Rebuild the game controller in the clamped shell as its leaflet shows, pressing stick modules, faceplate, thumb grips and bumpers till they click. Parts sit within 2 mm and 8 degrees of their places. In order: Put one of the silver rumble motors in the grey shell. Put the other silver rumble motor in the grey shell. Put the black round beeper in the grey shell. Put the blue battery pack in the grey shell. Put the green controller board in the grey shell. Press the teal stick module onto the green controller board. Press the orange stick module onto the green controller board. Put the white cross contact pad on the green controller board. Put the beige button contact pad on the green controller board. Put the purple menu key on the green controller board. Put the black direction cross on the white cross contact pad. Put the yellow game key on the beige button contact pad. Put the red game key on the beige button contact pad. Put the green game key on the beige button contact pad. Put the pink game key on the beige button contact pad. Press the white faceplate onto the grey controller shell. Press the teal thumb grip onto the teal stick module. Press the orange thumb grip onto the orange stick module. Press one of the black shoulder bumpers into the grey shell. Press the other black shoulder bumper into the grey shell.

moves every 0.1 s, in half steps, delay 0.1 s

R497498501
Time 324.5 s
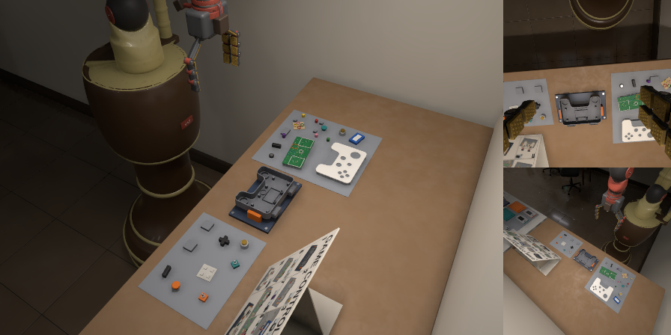C545 R476636465500600500558500582132e417523540

B502496500
B506485500
B512471500
B518459500
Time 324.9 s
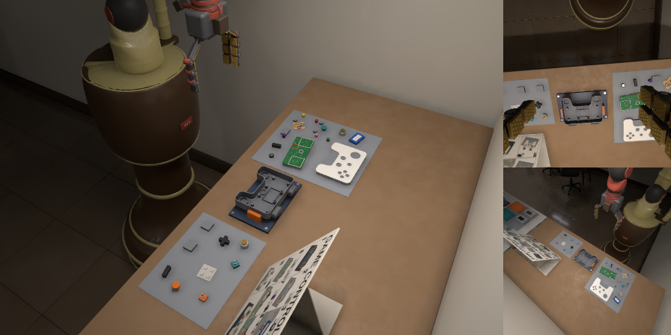C545 R475636463500600499558500582132e416523537

R495500489 B522449499
B523444499
B523444500
B522449500
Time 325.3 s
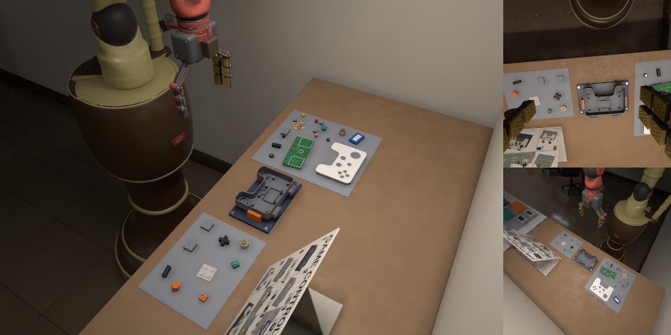C545 R470637438500600500558500582132e412523516

B518457500
B513470499
B506485500
hold
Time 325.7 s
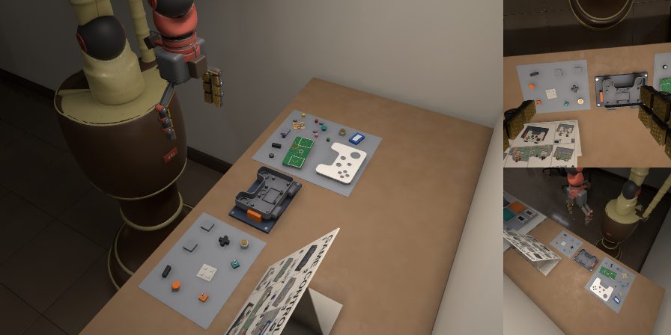C545 R466636422500600501558499582132e407523499

hold
hold
hold
hold
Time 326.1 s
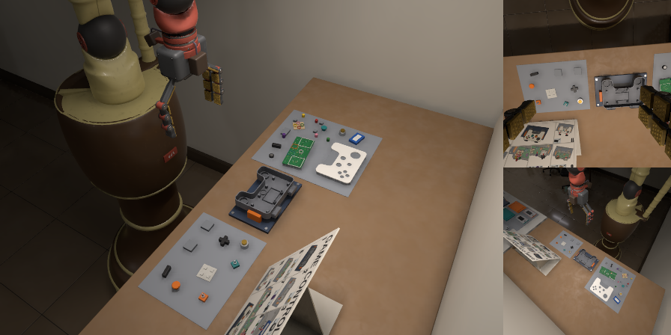C545 R466636423500600500558500582132e407523497

hold
R496496502
hold
hold
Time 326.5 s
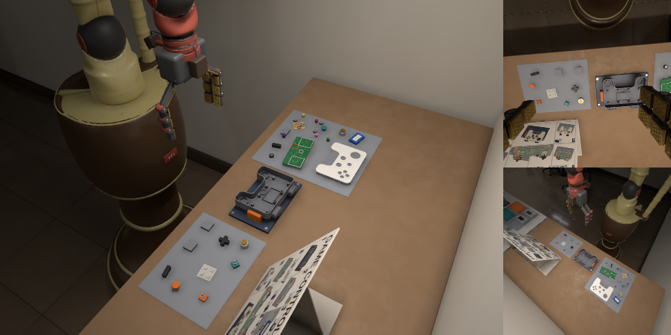C545 R466636423500600500558500582132e407523497

hold
R498498499
R496502495
R491512482
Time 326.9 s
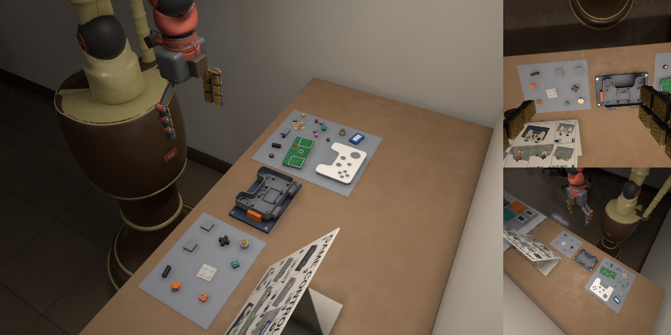C545 R466636423500600500558500582132e407523497

R486526467500498500500
R480544443
R476562427500498500500
R470574418500498500500
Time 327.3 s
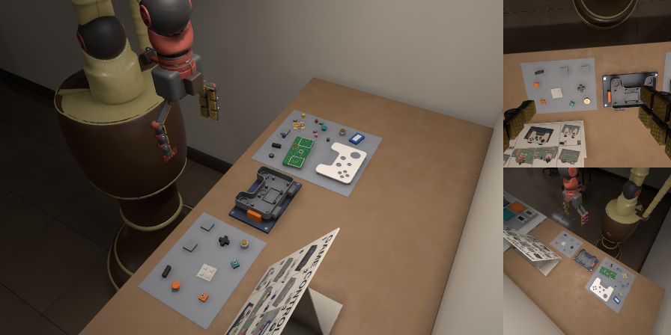C545 R463643414500600501557499582132e410525491

R470580418497496501500
R471580424
R475580433
R479568448496498499500
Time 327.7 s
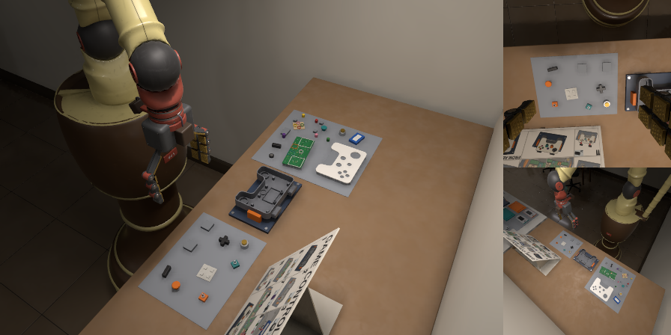C545 R458660397500600501555499583132e415531475

R487556462
R493536481
R497520493
R499506502
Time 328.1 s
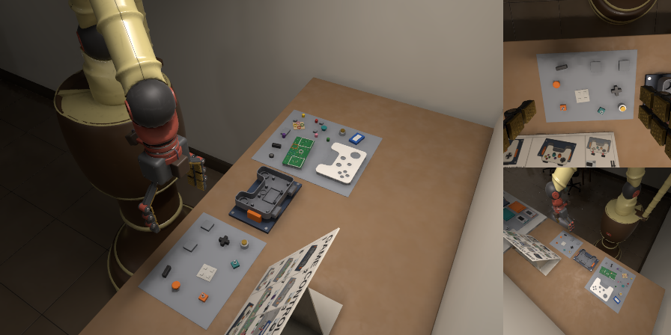C545 R456671390500600500555500584132e418537465

hold
hold
hold
hold
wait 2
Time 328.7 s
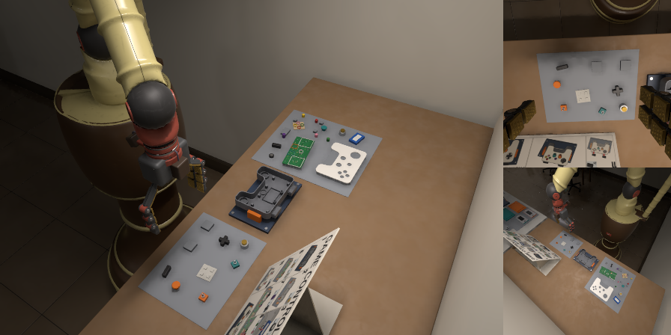C545 R455672390500600499555501584132e418538464

R499494504
hold
R499494504
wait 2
R501498503500500500460
R505500503500500500460
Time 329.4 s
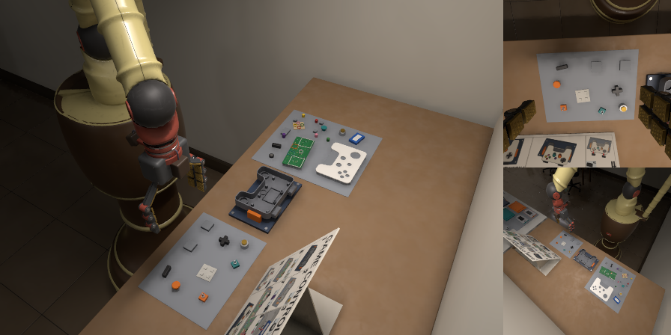C545 R455671390500600499555501584132e418538465

R519510508500500500460
R536522512
R558542514
R577556518500498500460
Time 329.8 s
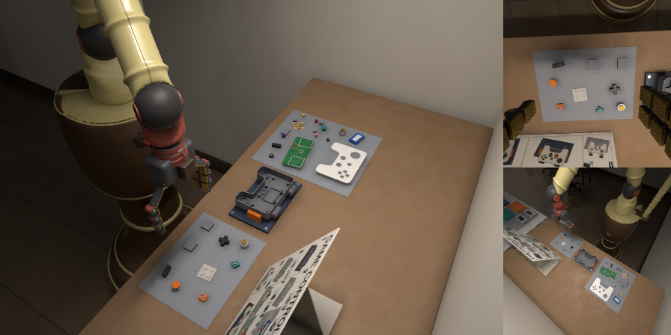C545 R459674391500600499555501584130e421539463

R586570519500498500460
R588574520501500498460
R580576520499500497460
R572572519499500497460
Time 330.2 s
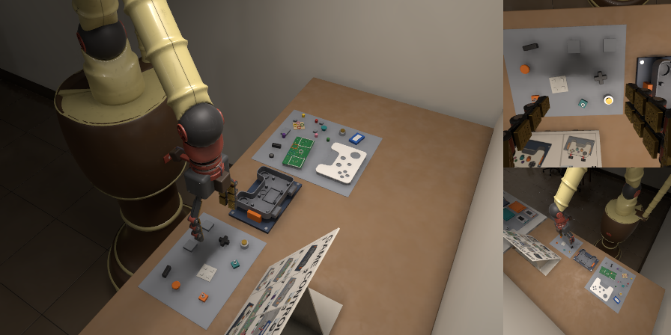C545 R476688394499600500554500584098e432548457

R555564515499500497460
R539552509499500497460
R520534506498498499460
R508520506498500499460
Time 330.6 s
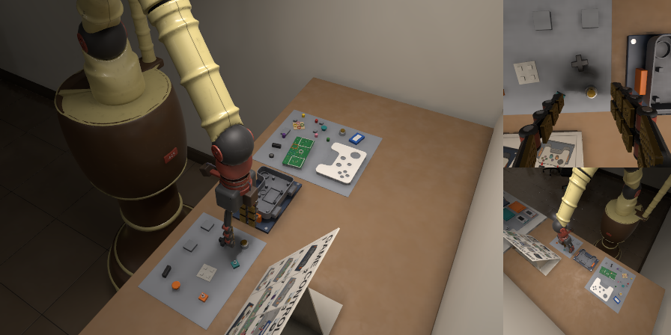C545 R488702396499600500554500584061e442557453

R503506502499500497465
hold
R497498501
hold
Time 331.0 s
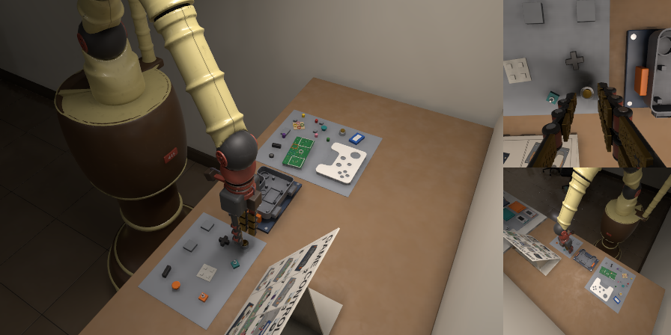C545 R490705397500600500554500584025e444559452

hold
hold
R501498503
R501504503
R499514502497500501500
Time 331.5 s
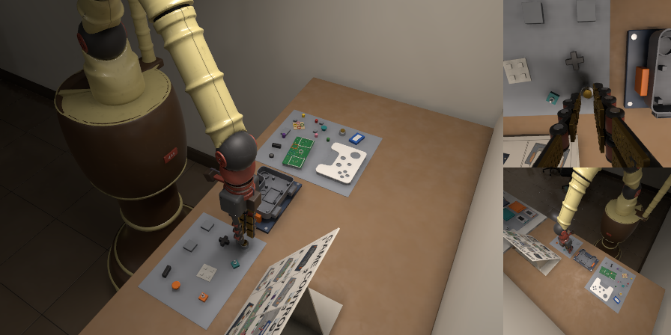C545 R490705397500600500554500584017e444559452

R499522502
R499520502
R499516502
R499508502
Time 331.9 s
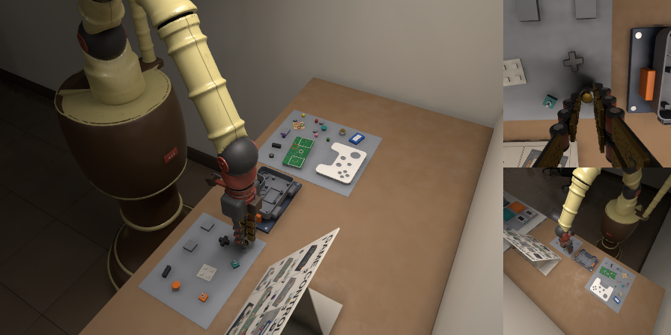C545 R490710397500600499554501584017e445562451

hold
R499498502
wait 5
R497498501
hold
hold
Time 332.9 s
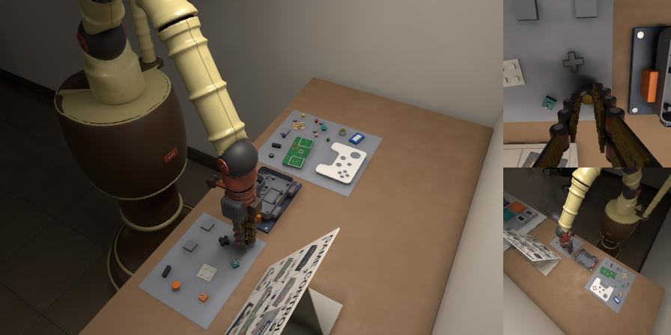C545 R490711397500600499554501584018e446563451

hold
hold
R499496502500500500493
hold
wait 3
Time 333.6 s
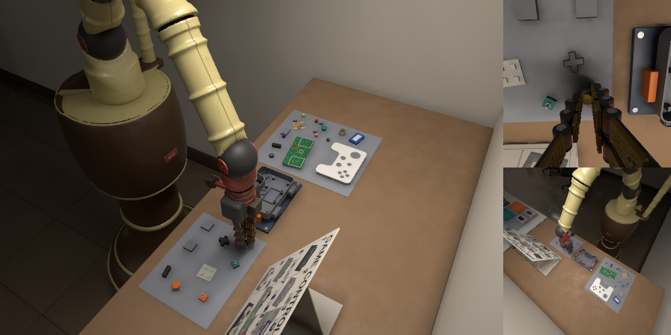C545 R490711396500600499554501584012e446563450

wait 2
R498494503
R498490506
R497478515
R498462528
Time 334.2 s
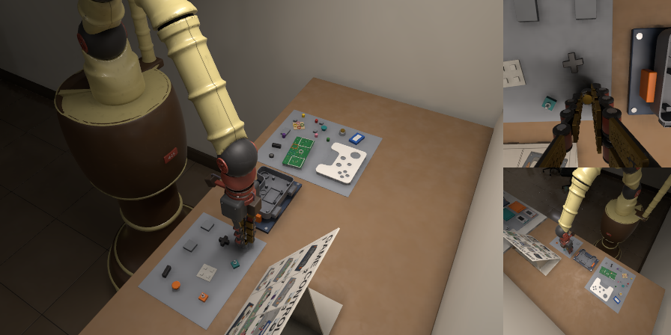C545 R490710397500600499554501584012e445562451

R498440554
R497428580
R497432599
R497450606
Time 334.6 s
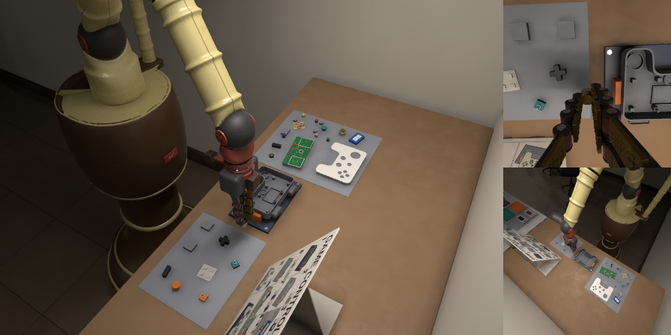C545 R489698409500600499554501584012e442553460

R496478596
R498500575
R498514547
R498514521
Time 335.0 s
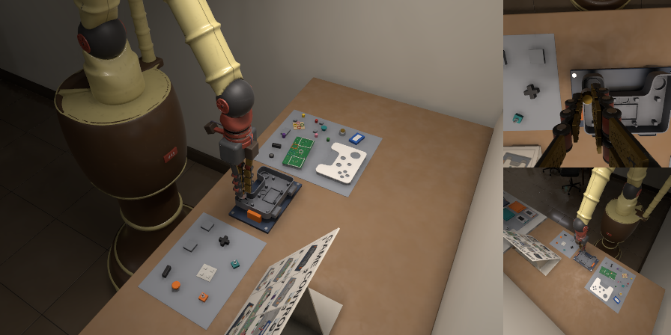C545 R489695427500600498554502584012e440545472

R497508508
hold
hold
R497496501
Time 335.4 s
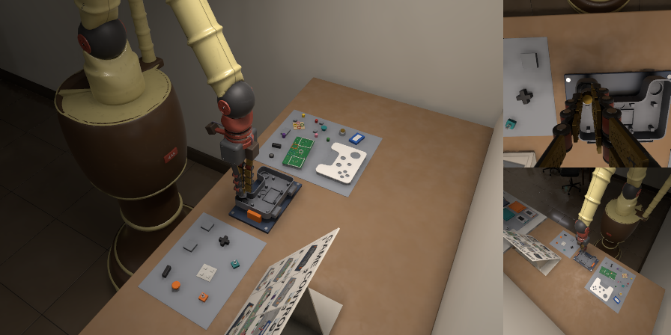C545 R489697428500600499554501584012e441546472

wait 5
R498496499
hold
hold
hold
R497496501
R497494501
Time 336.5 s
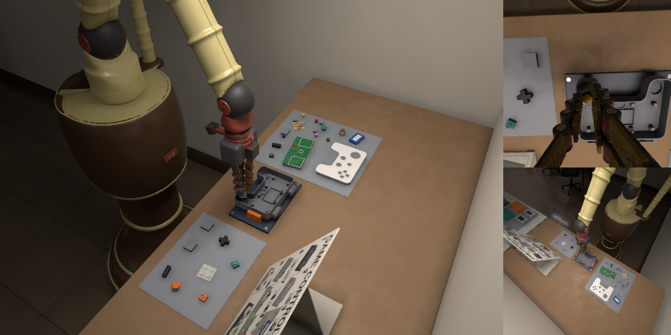C545 R489697428500600499554501584012e441546472

R497496501
R497502501
R497514501
R498522499
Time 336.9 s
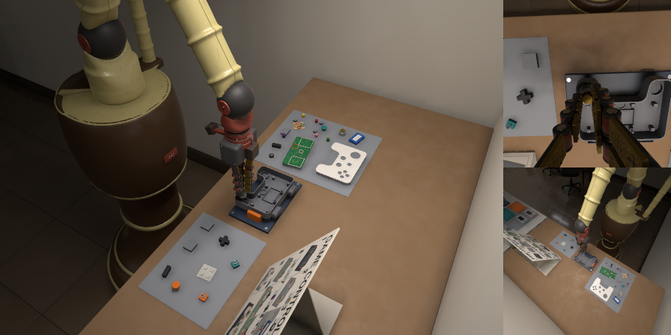C545 R489698428500600499554501584012e441546472

R498522499
R498514499
R499506502
hold
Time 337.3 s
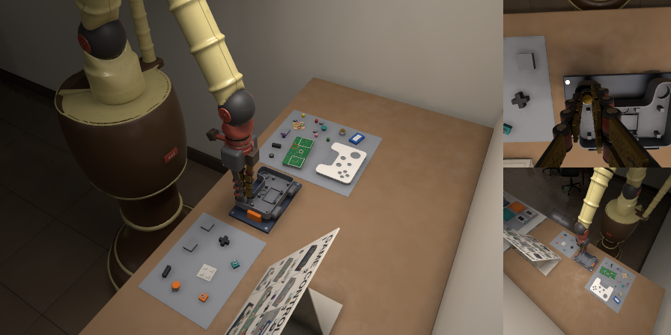C545 R489702428499600499554501584012e443548470

hold
R497498501
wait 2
R497496501501500498505
hold
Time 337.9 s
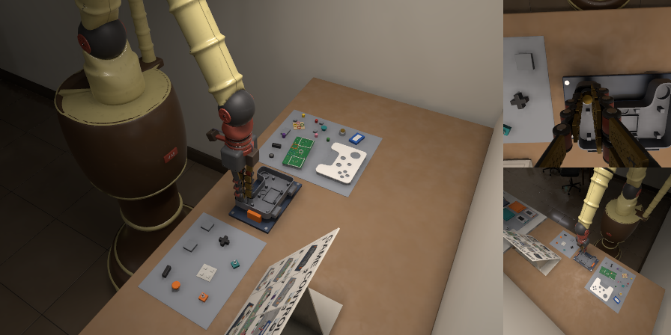C545 R489702428500600499554501584012e443549470

hold
hold
hold
hold
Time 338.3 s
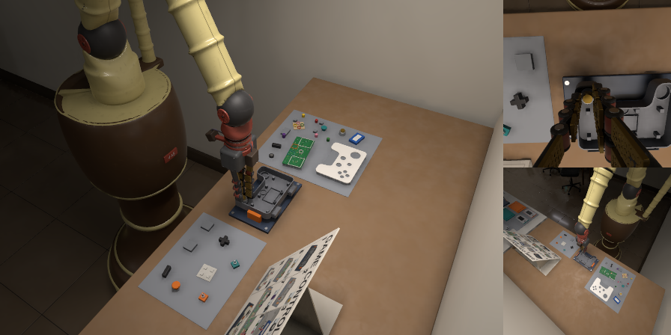C545 R489702428500600500554500584017e443549470

hold
hold
R498494499
R498486499
R499476502
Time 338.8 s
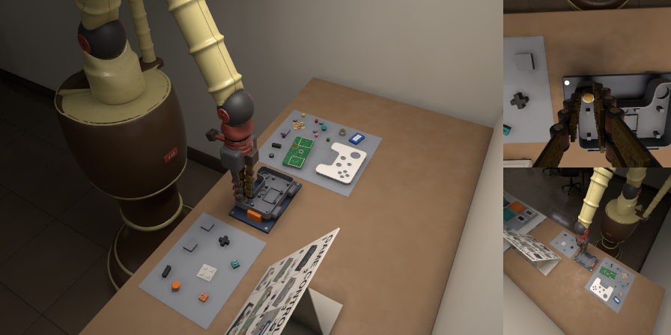C545 R489702428500600500554500584017e443549470

R499472502
R497474501
R497482501
hold
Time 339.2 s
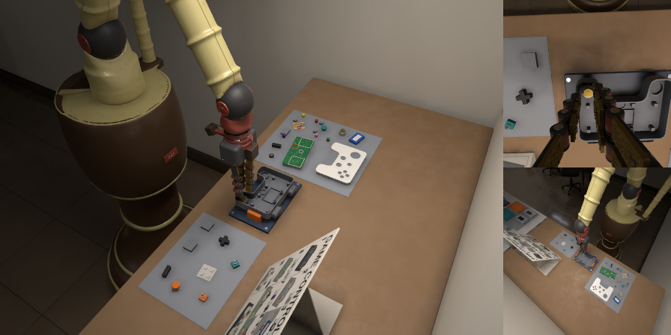C545 R489697428500600500554500584017e441546471

hold
hold
R499496502500500500540
R501492506500500500540
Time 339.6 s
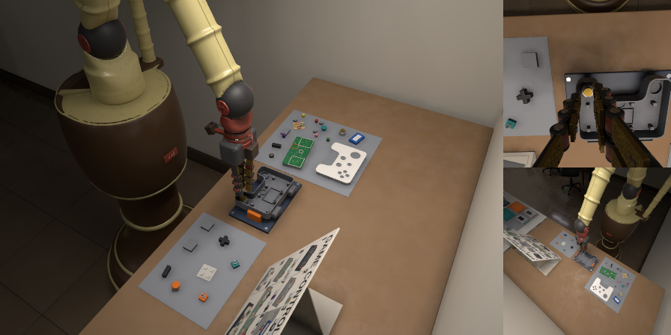C545 R489697428500600500554500584017e440546472

R508480520500500500540
R519468537500500500540
R532450560500500500540
R543440576500500500540
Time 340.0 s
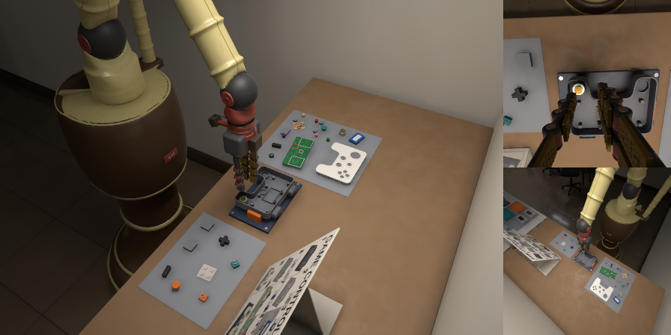C545 R492693433500600500554500584034e440544475

R551434589500500500540
R556436597500500500540
R557440602502500501540
R559442604503500499540
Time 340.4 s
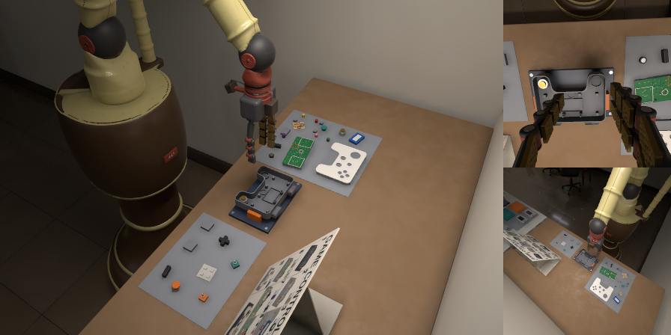C545 R503680452500600498554501584070e439538487

R559444604503500499540
R559444604503500499540
R560446602503500499540
R558450601
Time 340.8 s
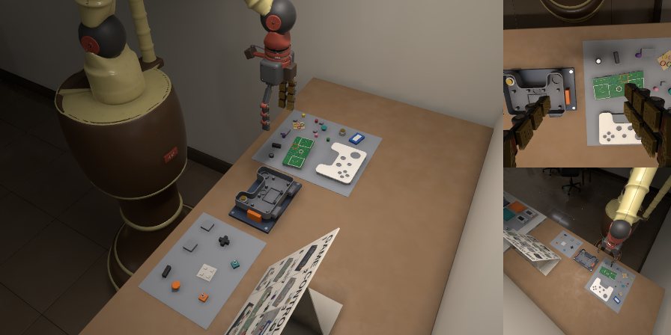C545 R516669473500600499554501584105e439534498

R556460600
R552468595
R543482579
R532492560
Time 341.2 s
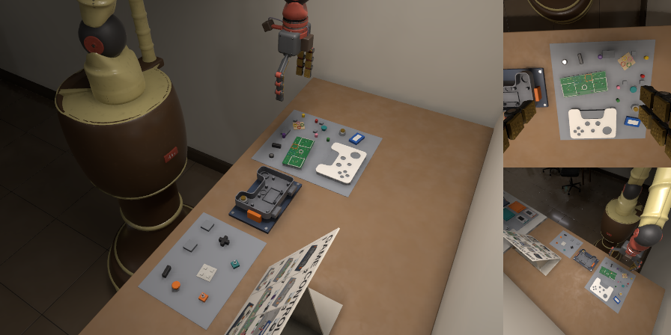C545 R527662493499600499554501584132e441534506

R518502534
R507506514
hold
R497500501
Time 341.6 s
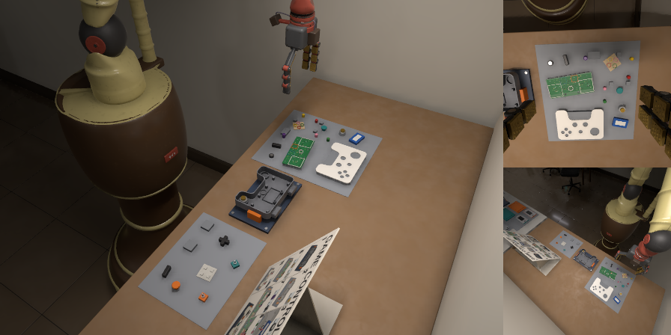C545 R531663499499600500554501584132e445535509

hold
hold
R500498500500500500460
R504502501500500500460
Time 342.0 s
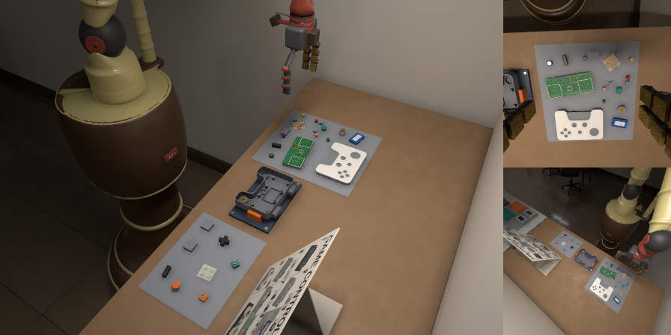C545 R531663499500600500554500584132e445535509

R522516503500500500460
R542532506
R567556508
R584574510501500498460
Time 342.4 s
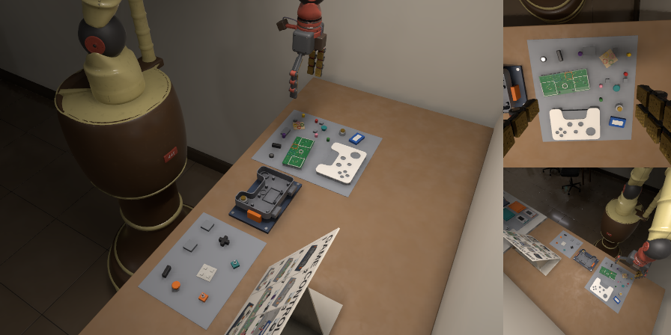C545 R538668500499600500554501584122e451538509

R590586512499500497460
R590590512499500497460
R583590512499500497460
R575588509501500496460
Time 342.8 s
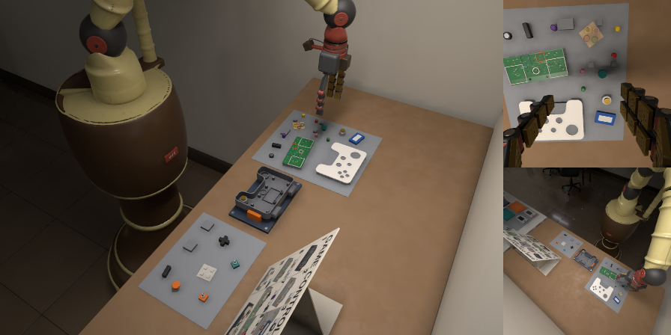C545 R557686502498600500554501584091e470554508

R562580508501500496460
R547568505501500496460
R528546504499500497460
R512526501499500497460
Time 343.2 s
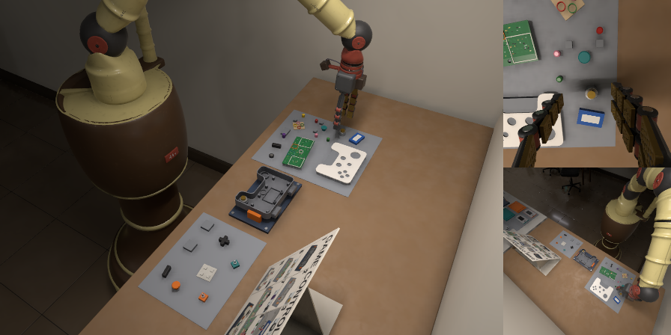C545 R570703504498600500554501584063e484570509

R503508499501500496460
R497502498499500497468
hold
hold
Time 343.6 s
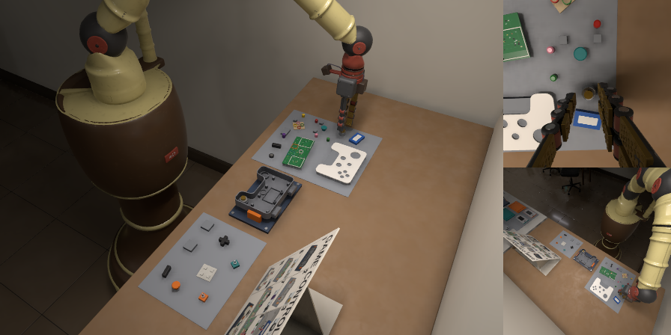C545 R570706504499600499554501584027e486573509

hold
hold
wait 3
R496494499
hold
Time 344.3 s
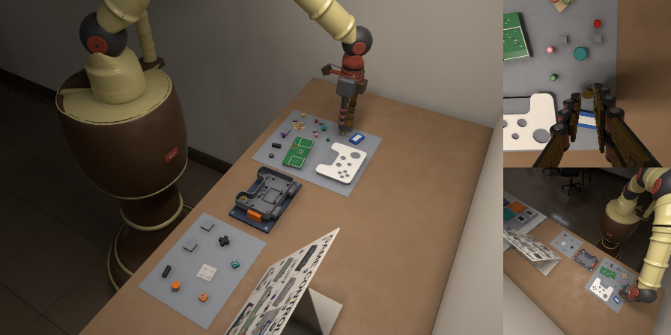C545 R571706504499600499554501584017e486573509

hold
hold
R498500499
R497504501
R496512499
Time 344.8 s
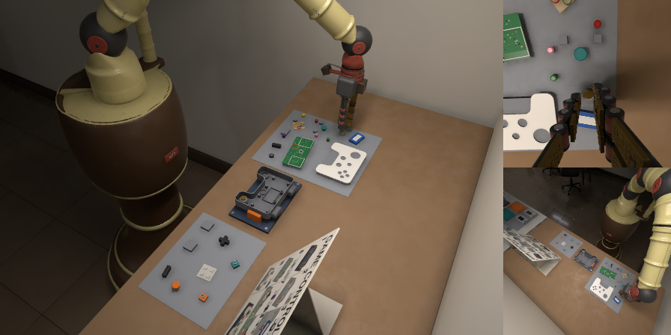C545 R571706504499600499554501584017e486573509

R494518501
R496520499
R497514501
R497508501
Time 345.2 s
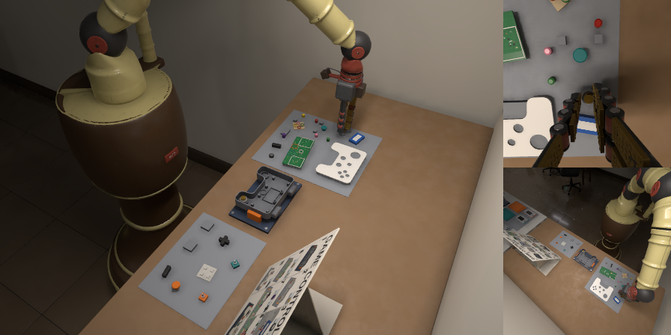C545 R570710504499600499554501584017e487576509

R496508499
hold
hold
R497496498
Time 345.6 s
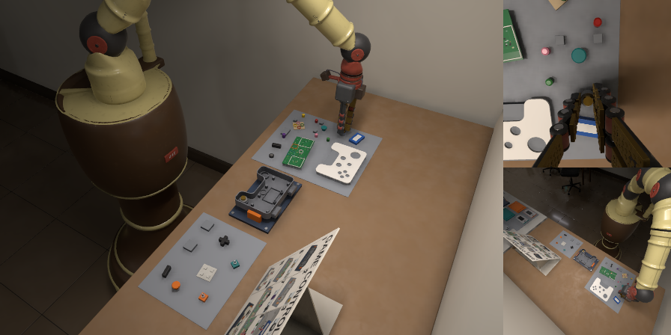C545 R570711504500600499554501584017e488576509

R497494498501500498493
hold
R496494499
hold
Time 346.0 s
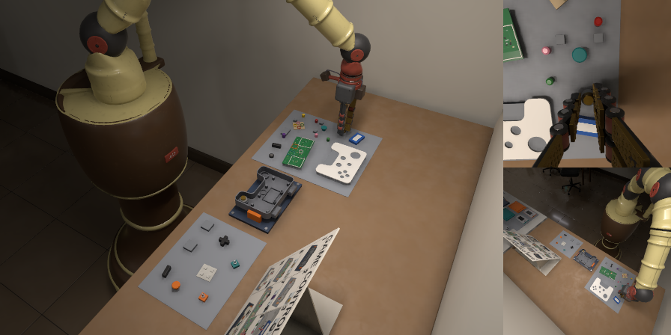C545 R570711504500600500554500584017e487576508

hold
hold
hold
R497494501500500500497
R494490498
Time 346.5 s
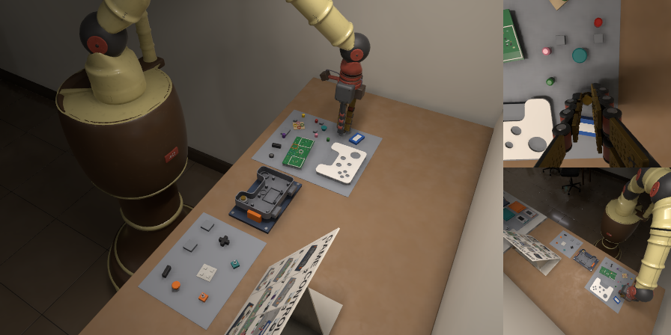C545 R570710504500600500554500584013e487576509

R487480491
R474468481
R455450463
R435440450
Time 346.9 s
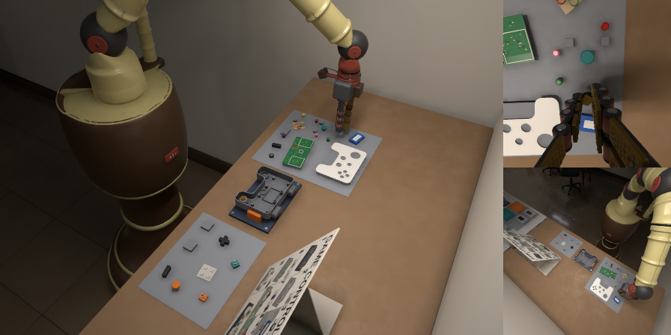C545 R567707502500600500554500584013e485572508

R418440436
R409450428
R402462423
R400470419
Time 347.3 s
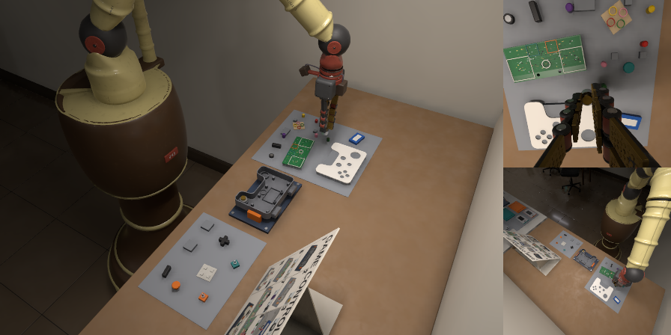C545 R551696488501600500554499584013e473559502

R395476419
R395478416
R394482418
R398486418
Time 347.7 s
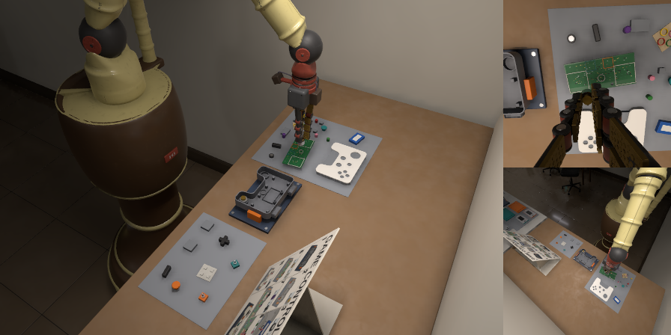C545 R530692472501600500554499584013e460549495

R402496423
R409508428
R424518440
R442524454
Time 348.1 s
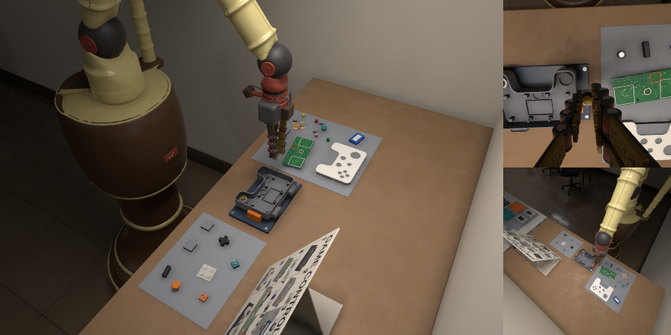C545 R511692457501600500554499584013e449544488

R464520474
R483514486
R493506496
R496502499499500502500
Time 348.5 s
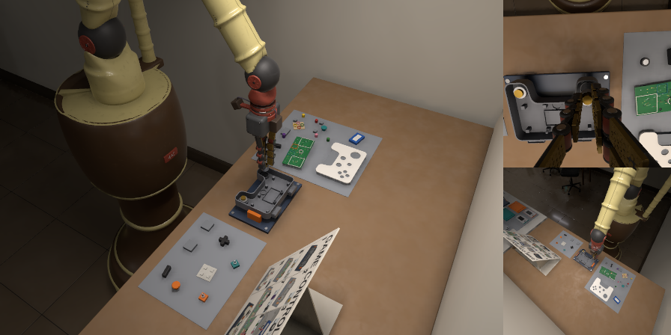C545 R505697452500600500554500584013e447545484

hold
hold
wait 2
R498494499
R498498499
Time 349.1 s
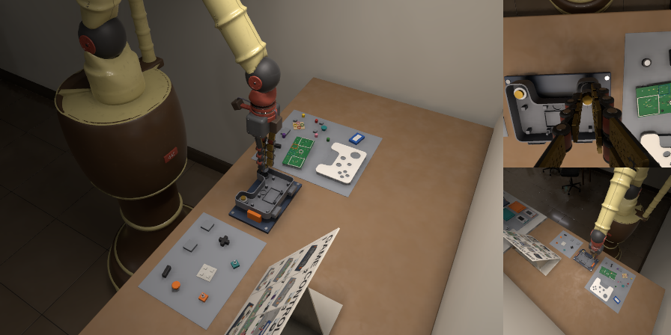C545 R505697452500600500554501584013e448546484

R500502500
R500514500
R500520500
R497522501
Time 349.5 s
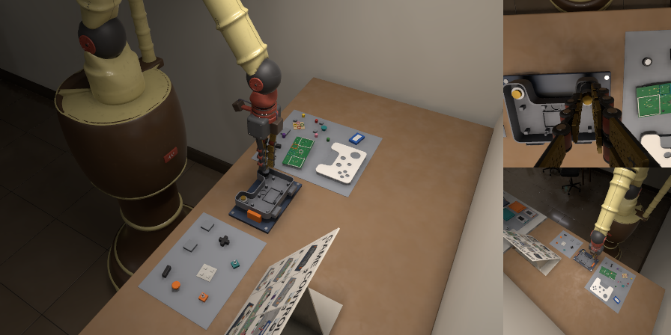C545 R505699452500600500554501584013e449546483

R498516499
R498506499
R497500501
hold
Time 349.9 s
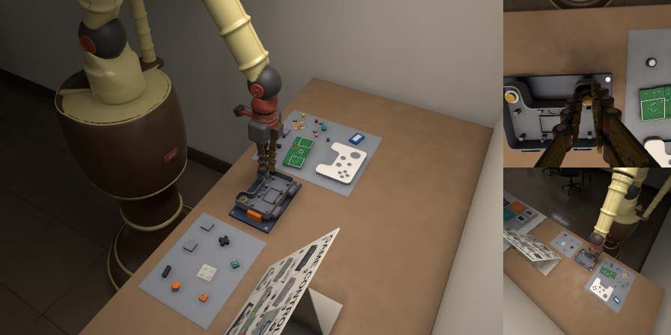C545 R505702452499600500554501584013e451549482

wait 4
R497498498
hold
R497498501
hold
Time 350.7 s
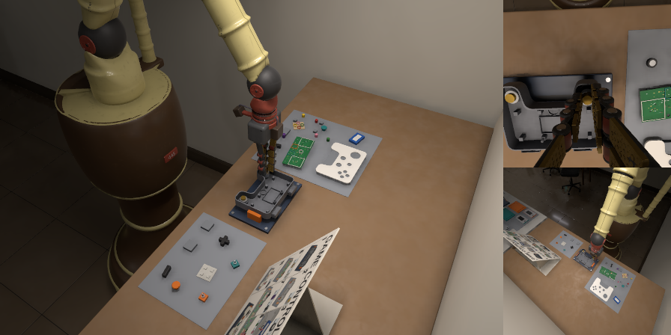C545 R505702452500600500554500584013e451549482

hold
hold
R498498499
hold
hold
hold
R499498497
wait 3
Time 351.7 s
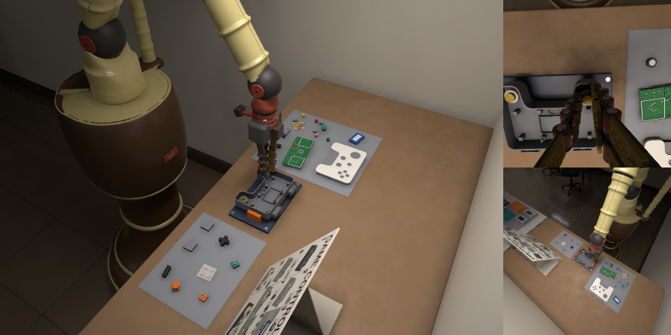C545 R506702452499600500554500584013e451549482

R497496501
hold
R497496498
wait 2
R497498501
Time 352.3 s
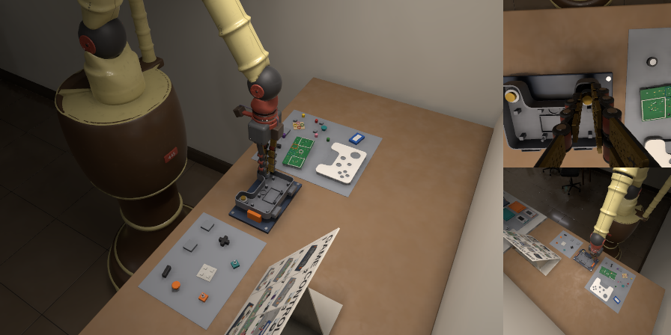C545 R505702451500600500554500584013e451549482

hold
hold
hold
R496498499500500500505
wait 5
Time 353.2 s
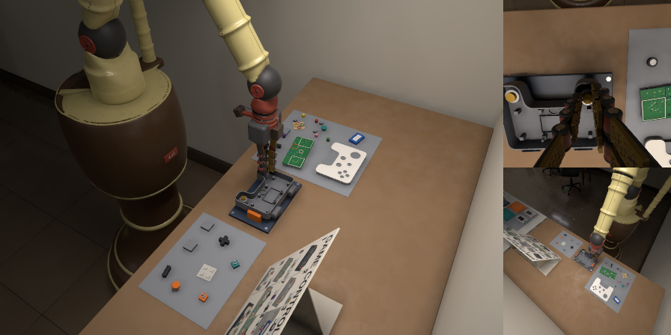C545 R505702451499600500554501584017e451549482

hold
R497496501
R497492501
R498482499
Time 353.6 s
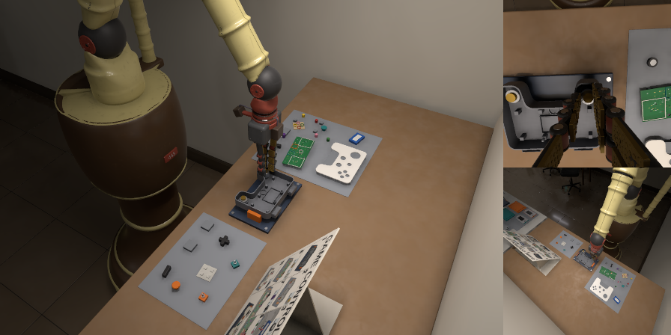C545 R505702452499600500554501584018e451549482

R498474499
R498472499
R497478501
R498486499
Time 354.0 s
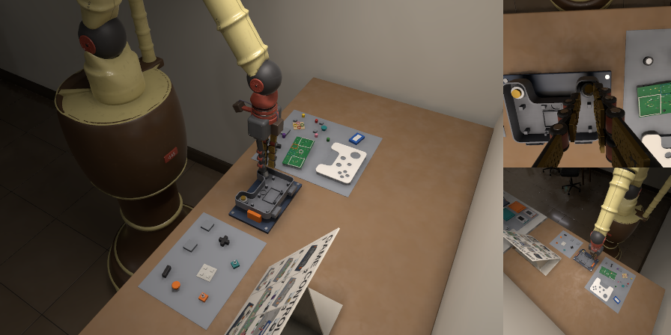C545 R505698452500600499554501584018e449547483

hold
R498496499
hold
hold
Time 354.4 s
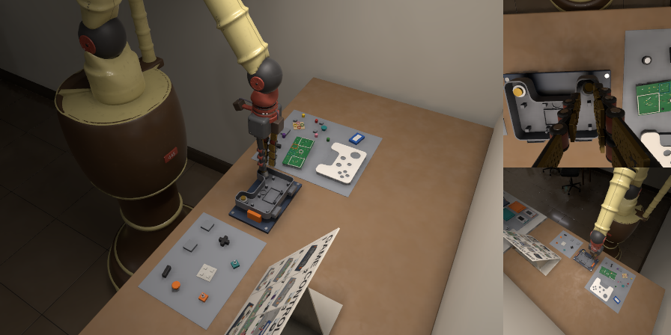C545 R506697451499600500554501584018e448546484

R496496499501506498512
R497496501501516498500
R498498499498542499500
R499498497497570498500
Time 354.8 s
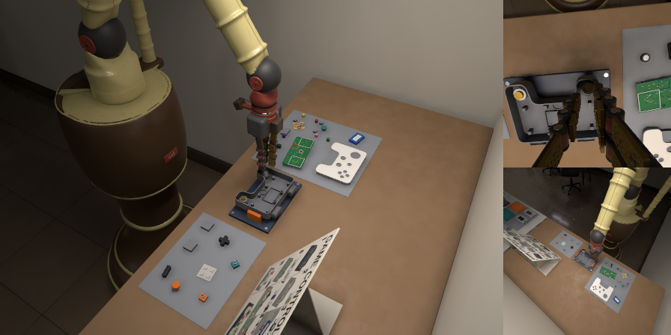C545 R505697452500600500561500579018e448546483

R499498497498588496500
R499496497499594494500
R499496497499598494500
R499496497499598494500
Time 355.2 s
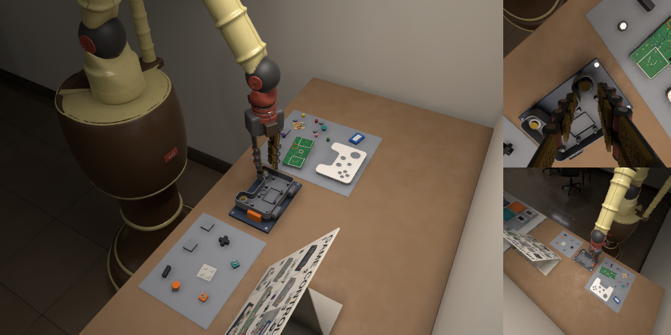C545 R506697451502600498596499529030e448546484

R499496497500598493500
R499496497500598493500
R499496497500598493500
R499500497501592491500
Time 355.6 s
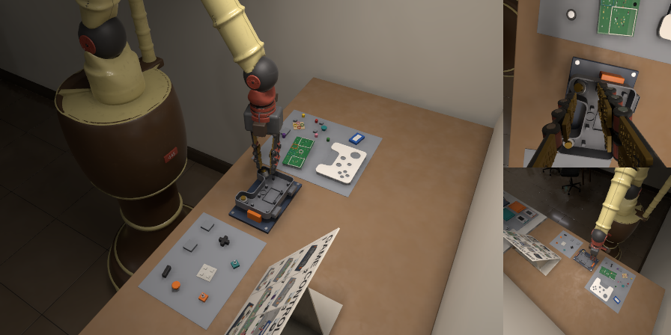C545 R506697450504600496592495461030e447545485

R499504497500572493500
R497510498501548496500
R498508499501524498500
R497506501
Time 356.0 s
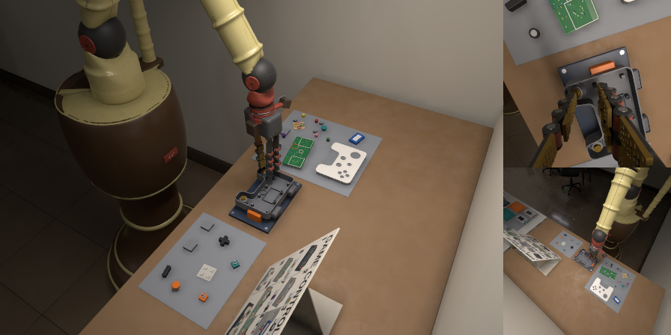C545 R506699450505600494565492425030e447546485

hold
hold
hold
R496502499
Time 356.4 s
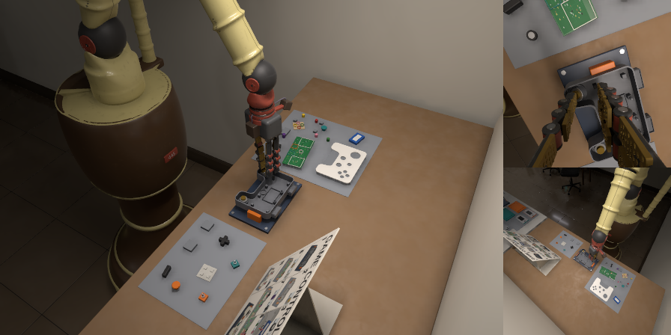C545 R507700450505600494564492424030e448547484

R497508501
R497510501
R498506499
R497502498
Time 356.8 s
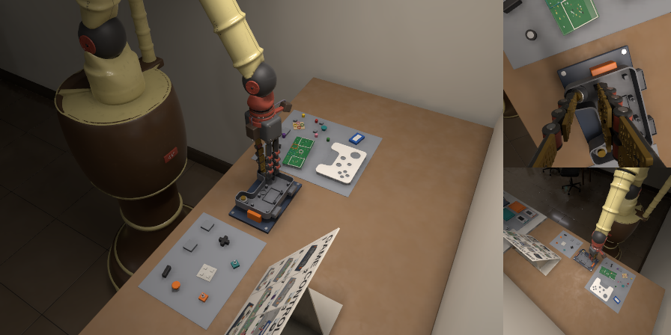C545 R507701450505600494564492424030e449548484

hold
R499498497
hold
R501496496
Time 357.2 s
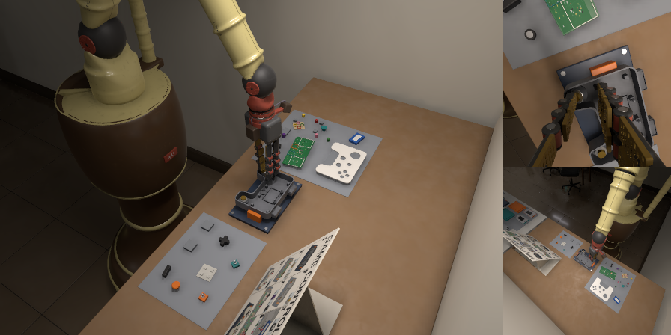C545 R507702450505600494564492424030e449548484

R501496496
R501494496
hold
R499492497
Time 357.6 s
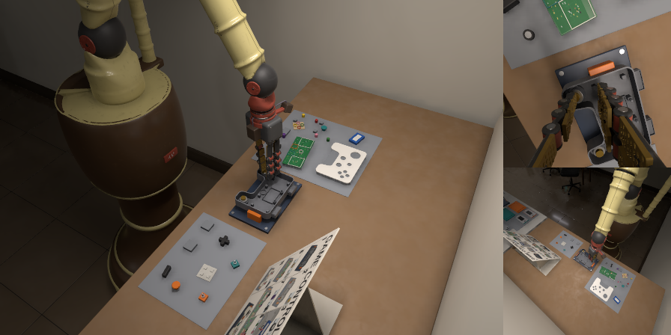C545 R507701450505600494564492424030e449548483

R498488499
R497476501
R493468503
R493470503
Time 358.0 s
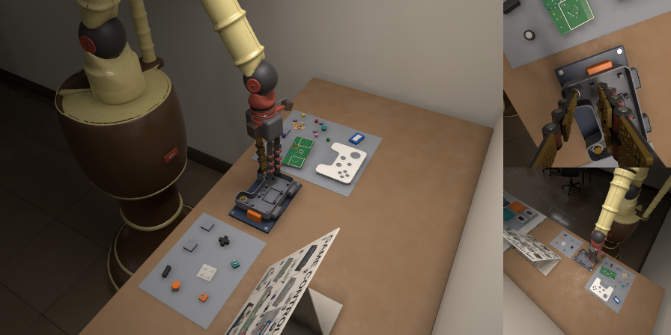C545 R507698449506600494564492424030e448547484

R493480503
hold
R498494499
hold
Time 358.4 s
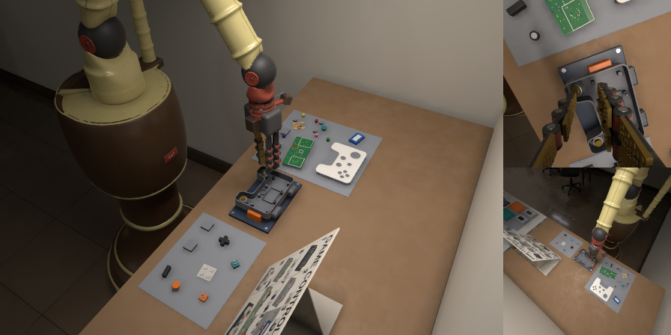C545 R507695450506600494564492424030e445544485

hold
R496502499
R497508498
R499516497
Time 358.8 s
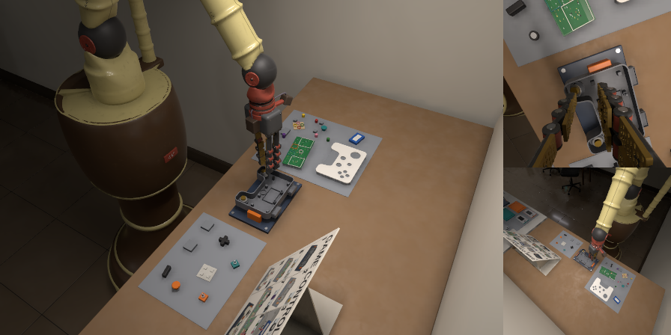C545 R507696450505600494564492424030e445544485

R502522497
R501522498
R500516500
R498508499
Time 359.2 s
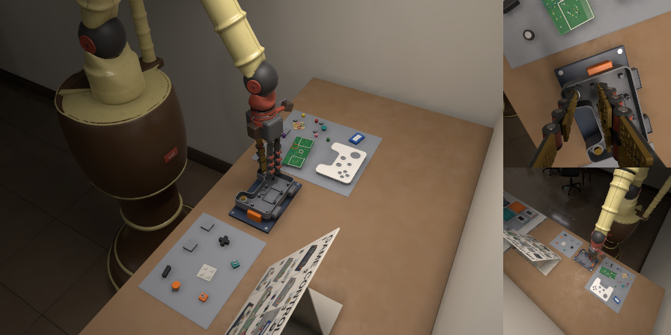C545 R507701449505600494564492424030e448547484

hold
hold
hold
R497498501
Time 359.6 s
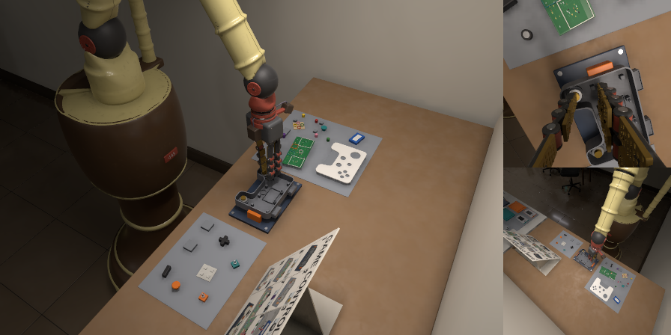C545 R507702449505600494564492424030e449548483

hold
R497496501
R498488506500492500492
R499480516499478502500
R503474531499456504500
R506474549500430507500
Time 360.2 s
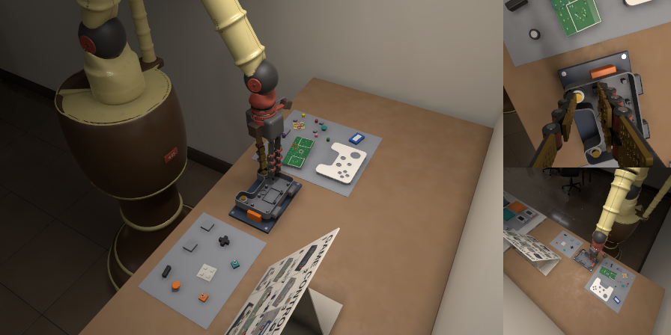C545 R508699451505600494572492431028e448547485

R507482562502412508500
R508496568502404508500
R509510570502400508500
R509524570503400507500
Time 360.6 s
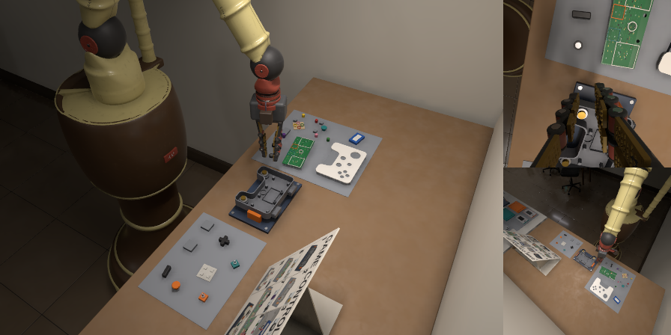C545 R510697464502600496599497486022e449545490

R507534565504408505500
R504542555505420503500
R502538540503442502500
R500528522503468502500
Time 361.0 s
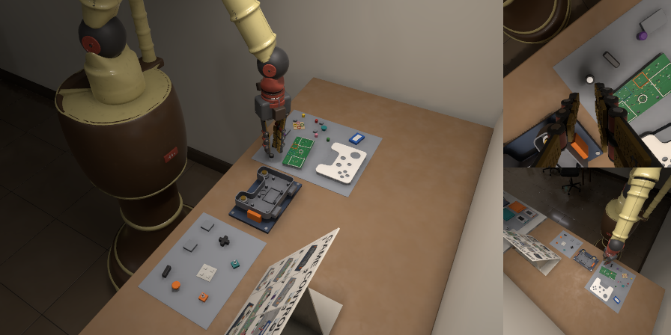C545 R512705477500600499589501546022e455549495

R499516509503486499500
hold
R496500499
hold
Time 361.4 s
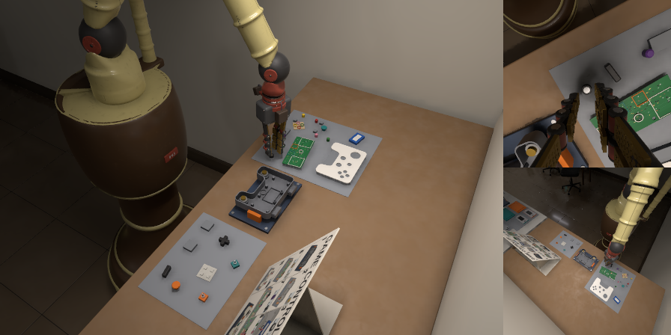C545 R512709479499600500584501555022e458551495

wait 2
R498500499
R498506499
R496516499
R496524499
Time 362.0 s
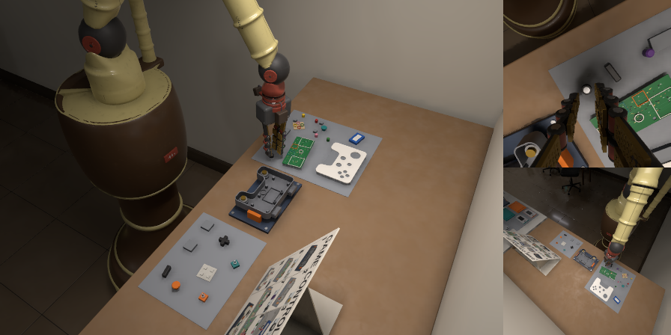C545 R512709479499600500584500554022e458552495

R497520501
R498508499
hold
hold
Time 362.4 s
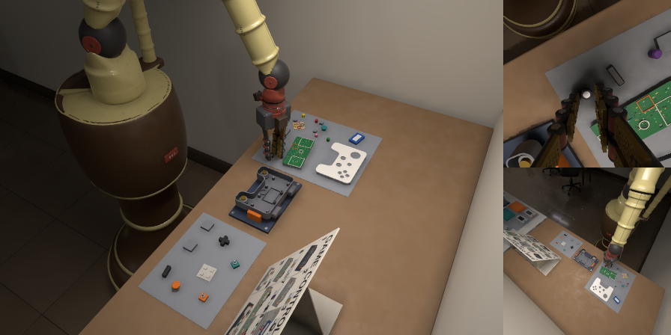C545 R512714479499600500584501554022e461555494

hold
R498498499500500500492
hold
hold
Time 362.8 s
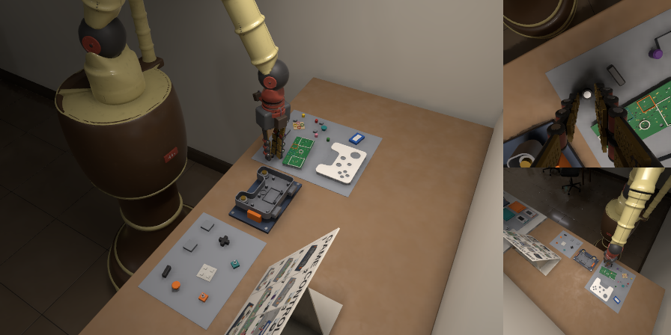C545 R512714479499600500584501554022e461555494

R497496501
hold
hold
hold
hold
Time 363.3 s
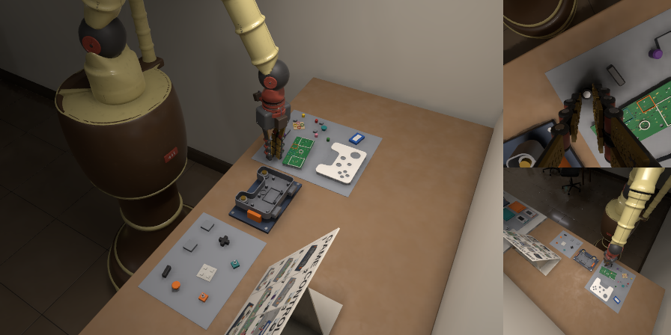C545 R512714479499600500584501554015e461555494

R498494499
R498490496
R496478485
R493462471
R488442446
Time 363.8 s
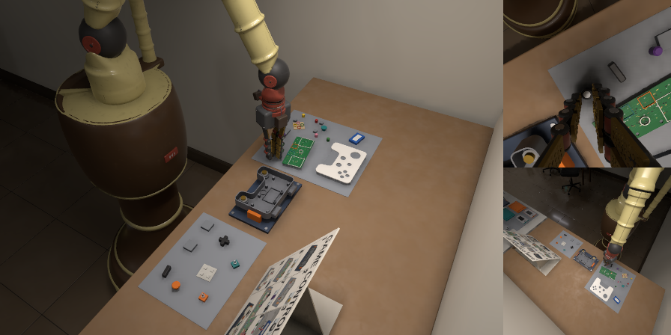C545 R512711477499600500584501554015e460554494

R484428422
R479428402
R480438389
R478462385
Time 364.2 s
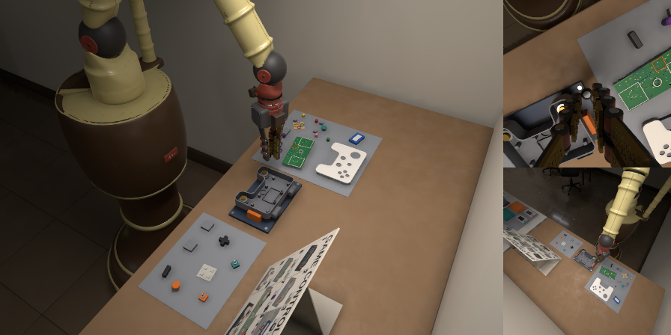C545 R509698461500600500584500554015e451547489

R480484386
R480508403
R483522424
R489524455
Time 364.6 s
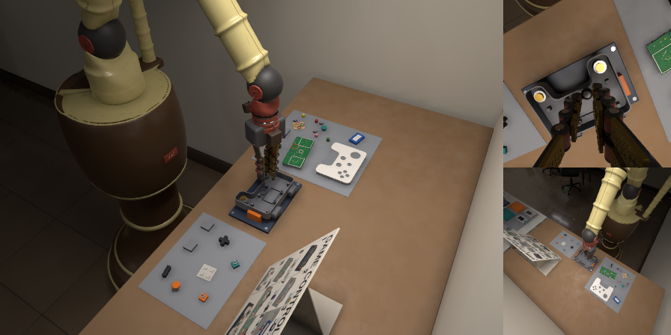C545 R505696439500600501584500554015e448548478

R493518478
R496508495
R497504501
hold
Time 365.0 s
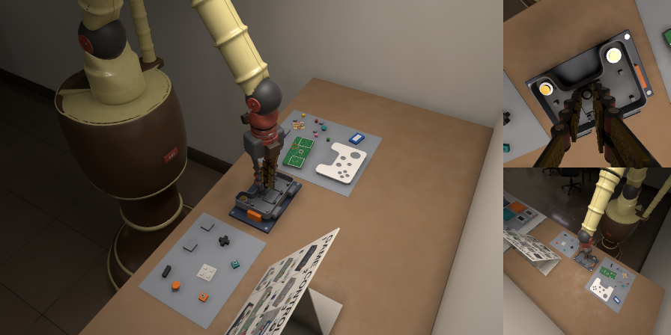C545 R504700435499600500584500554015e449551474

hold
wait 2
R496494499
hold
R498496499
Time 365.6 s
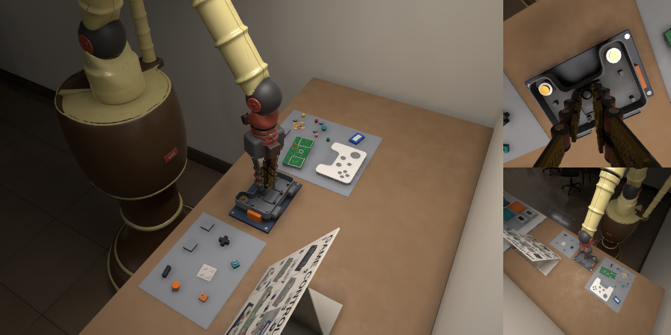C545 R504700435499600500584501554015e449551474

R498502499
R498512499
R498518499
R497518501
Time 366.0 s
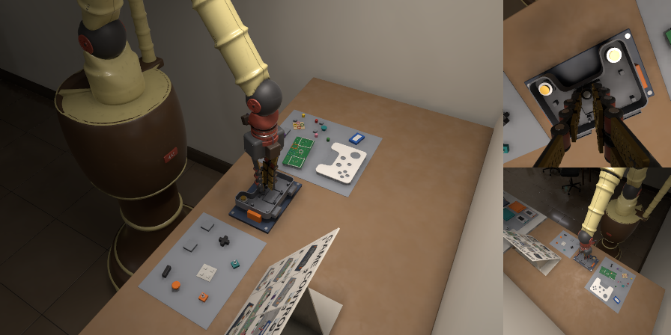C545 R504701435499600500584501554015e450551474

R497514501
R497508501
hold
R498498499
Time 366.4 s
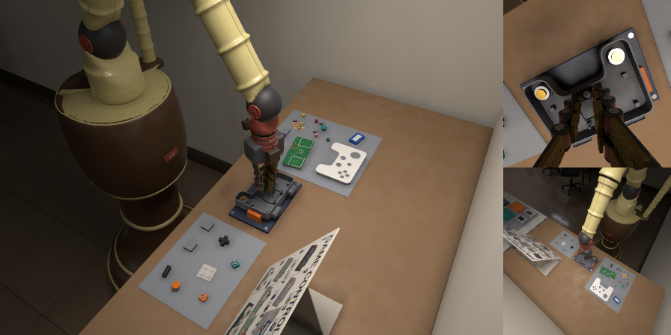C545 R504705435499600500584501554015e451553473

hold
hold
R498498499498500499504
hold
R497498501500500500500
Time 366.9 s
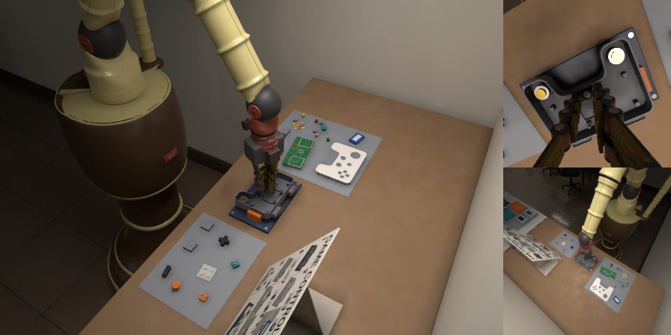C545 R504705435500600500584501554015e451553473

R497496501
R497490501
R497482501
R497474501
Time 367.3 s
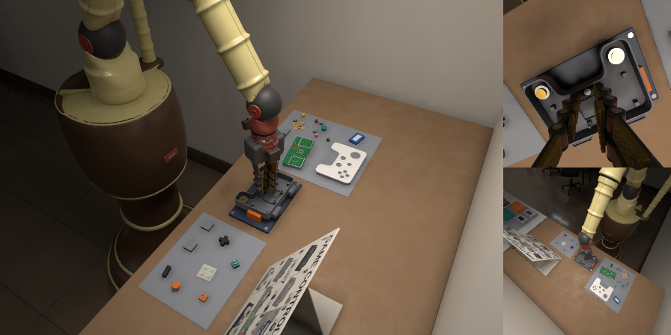C545 R504704435499600500584501554019e451553473

R496474499
R498478499
R498486499
hold
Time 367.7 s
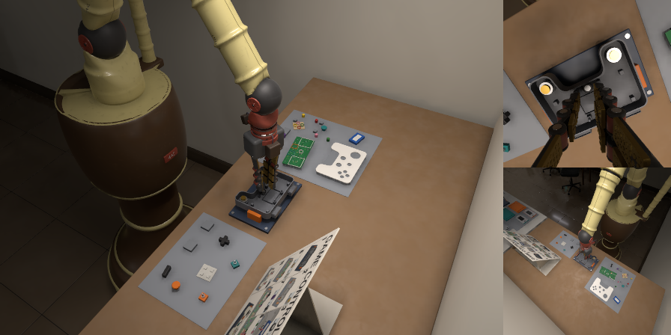C545 R504700435499600500584501554019e449551474

Re510496492
hold
hold
hold
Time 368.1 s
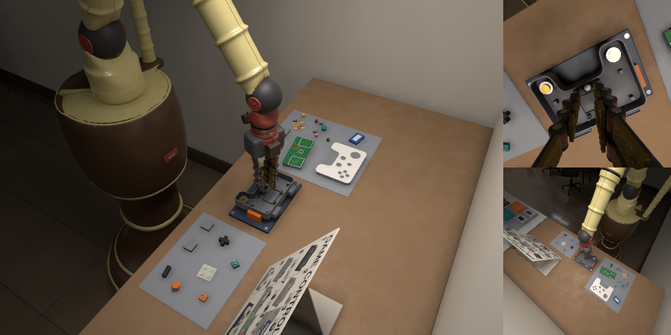C545 R504700435499600500584501554019e450550474

R499494502500500500536
R506494506
R523488520500498500500
R542484538500496500500
R570478558500494500500
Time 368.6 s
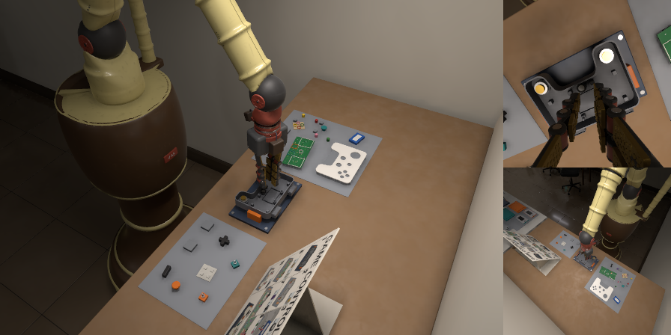C545 R508698437499600500583501555020e450550475

R587480575500494500500
R600486585501492498500
R602494589501492498500
R605500588501492498500
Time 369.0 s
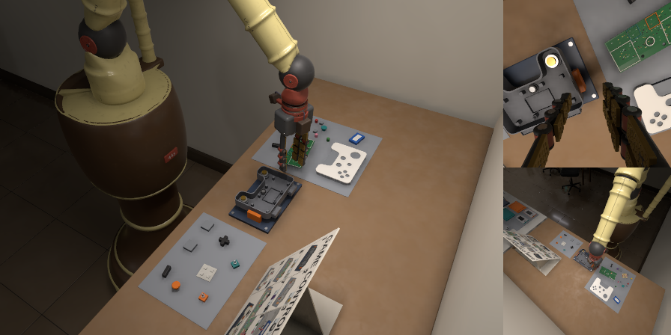C545 R526696452499600499581501559048e458551483

R605502588501492498500
R605504588501492498500
R606502587501492498500
R603504587501492498500
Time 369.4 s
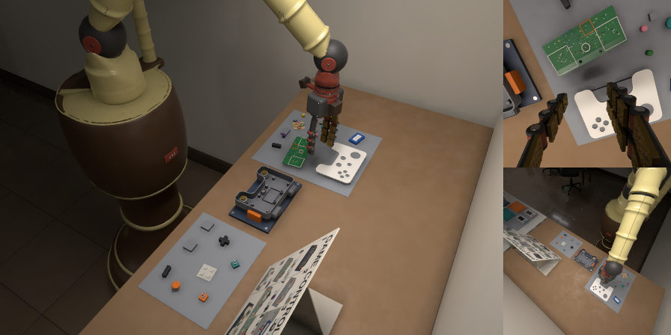C545 R548697470498600499577502564055e470558491

R601508586502492497500
R596518583502492497500
R591524577502494497500
R577532565499494497500
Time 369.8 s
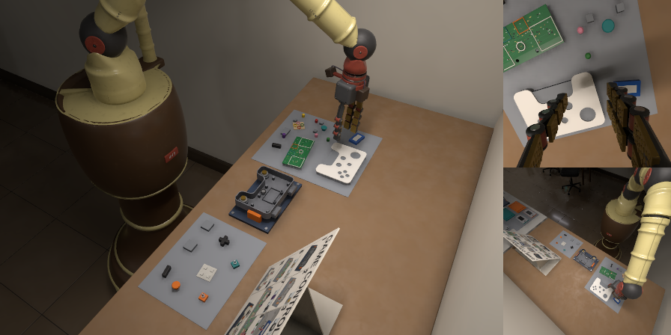C545 R569700488499600499574501568055e482569500

R559534549499496497500
R533530529
R516520513502498497500
R502508501
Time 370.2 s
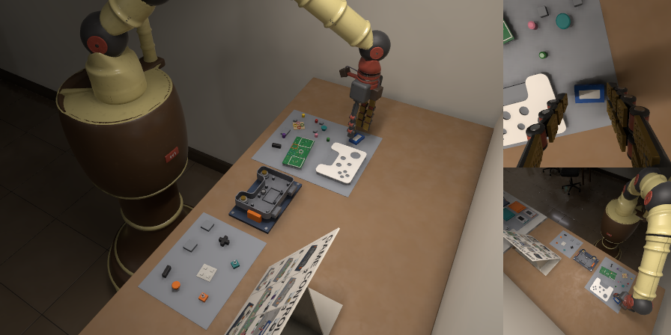C545 R581707497499600499572502569055e491581505

R497502498
hold
hold
R497498501
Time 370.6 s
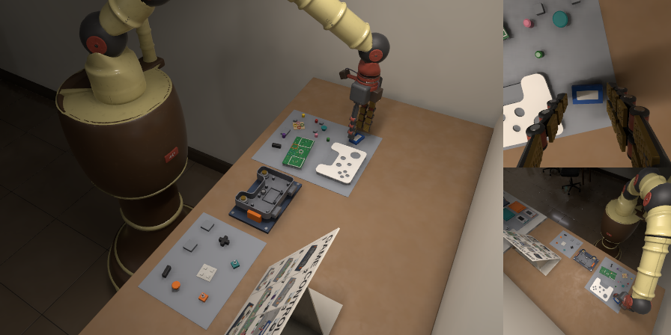C545 R581708497500600500572500570055e492582505

R497500501
R498508499
R497518498
R497520498
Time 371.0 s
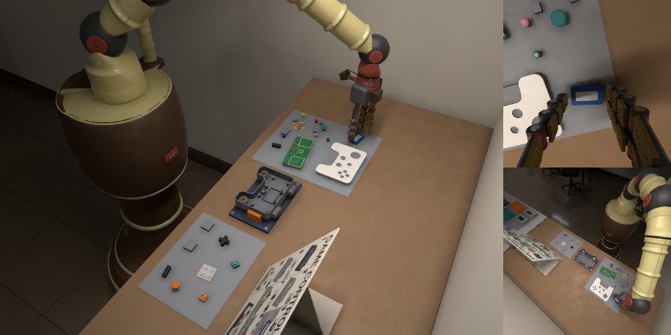C545 R581709497500600500572500570055e492583505

R498514499
R497506501
R496502499
hold
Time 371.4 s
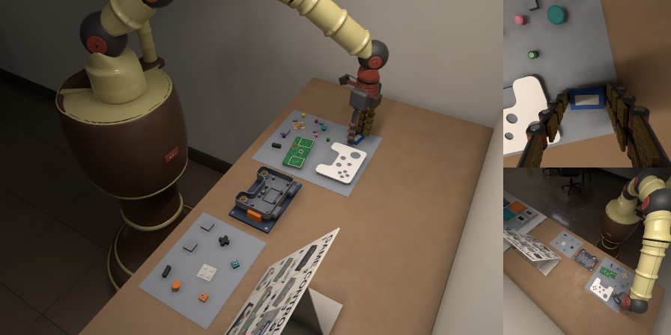C545 R581713497500600500572501570055e493586505

hold
R497496501500500500490
hold
hold
hold
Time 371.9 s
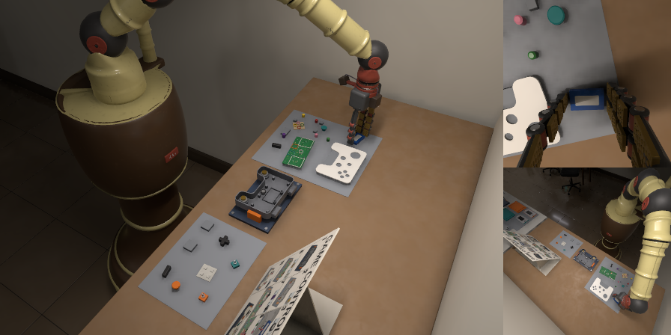C545 R581713497499600500572501570055e493586505

hold
hold
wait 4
R497494498
R495492497
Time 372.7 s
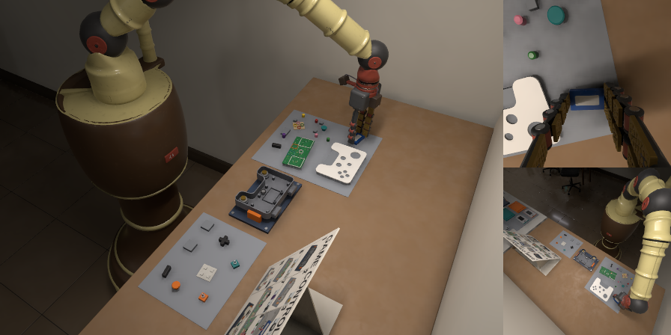C545 R581713497500600500572501570047e493586505

R487482491
R476468482
R455452463500496500500
R437442446500494500500
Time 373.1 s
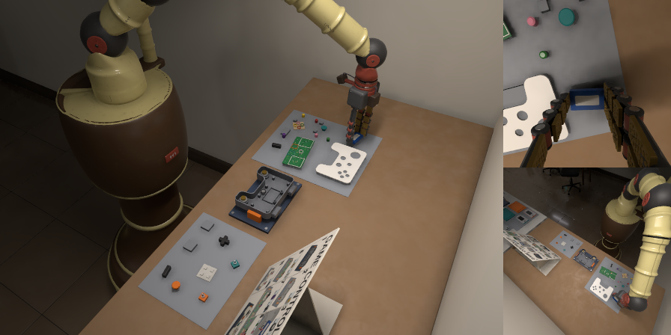C545 R578709494500600500571500570047e491582504

R421444431500494500500
R412452423500492500500
R407464417499492502500
R403474414501492503500
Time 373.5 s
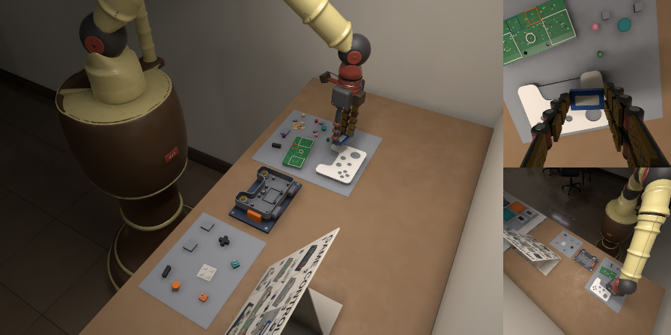C545 R562699480501600500567500574047e481568498

R402482413501492503500
R399484414499490502500
R399482414499490502500
R399482414499492502500
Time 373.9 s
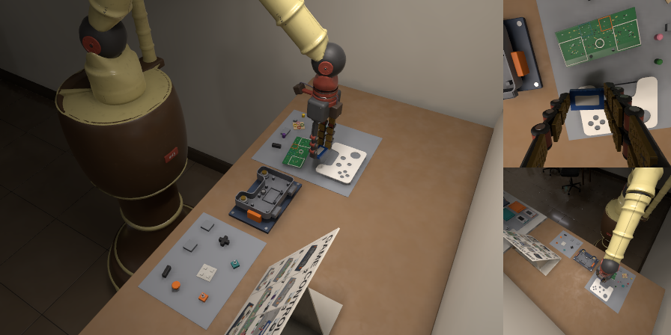C545 R542696463500600500563500578047e469558490

R402486413499492502500
R403492414499492502500
R408500418499492502500
R414510424499492502500
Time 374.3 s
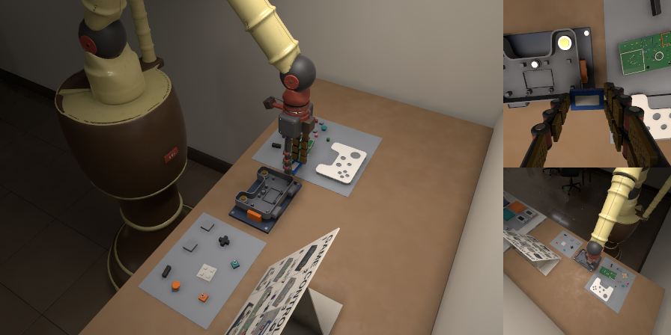C545 R523694445501600500558500581047e457552482

R428520438499494502500
R444524454499496502500
R467520473
R483514489
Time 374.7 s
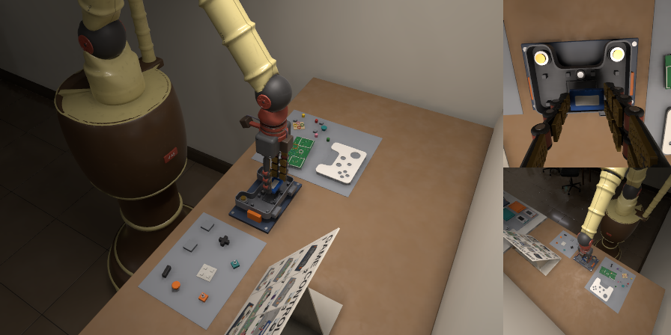C545 R509699434500600500555500584047e451551475

R495506497
hold
R498498499
hold
hold
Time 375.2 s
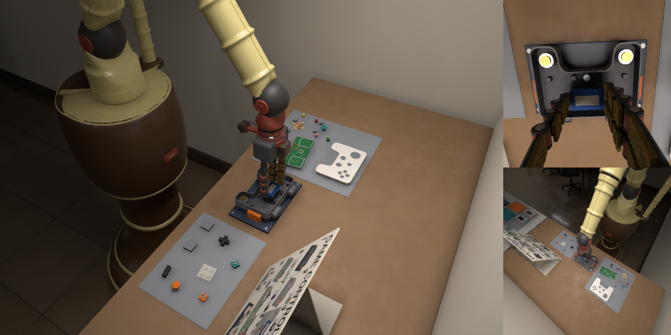C545 R509701433500600499555501584047e452552473

R497496501
R497494501
hold
R497498501
R497502501
R497506501
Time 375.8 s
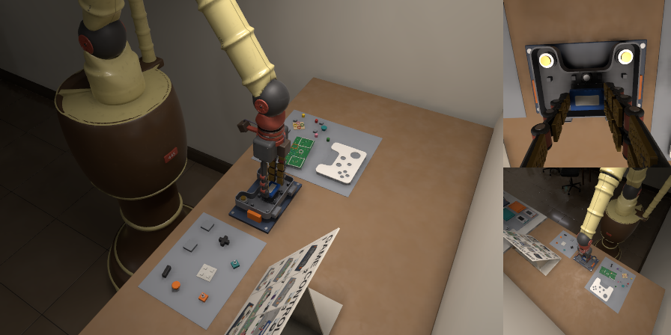C545 R509700433500600499555501584047e452552473

R498508499
R498510499
R498510499
R497508501
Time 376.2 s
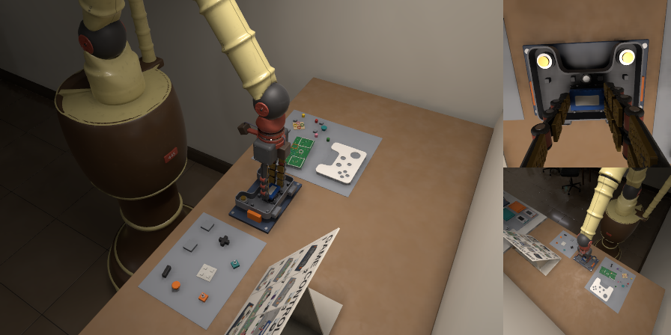C545 R509703433500600499555501584047e453554473

R497508501
R497508501
R497508501
R497504501
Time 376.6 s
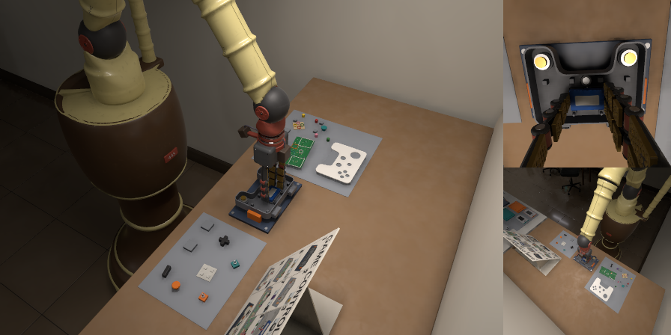C545 R509705433500600499555501584047e454555472

R497502501
hold
R497498501500500500504
hold
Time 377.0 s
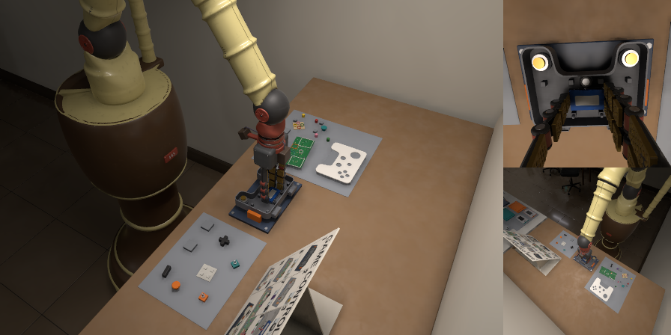C545 R509706433500600499555501584047e454556472

hold
hold
hold
hold
R497496498
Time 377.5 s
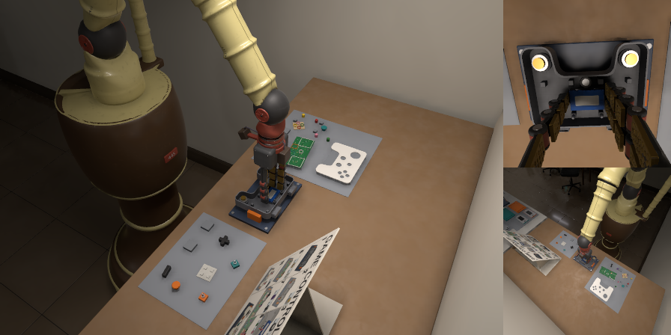C545 R509706433500600499555501584051e454556472

R497494498
hold
R497490501
R497486501
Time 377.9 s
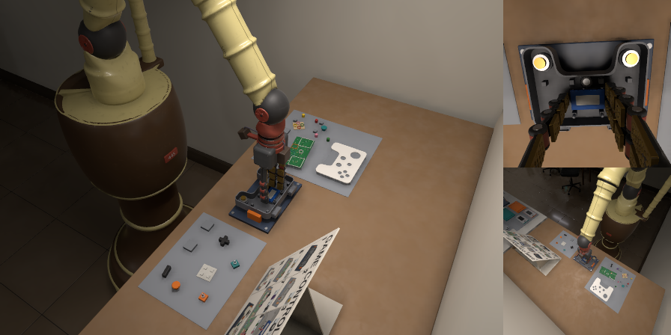C545 R508706433500600499555501584051e454556472

R498484499
R498484499
R497486501
R497484501
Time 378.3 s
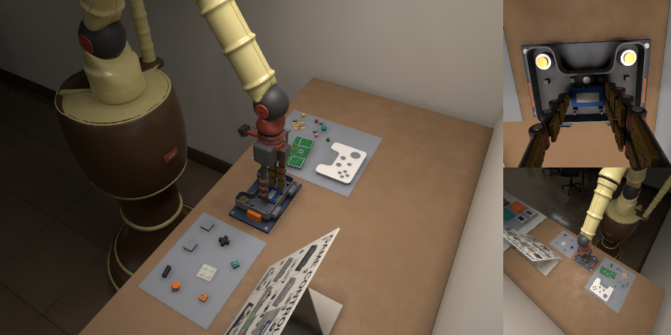C545 R509703433500600499555501584051e453554472

R497486501
R498488499
R497492501
hold
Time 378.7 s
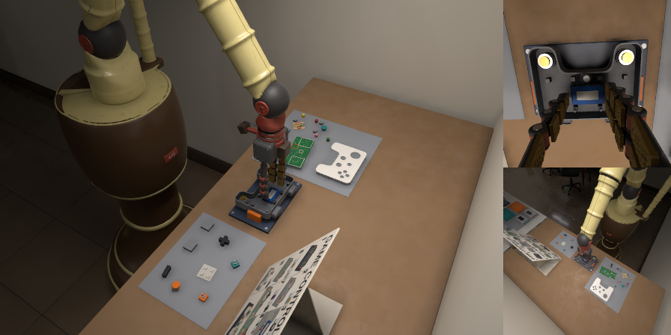C545 R509701433500600499555501584051e452553473

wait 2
R499496502500500500469
R503494507
R512490525
R526484548500498500500
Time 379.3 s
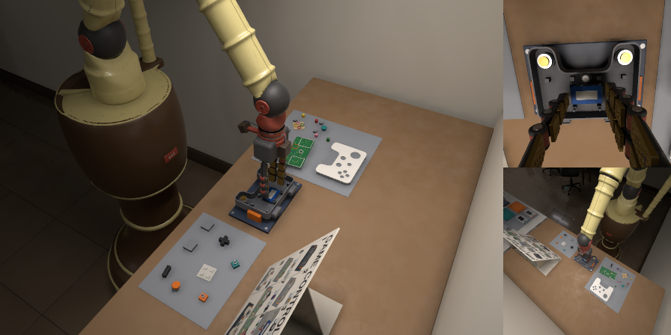C545 R509701434499600499555501584051e452553473

R542482578
R554484600501498498500
R559492614
R561500615503498499500
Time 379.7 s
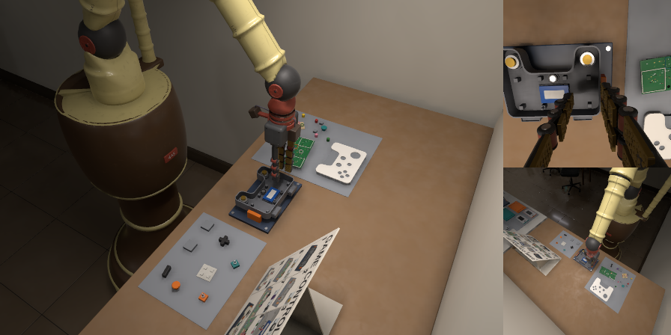C545 R517698448500600499554501584034e455551481

R560512612502496501500
R556520604
R547526589
R534528568
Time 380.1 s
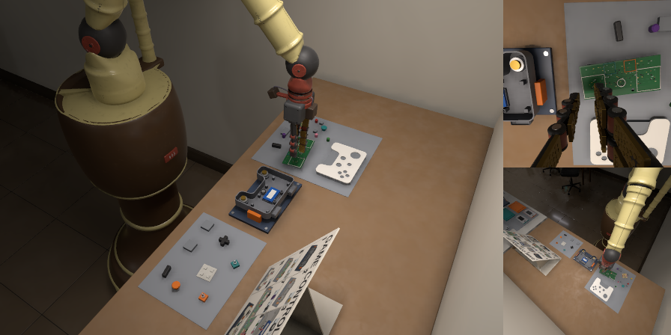C545 R530701470499600499552502585020e463554492

R518524541
R507518519
R502508504
hold
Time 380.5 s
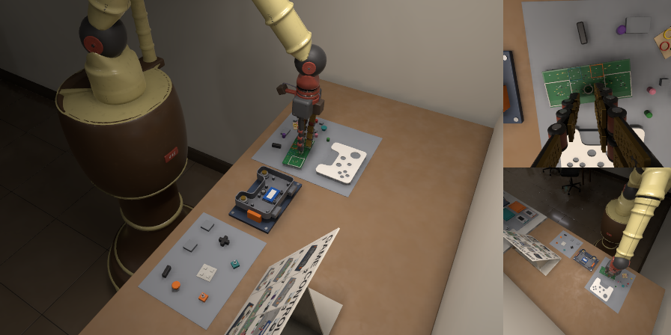C545 R536706480499600499552502585020e468558497

R497498501501498498500
R497498501
hold
hold
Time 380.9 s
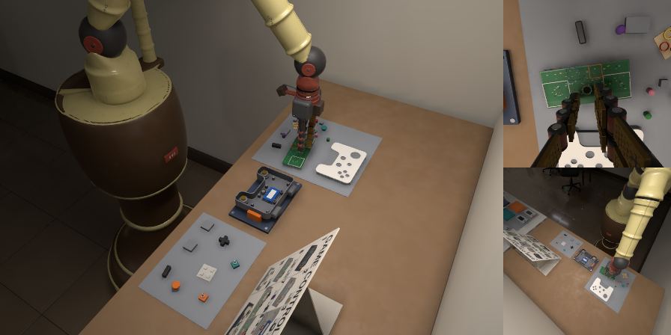C545 R536707481499600500552501586020e469558497

R498500499
R496506499
R496516499
R496524499
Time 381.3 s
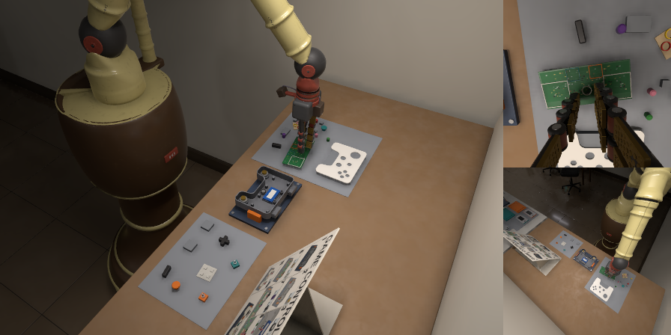C545 R536708481500600500552501586021e469559496

R498518499
R498508499
hold
hold
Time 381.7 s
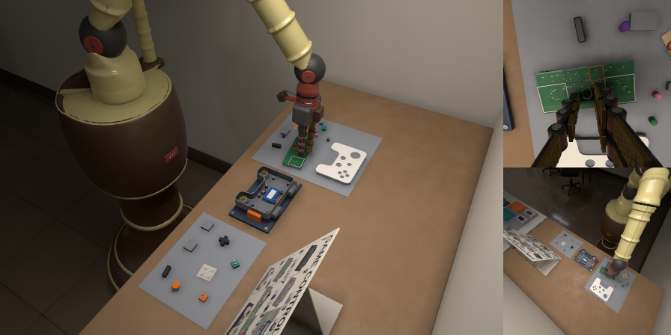C545 R536712480500600500552501586020e471561496

hold
R496498499500500500492
hold
hold
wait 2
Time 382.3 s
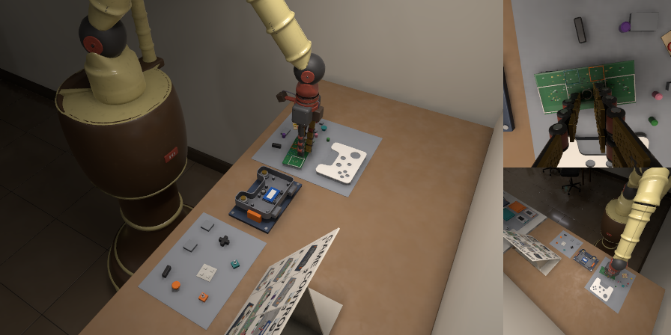C545 R536712480500600500552500586016e471561496

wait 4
R497492498
R492482487500502500500
R486466474
R474448452500504500500
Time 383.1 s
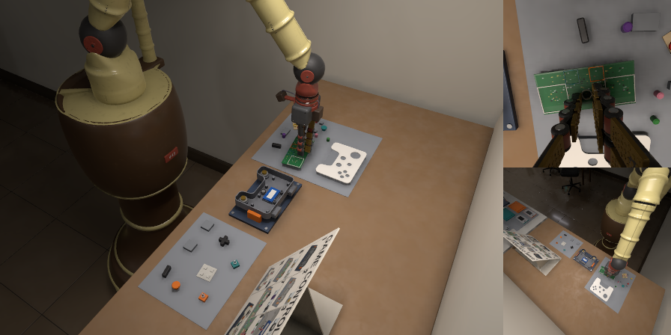C545 R535710479499600500552501585015e470561495

R463436430500506500500
R454436410500508500500
R449442399500508500500
R446456393500508500500
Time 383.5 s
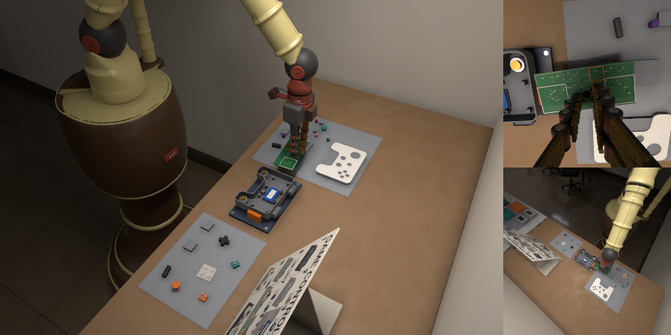C545 R528698464500600500556500583015e462553490

R445470391499508502500
R445490394499508502500
R451506400499508502500
R456522418499506502500
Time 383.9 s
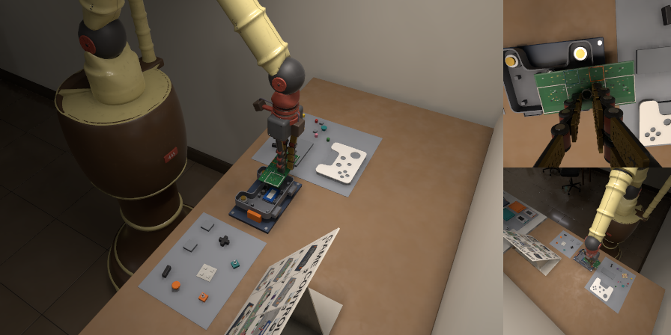C545 R517694442500600500560500580015e453550481

R466528439497504501500
R480524465
R489516483498502499500
R496508495
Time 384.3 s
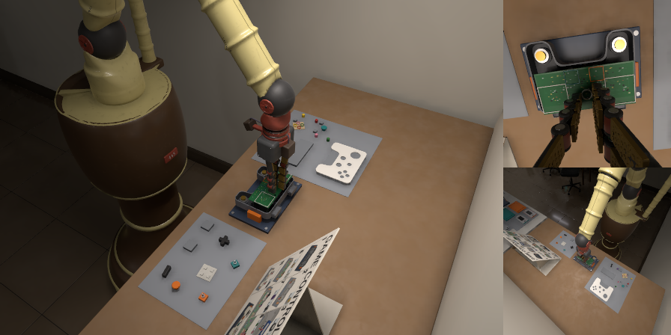C545 R511699431500600500562500578015e452553473

Re516506487
hold
R497498501
hold
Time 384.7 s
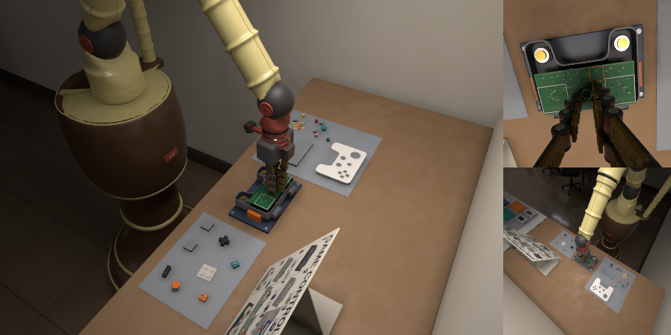C545 R511700431500600500563500578015e453553472

hold
R497494501
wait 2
R497500501
R497506501
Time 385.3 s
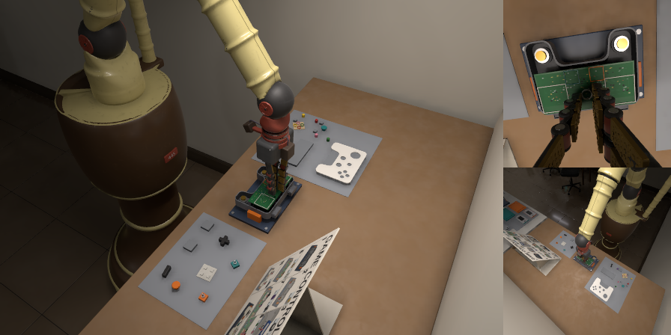C545 R511700431500600500563500578015e453553472

R497510501
R497506501
R497502501500500500505
hold
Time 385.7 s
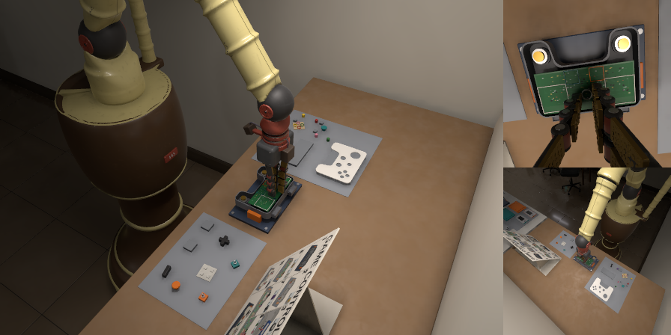C545 R511702431500600500563500578015e454554471

hold
hold
hold
hold
R497498501
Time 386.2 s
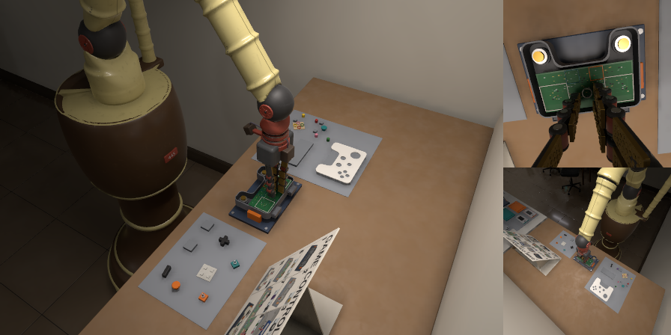C545 R511702431500600500563500578020e454554471

R497496501
R497494501
R497486501
R497478501
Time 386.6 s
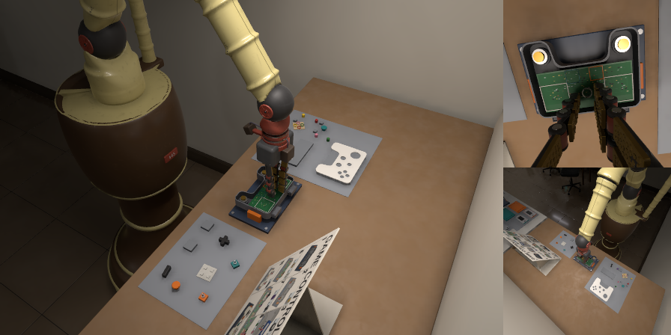C545 R511702431500600500563500578020e454554472

R498472499
R498474499
R498480499
hold
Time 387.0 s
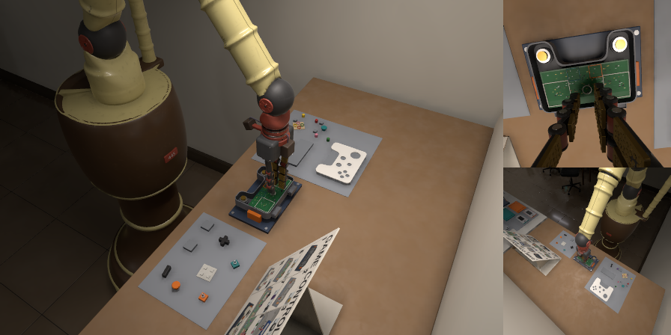C545 R511698431500600500563500578020e452552473

hold
hold
R497496498500500500505
R494494494
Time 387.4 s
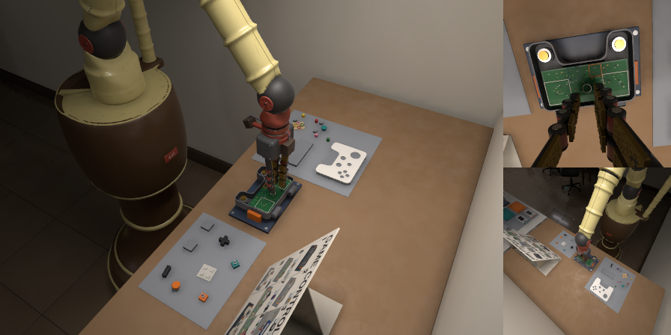C545 R511697431500600500563500578020e452552473

R487490480500504500500
R476486460500510500500
R463484432500518500500
R455486412500522500500
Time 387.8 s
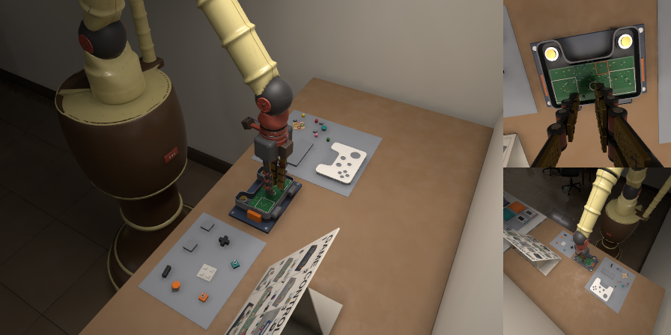C545 R509696427500600500565500576024e450551471

R448494398500524500500
R444504393500526500500
R444516393500526500500
R446524397497526501500
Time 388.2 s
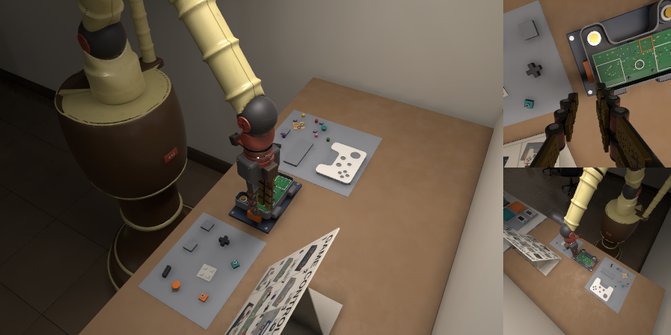C545 R499695408500600500577500564025e445553461

R449532404497524501500
R454536414497522501500
R463538432497518501500
R474534452497514501500
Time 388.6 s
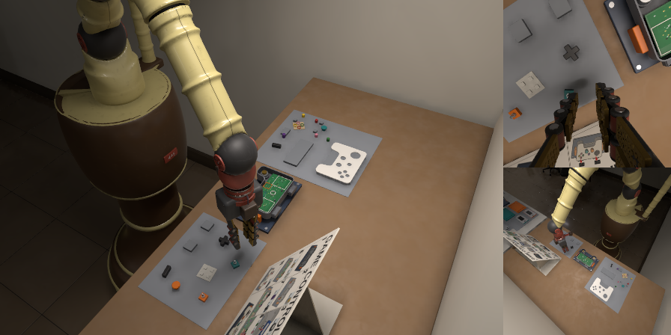C545 R489702387500600501587500550025e442561449

R485524476
R494514491
R500504500
R501502503
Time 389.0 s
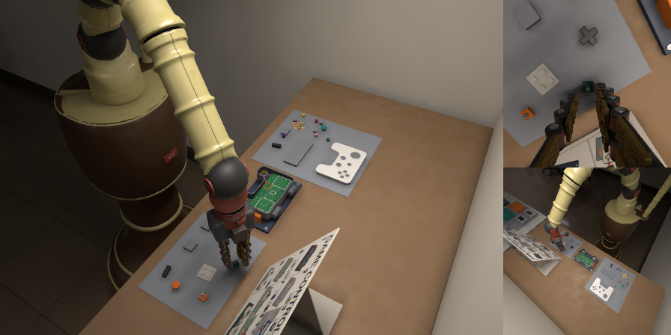C545 R485708380500600500590500544025e442566443

hold
hold
R499496502
hold
hold
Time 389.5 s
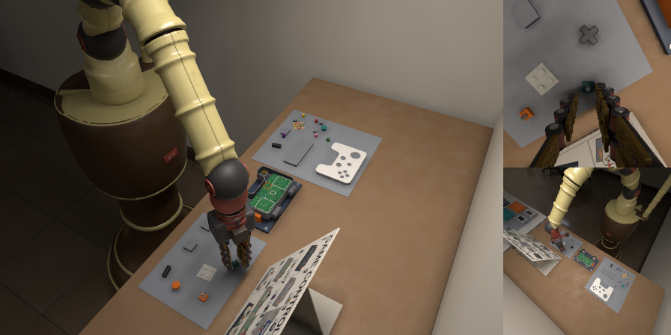C545 R485708380500600500590501544025e442567443

hold
R499496504
R501496506
R501496506
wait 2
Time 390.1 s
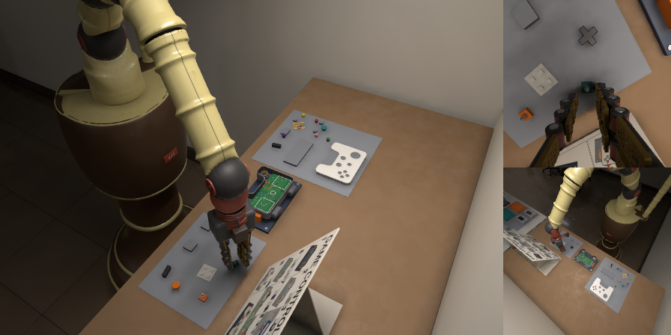C545 R485708381500600500590501544025e442567443

R499500504
R499504504500498500500
R501516503500496500500
R499522502500494500500
R499520502
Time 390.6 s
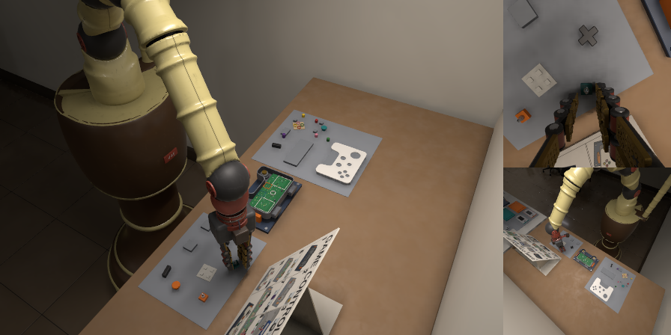C545 R486711381500600500589501546025e442568443

R499506502
hold
R499496504500500500490
hold
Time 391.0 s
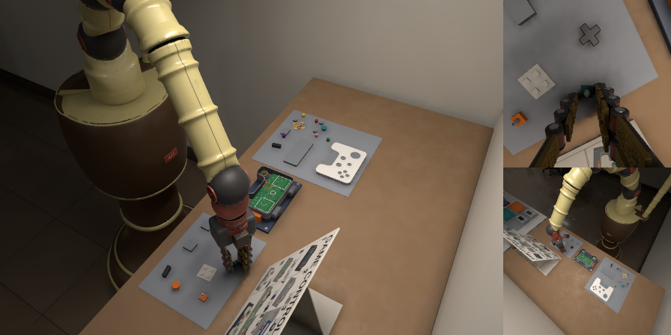C545 R485713381499600500588500547025e443569442

hold
hold
hold
hold
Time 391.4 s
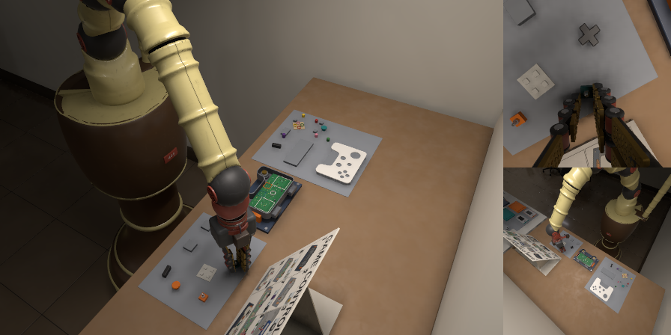C545 R486713381499600500588500547017e443570442

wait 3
R499492504
R503482514498498499500
R507470529498492499500
R516454552500486500500
R525444574500480500500
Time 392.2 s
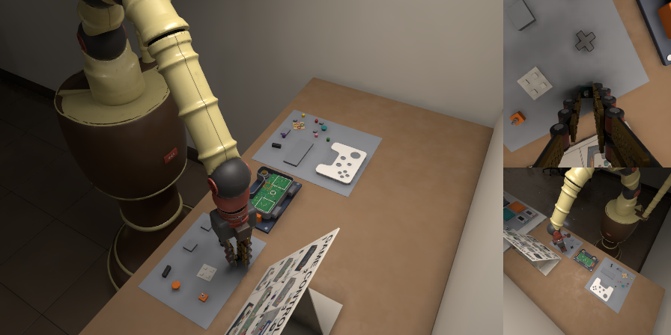C545 R487710384500600499586500550017e443567444

R534442594500474500500
R537446606502470501500
R540454610502468501500
R539466612502468501500
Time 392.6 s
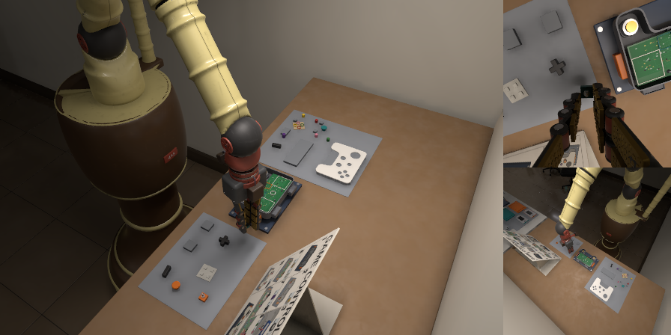C545 R494699403500600499576501565017e444556457

R537484611502468501500
R535500603502470501500
R529514584503476499500
R521520562503482499500
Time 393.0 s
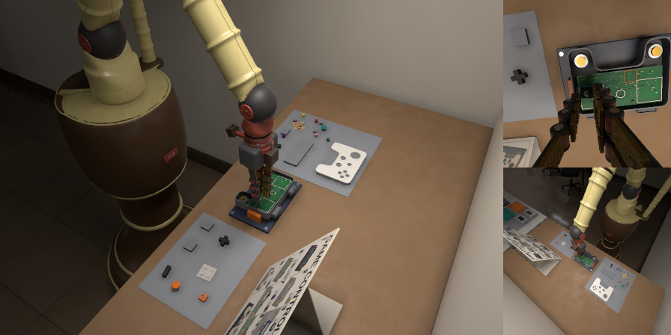C545 R502697425499600499560502580017e446550469

R510518535503490499500
R503514517
R498506503501498498500
R497502501
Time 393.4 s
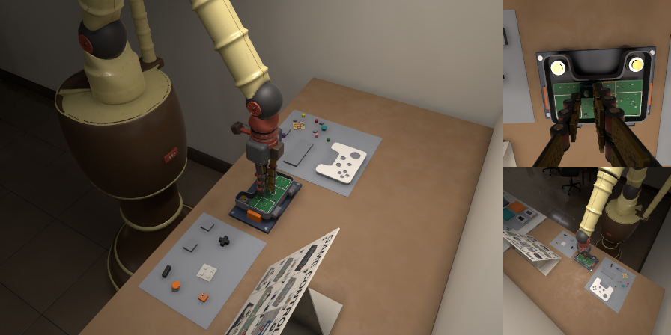C545 R504701431499600499555501584017e450551472

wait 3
R498496499
R497496498
R495496497
hold
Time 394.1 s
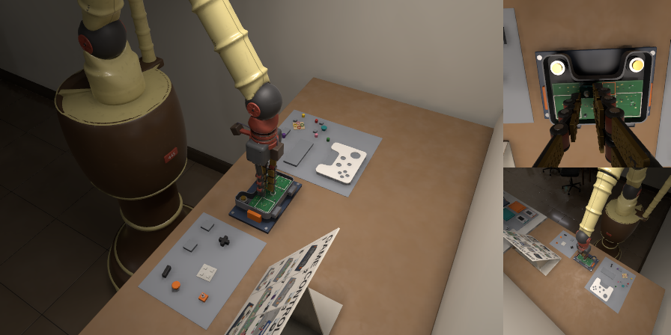C545 R504701431499600500554501584017e450552472

Re512504489
hold
hold
hold
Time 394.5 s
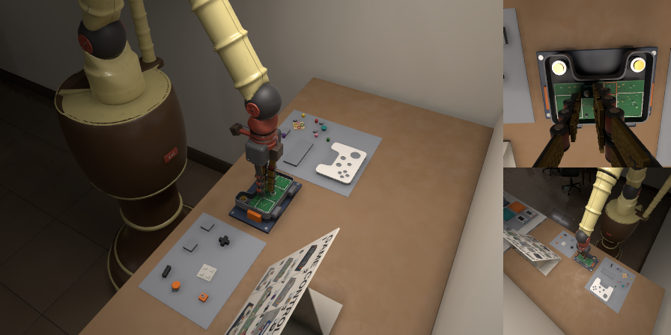C545 R504701431499600500554501584017e450551472

R498494499
R498498499
R500504500
R499508502
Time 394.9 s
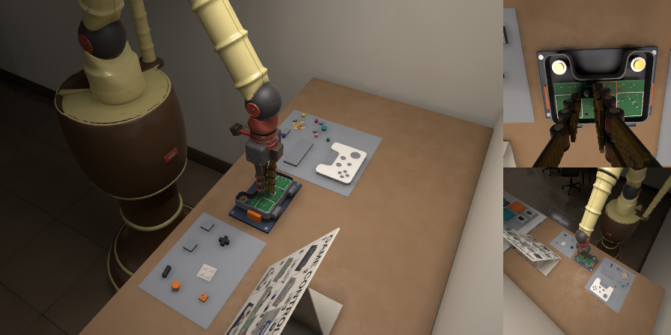C545 R504701431499600500554501584017e450551472

R497510501
R497510501
R497508501
R497506501
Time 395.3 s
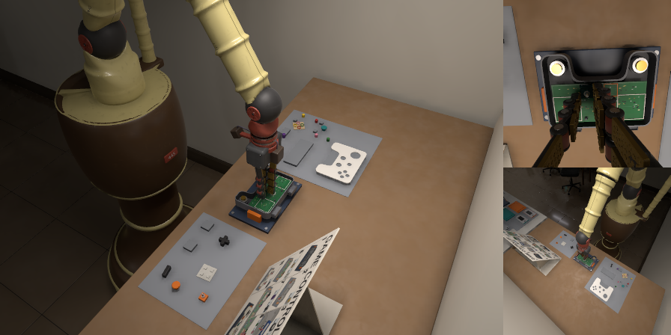C545 R504703431499600500554501584017e451553471

R497496501
hold
R498496499
hold
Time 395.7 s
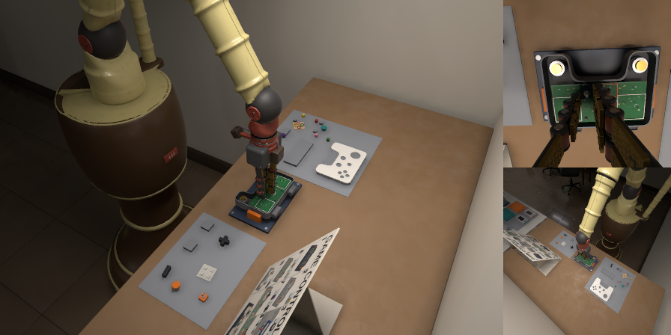C545 R504703431499600500554501584017e451553471

hold
hold
R497496501500500500504
hold
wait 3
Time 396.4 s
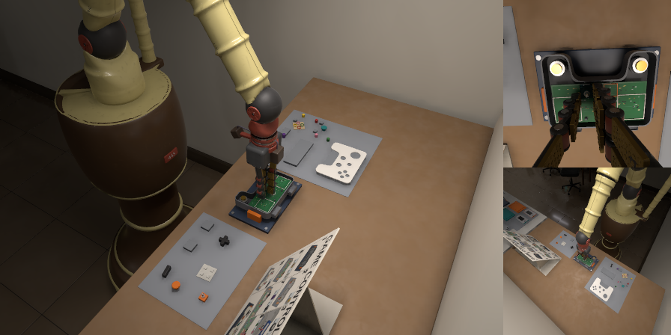C545 R504703431499600500554501584017e451553471

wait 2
R498496499
R497488498
R494476494
R488460482500500500504
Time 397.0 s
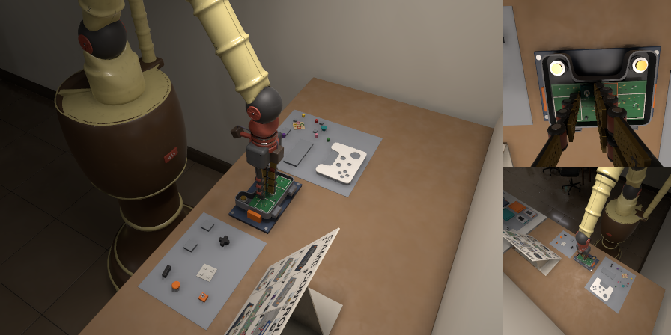C545 R504703431499600500554501584021e451552471

R478446461
R465442434
R451450410500498500500
R444464393
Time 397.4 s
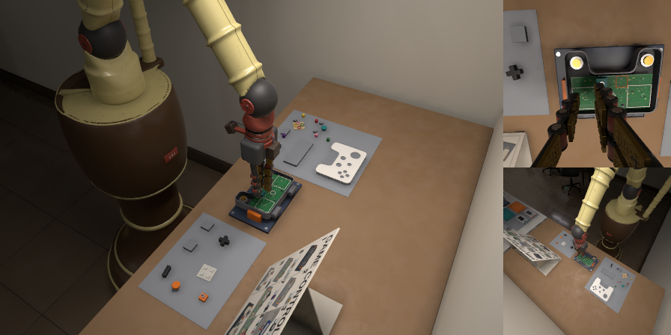C545 R500693423499600499554501584021e445548470

R443482383500498500500
R440498381
R436506379
R438512380497498501500
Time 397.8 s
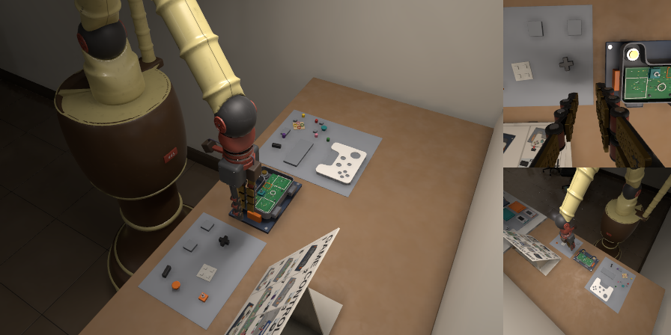C545 R489689401500600500553500585025e439550460

R439520383
R443532390
R449544399
R457556416497498501500
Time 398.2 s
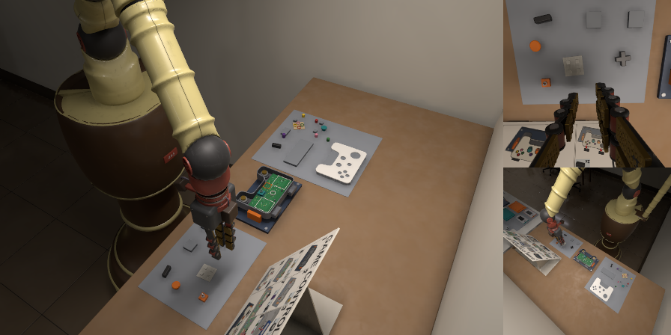C545 R476693376500600500552500585025e434558446

R465558434
R475550455
R487534477
R496520492
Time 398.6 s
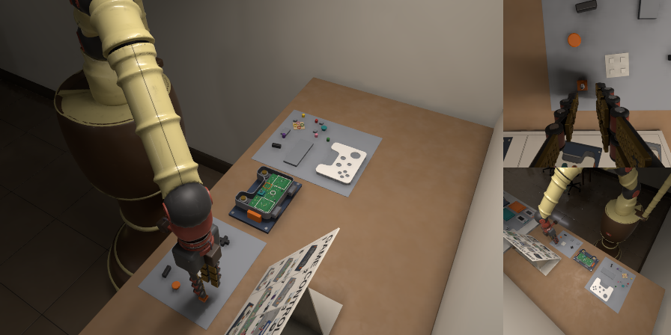C545 R468705361500600500551500586025e432569434

R500506500498500499500
hold
hold
hold
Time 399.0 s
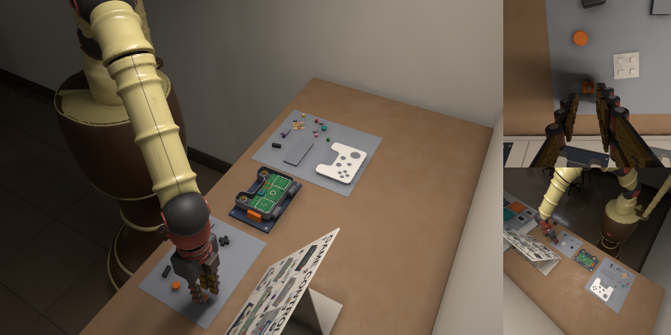C545 R468708360500600500551500586025e432571433

hold
R499498504
R500498507
hold
R501494506
hold
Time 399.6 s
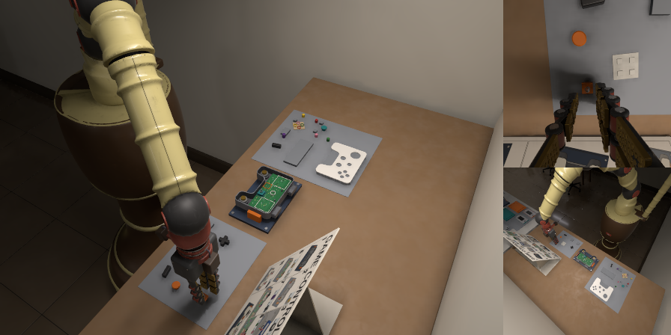C545 R468708360500600500551500586025e432571433

R501496503
hold
R499500502
R499504502
R498514503500502500500
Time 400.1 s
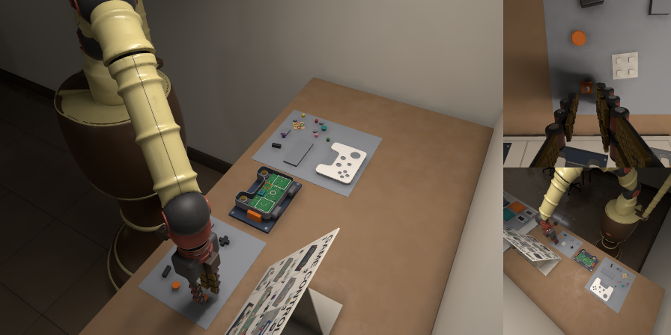C545 R468708360500600500551500586025e432571433

R499522504
R499520504
R501510503
hold
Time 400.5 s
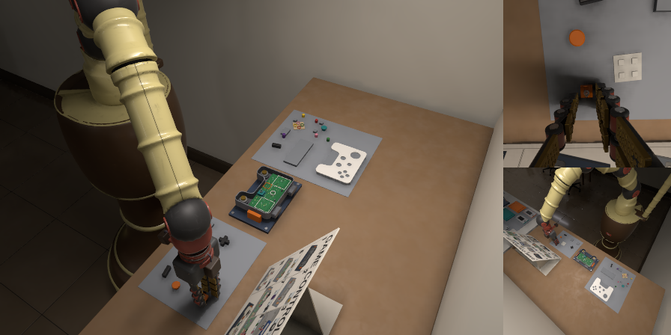C545 R468713360500600500552500585025e433574432

hold
R499496502500500500490
hold
hold
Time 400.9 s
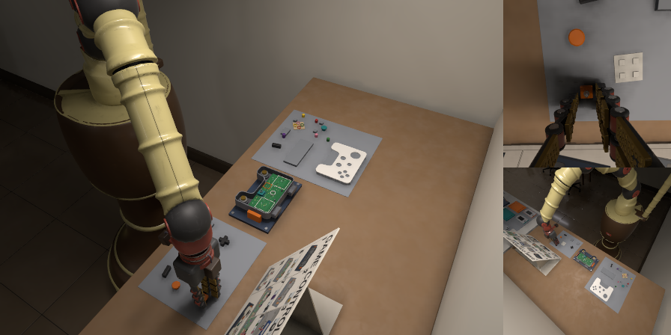C545 R468713360500600500552500585025e433574431

hold
hold
hold
hold
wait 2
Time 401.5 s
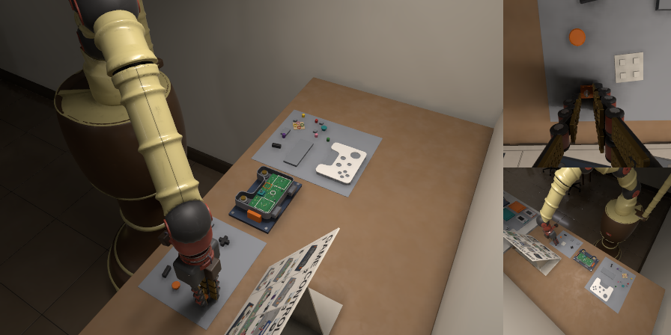C545 R468713360500600500552500585017e433575431

R499492504
R504482512
R509468523
R520452542
R530440563
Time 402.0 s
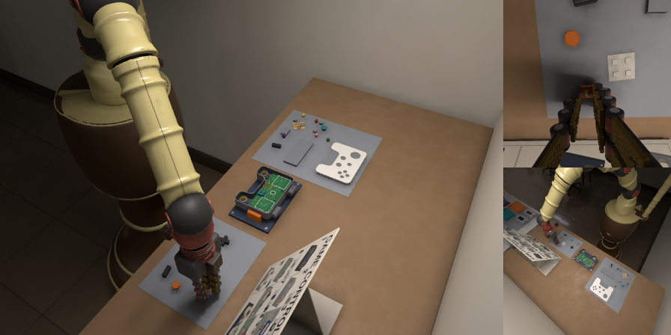C545 R469710363500600500552500585017e433572433

R541438583500502500500
R549444597
R554458607
R555468613
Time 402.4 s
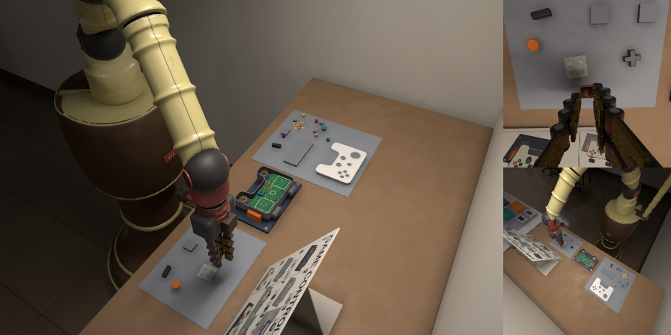C545 R478698380500600499553501585017e436560445

R555478616
R558480615
R559482618
R559482618502502501500
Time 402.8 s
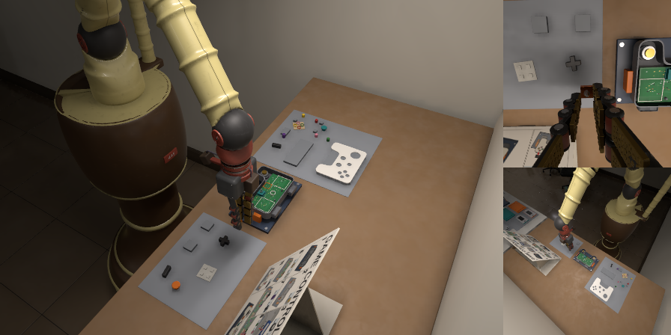C545 R490694403500600499553501585017e440552458

R556490614
R554500610
R550512602
R544520589
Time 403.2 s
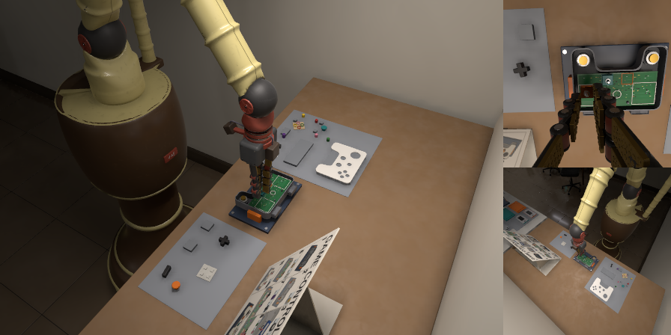C545 R502693426499600499554502584017e445549471

R532526567
R519528544502502497500
R507524522
R500516507
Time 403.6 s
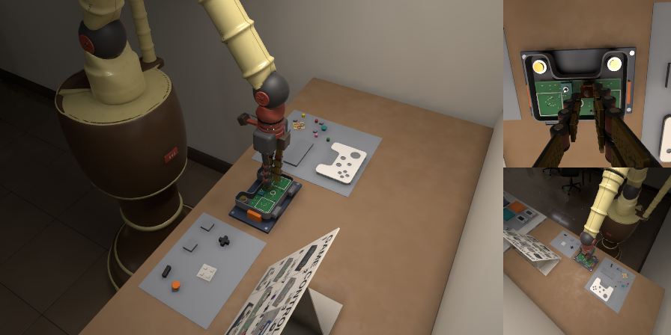C545 R509699438499600499554501584017e451550476

hold
R498500499
hold
R497498501
hold
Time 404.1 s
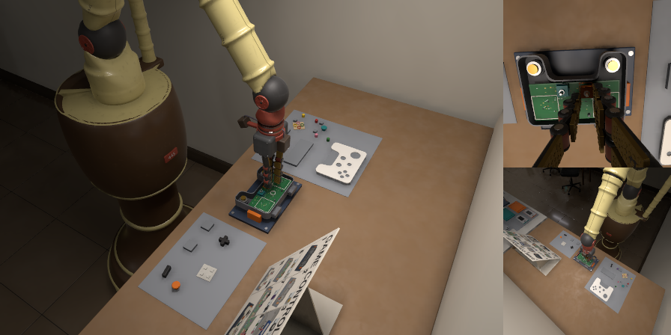C545 R509701438500600500555500584017e452551476

hold
hold
hold
R495496497
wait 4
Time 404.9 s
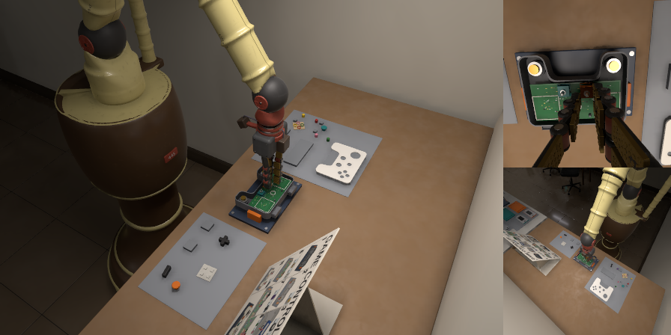C545 R509701438500600500555500584017e452551475

R498496499
R497496498500498500500
R497500498
R497506501
R497510501
R498510499
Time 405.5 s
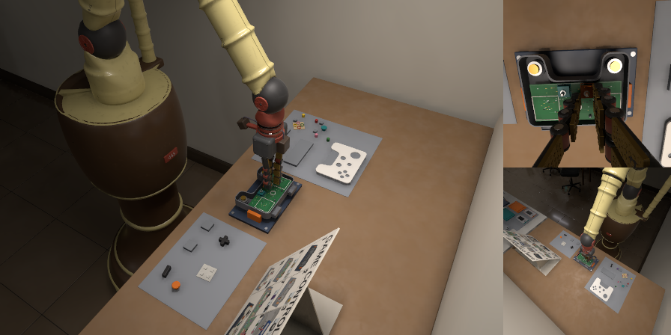C545 R508702438500600500554500584017e452552475

R498508499
R498506499
hold
R498496499
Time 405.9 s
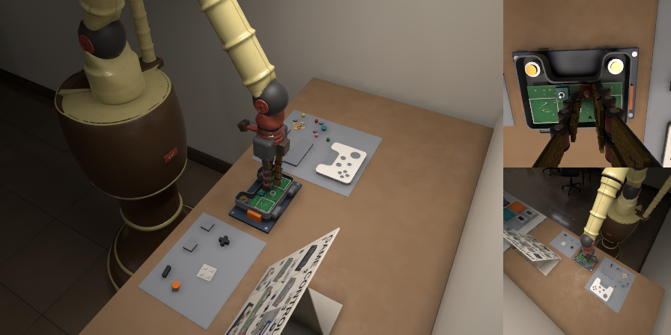C545 R509703438500600500554500584017e453553475

hold
hold
hold
hold
hold
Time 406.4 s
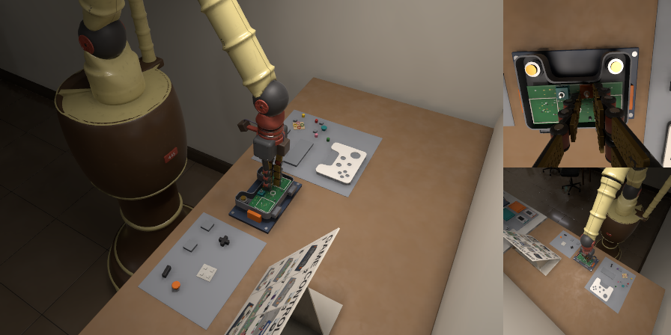C545 R509703438500600500554500584017e453553475

R497496501500500500504
hold
hold
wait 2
R497498498
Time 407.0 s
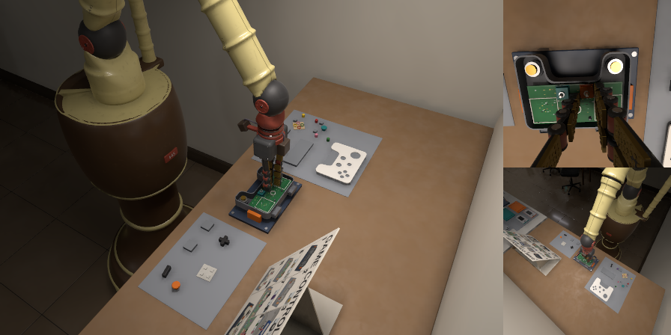C545 R509703438500600500554500584021e453553475

hold
R498496499
R497488501
R495476497
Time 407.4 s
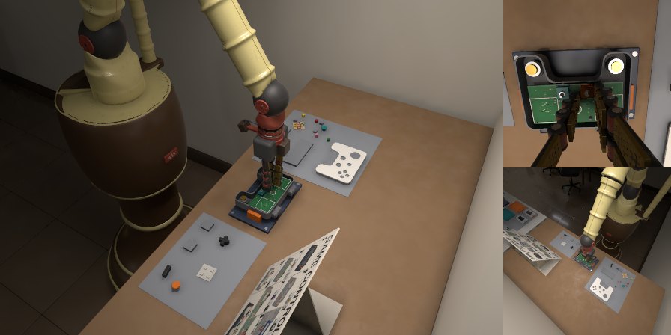C545 R509703438500600500554500584021e453553474

R489462488500498500511
R477448473
R463442451500498500500
R447444429500498500500
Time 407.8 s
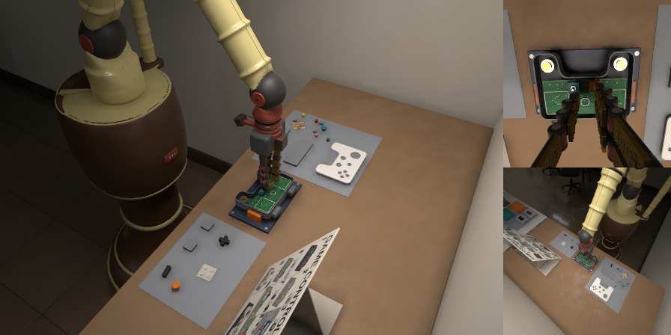C545 R506695434500600500553500585022e449549475

R434458411500496500500
R428476399500496500500
R424494394499496502500
R422508393499494502500
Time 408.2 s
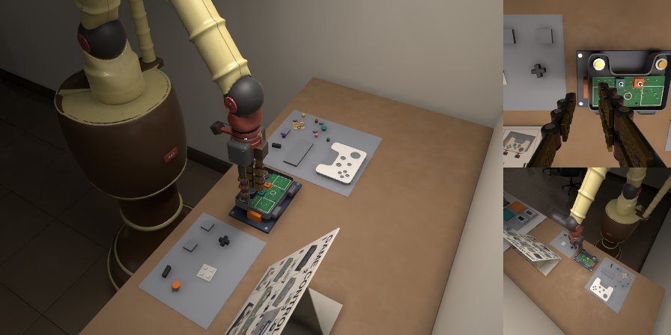C545 R493688416501600500551500586032e440546470

R422516393499494502500
R424526397499496502500
R429536405497496501500
R437550415497496501500
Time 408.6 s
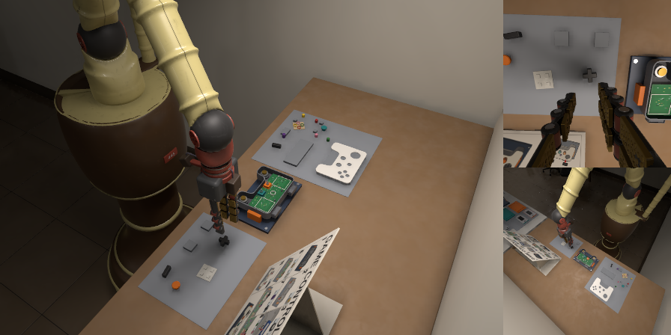C545 R477693394500600501548499588032e434550458

R445558427497496501500
R458560444
R470550461
R484534480
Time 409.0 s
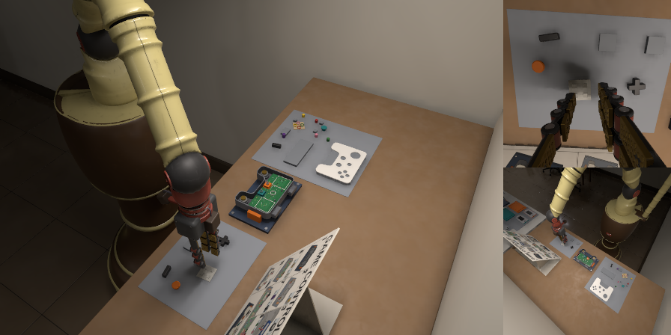C545 R467704380500600501546499589032e431559445

R494518494497498501500
hold
R499500504
hold
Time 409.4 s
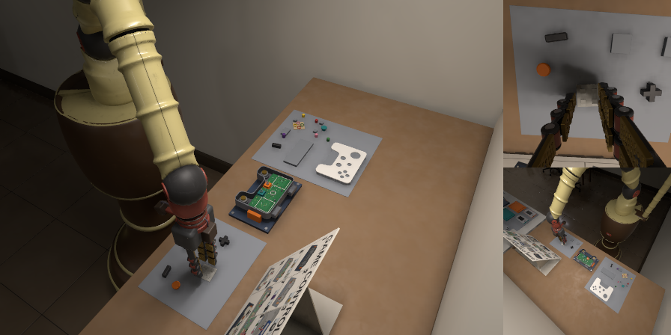C545 R466708378500600500545500589032e431563442

hold
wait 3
R502496504
hold
R501496506
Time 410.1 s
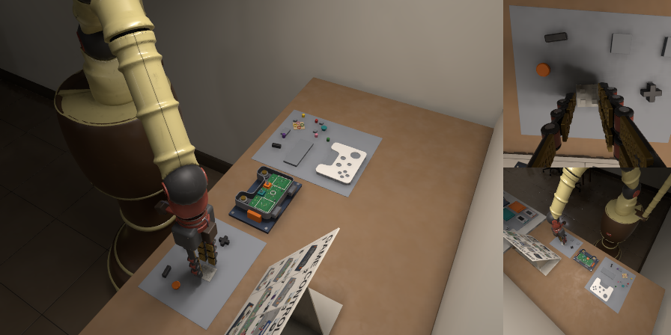C545 R466708378500600500545500589032e431563442

R499496504
hold
hold
R499500502
R499504502
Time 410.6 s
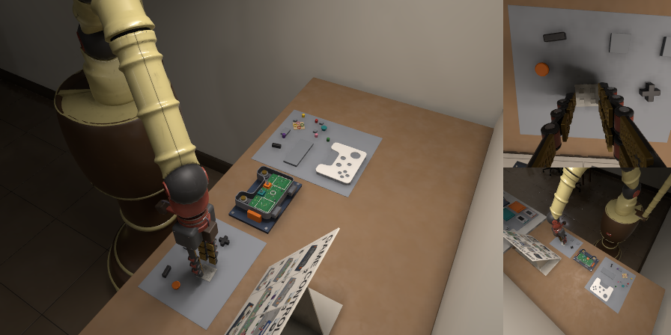C545 R466708378500600500545500589032e432563442

R499514504
R499522504
R499520504
R499510502
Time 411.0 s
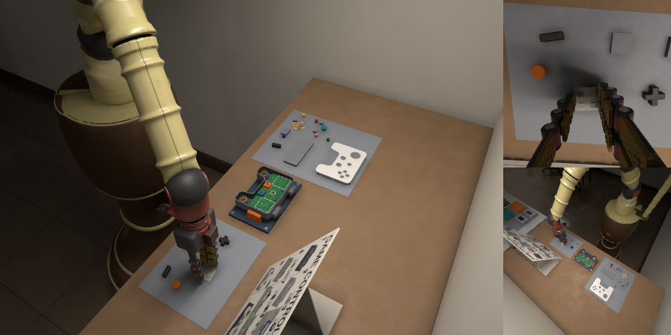C545 R466712379500600500545500589032e432565441

hold
hold
R499498502500500500492
hold
hold
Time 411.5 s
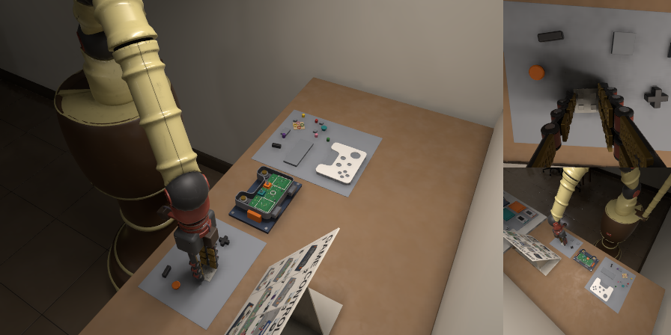C545 R466713378500600500545500589032e432566440

hold
hold
hold
hold
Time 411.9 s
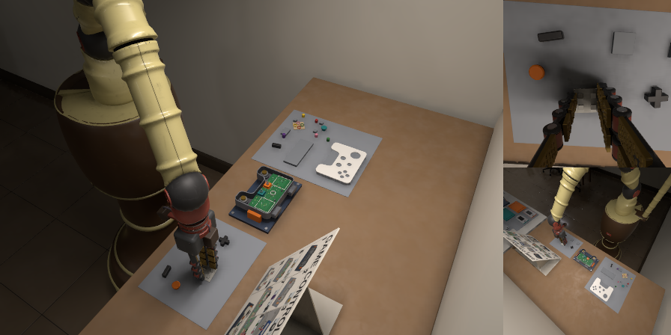C545 R466713378500600500545500589026e432566440

R499496504
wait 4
R502492504
R508482513
R516468523
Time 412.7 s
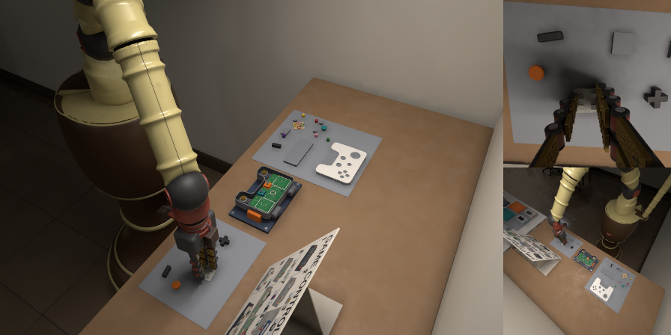C545 R466713379500600500545500589026e433566440

R531454544500502500500
R543444565
R558442582500504500500
R567448590500504500500
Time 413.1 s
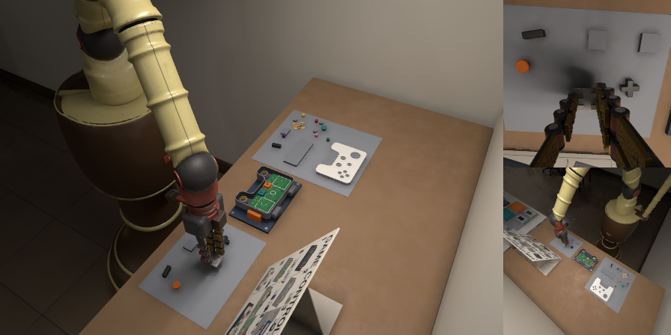C545 R472705386500600500546500589026e434559448

R573462596500504500500
R575470600500504500500
R576476603503504499500
R576478606503504499500
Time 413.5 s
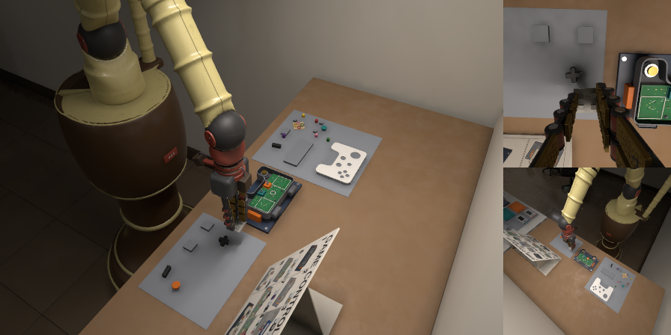C545 R487697405500600498549502587026e439552461

R576484603503506499500
R574488602
R570500597501504498500
R563512590501504498500
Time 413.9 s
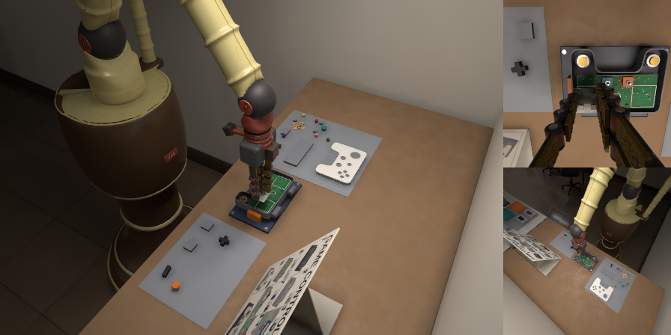C545 R503694426499600499552501586026e446549472

R551522572503504499500
R540524553
R521520530
R507514514
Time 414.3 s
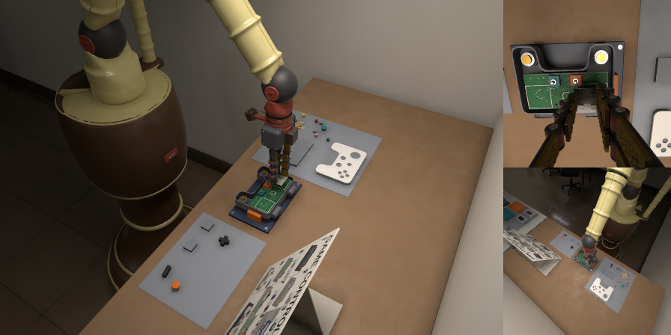C545 R514698441499600499554501584026e453551478

R499506502
R498502499
hold
hold
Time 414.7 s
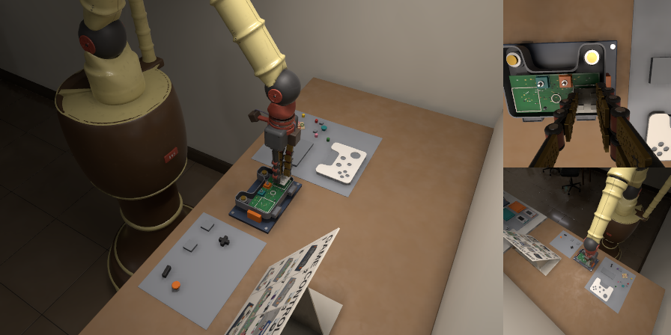C545 R515700443500600500554500584026e455553478

R497496501
hold
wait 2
R497498498
R495498497
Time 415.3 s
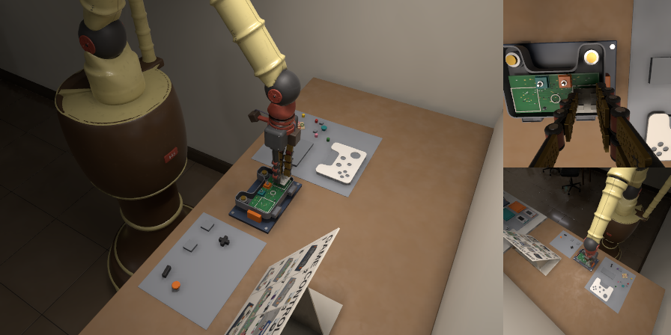C545 R516700443500600500554500584026e455553478

hold
hold
hold
R497496498
R497494498
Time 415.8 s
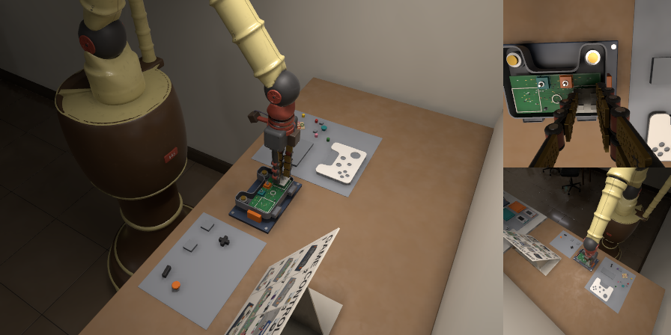C545 R515700443500600500554500584026e455553478

hold
R497498501
R497504501
R498508499
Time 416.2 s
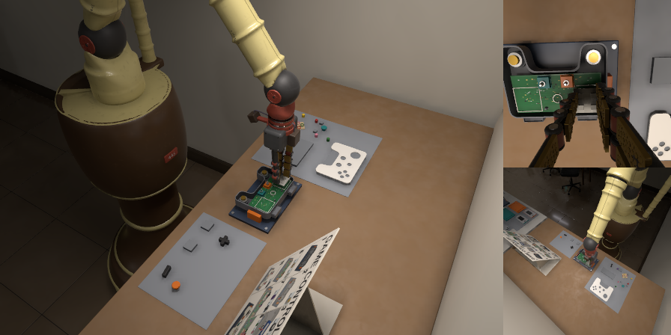C545 R515700443500600500554500584026e455553478

R498510499
R498510499
R497506501
R497502501
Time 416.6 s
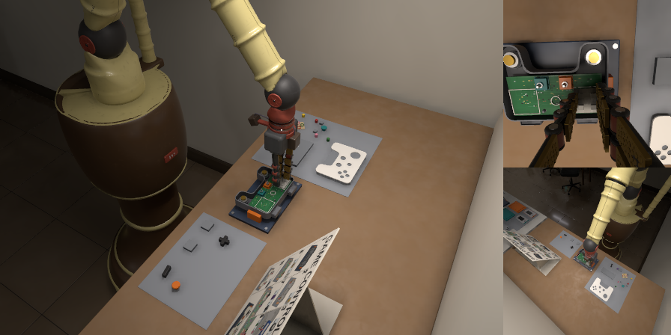C545 R515703442500600500554500584026e456554477

hold
R497500501500500500503
hold
R497496501
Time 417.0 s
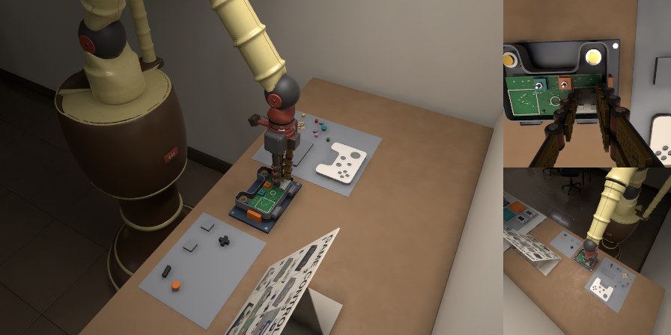C545 R515703442500600499554501584026e456554477

hold
hold
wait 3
R497498498500500500495
R497496498
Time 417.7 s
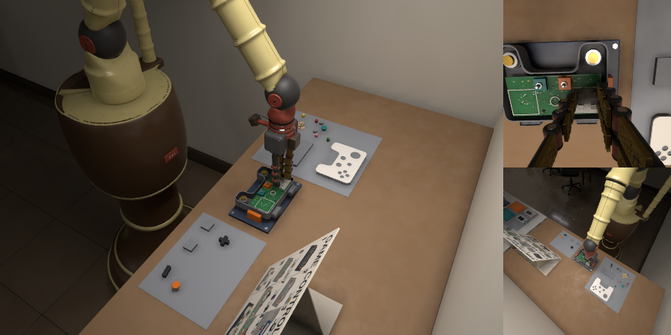C545 R515703443500600500554500584029e456554477

R497492501
R500482507501492498505
R502474516501482498514
R507464533498462499510
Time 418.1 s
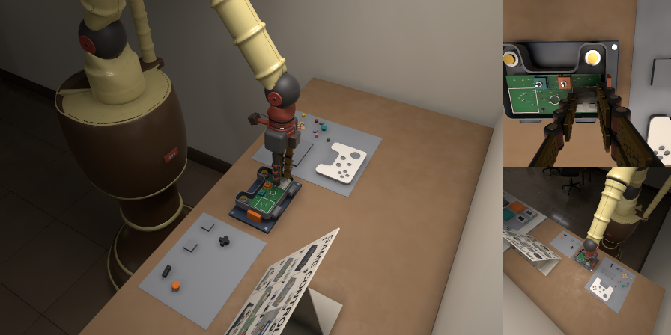C545 R516701443500600500550500586024e456554478

R511458553498440499500
R517460572500420500500
R519466580502410501500
R521478584502404501500
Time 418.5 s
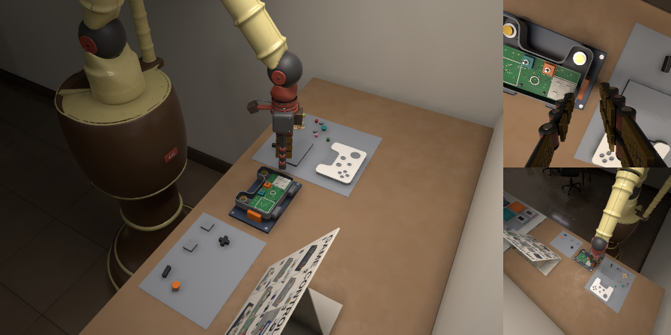C545 R519694455500600499508501600039e453549485

R520488583500402500500
R519498584500402500500
R519502584502404501500
R521504584503404499500
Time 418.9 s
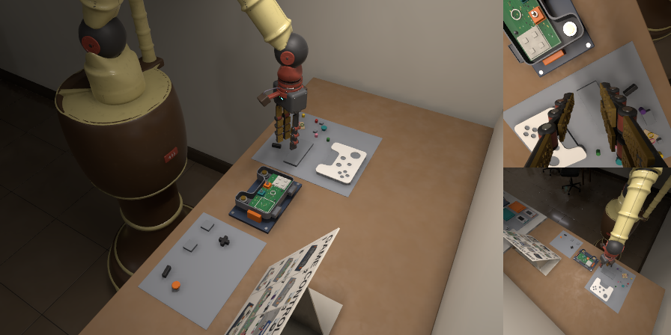C545 R523693472500600499442501582037e454547494

R521504584503402499500
R520504585501402498500
R520504585501402498500
R519510584501404498500
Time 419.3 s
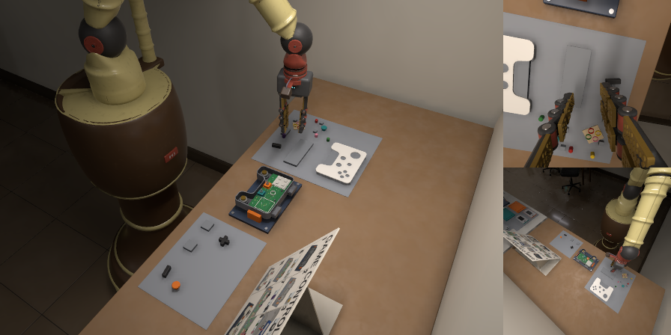C545 R528694490501600499403501526037e458547502

R520518583502404501500
R520532583502404501500
R519540580503408499500
R514544569503420499500
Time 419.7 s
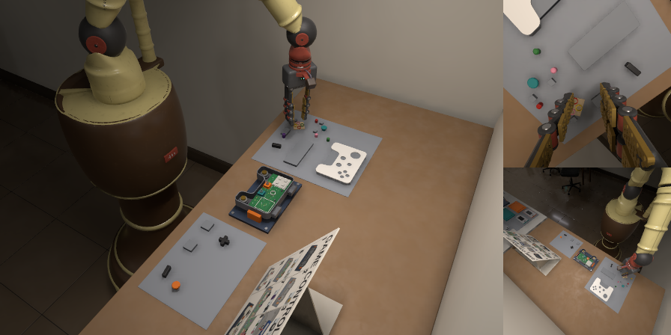C545 R533700507500600500409500459037e463551510

R511540553501438498500
R505530532501462498500
R498520513501482498500
R498506503
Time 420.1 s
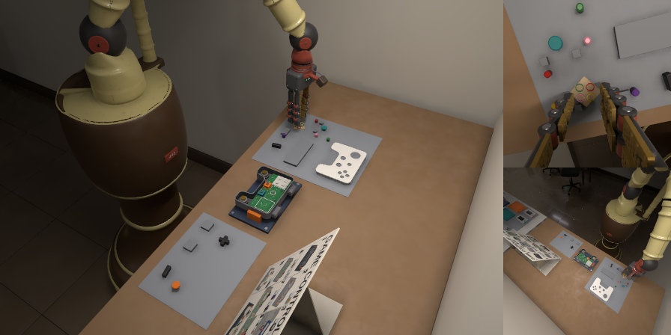C545 R536708517500600500431500427037e469557515

R497500501
hold
hold
R498500499
R498506499
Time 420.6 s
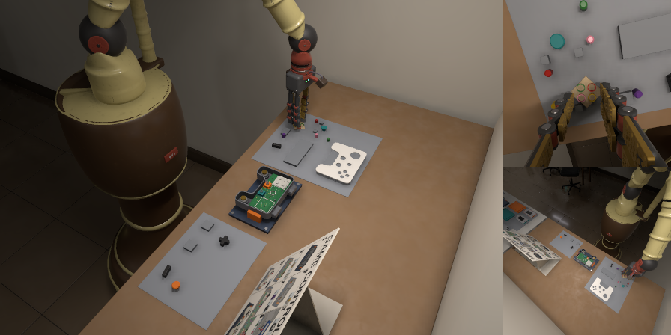C545 R536709517501600500432501427037e469558515

R500516500
R500522500
R500518500
R497508501
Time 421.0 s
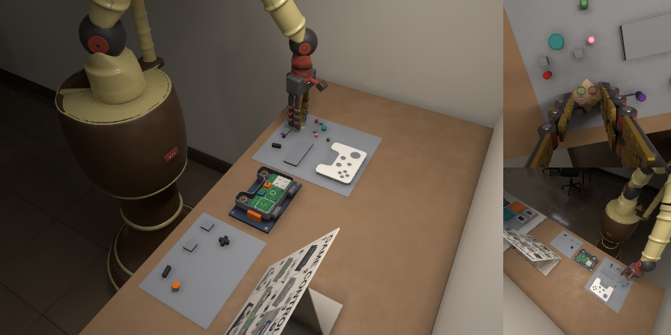C545 R536712517500600500432500427037e471560515

hold
hold
hold
R497498498500500500490
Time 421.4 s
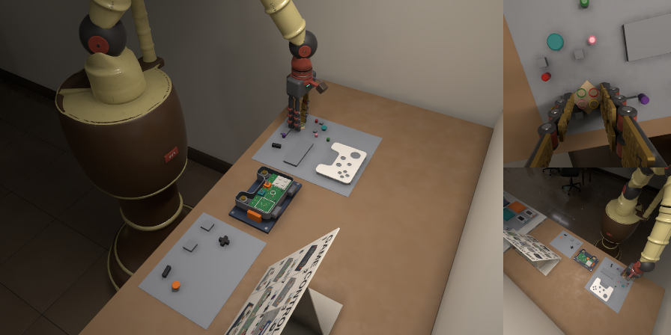C545 R536713517501600500432501427037e472561516

R498498499500500500490
hold
hold
hold
hold
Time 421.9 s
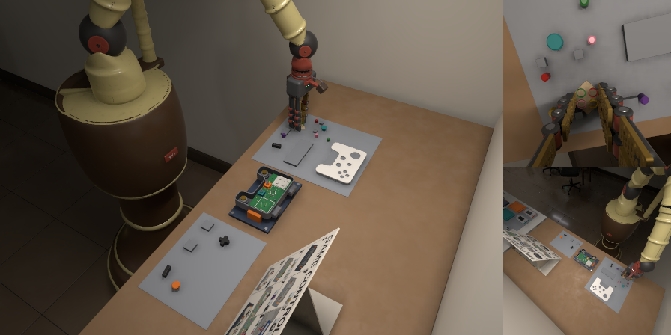C545 R536713517500600500432500427030e472561515

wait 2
R497496501
R497494501
R498486499
R499480497
R503484495
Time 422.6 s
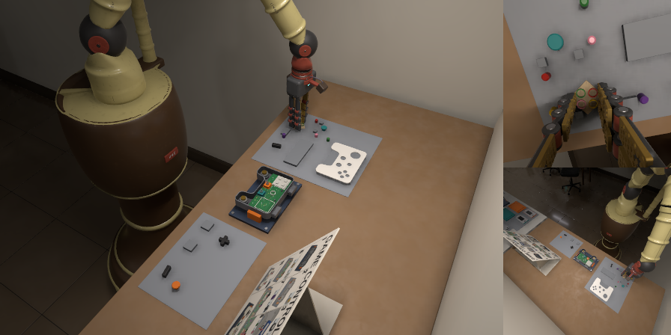C545 R536712517501600500432501427030e471560515

R507496493
R506506494
R502510497
R498506499
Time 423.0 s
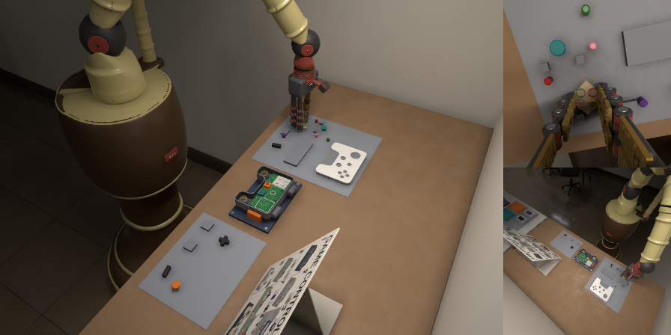C545 R538712516500600500432500427030e472561515

hold
hold
hold
hold
R498498499500500500515
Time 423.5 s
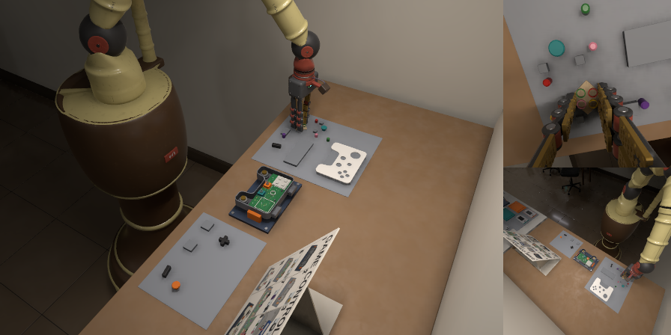C545 R538713516501600500432501427030e472561515

R498496499500500500503
R497496501500502500500
R497496501500508500500
R497496501500528500500
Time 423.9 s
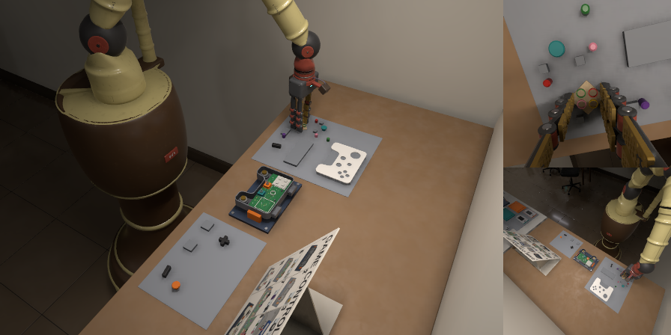C545 R538713516500600500431500428040e473561515

R498492499500554500500
R497492498500578500500
R497490498499592497500
R496492499498596499500
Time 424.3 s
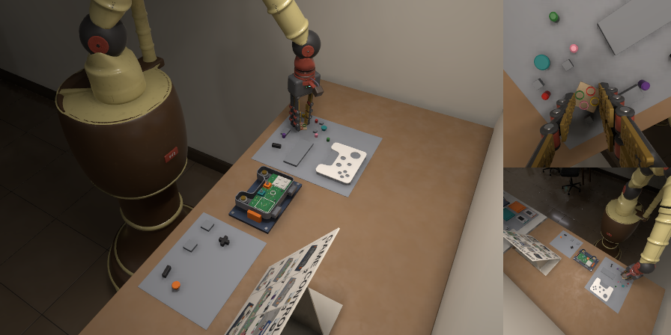C545 R538713516500600500407500462033e472561515

R497490501500598500500
R497492501500598500504
R498492499501598498500
R496492499500598500500
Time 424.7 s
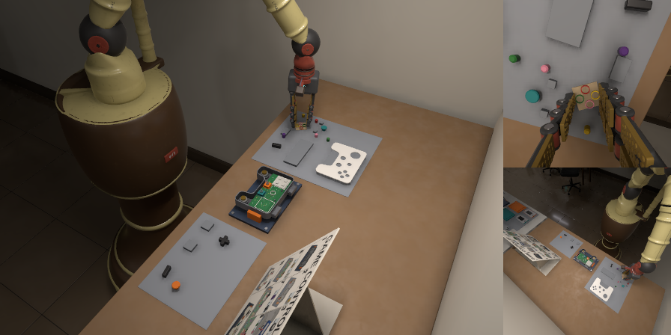C545 R538711516501600499405501530033e472560515

R496490499500598500500
R497490501500598500500
R498490499500598500500
R498492499500600500500
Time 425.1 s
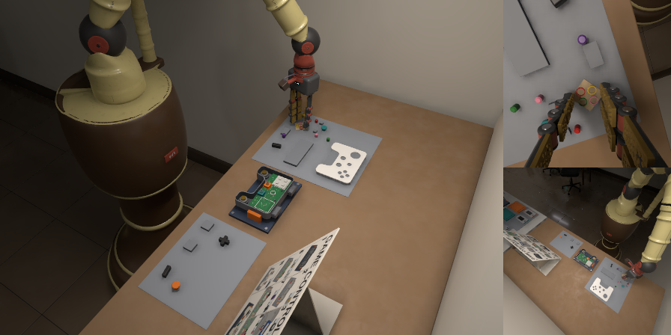C545 R538710516500600499446501584037e471560515

R498490499498600499500
R497492501498598499500
R497490501501598498500
R497492501501594498500
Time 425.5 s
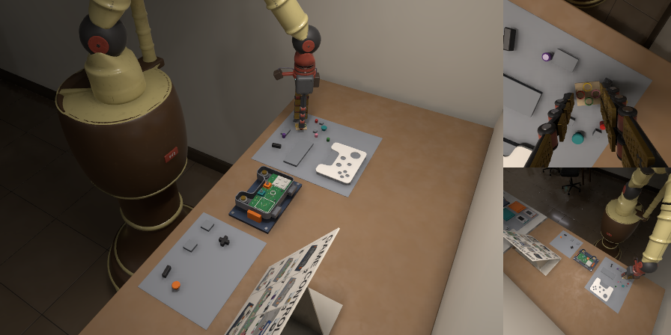C545 R538709516500600499513501599037e471559515

R498490499500590500500
R498492499500570500500
R498494499500544500500
R496496499500520500500
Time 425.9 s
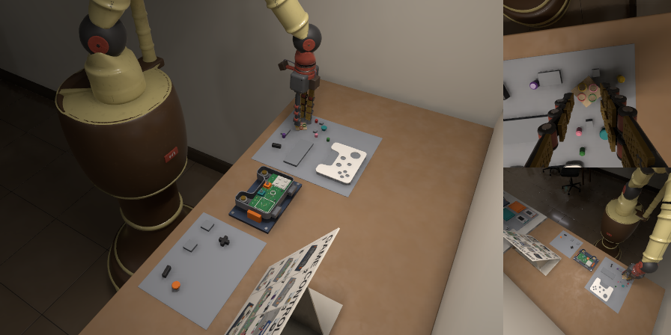C545 R538708516500600499564501577037e470559515

hold
hold
hold
R497500501
R497506501500502500500
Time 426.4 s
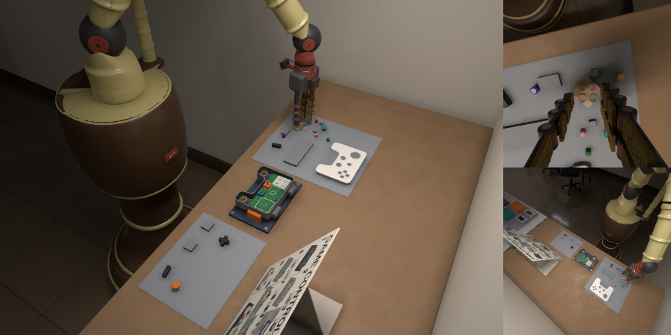C545 R538708516499600499568501573037e470559515

R497516501
R497522501500504500500
R497518501
R497510501
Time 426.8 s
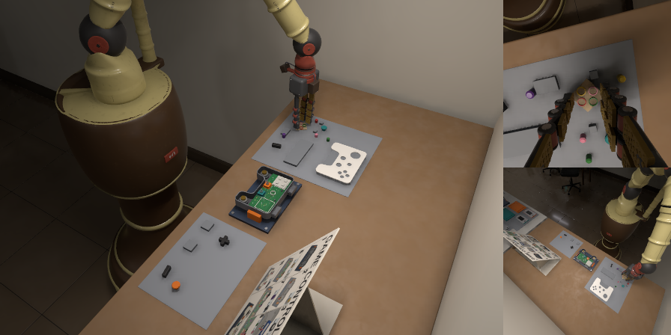C545 R538712516499600499570501572037e472561515

hold
hold
hold
R496498499501500498491
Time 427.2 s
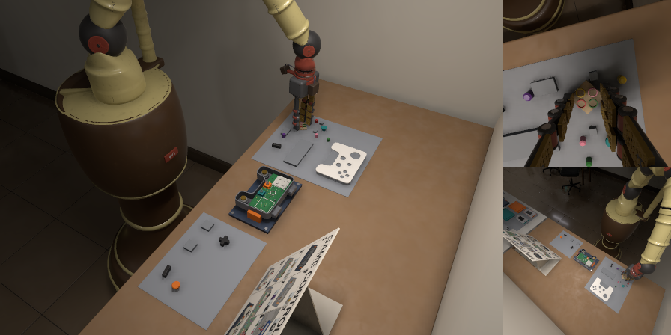C545 R538713516499600499570501572037e473562515

hold
R496496499500500500500
hold
hold
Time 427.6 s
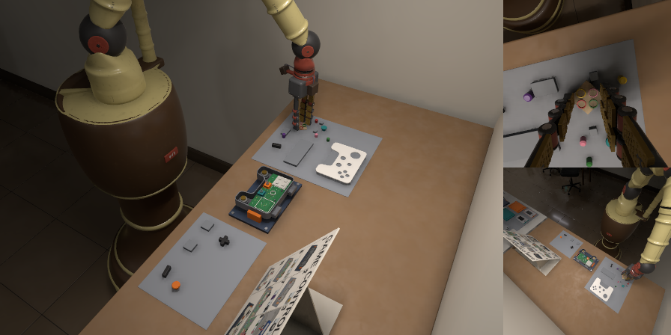C545 R538713516500600500570500572034e472562515

hold
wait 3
R497492498
R493480488500496500500
R490466475500492500500
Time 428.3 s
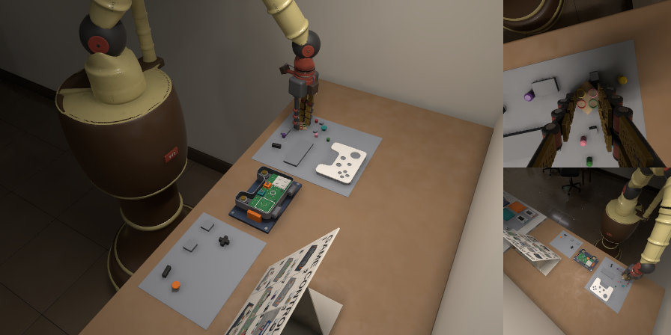C545 R538713516500600499570501572030e472562515

R481450449500486500500
R473440425500478500500
R463442404500472500500
R459452389500468500500
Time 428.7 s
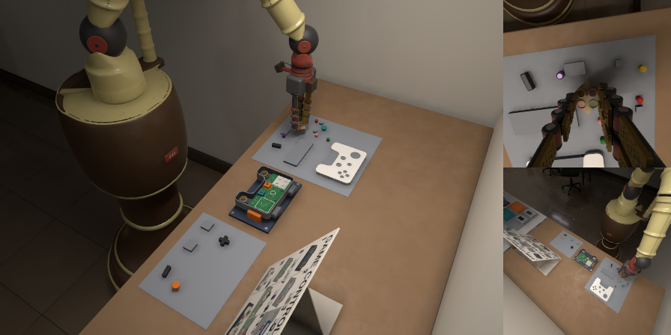C545 R534703504500600500560500580030e466555510

R455466379500464500500
R456476375499462502500
R454482374499462502500
R454482374497462501500
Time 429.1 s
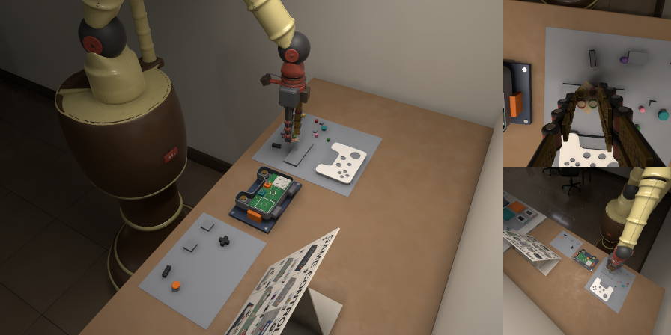C545 R525697480500600500538500592030e458549499

R452484373497462501500
R452484373497460501500
R454486371497462501500
R452490373497462501500
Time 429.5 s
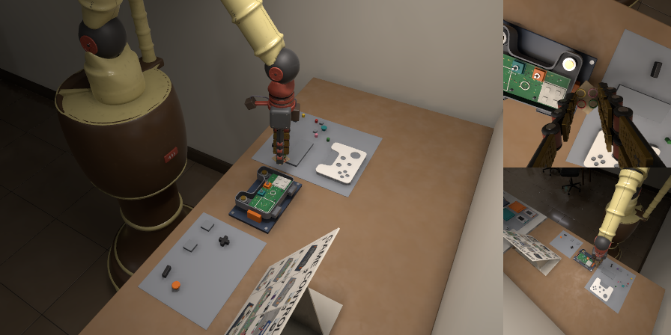C545 R515694454501600500511500599030e452548487

R455500376497464501500
R458510386499466502500
R466520406499472502500
R474524427497478501500
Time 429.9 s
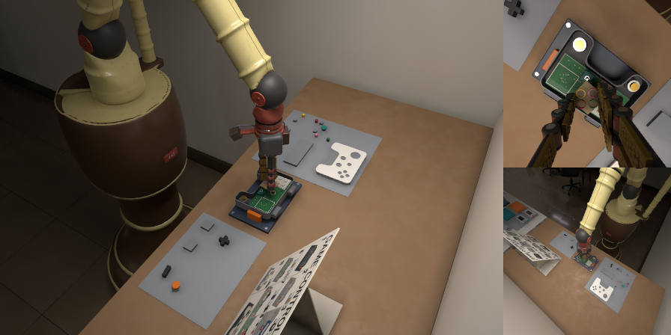C545 R507695430500600500487500599030e448550475

R483522457498486499500
R492516480
R496508495497498501500
hold
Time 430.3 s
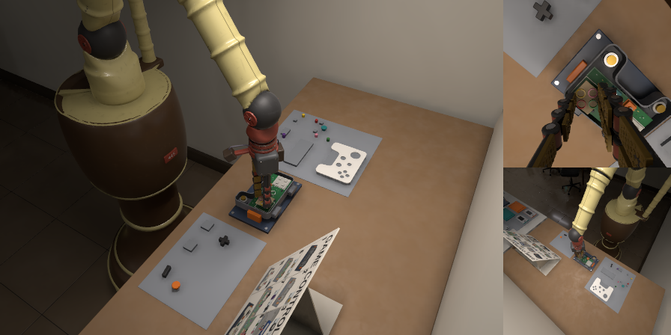C545 R504700422501600500479500598030e448553468

R499498502
hold
hold
hold
hold
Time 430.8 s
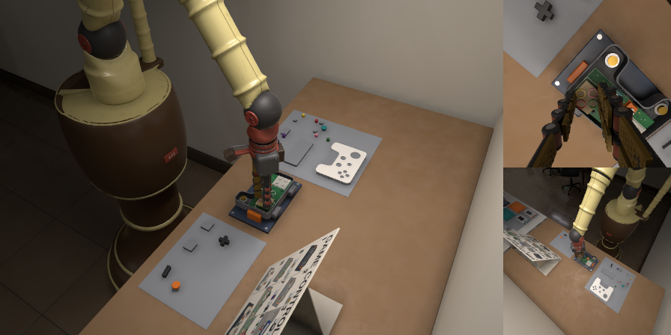C545 R504700422500600499478501598030e449554468

R497496501
R497494501
R497498501
R497504501
R497508501
R497510501
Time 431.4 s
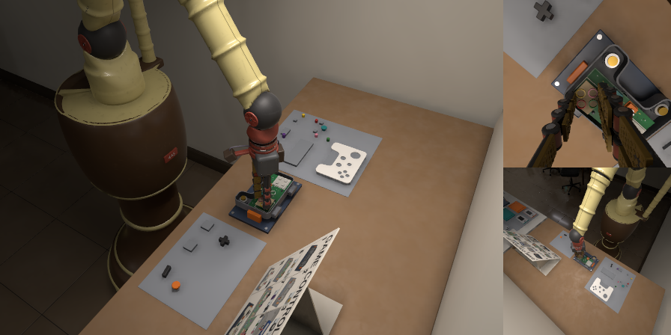C545 R504701422500600499478501598030e449554468

R496510502
R496508502
R497504501
hold
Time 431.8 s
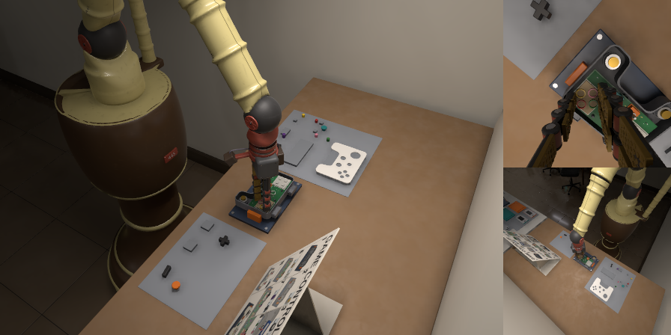C545 R504703422500600499478501598030e450555467

hold
R497496501501500498503
hold
hold
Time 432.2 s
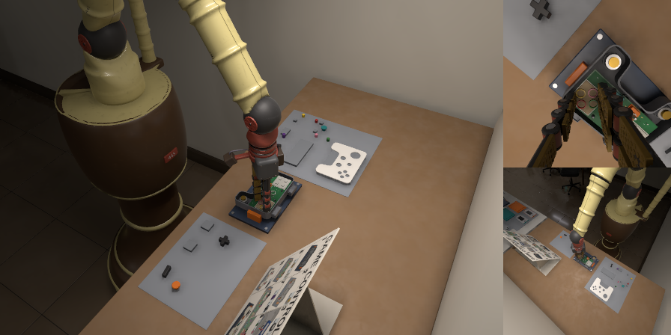C545 R504703422501600500478500598030e450556467

R499496502
R499494502
R500490500
R498486499
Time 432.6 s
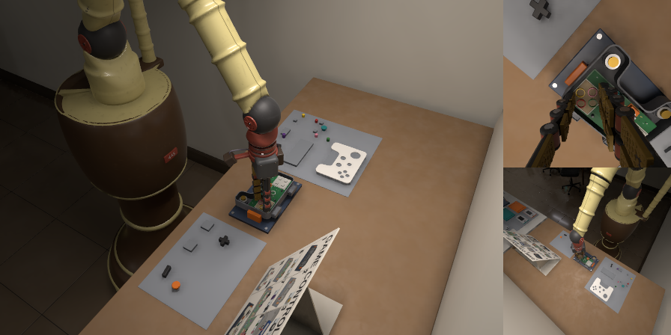C545 R504703422501600500478500598033e449555467

R497484501
R496484502
R497484501
R498484499
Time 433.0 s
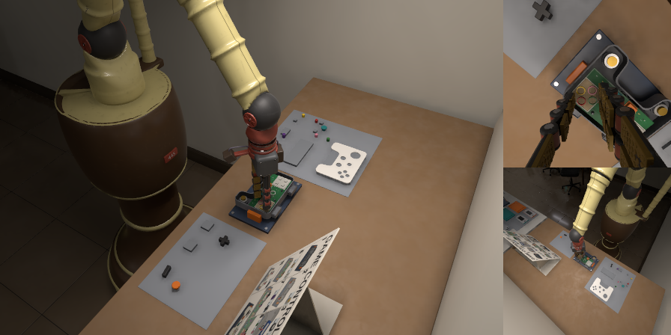C545 R504700422501600500478500598033e449554468

R498486499
R497490501
R497492501
hold
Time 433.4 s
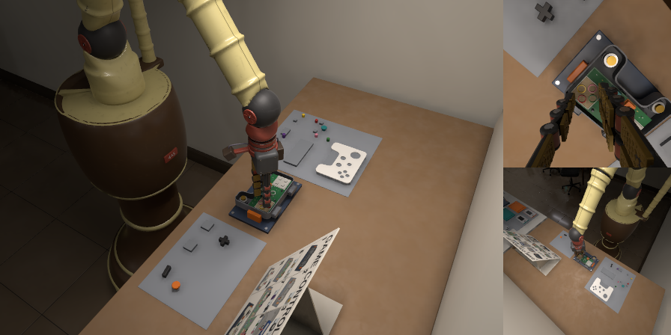C545 R504698422501600500478500598033e448553468

hold
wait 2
R499496504500500500486
R501494510
R503490531
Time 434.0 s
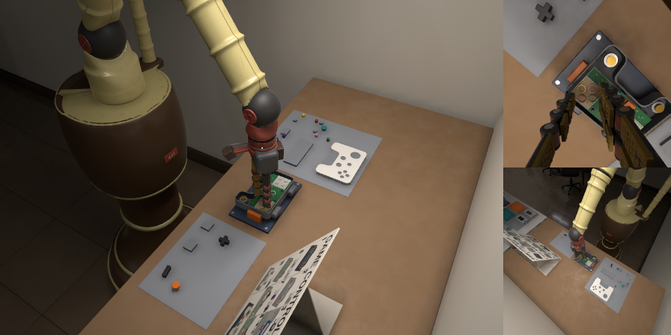C545 R504698422501600500478500598033e448553469

R508484556
R518480589
R524480612
R526488628
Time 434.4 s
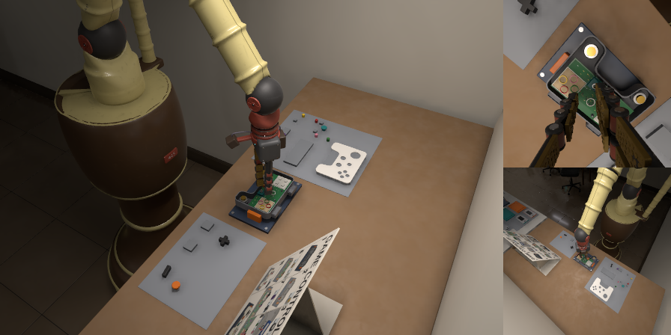C545 R506696433501600499478501598021e448550475

R527496633
R529502634
R529504634
R527508633
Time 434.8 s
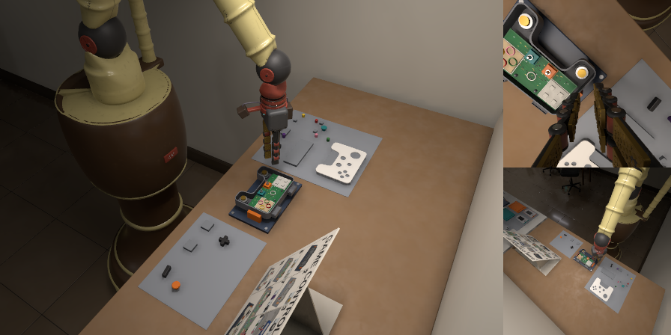C545 R512695459500600499478501598019e450546488

R525512632502502501500
R524520626
R524528616
R520536597
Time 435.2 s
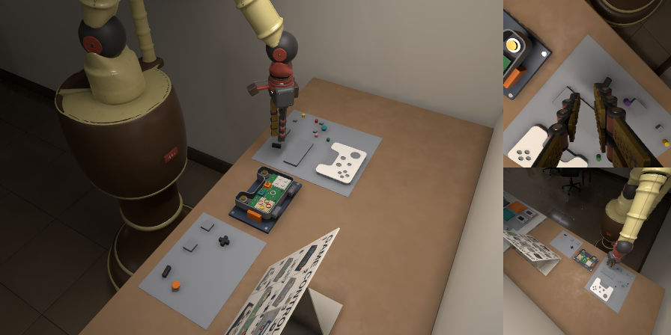C545 R519698486500600498479502598019e455547501

R514536574
R507530543
R503520521
R500510507
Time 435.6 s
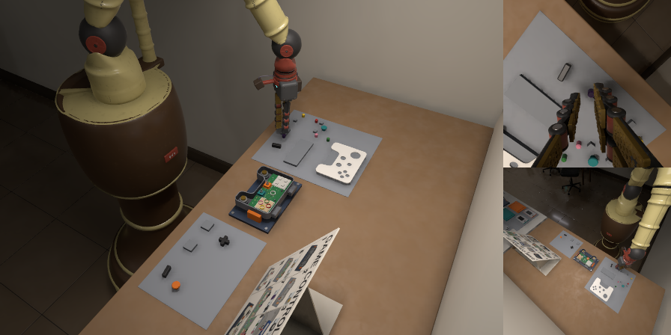C545 R522706502499600498479501598019e461552508

hold
R498498499501500498500
hold
hold
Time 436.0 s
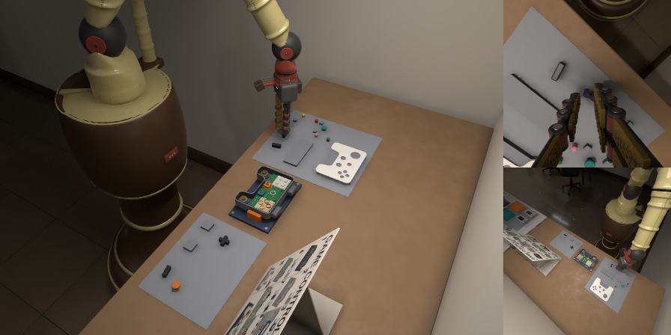C545 R523707503500600499479501598019e462553508

hold
R497502498
R496506499
R496516499
R498522499
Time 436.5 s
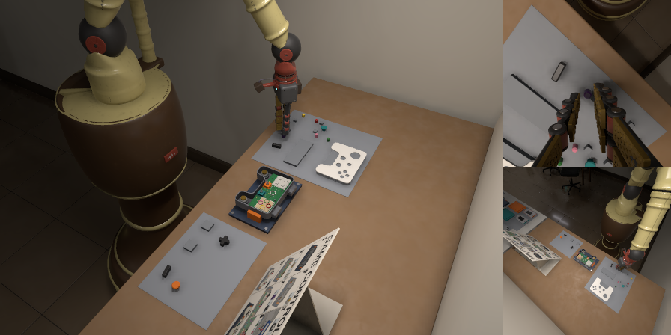C545 R522708503500600499479501598019e462553508

R497518498
R498508499
hold
hold
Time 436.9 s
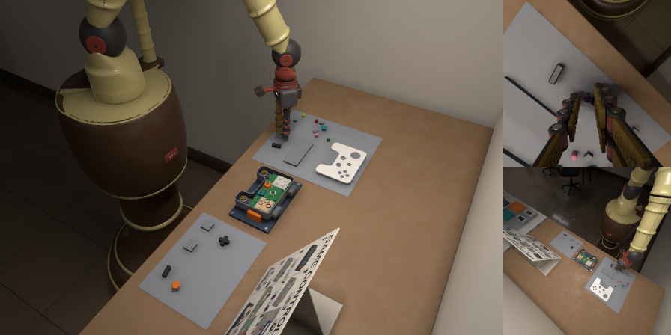C545 R523712503500600499479501598019e464556508

R497498501500500500490
hold
hold
hold
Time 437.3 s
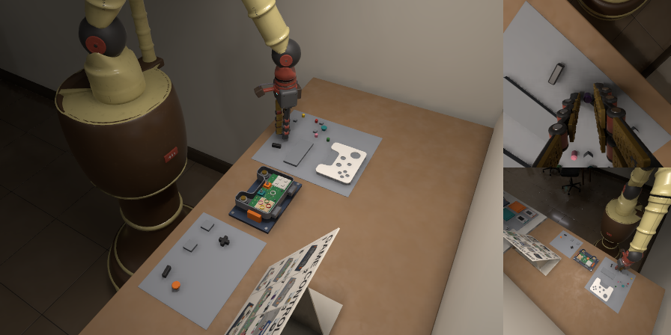C545 R523712503500600500479500598018e464556508

hold
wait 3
R497494498
R497492498
R495480489498500499500
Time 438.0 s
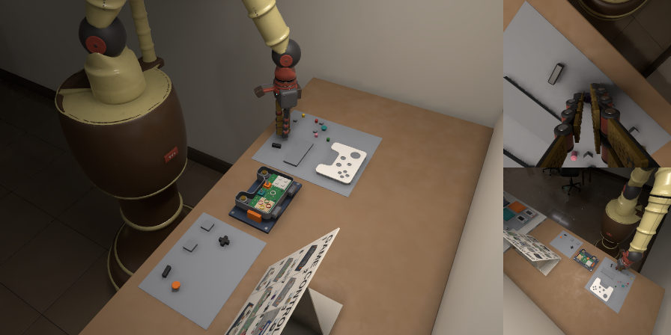C545 R523712503500600499479501598010e464556508

R492468476
R489452447497500498500
R484442422494500498500
R481442399492500497500
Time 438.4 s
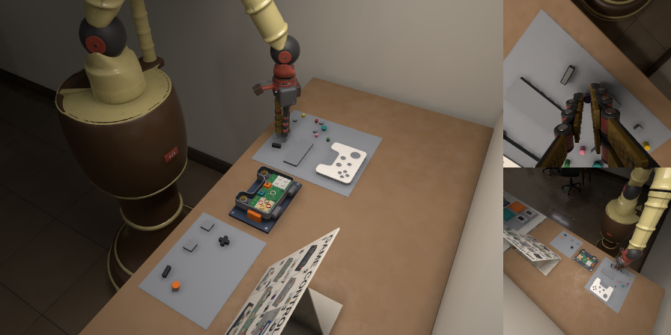C545 R521707498501600498479502598010e460552506

R478450385491500499500
R476460376489500498500
R477468372488500499500
R475476371488500499500
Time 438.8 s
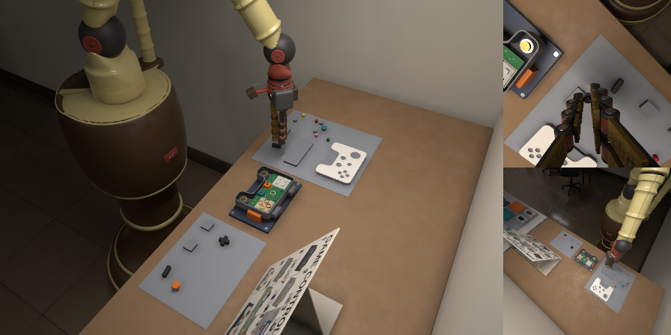C545 R517697475503600493479507598010e452546498

R475482371488498499500
R476494376487498498500
R476506384488500497500
R480518403489500498500
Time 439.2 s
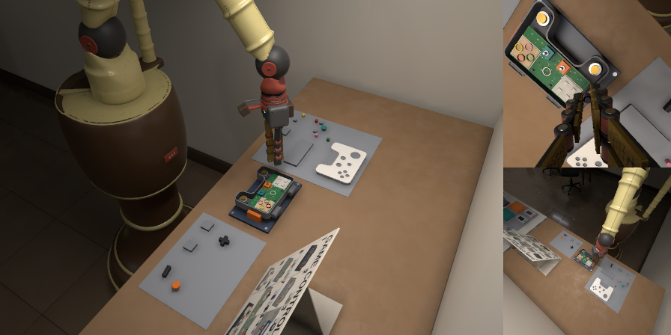C545 R513694449504599486478514597010e448546488

R485522425491500499500
R491520456
R494516479
R497508493
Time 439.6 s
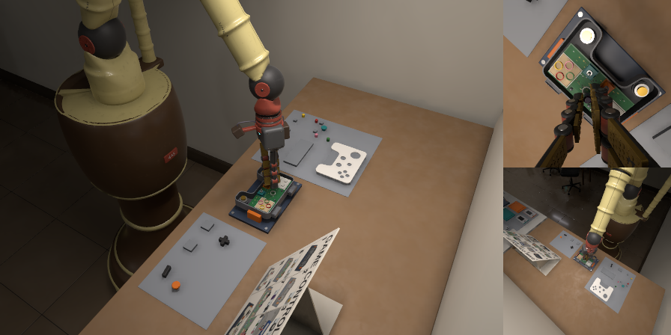C545 R510698434505598482479519596010e449549481

hold
R498498499
hold
hold
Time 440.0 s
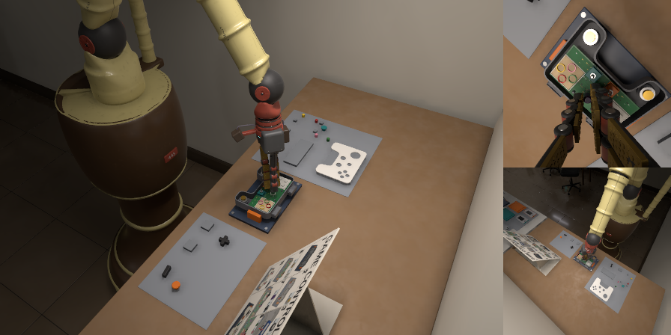C545 R510700433505598481479520596010e450550480

hold
R497500501
R497502501
R497504501
R497502501
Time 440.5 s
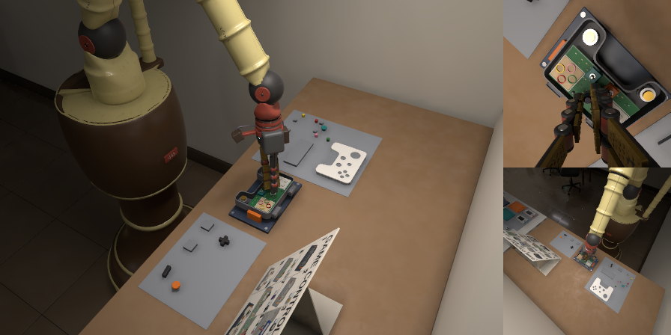C545 R510701433505598481479520596010e450551480

R497502501
R497500501
R497500501503500499500
R496498502504500501500
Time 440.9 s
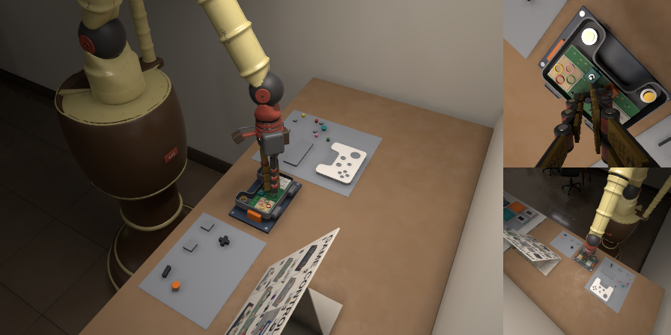C545 R510702433505598481479520596010e451551480

R496498499511500502500
R498500496518500505500
R498502492523500505500
R500502493523500505505
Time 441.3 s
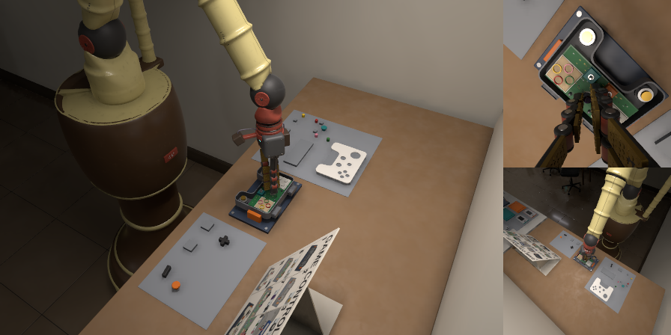C545 R510702433503599488478512597010e452552477

R498498496517500504500
hold
R497496501501500498500
hold
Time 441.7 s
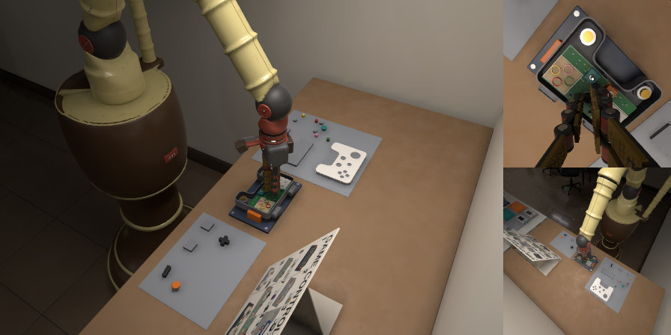C545 R510702432500600500478500598010e453554472

hold
hold
hold
R497494501
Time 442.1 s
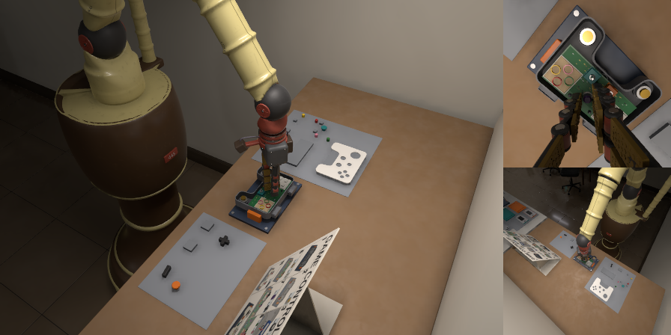C545 R510702432501600499478501598015e453554472

R497484501
R497474501
R497468501
R497470501
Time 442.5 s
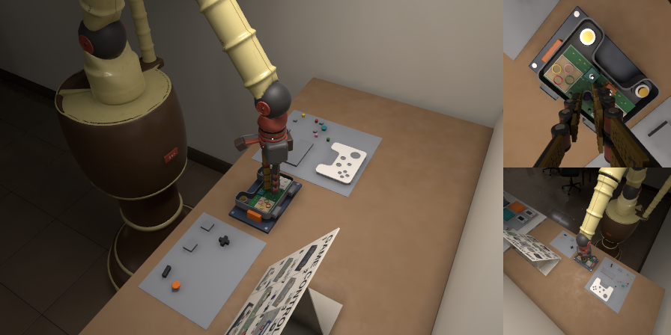C545 R510700432501600499478501598015e452553473

R498480499
R498490499
hold
hold
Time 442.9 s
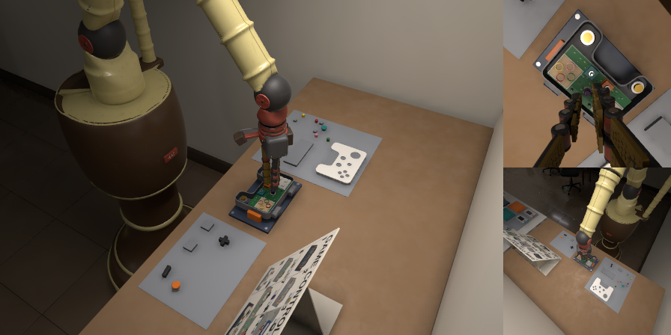C545 R510696432501600499478501598015e450551474

hold
R494496498500500500518
R492494494
R479492481500498500500
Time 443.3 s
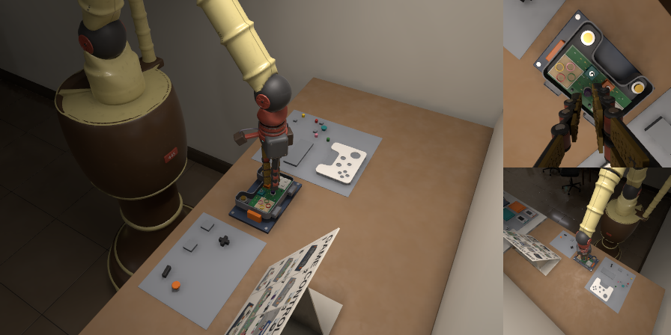C545 R510696432501600499478501598015e450551474

R464488467500496500500
R443488445500494500500
R427492430500492500500
R414504419500492500500
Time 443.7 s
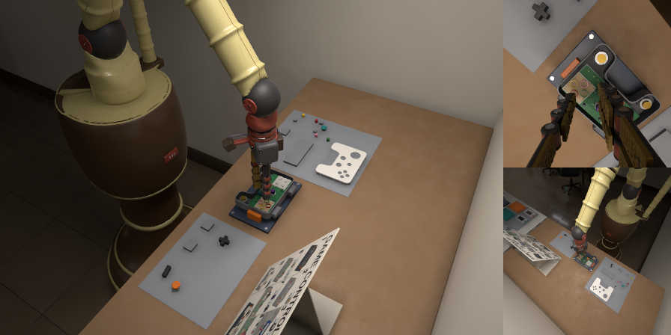C545 R502695424501600499475501597033e446550471

R413518418500492500500
R418530421500492500500
R425538429499492502500
R439538443497494501500
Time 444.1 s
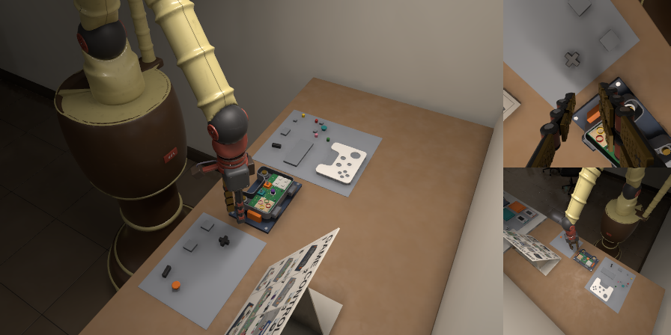C545 R485699407501600500469500595033e439551462

R456536459497494501500
R474526478
R487518494
R497508501
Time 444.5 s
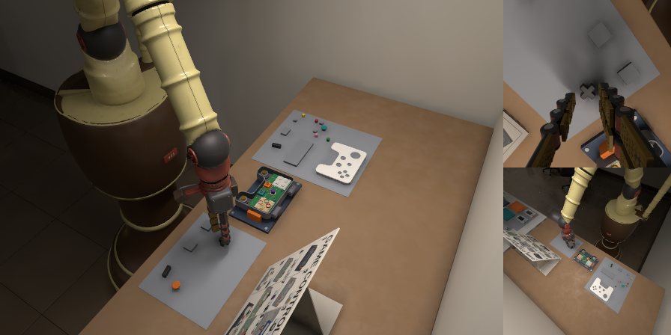C545 R477706400501600500466500594033e436556454

hold
hold
hold
hold
hold
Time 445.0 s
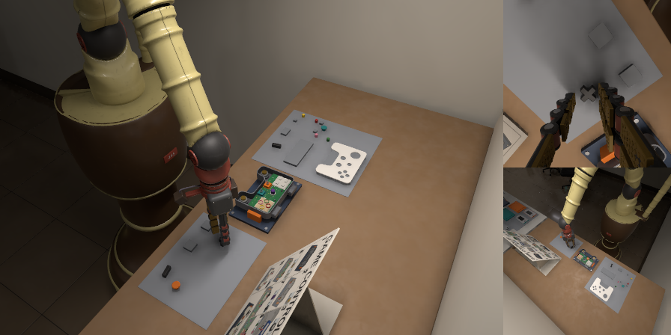C545 R477707399501600499466501594033e437557454

R499498504
R501498506
hold
hold
hold
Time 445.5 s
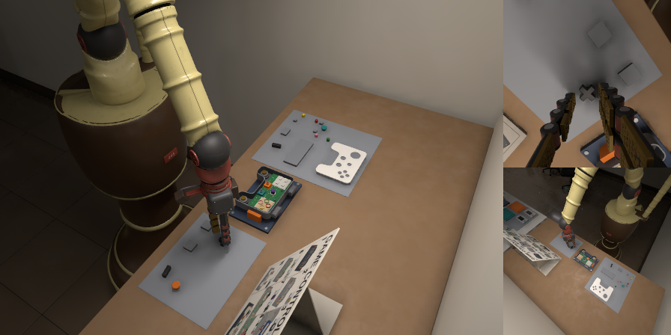C545 R477707400501600499466501594033e437557454

R499500502
R499504502
R499516502
R499522502
R499520502
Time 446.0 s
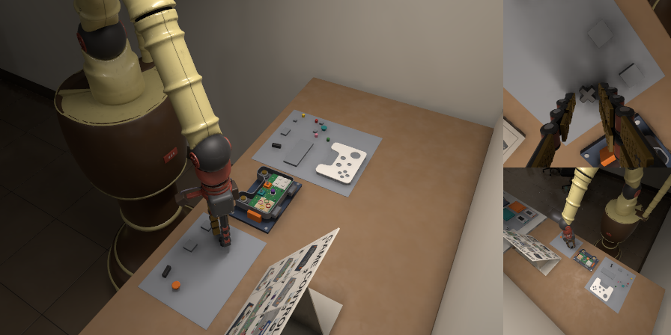C545 R477710400501600499466501594033e438558453

hold
R499498502
R498496503500500500491
hold
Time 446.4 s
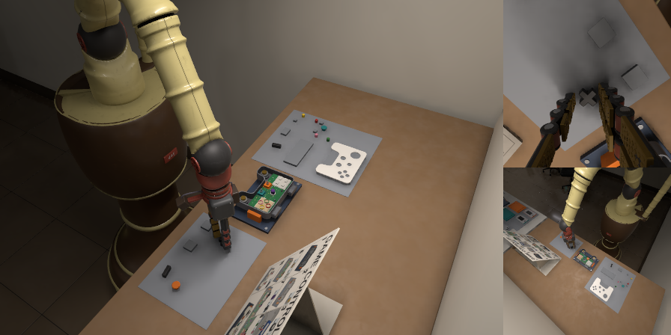C545 R477712400501600499466501594033e438560452

hold
hold
hold
hold
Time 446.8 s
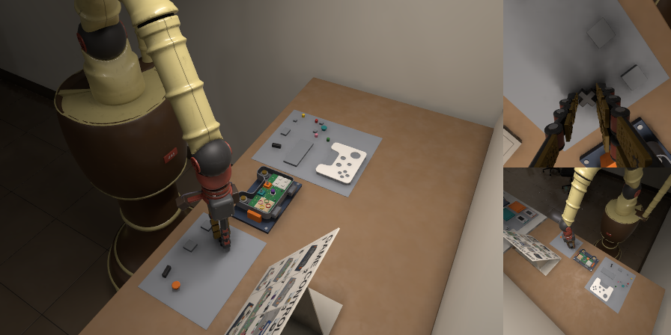C545 R477712400501600500466501594026e438560452

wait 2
R499496502
R501492503
R508480510500502500500
R517466521
R534450539500504500500
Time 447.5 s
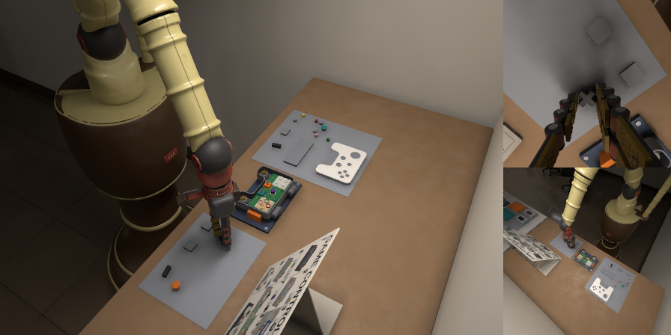C545 R478710401501600500467501594026e438559453

R551438560500504500500
R569434577500506500500
R577440587500506500500
R582454593502506501500
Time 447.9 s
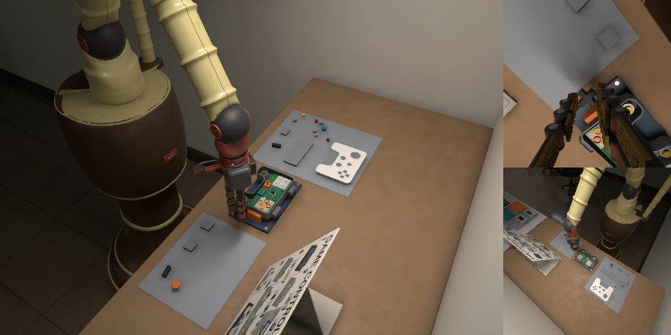C545 R489698413501600499470501595026e440552463

R584468594503506499500
R583486591503508499500
R580500586501508498500
R566516575501506498500
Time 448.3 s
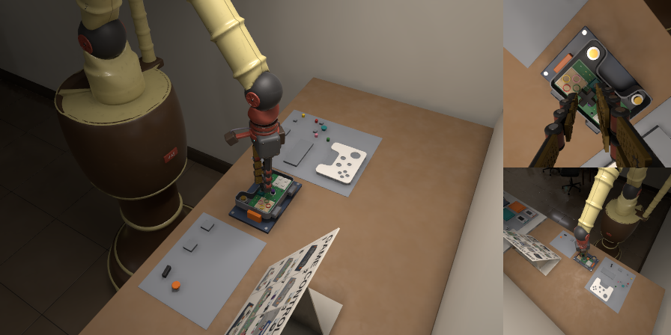C545 R507693432500600499475501597026e446548474

R548524558501504498500
R527526535
R513518513
R502508504
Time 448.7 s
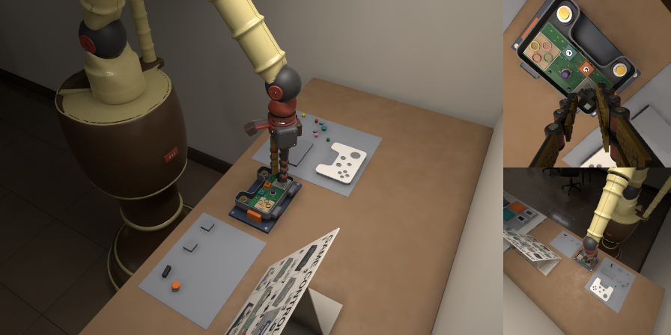C545 R516698442500600499478501597026e454552479

R497502501
hold
hold
hold
hold
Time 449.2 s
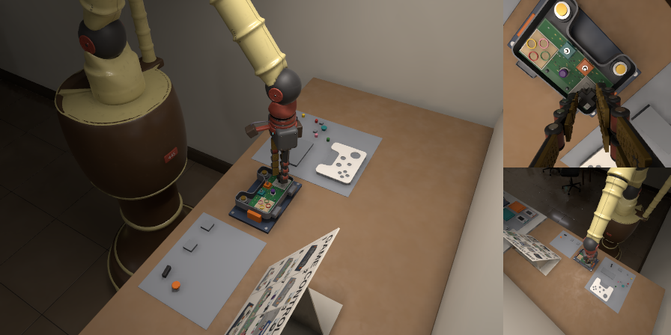C545 R517699442501600499477501597026e455552478

hold
R497496498
R495496497
hold
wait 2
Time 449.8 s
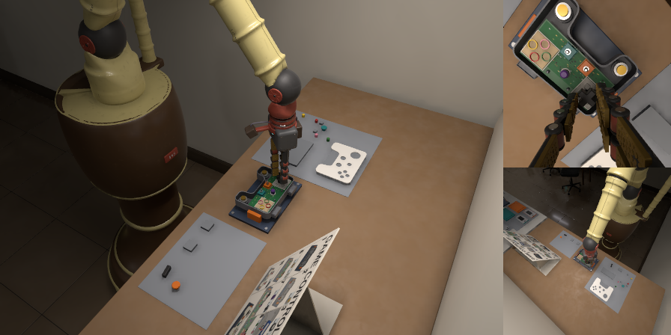C545 R516699442501600499478501597026e454552478

hold
R497496501
R497496501500502500500
hold
R498502499500502500500
R498506499500502500500
R498510499
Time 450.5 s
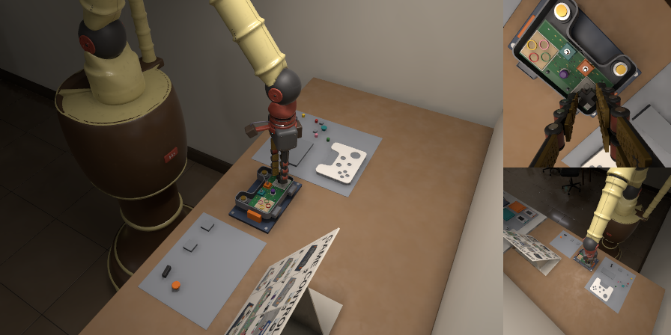C545 R516699442501600499479501598026e455553478

R498506499
R496502499
R497496501
hold
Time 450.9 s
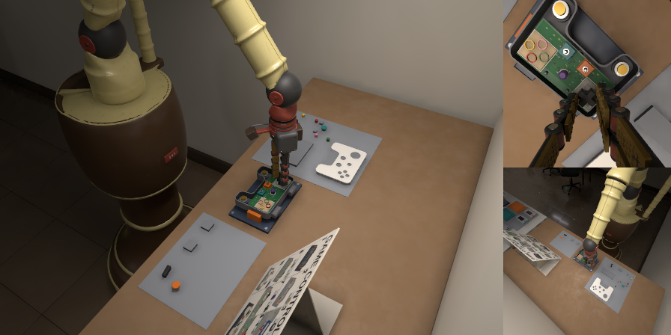C545 R517701442500600499479501598026e456554478

R498496499
hold
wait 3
R497494501
R497492501
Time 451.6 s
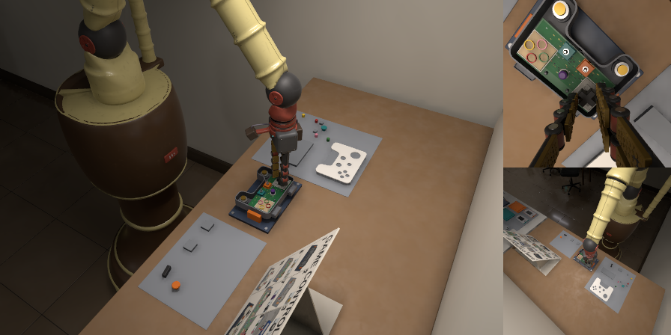C545 R517701442500600499479501598026e456554478

R497490501
hold
hold
R497496498
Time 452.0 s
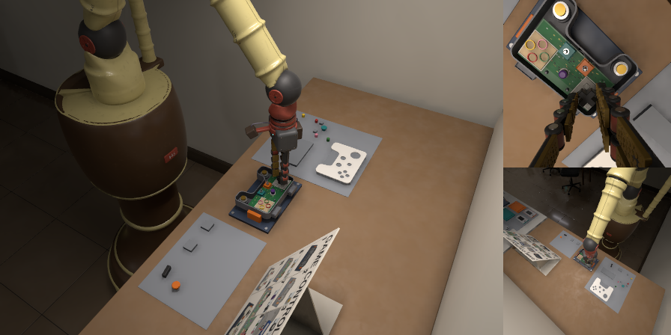C545 R517700442501600499479501598026e455553478

hold
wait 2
R497496501
R497494501
hold
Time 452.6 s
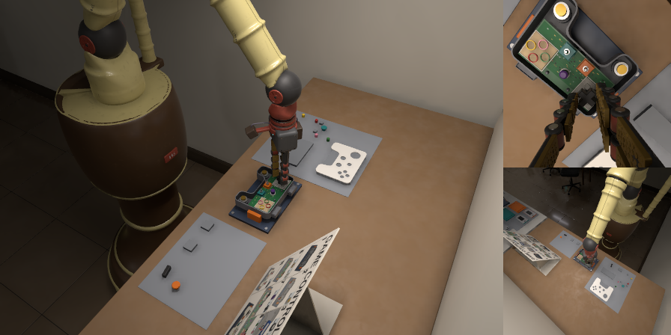C545 R517700442500600499479501598026e455553478

hold
R497500501
R497504501
R497508501
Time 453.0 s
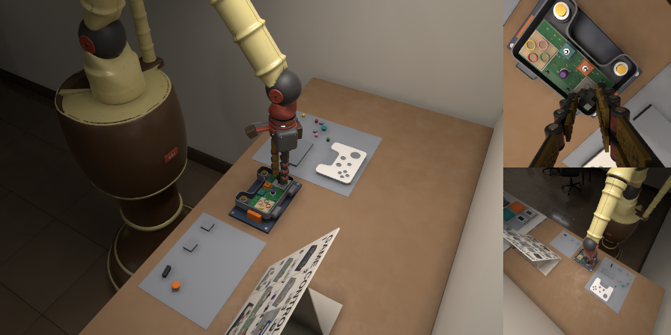C545 R517700442500600499479501598026e455553478

R498506499
hold
hold
R496496499500500500505
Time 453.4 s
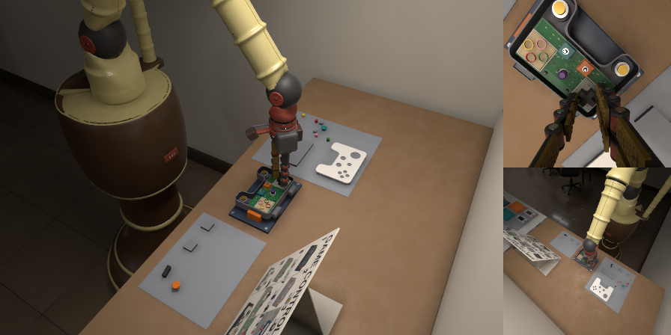C545 R517702442500600499479501598026e456554478

hold
hold
hold
hold
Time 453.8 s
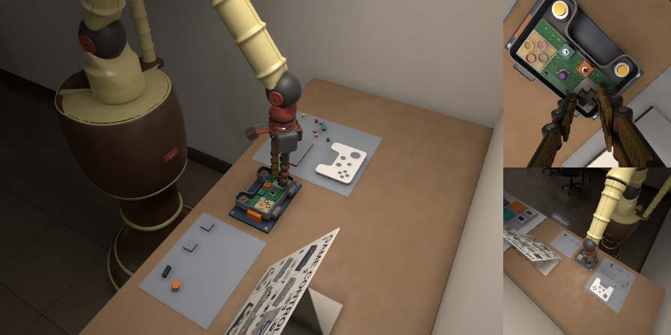C545 R517701442500600499479501598031e456554478

hold
R497494501
R497490501
R498486499
R498484499
R497484498
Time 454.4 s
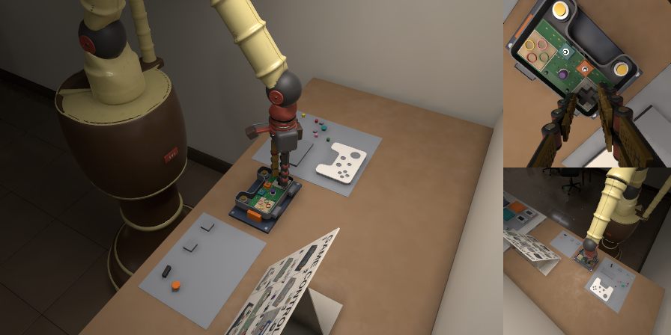C545 R517700442500600499479501598031e455553478

R496484499
R497484501
R497486501
R497490501
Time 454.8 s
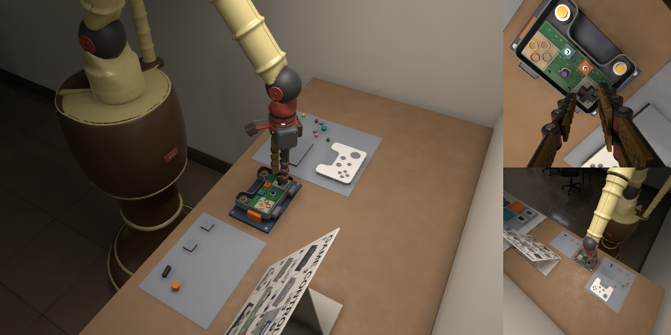C545 R517698442500600499479501598031e454552479

R498492499
R498494499
hold
hold
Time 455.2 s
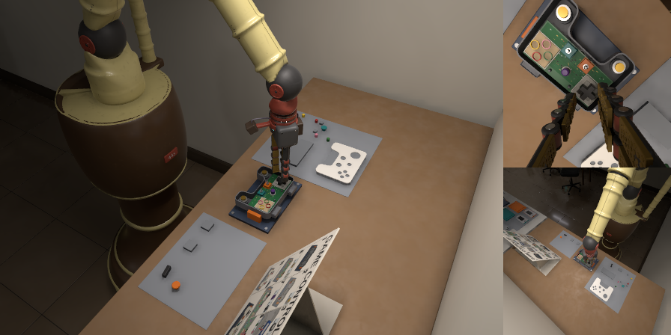C545 R517696442500600499479501598031e454551479

R496496502500502500486
R499494509
R506490528500502500500
R513484549500504500500
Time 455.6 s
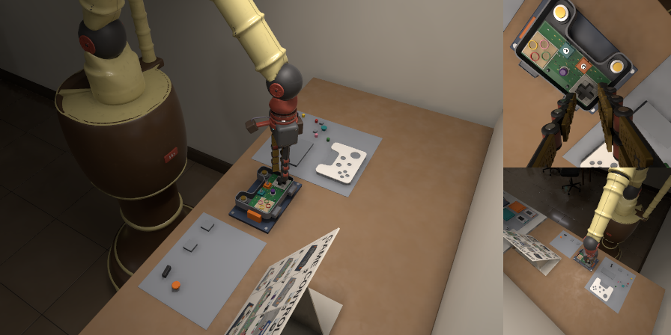C545 R517696443500600499480501598031e454551479

R522480579500506500500
R528480603501508498500
R531488619501510498500
R533494625500510500500
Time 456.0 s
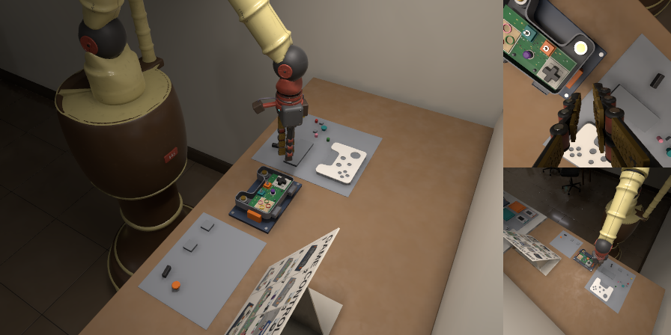C545 R522693460500600499485501599017e454548487

R534502626502510501500
R535506629503510499500
R535508629503512499500
R535506629501512498500
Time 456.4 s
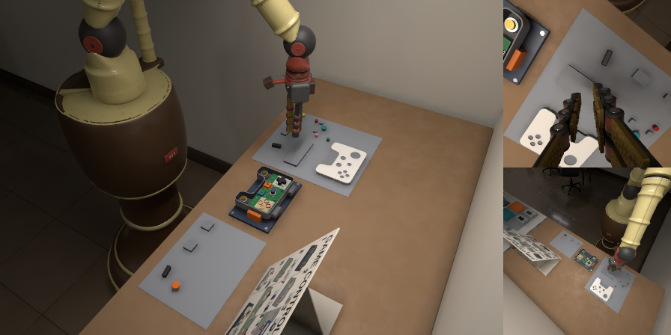C545 R530694486500600498492502600017e458549500

R534510626501510498500
R534514623503510499500
R531524616503510499500
R529534605503510499500
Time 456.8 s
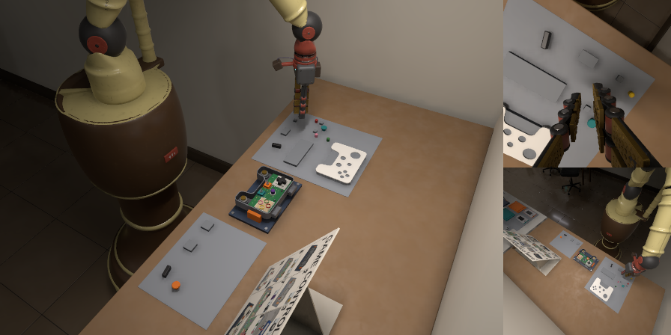C545 R537697512499600498500502600017e464552512

R522540586
R517538564504506498500
R509528537
R503518517
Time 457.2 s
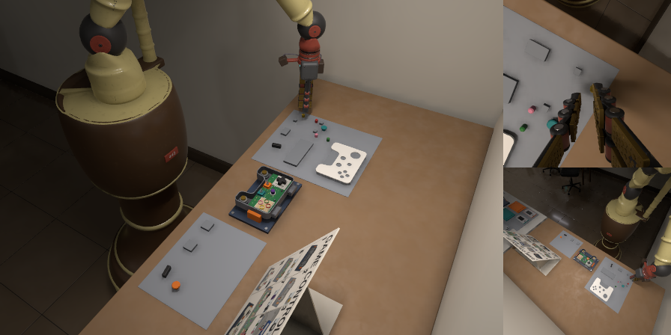C545 R542705528499600499505501600017e471558521

R499508504501500498500
R497502501
hold
hold
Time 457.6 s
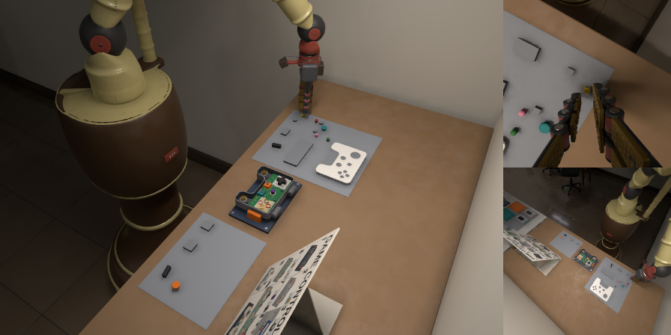C545 R543708530500600499505501600017e472560523

R498496499
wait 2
R498500499
R498506499
R498516499
R498522499
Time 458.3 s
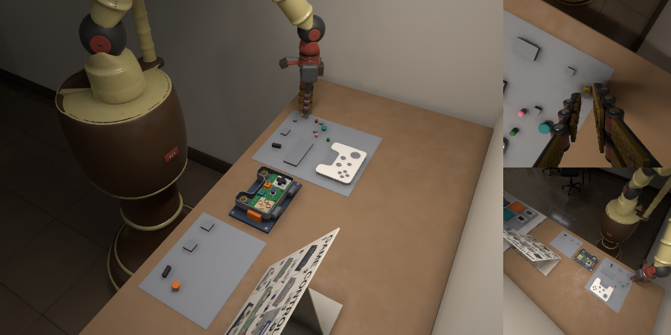C545 R543708530500600499505501600017e473561522

R497518498
R497508498
hold
hold
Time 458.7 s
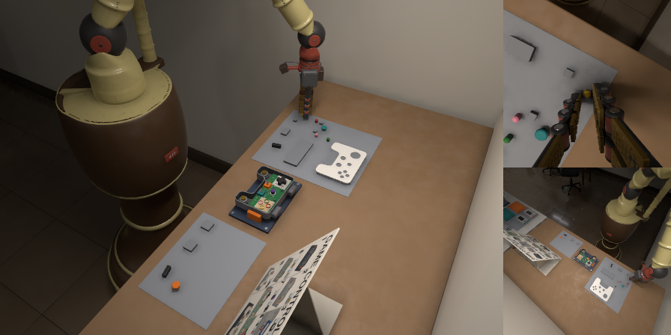C545 R543712529500600499505501600017e474564522

R497496501500500500492
hold
hold
hold
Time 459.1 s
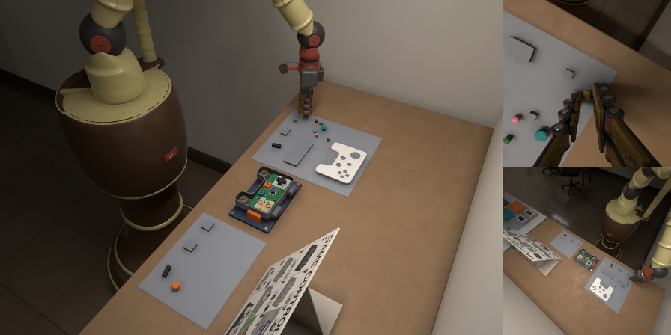C545 R543713529500600499505501600016e475564523

hold
hold
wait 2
R498494499
R497490498
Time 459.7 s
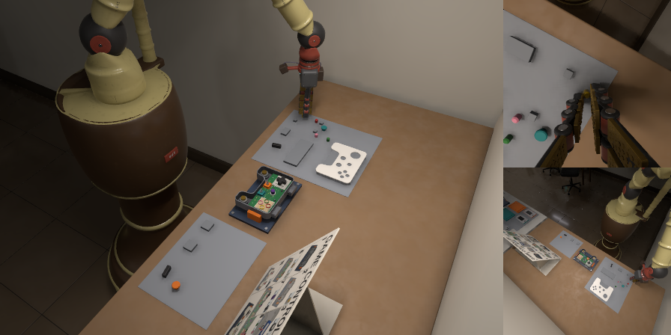C545 R543713529500600499505501600009e475564523

R493480488
R488466475498500499500
R479450448
R470440422496500499500
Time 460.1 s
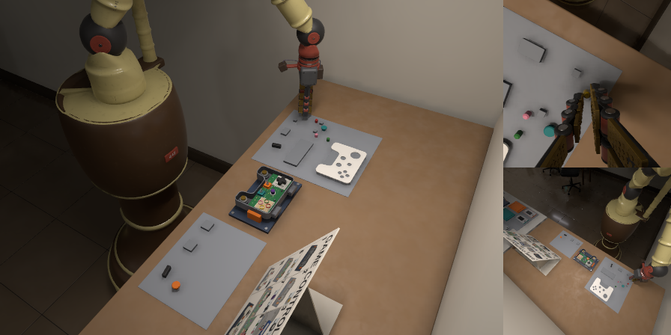C545 R542708526500600499505501600009e473561521

R462444398494500501500
R457454388494500501500
R454470378493500503500
R454480374492500502500
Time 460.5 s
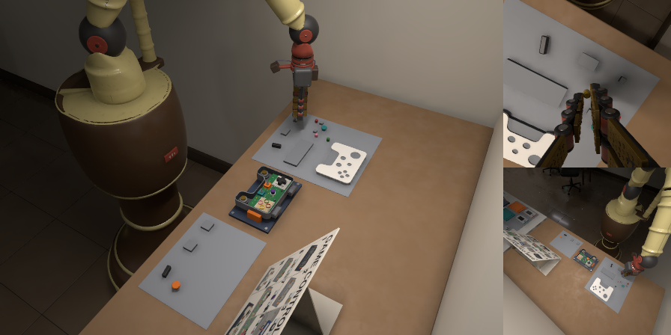C545 R534698505501600496505504600009e464552512

R454486371492500502500
R451486371492500502500
R452484370492500502500
R452486370490500501500
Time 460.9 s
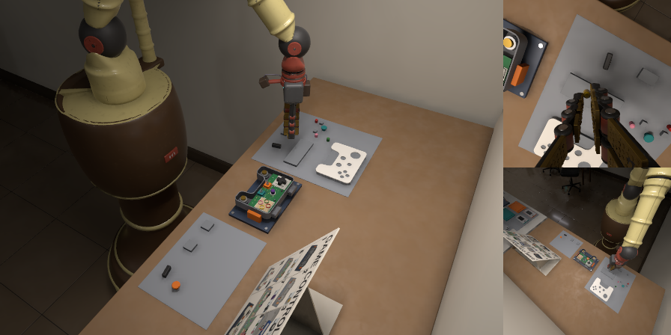C545 R525696479500600492505508600010e458548501

R454486371491500499500
R451488371490500501500
R452488370
R455492372492500502500
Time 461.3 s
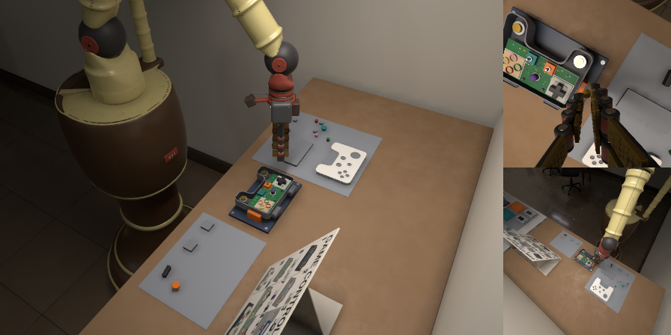C545 R515694453500599487505513599010e452547491

R457500376490500501500
R456510385
R463518404493500500500
R471524424
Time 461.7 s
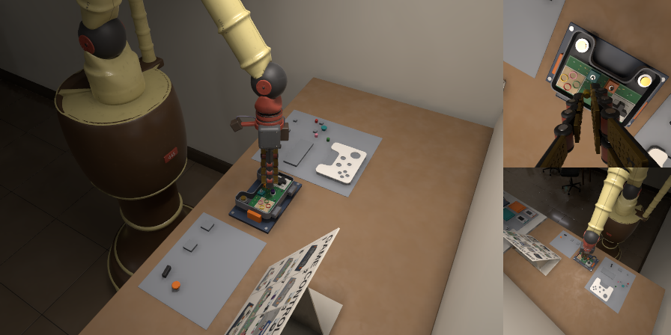C545 R507695429500599483505517598009e448548480

R482522455494500501500
R491516477
R497508493
hold
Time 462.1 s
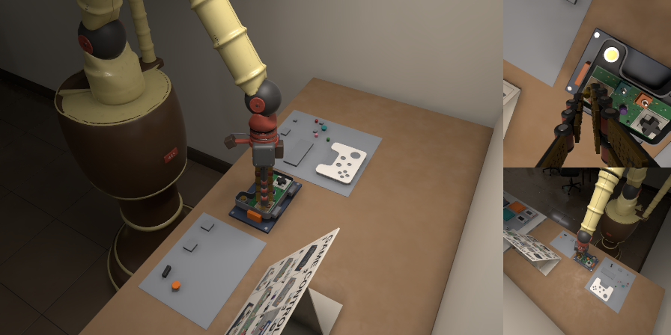C545 R504699420499598481505519598009e449551474

hold
hold
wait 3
R499498502
hold
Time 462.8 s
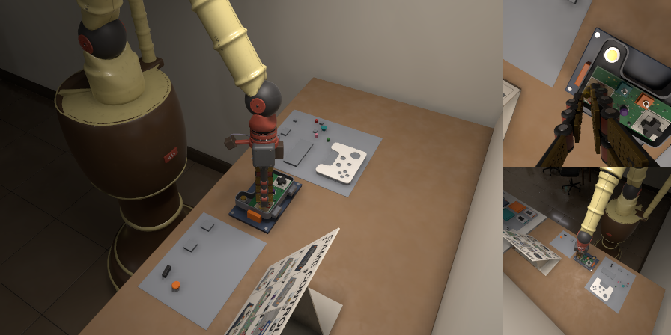C545 R504700420499598480505520598009e449552474

hold
hold
R496500499
R496504499
R496504499
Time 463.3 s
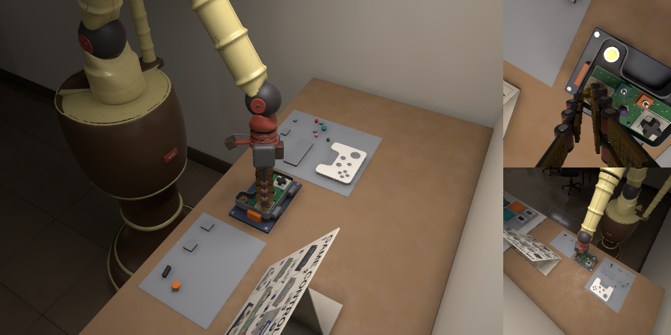C545 R504700420499598480505520598009e449552474

R497502498
R496502499
R497502501
R498500503501500498500
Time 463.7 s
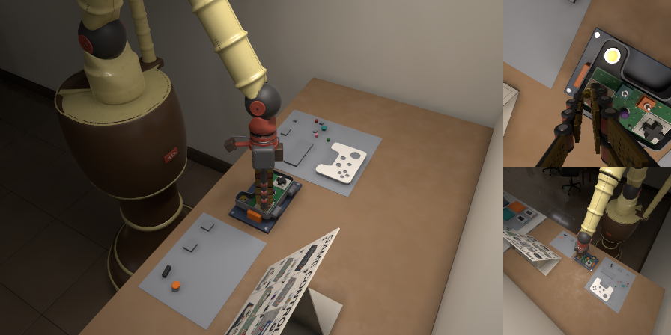C545 R503701420499598480505520598009e450553473

R498498503503500499500
R497498501507500500500
R497498498513500499500
R496500495517500499500
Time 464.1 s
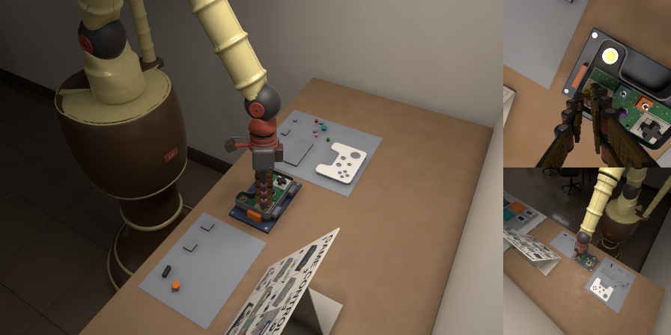C545 R504702421499599484505516599009e450553472

R499498494517500499503
R498498496513500499500
R498496499
hold
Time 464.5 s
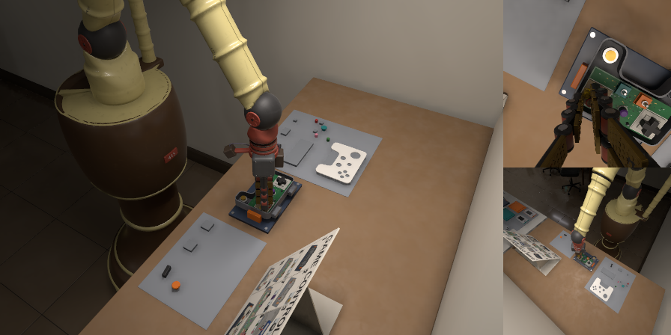C545 R504702420500600494505506600010e450554468

R497492501
R499484502
R499474502
R499470502
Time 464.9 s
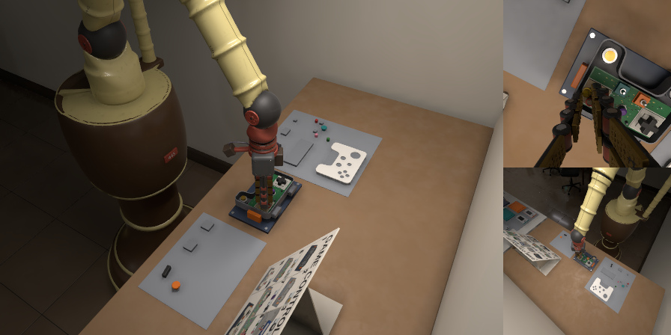C545 R504700420500600494505506600013e449553468

R497472501
R497480501
R497488501
hold
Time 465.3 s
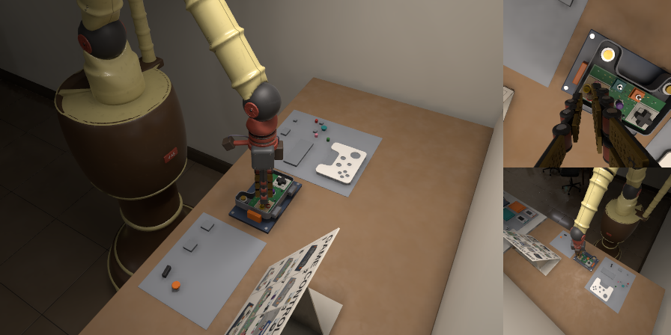C545 R504696420500600494505506600013e447551470

hold
hold
R499496502500500500504
R502496508
R509490523
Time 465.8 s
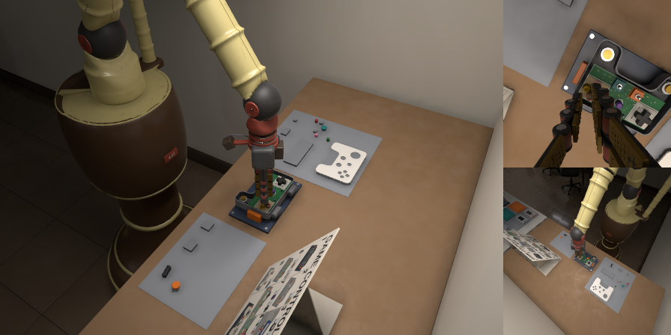C545 R504696420500600494505506600013e447551470

R517486543500502500500
R532480571
R542480593503502499500
R549484607503502499500
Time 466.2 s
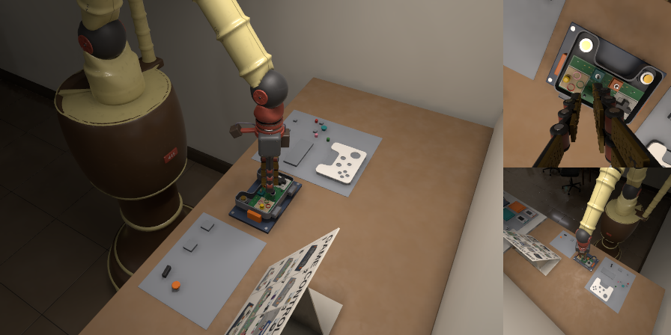C545 R509693431500600493506507600017e448549475

R553492612503504499500
R554498615
R552502616504502498500
R552504616504502498500
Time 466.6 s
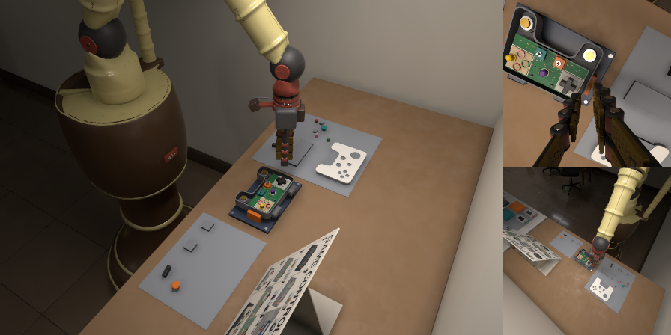C545 R520692454500600494508506600017e453548486

R552506616506504499500
R555504616
R555506616503502499500
R554506615504504498500
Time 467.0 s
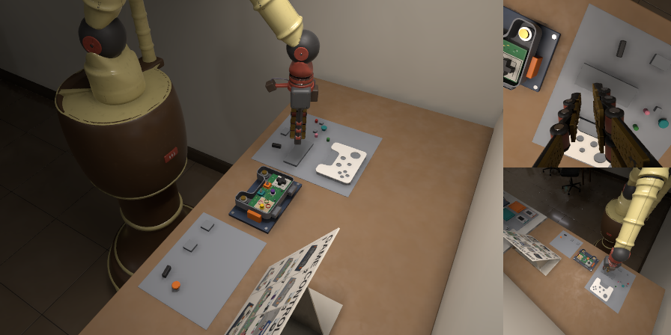C545 R532694477500600496510504599017e459549496

R552506616
R552508614506504499500
R550514610
R548528601
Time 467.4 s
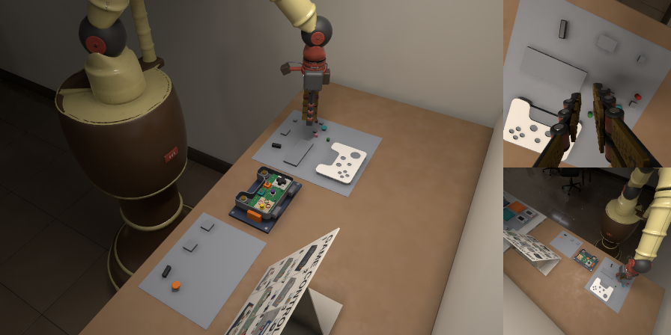C545 R543696501499600497512503599017e466553507

R543536591504502498500
R533540573
R522536553
R512528529
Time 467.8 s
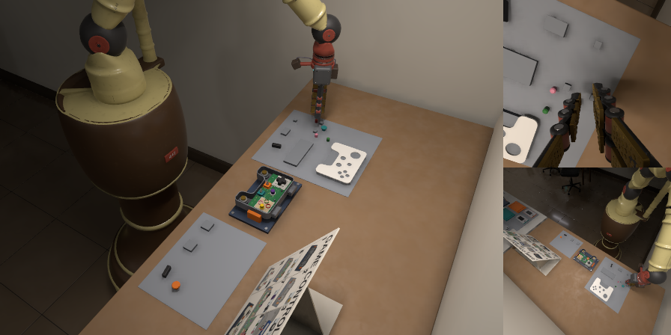C545 R552704518499600498513502599017e475561516

R504516512
R501506503
hold
hold
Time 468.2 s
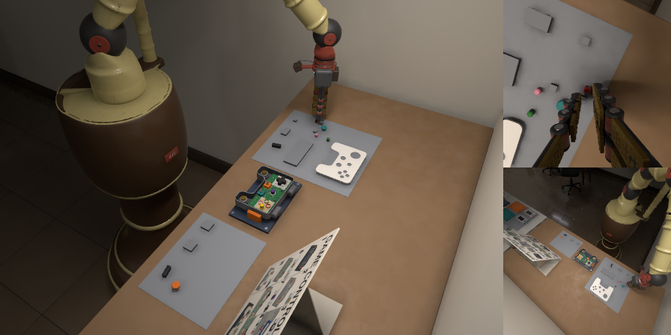C545 R553707521500600499513501599017e477565518

hold
hold
hold
R497496498
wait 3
R496500499
R496506499
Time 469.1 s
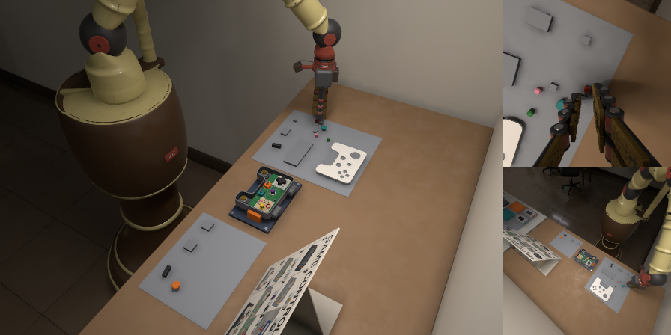C545 R553707521500600499513501599017e477565518

R496516499
R498522499
R498518499
R498508499
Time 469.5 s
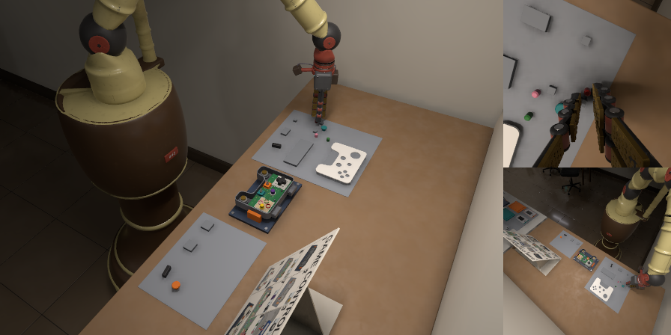C545 R553711521500600499513501599017e479567518

hold
R496498499500502500493
hold
R496498499500500500500
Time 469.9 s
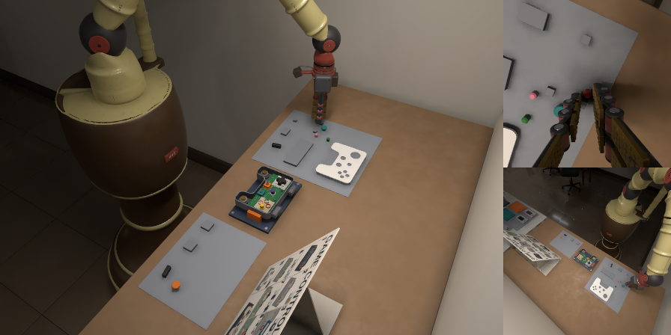C545 R553712521500600499514501599017e479568518

hold
hold
hold
R497496501500500500497
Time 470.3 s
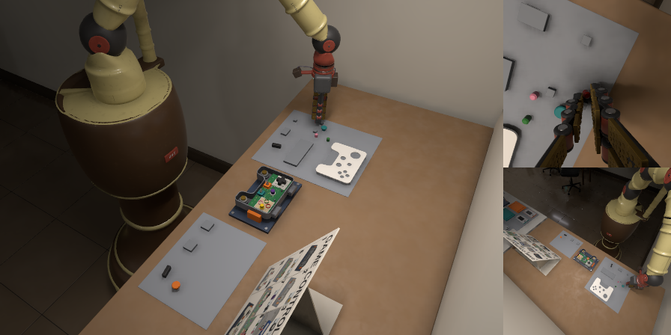C545 R553712521500600499514501599010e479568518

hold
hold
hold
hold
R498492496
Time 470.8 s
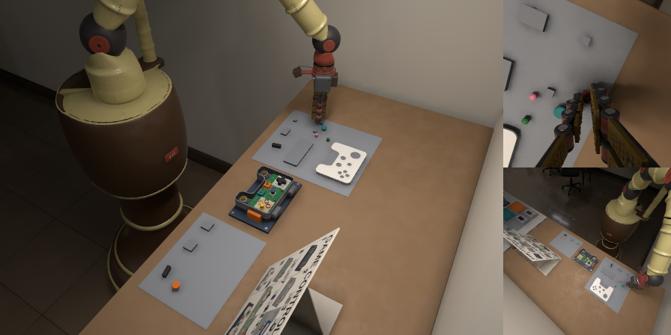C545 R553712521500600499514501599009e479568518

R492480487
R486468474
R475452450498500499500
R465444426496500499500
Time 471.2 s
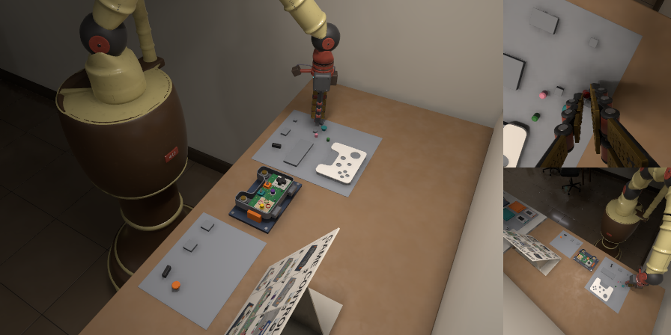C545 R552709517500600499514501599009e478565517

R456444406494500501500
R451454396494500501500
R449466389493500500500
R445476384492500502500
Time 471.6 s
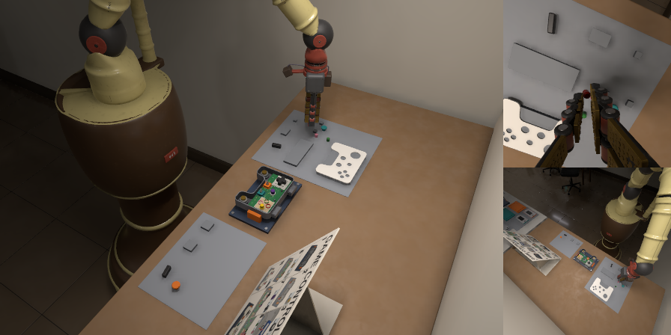C545 R543699498501600496514504599009e469556509

R444484381492500502500
R443486380492500502500
R443486380492500502500
R444484379492500502500
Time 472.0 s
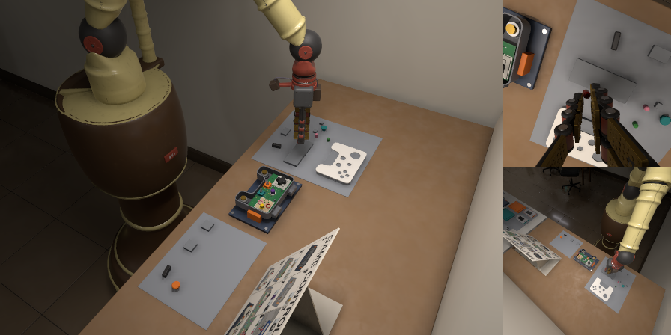C545 R532696474500600491514509599009e462551499

R445484380492500502500
R445486380492500502500
R444490381492500502500
R445492384490500501500
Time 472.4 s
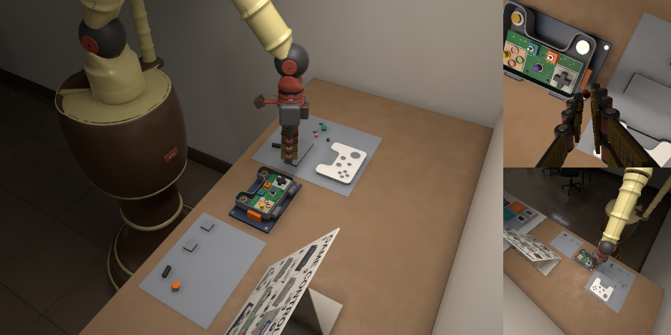C545 R521693450500599487513513598009e455549489

R447502388
R451512396493500500500
R459522413493500500500
R470522437
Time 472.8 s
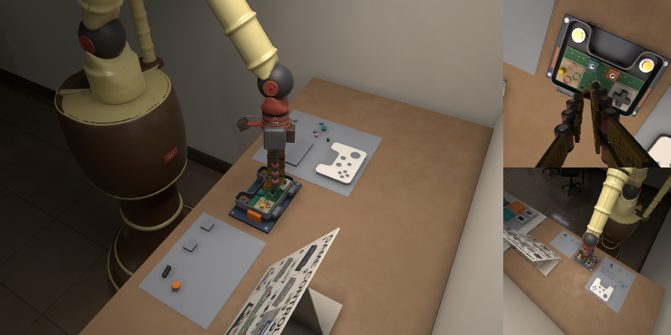C545 R511695428500598483514517598009e451549479

R481520463496500502500
R491516482
R496508495497500501500
hold
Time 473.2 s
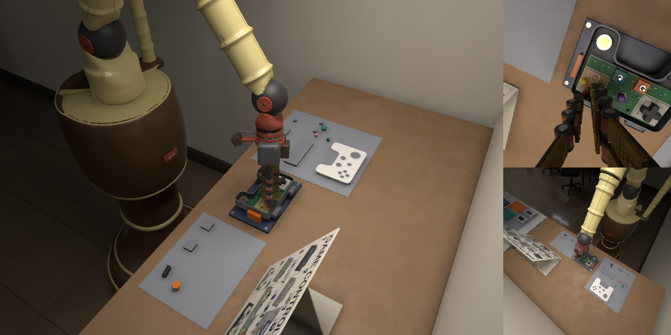C545 R507699421499598481513519597009e451552474

hold
hold
hold
R498502499
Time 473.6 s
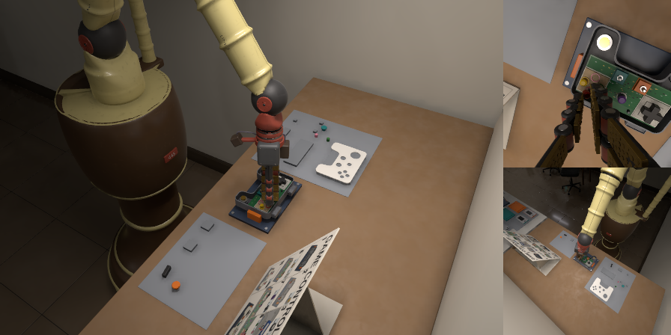C545 R507699421499598480513520597009e451553474

R498504499500502500500
R497504501
R497502501
R497502501
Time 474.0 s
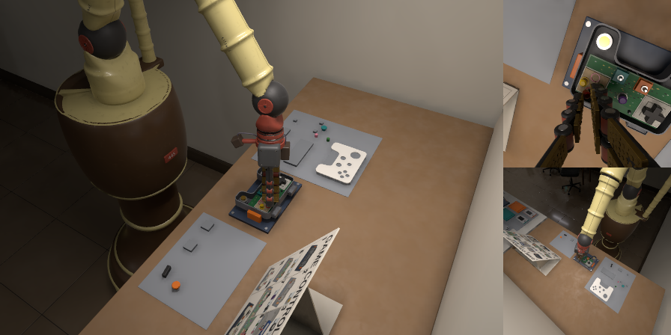C545 R508701421499598480514520597009e451553474

R497502501
R499500502501500498500
R498500503503500499500
R497498501507500500500
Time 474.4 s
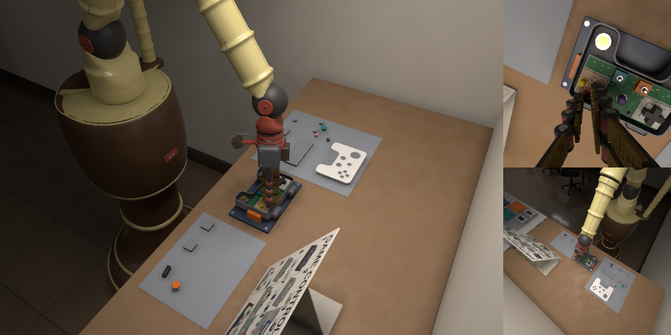C545 R508701421499598481514519597009e452554473

R497498498513500499500
R496498495517500499500
R496500495517500499503
R498498496513500499500
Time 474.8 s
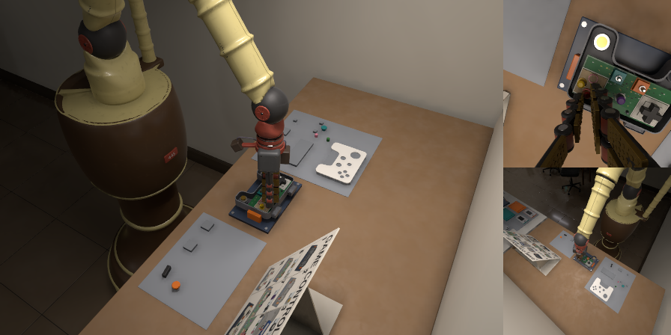C545 R508702421499599490514510598009e452554471

hold
hold
R497494501
R496484502
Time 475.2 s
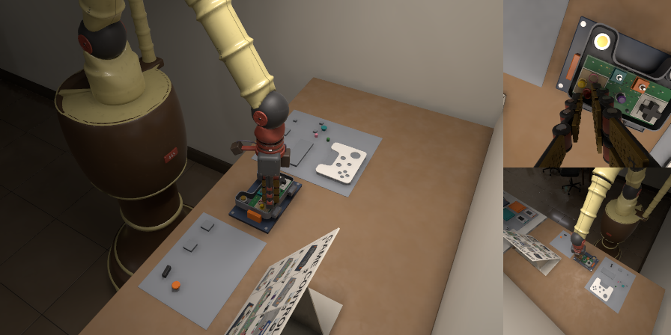C545 R508702420500600494514506599013e452555468

R496474502
R496470502
R499472502
R500480500
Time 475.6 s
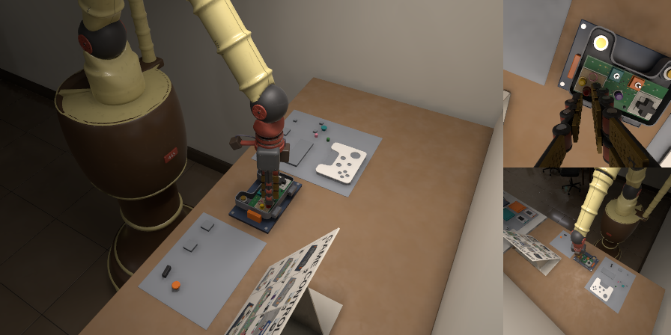C545 R507697421500600494514506599013e450553470

R500488500
hold
hold
hold
R499496502500500500504
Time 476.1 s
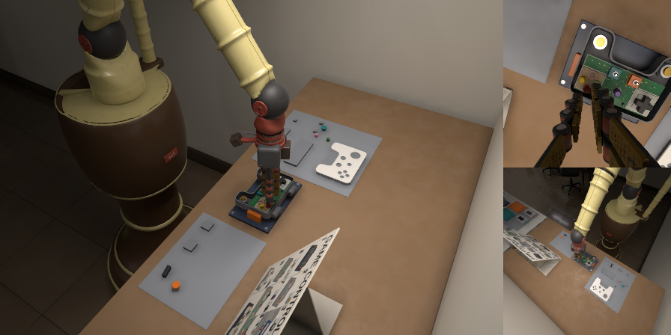C545 R508696421500600494514506599013e449552470

R500494507500502500500
R513488523501508498500
R526484544501516498500
R543480572501526498500
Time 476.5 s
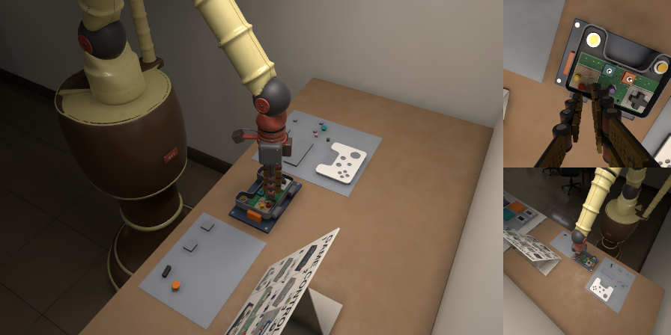C545 R510695424500600494518506598013e450551472

R555482594501534498500
R564488607501540498500
R567496609504542498500
R570502611504542498500
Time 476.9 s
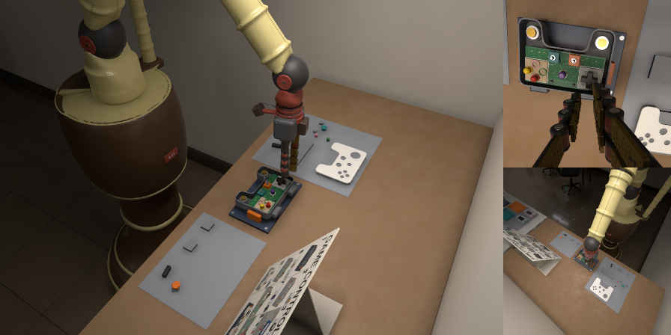C545 R522692443499600494542506591017e454550481

R570506611504542498500
R568508615504542498500
R569508613505540496500
R566512611505540496500
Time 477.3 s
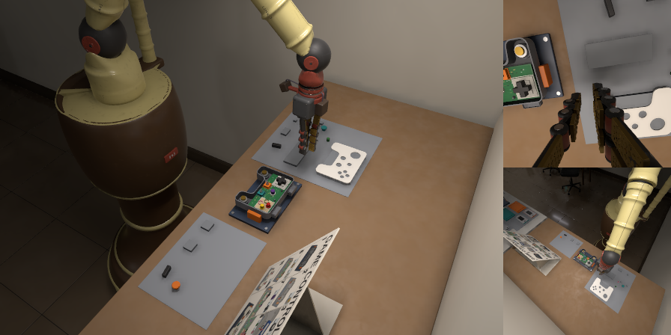C545 R537694466499600496566504575017e462553491

R565518608504540498500
R562528601504538498500
R556536592504536498500
R544540575504528498500
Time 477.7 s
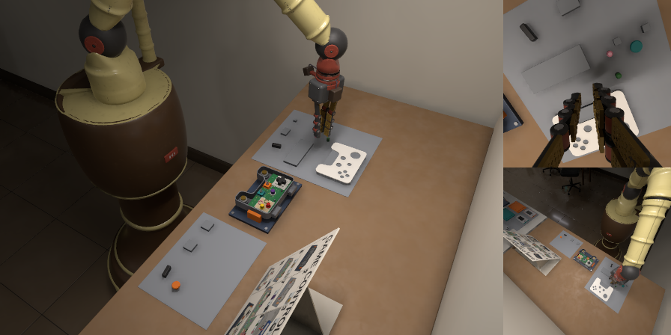C545 R551699487499600498584502554017e472559500

R532538557504522498500
R518530534
R507520514501506498500
R499510502
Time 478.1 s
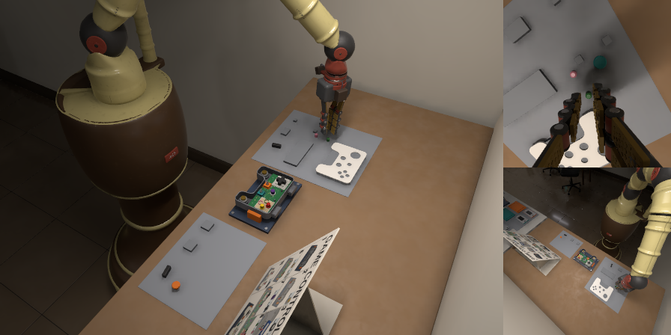C545 R557706498499600499591501542017e479566506

hold
R497498498501500498500
hold
hold
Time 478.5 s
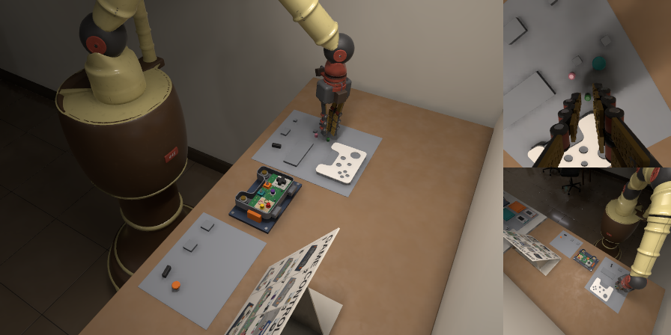C545 R557707498499600500591501542017e480568506

R497500501
R497506501
R498516499
R498522499
R498518499
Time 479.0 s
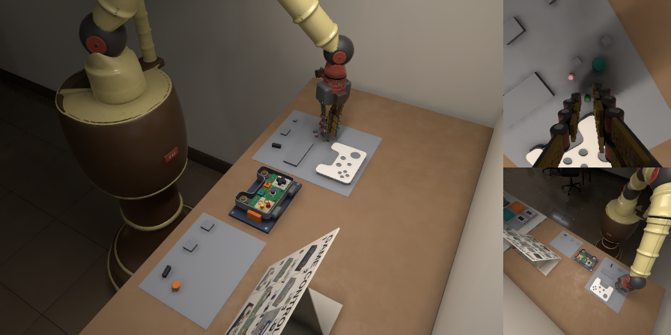C545 R557709498499600500591501542017e480569506

R498506499
hold
R496496499500500500493
hold
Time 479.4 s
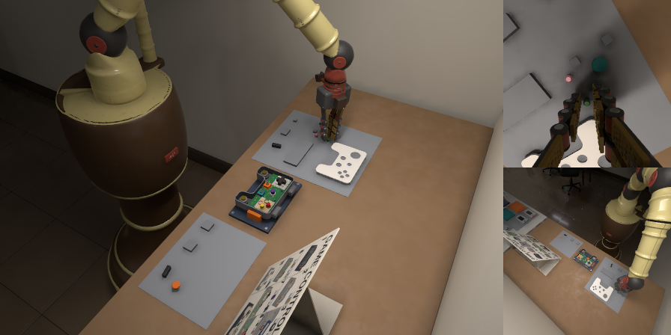C545 R558712498499600500591501542017e481571505

hold
hold
hold
hold
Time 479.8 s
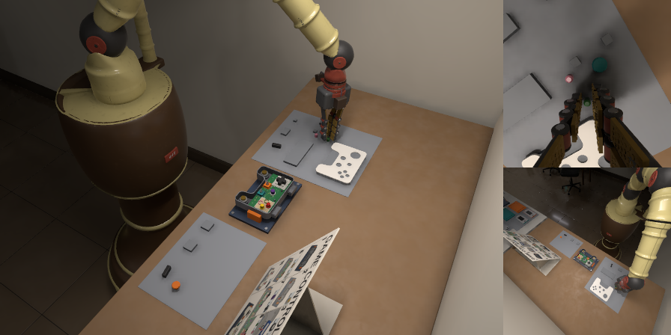C545 R558712498499600500591501542011e482571505

R497498501500500500497
hold
hold
R496496499
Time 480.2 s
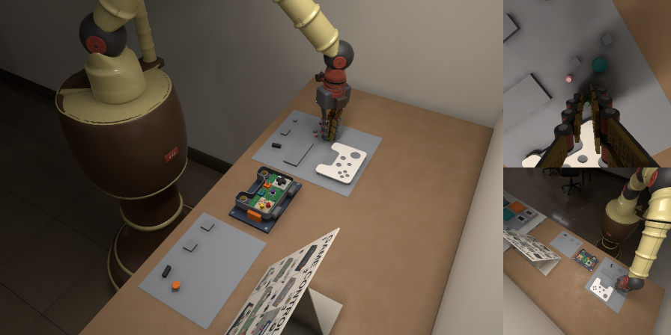C545 R558712498499600500591501542009e482571505

R495492497
R491480489
R482464476
R465448455499500502500
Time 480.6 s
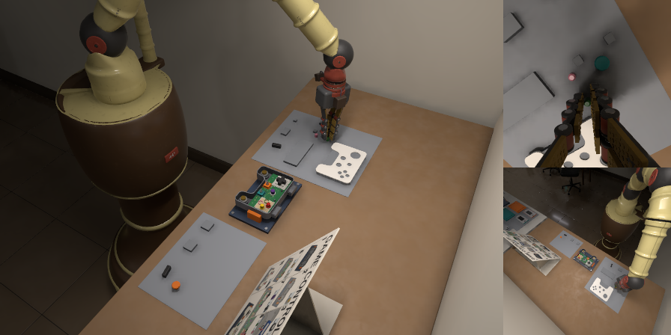C545 R557711497499600500591501542009e481570505

R449438432499500504500
R436442412498500506500
R429452400497500508500
R421466395498500511500
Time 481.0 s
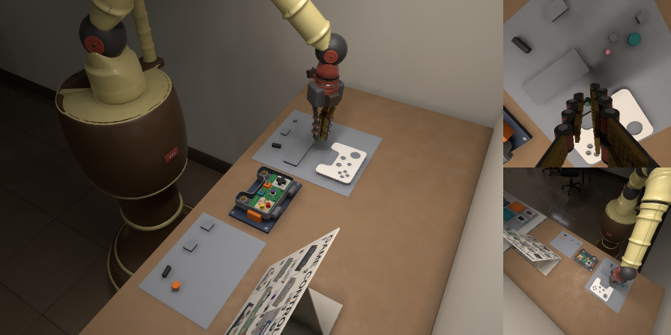C545 R546700482497600499591503542009e473561499

R420474392498500511500
R418480388498500511500
R418480388496500509500
R418482388496500509500
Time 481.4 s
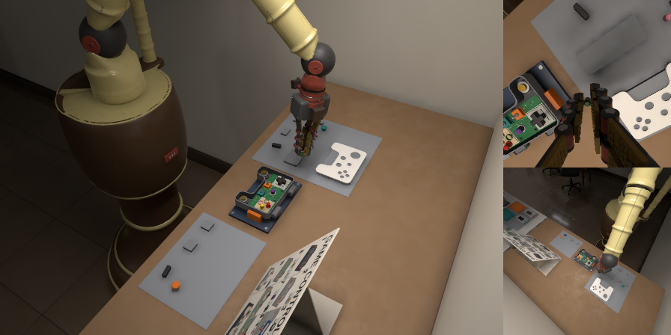C545 R530695460490600498590509542009e465555489

R418486388496500509500
R420498392496500509500
R426508398496500509500
R438520416497500508500
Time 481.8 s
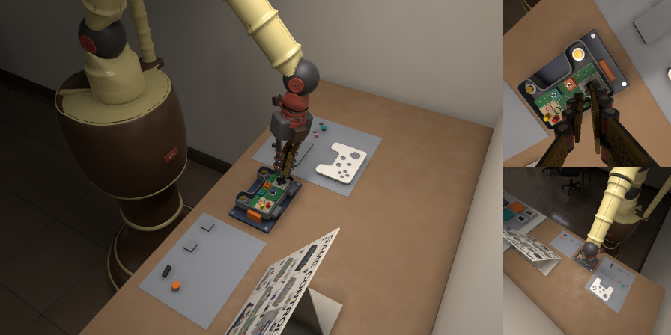C545 R514694438485599497590515542009e458553479

R450524434496500507500
R469524460
R484516480
R493508493
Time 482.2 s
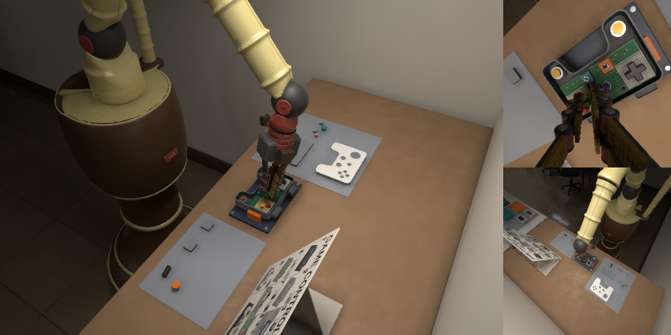C545 R506699427482598495589519541009e456556472

R496502499
R497500501
hold
hold
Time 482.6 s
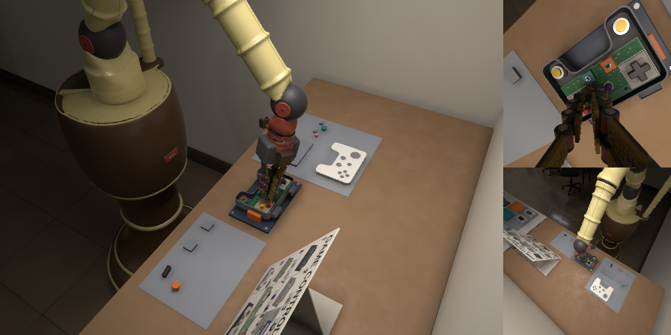C545 R505700426481598495589519541009e457557471

hold
R497500501
R497502501
R498504499
R498502499
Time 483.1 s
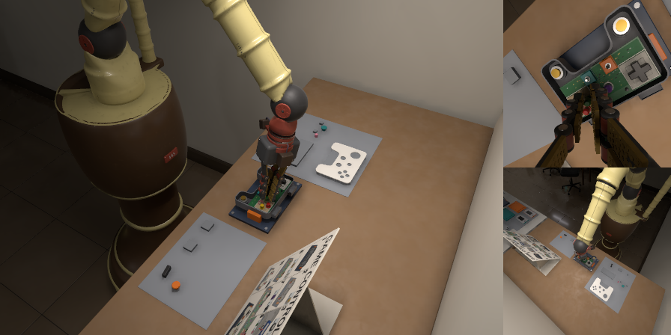C545 R506700426481598495589519541009e457557471

R497502501
R497500501
R498498499501502498500
R500498500502502497500
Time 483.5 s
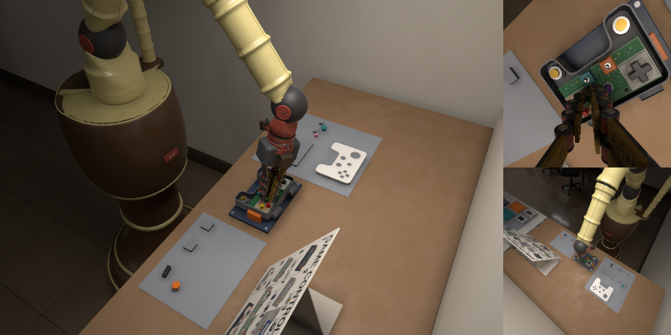C545 R506701426481598495589519541009e458558471

R498498499503500492500
R496500499503500488500
R493498500504500483500
R493498500504500483503
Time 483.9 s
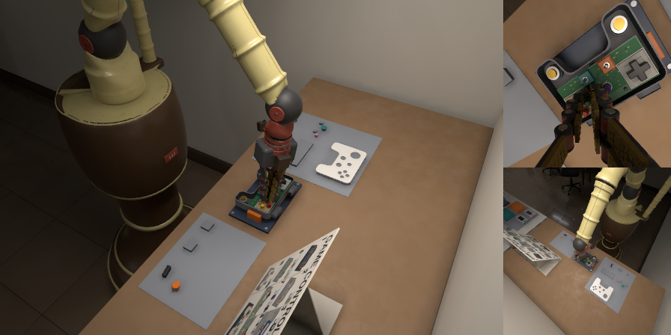C545 R506702426487599497590513541009e456557470

R494496498503500488500
hold
hold
R500494500
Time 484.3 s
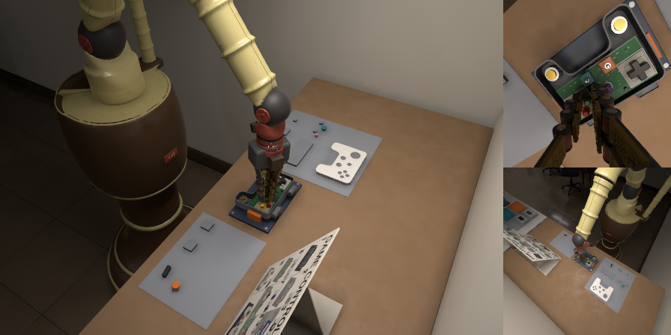C545 R505702426494600498591506541012e452555470

R497484501
R497474501
R497468501
R499472502
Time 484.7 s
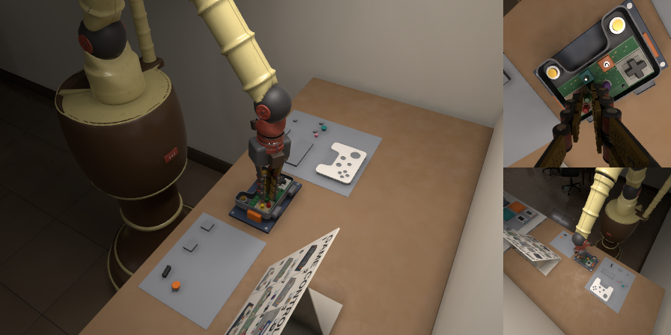C545 R505699426494600498591506541012e451554470

R500480500
hold
R498494499
hold
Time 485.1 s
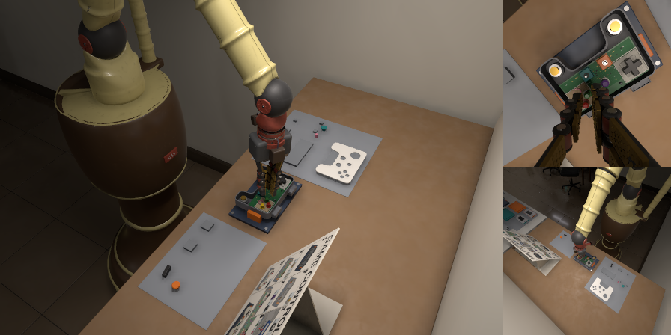C545 R506696426494600498591506541012e450552471

hold
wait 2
R496498502
hold
hold
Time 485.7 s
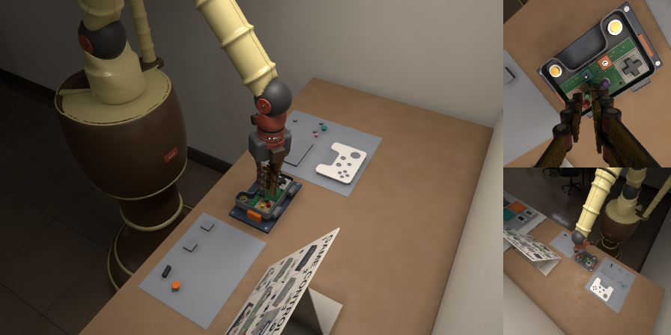C545 R505696426494600498591506541012e450552471

hold
R499496502500498500505
R503494507500496500500
R509490523500488500500
R520486542501478498500
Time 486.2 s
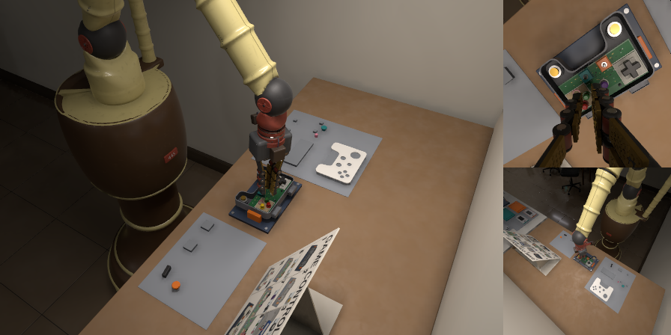C545 R506695427494600498590506543013e450552472

R536482569501464498500
R547480589503454499500
R556486604504446498500
R557494610504442498500
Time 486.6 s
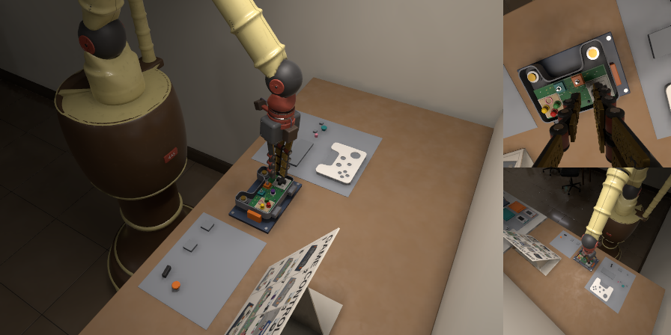C545 R514692442495600498575505565017e452550479

R557502612504440498500
R559506614504440498500
R559508614504440498500
R560510612505440496500
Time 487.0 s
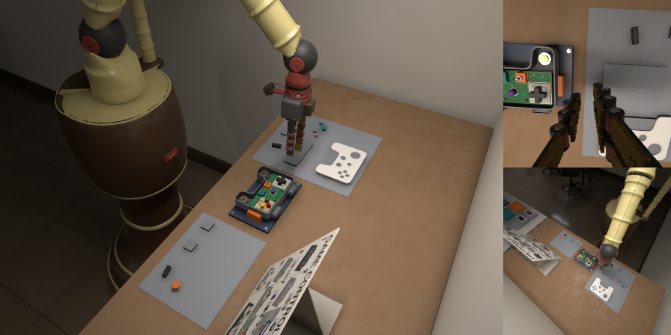C545 R527693465497600497542504591017e458550490

R560514609505442496500
R556520607504442498500
R552528599504446498500
R547536591502452497500
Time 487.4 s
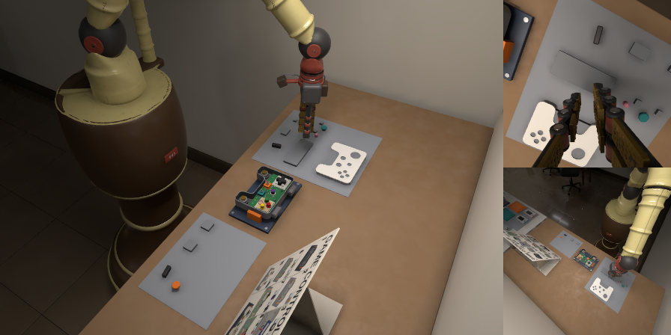C545 R539697487498600498502502600017e465554500

R539540571502462497500
R527536554502472497500
R515526529504484498500
R504518512502492497500
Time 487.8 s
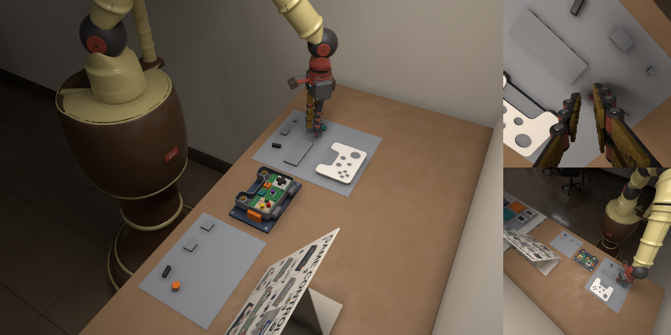C545 R547705501500600499477501597017e473560507

R501506503
R497500501
Re518504498
hold
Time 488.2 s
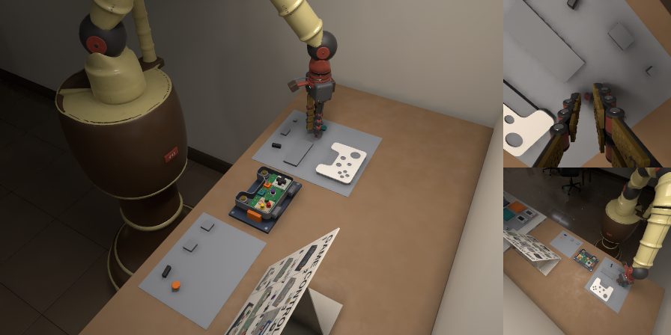C545 R547707502501600499475501597017e474562508

R498498499
hold
hold
hold
hold
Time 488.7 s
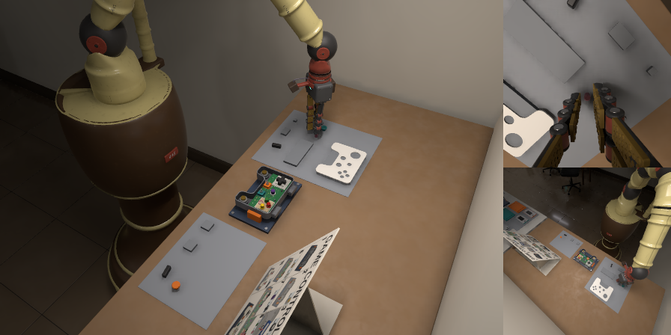C545 R548707502501600499475501597017e475562508

R498496499
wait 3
R496498499
R496504499
R496516499
R494524501
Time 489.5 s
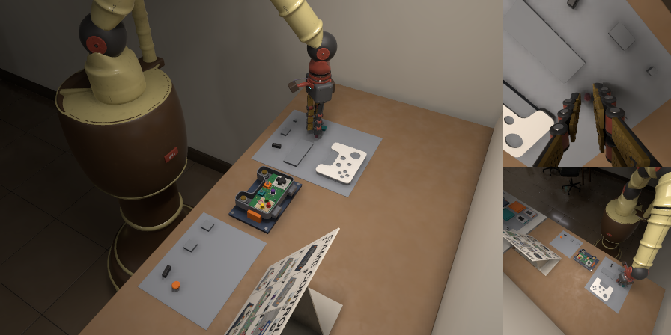C545 R548708502501600499475501597017e475562508

R493518500
R496508499
R497500498500500500500
hold
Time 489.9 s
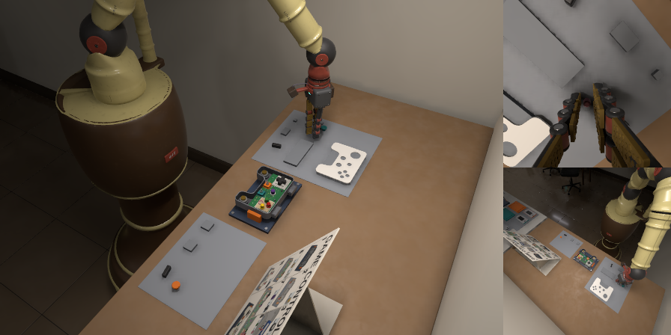C545 R547712502501600499475501597017e476564508

hold
R497498501500500500492
hold
hold
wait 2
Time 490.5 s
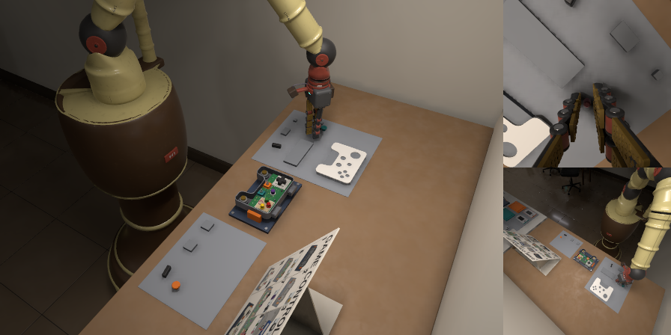C545 R547712502501600499475501597017e477564507

hold
hold
R497496498500500500497
hold
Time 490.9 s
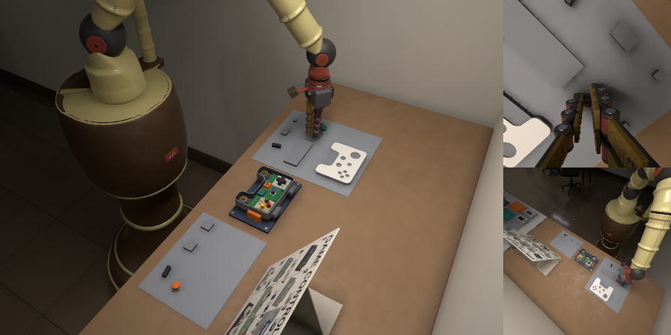C545 R547712502500600499475501597010e477565508

hold
hold
R497494501
R496492499
R493482493
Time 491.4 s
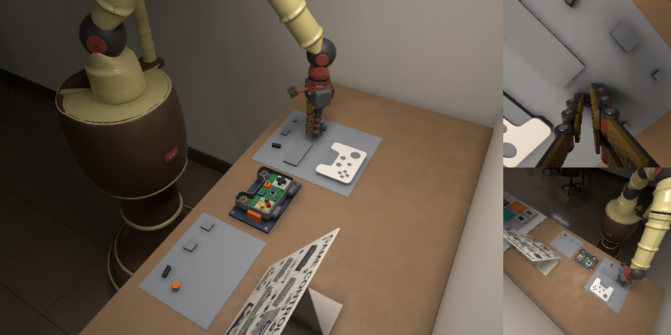C545 R547712502500600499475501597009e477564507

R486472481498500499500
R476454460497500498500
R462444441494500498500
R449442421492500497500
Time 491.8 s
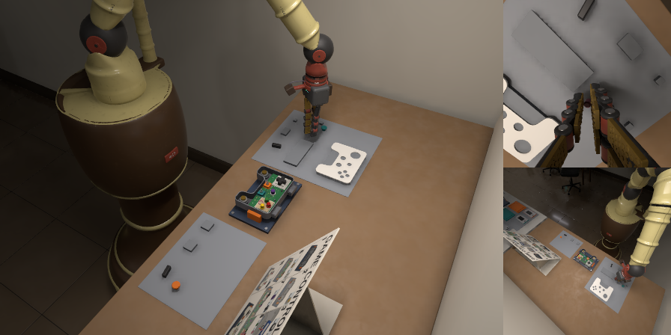C545 R544706496501600498475502597009e473560506

R441450408489500498500
R436462400489500498500
R434472396487500498500
R432480393487500498500
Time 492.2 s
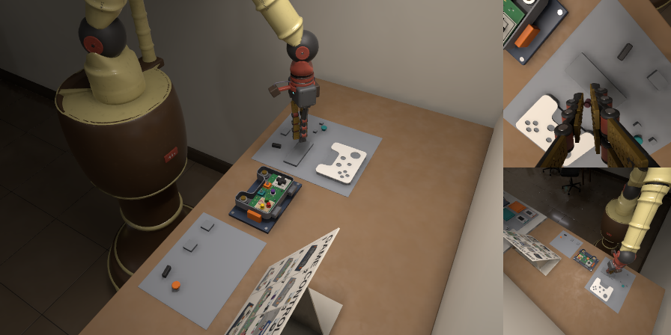C545 R532697478504600492475509596009e462551500

R433482391487500498500
R433482391487500498500
R430484391487500498500
R432486393487500498500
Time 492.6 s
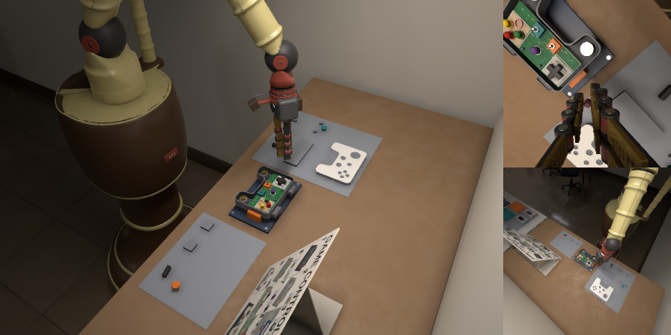C545 R519694456505598483475518595009e453546492

R434492394488500497500
R436502400488500497500
R442512406488502497500
R452520425488502499500
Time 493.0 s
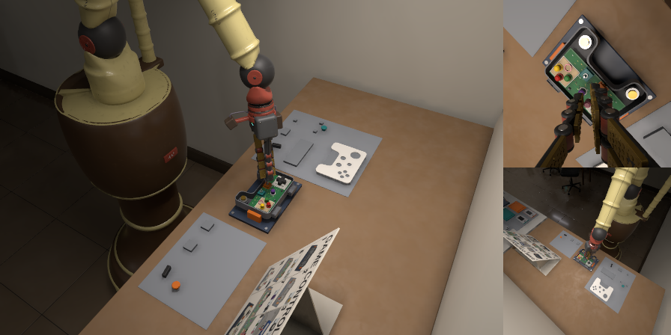C545 R505694435508597476475525594009e445544485

R465522444491500499500
R478520468
R488514485
R495508497
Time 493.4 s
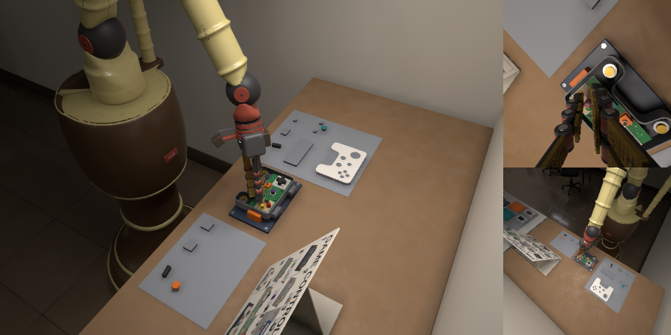C545 R499699425508596472476529593009e443547480

hold
hold
hold
hold
hold
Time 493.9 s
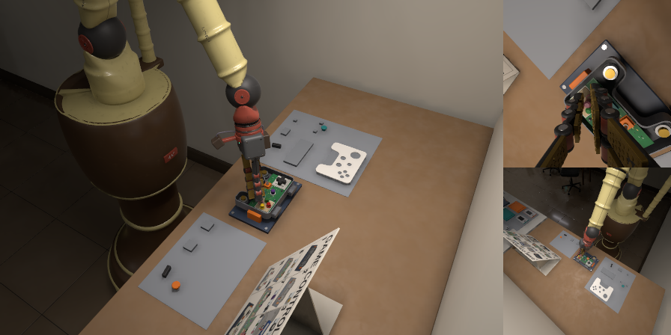C545 R499700425508595471476530592009e443548479

hold
R497500501
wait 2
R498496499
hold
R498498499
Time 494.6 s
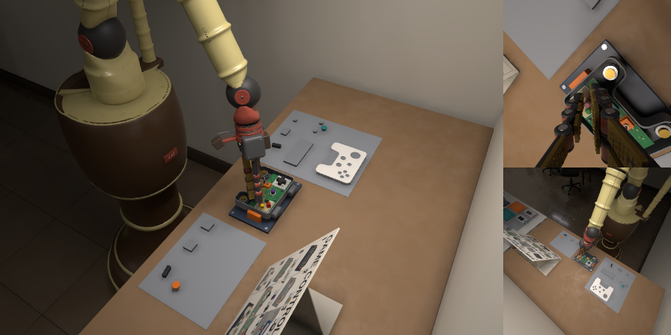C545 R499700424508595471476530592009e443548479

R498500499
R498502499
R498504499
hold
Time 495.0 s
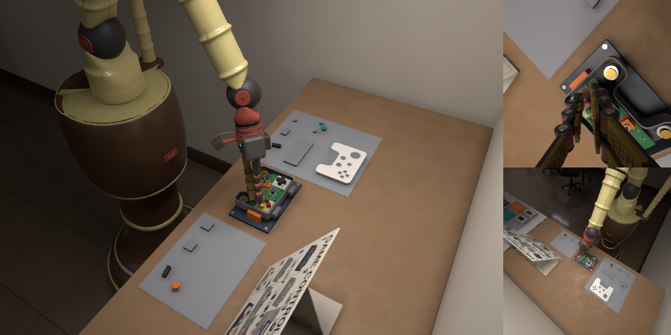C545 R499700424508596472476530592009e444549479

R497502501
hold
R496500502
R496498502
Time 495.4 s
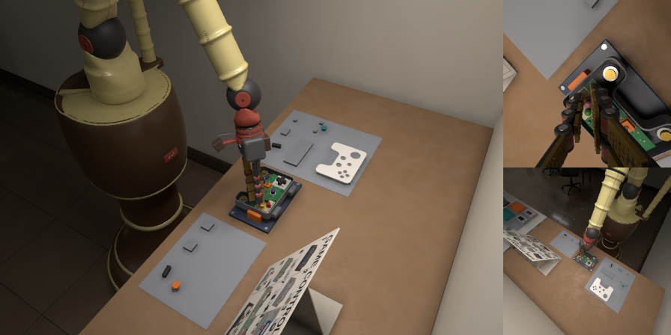C545 R499701424508595472476530592009e444549478

hold
hold
R497498501
R497498501500500500503
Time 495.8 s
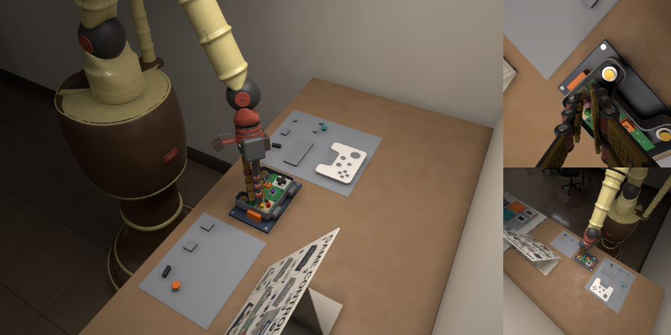C545 R499701425508595471476530592009e444549479

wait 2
R497496501
R498490503
R497480505
R496474507
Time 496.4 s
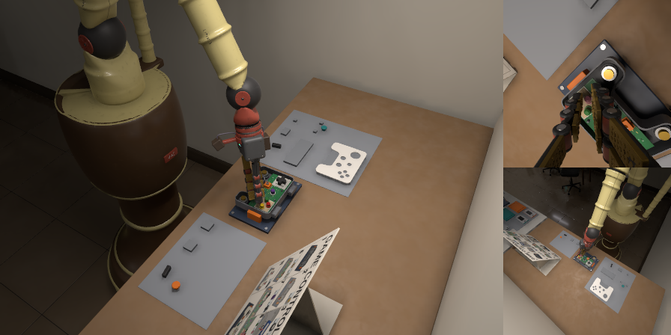C545 R499701425508595471476530592012e444549479

R496472507
R497476505
R498484503
R497492501
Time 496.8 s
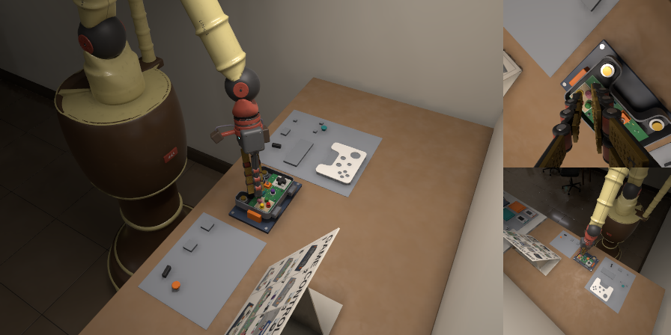C545 R499696426508595471476530592012e442546481

hold
hold
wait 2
R496498499500500500503
R496498499502504497500
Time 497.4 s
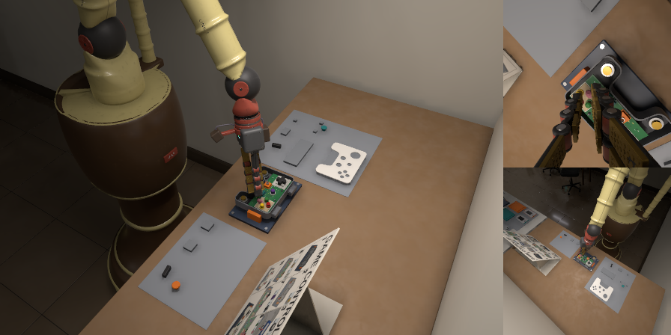C545 R499696426508595471476530592012e441545481

R496498499507512490500
R494498498512518486500
R495498497512520486500
R495498497511518488500
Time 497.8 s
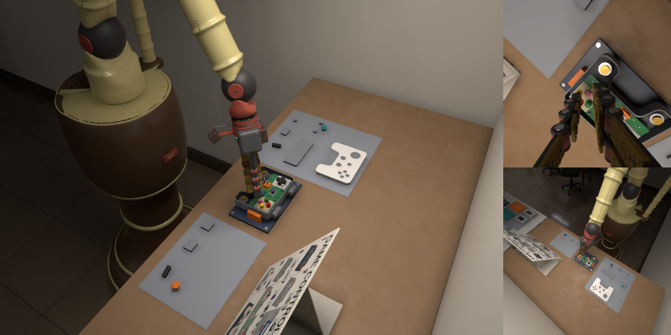C545 R498696426511596475484527595015e440545480

R496498499509514489500
R495498497509514489500
R496500499509514489500
R496498499511514491500
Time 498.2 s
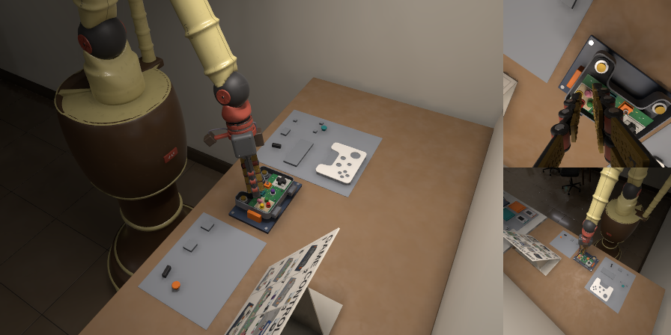C545 R498696426517597480497521598015e439544477

R496498499511514491500
R497498498511514491500
R496498499511514491500
R497496498511514491500
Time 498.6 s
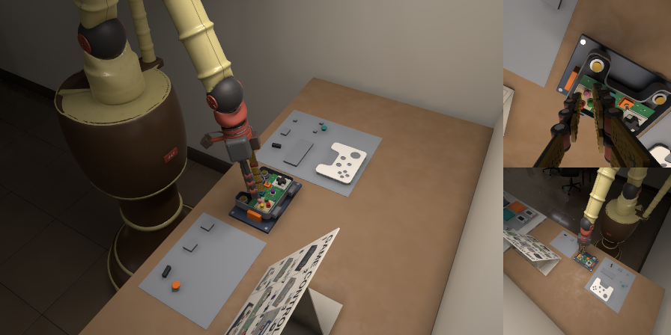C545 R497696425521597485508513599015e438543475

R496498499511514491500
R494498498510514492500
R494500498512514493500
R497498498513514492500
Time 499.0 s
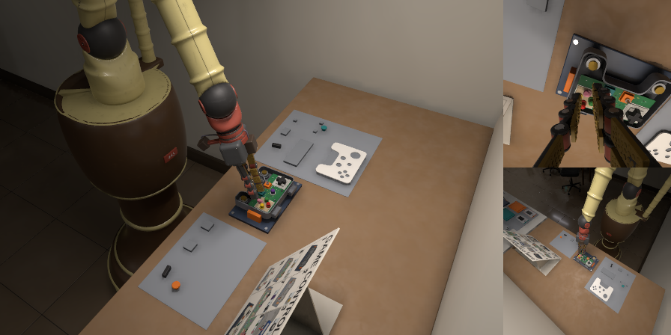C545 R497697425526596490519505598015e435544474

R496498499513516492500
R496498499510514492500
R496500499512514493500
R496500499513514492500
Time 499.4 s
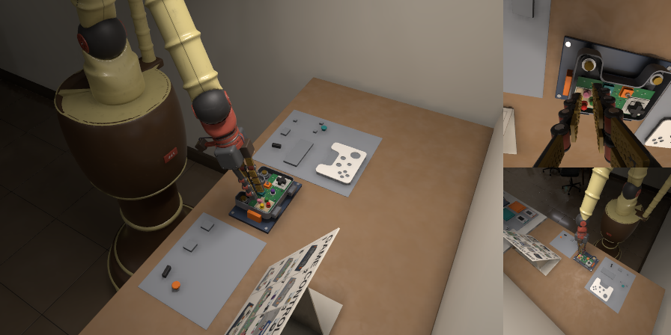C545 R496697425530595495529496596015e433546472

R496500499513514492500
R496498499512514493500
R496498499512514493500
R497498501513514494500
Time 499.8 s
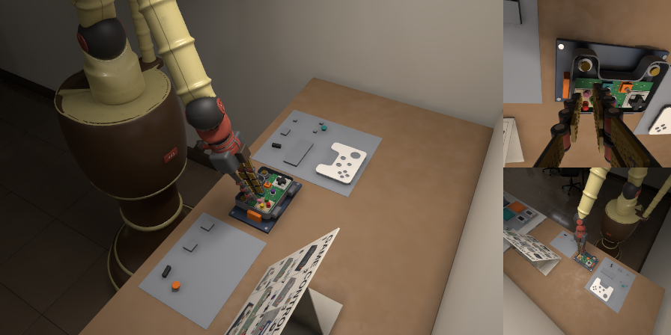C545 R496697424535594500538486591015e431547470

R496498499513514494500
R496500499514514493500e502510479
R496500499518518491500
R497500498523522491500
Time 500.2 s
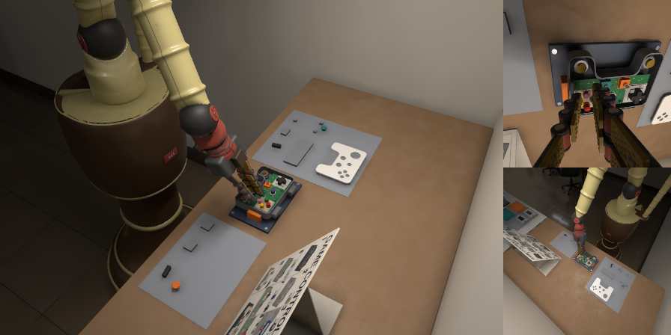C545 R496698424539592505546476585015e430549468

R494504498519518493500
R494508501513512494500
R496504502507506497500
R499500502
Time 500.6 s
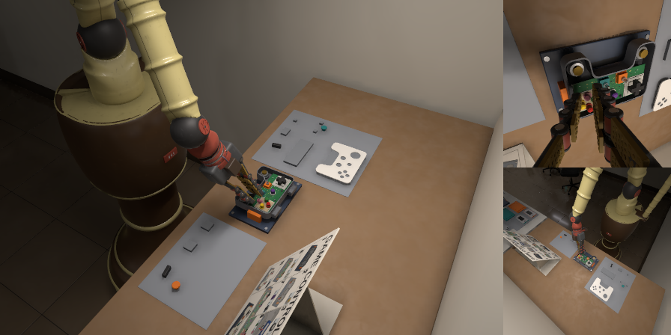C545 R495699423545589511554463575015e429551464

hold
hold
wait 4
R499496504
hold
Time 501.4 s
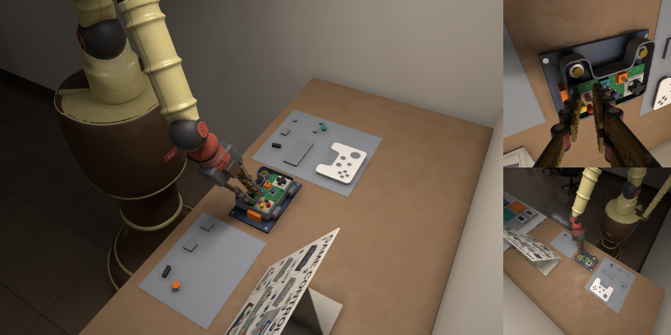C545 R495699423545588512555462574015e429552463

hold
hold
R500498500
R500500500501500498500
R502506501503498495500
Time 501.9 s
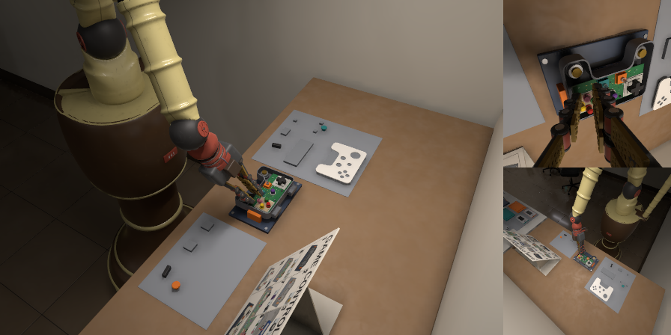C545 R495699424545588512555462574015e429552463

R501510503504496493500
R502510504504496493500
R503508502
hold
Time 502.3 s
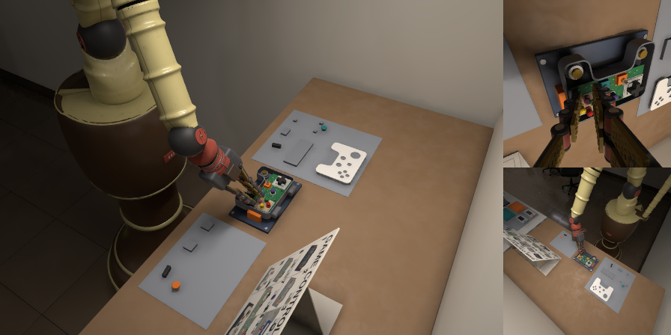C545 R496701424548586515552458574015e430554461

R501500503
hold
hold
R499496502500500500494
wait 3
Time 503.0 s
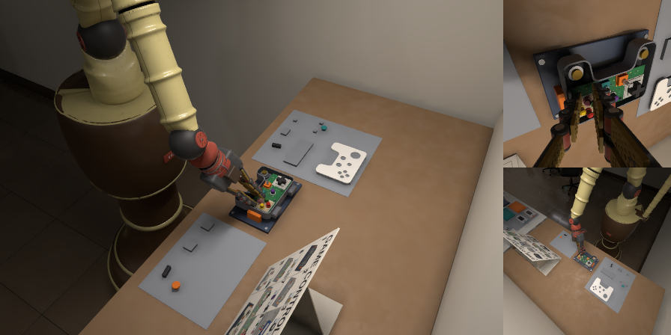C545 R496702424549586516552457574015e430555460

hold
hold
R499498502500500500497
hold
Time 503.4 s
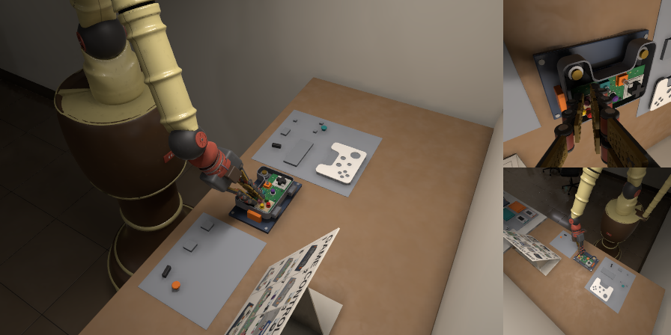C545 R496702424549586516552457574009e430555460

hold
hold
R501498503500500500507
R499496502
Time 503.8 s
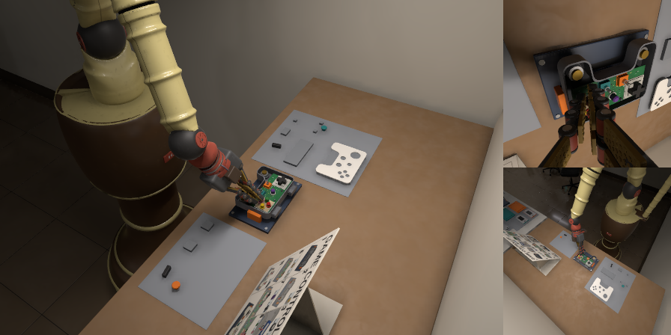C545 R496703424548586516552457574002e430555460

hold
hold
R497494501
R497494501
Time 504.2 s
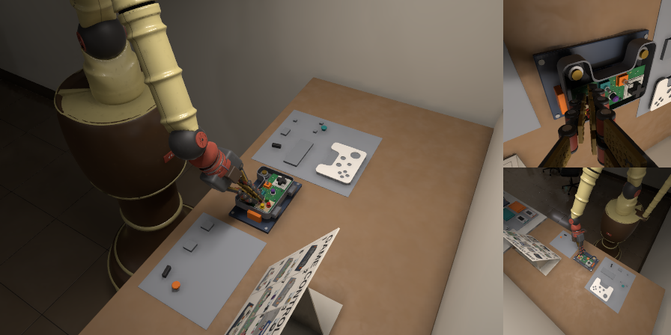C545 R496702424548586516552457574004e430555460

R494490501
R493488500500500500510
R493484500
R493486500
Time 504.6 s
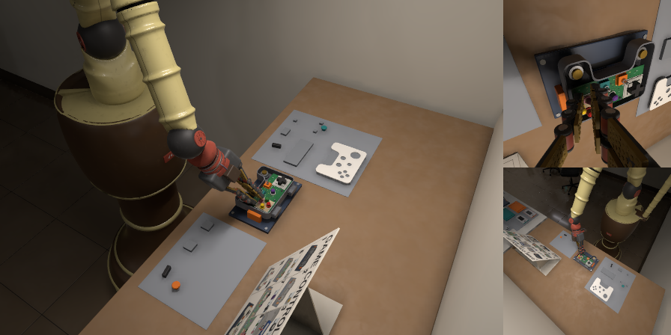C545 R496701424548586516552457574012e429554461

R493486500
R493490500
R496492499
hold
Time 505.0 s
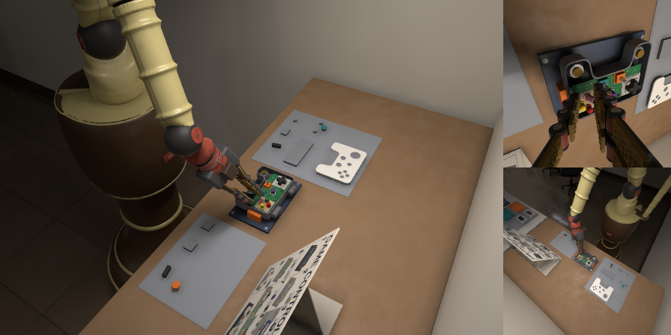C545 R494699423548586516552457574019e428553461

hold
hold
R501498503497498501495
R501496503494496501500
R501496506488490504500
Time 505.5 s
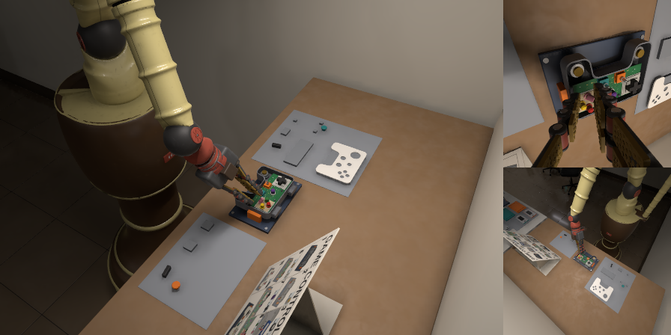C545 R494699423548586516551458575019e428553462

R503494507481486507505
R504494505478486507500
R502494504481488507500
R501496506484488506500
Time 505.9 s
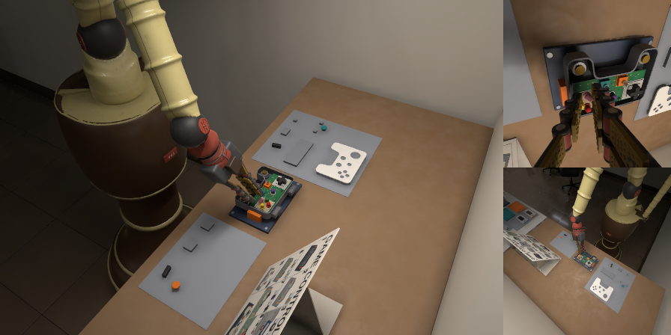C545 R495698424544589509547468583014e429551465

R502496504484488506500
R502496504486488507500
R501496503486488507500
R502496504486488507500
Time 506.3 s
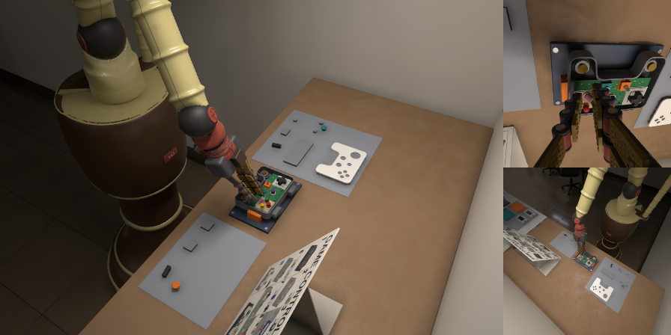C545 R496698424539592503540480589014e430549469

R502496504486488507500
R503496502486488507500
R501496503486488507500
R501496503487488506500
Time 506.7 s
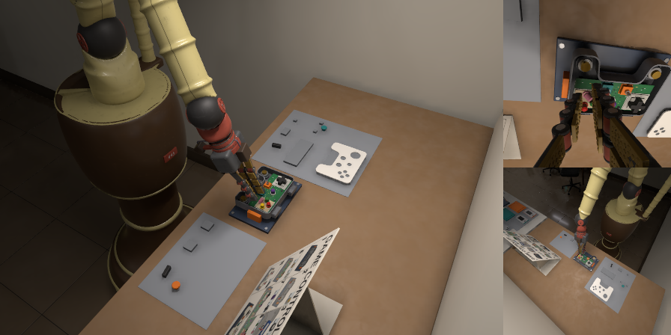C545 R497698425534594497533491594014e432547471

R502496504487488506500
R499498504487488508500
R502496504486488510500
R503496502487488508500
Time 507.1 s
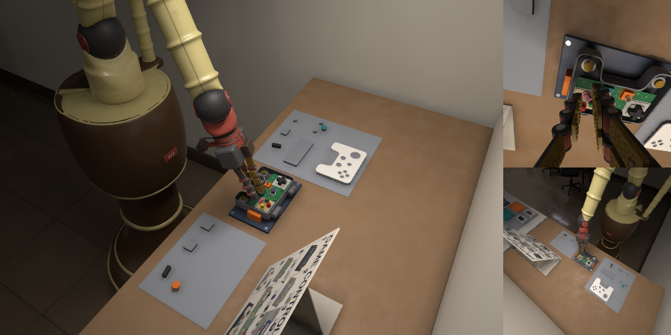C545 R497698425530595491525502597014e435546473

R501498503487488508500
R498498503487488508500
R501496503486488510500
R502496504486488510500
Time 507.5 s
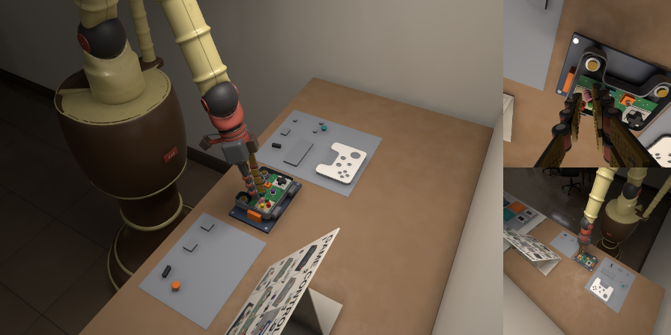C545 R498698426525596484516512598014e439543474

R502496504489488509500
R501496503489488509500
R499496502488488511500
R502496501486488510500
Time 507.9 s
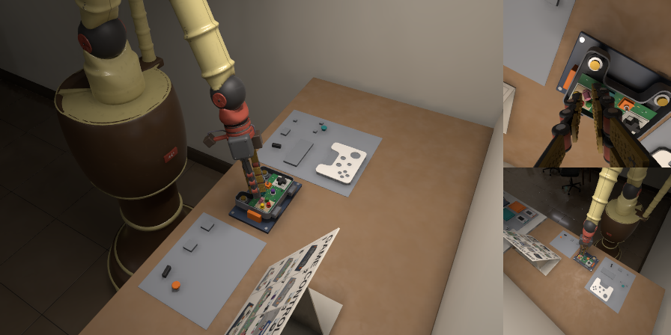C545 R499698426520596478507521598014e441543476

R502496501486488510500
R502498504486484514500
R502498504483482518500
R503502502486486514500
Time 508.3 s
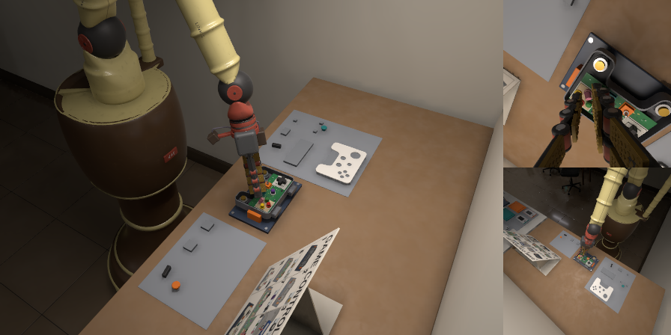C545 R499698427514595471495530595014e442545480

R502504501490492508500
R498504499495496504500
hold
hold
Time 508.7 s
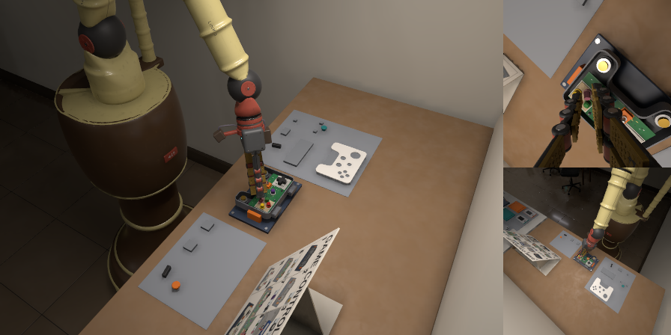C545 R500699427509593465486537592014e443548483

R496498502
hold
hold
hold
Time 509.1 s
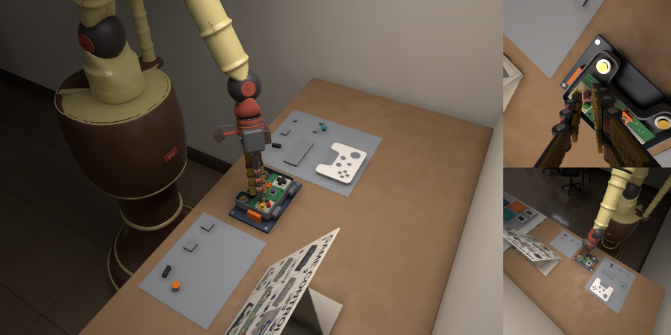C545 R500699427509593464485536592014e443548483

hold
R497498498
hold
R497496498
R497496498
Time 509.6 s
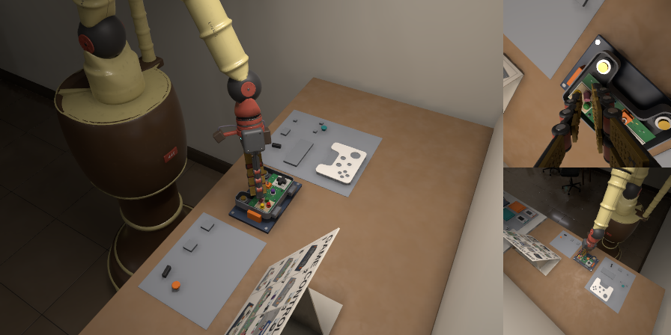C545 R500699427509593465486536592014e443549483

hold
hold
R497500501501498498500
R497502498501494498500
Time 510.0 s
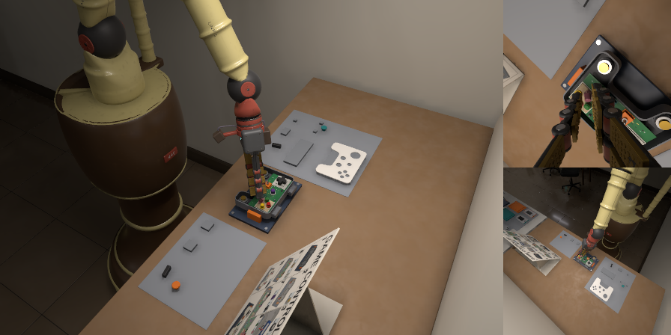C545 R500699427509593465485536592014e443548483

R495504497499492497500e504506491
R496508495499490497500
R497508498499492497500
R498506496
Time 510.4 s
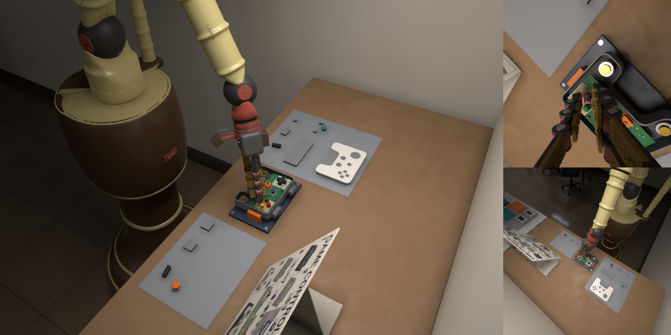C545 R500701426513593465481537591014e443549482

R498504496
hold
hold
hold
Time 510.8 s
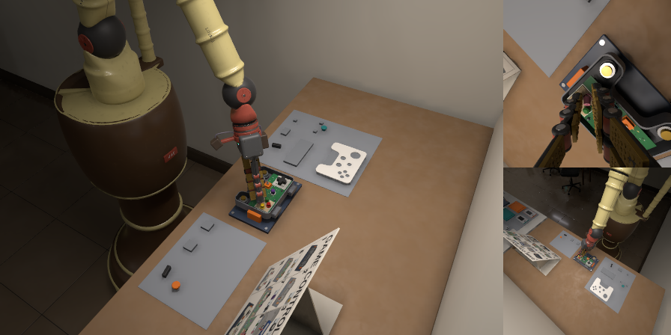C545 R500702426513593465480537591014e443550481

hold
hold
R498498499
R500498500
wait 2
R498498499
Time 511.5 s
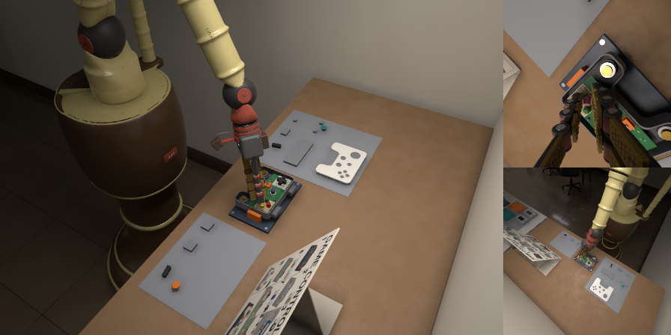C545 R500702426513593465480537591013e443550481

hold
R498498499500500500496
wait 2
R497498501500500500506
R497496501
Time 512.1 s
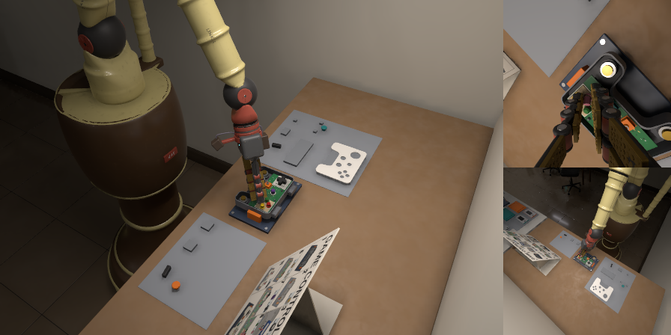C545 R500702425513593465480537591010e443550481

R497496501500500500508
hold
hold
hold
hold
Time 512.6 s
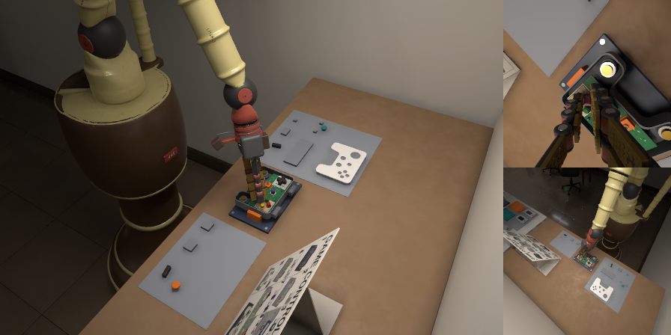C545 R500702426513593465480537591010e444550481

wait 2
R496494499
R497490501
R498482499
R497474498501502498500
R493466496504506498500
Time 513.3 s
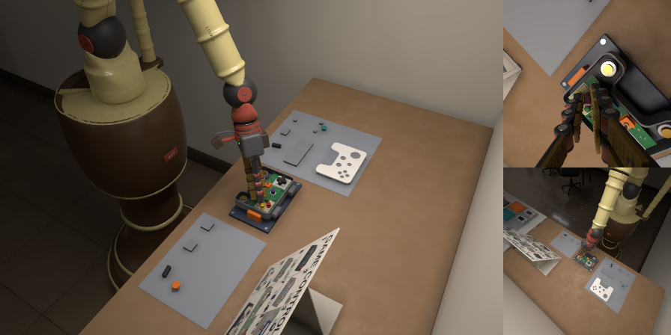C545 R500701426513593465480537591010e443549481

R487464487512520496500
R481468478519534496500
R476482467527548496500
R472494462531556497500
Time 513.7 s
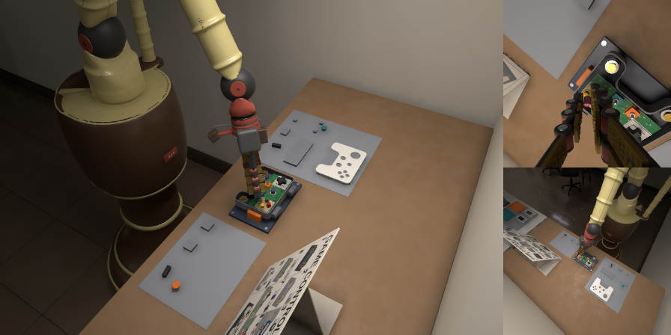C545 R498694423511595470493531595010e442543479

R470500461533560498500
R472502462532562499500
R472502462529562503500
R472504462527562506500
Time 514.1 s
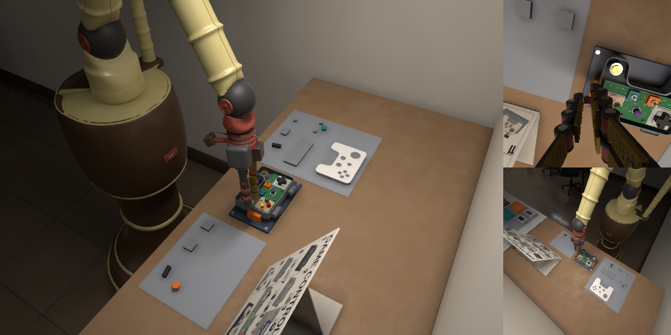C545 R493694415504599489533509594010e441544469

R472506462525562509500
R472510462526562512500
R471524464525562517500
R471538464524560518500
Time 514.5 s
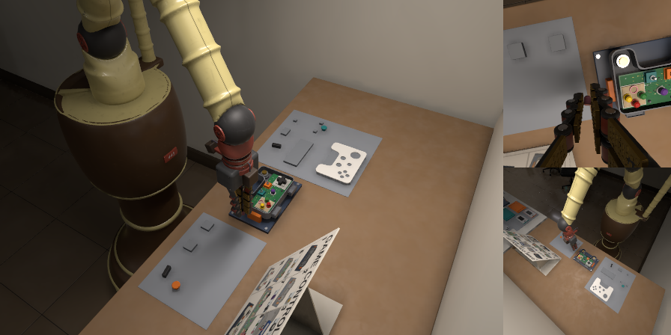C545 R488696408498600508570496571010e442551457

R472550467520556520500
R475550469517550518500
R484542480510534514500
R491532492504518508500
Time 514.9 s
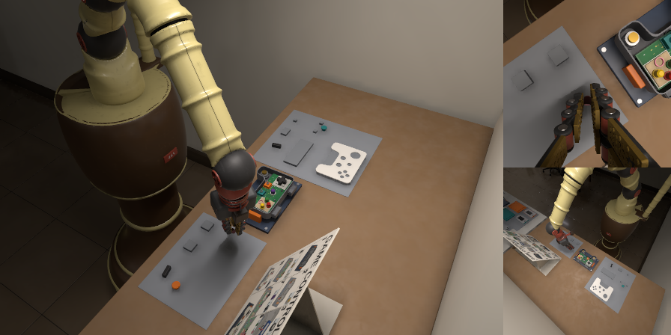C545 R483705400491596526593498537010e444564443

R497516501501506503500
R498506503
hold
hold
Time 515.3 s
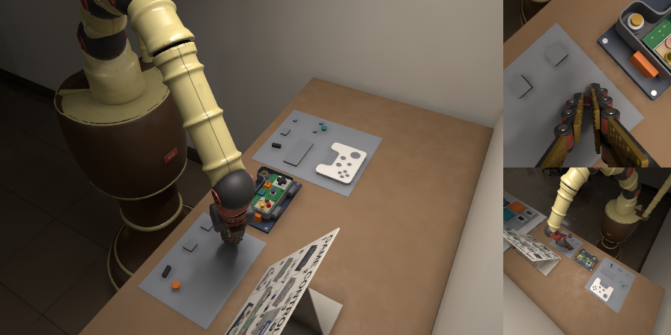C545 R482710399490595529596501529010e445569439

R501498503
hold
R503498507
hold
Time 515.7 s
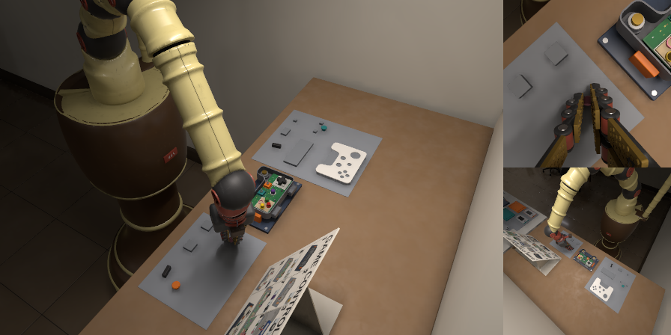C545 R482710399490595529596501529010e445570439

hold
hold
R501498503
R501500503
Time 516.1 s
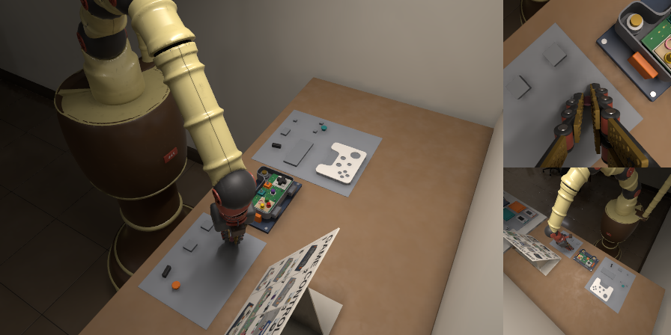C545 R482710399490595529596501530010e446569439

R499504502
R498506503
R498506503
R498504503500500500514
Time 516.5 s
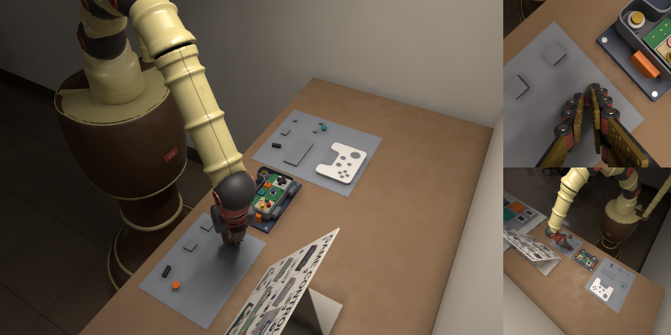C545 R482712399490595529596501530010e446570439

R499500502500500500504
hold
hold
hold
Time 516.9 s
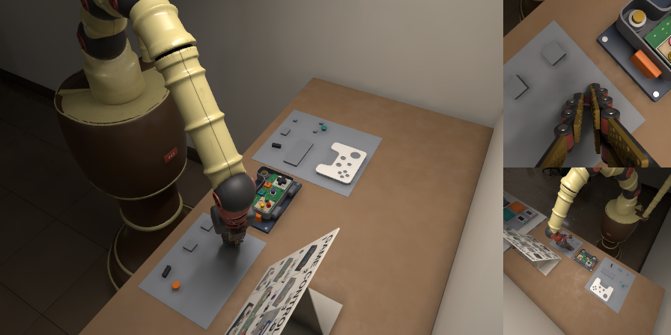C545 R482713399490595529596501530010e446571438

hold
hold
R499494504
R499492504498500499519
R499484504494500498500
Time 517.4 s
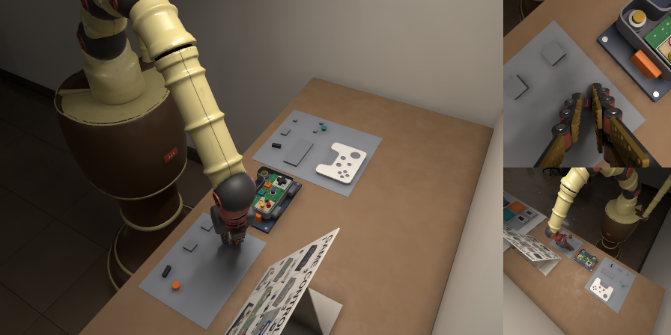C545 R482712399490595529596501529014e446571439

R499476504491496496500
R499472504484484492500
R497474508480468487500
R497482508485446483500
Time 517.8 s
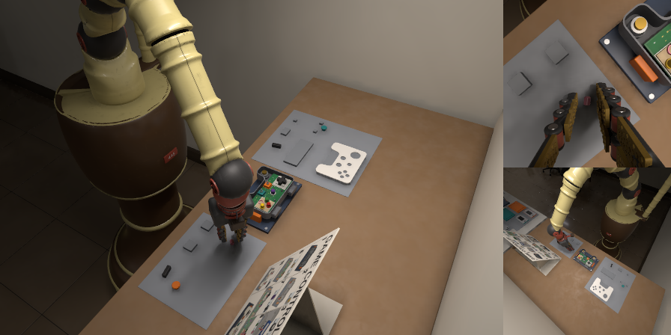C545 R482709400493598521593499536031e445565442

R497490508489428483500
R498496506493418486500
R499494504494414487500
R496496507493414488500
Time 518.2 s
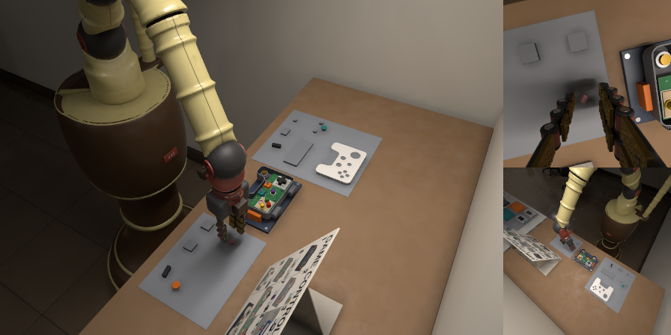C545 R482707401496599510563494577033e443559448

R496496507492414490500
R497494508491414492500
R500496507493416493500
R498498506492426494500
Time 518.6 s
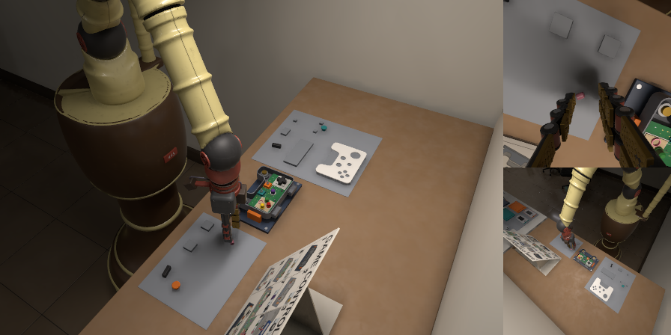C545 R481707402499600503507497600033e441556451

R497500505492440497500
R498500503496464499500
R499500504498486499500
R499498502
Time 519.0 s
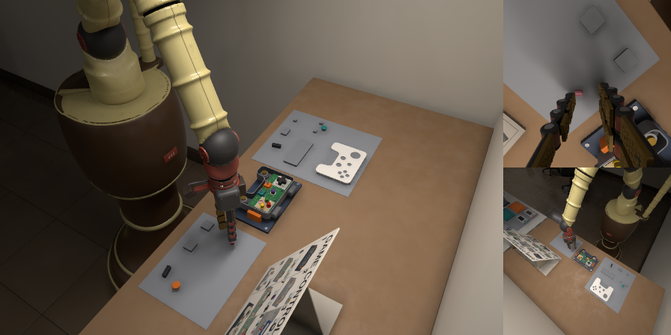C545 R481708402500600499471501596033e441555453

R499496502500500500500
hold
hold
hold
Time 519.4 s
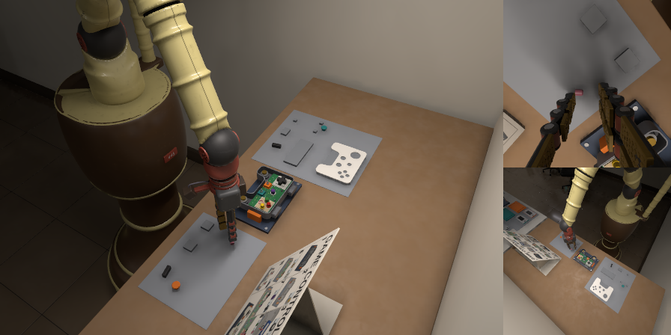C545 R481708402500600499471501596033e441555453

hold
R497496501
hold
R497496501
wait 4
R498500503
R498504503500504500500
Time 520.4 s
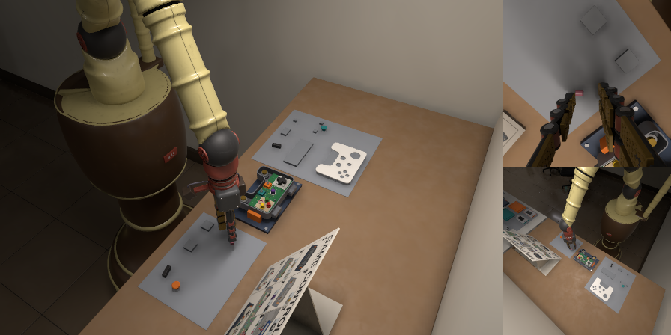C545 R481708402500600499471501596033e441555453

R501510503500506500500
R502510501500508500500
R501512503500508500500
hold
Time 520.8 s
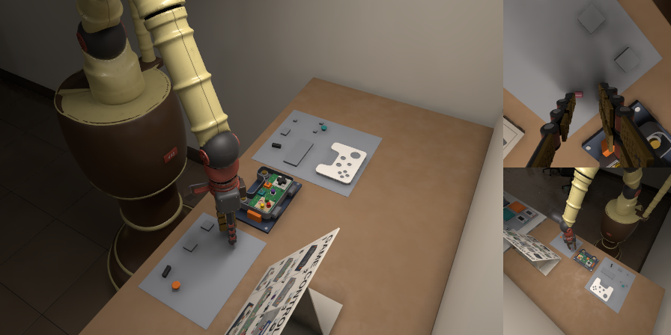C545 R481710402500600499474501597033e442556452

R499502502
R499500502
R499502502
R500500500
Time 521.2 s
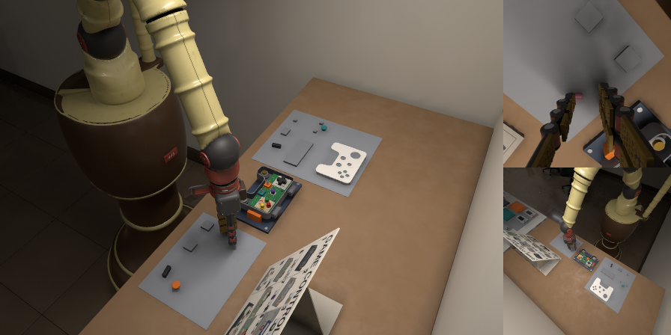C545 R481711402500600499476501597033e442557452

R501498498
R499498497
R499498497
R499498497
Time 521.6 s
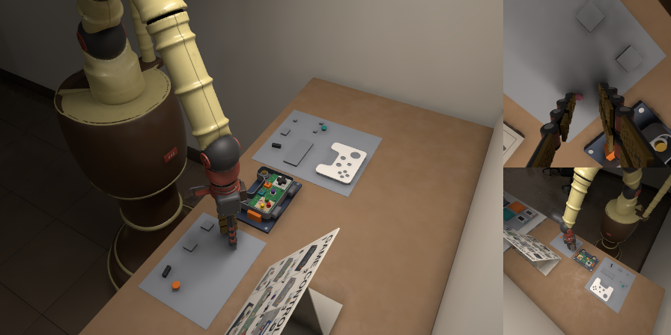C545 R481712402500600499476501597033e442558451

R499498497
R499498497
hold
R500498500
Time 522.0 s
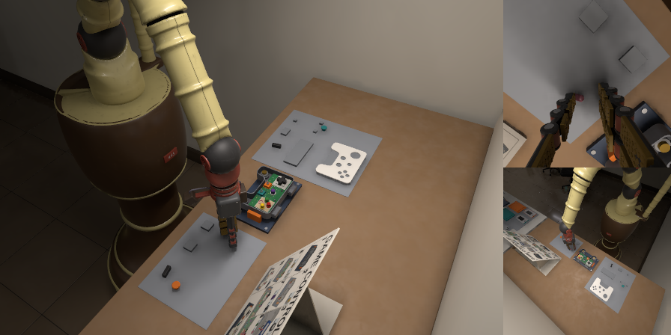C545 R481712401500600499476501597033e442558451

R501498498
R499500497
R499500497
hold
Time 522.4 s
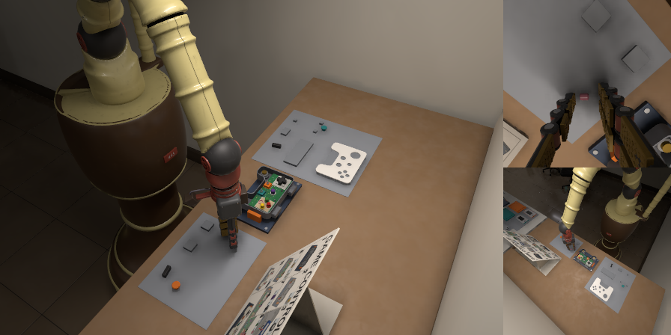C545 R482712400500600499476501597033e443559450

R500498500
R501498496
R503496492
R502494494
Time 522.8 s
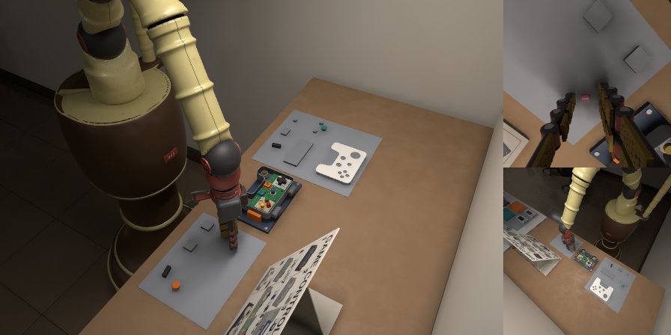C545 R482713399500600499476501597033e443559450

R500490500500500500484
R499484502
R497476501
R494474494
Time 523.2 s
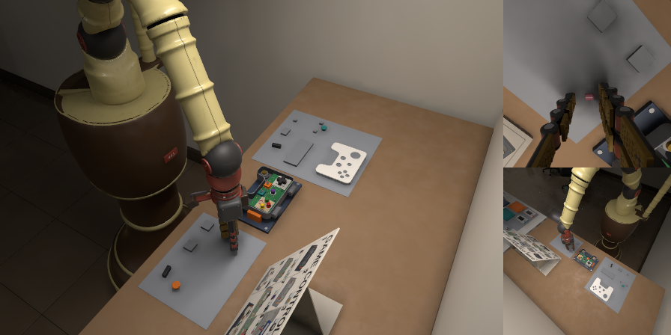C545 R482711398500600500476500597033e442559450

R492478490500498500500
R495486489
R497492493500498500500
hold
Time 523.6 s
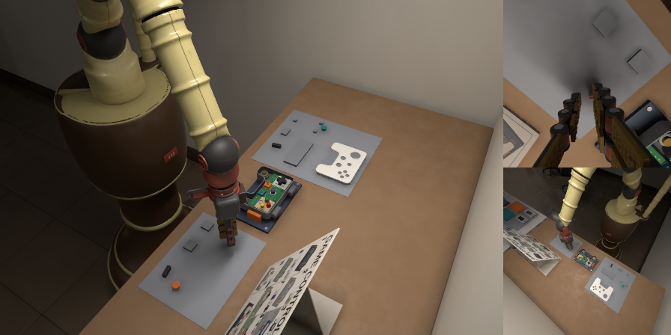C545 R481708396500600500475500597017e441557450

hold
hold
R498498506498500499516
R499498509
R498500518500502500500
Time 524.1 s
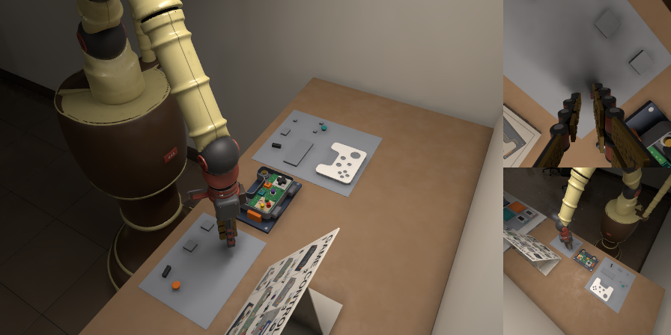C545 R481707396500600499475501597017e441557450

R500502526
R499506531500502500500
R498508528
R498510518
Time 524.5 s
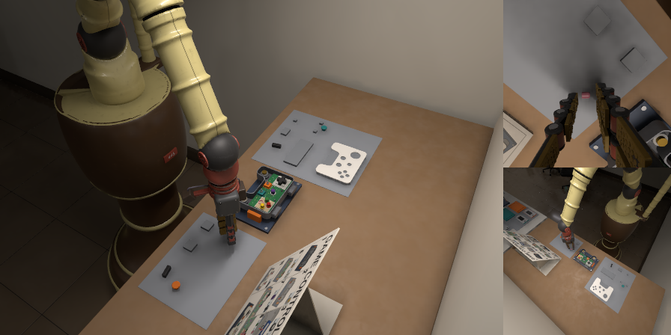C545 R481709400500600499476501597029e441556452

R500510507
R499510502
R499506502
R499502502
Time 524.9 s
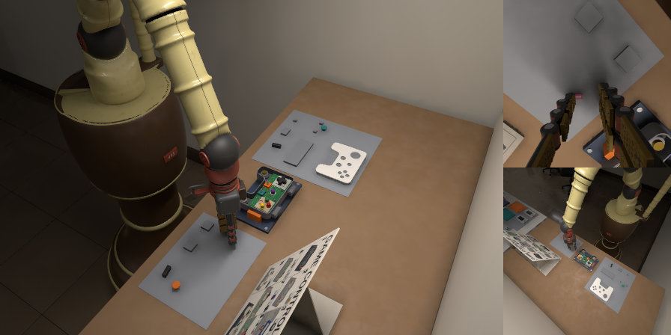C545 R481711402500600499476501597033e442557452

hold
hold
hold
R499500502
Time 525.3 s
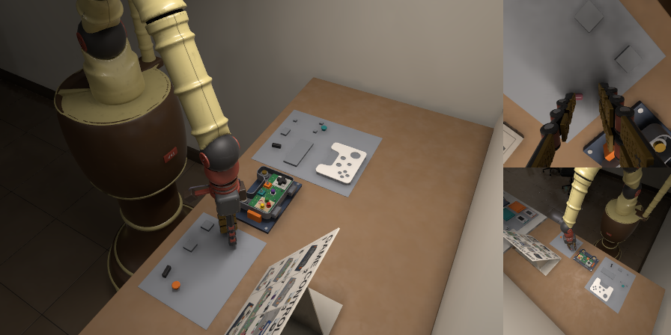C545 R481712402501600499476501597033e442558451

R498500499
R499500497
R499498497
R499498497
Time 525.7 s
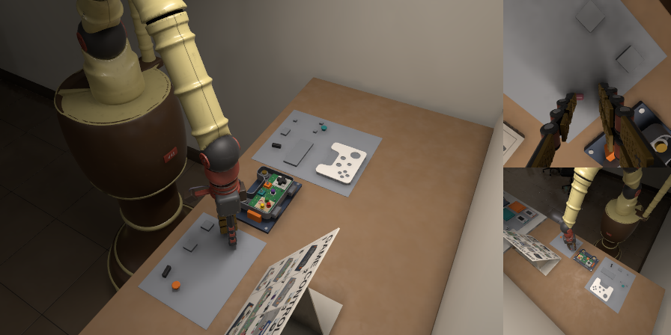C545 R481712402501600499476501597033e442558451

hold
R498500499
R498500499
R499500497
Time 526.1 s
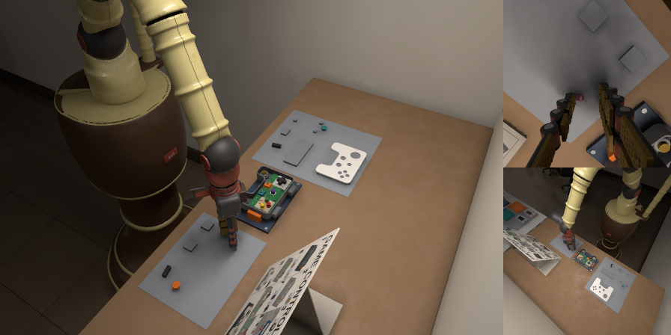C545 R481712401501600499476501597033e442558451

hold
R500500500
R500500500
R501500498
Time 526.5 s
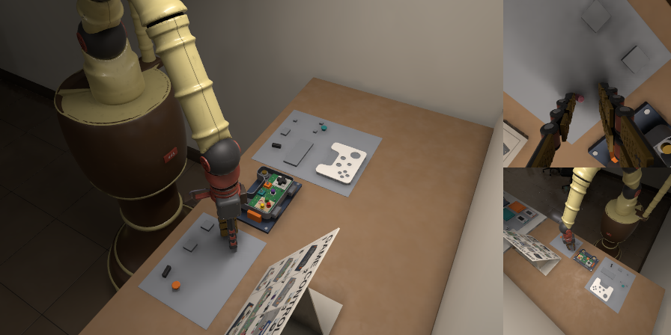C545 R481712400501600499476501597033e442559450

R499500497
R502496494
R502494494
R501492496
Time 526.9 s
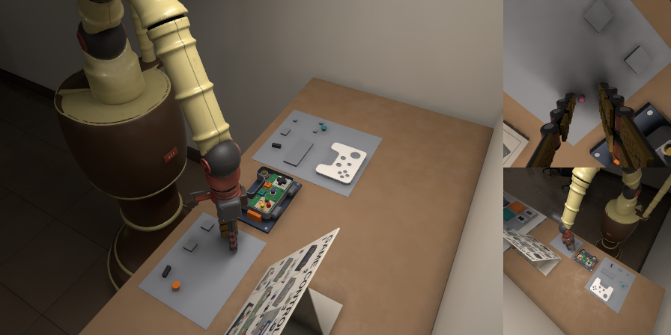C545 R482713399500600499476501597033e443560449

R498490499500500500484
R499482502
R500476500
R496476495
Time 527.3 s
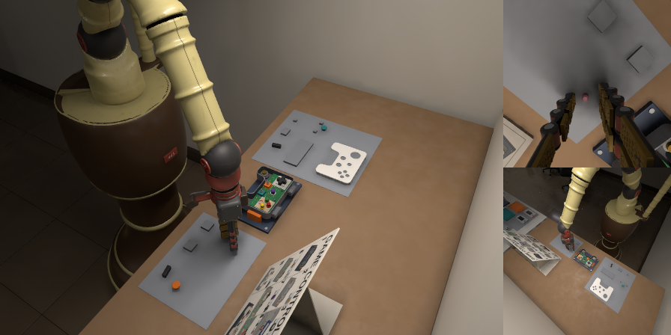C545 R482711398501600499476501597033e442559450

R493478488500498500500
R493486488
R494490494500498500500
R497496501
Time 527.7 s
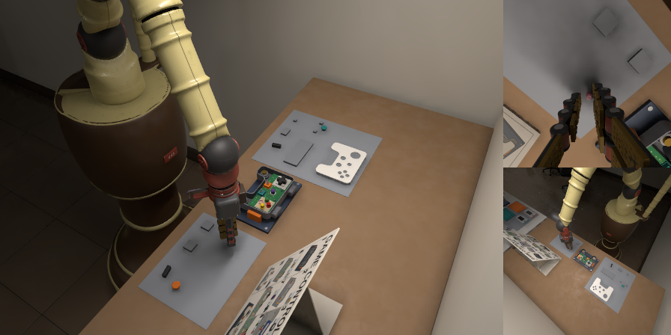C545 R481708396501600499475501597017e441557450

hold
hold
R498498503
R497500505
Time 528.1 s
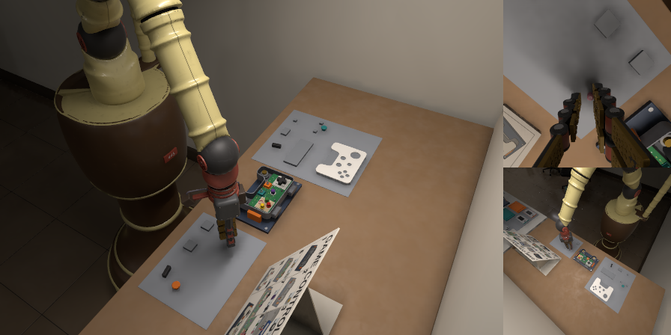C545 R481707396501600499475501597017e441557450

R496508509
R497514515
R497518515
R497516508
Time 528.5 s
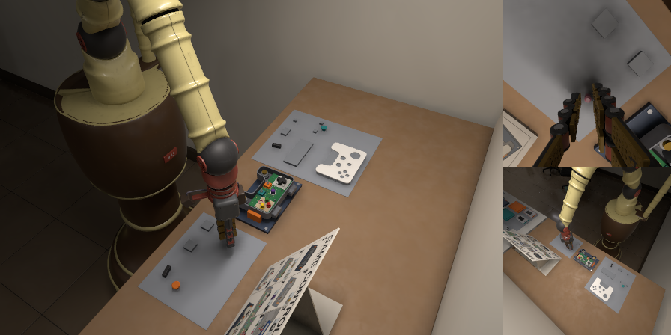C545 R480709398500600499475501597017e441558450

R498510503
R499504502
hold
hold
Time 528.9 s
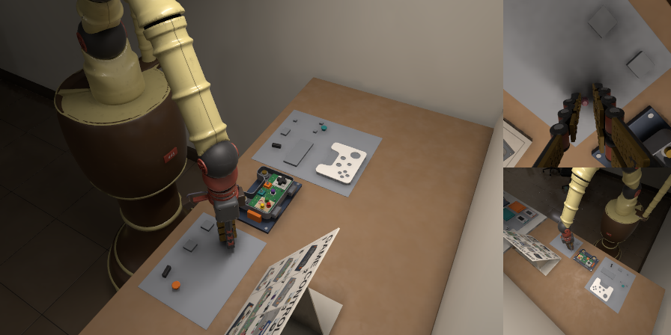C545 R480712398501600499475501597017e442559449

R499496502500500500492
hold
R499496502
hold
hold
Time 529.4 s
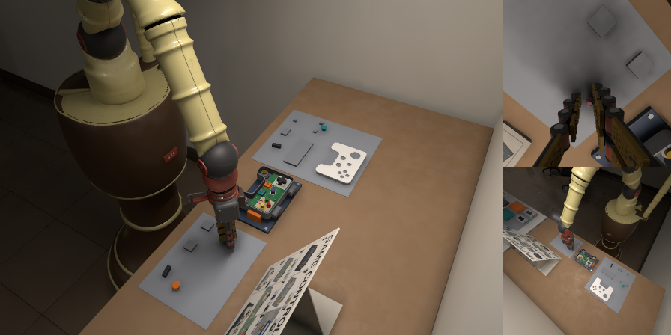C545 R480713398500600500475501597015e442559449

hold
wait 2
R501494503
R501490506498500499500
R506478513496500499500
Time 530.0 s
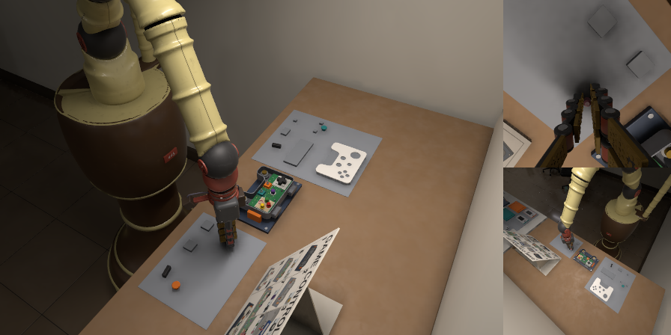C545 R480712398500600499475501597010e442559449

R514464526492500497500
R531442547486500496500
R546432569480500494500
R558436586474500495500
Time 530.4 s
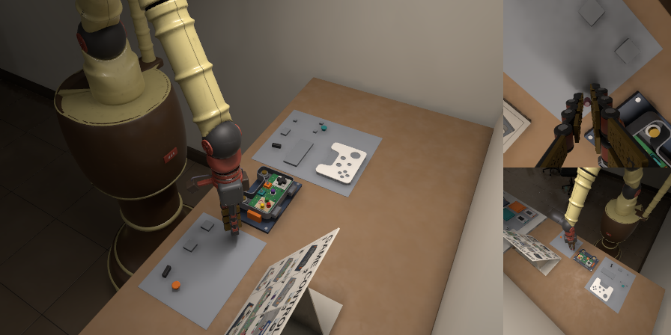C545 R485704405503600492475508597010e441553456

R559454592473500494500
R555480580477500495500e522484568
R543502562483502493500e527502547
R526514537491502496500
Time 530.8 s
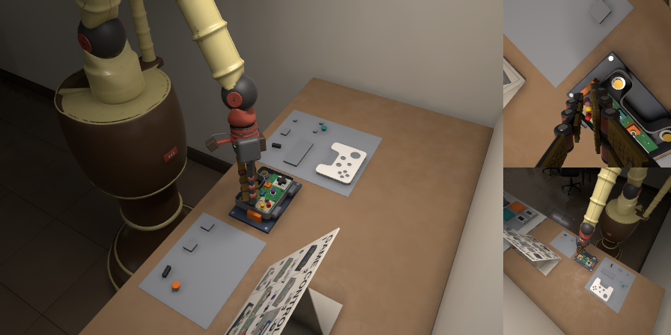C545 R497697422506596474476526593010e443545475

R509514518495500497500
R499506504
R496502502
hold
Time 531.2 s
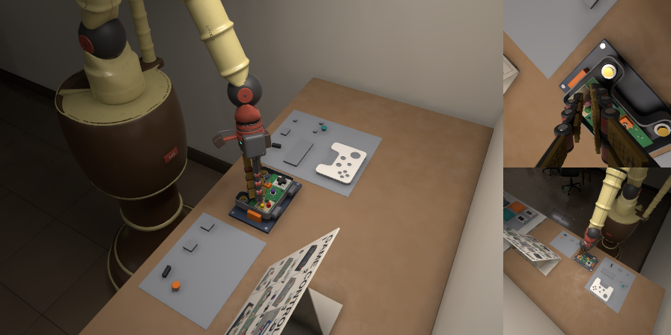C545 R499700425508595471477530592010e446547478

hold
hold
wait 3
R497498498
R495498497
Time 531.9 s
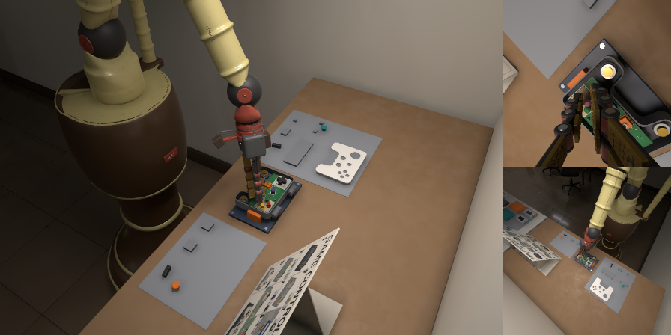C545 R499700425508595471477530592010e446547478

hold
hold
hold
R499500502
R500502500
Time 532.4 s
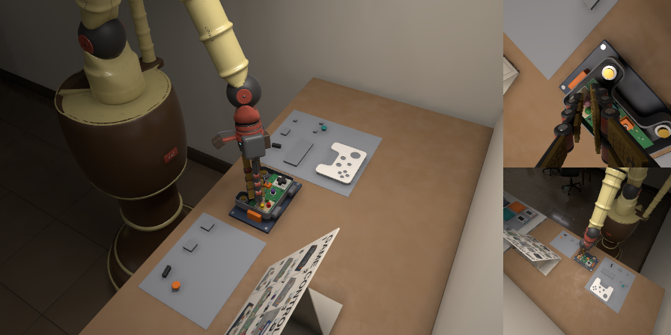C545 R499700425508595471477530592010e446547478

R500504500
R498504499
R497502501
R497500501
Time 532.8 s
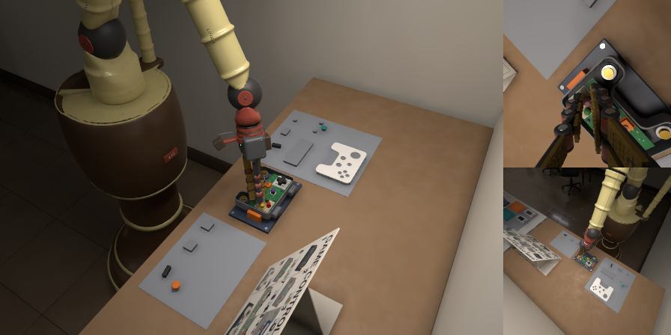C545 R499701425508595471477530592010e446548478

R496498502
R496498502
R496498502
hold
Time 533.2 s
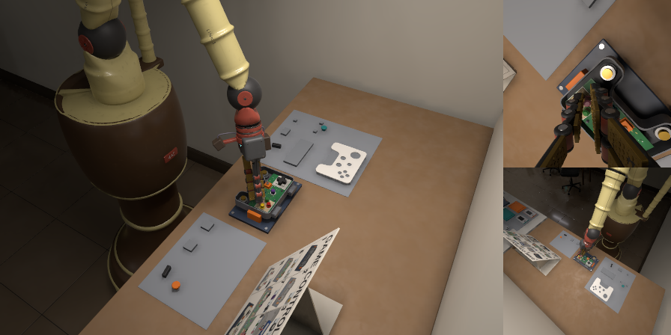C545 R499702425508595471477530592010e446548478

hold
R497498501
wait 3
R497498501500500500506
hold
hold
R497494501
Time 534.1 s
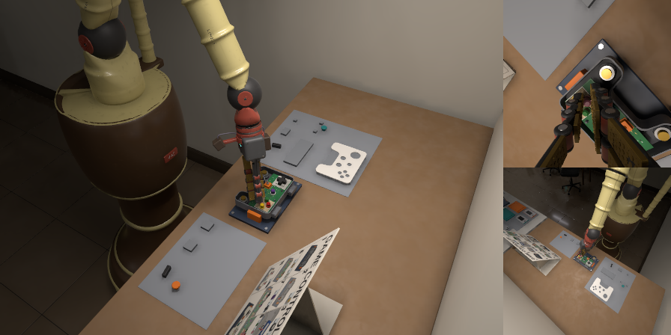C545 R499702425508595471476530592011e446548478

R498488503
R497482505500500500497
R496474507
R496470507
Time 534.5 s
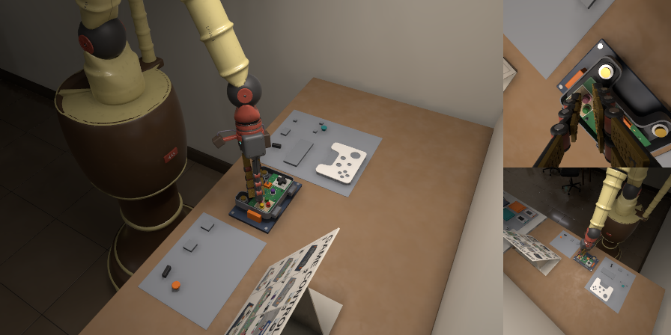C545 R499700426508595471476530592016e446547479

R497476505500500500507
R496486502
hold
R498496499
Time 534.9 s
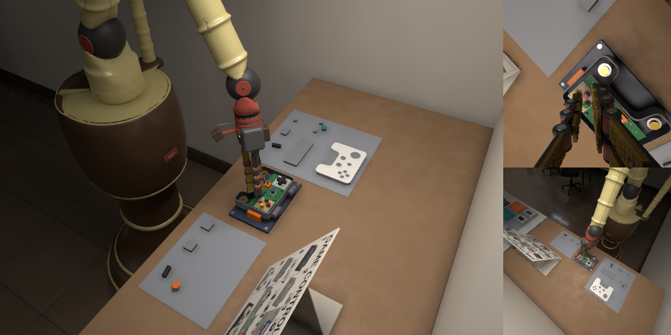C545 R499696427508595471476530592013e444544480

R498496499
hold
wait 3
R499496502500498500540
R504494505500496500540
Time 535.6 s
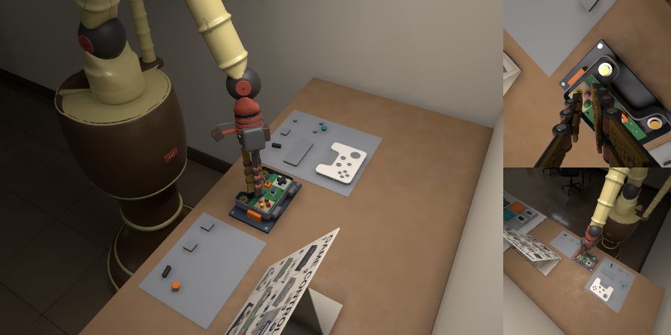C545 R499696427508595471476530592013e444544480

R522490514503492502540
R544484527504486505540
R573482541507478507540
R593482555511472509540
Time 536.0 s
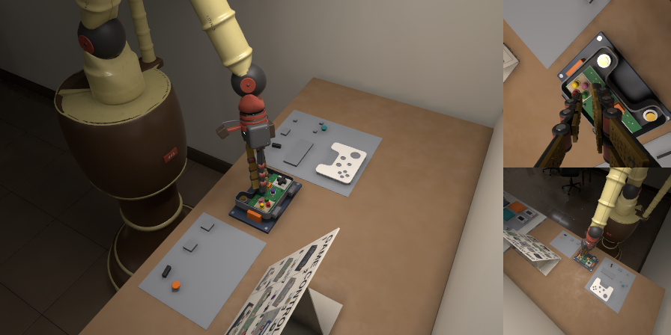C545 R504694430508596473471528591015e446543481

R607490563512468511540
R613498568512466511540
R614506571513464509540
R613510568514464507536
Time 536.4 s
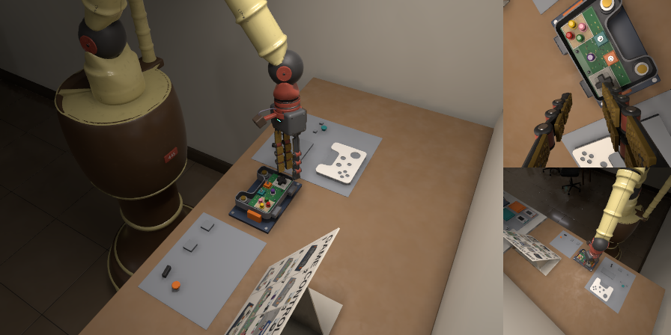C545 R525693442505598481450519585047e457547485

R612514567514464507500
R610518566513464506500
R603526561512466503500
R592536556513468502500
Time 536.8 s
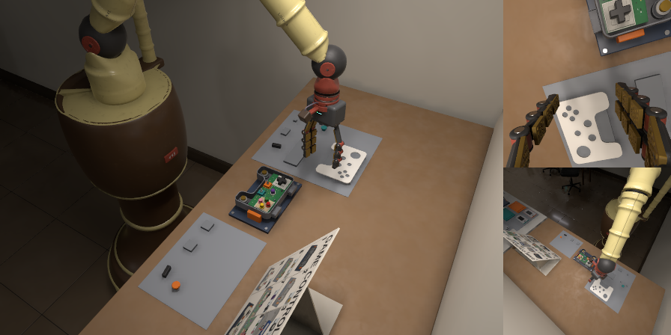C545 R549696455502600491429508570083e472558487

R576542545512474501500
R559542534509480501500
R534532520
R513520509502496497500
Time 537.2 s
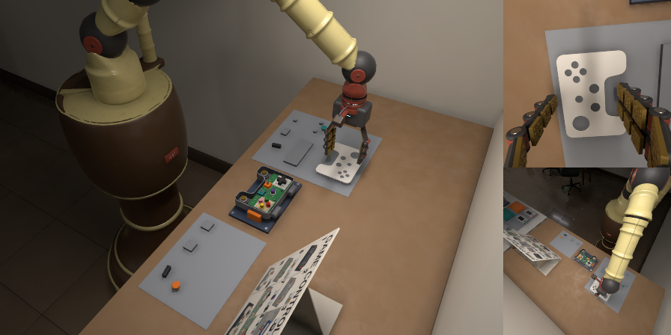C545 R566704465500600499417501556083e484572489

R502508501501498496500
hold
hold
hold
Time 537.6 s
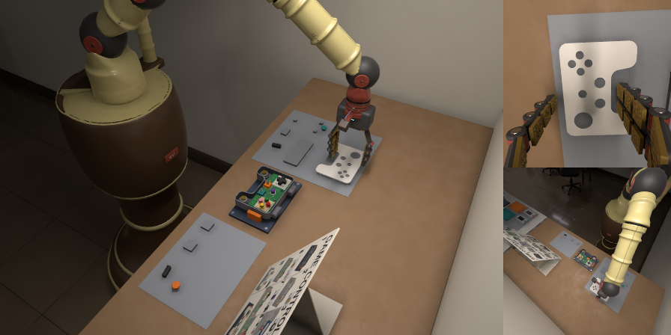C545 R568707466501600499416501554083e486574489

R497502501
R497506501
R496516499
R498522499
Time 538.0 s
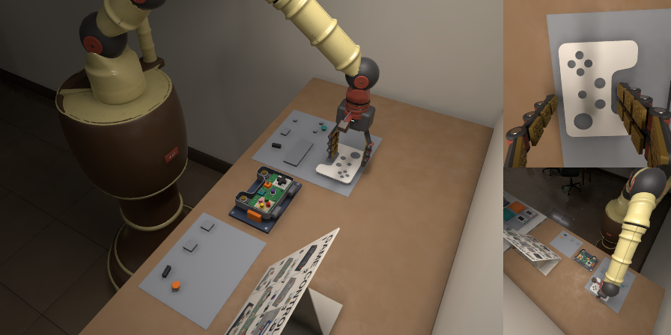C545 R568709467501600500416501554083e486575489

R498518499
R498508499
hold
hold
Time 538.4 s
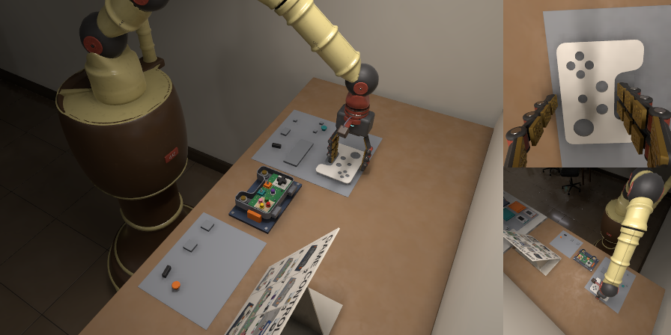C545 R568713466501600499416501554083e487578488

hold
R497496501500500500487
hold
hold
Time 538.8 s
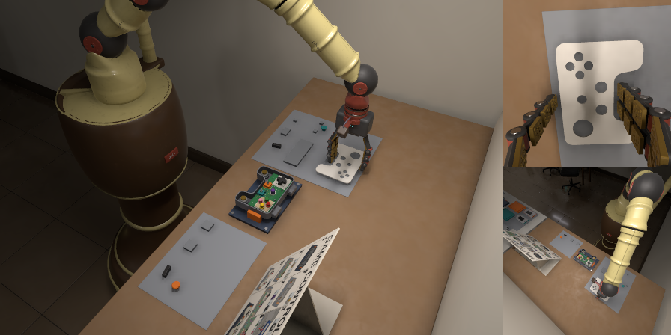C545 R568713466501600499416501554083e487578488

hold
hold
hold
hold
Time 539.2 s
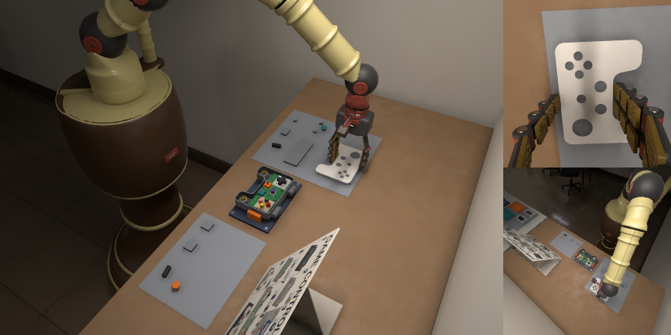C545 R568712467501600500416501554073e487578488

R497498498500500500500
hold
R498498499500500500497
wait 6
R496498499500500500497
R496498499500500500497
R496498499500500500497
hold
hold
hold
R494494498
R486484493
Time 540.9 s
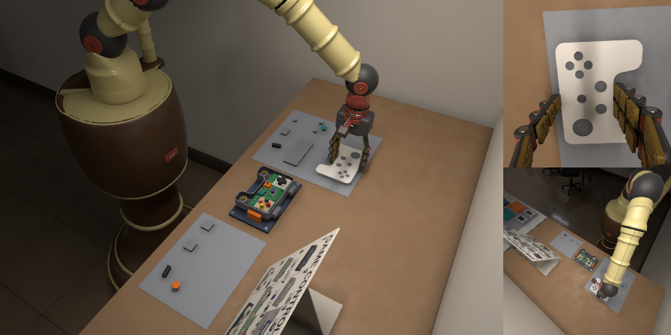C545 R568712466501600500416501554073e487578488

R474470485
R453450474
R430438461
R411436450
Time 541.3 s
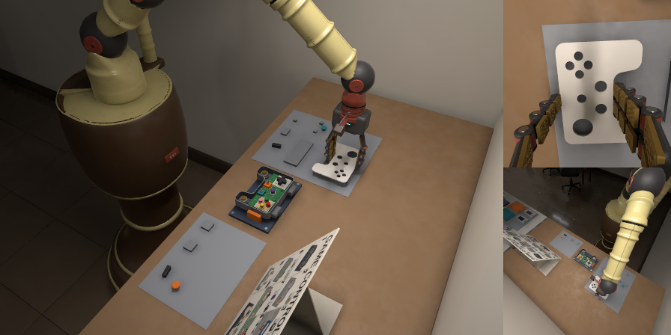C545 R563708464501600500416501554073e483572487

R401444444
R394454442
R392462438
R388472438
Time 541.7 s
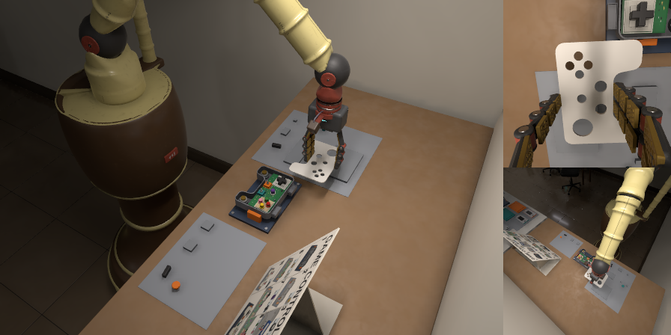C545 R544697453502600500416502554073e470558483

R391480437
R393494441
R401506444
R417518455
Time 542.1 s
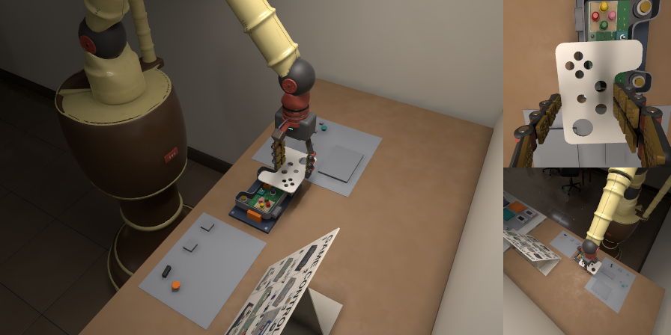C545 R522693441502600500416502554073e457549478

R438522466
R464520481
R482514491
R492508497
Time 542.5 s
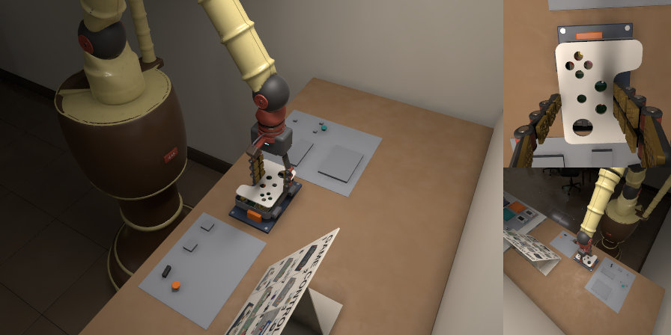C545 R509698433501600500416501554073e452549473

hold
hold
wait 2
R498494499
hold
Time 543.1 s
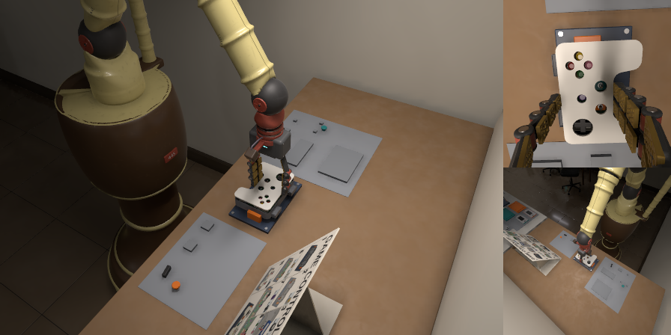C545 R508699433501600500416501554073e452550472

R497500501
R496506502500502500500
R498510503
R499510502
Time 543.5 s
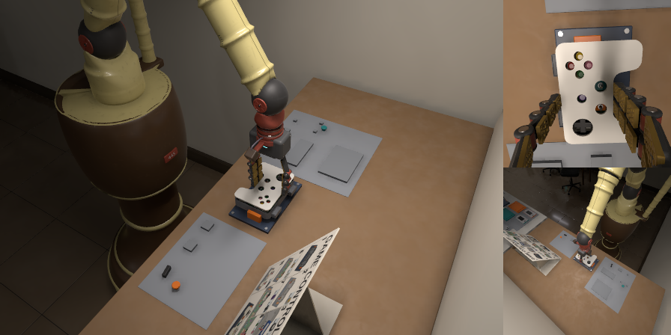C545 R508700433501600500416501555073e453550472

R497510501
R497508501498500499500
R497506501
R497506501
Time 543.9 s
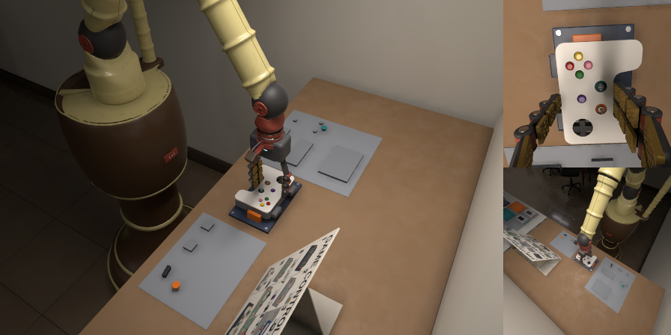C545 R508702433501600499417501555073e454551472

hold
R497496501
hold
hold
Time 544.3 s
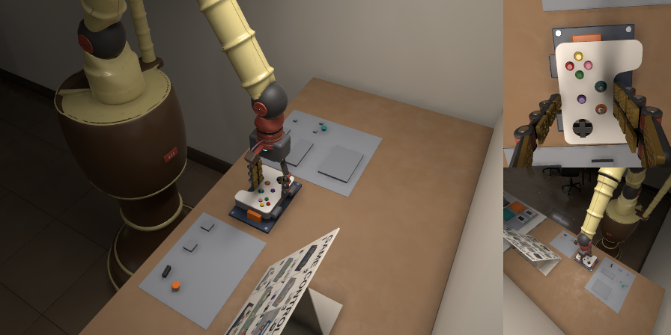C545 R508702433501600499417501555073e454551472

hold
hold
hold
R499496502500500500507
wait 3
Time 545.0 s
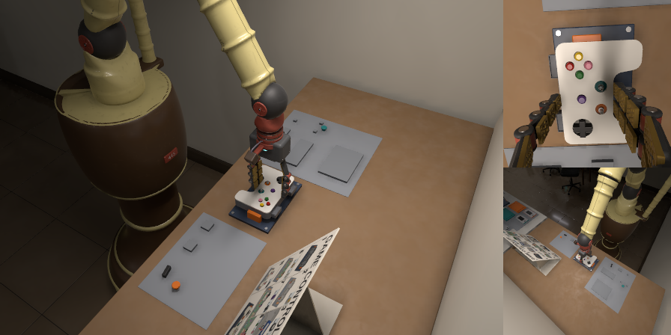C545 R508702433501600499417501555073e454551472

hold
hold
R497498498
R497496498
R497490501
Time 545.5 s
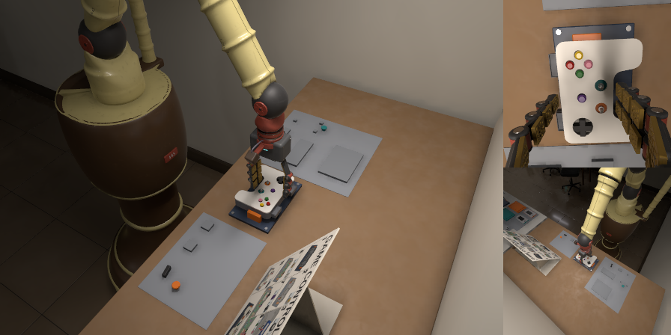C545 R509702433501600499417501555080e454551472

R501478506500502500500
R509464518500506500460
R522450539500514500460
R536446562500520500460
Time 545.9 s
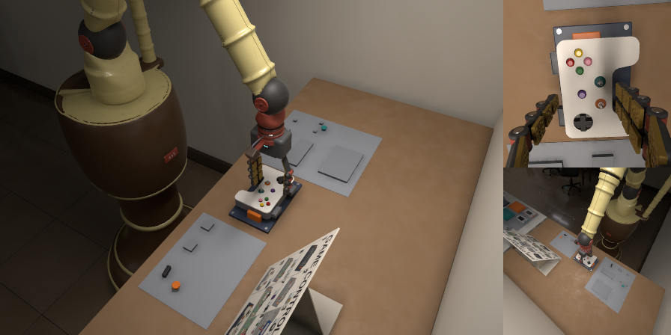C545 R509699435501600499418501557080e453549474

R548450583500526500500
R557462598501532498460
R564480607503536499460
R566494611503538499465
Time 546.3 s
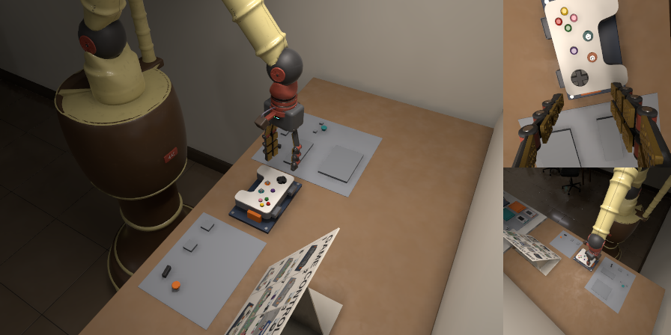C545 R519690450501600498429502570062e453545484

R567502612503538499500
R567506612501538498500
R566506614501538498500
R565510612501538498500
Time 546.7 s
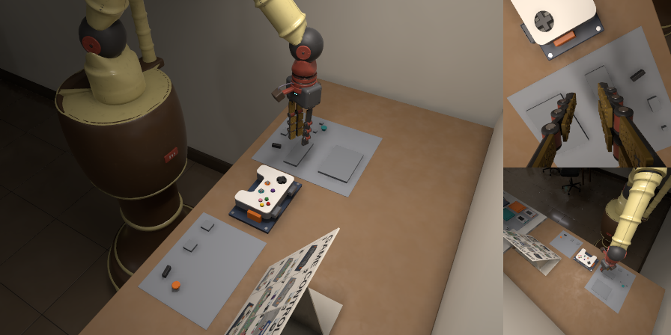C545 R533690473500600498450502587027e461547495

R564516610504538498500
R561530603504534498500
R555544594503532499500
R547554581501528498500
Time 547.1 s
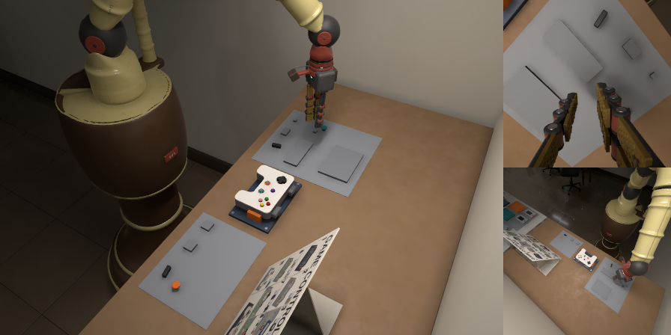C545 R547693495500600499474501597027e470553505

R537554563502522497500
R525546543502516497500
R511532524
R503520509501504498500
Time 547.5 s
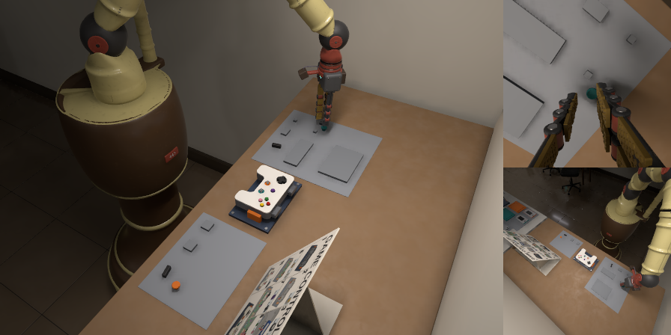C545 R556704509500600499490501600027e479563512

R499508502
hold
hold
R498502499
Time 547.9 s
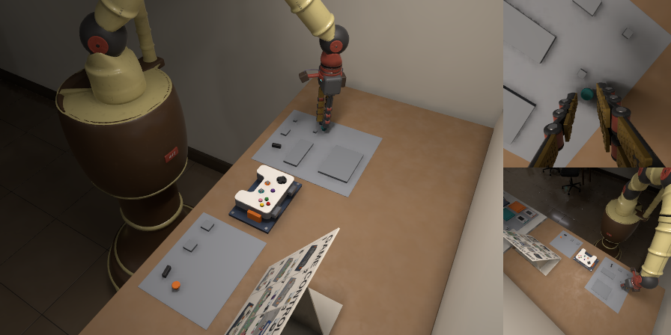C545 R557707511500600499492501600027e481565512

R498506499
R497516498
R497522498
R496520499
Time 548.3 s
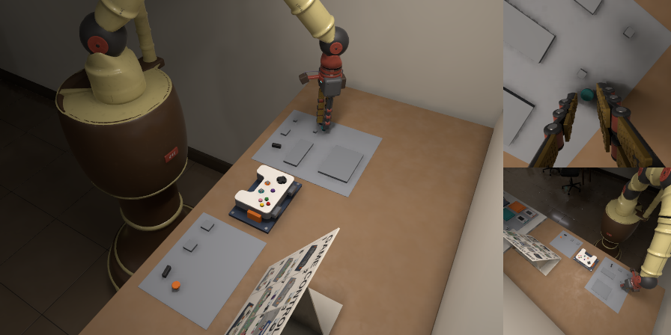C545 R557709510500600499492501600027e481566512

R497508501
hold
hold
R497496498500500500490
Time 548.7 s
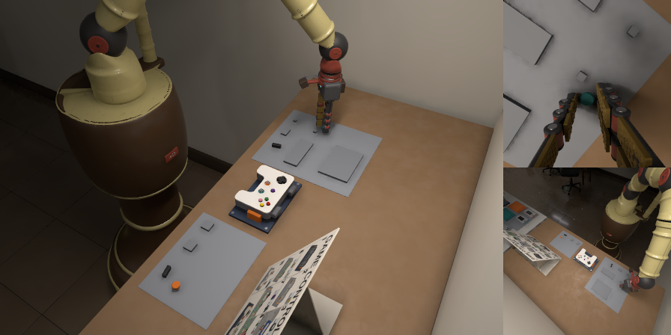C545 R557713510500600499492501600027e483568512

hold
hold
hold
hold
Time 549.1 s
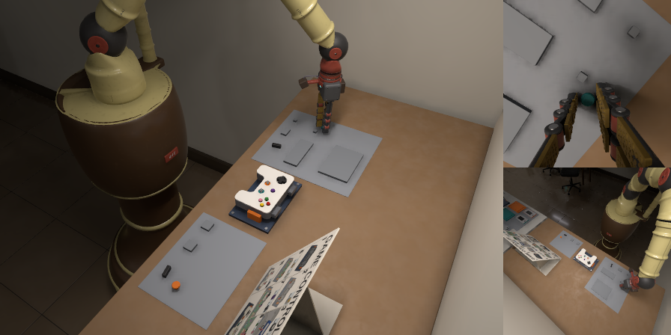C545 R557713510500600499492501600023e483568512

R497496501501500498497
hold
hold
R497494498
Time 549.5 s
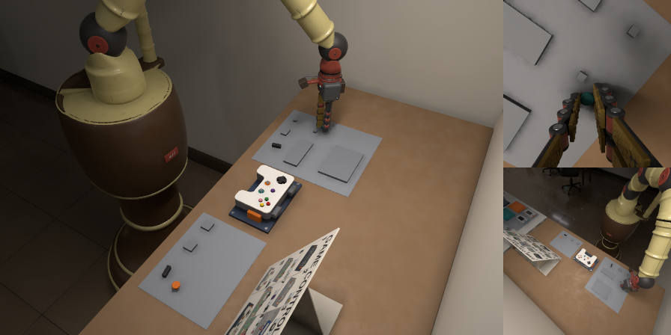C545 R557713510500600500492500600018e483568512

R495490497
R491480489500502500500
R481468478500506500500
R468450457500510500500
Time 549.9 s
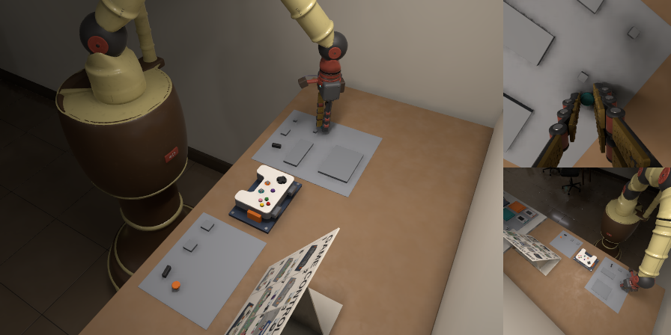C545 R556711509500600500493500600018e482567512

R454436439500516500500
R443436419500520500500
R435446409500522500500
R429460400499524502500
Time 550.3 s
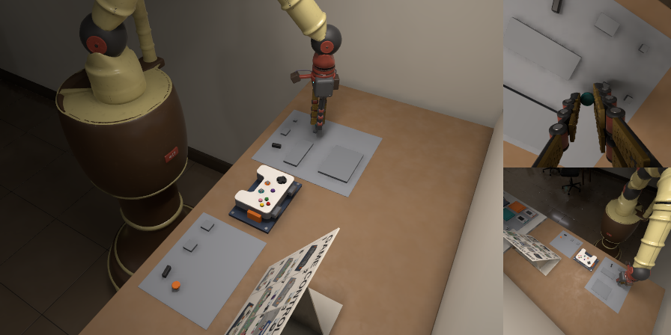C545 R548700498501600500503500600018e473557506

R427470396499526502500
R425476393499526502500
R425478393499526502500
R425478393499526502500
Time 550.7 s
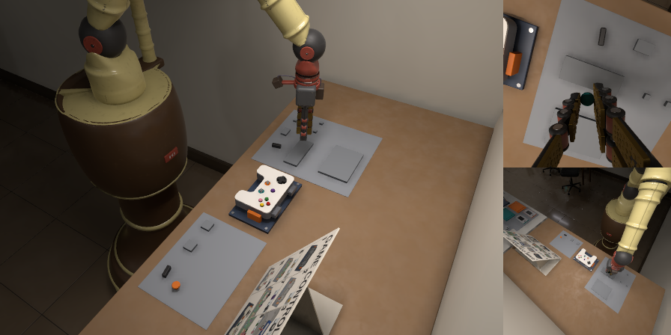C545 R534694477501600500520500598018e462549496

R424480394499526502500
R425484393499526502500
R424488394499526502500
R429500398499526502500
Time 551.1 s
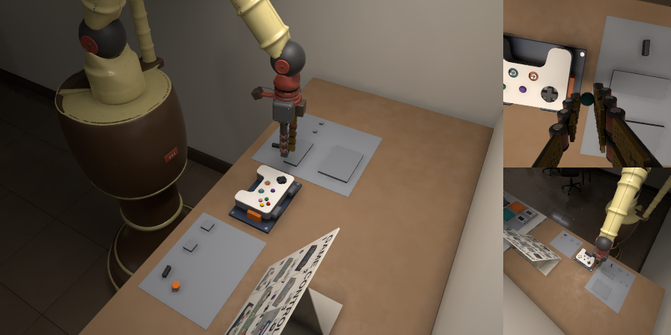C545 R518690456501600500538500593018e453545486

R435510406499524502500
R445520423499518502500
R458522444497514501500
R474520466
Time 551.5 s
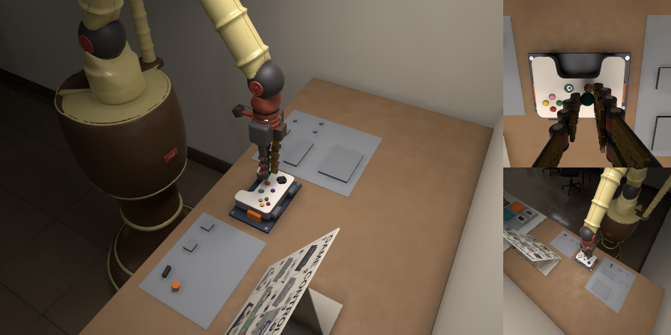C545 R505692437501600501552499585018e447545477

R487516484497504501500
R495508497
R497504501
hold
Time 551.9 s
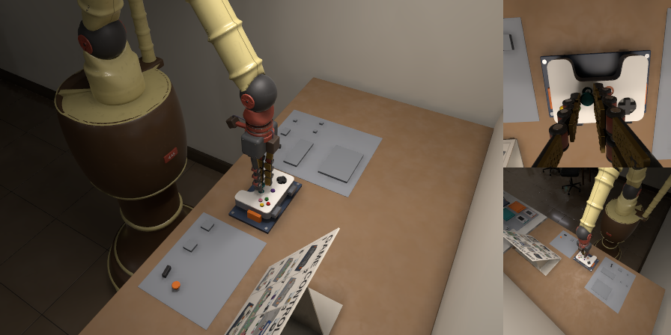C545 R502696432500600499556500583018e447547473

hold
hold
hold
R497494501
hold
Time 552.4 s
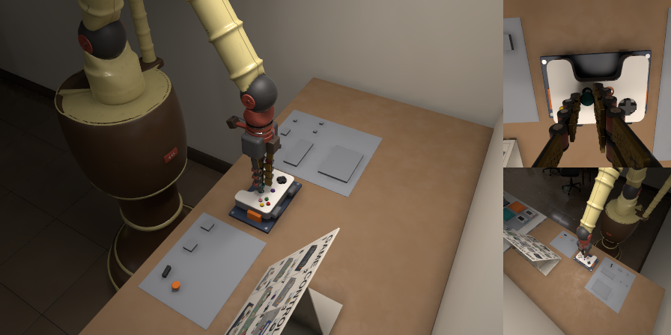C545 R502696432500600499556501583018e447547473

R497498501
R497504501
R497508501
R498510499
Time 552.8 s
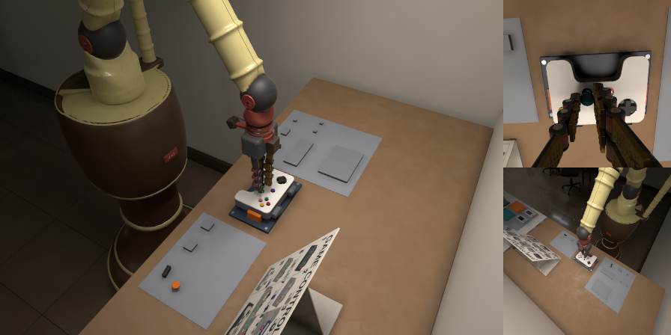C545 R502697432500600499556501583018e448547473

R498510499
R497508501500500500500
R497508501
R497506501
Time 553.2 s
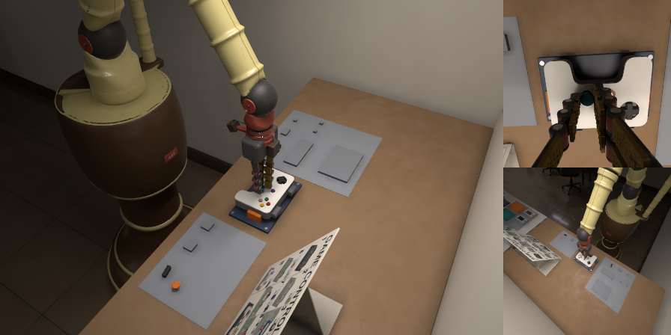C545 R502699432500600499556501583018e449549472

R497496501
hold
R498496499
hold
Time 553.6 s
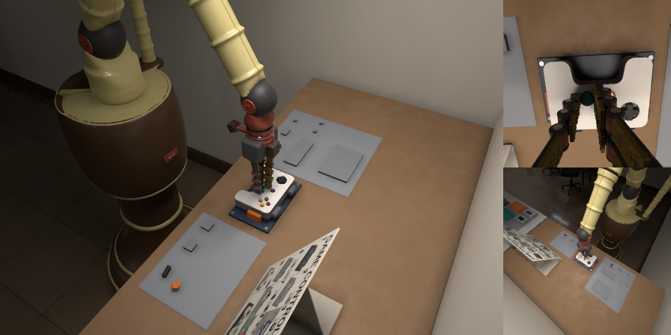C545 R502700432500600499556501583018e449549472

hold
hold
R497496501500500500506
hold
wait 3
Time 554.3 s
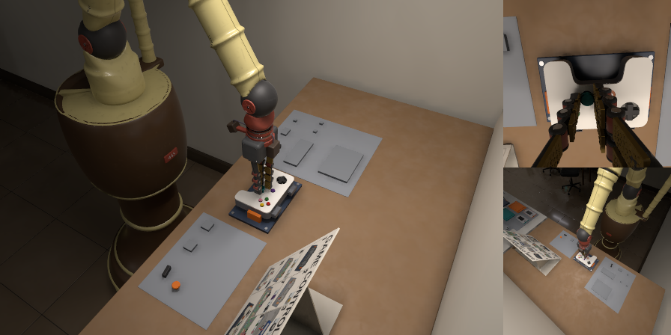C545 R502700432500600499555501583021e449549472

hold
R498496499
R497486498500502500500
R495476497500502500503
R484462485500506500500
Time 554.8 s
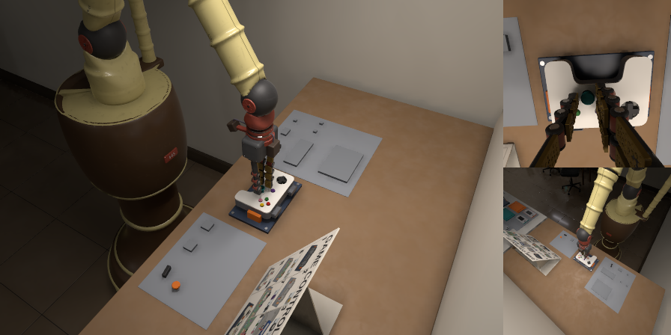C545 R502698432500600499556501583024e449549472

R471452468500510500500
R454448446500518500500
R439454429500524500500
R428468414500528500500
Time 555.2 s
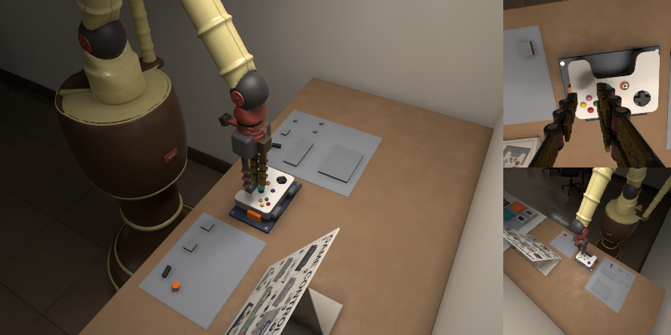C545 R495689424500600499563501577027e442544473

R420484406500530500500
R418498403500532500500
R419508401499532502500
R418512403499532502500
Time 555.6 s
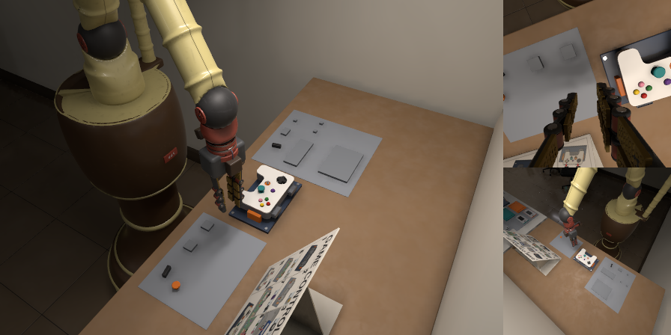C545 R480687405501600500578499562027e434543465

R417514404499532502500
R419522408499532502500
R424530411499530502500
R433544420499528502500
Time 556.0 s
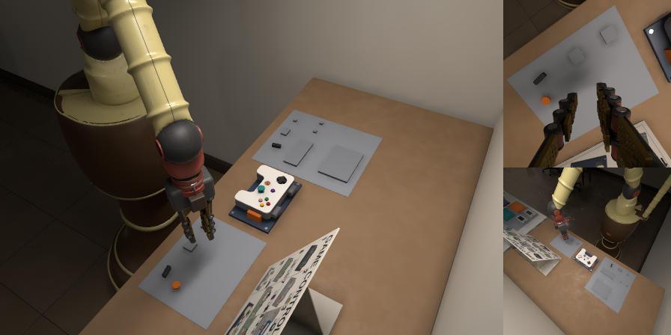C545 R463691386500600501590500543027e427548453

R440554427497526501500
R451558444497520501500
R463552459497514501500
R478538476497510501500
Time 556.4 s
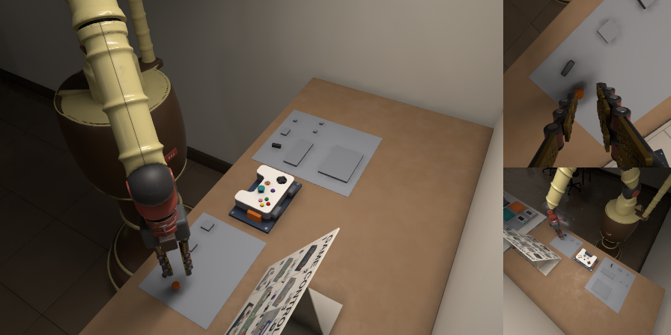C545 R452702371500600501596499528027e423557441

R488526489
R496512499
R499504504499500502500
R501498503
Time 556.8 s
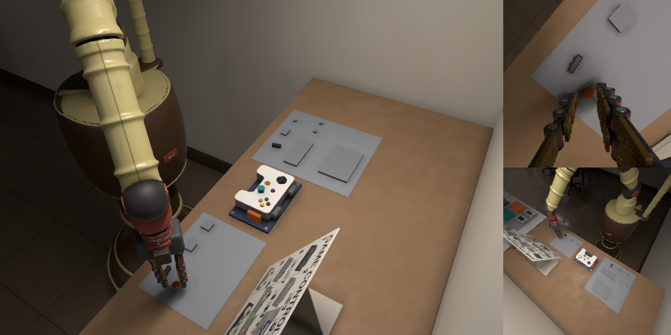C545 R449707369500600500597500524027e423562436

hold
hold
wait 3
R503496507
hold
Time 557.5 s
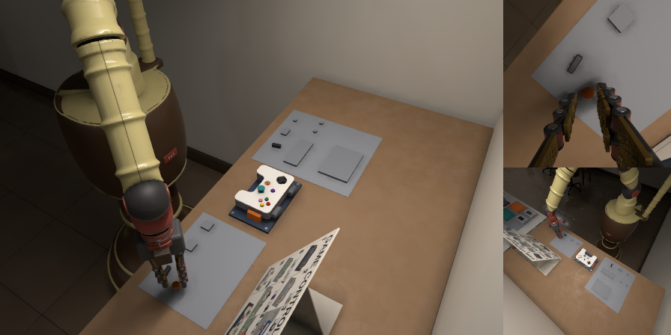C545 R449707368499600500597500524027e423562436

hold
hold
R499500502
R499506502
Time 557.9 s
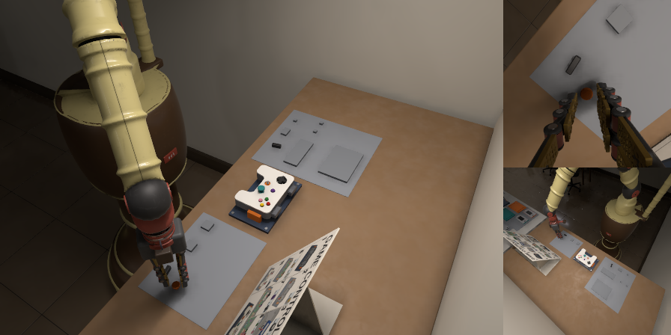C545 R450707369499600500597501524027e423562437

R498516503
R498524503
R498518503
R499508502
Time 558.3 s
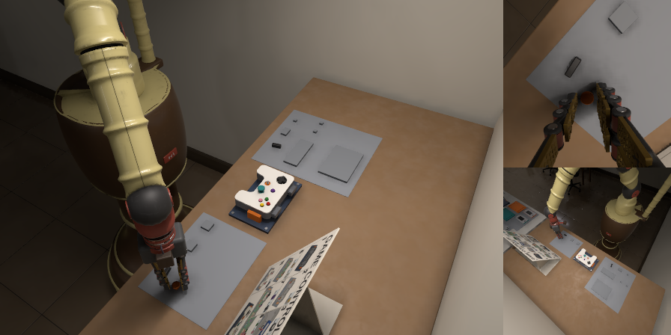C545 R449712369499600500597501524027e424564435

hold
hold
R499496502498500499490
hold
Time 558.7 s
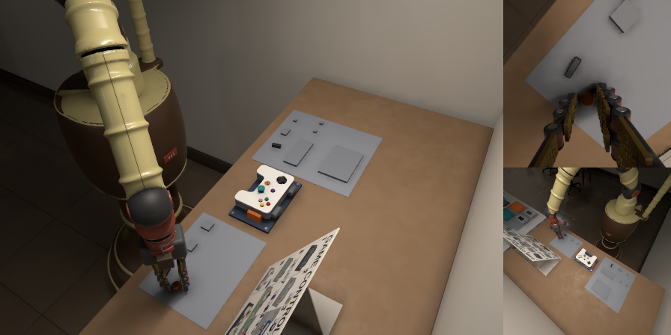C545 R449712369500600500597500524027e424565435

R501496503500500500500
hold
hold
hold
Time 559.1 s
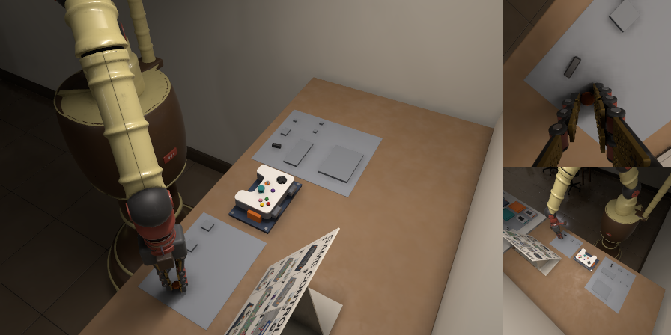C545 R449712369500600500597500524019e424565435

R498496503500500500497
hold
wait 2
R501494503
R501492503
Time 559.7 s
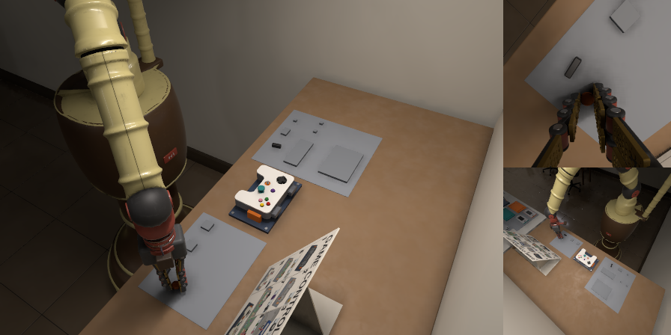C545 R449712369500600500597500524018e424565435

R506482509
R512470518
R526452537
R540440555
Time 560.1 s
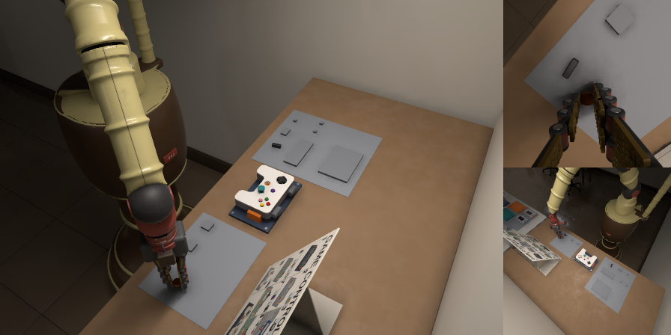C545 R451710370500600500597500524018e424563436

R555436573
R565442584
R571454592
R575466597
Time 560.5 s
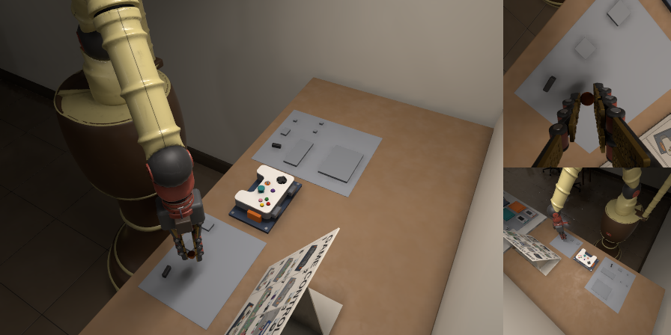C545 R461698383500600499597501524018e428553448

R577476601502502501500
R579478602
R580480603
R580480603
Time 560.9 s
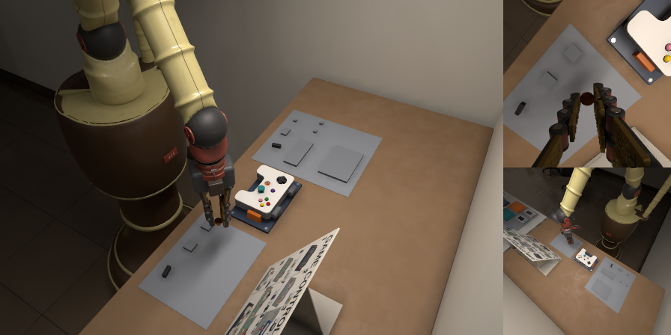C545 R477693403499600499597502524018e434547461

R579484602
R575488600
R572500594
R568510586502502497500
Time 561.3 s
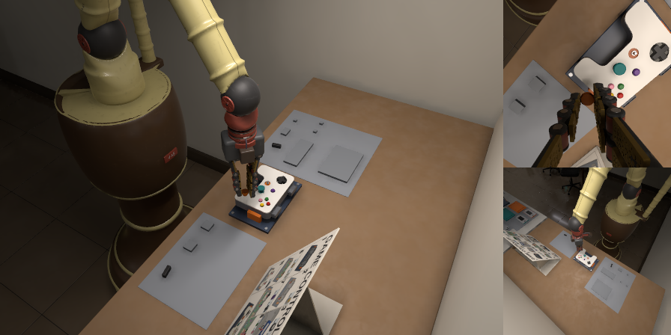C545 R493690424498600499597502524018e441544472

R555520570
R540524553
R521522530
R507516514
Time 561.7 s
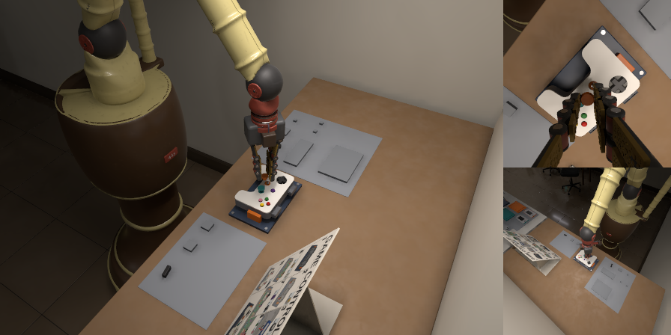C545 R505693438499600499597501523018e448546478

R501506503
R498500499
hold
hold
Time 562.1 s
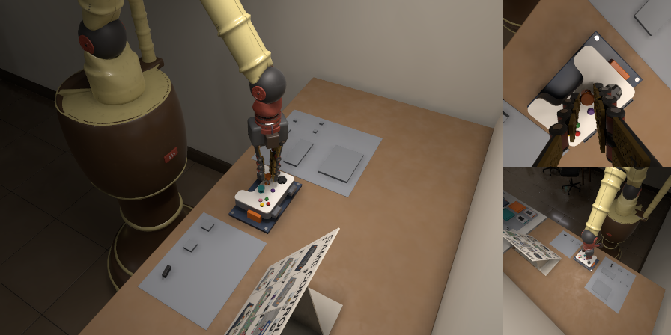C545 R507696440499600500597501523018e449547477

hold
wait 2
R495498497
hold
hold
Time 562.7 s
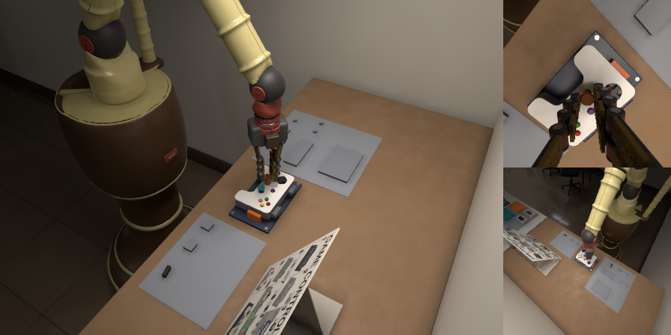C545 R507696440500600500597500523018e449547477

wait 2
R497494501
hold
R497500498
R497506498
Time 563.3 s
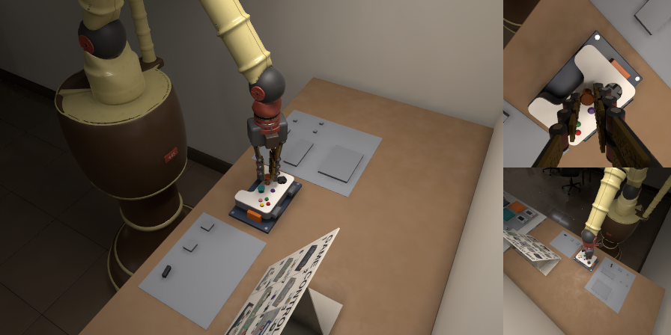C545 R507696440500600500597500523018e449547477

R498510499
R497510501
R497510501
R497508501
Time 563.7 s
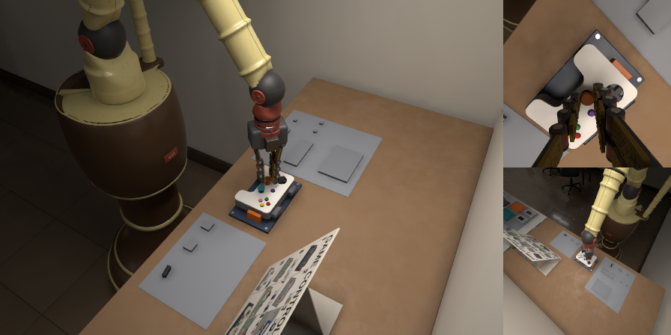C545 R507698439500600500597500523018e450548477

R497506501
R496504499
R496504499
hold
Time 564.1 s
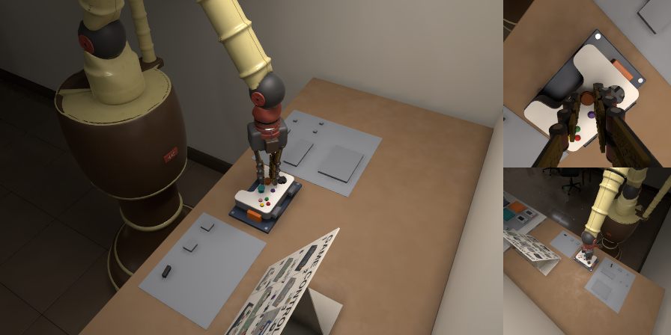C545 R507700439500600500597500523018e451549476

R498498499
hold
hold
hold
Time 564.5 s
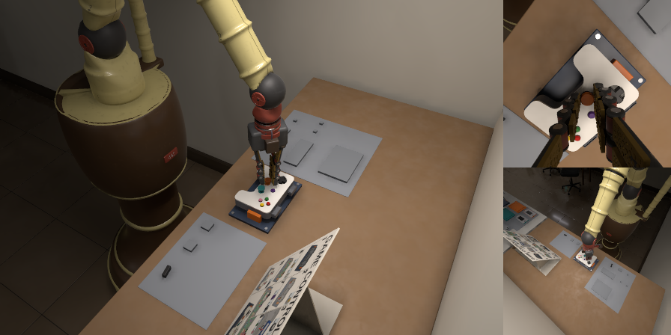C545 R507700439500600500597500523018e451549476

hold
hold
R496498499
R494498498500500500506
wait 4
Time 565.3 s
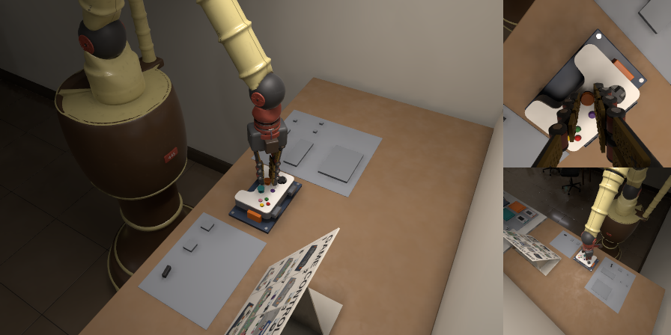C545 R506700439499600500597501523021e451549476

R498496499
hold
R498494499
R497492501
R497484501
R497474505500498500493
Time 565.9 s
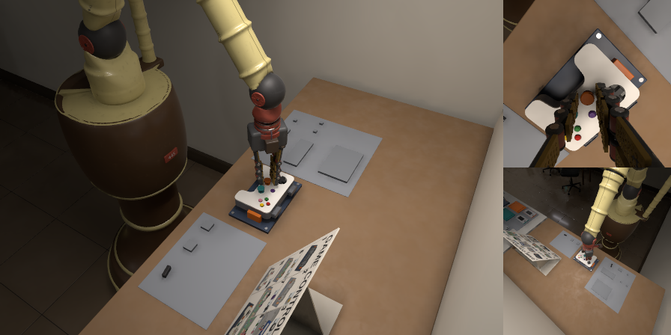C545 R506699439499600500597501523024e451549476

R499458519500490500500
R503448538500478500500
R511450567500464500500
R512460590500452500500
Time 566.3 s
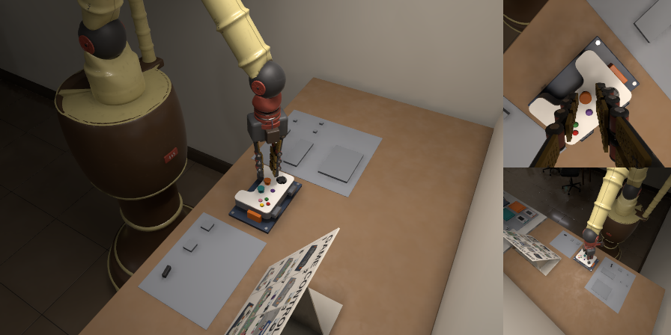C545 R507692443500600500595500530023e448545480

R516480606500444500500
R517500612502438501500
R517524612502438501500
R518540608503440499500
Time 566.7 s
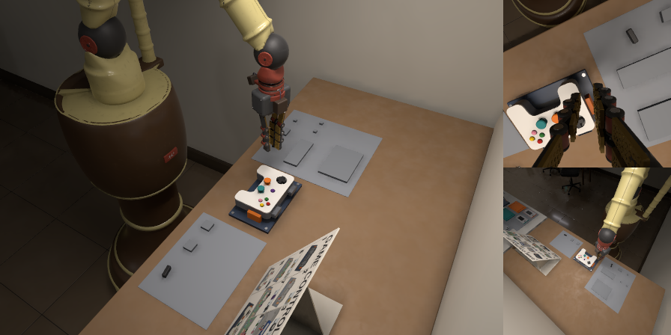C545 R510688463500600499578501563017e447540492

R514554598503446499500
R512560587503452499500
R508558568503464499500
R506550549501474498500
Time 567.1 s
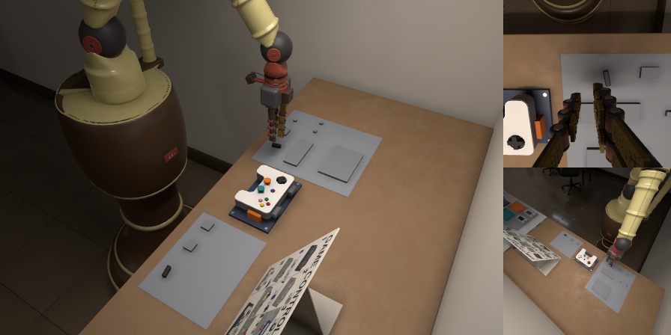C545 R514698484499600499548502588017e454545499

R501536527501484498500
R498520513
R498508503
hold
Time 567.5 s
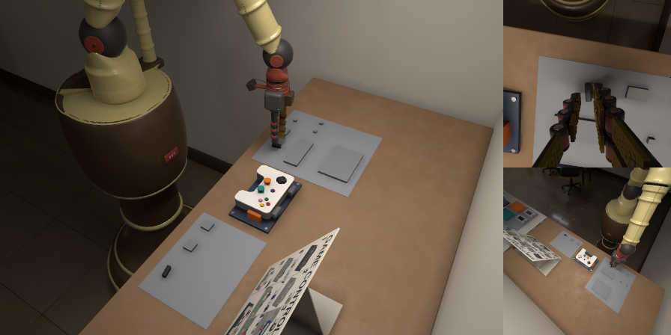C545 R516706491500600499536502593017e459549502

hold
hold
R498498499
R498502499
R497510498
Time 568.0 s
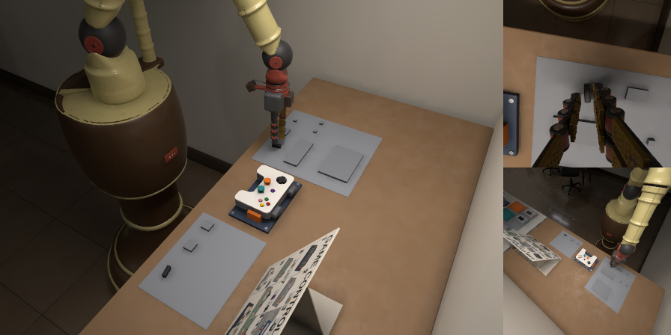C545 R516707491500600499536501593017e460550502

R497518498
R498520499
R497516501
R497506501
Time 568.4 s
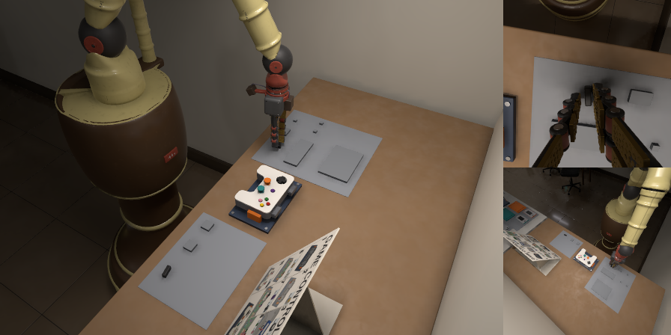C545 R516711491500600499536501593017e462552501

R497500501
hold
R498498499500500500492
hold
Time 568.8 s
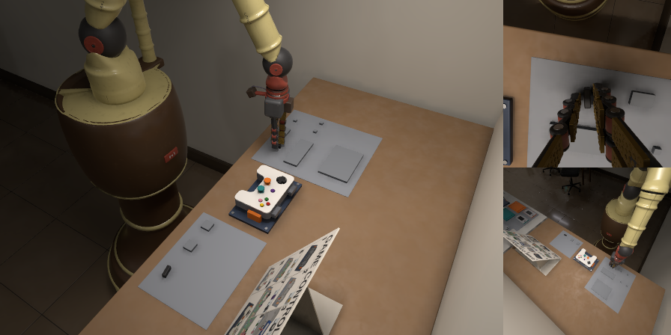C545 R516712491500600499536501593017e463553501

hold
R496496499
hold
R497496501501500498497
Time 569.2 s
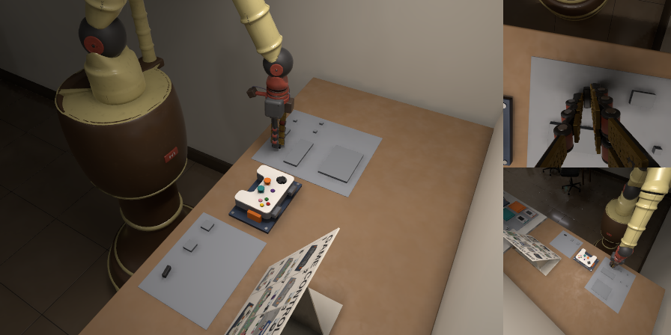C545 R516712491500600499536501593010e463553501

hold
R498496499500500500500
hold
hold
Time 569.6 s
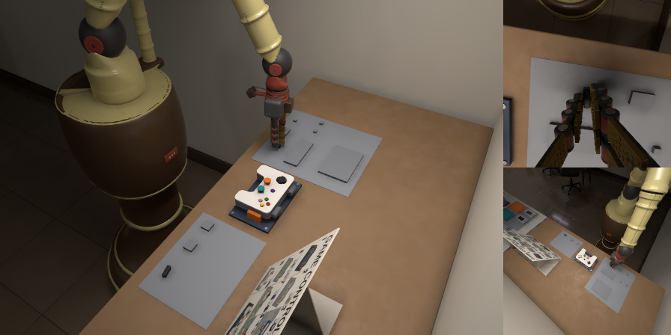C545 R516712491500600499536501593009e463553501

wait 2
R497494498500502500500
R498484492502508501500
R501472481502518501500
R506456458502538504500
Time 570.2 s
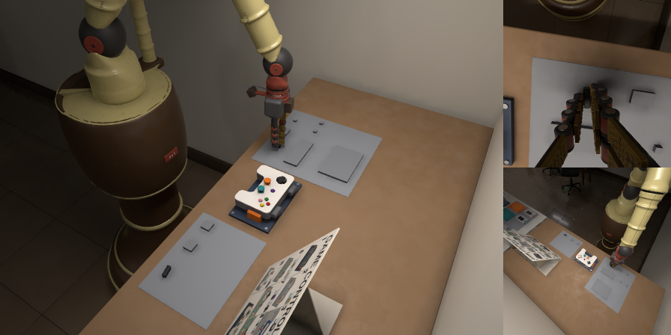C545 R516711490499600499538501592009e462552501

R509446436503558509500
R513442415504576512500
R515446405502586516500
R515454402499590516500
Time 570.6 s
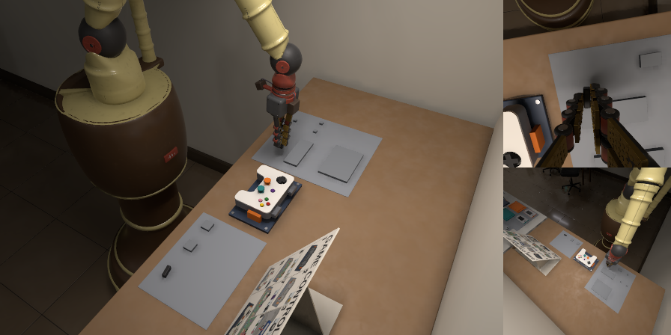C545 R518702479495600503569501572009e460550494

R515464402498590518500
R515472402497590519500
R515480402493590522500
R515494405490588522500
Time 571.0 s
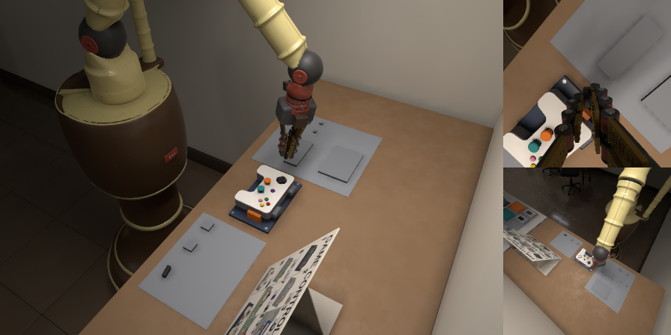C545 R521694458486599509598512517009e462553483

R514508411488582521500
R509518425491568518500
R506520444491550513500
R502518468494530508500
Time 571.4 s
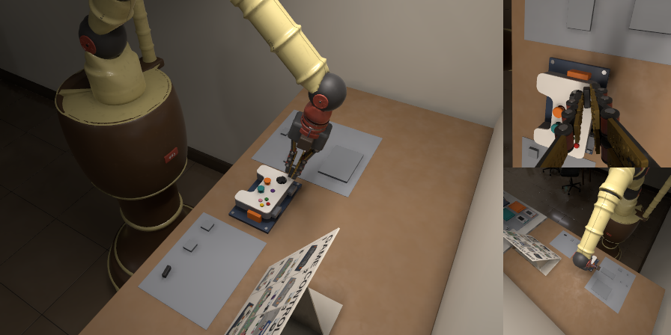C545 R525695440478596515588526461009e468563471

R500512486496514502500
R498506496
hold
hold
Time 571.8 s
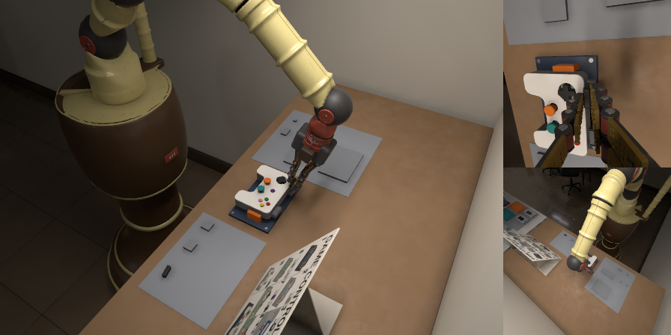C545 R525699436476596516580528448009e470568468

hold
R497502501
R497504501
R497510501
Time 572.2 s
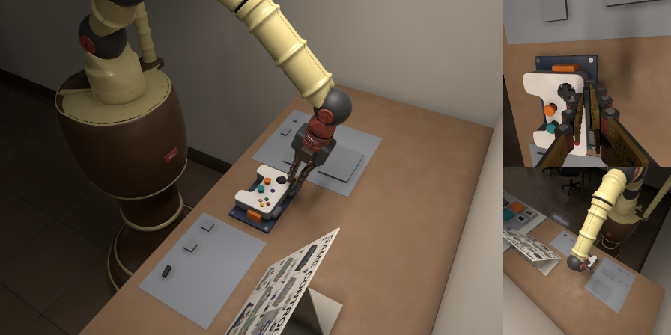C545 R525699436476596515581528448009e470568468

R496512499
R496510499
R498504499
R498502499
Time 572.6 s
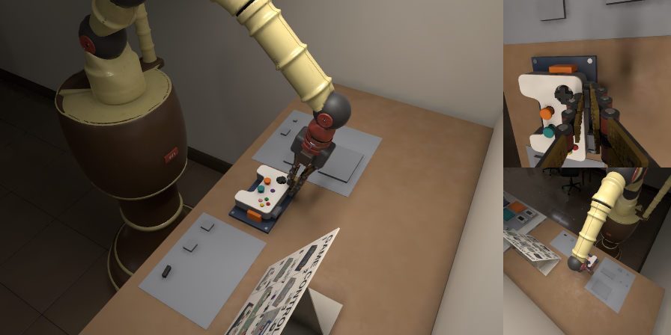C545 R525702436476596515581528448009e471569467

hold
R497500501
R498498499500500500505
hold
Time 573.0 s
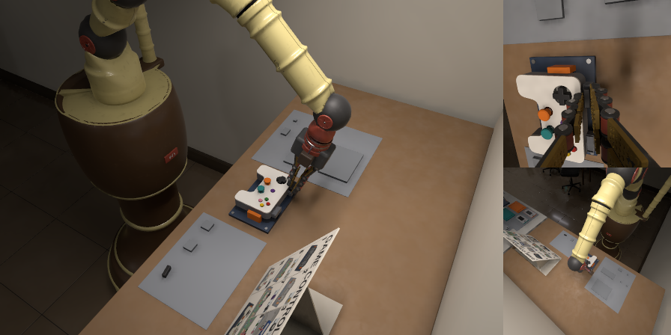C545 R525702436476596515581528448009e471570467

hold
hold
hold
hold
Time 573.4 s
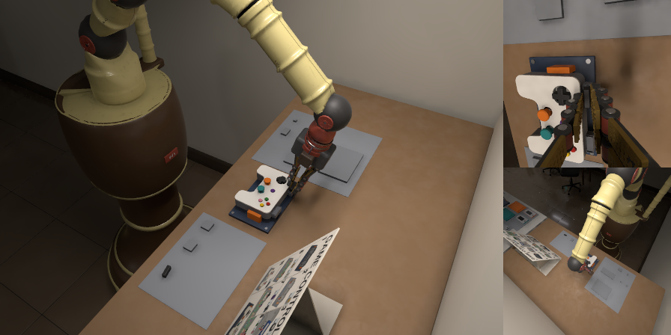C545 R525703435476596515581528448013e471570467

hold
R497492501499500497500
R496490502496500495500
R497488501492500487500
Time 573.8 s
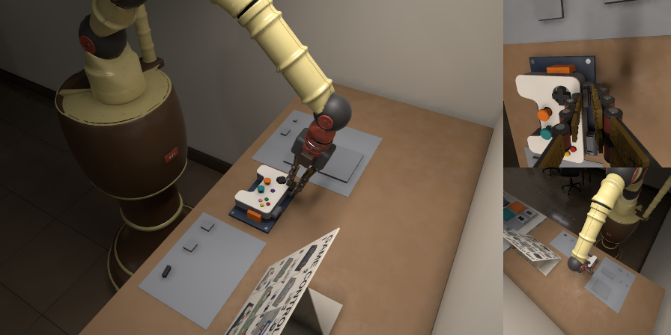C545 R525702436477596515581528448014e471570467

R497490501489500481500
R499490497485500476500
R499494497485500476500
R498498499487500480500
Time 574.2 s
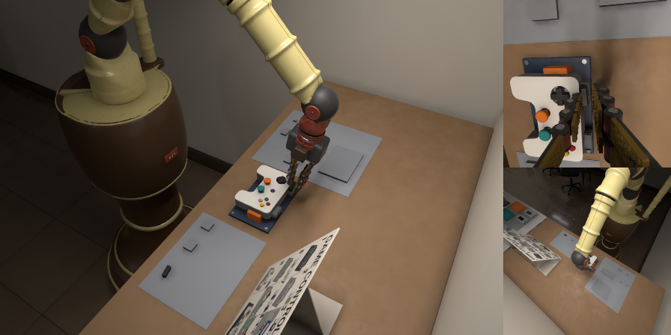C545 R526701435488599508583514446014e466563471

R497500501491500484500
R500500500
R502498497498500496500
R502500497
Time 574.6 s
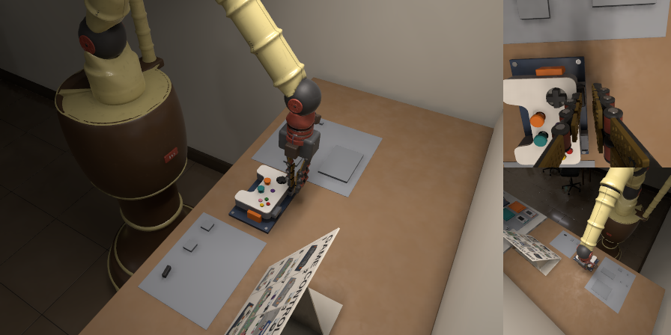C545 R526701436499600501584501446014e462558473

R499498497
R498498499
R498500499
hold
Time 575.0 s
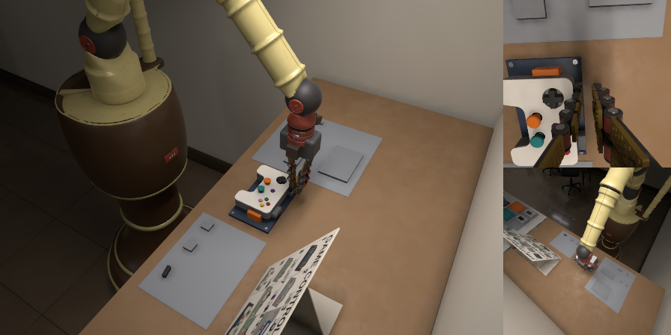C545 R527702435499600500584501446014e462559473

R497502501
hold
hold
R498498499
R497496498
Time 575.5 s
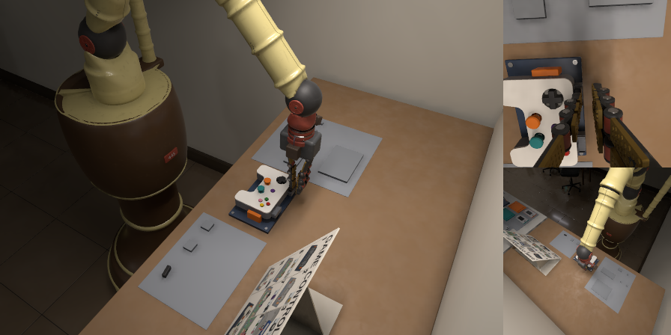C545 R527702435499600500584501446014e462559473

R492484494
R481470490500500500503
R457456474500498500500
R432452457500496500500
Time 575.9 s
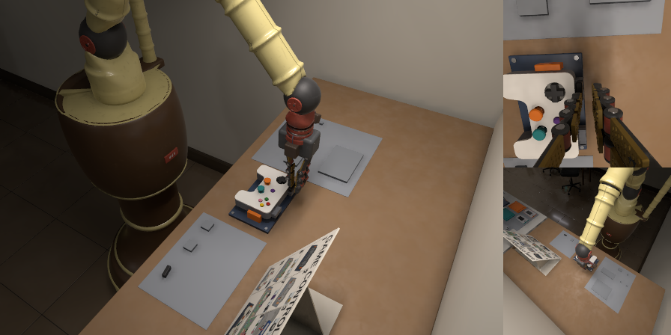C545 R524699433499600500584501446014e461557473

R411458439501494498500
R395472430500494500500
R387488425500492500500
R386496422499492502500
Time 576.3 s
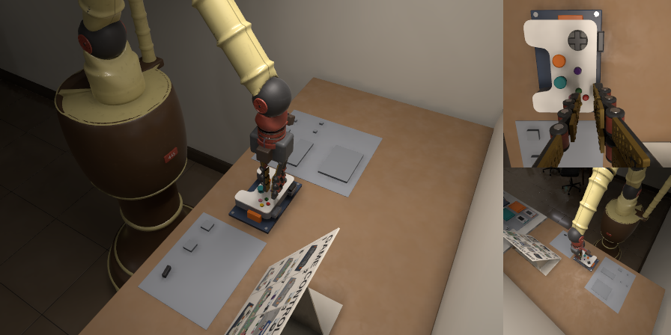C545 R506692421500600500586500449017e449550470

R384502421501492503500
R382504422501492503500
R382506422499492502500
R382506422499492502500
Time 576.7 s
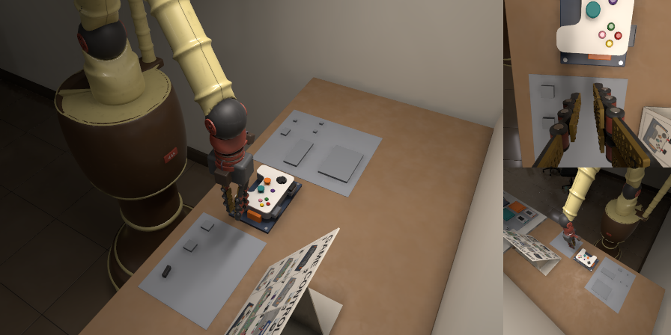C545 R482693405500600501589500454017e437548462

R383508423499492502500
R387512425499492502500
R395524430499494502500
R403536436498494503500
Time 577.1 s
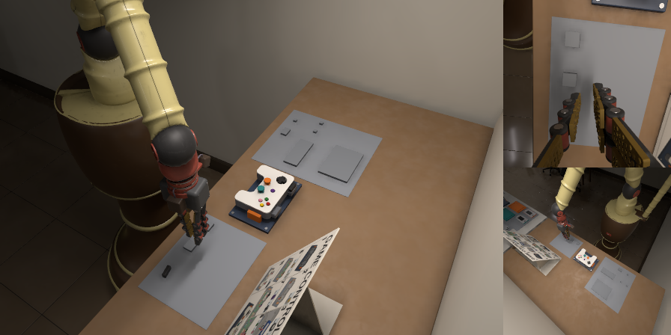C545 R459695390501600501591500459017e426549454

R420544447496494502500
R437546461
R462536477497498501500
R481524492499498502500
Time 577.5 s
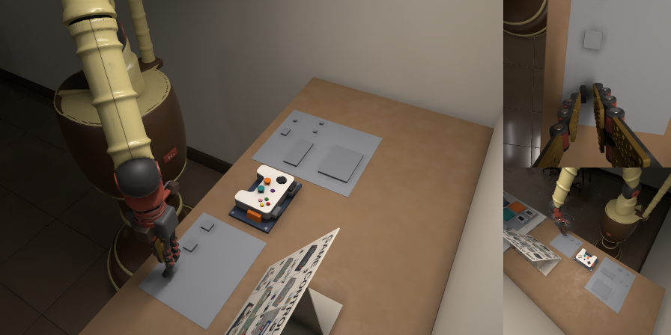C545 R443705379500600501592500462017e420555444

R495510497
hold
hold
hold
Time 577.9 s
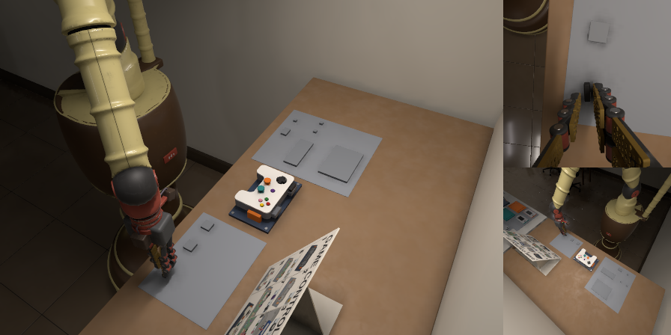C545 R442707378500600500593501463017e419558442

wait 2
R501496506
hold
R501496506
hold
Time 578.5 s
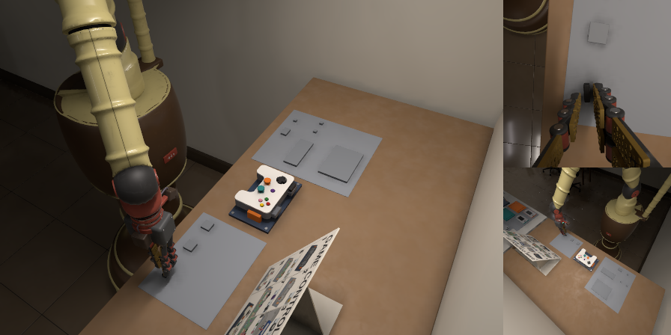C545 R442707379500600500593501463017e419558442

hold
hold
R499502502
R499506502500498500500
R498516503500496500500
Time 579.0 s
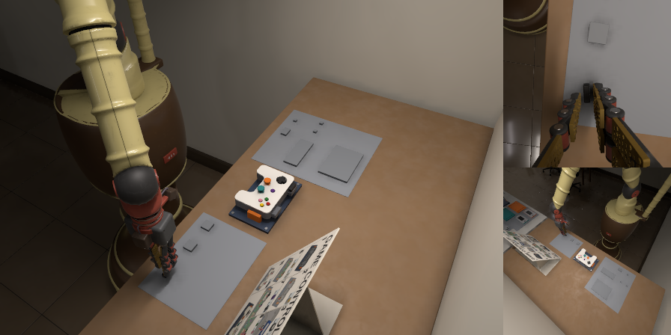C545 R442708379500600500593501463017e419558442

R499522502
R498518503500498500500
R499508502
hold
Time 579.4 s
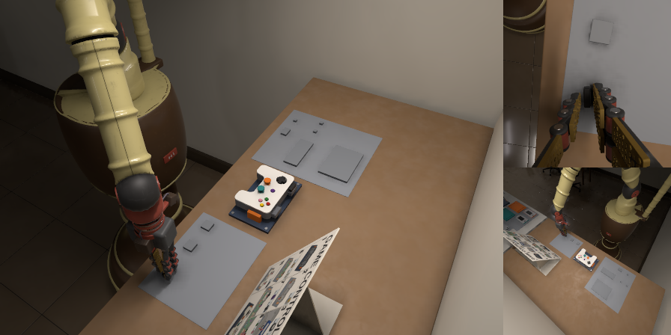C545 R442712379499600501594501465017e420561440

R499498504
R499496504498500499491
hold
R499496502500500500500
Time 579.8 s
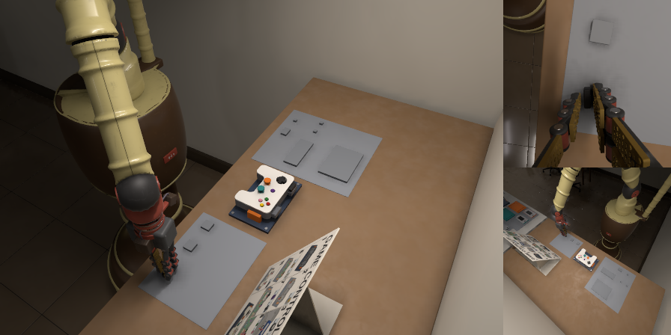C545 R442712379500600500594500465017e420561440

hold
hold
hold
hold
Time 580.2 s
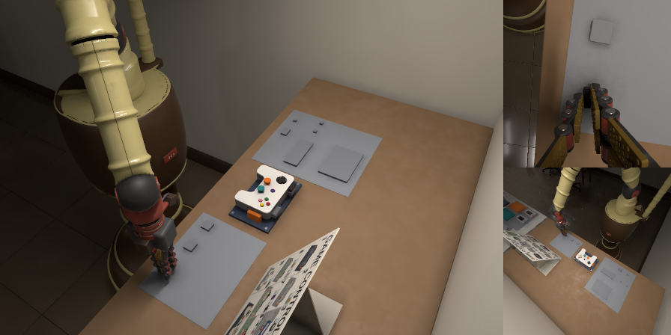C545 R442712379500600500594500465010e420561439

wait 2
R502492504
R511482509
R523470515501502503500
R544454527501504506500
R567444537504506508500
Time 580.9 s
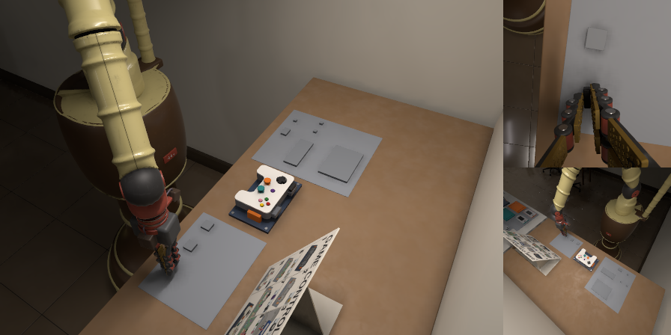C545 R445709380499600501593502464010e421559441

R585442549504508508500
R595450556506508509500
R604458560508508510500
R609466560507510512500
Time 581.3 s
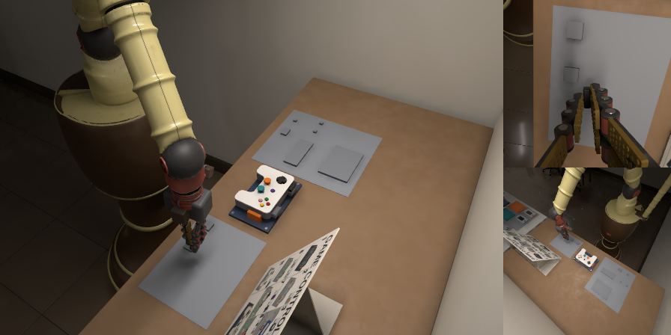C545 R463698390493600504591509459010e429554449

R611476564507510512500
R611478564507510512500
R611482564508510510500
R608488562506510509500
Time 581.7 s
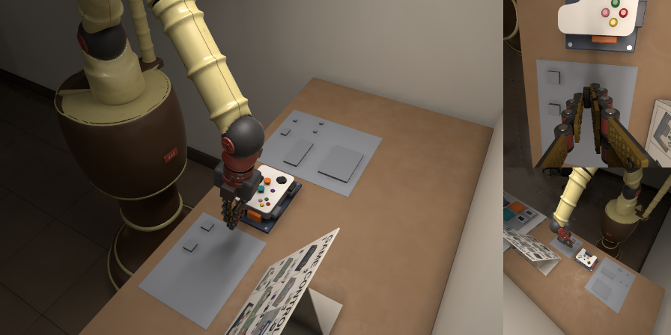C545 R486693402484598509587518454010e443556455

R602500560506510509500
R593512555504508508500
R576520545504506508500
R556524532504504505500
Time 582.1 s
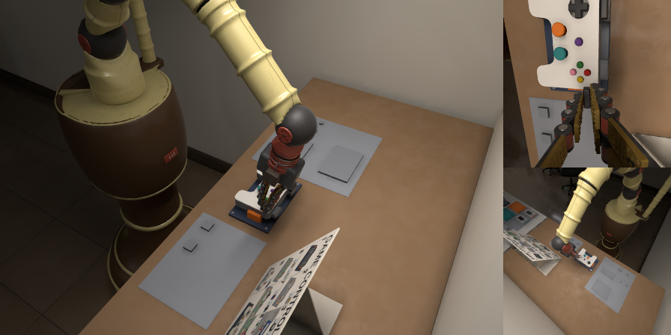C545 R507694414478597513582526449010e457562458

R531520518502504501500
R512514508
hold
R497500501
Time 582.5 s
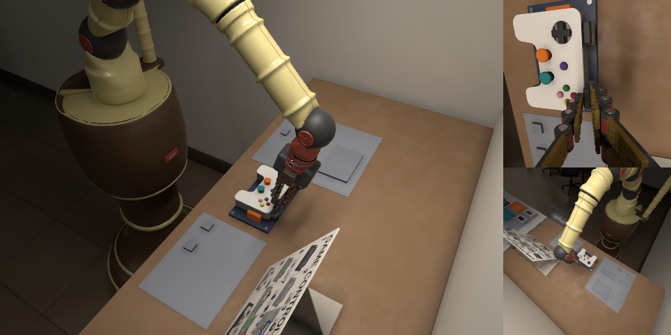C545 R513699417476596515580528448010e463568459

hold
hold
R497498501
hold
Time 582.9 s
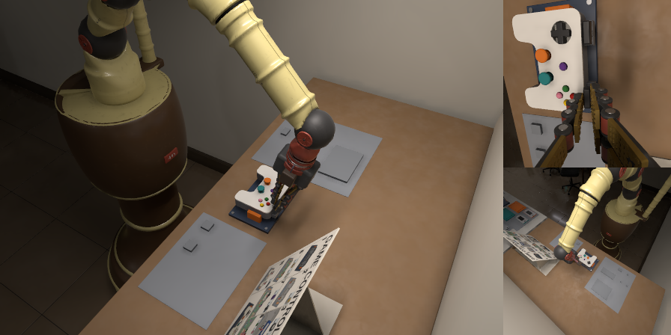C545 R513699417477596515581528448010e463569459

R496498499
R494498498
hold
hold
hold
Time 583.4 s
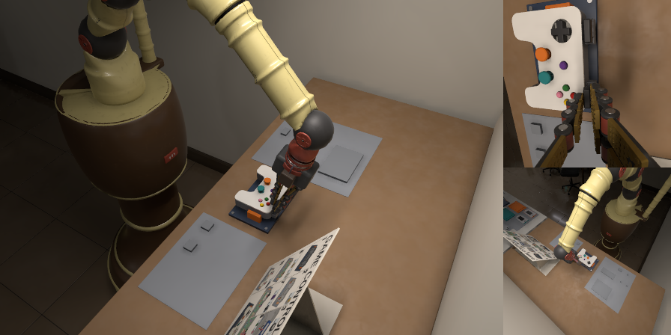C545 R513699417477596515581528448010e463569458

R499500502
R499504502
R497508501
R498510499
R498508499
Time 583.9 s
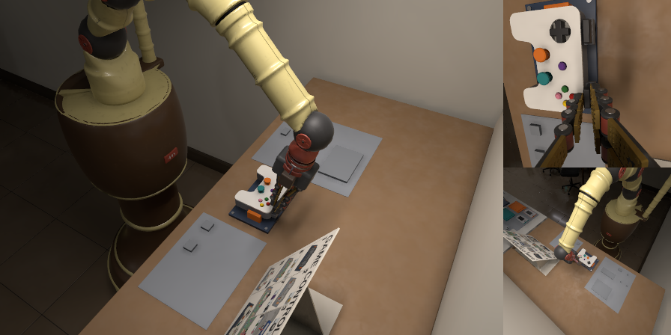C545 R513700417477596515581528448010e463569458

R497506501
R497502501
R497502501
hold
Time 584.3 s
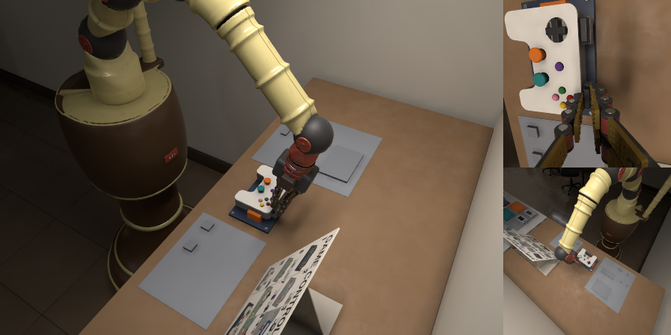C545 R513702417477596515581528448010e464570458

R500500500500502500504
hold
R497498501500500500500
hold
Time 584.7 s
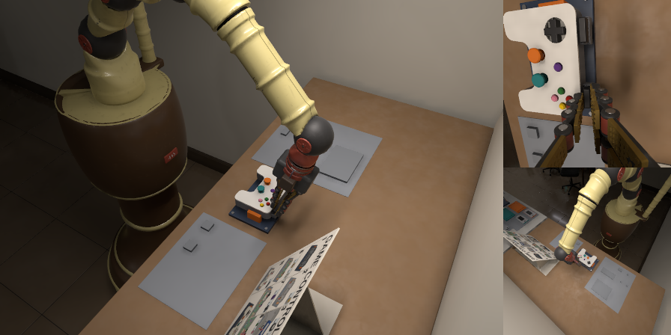C545 R513703417477596515580528447010e464571457

hold
hold
hold
hold
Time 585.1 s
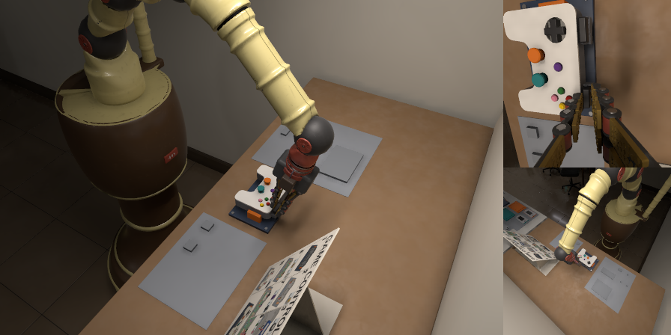C545 R513703417476596515580528447014e464571457

hold
R497492501
R499488502498500496500
R500488500492500487500
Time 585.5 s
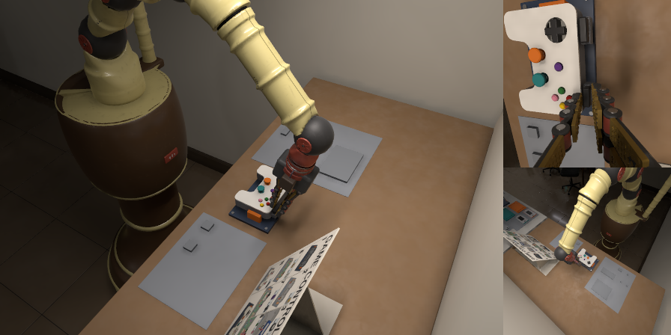C545 R513702417477596515580528447014e464571458

R500490500487500480500
R498490499485500476500
R498492499483500475500
R497498501487500480500
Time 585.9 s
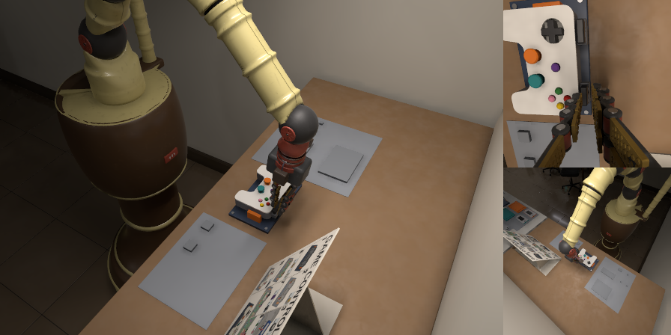C545 R513701417490599506583512446014e459564461

R497500501491500484500
R501500498
R502498497498500496500
R504500498
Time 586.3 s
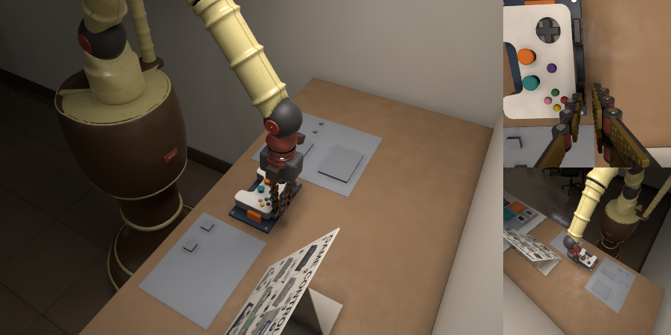C545 R514701416499600501584501445014e455559464

hold
R500498500
R498500499
hold
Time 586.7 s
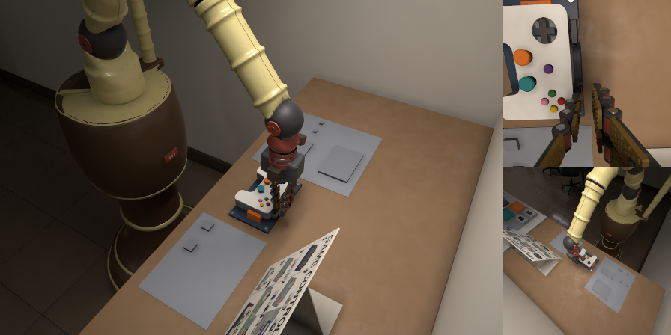C545 R514702416499600500584501445014e455560464

R497502501
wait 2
R497498501
R497494501
R495482504500496500500
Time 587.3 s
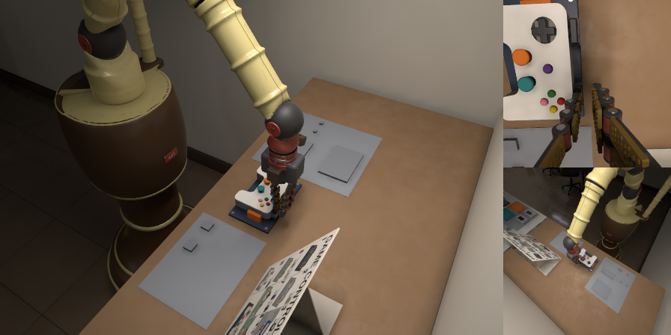C545 R514702416499600500584501445014e456560463

R491466511500488500540
R482440527500472500540
R471422543500454500540
R460410560500436500540
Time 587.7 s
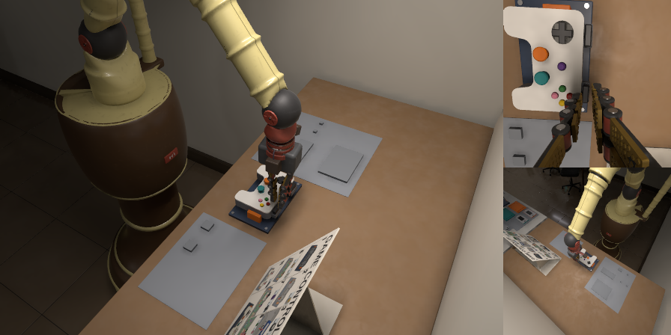C545 R512694419499600500590501457014e453555466

R453414572500422500540
R449430577502414501540
R449454577502414501540
R457482565502426501540
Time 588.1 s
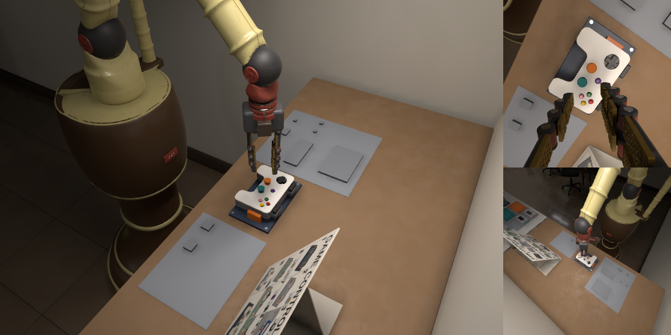C545 R503679434500600499599500510043e441541479

R467502550502442501540
R478514529502464504540
R490514515502484501540
R495506504502496501540
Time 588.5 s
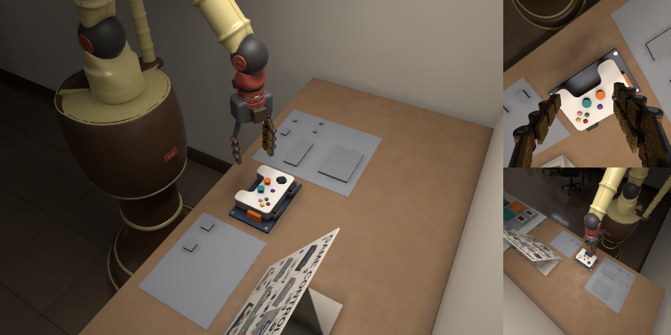C545 R497680443499600499590501545079e436537485

R494500501500498500540
R496496499500500500540
hold
hold
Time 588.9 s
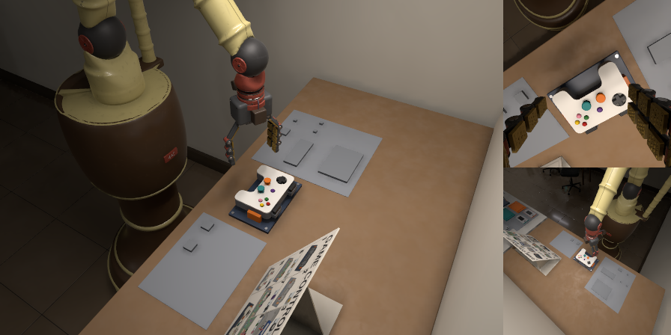C545 R497681443499600500589501546114e436537485

hold
hold
hold
hold
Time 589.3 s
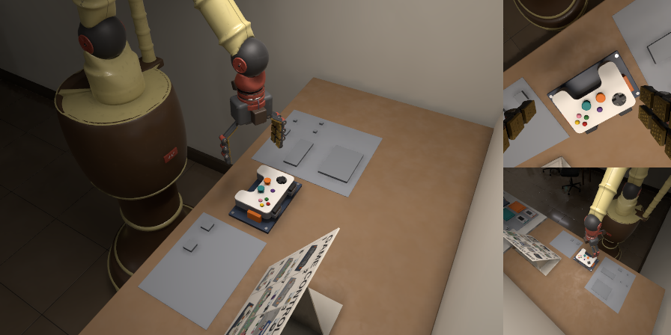C545 R497681443499600500589501545132e436538485

hold
hold
hold
hold
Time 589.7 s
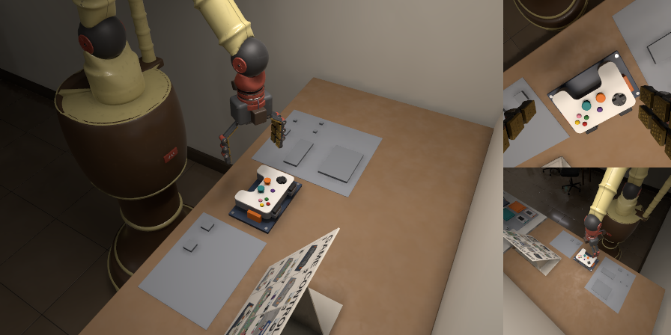C545 R497681443499600500589501545132e436538485

hold
hold
hold
hold
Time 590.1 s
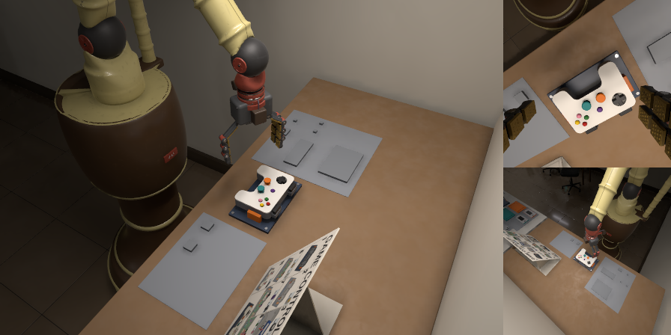C545 R497681443499600500589501545132e436538485

done
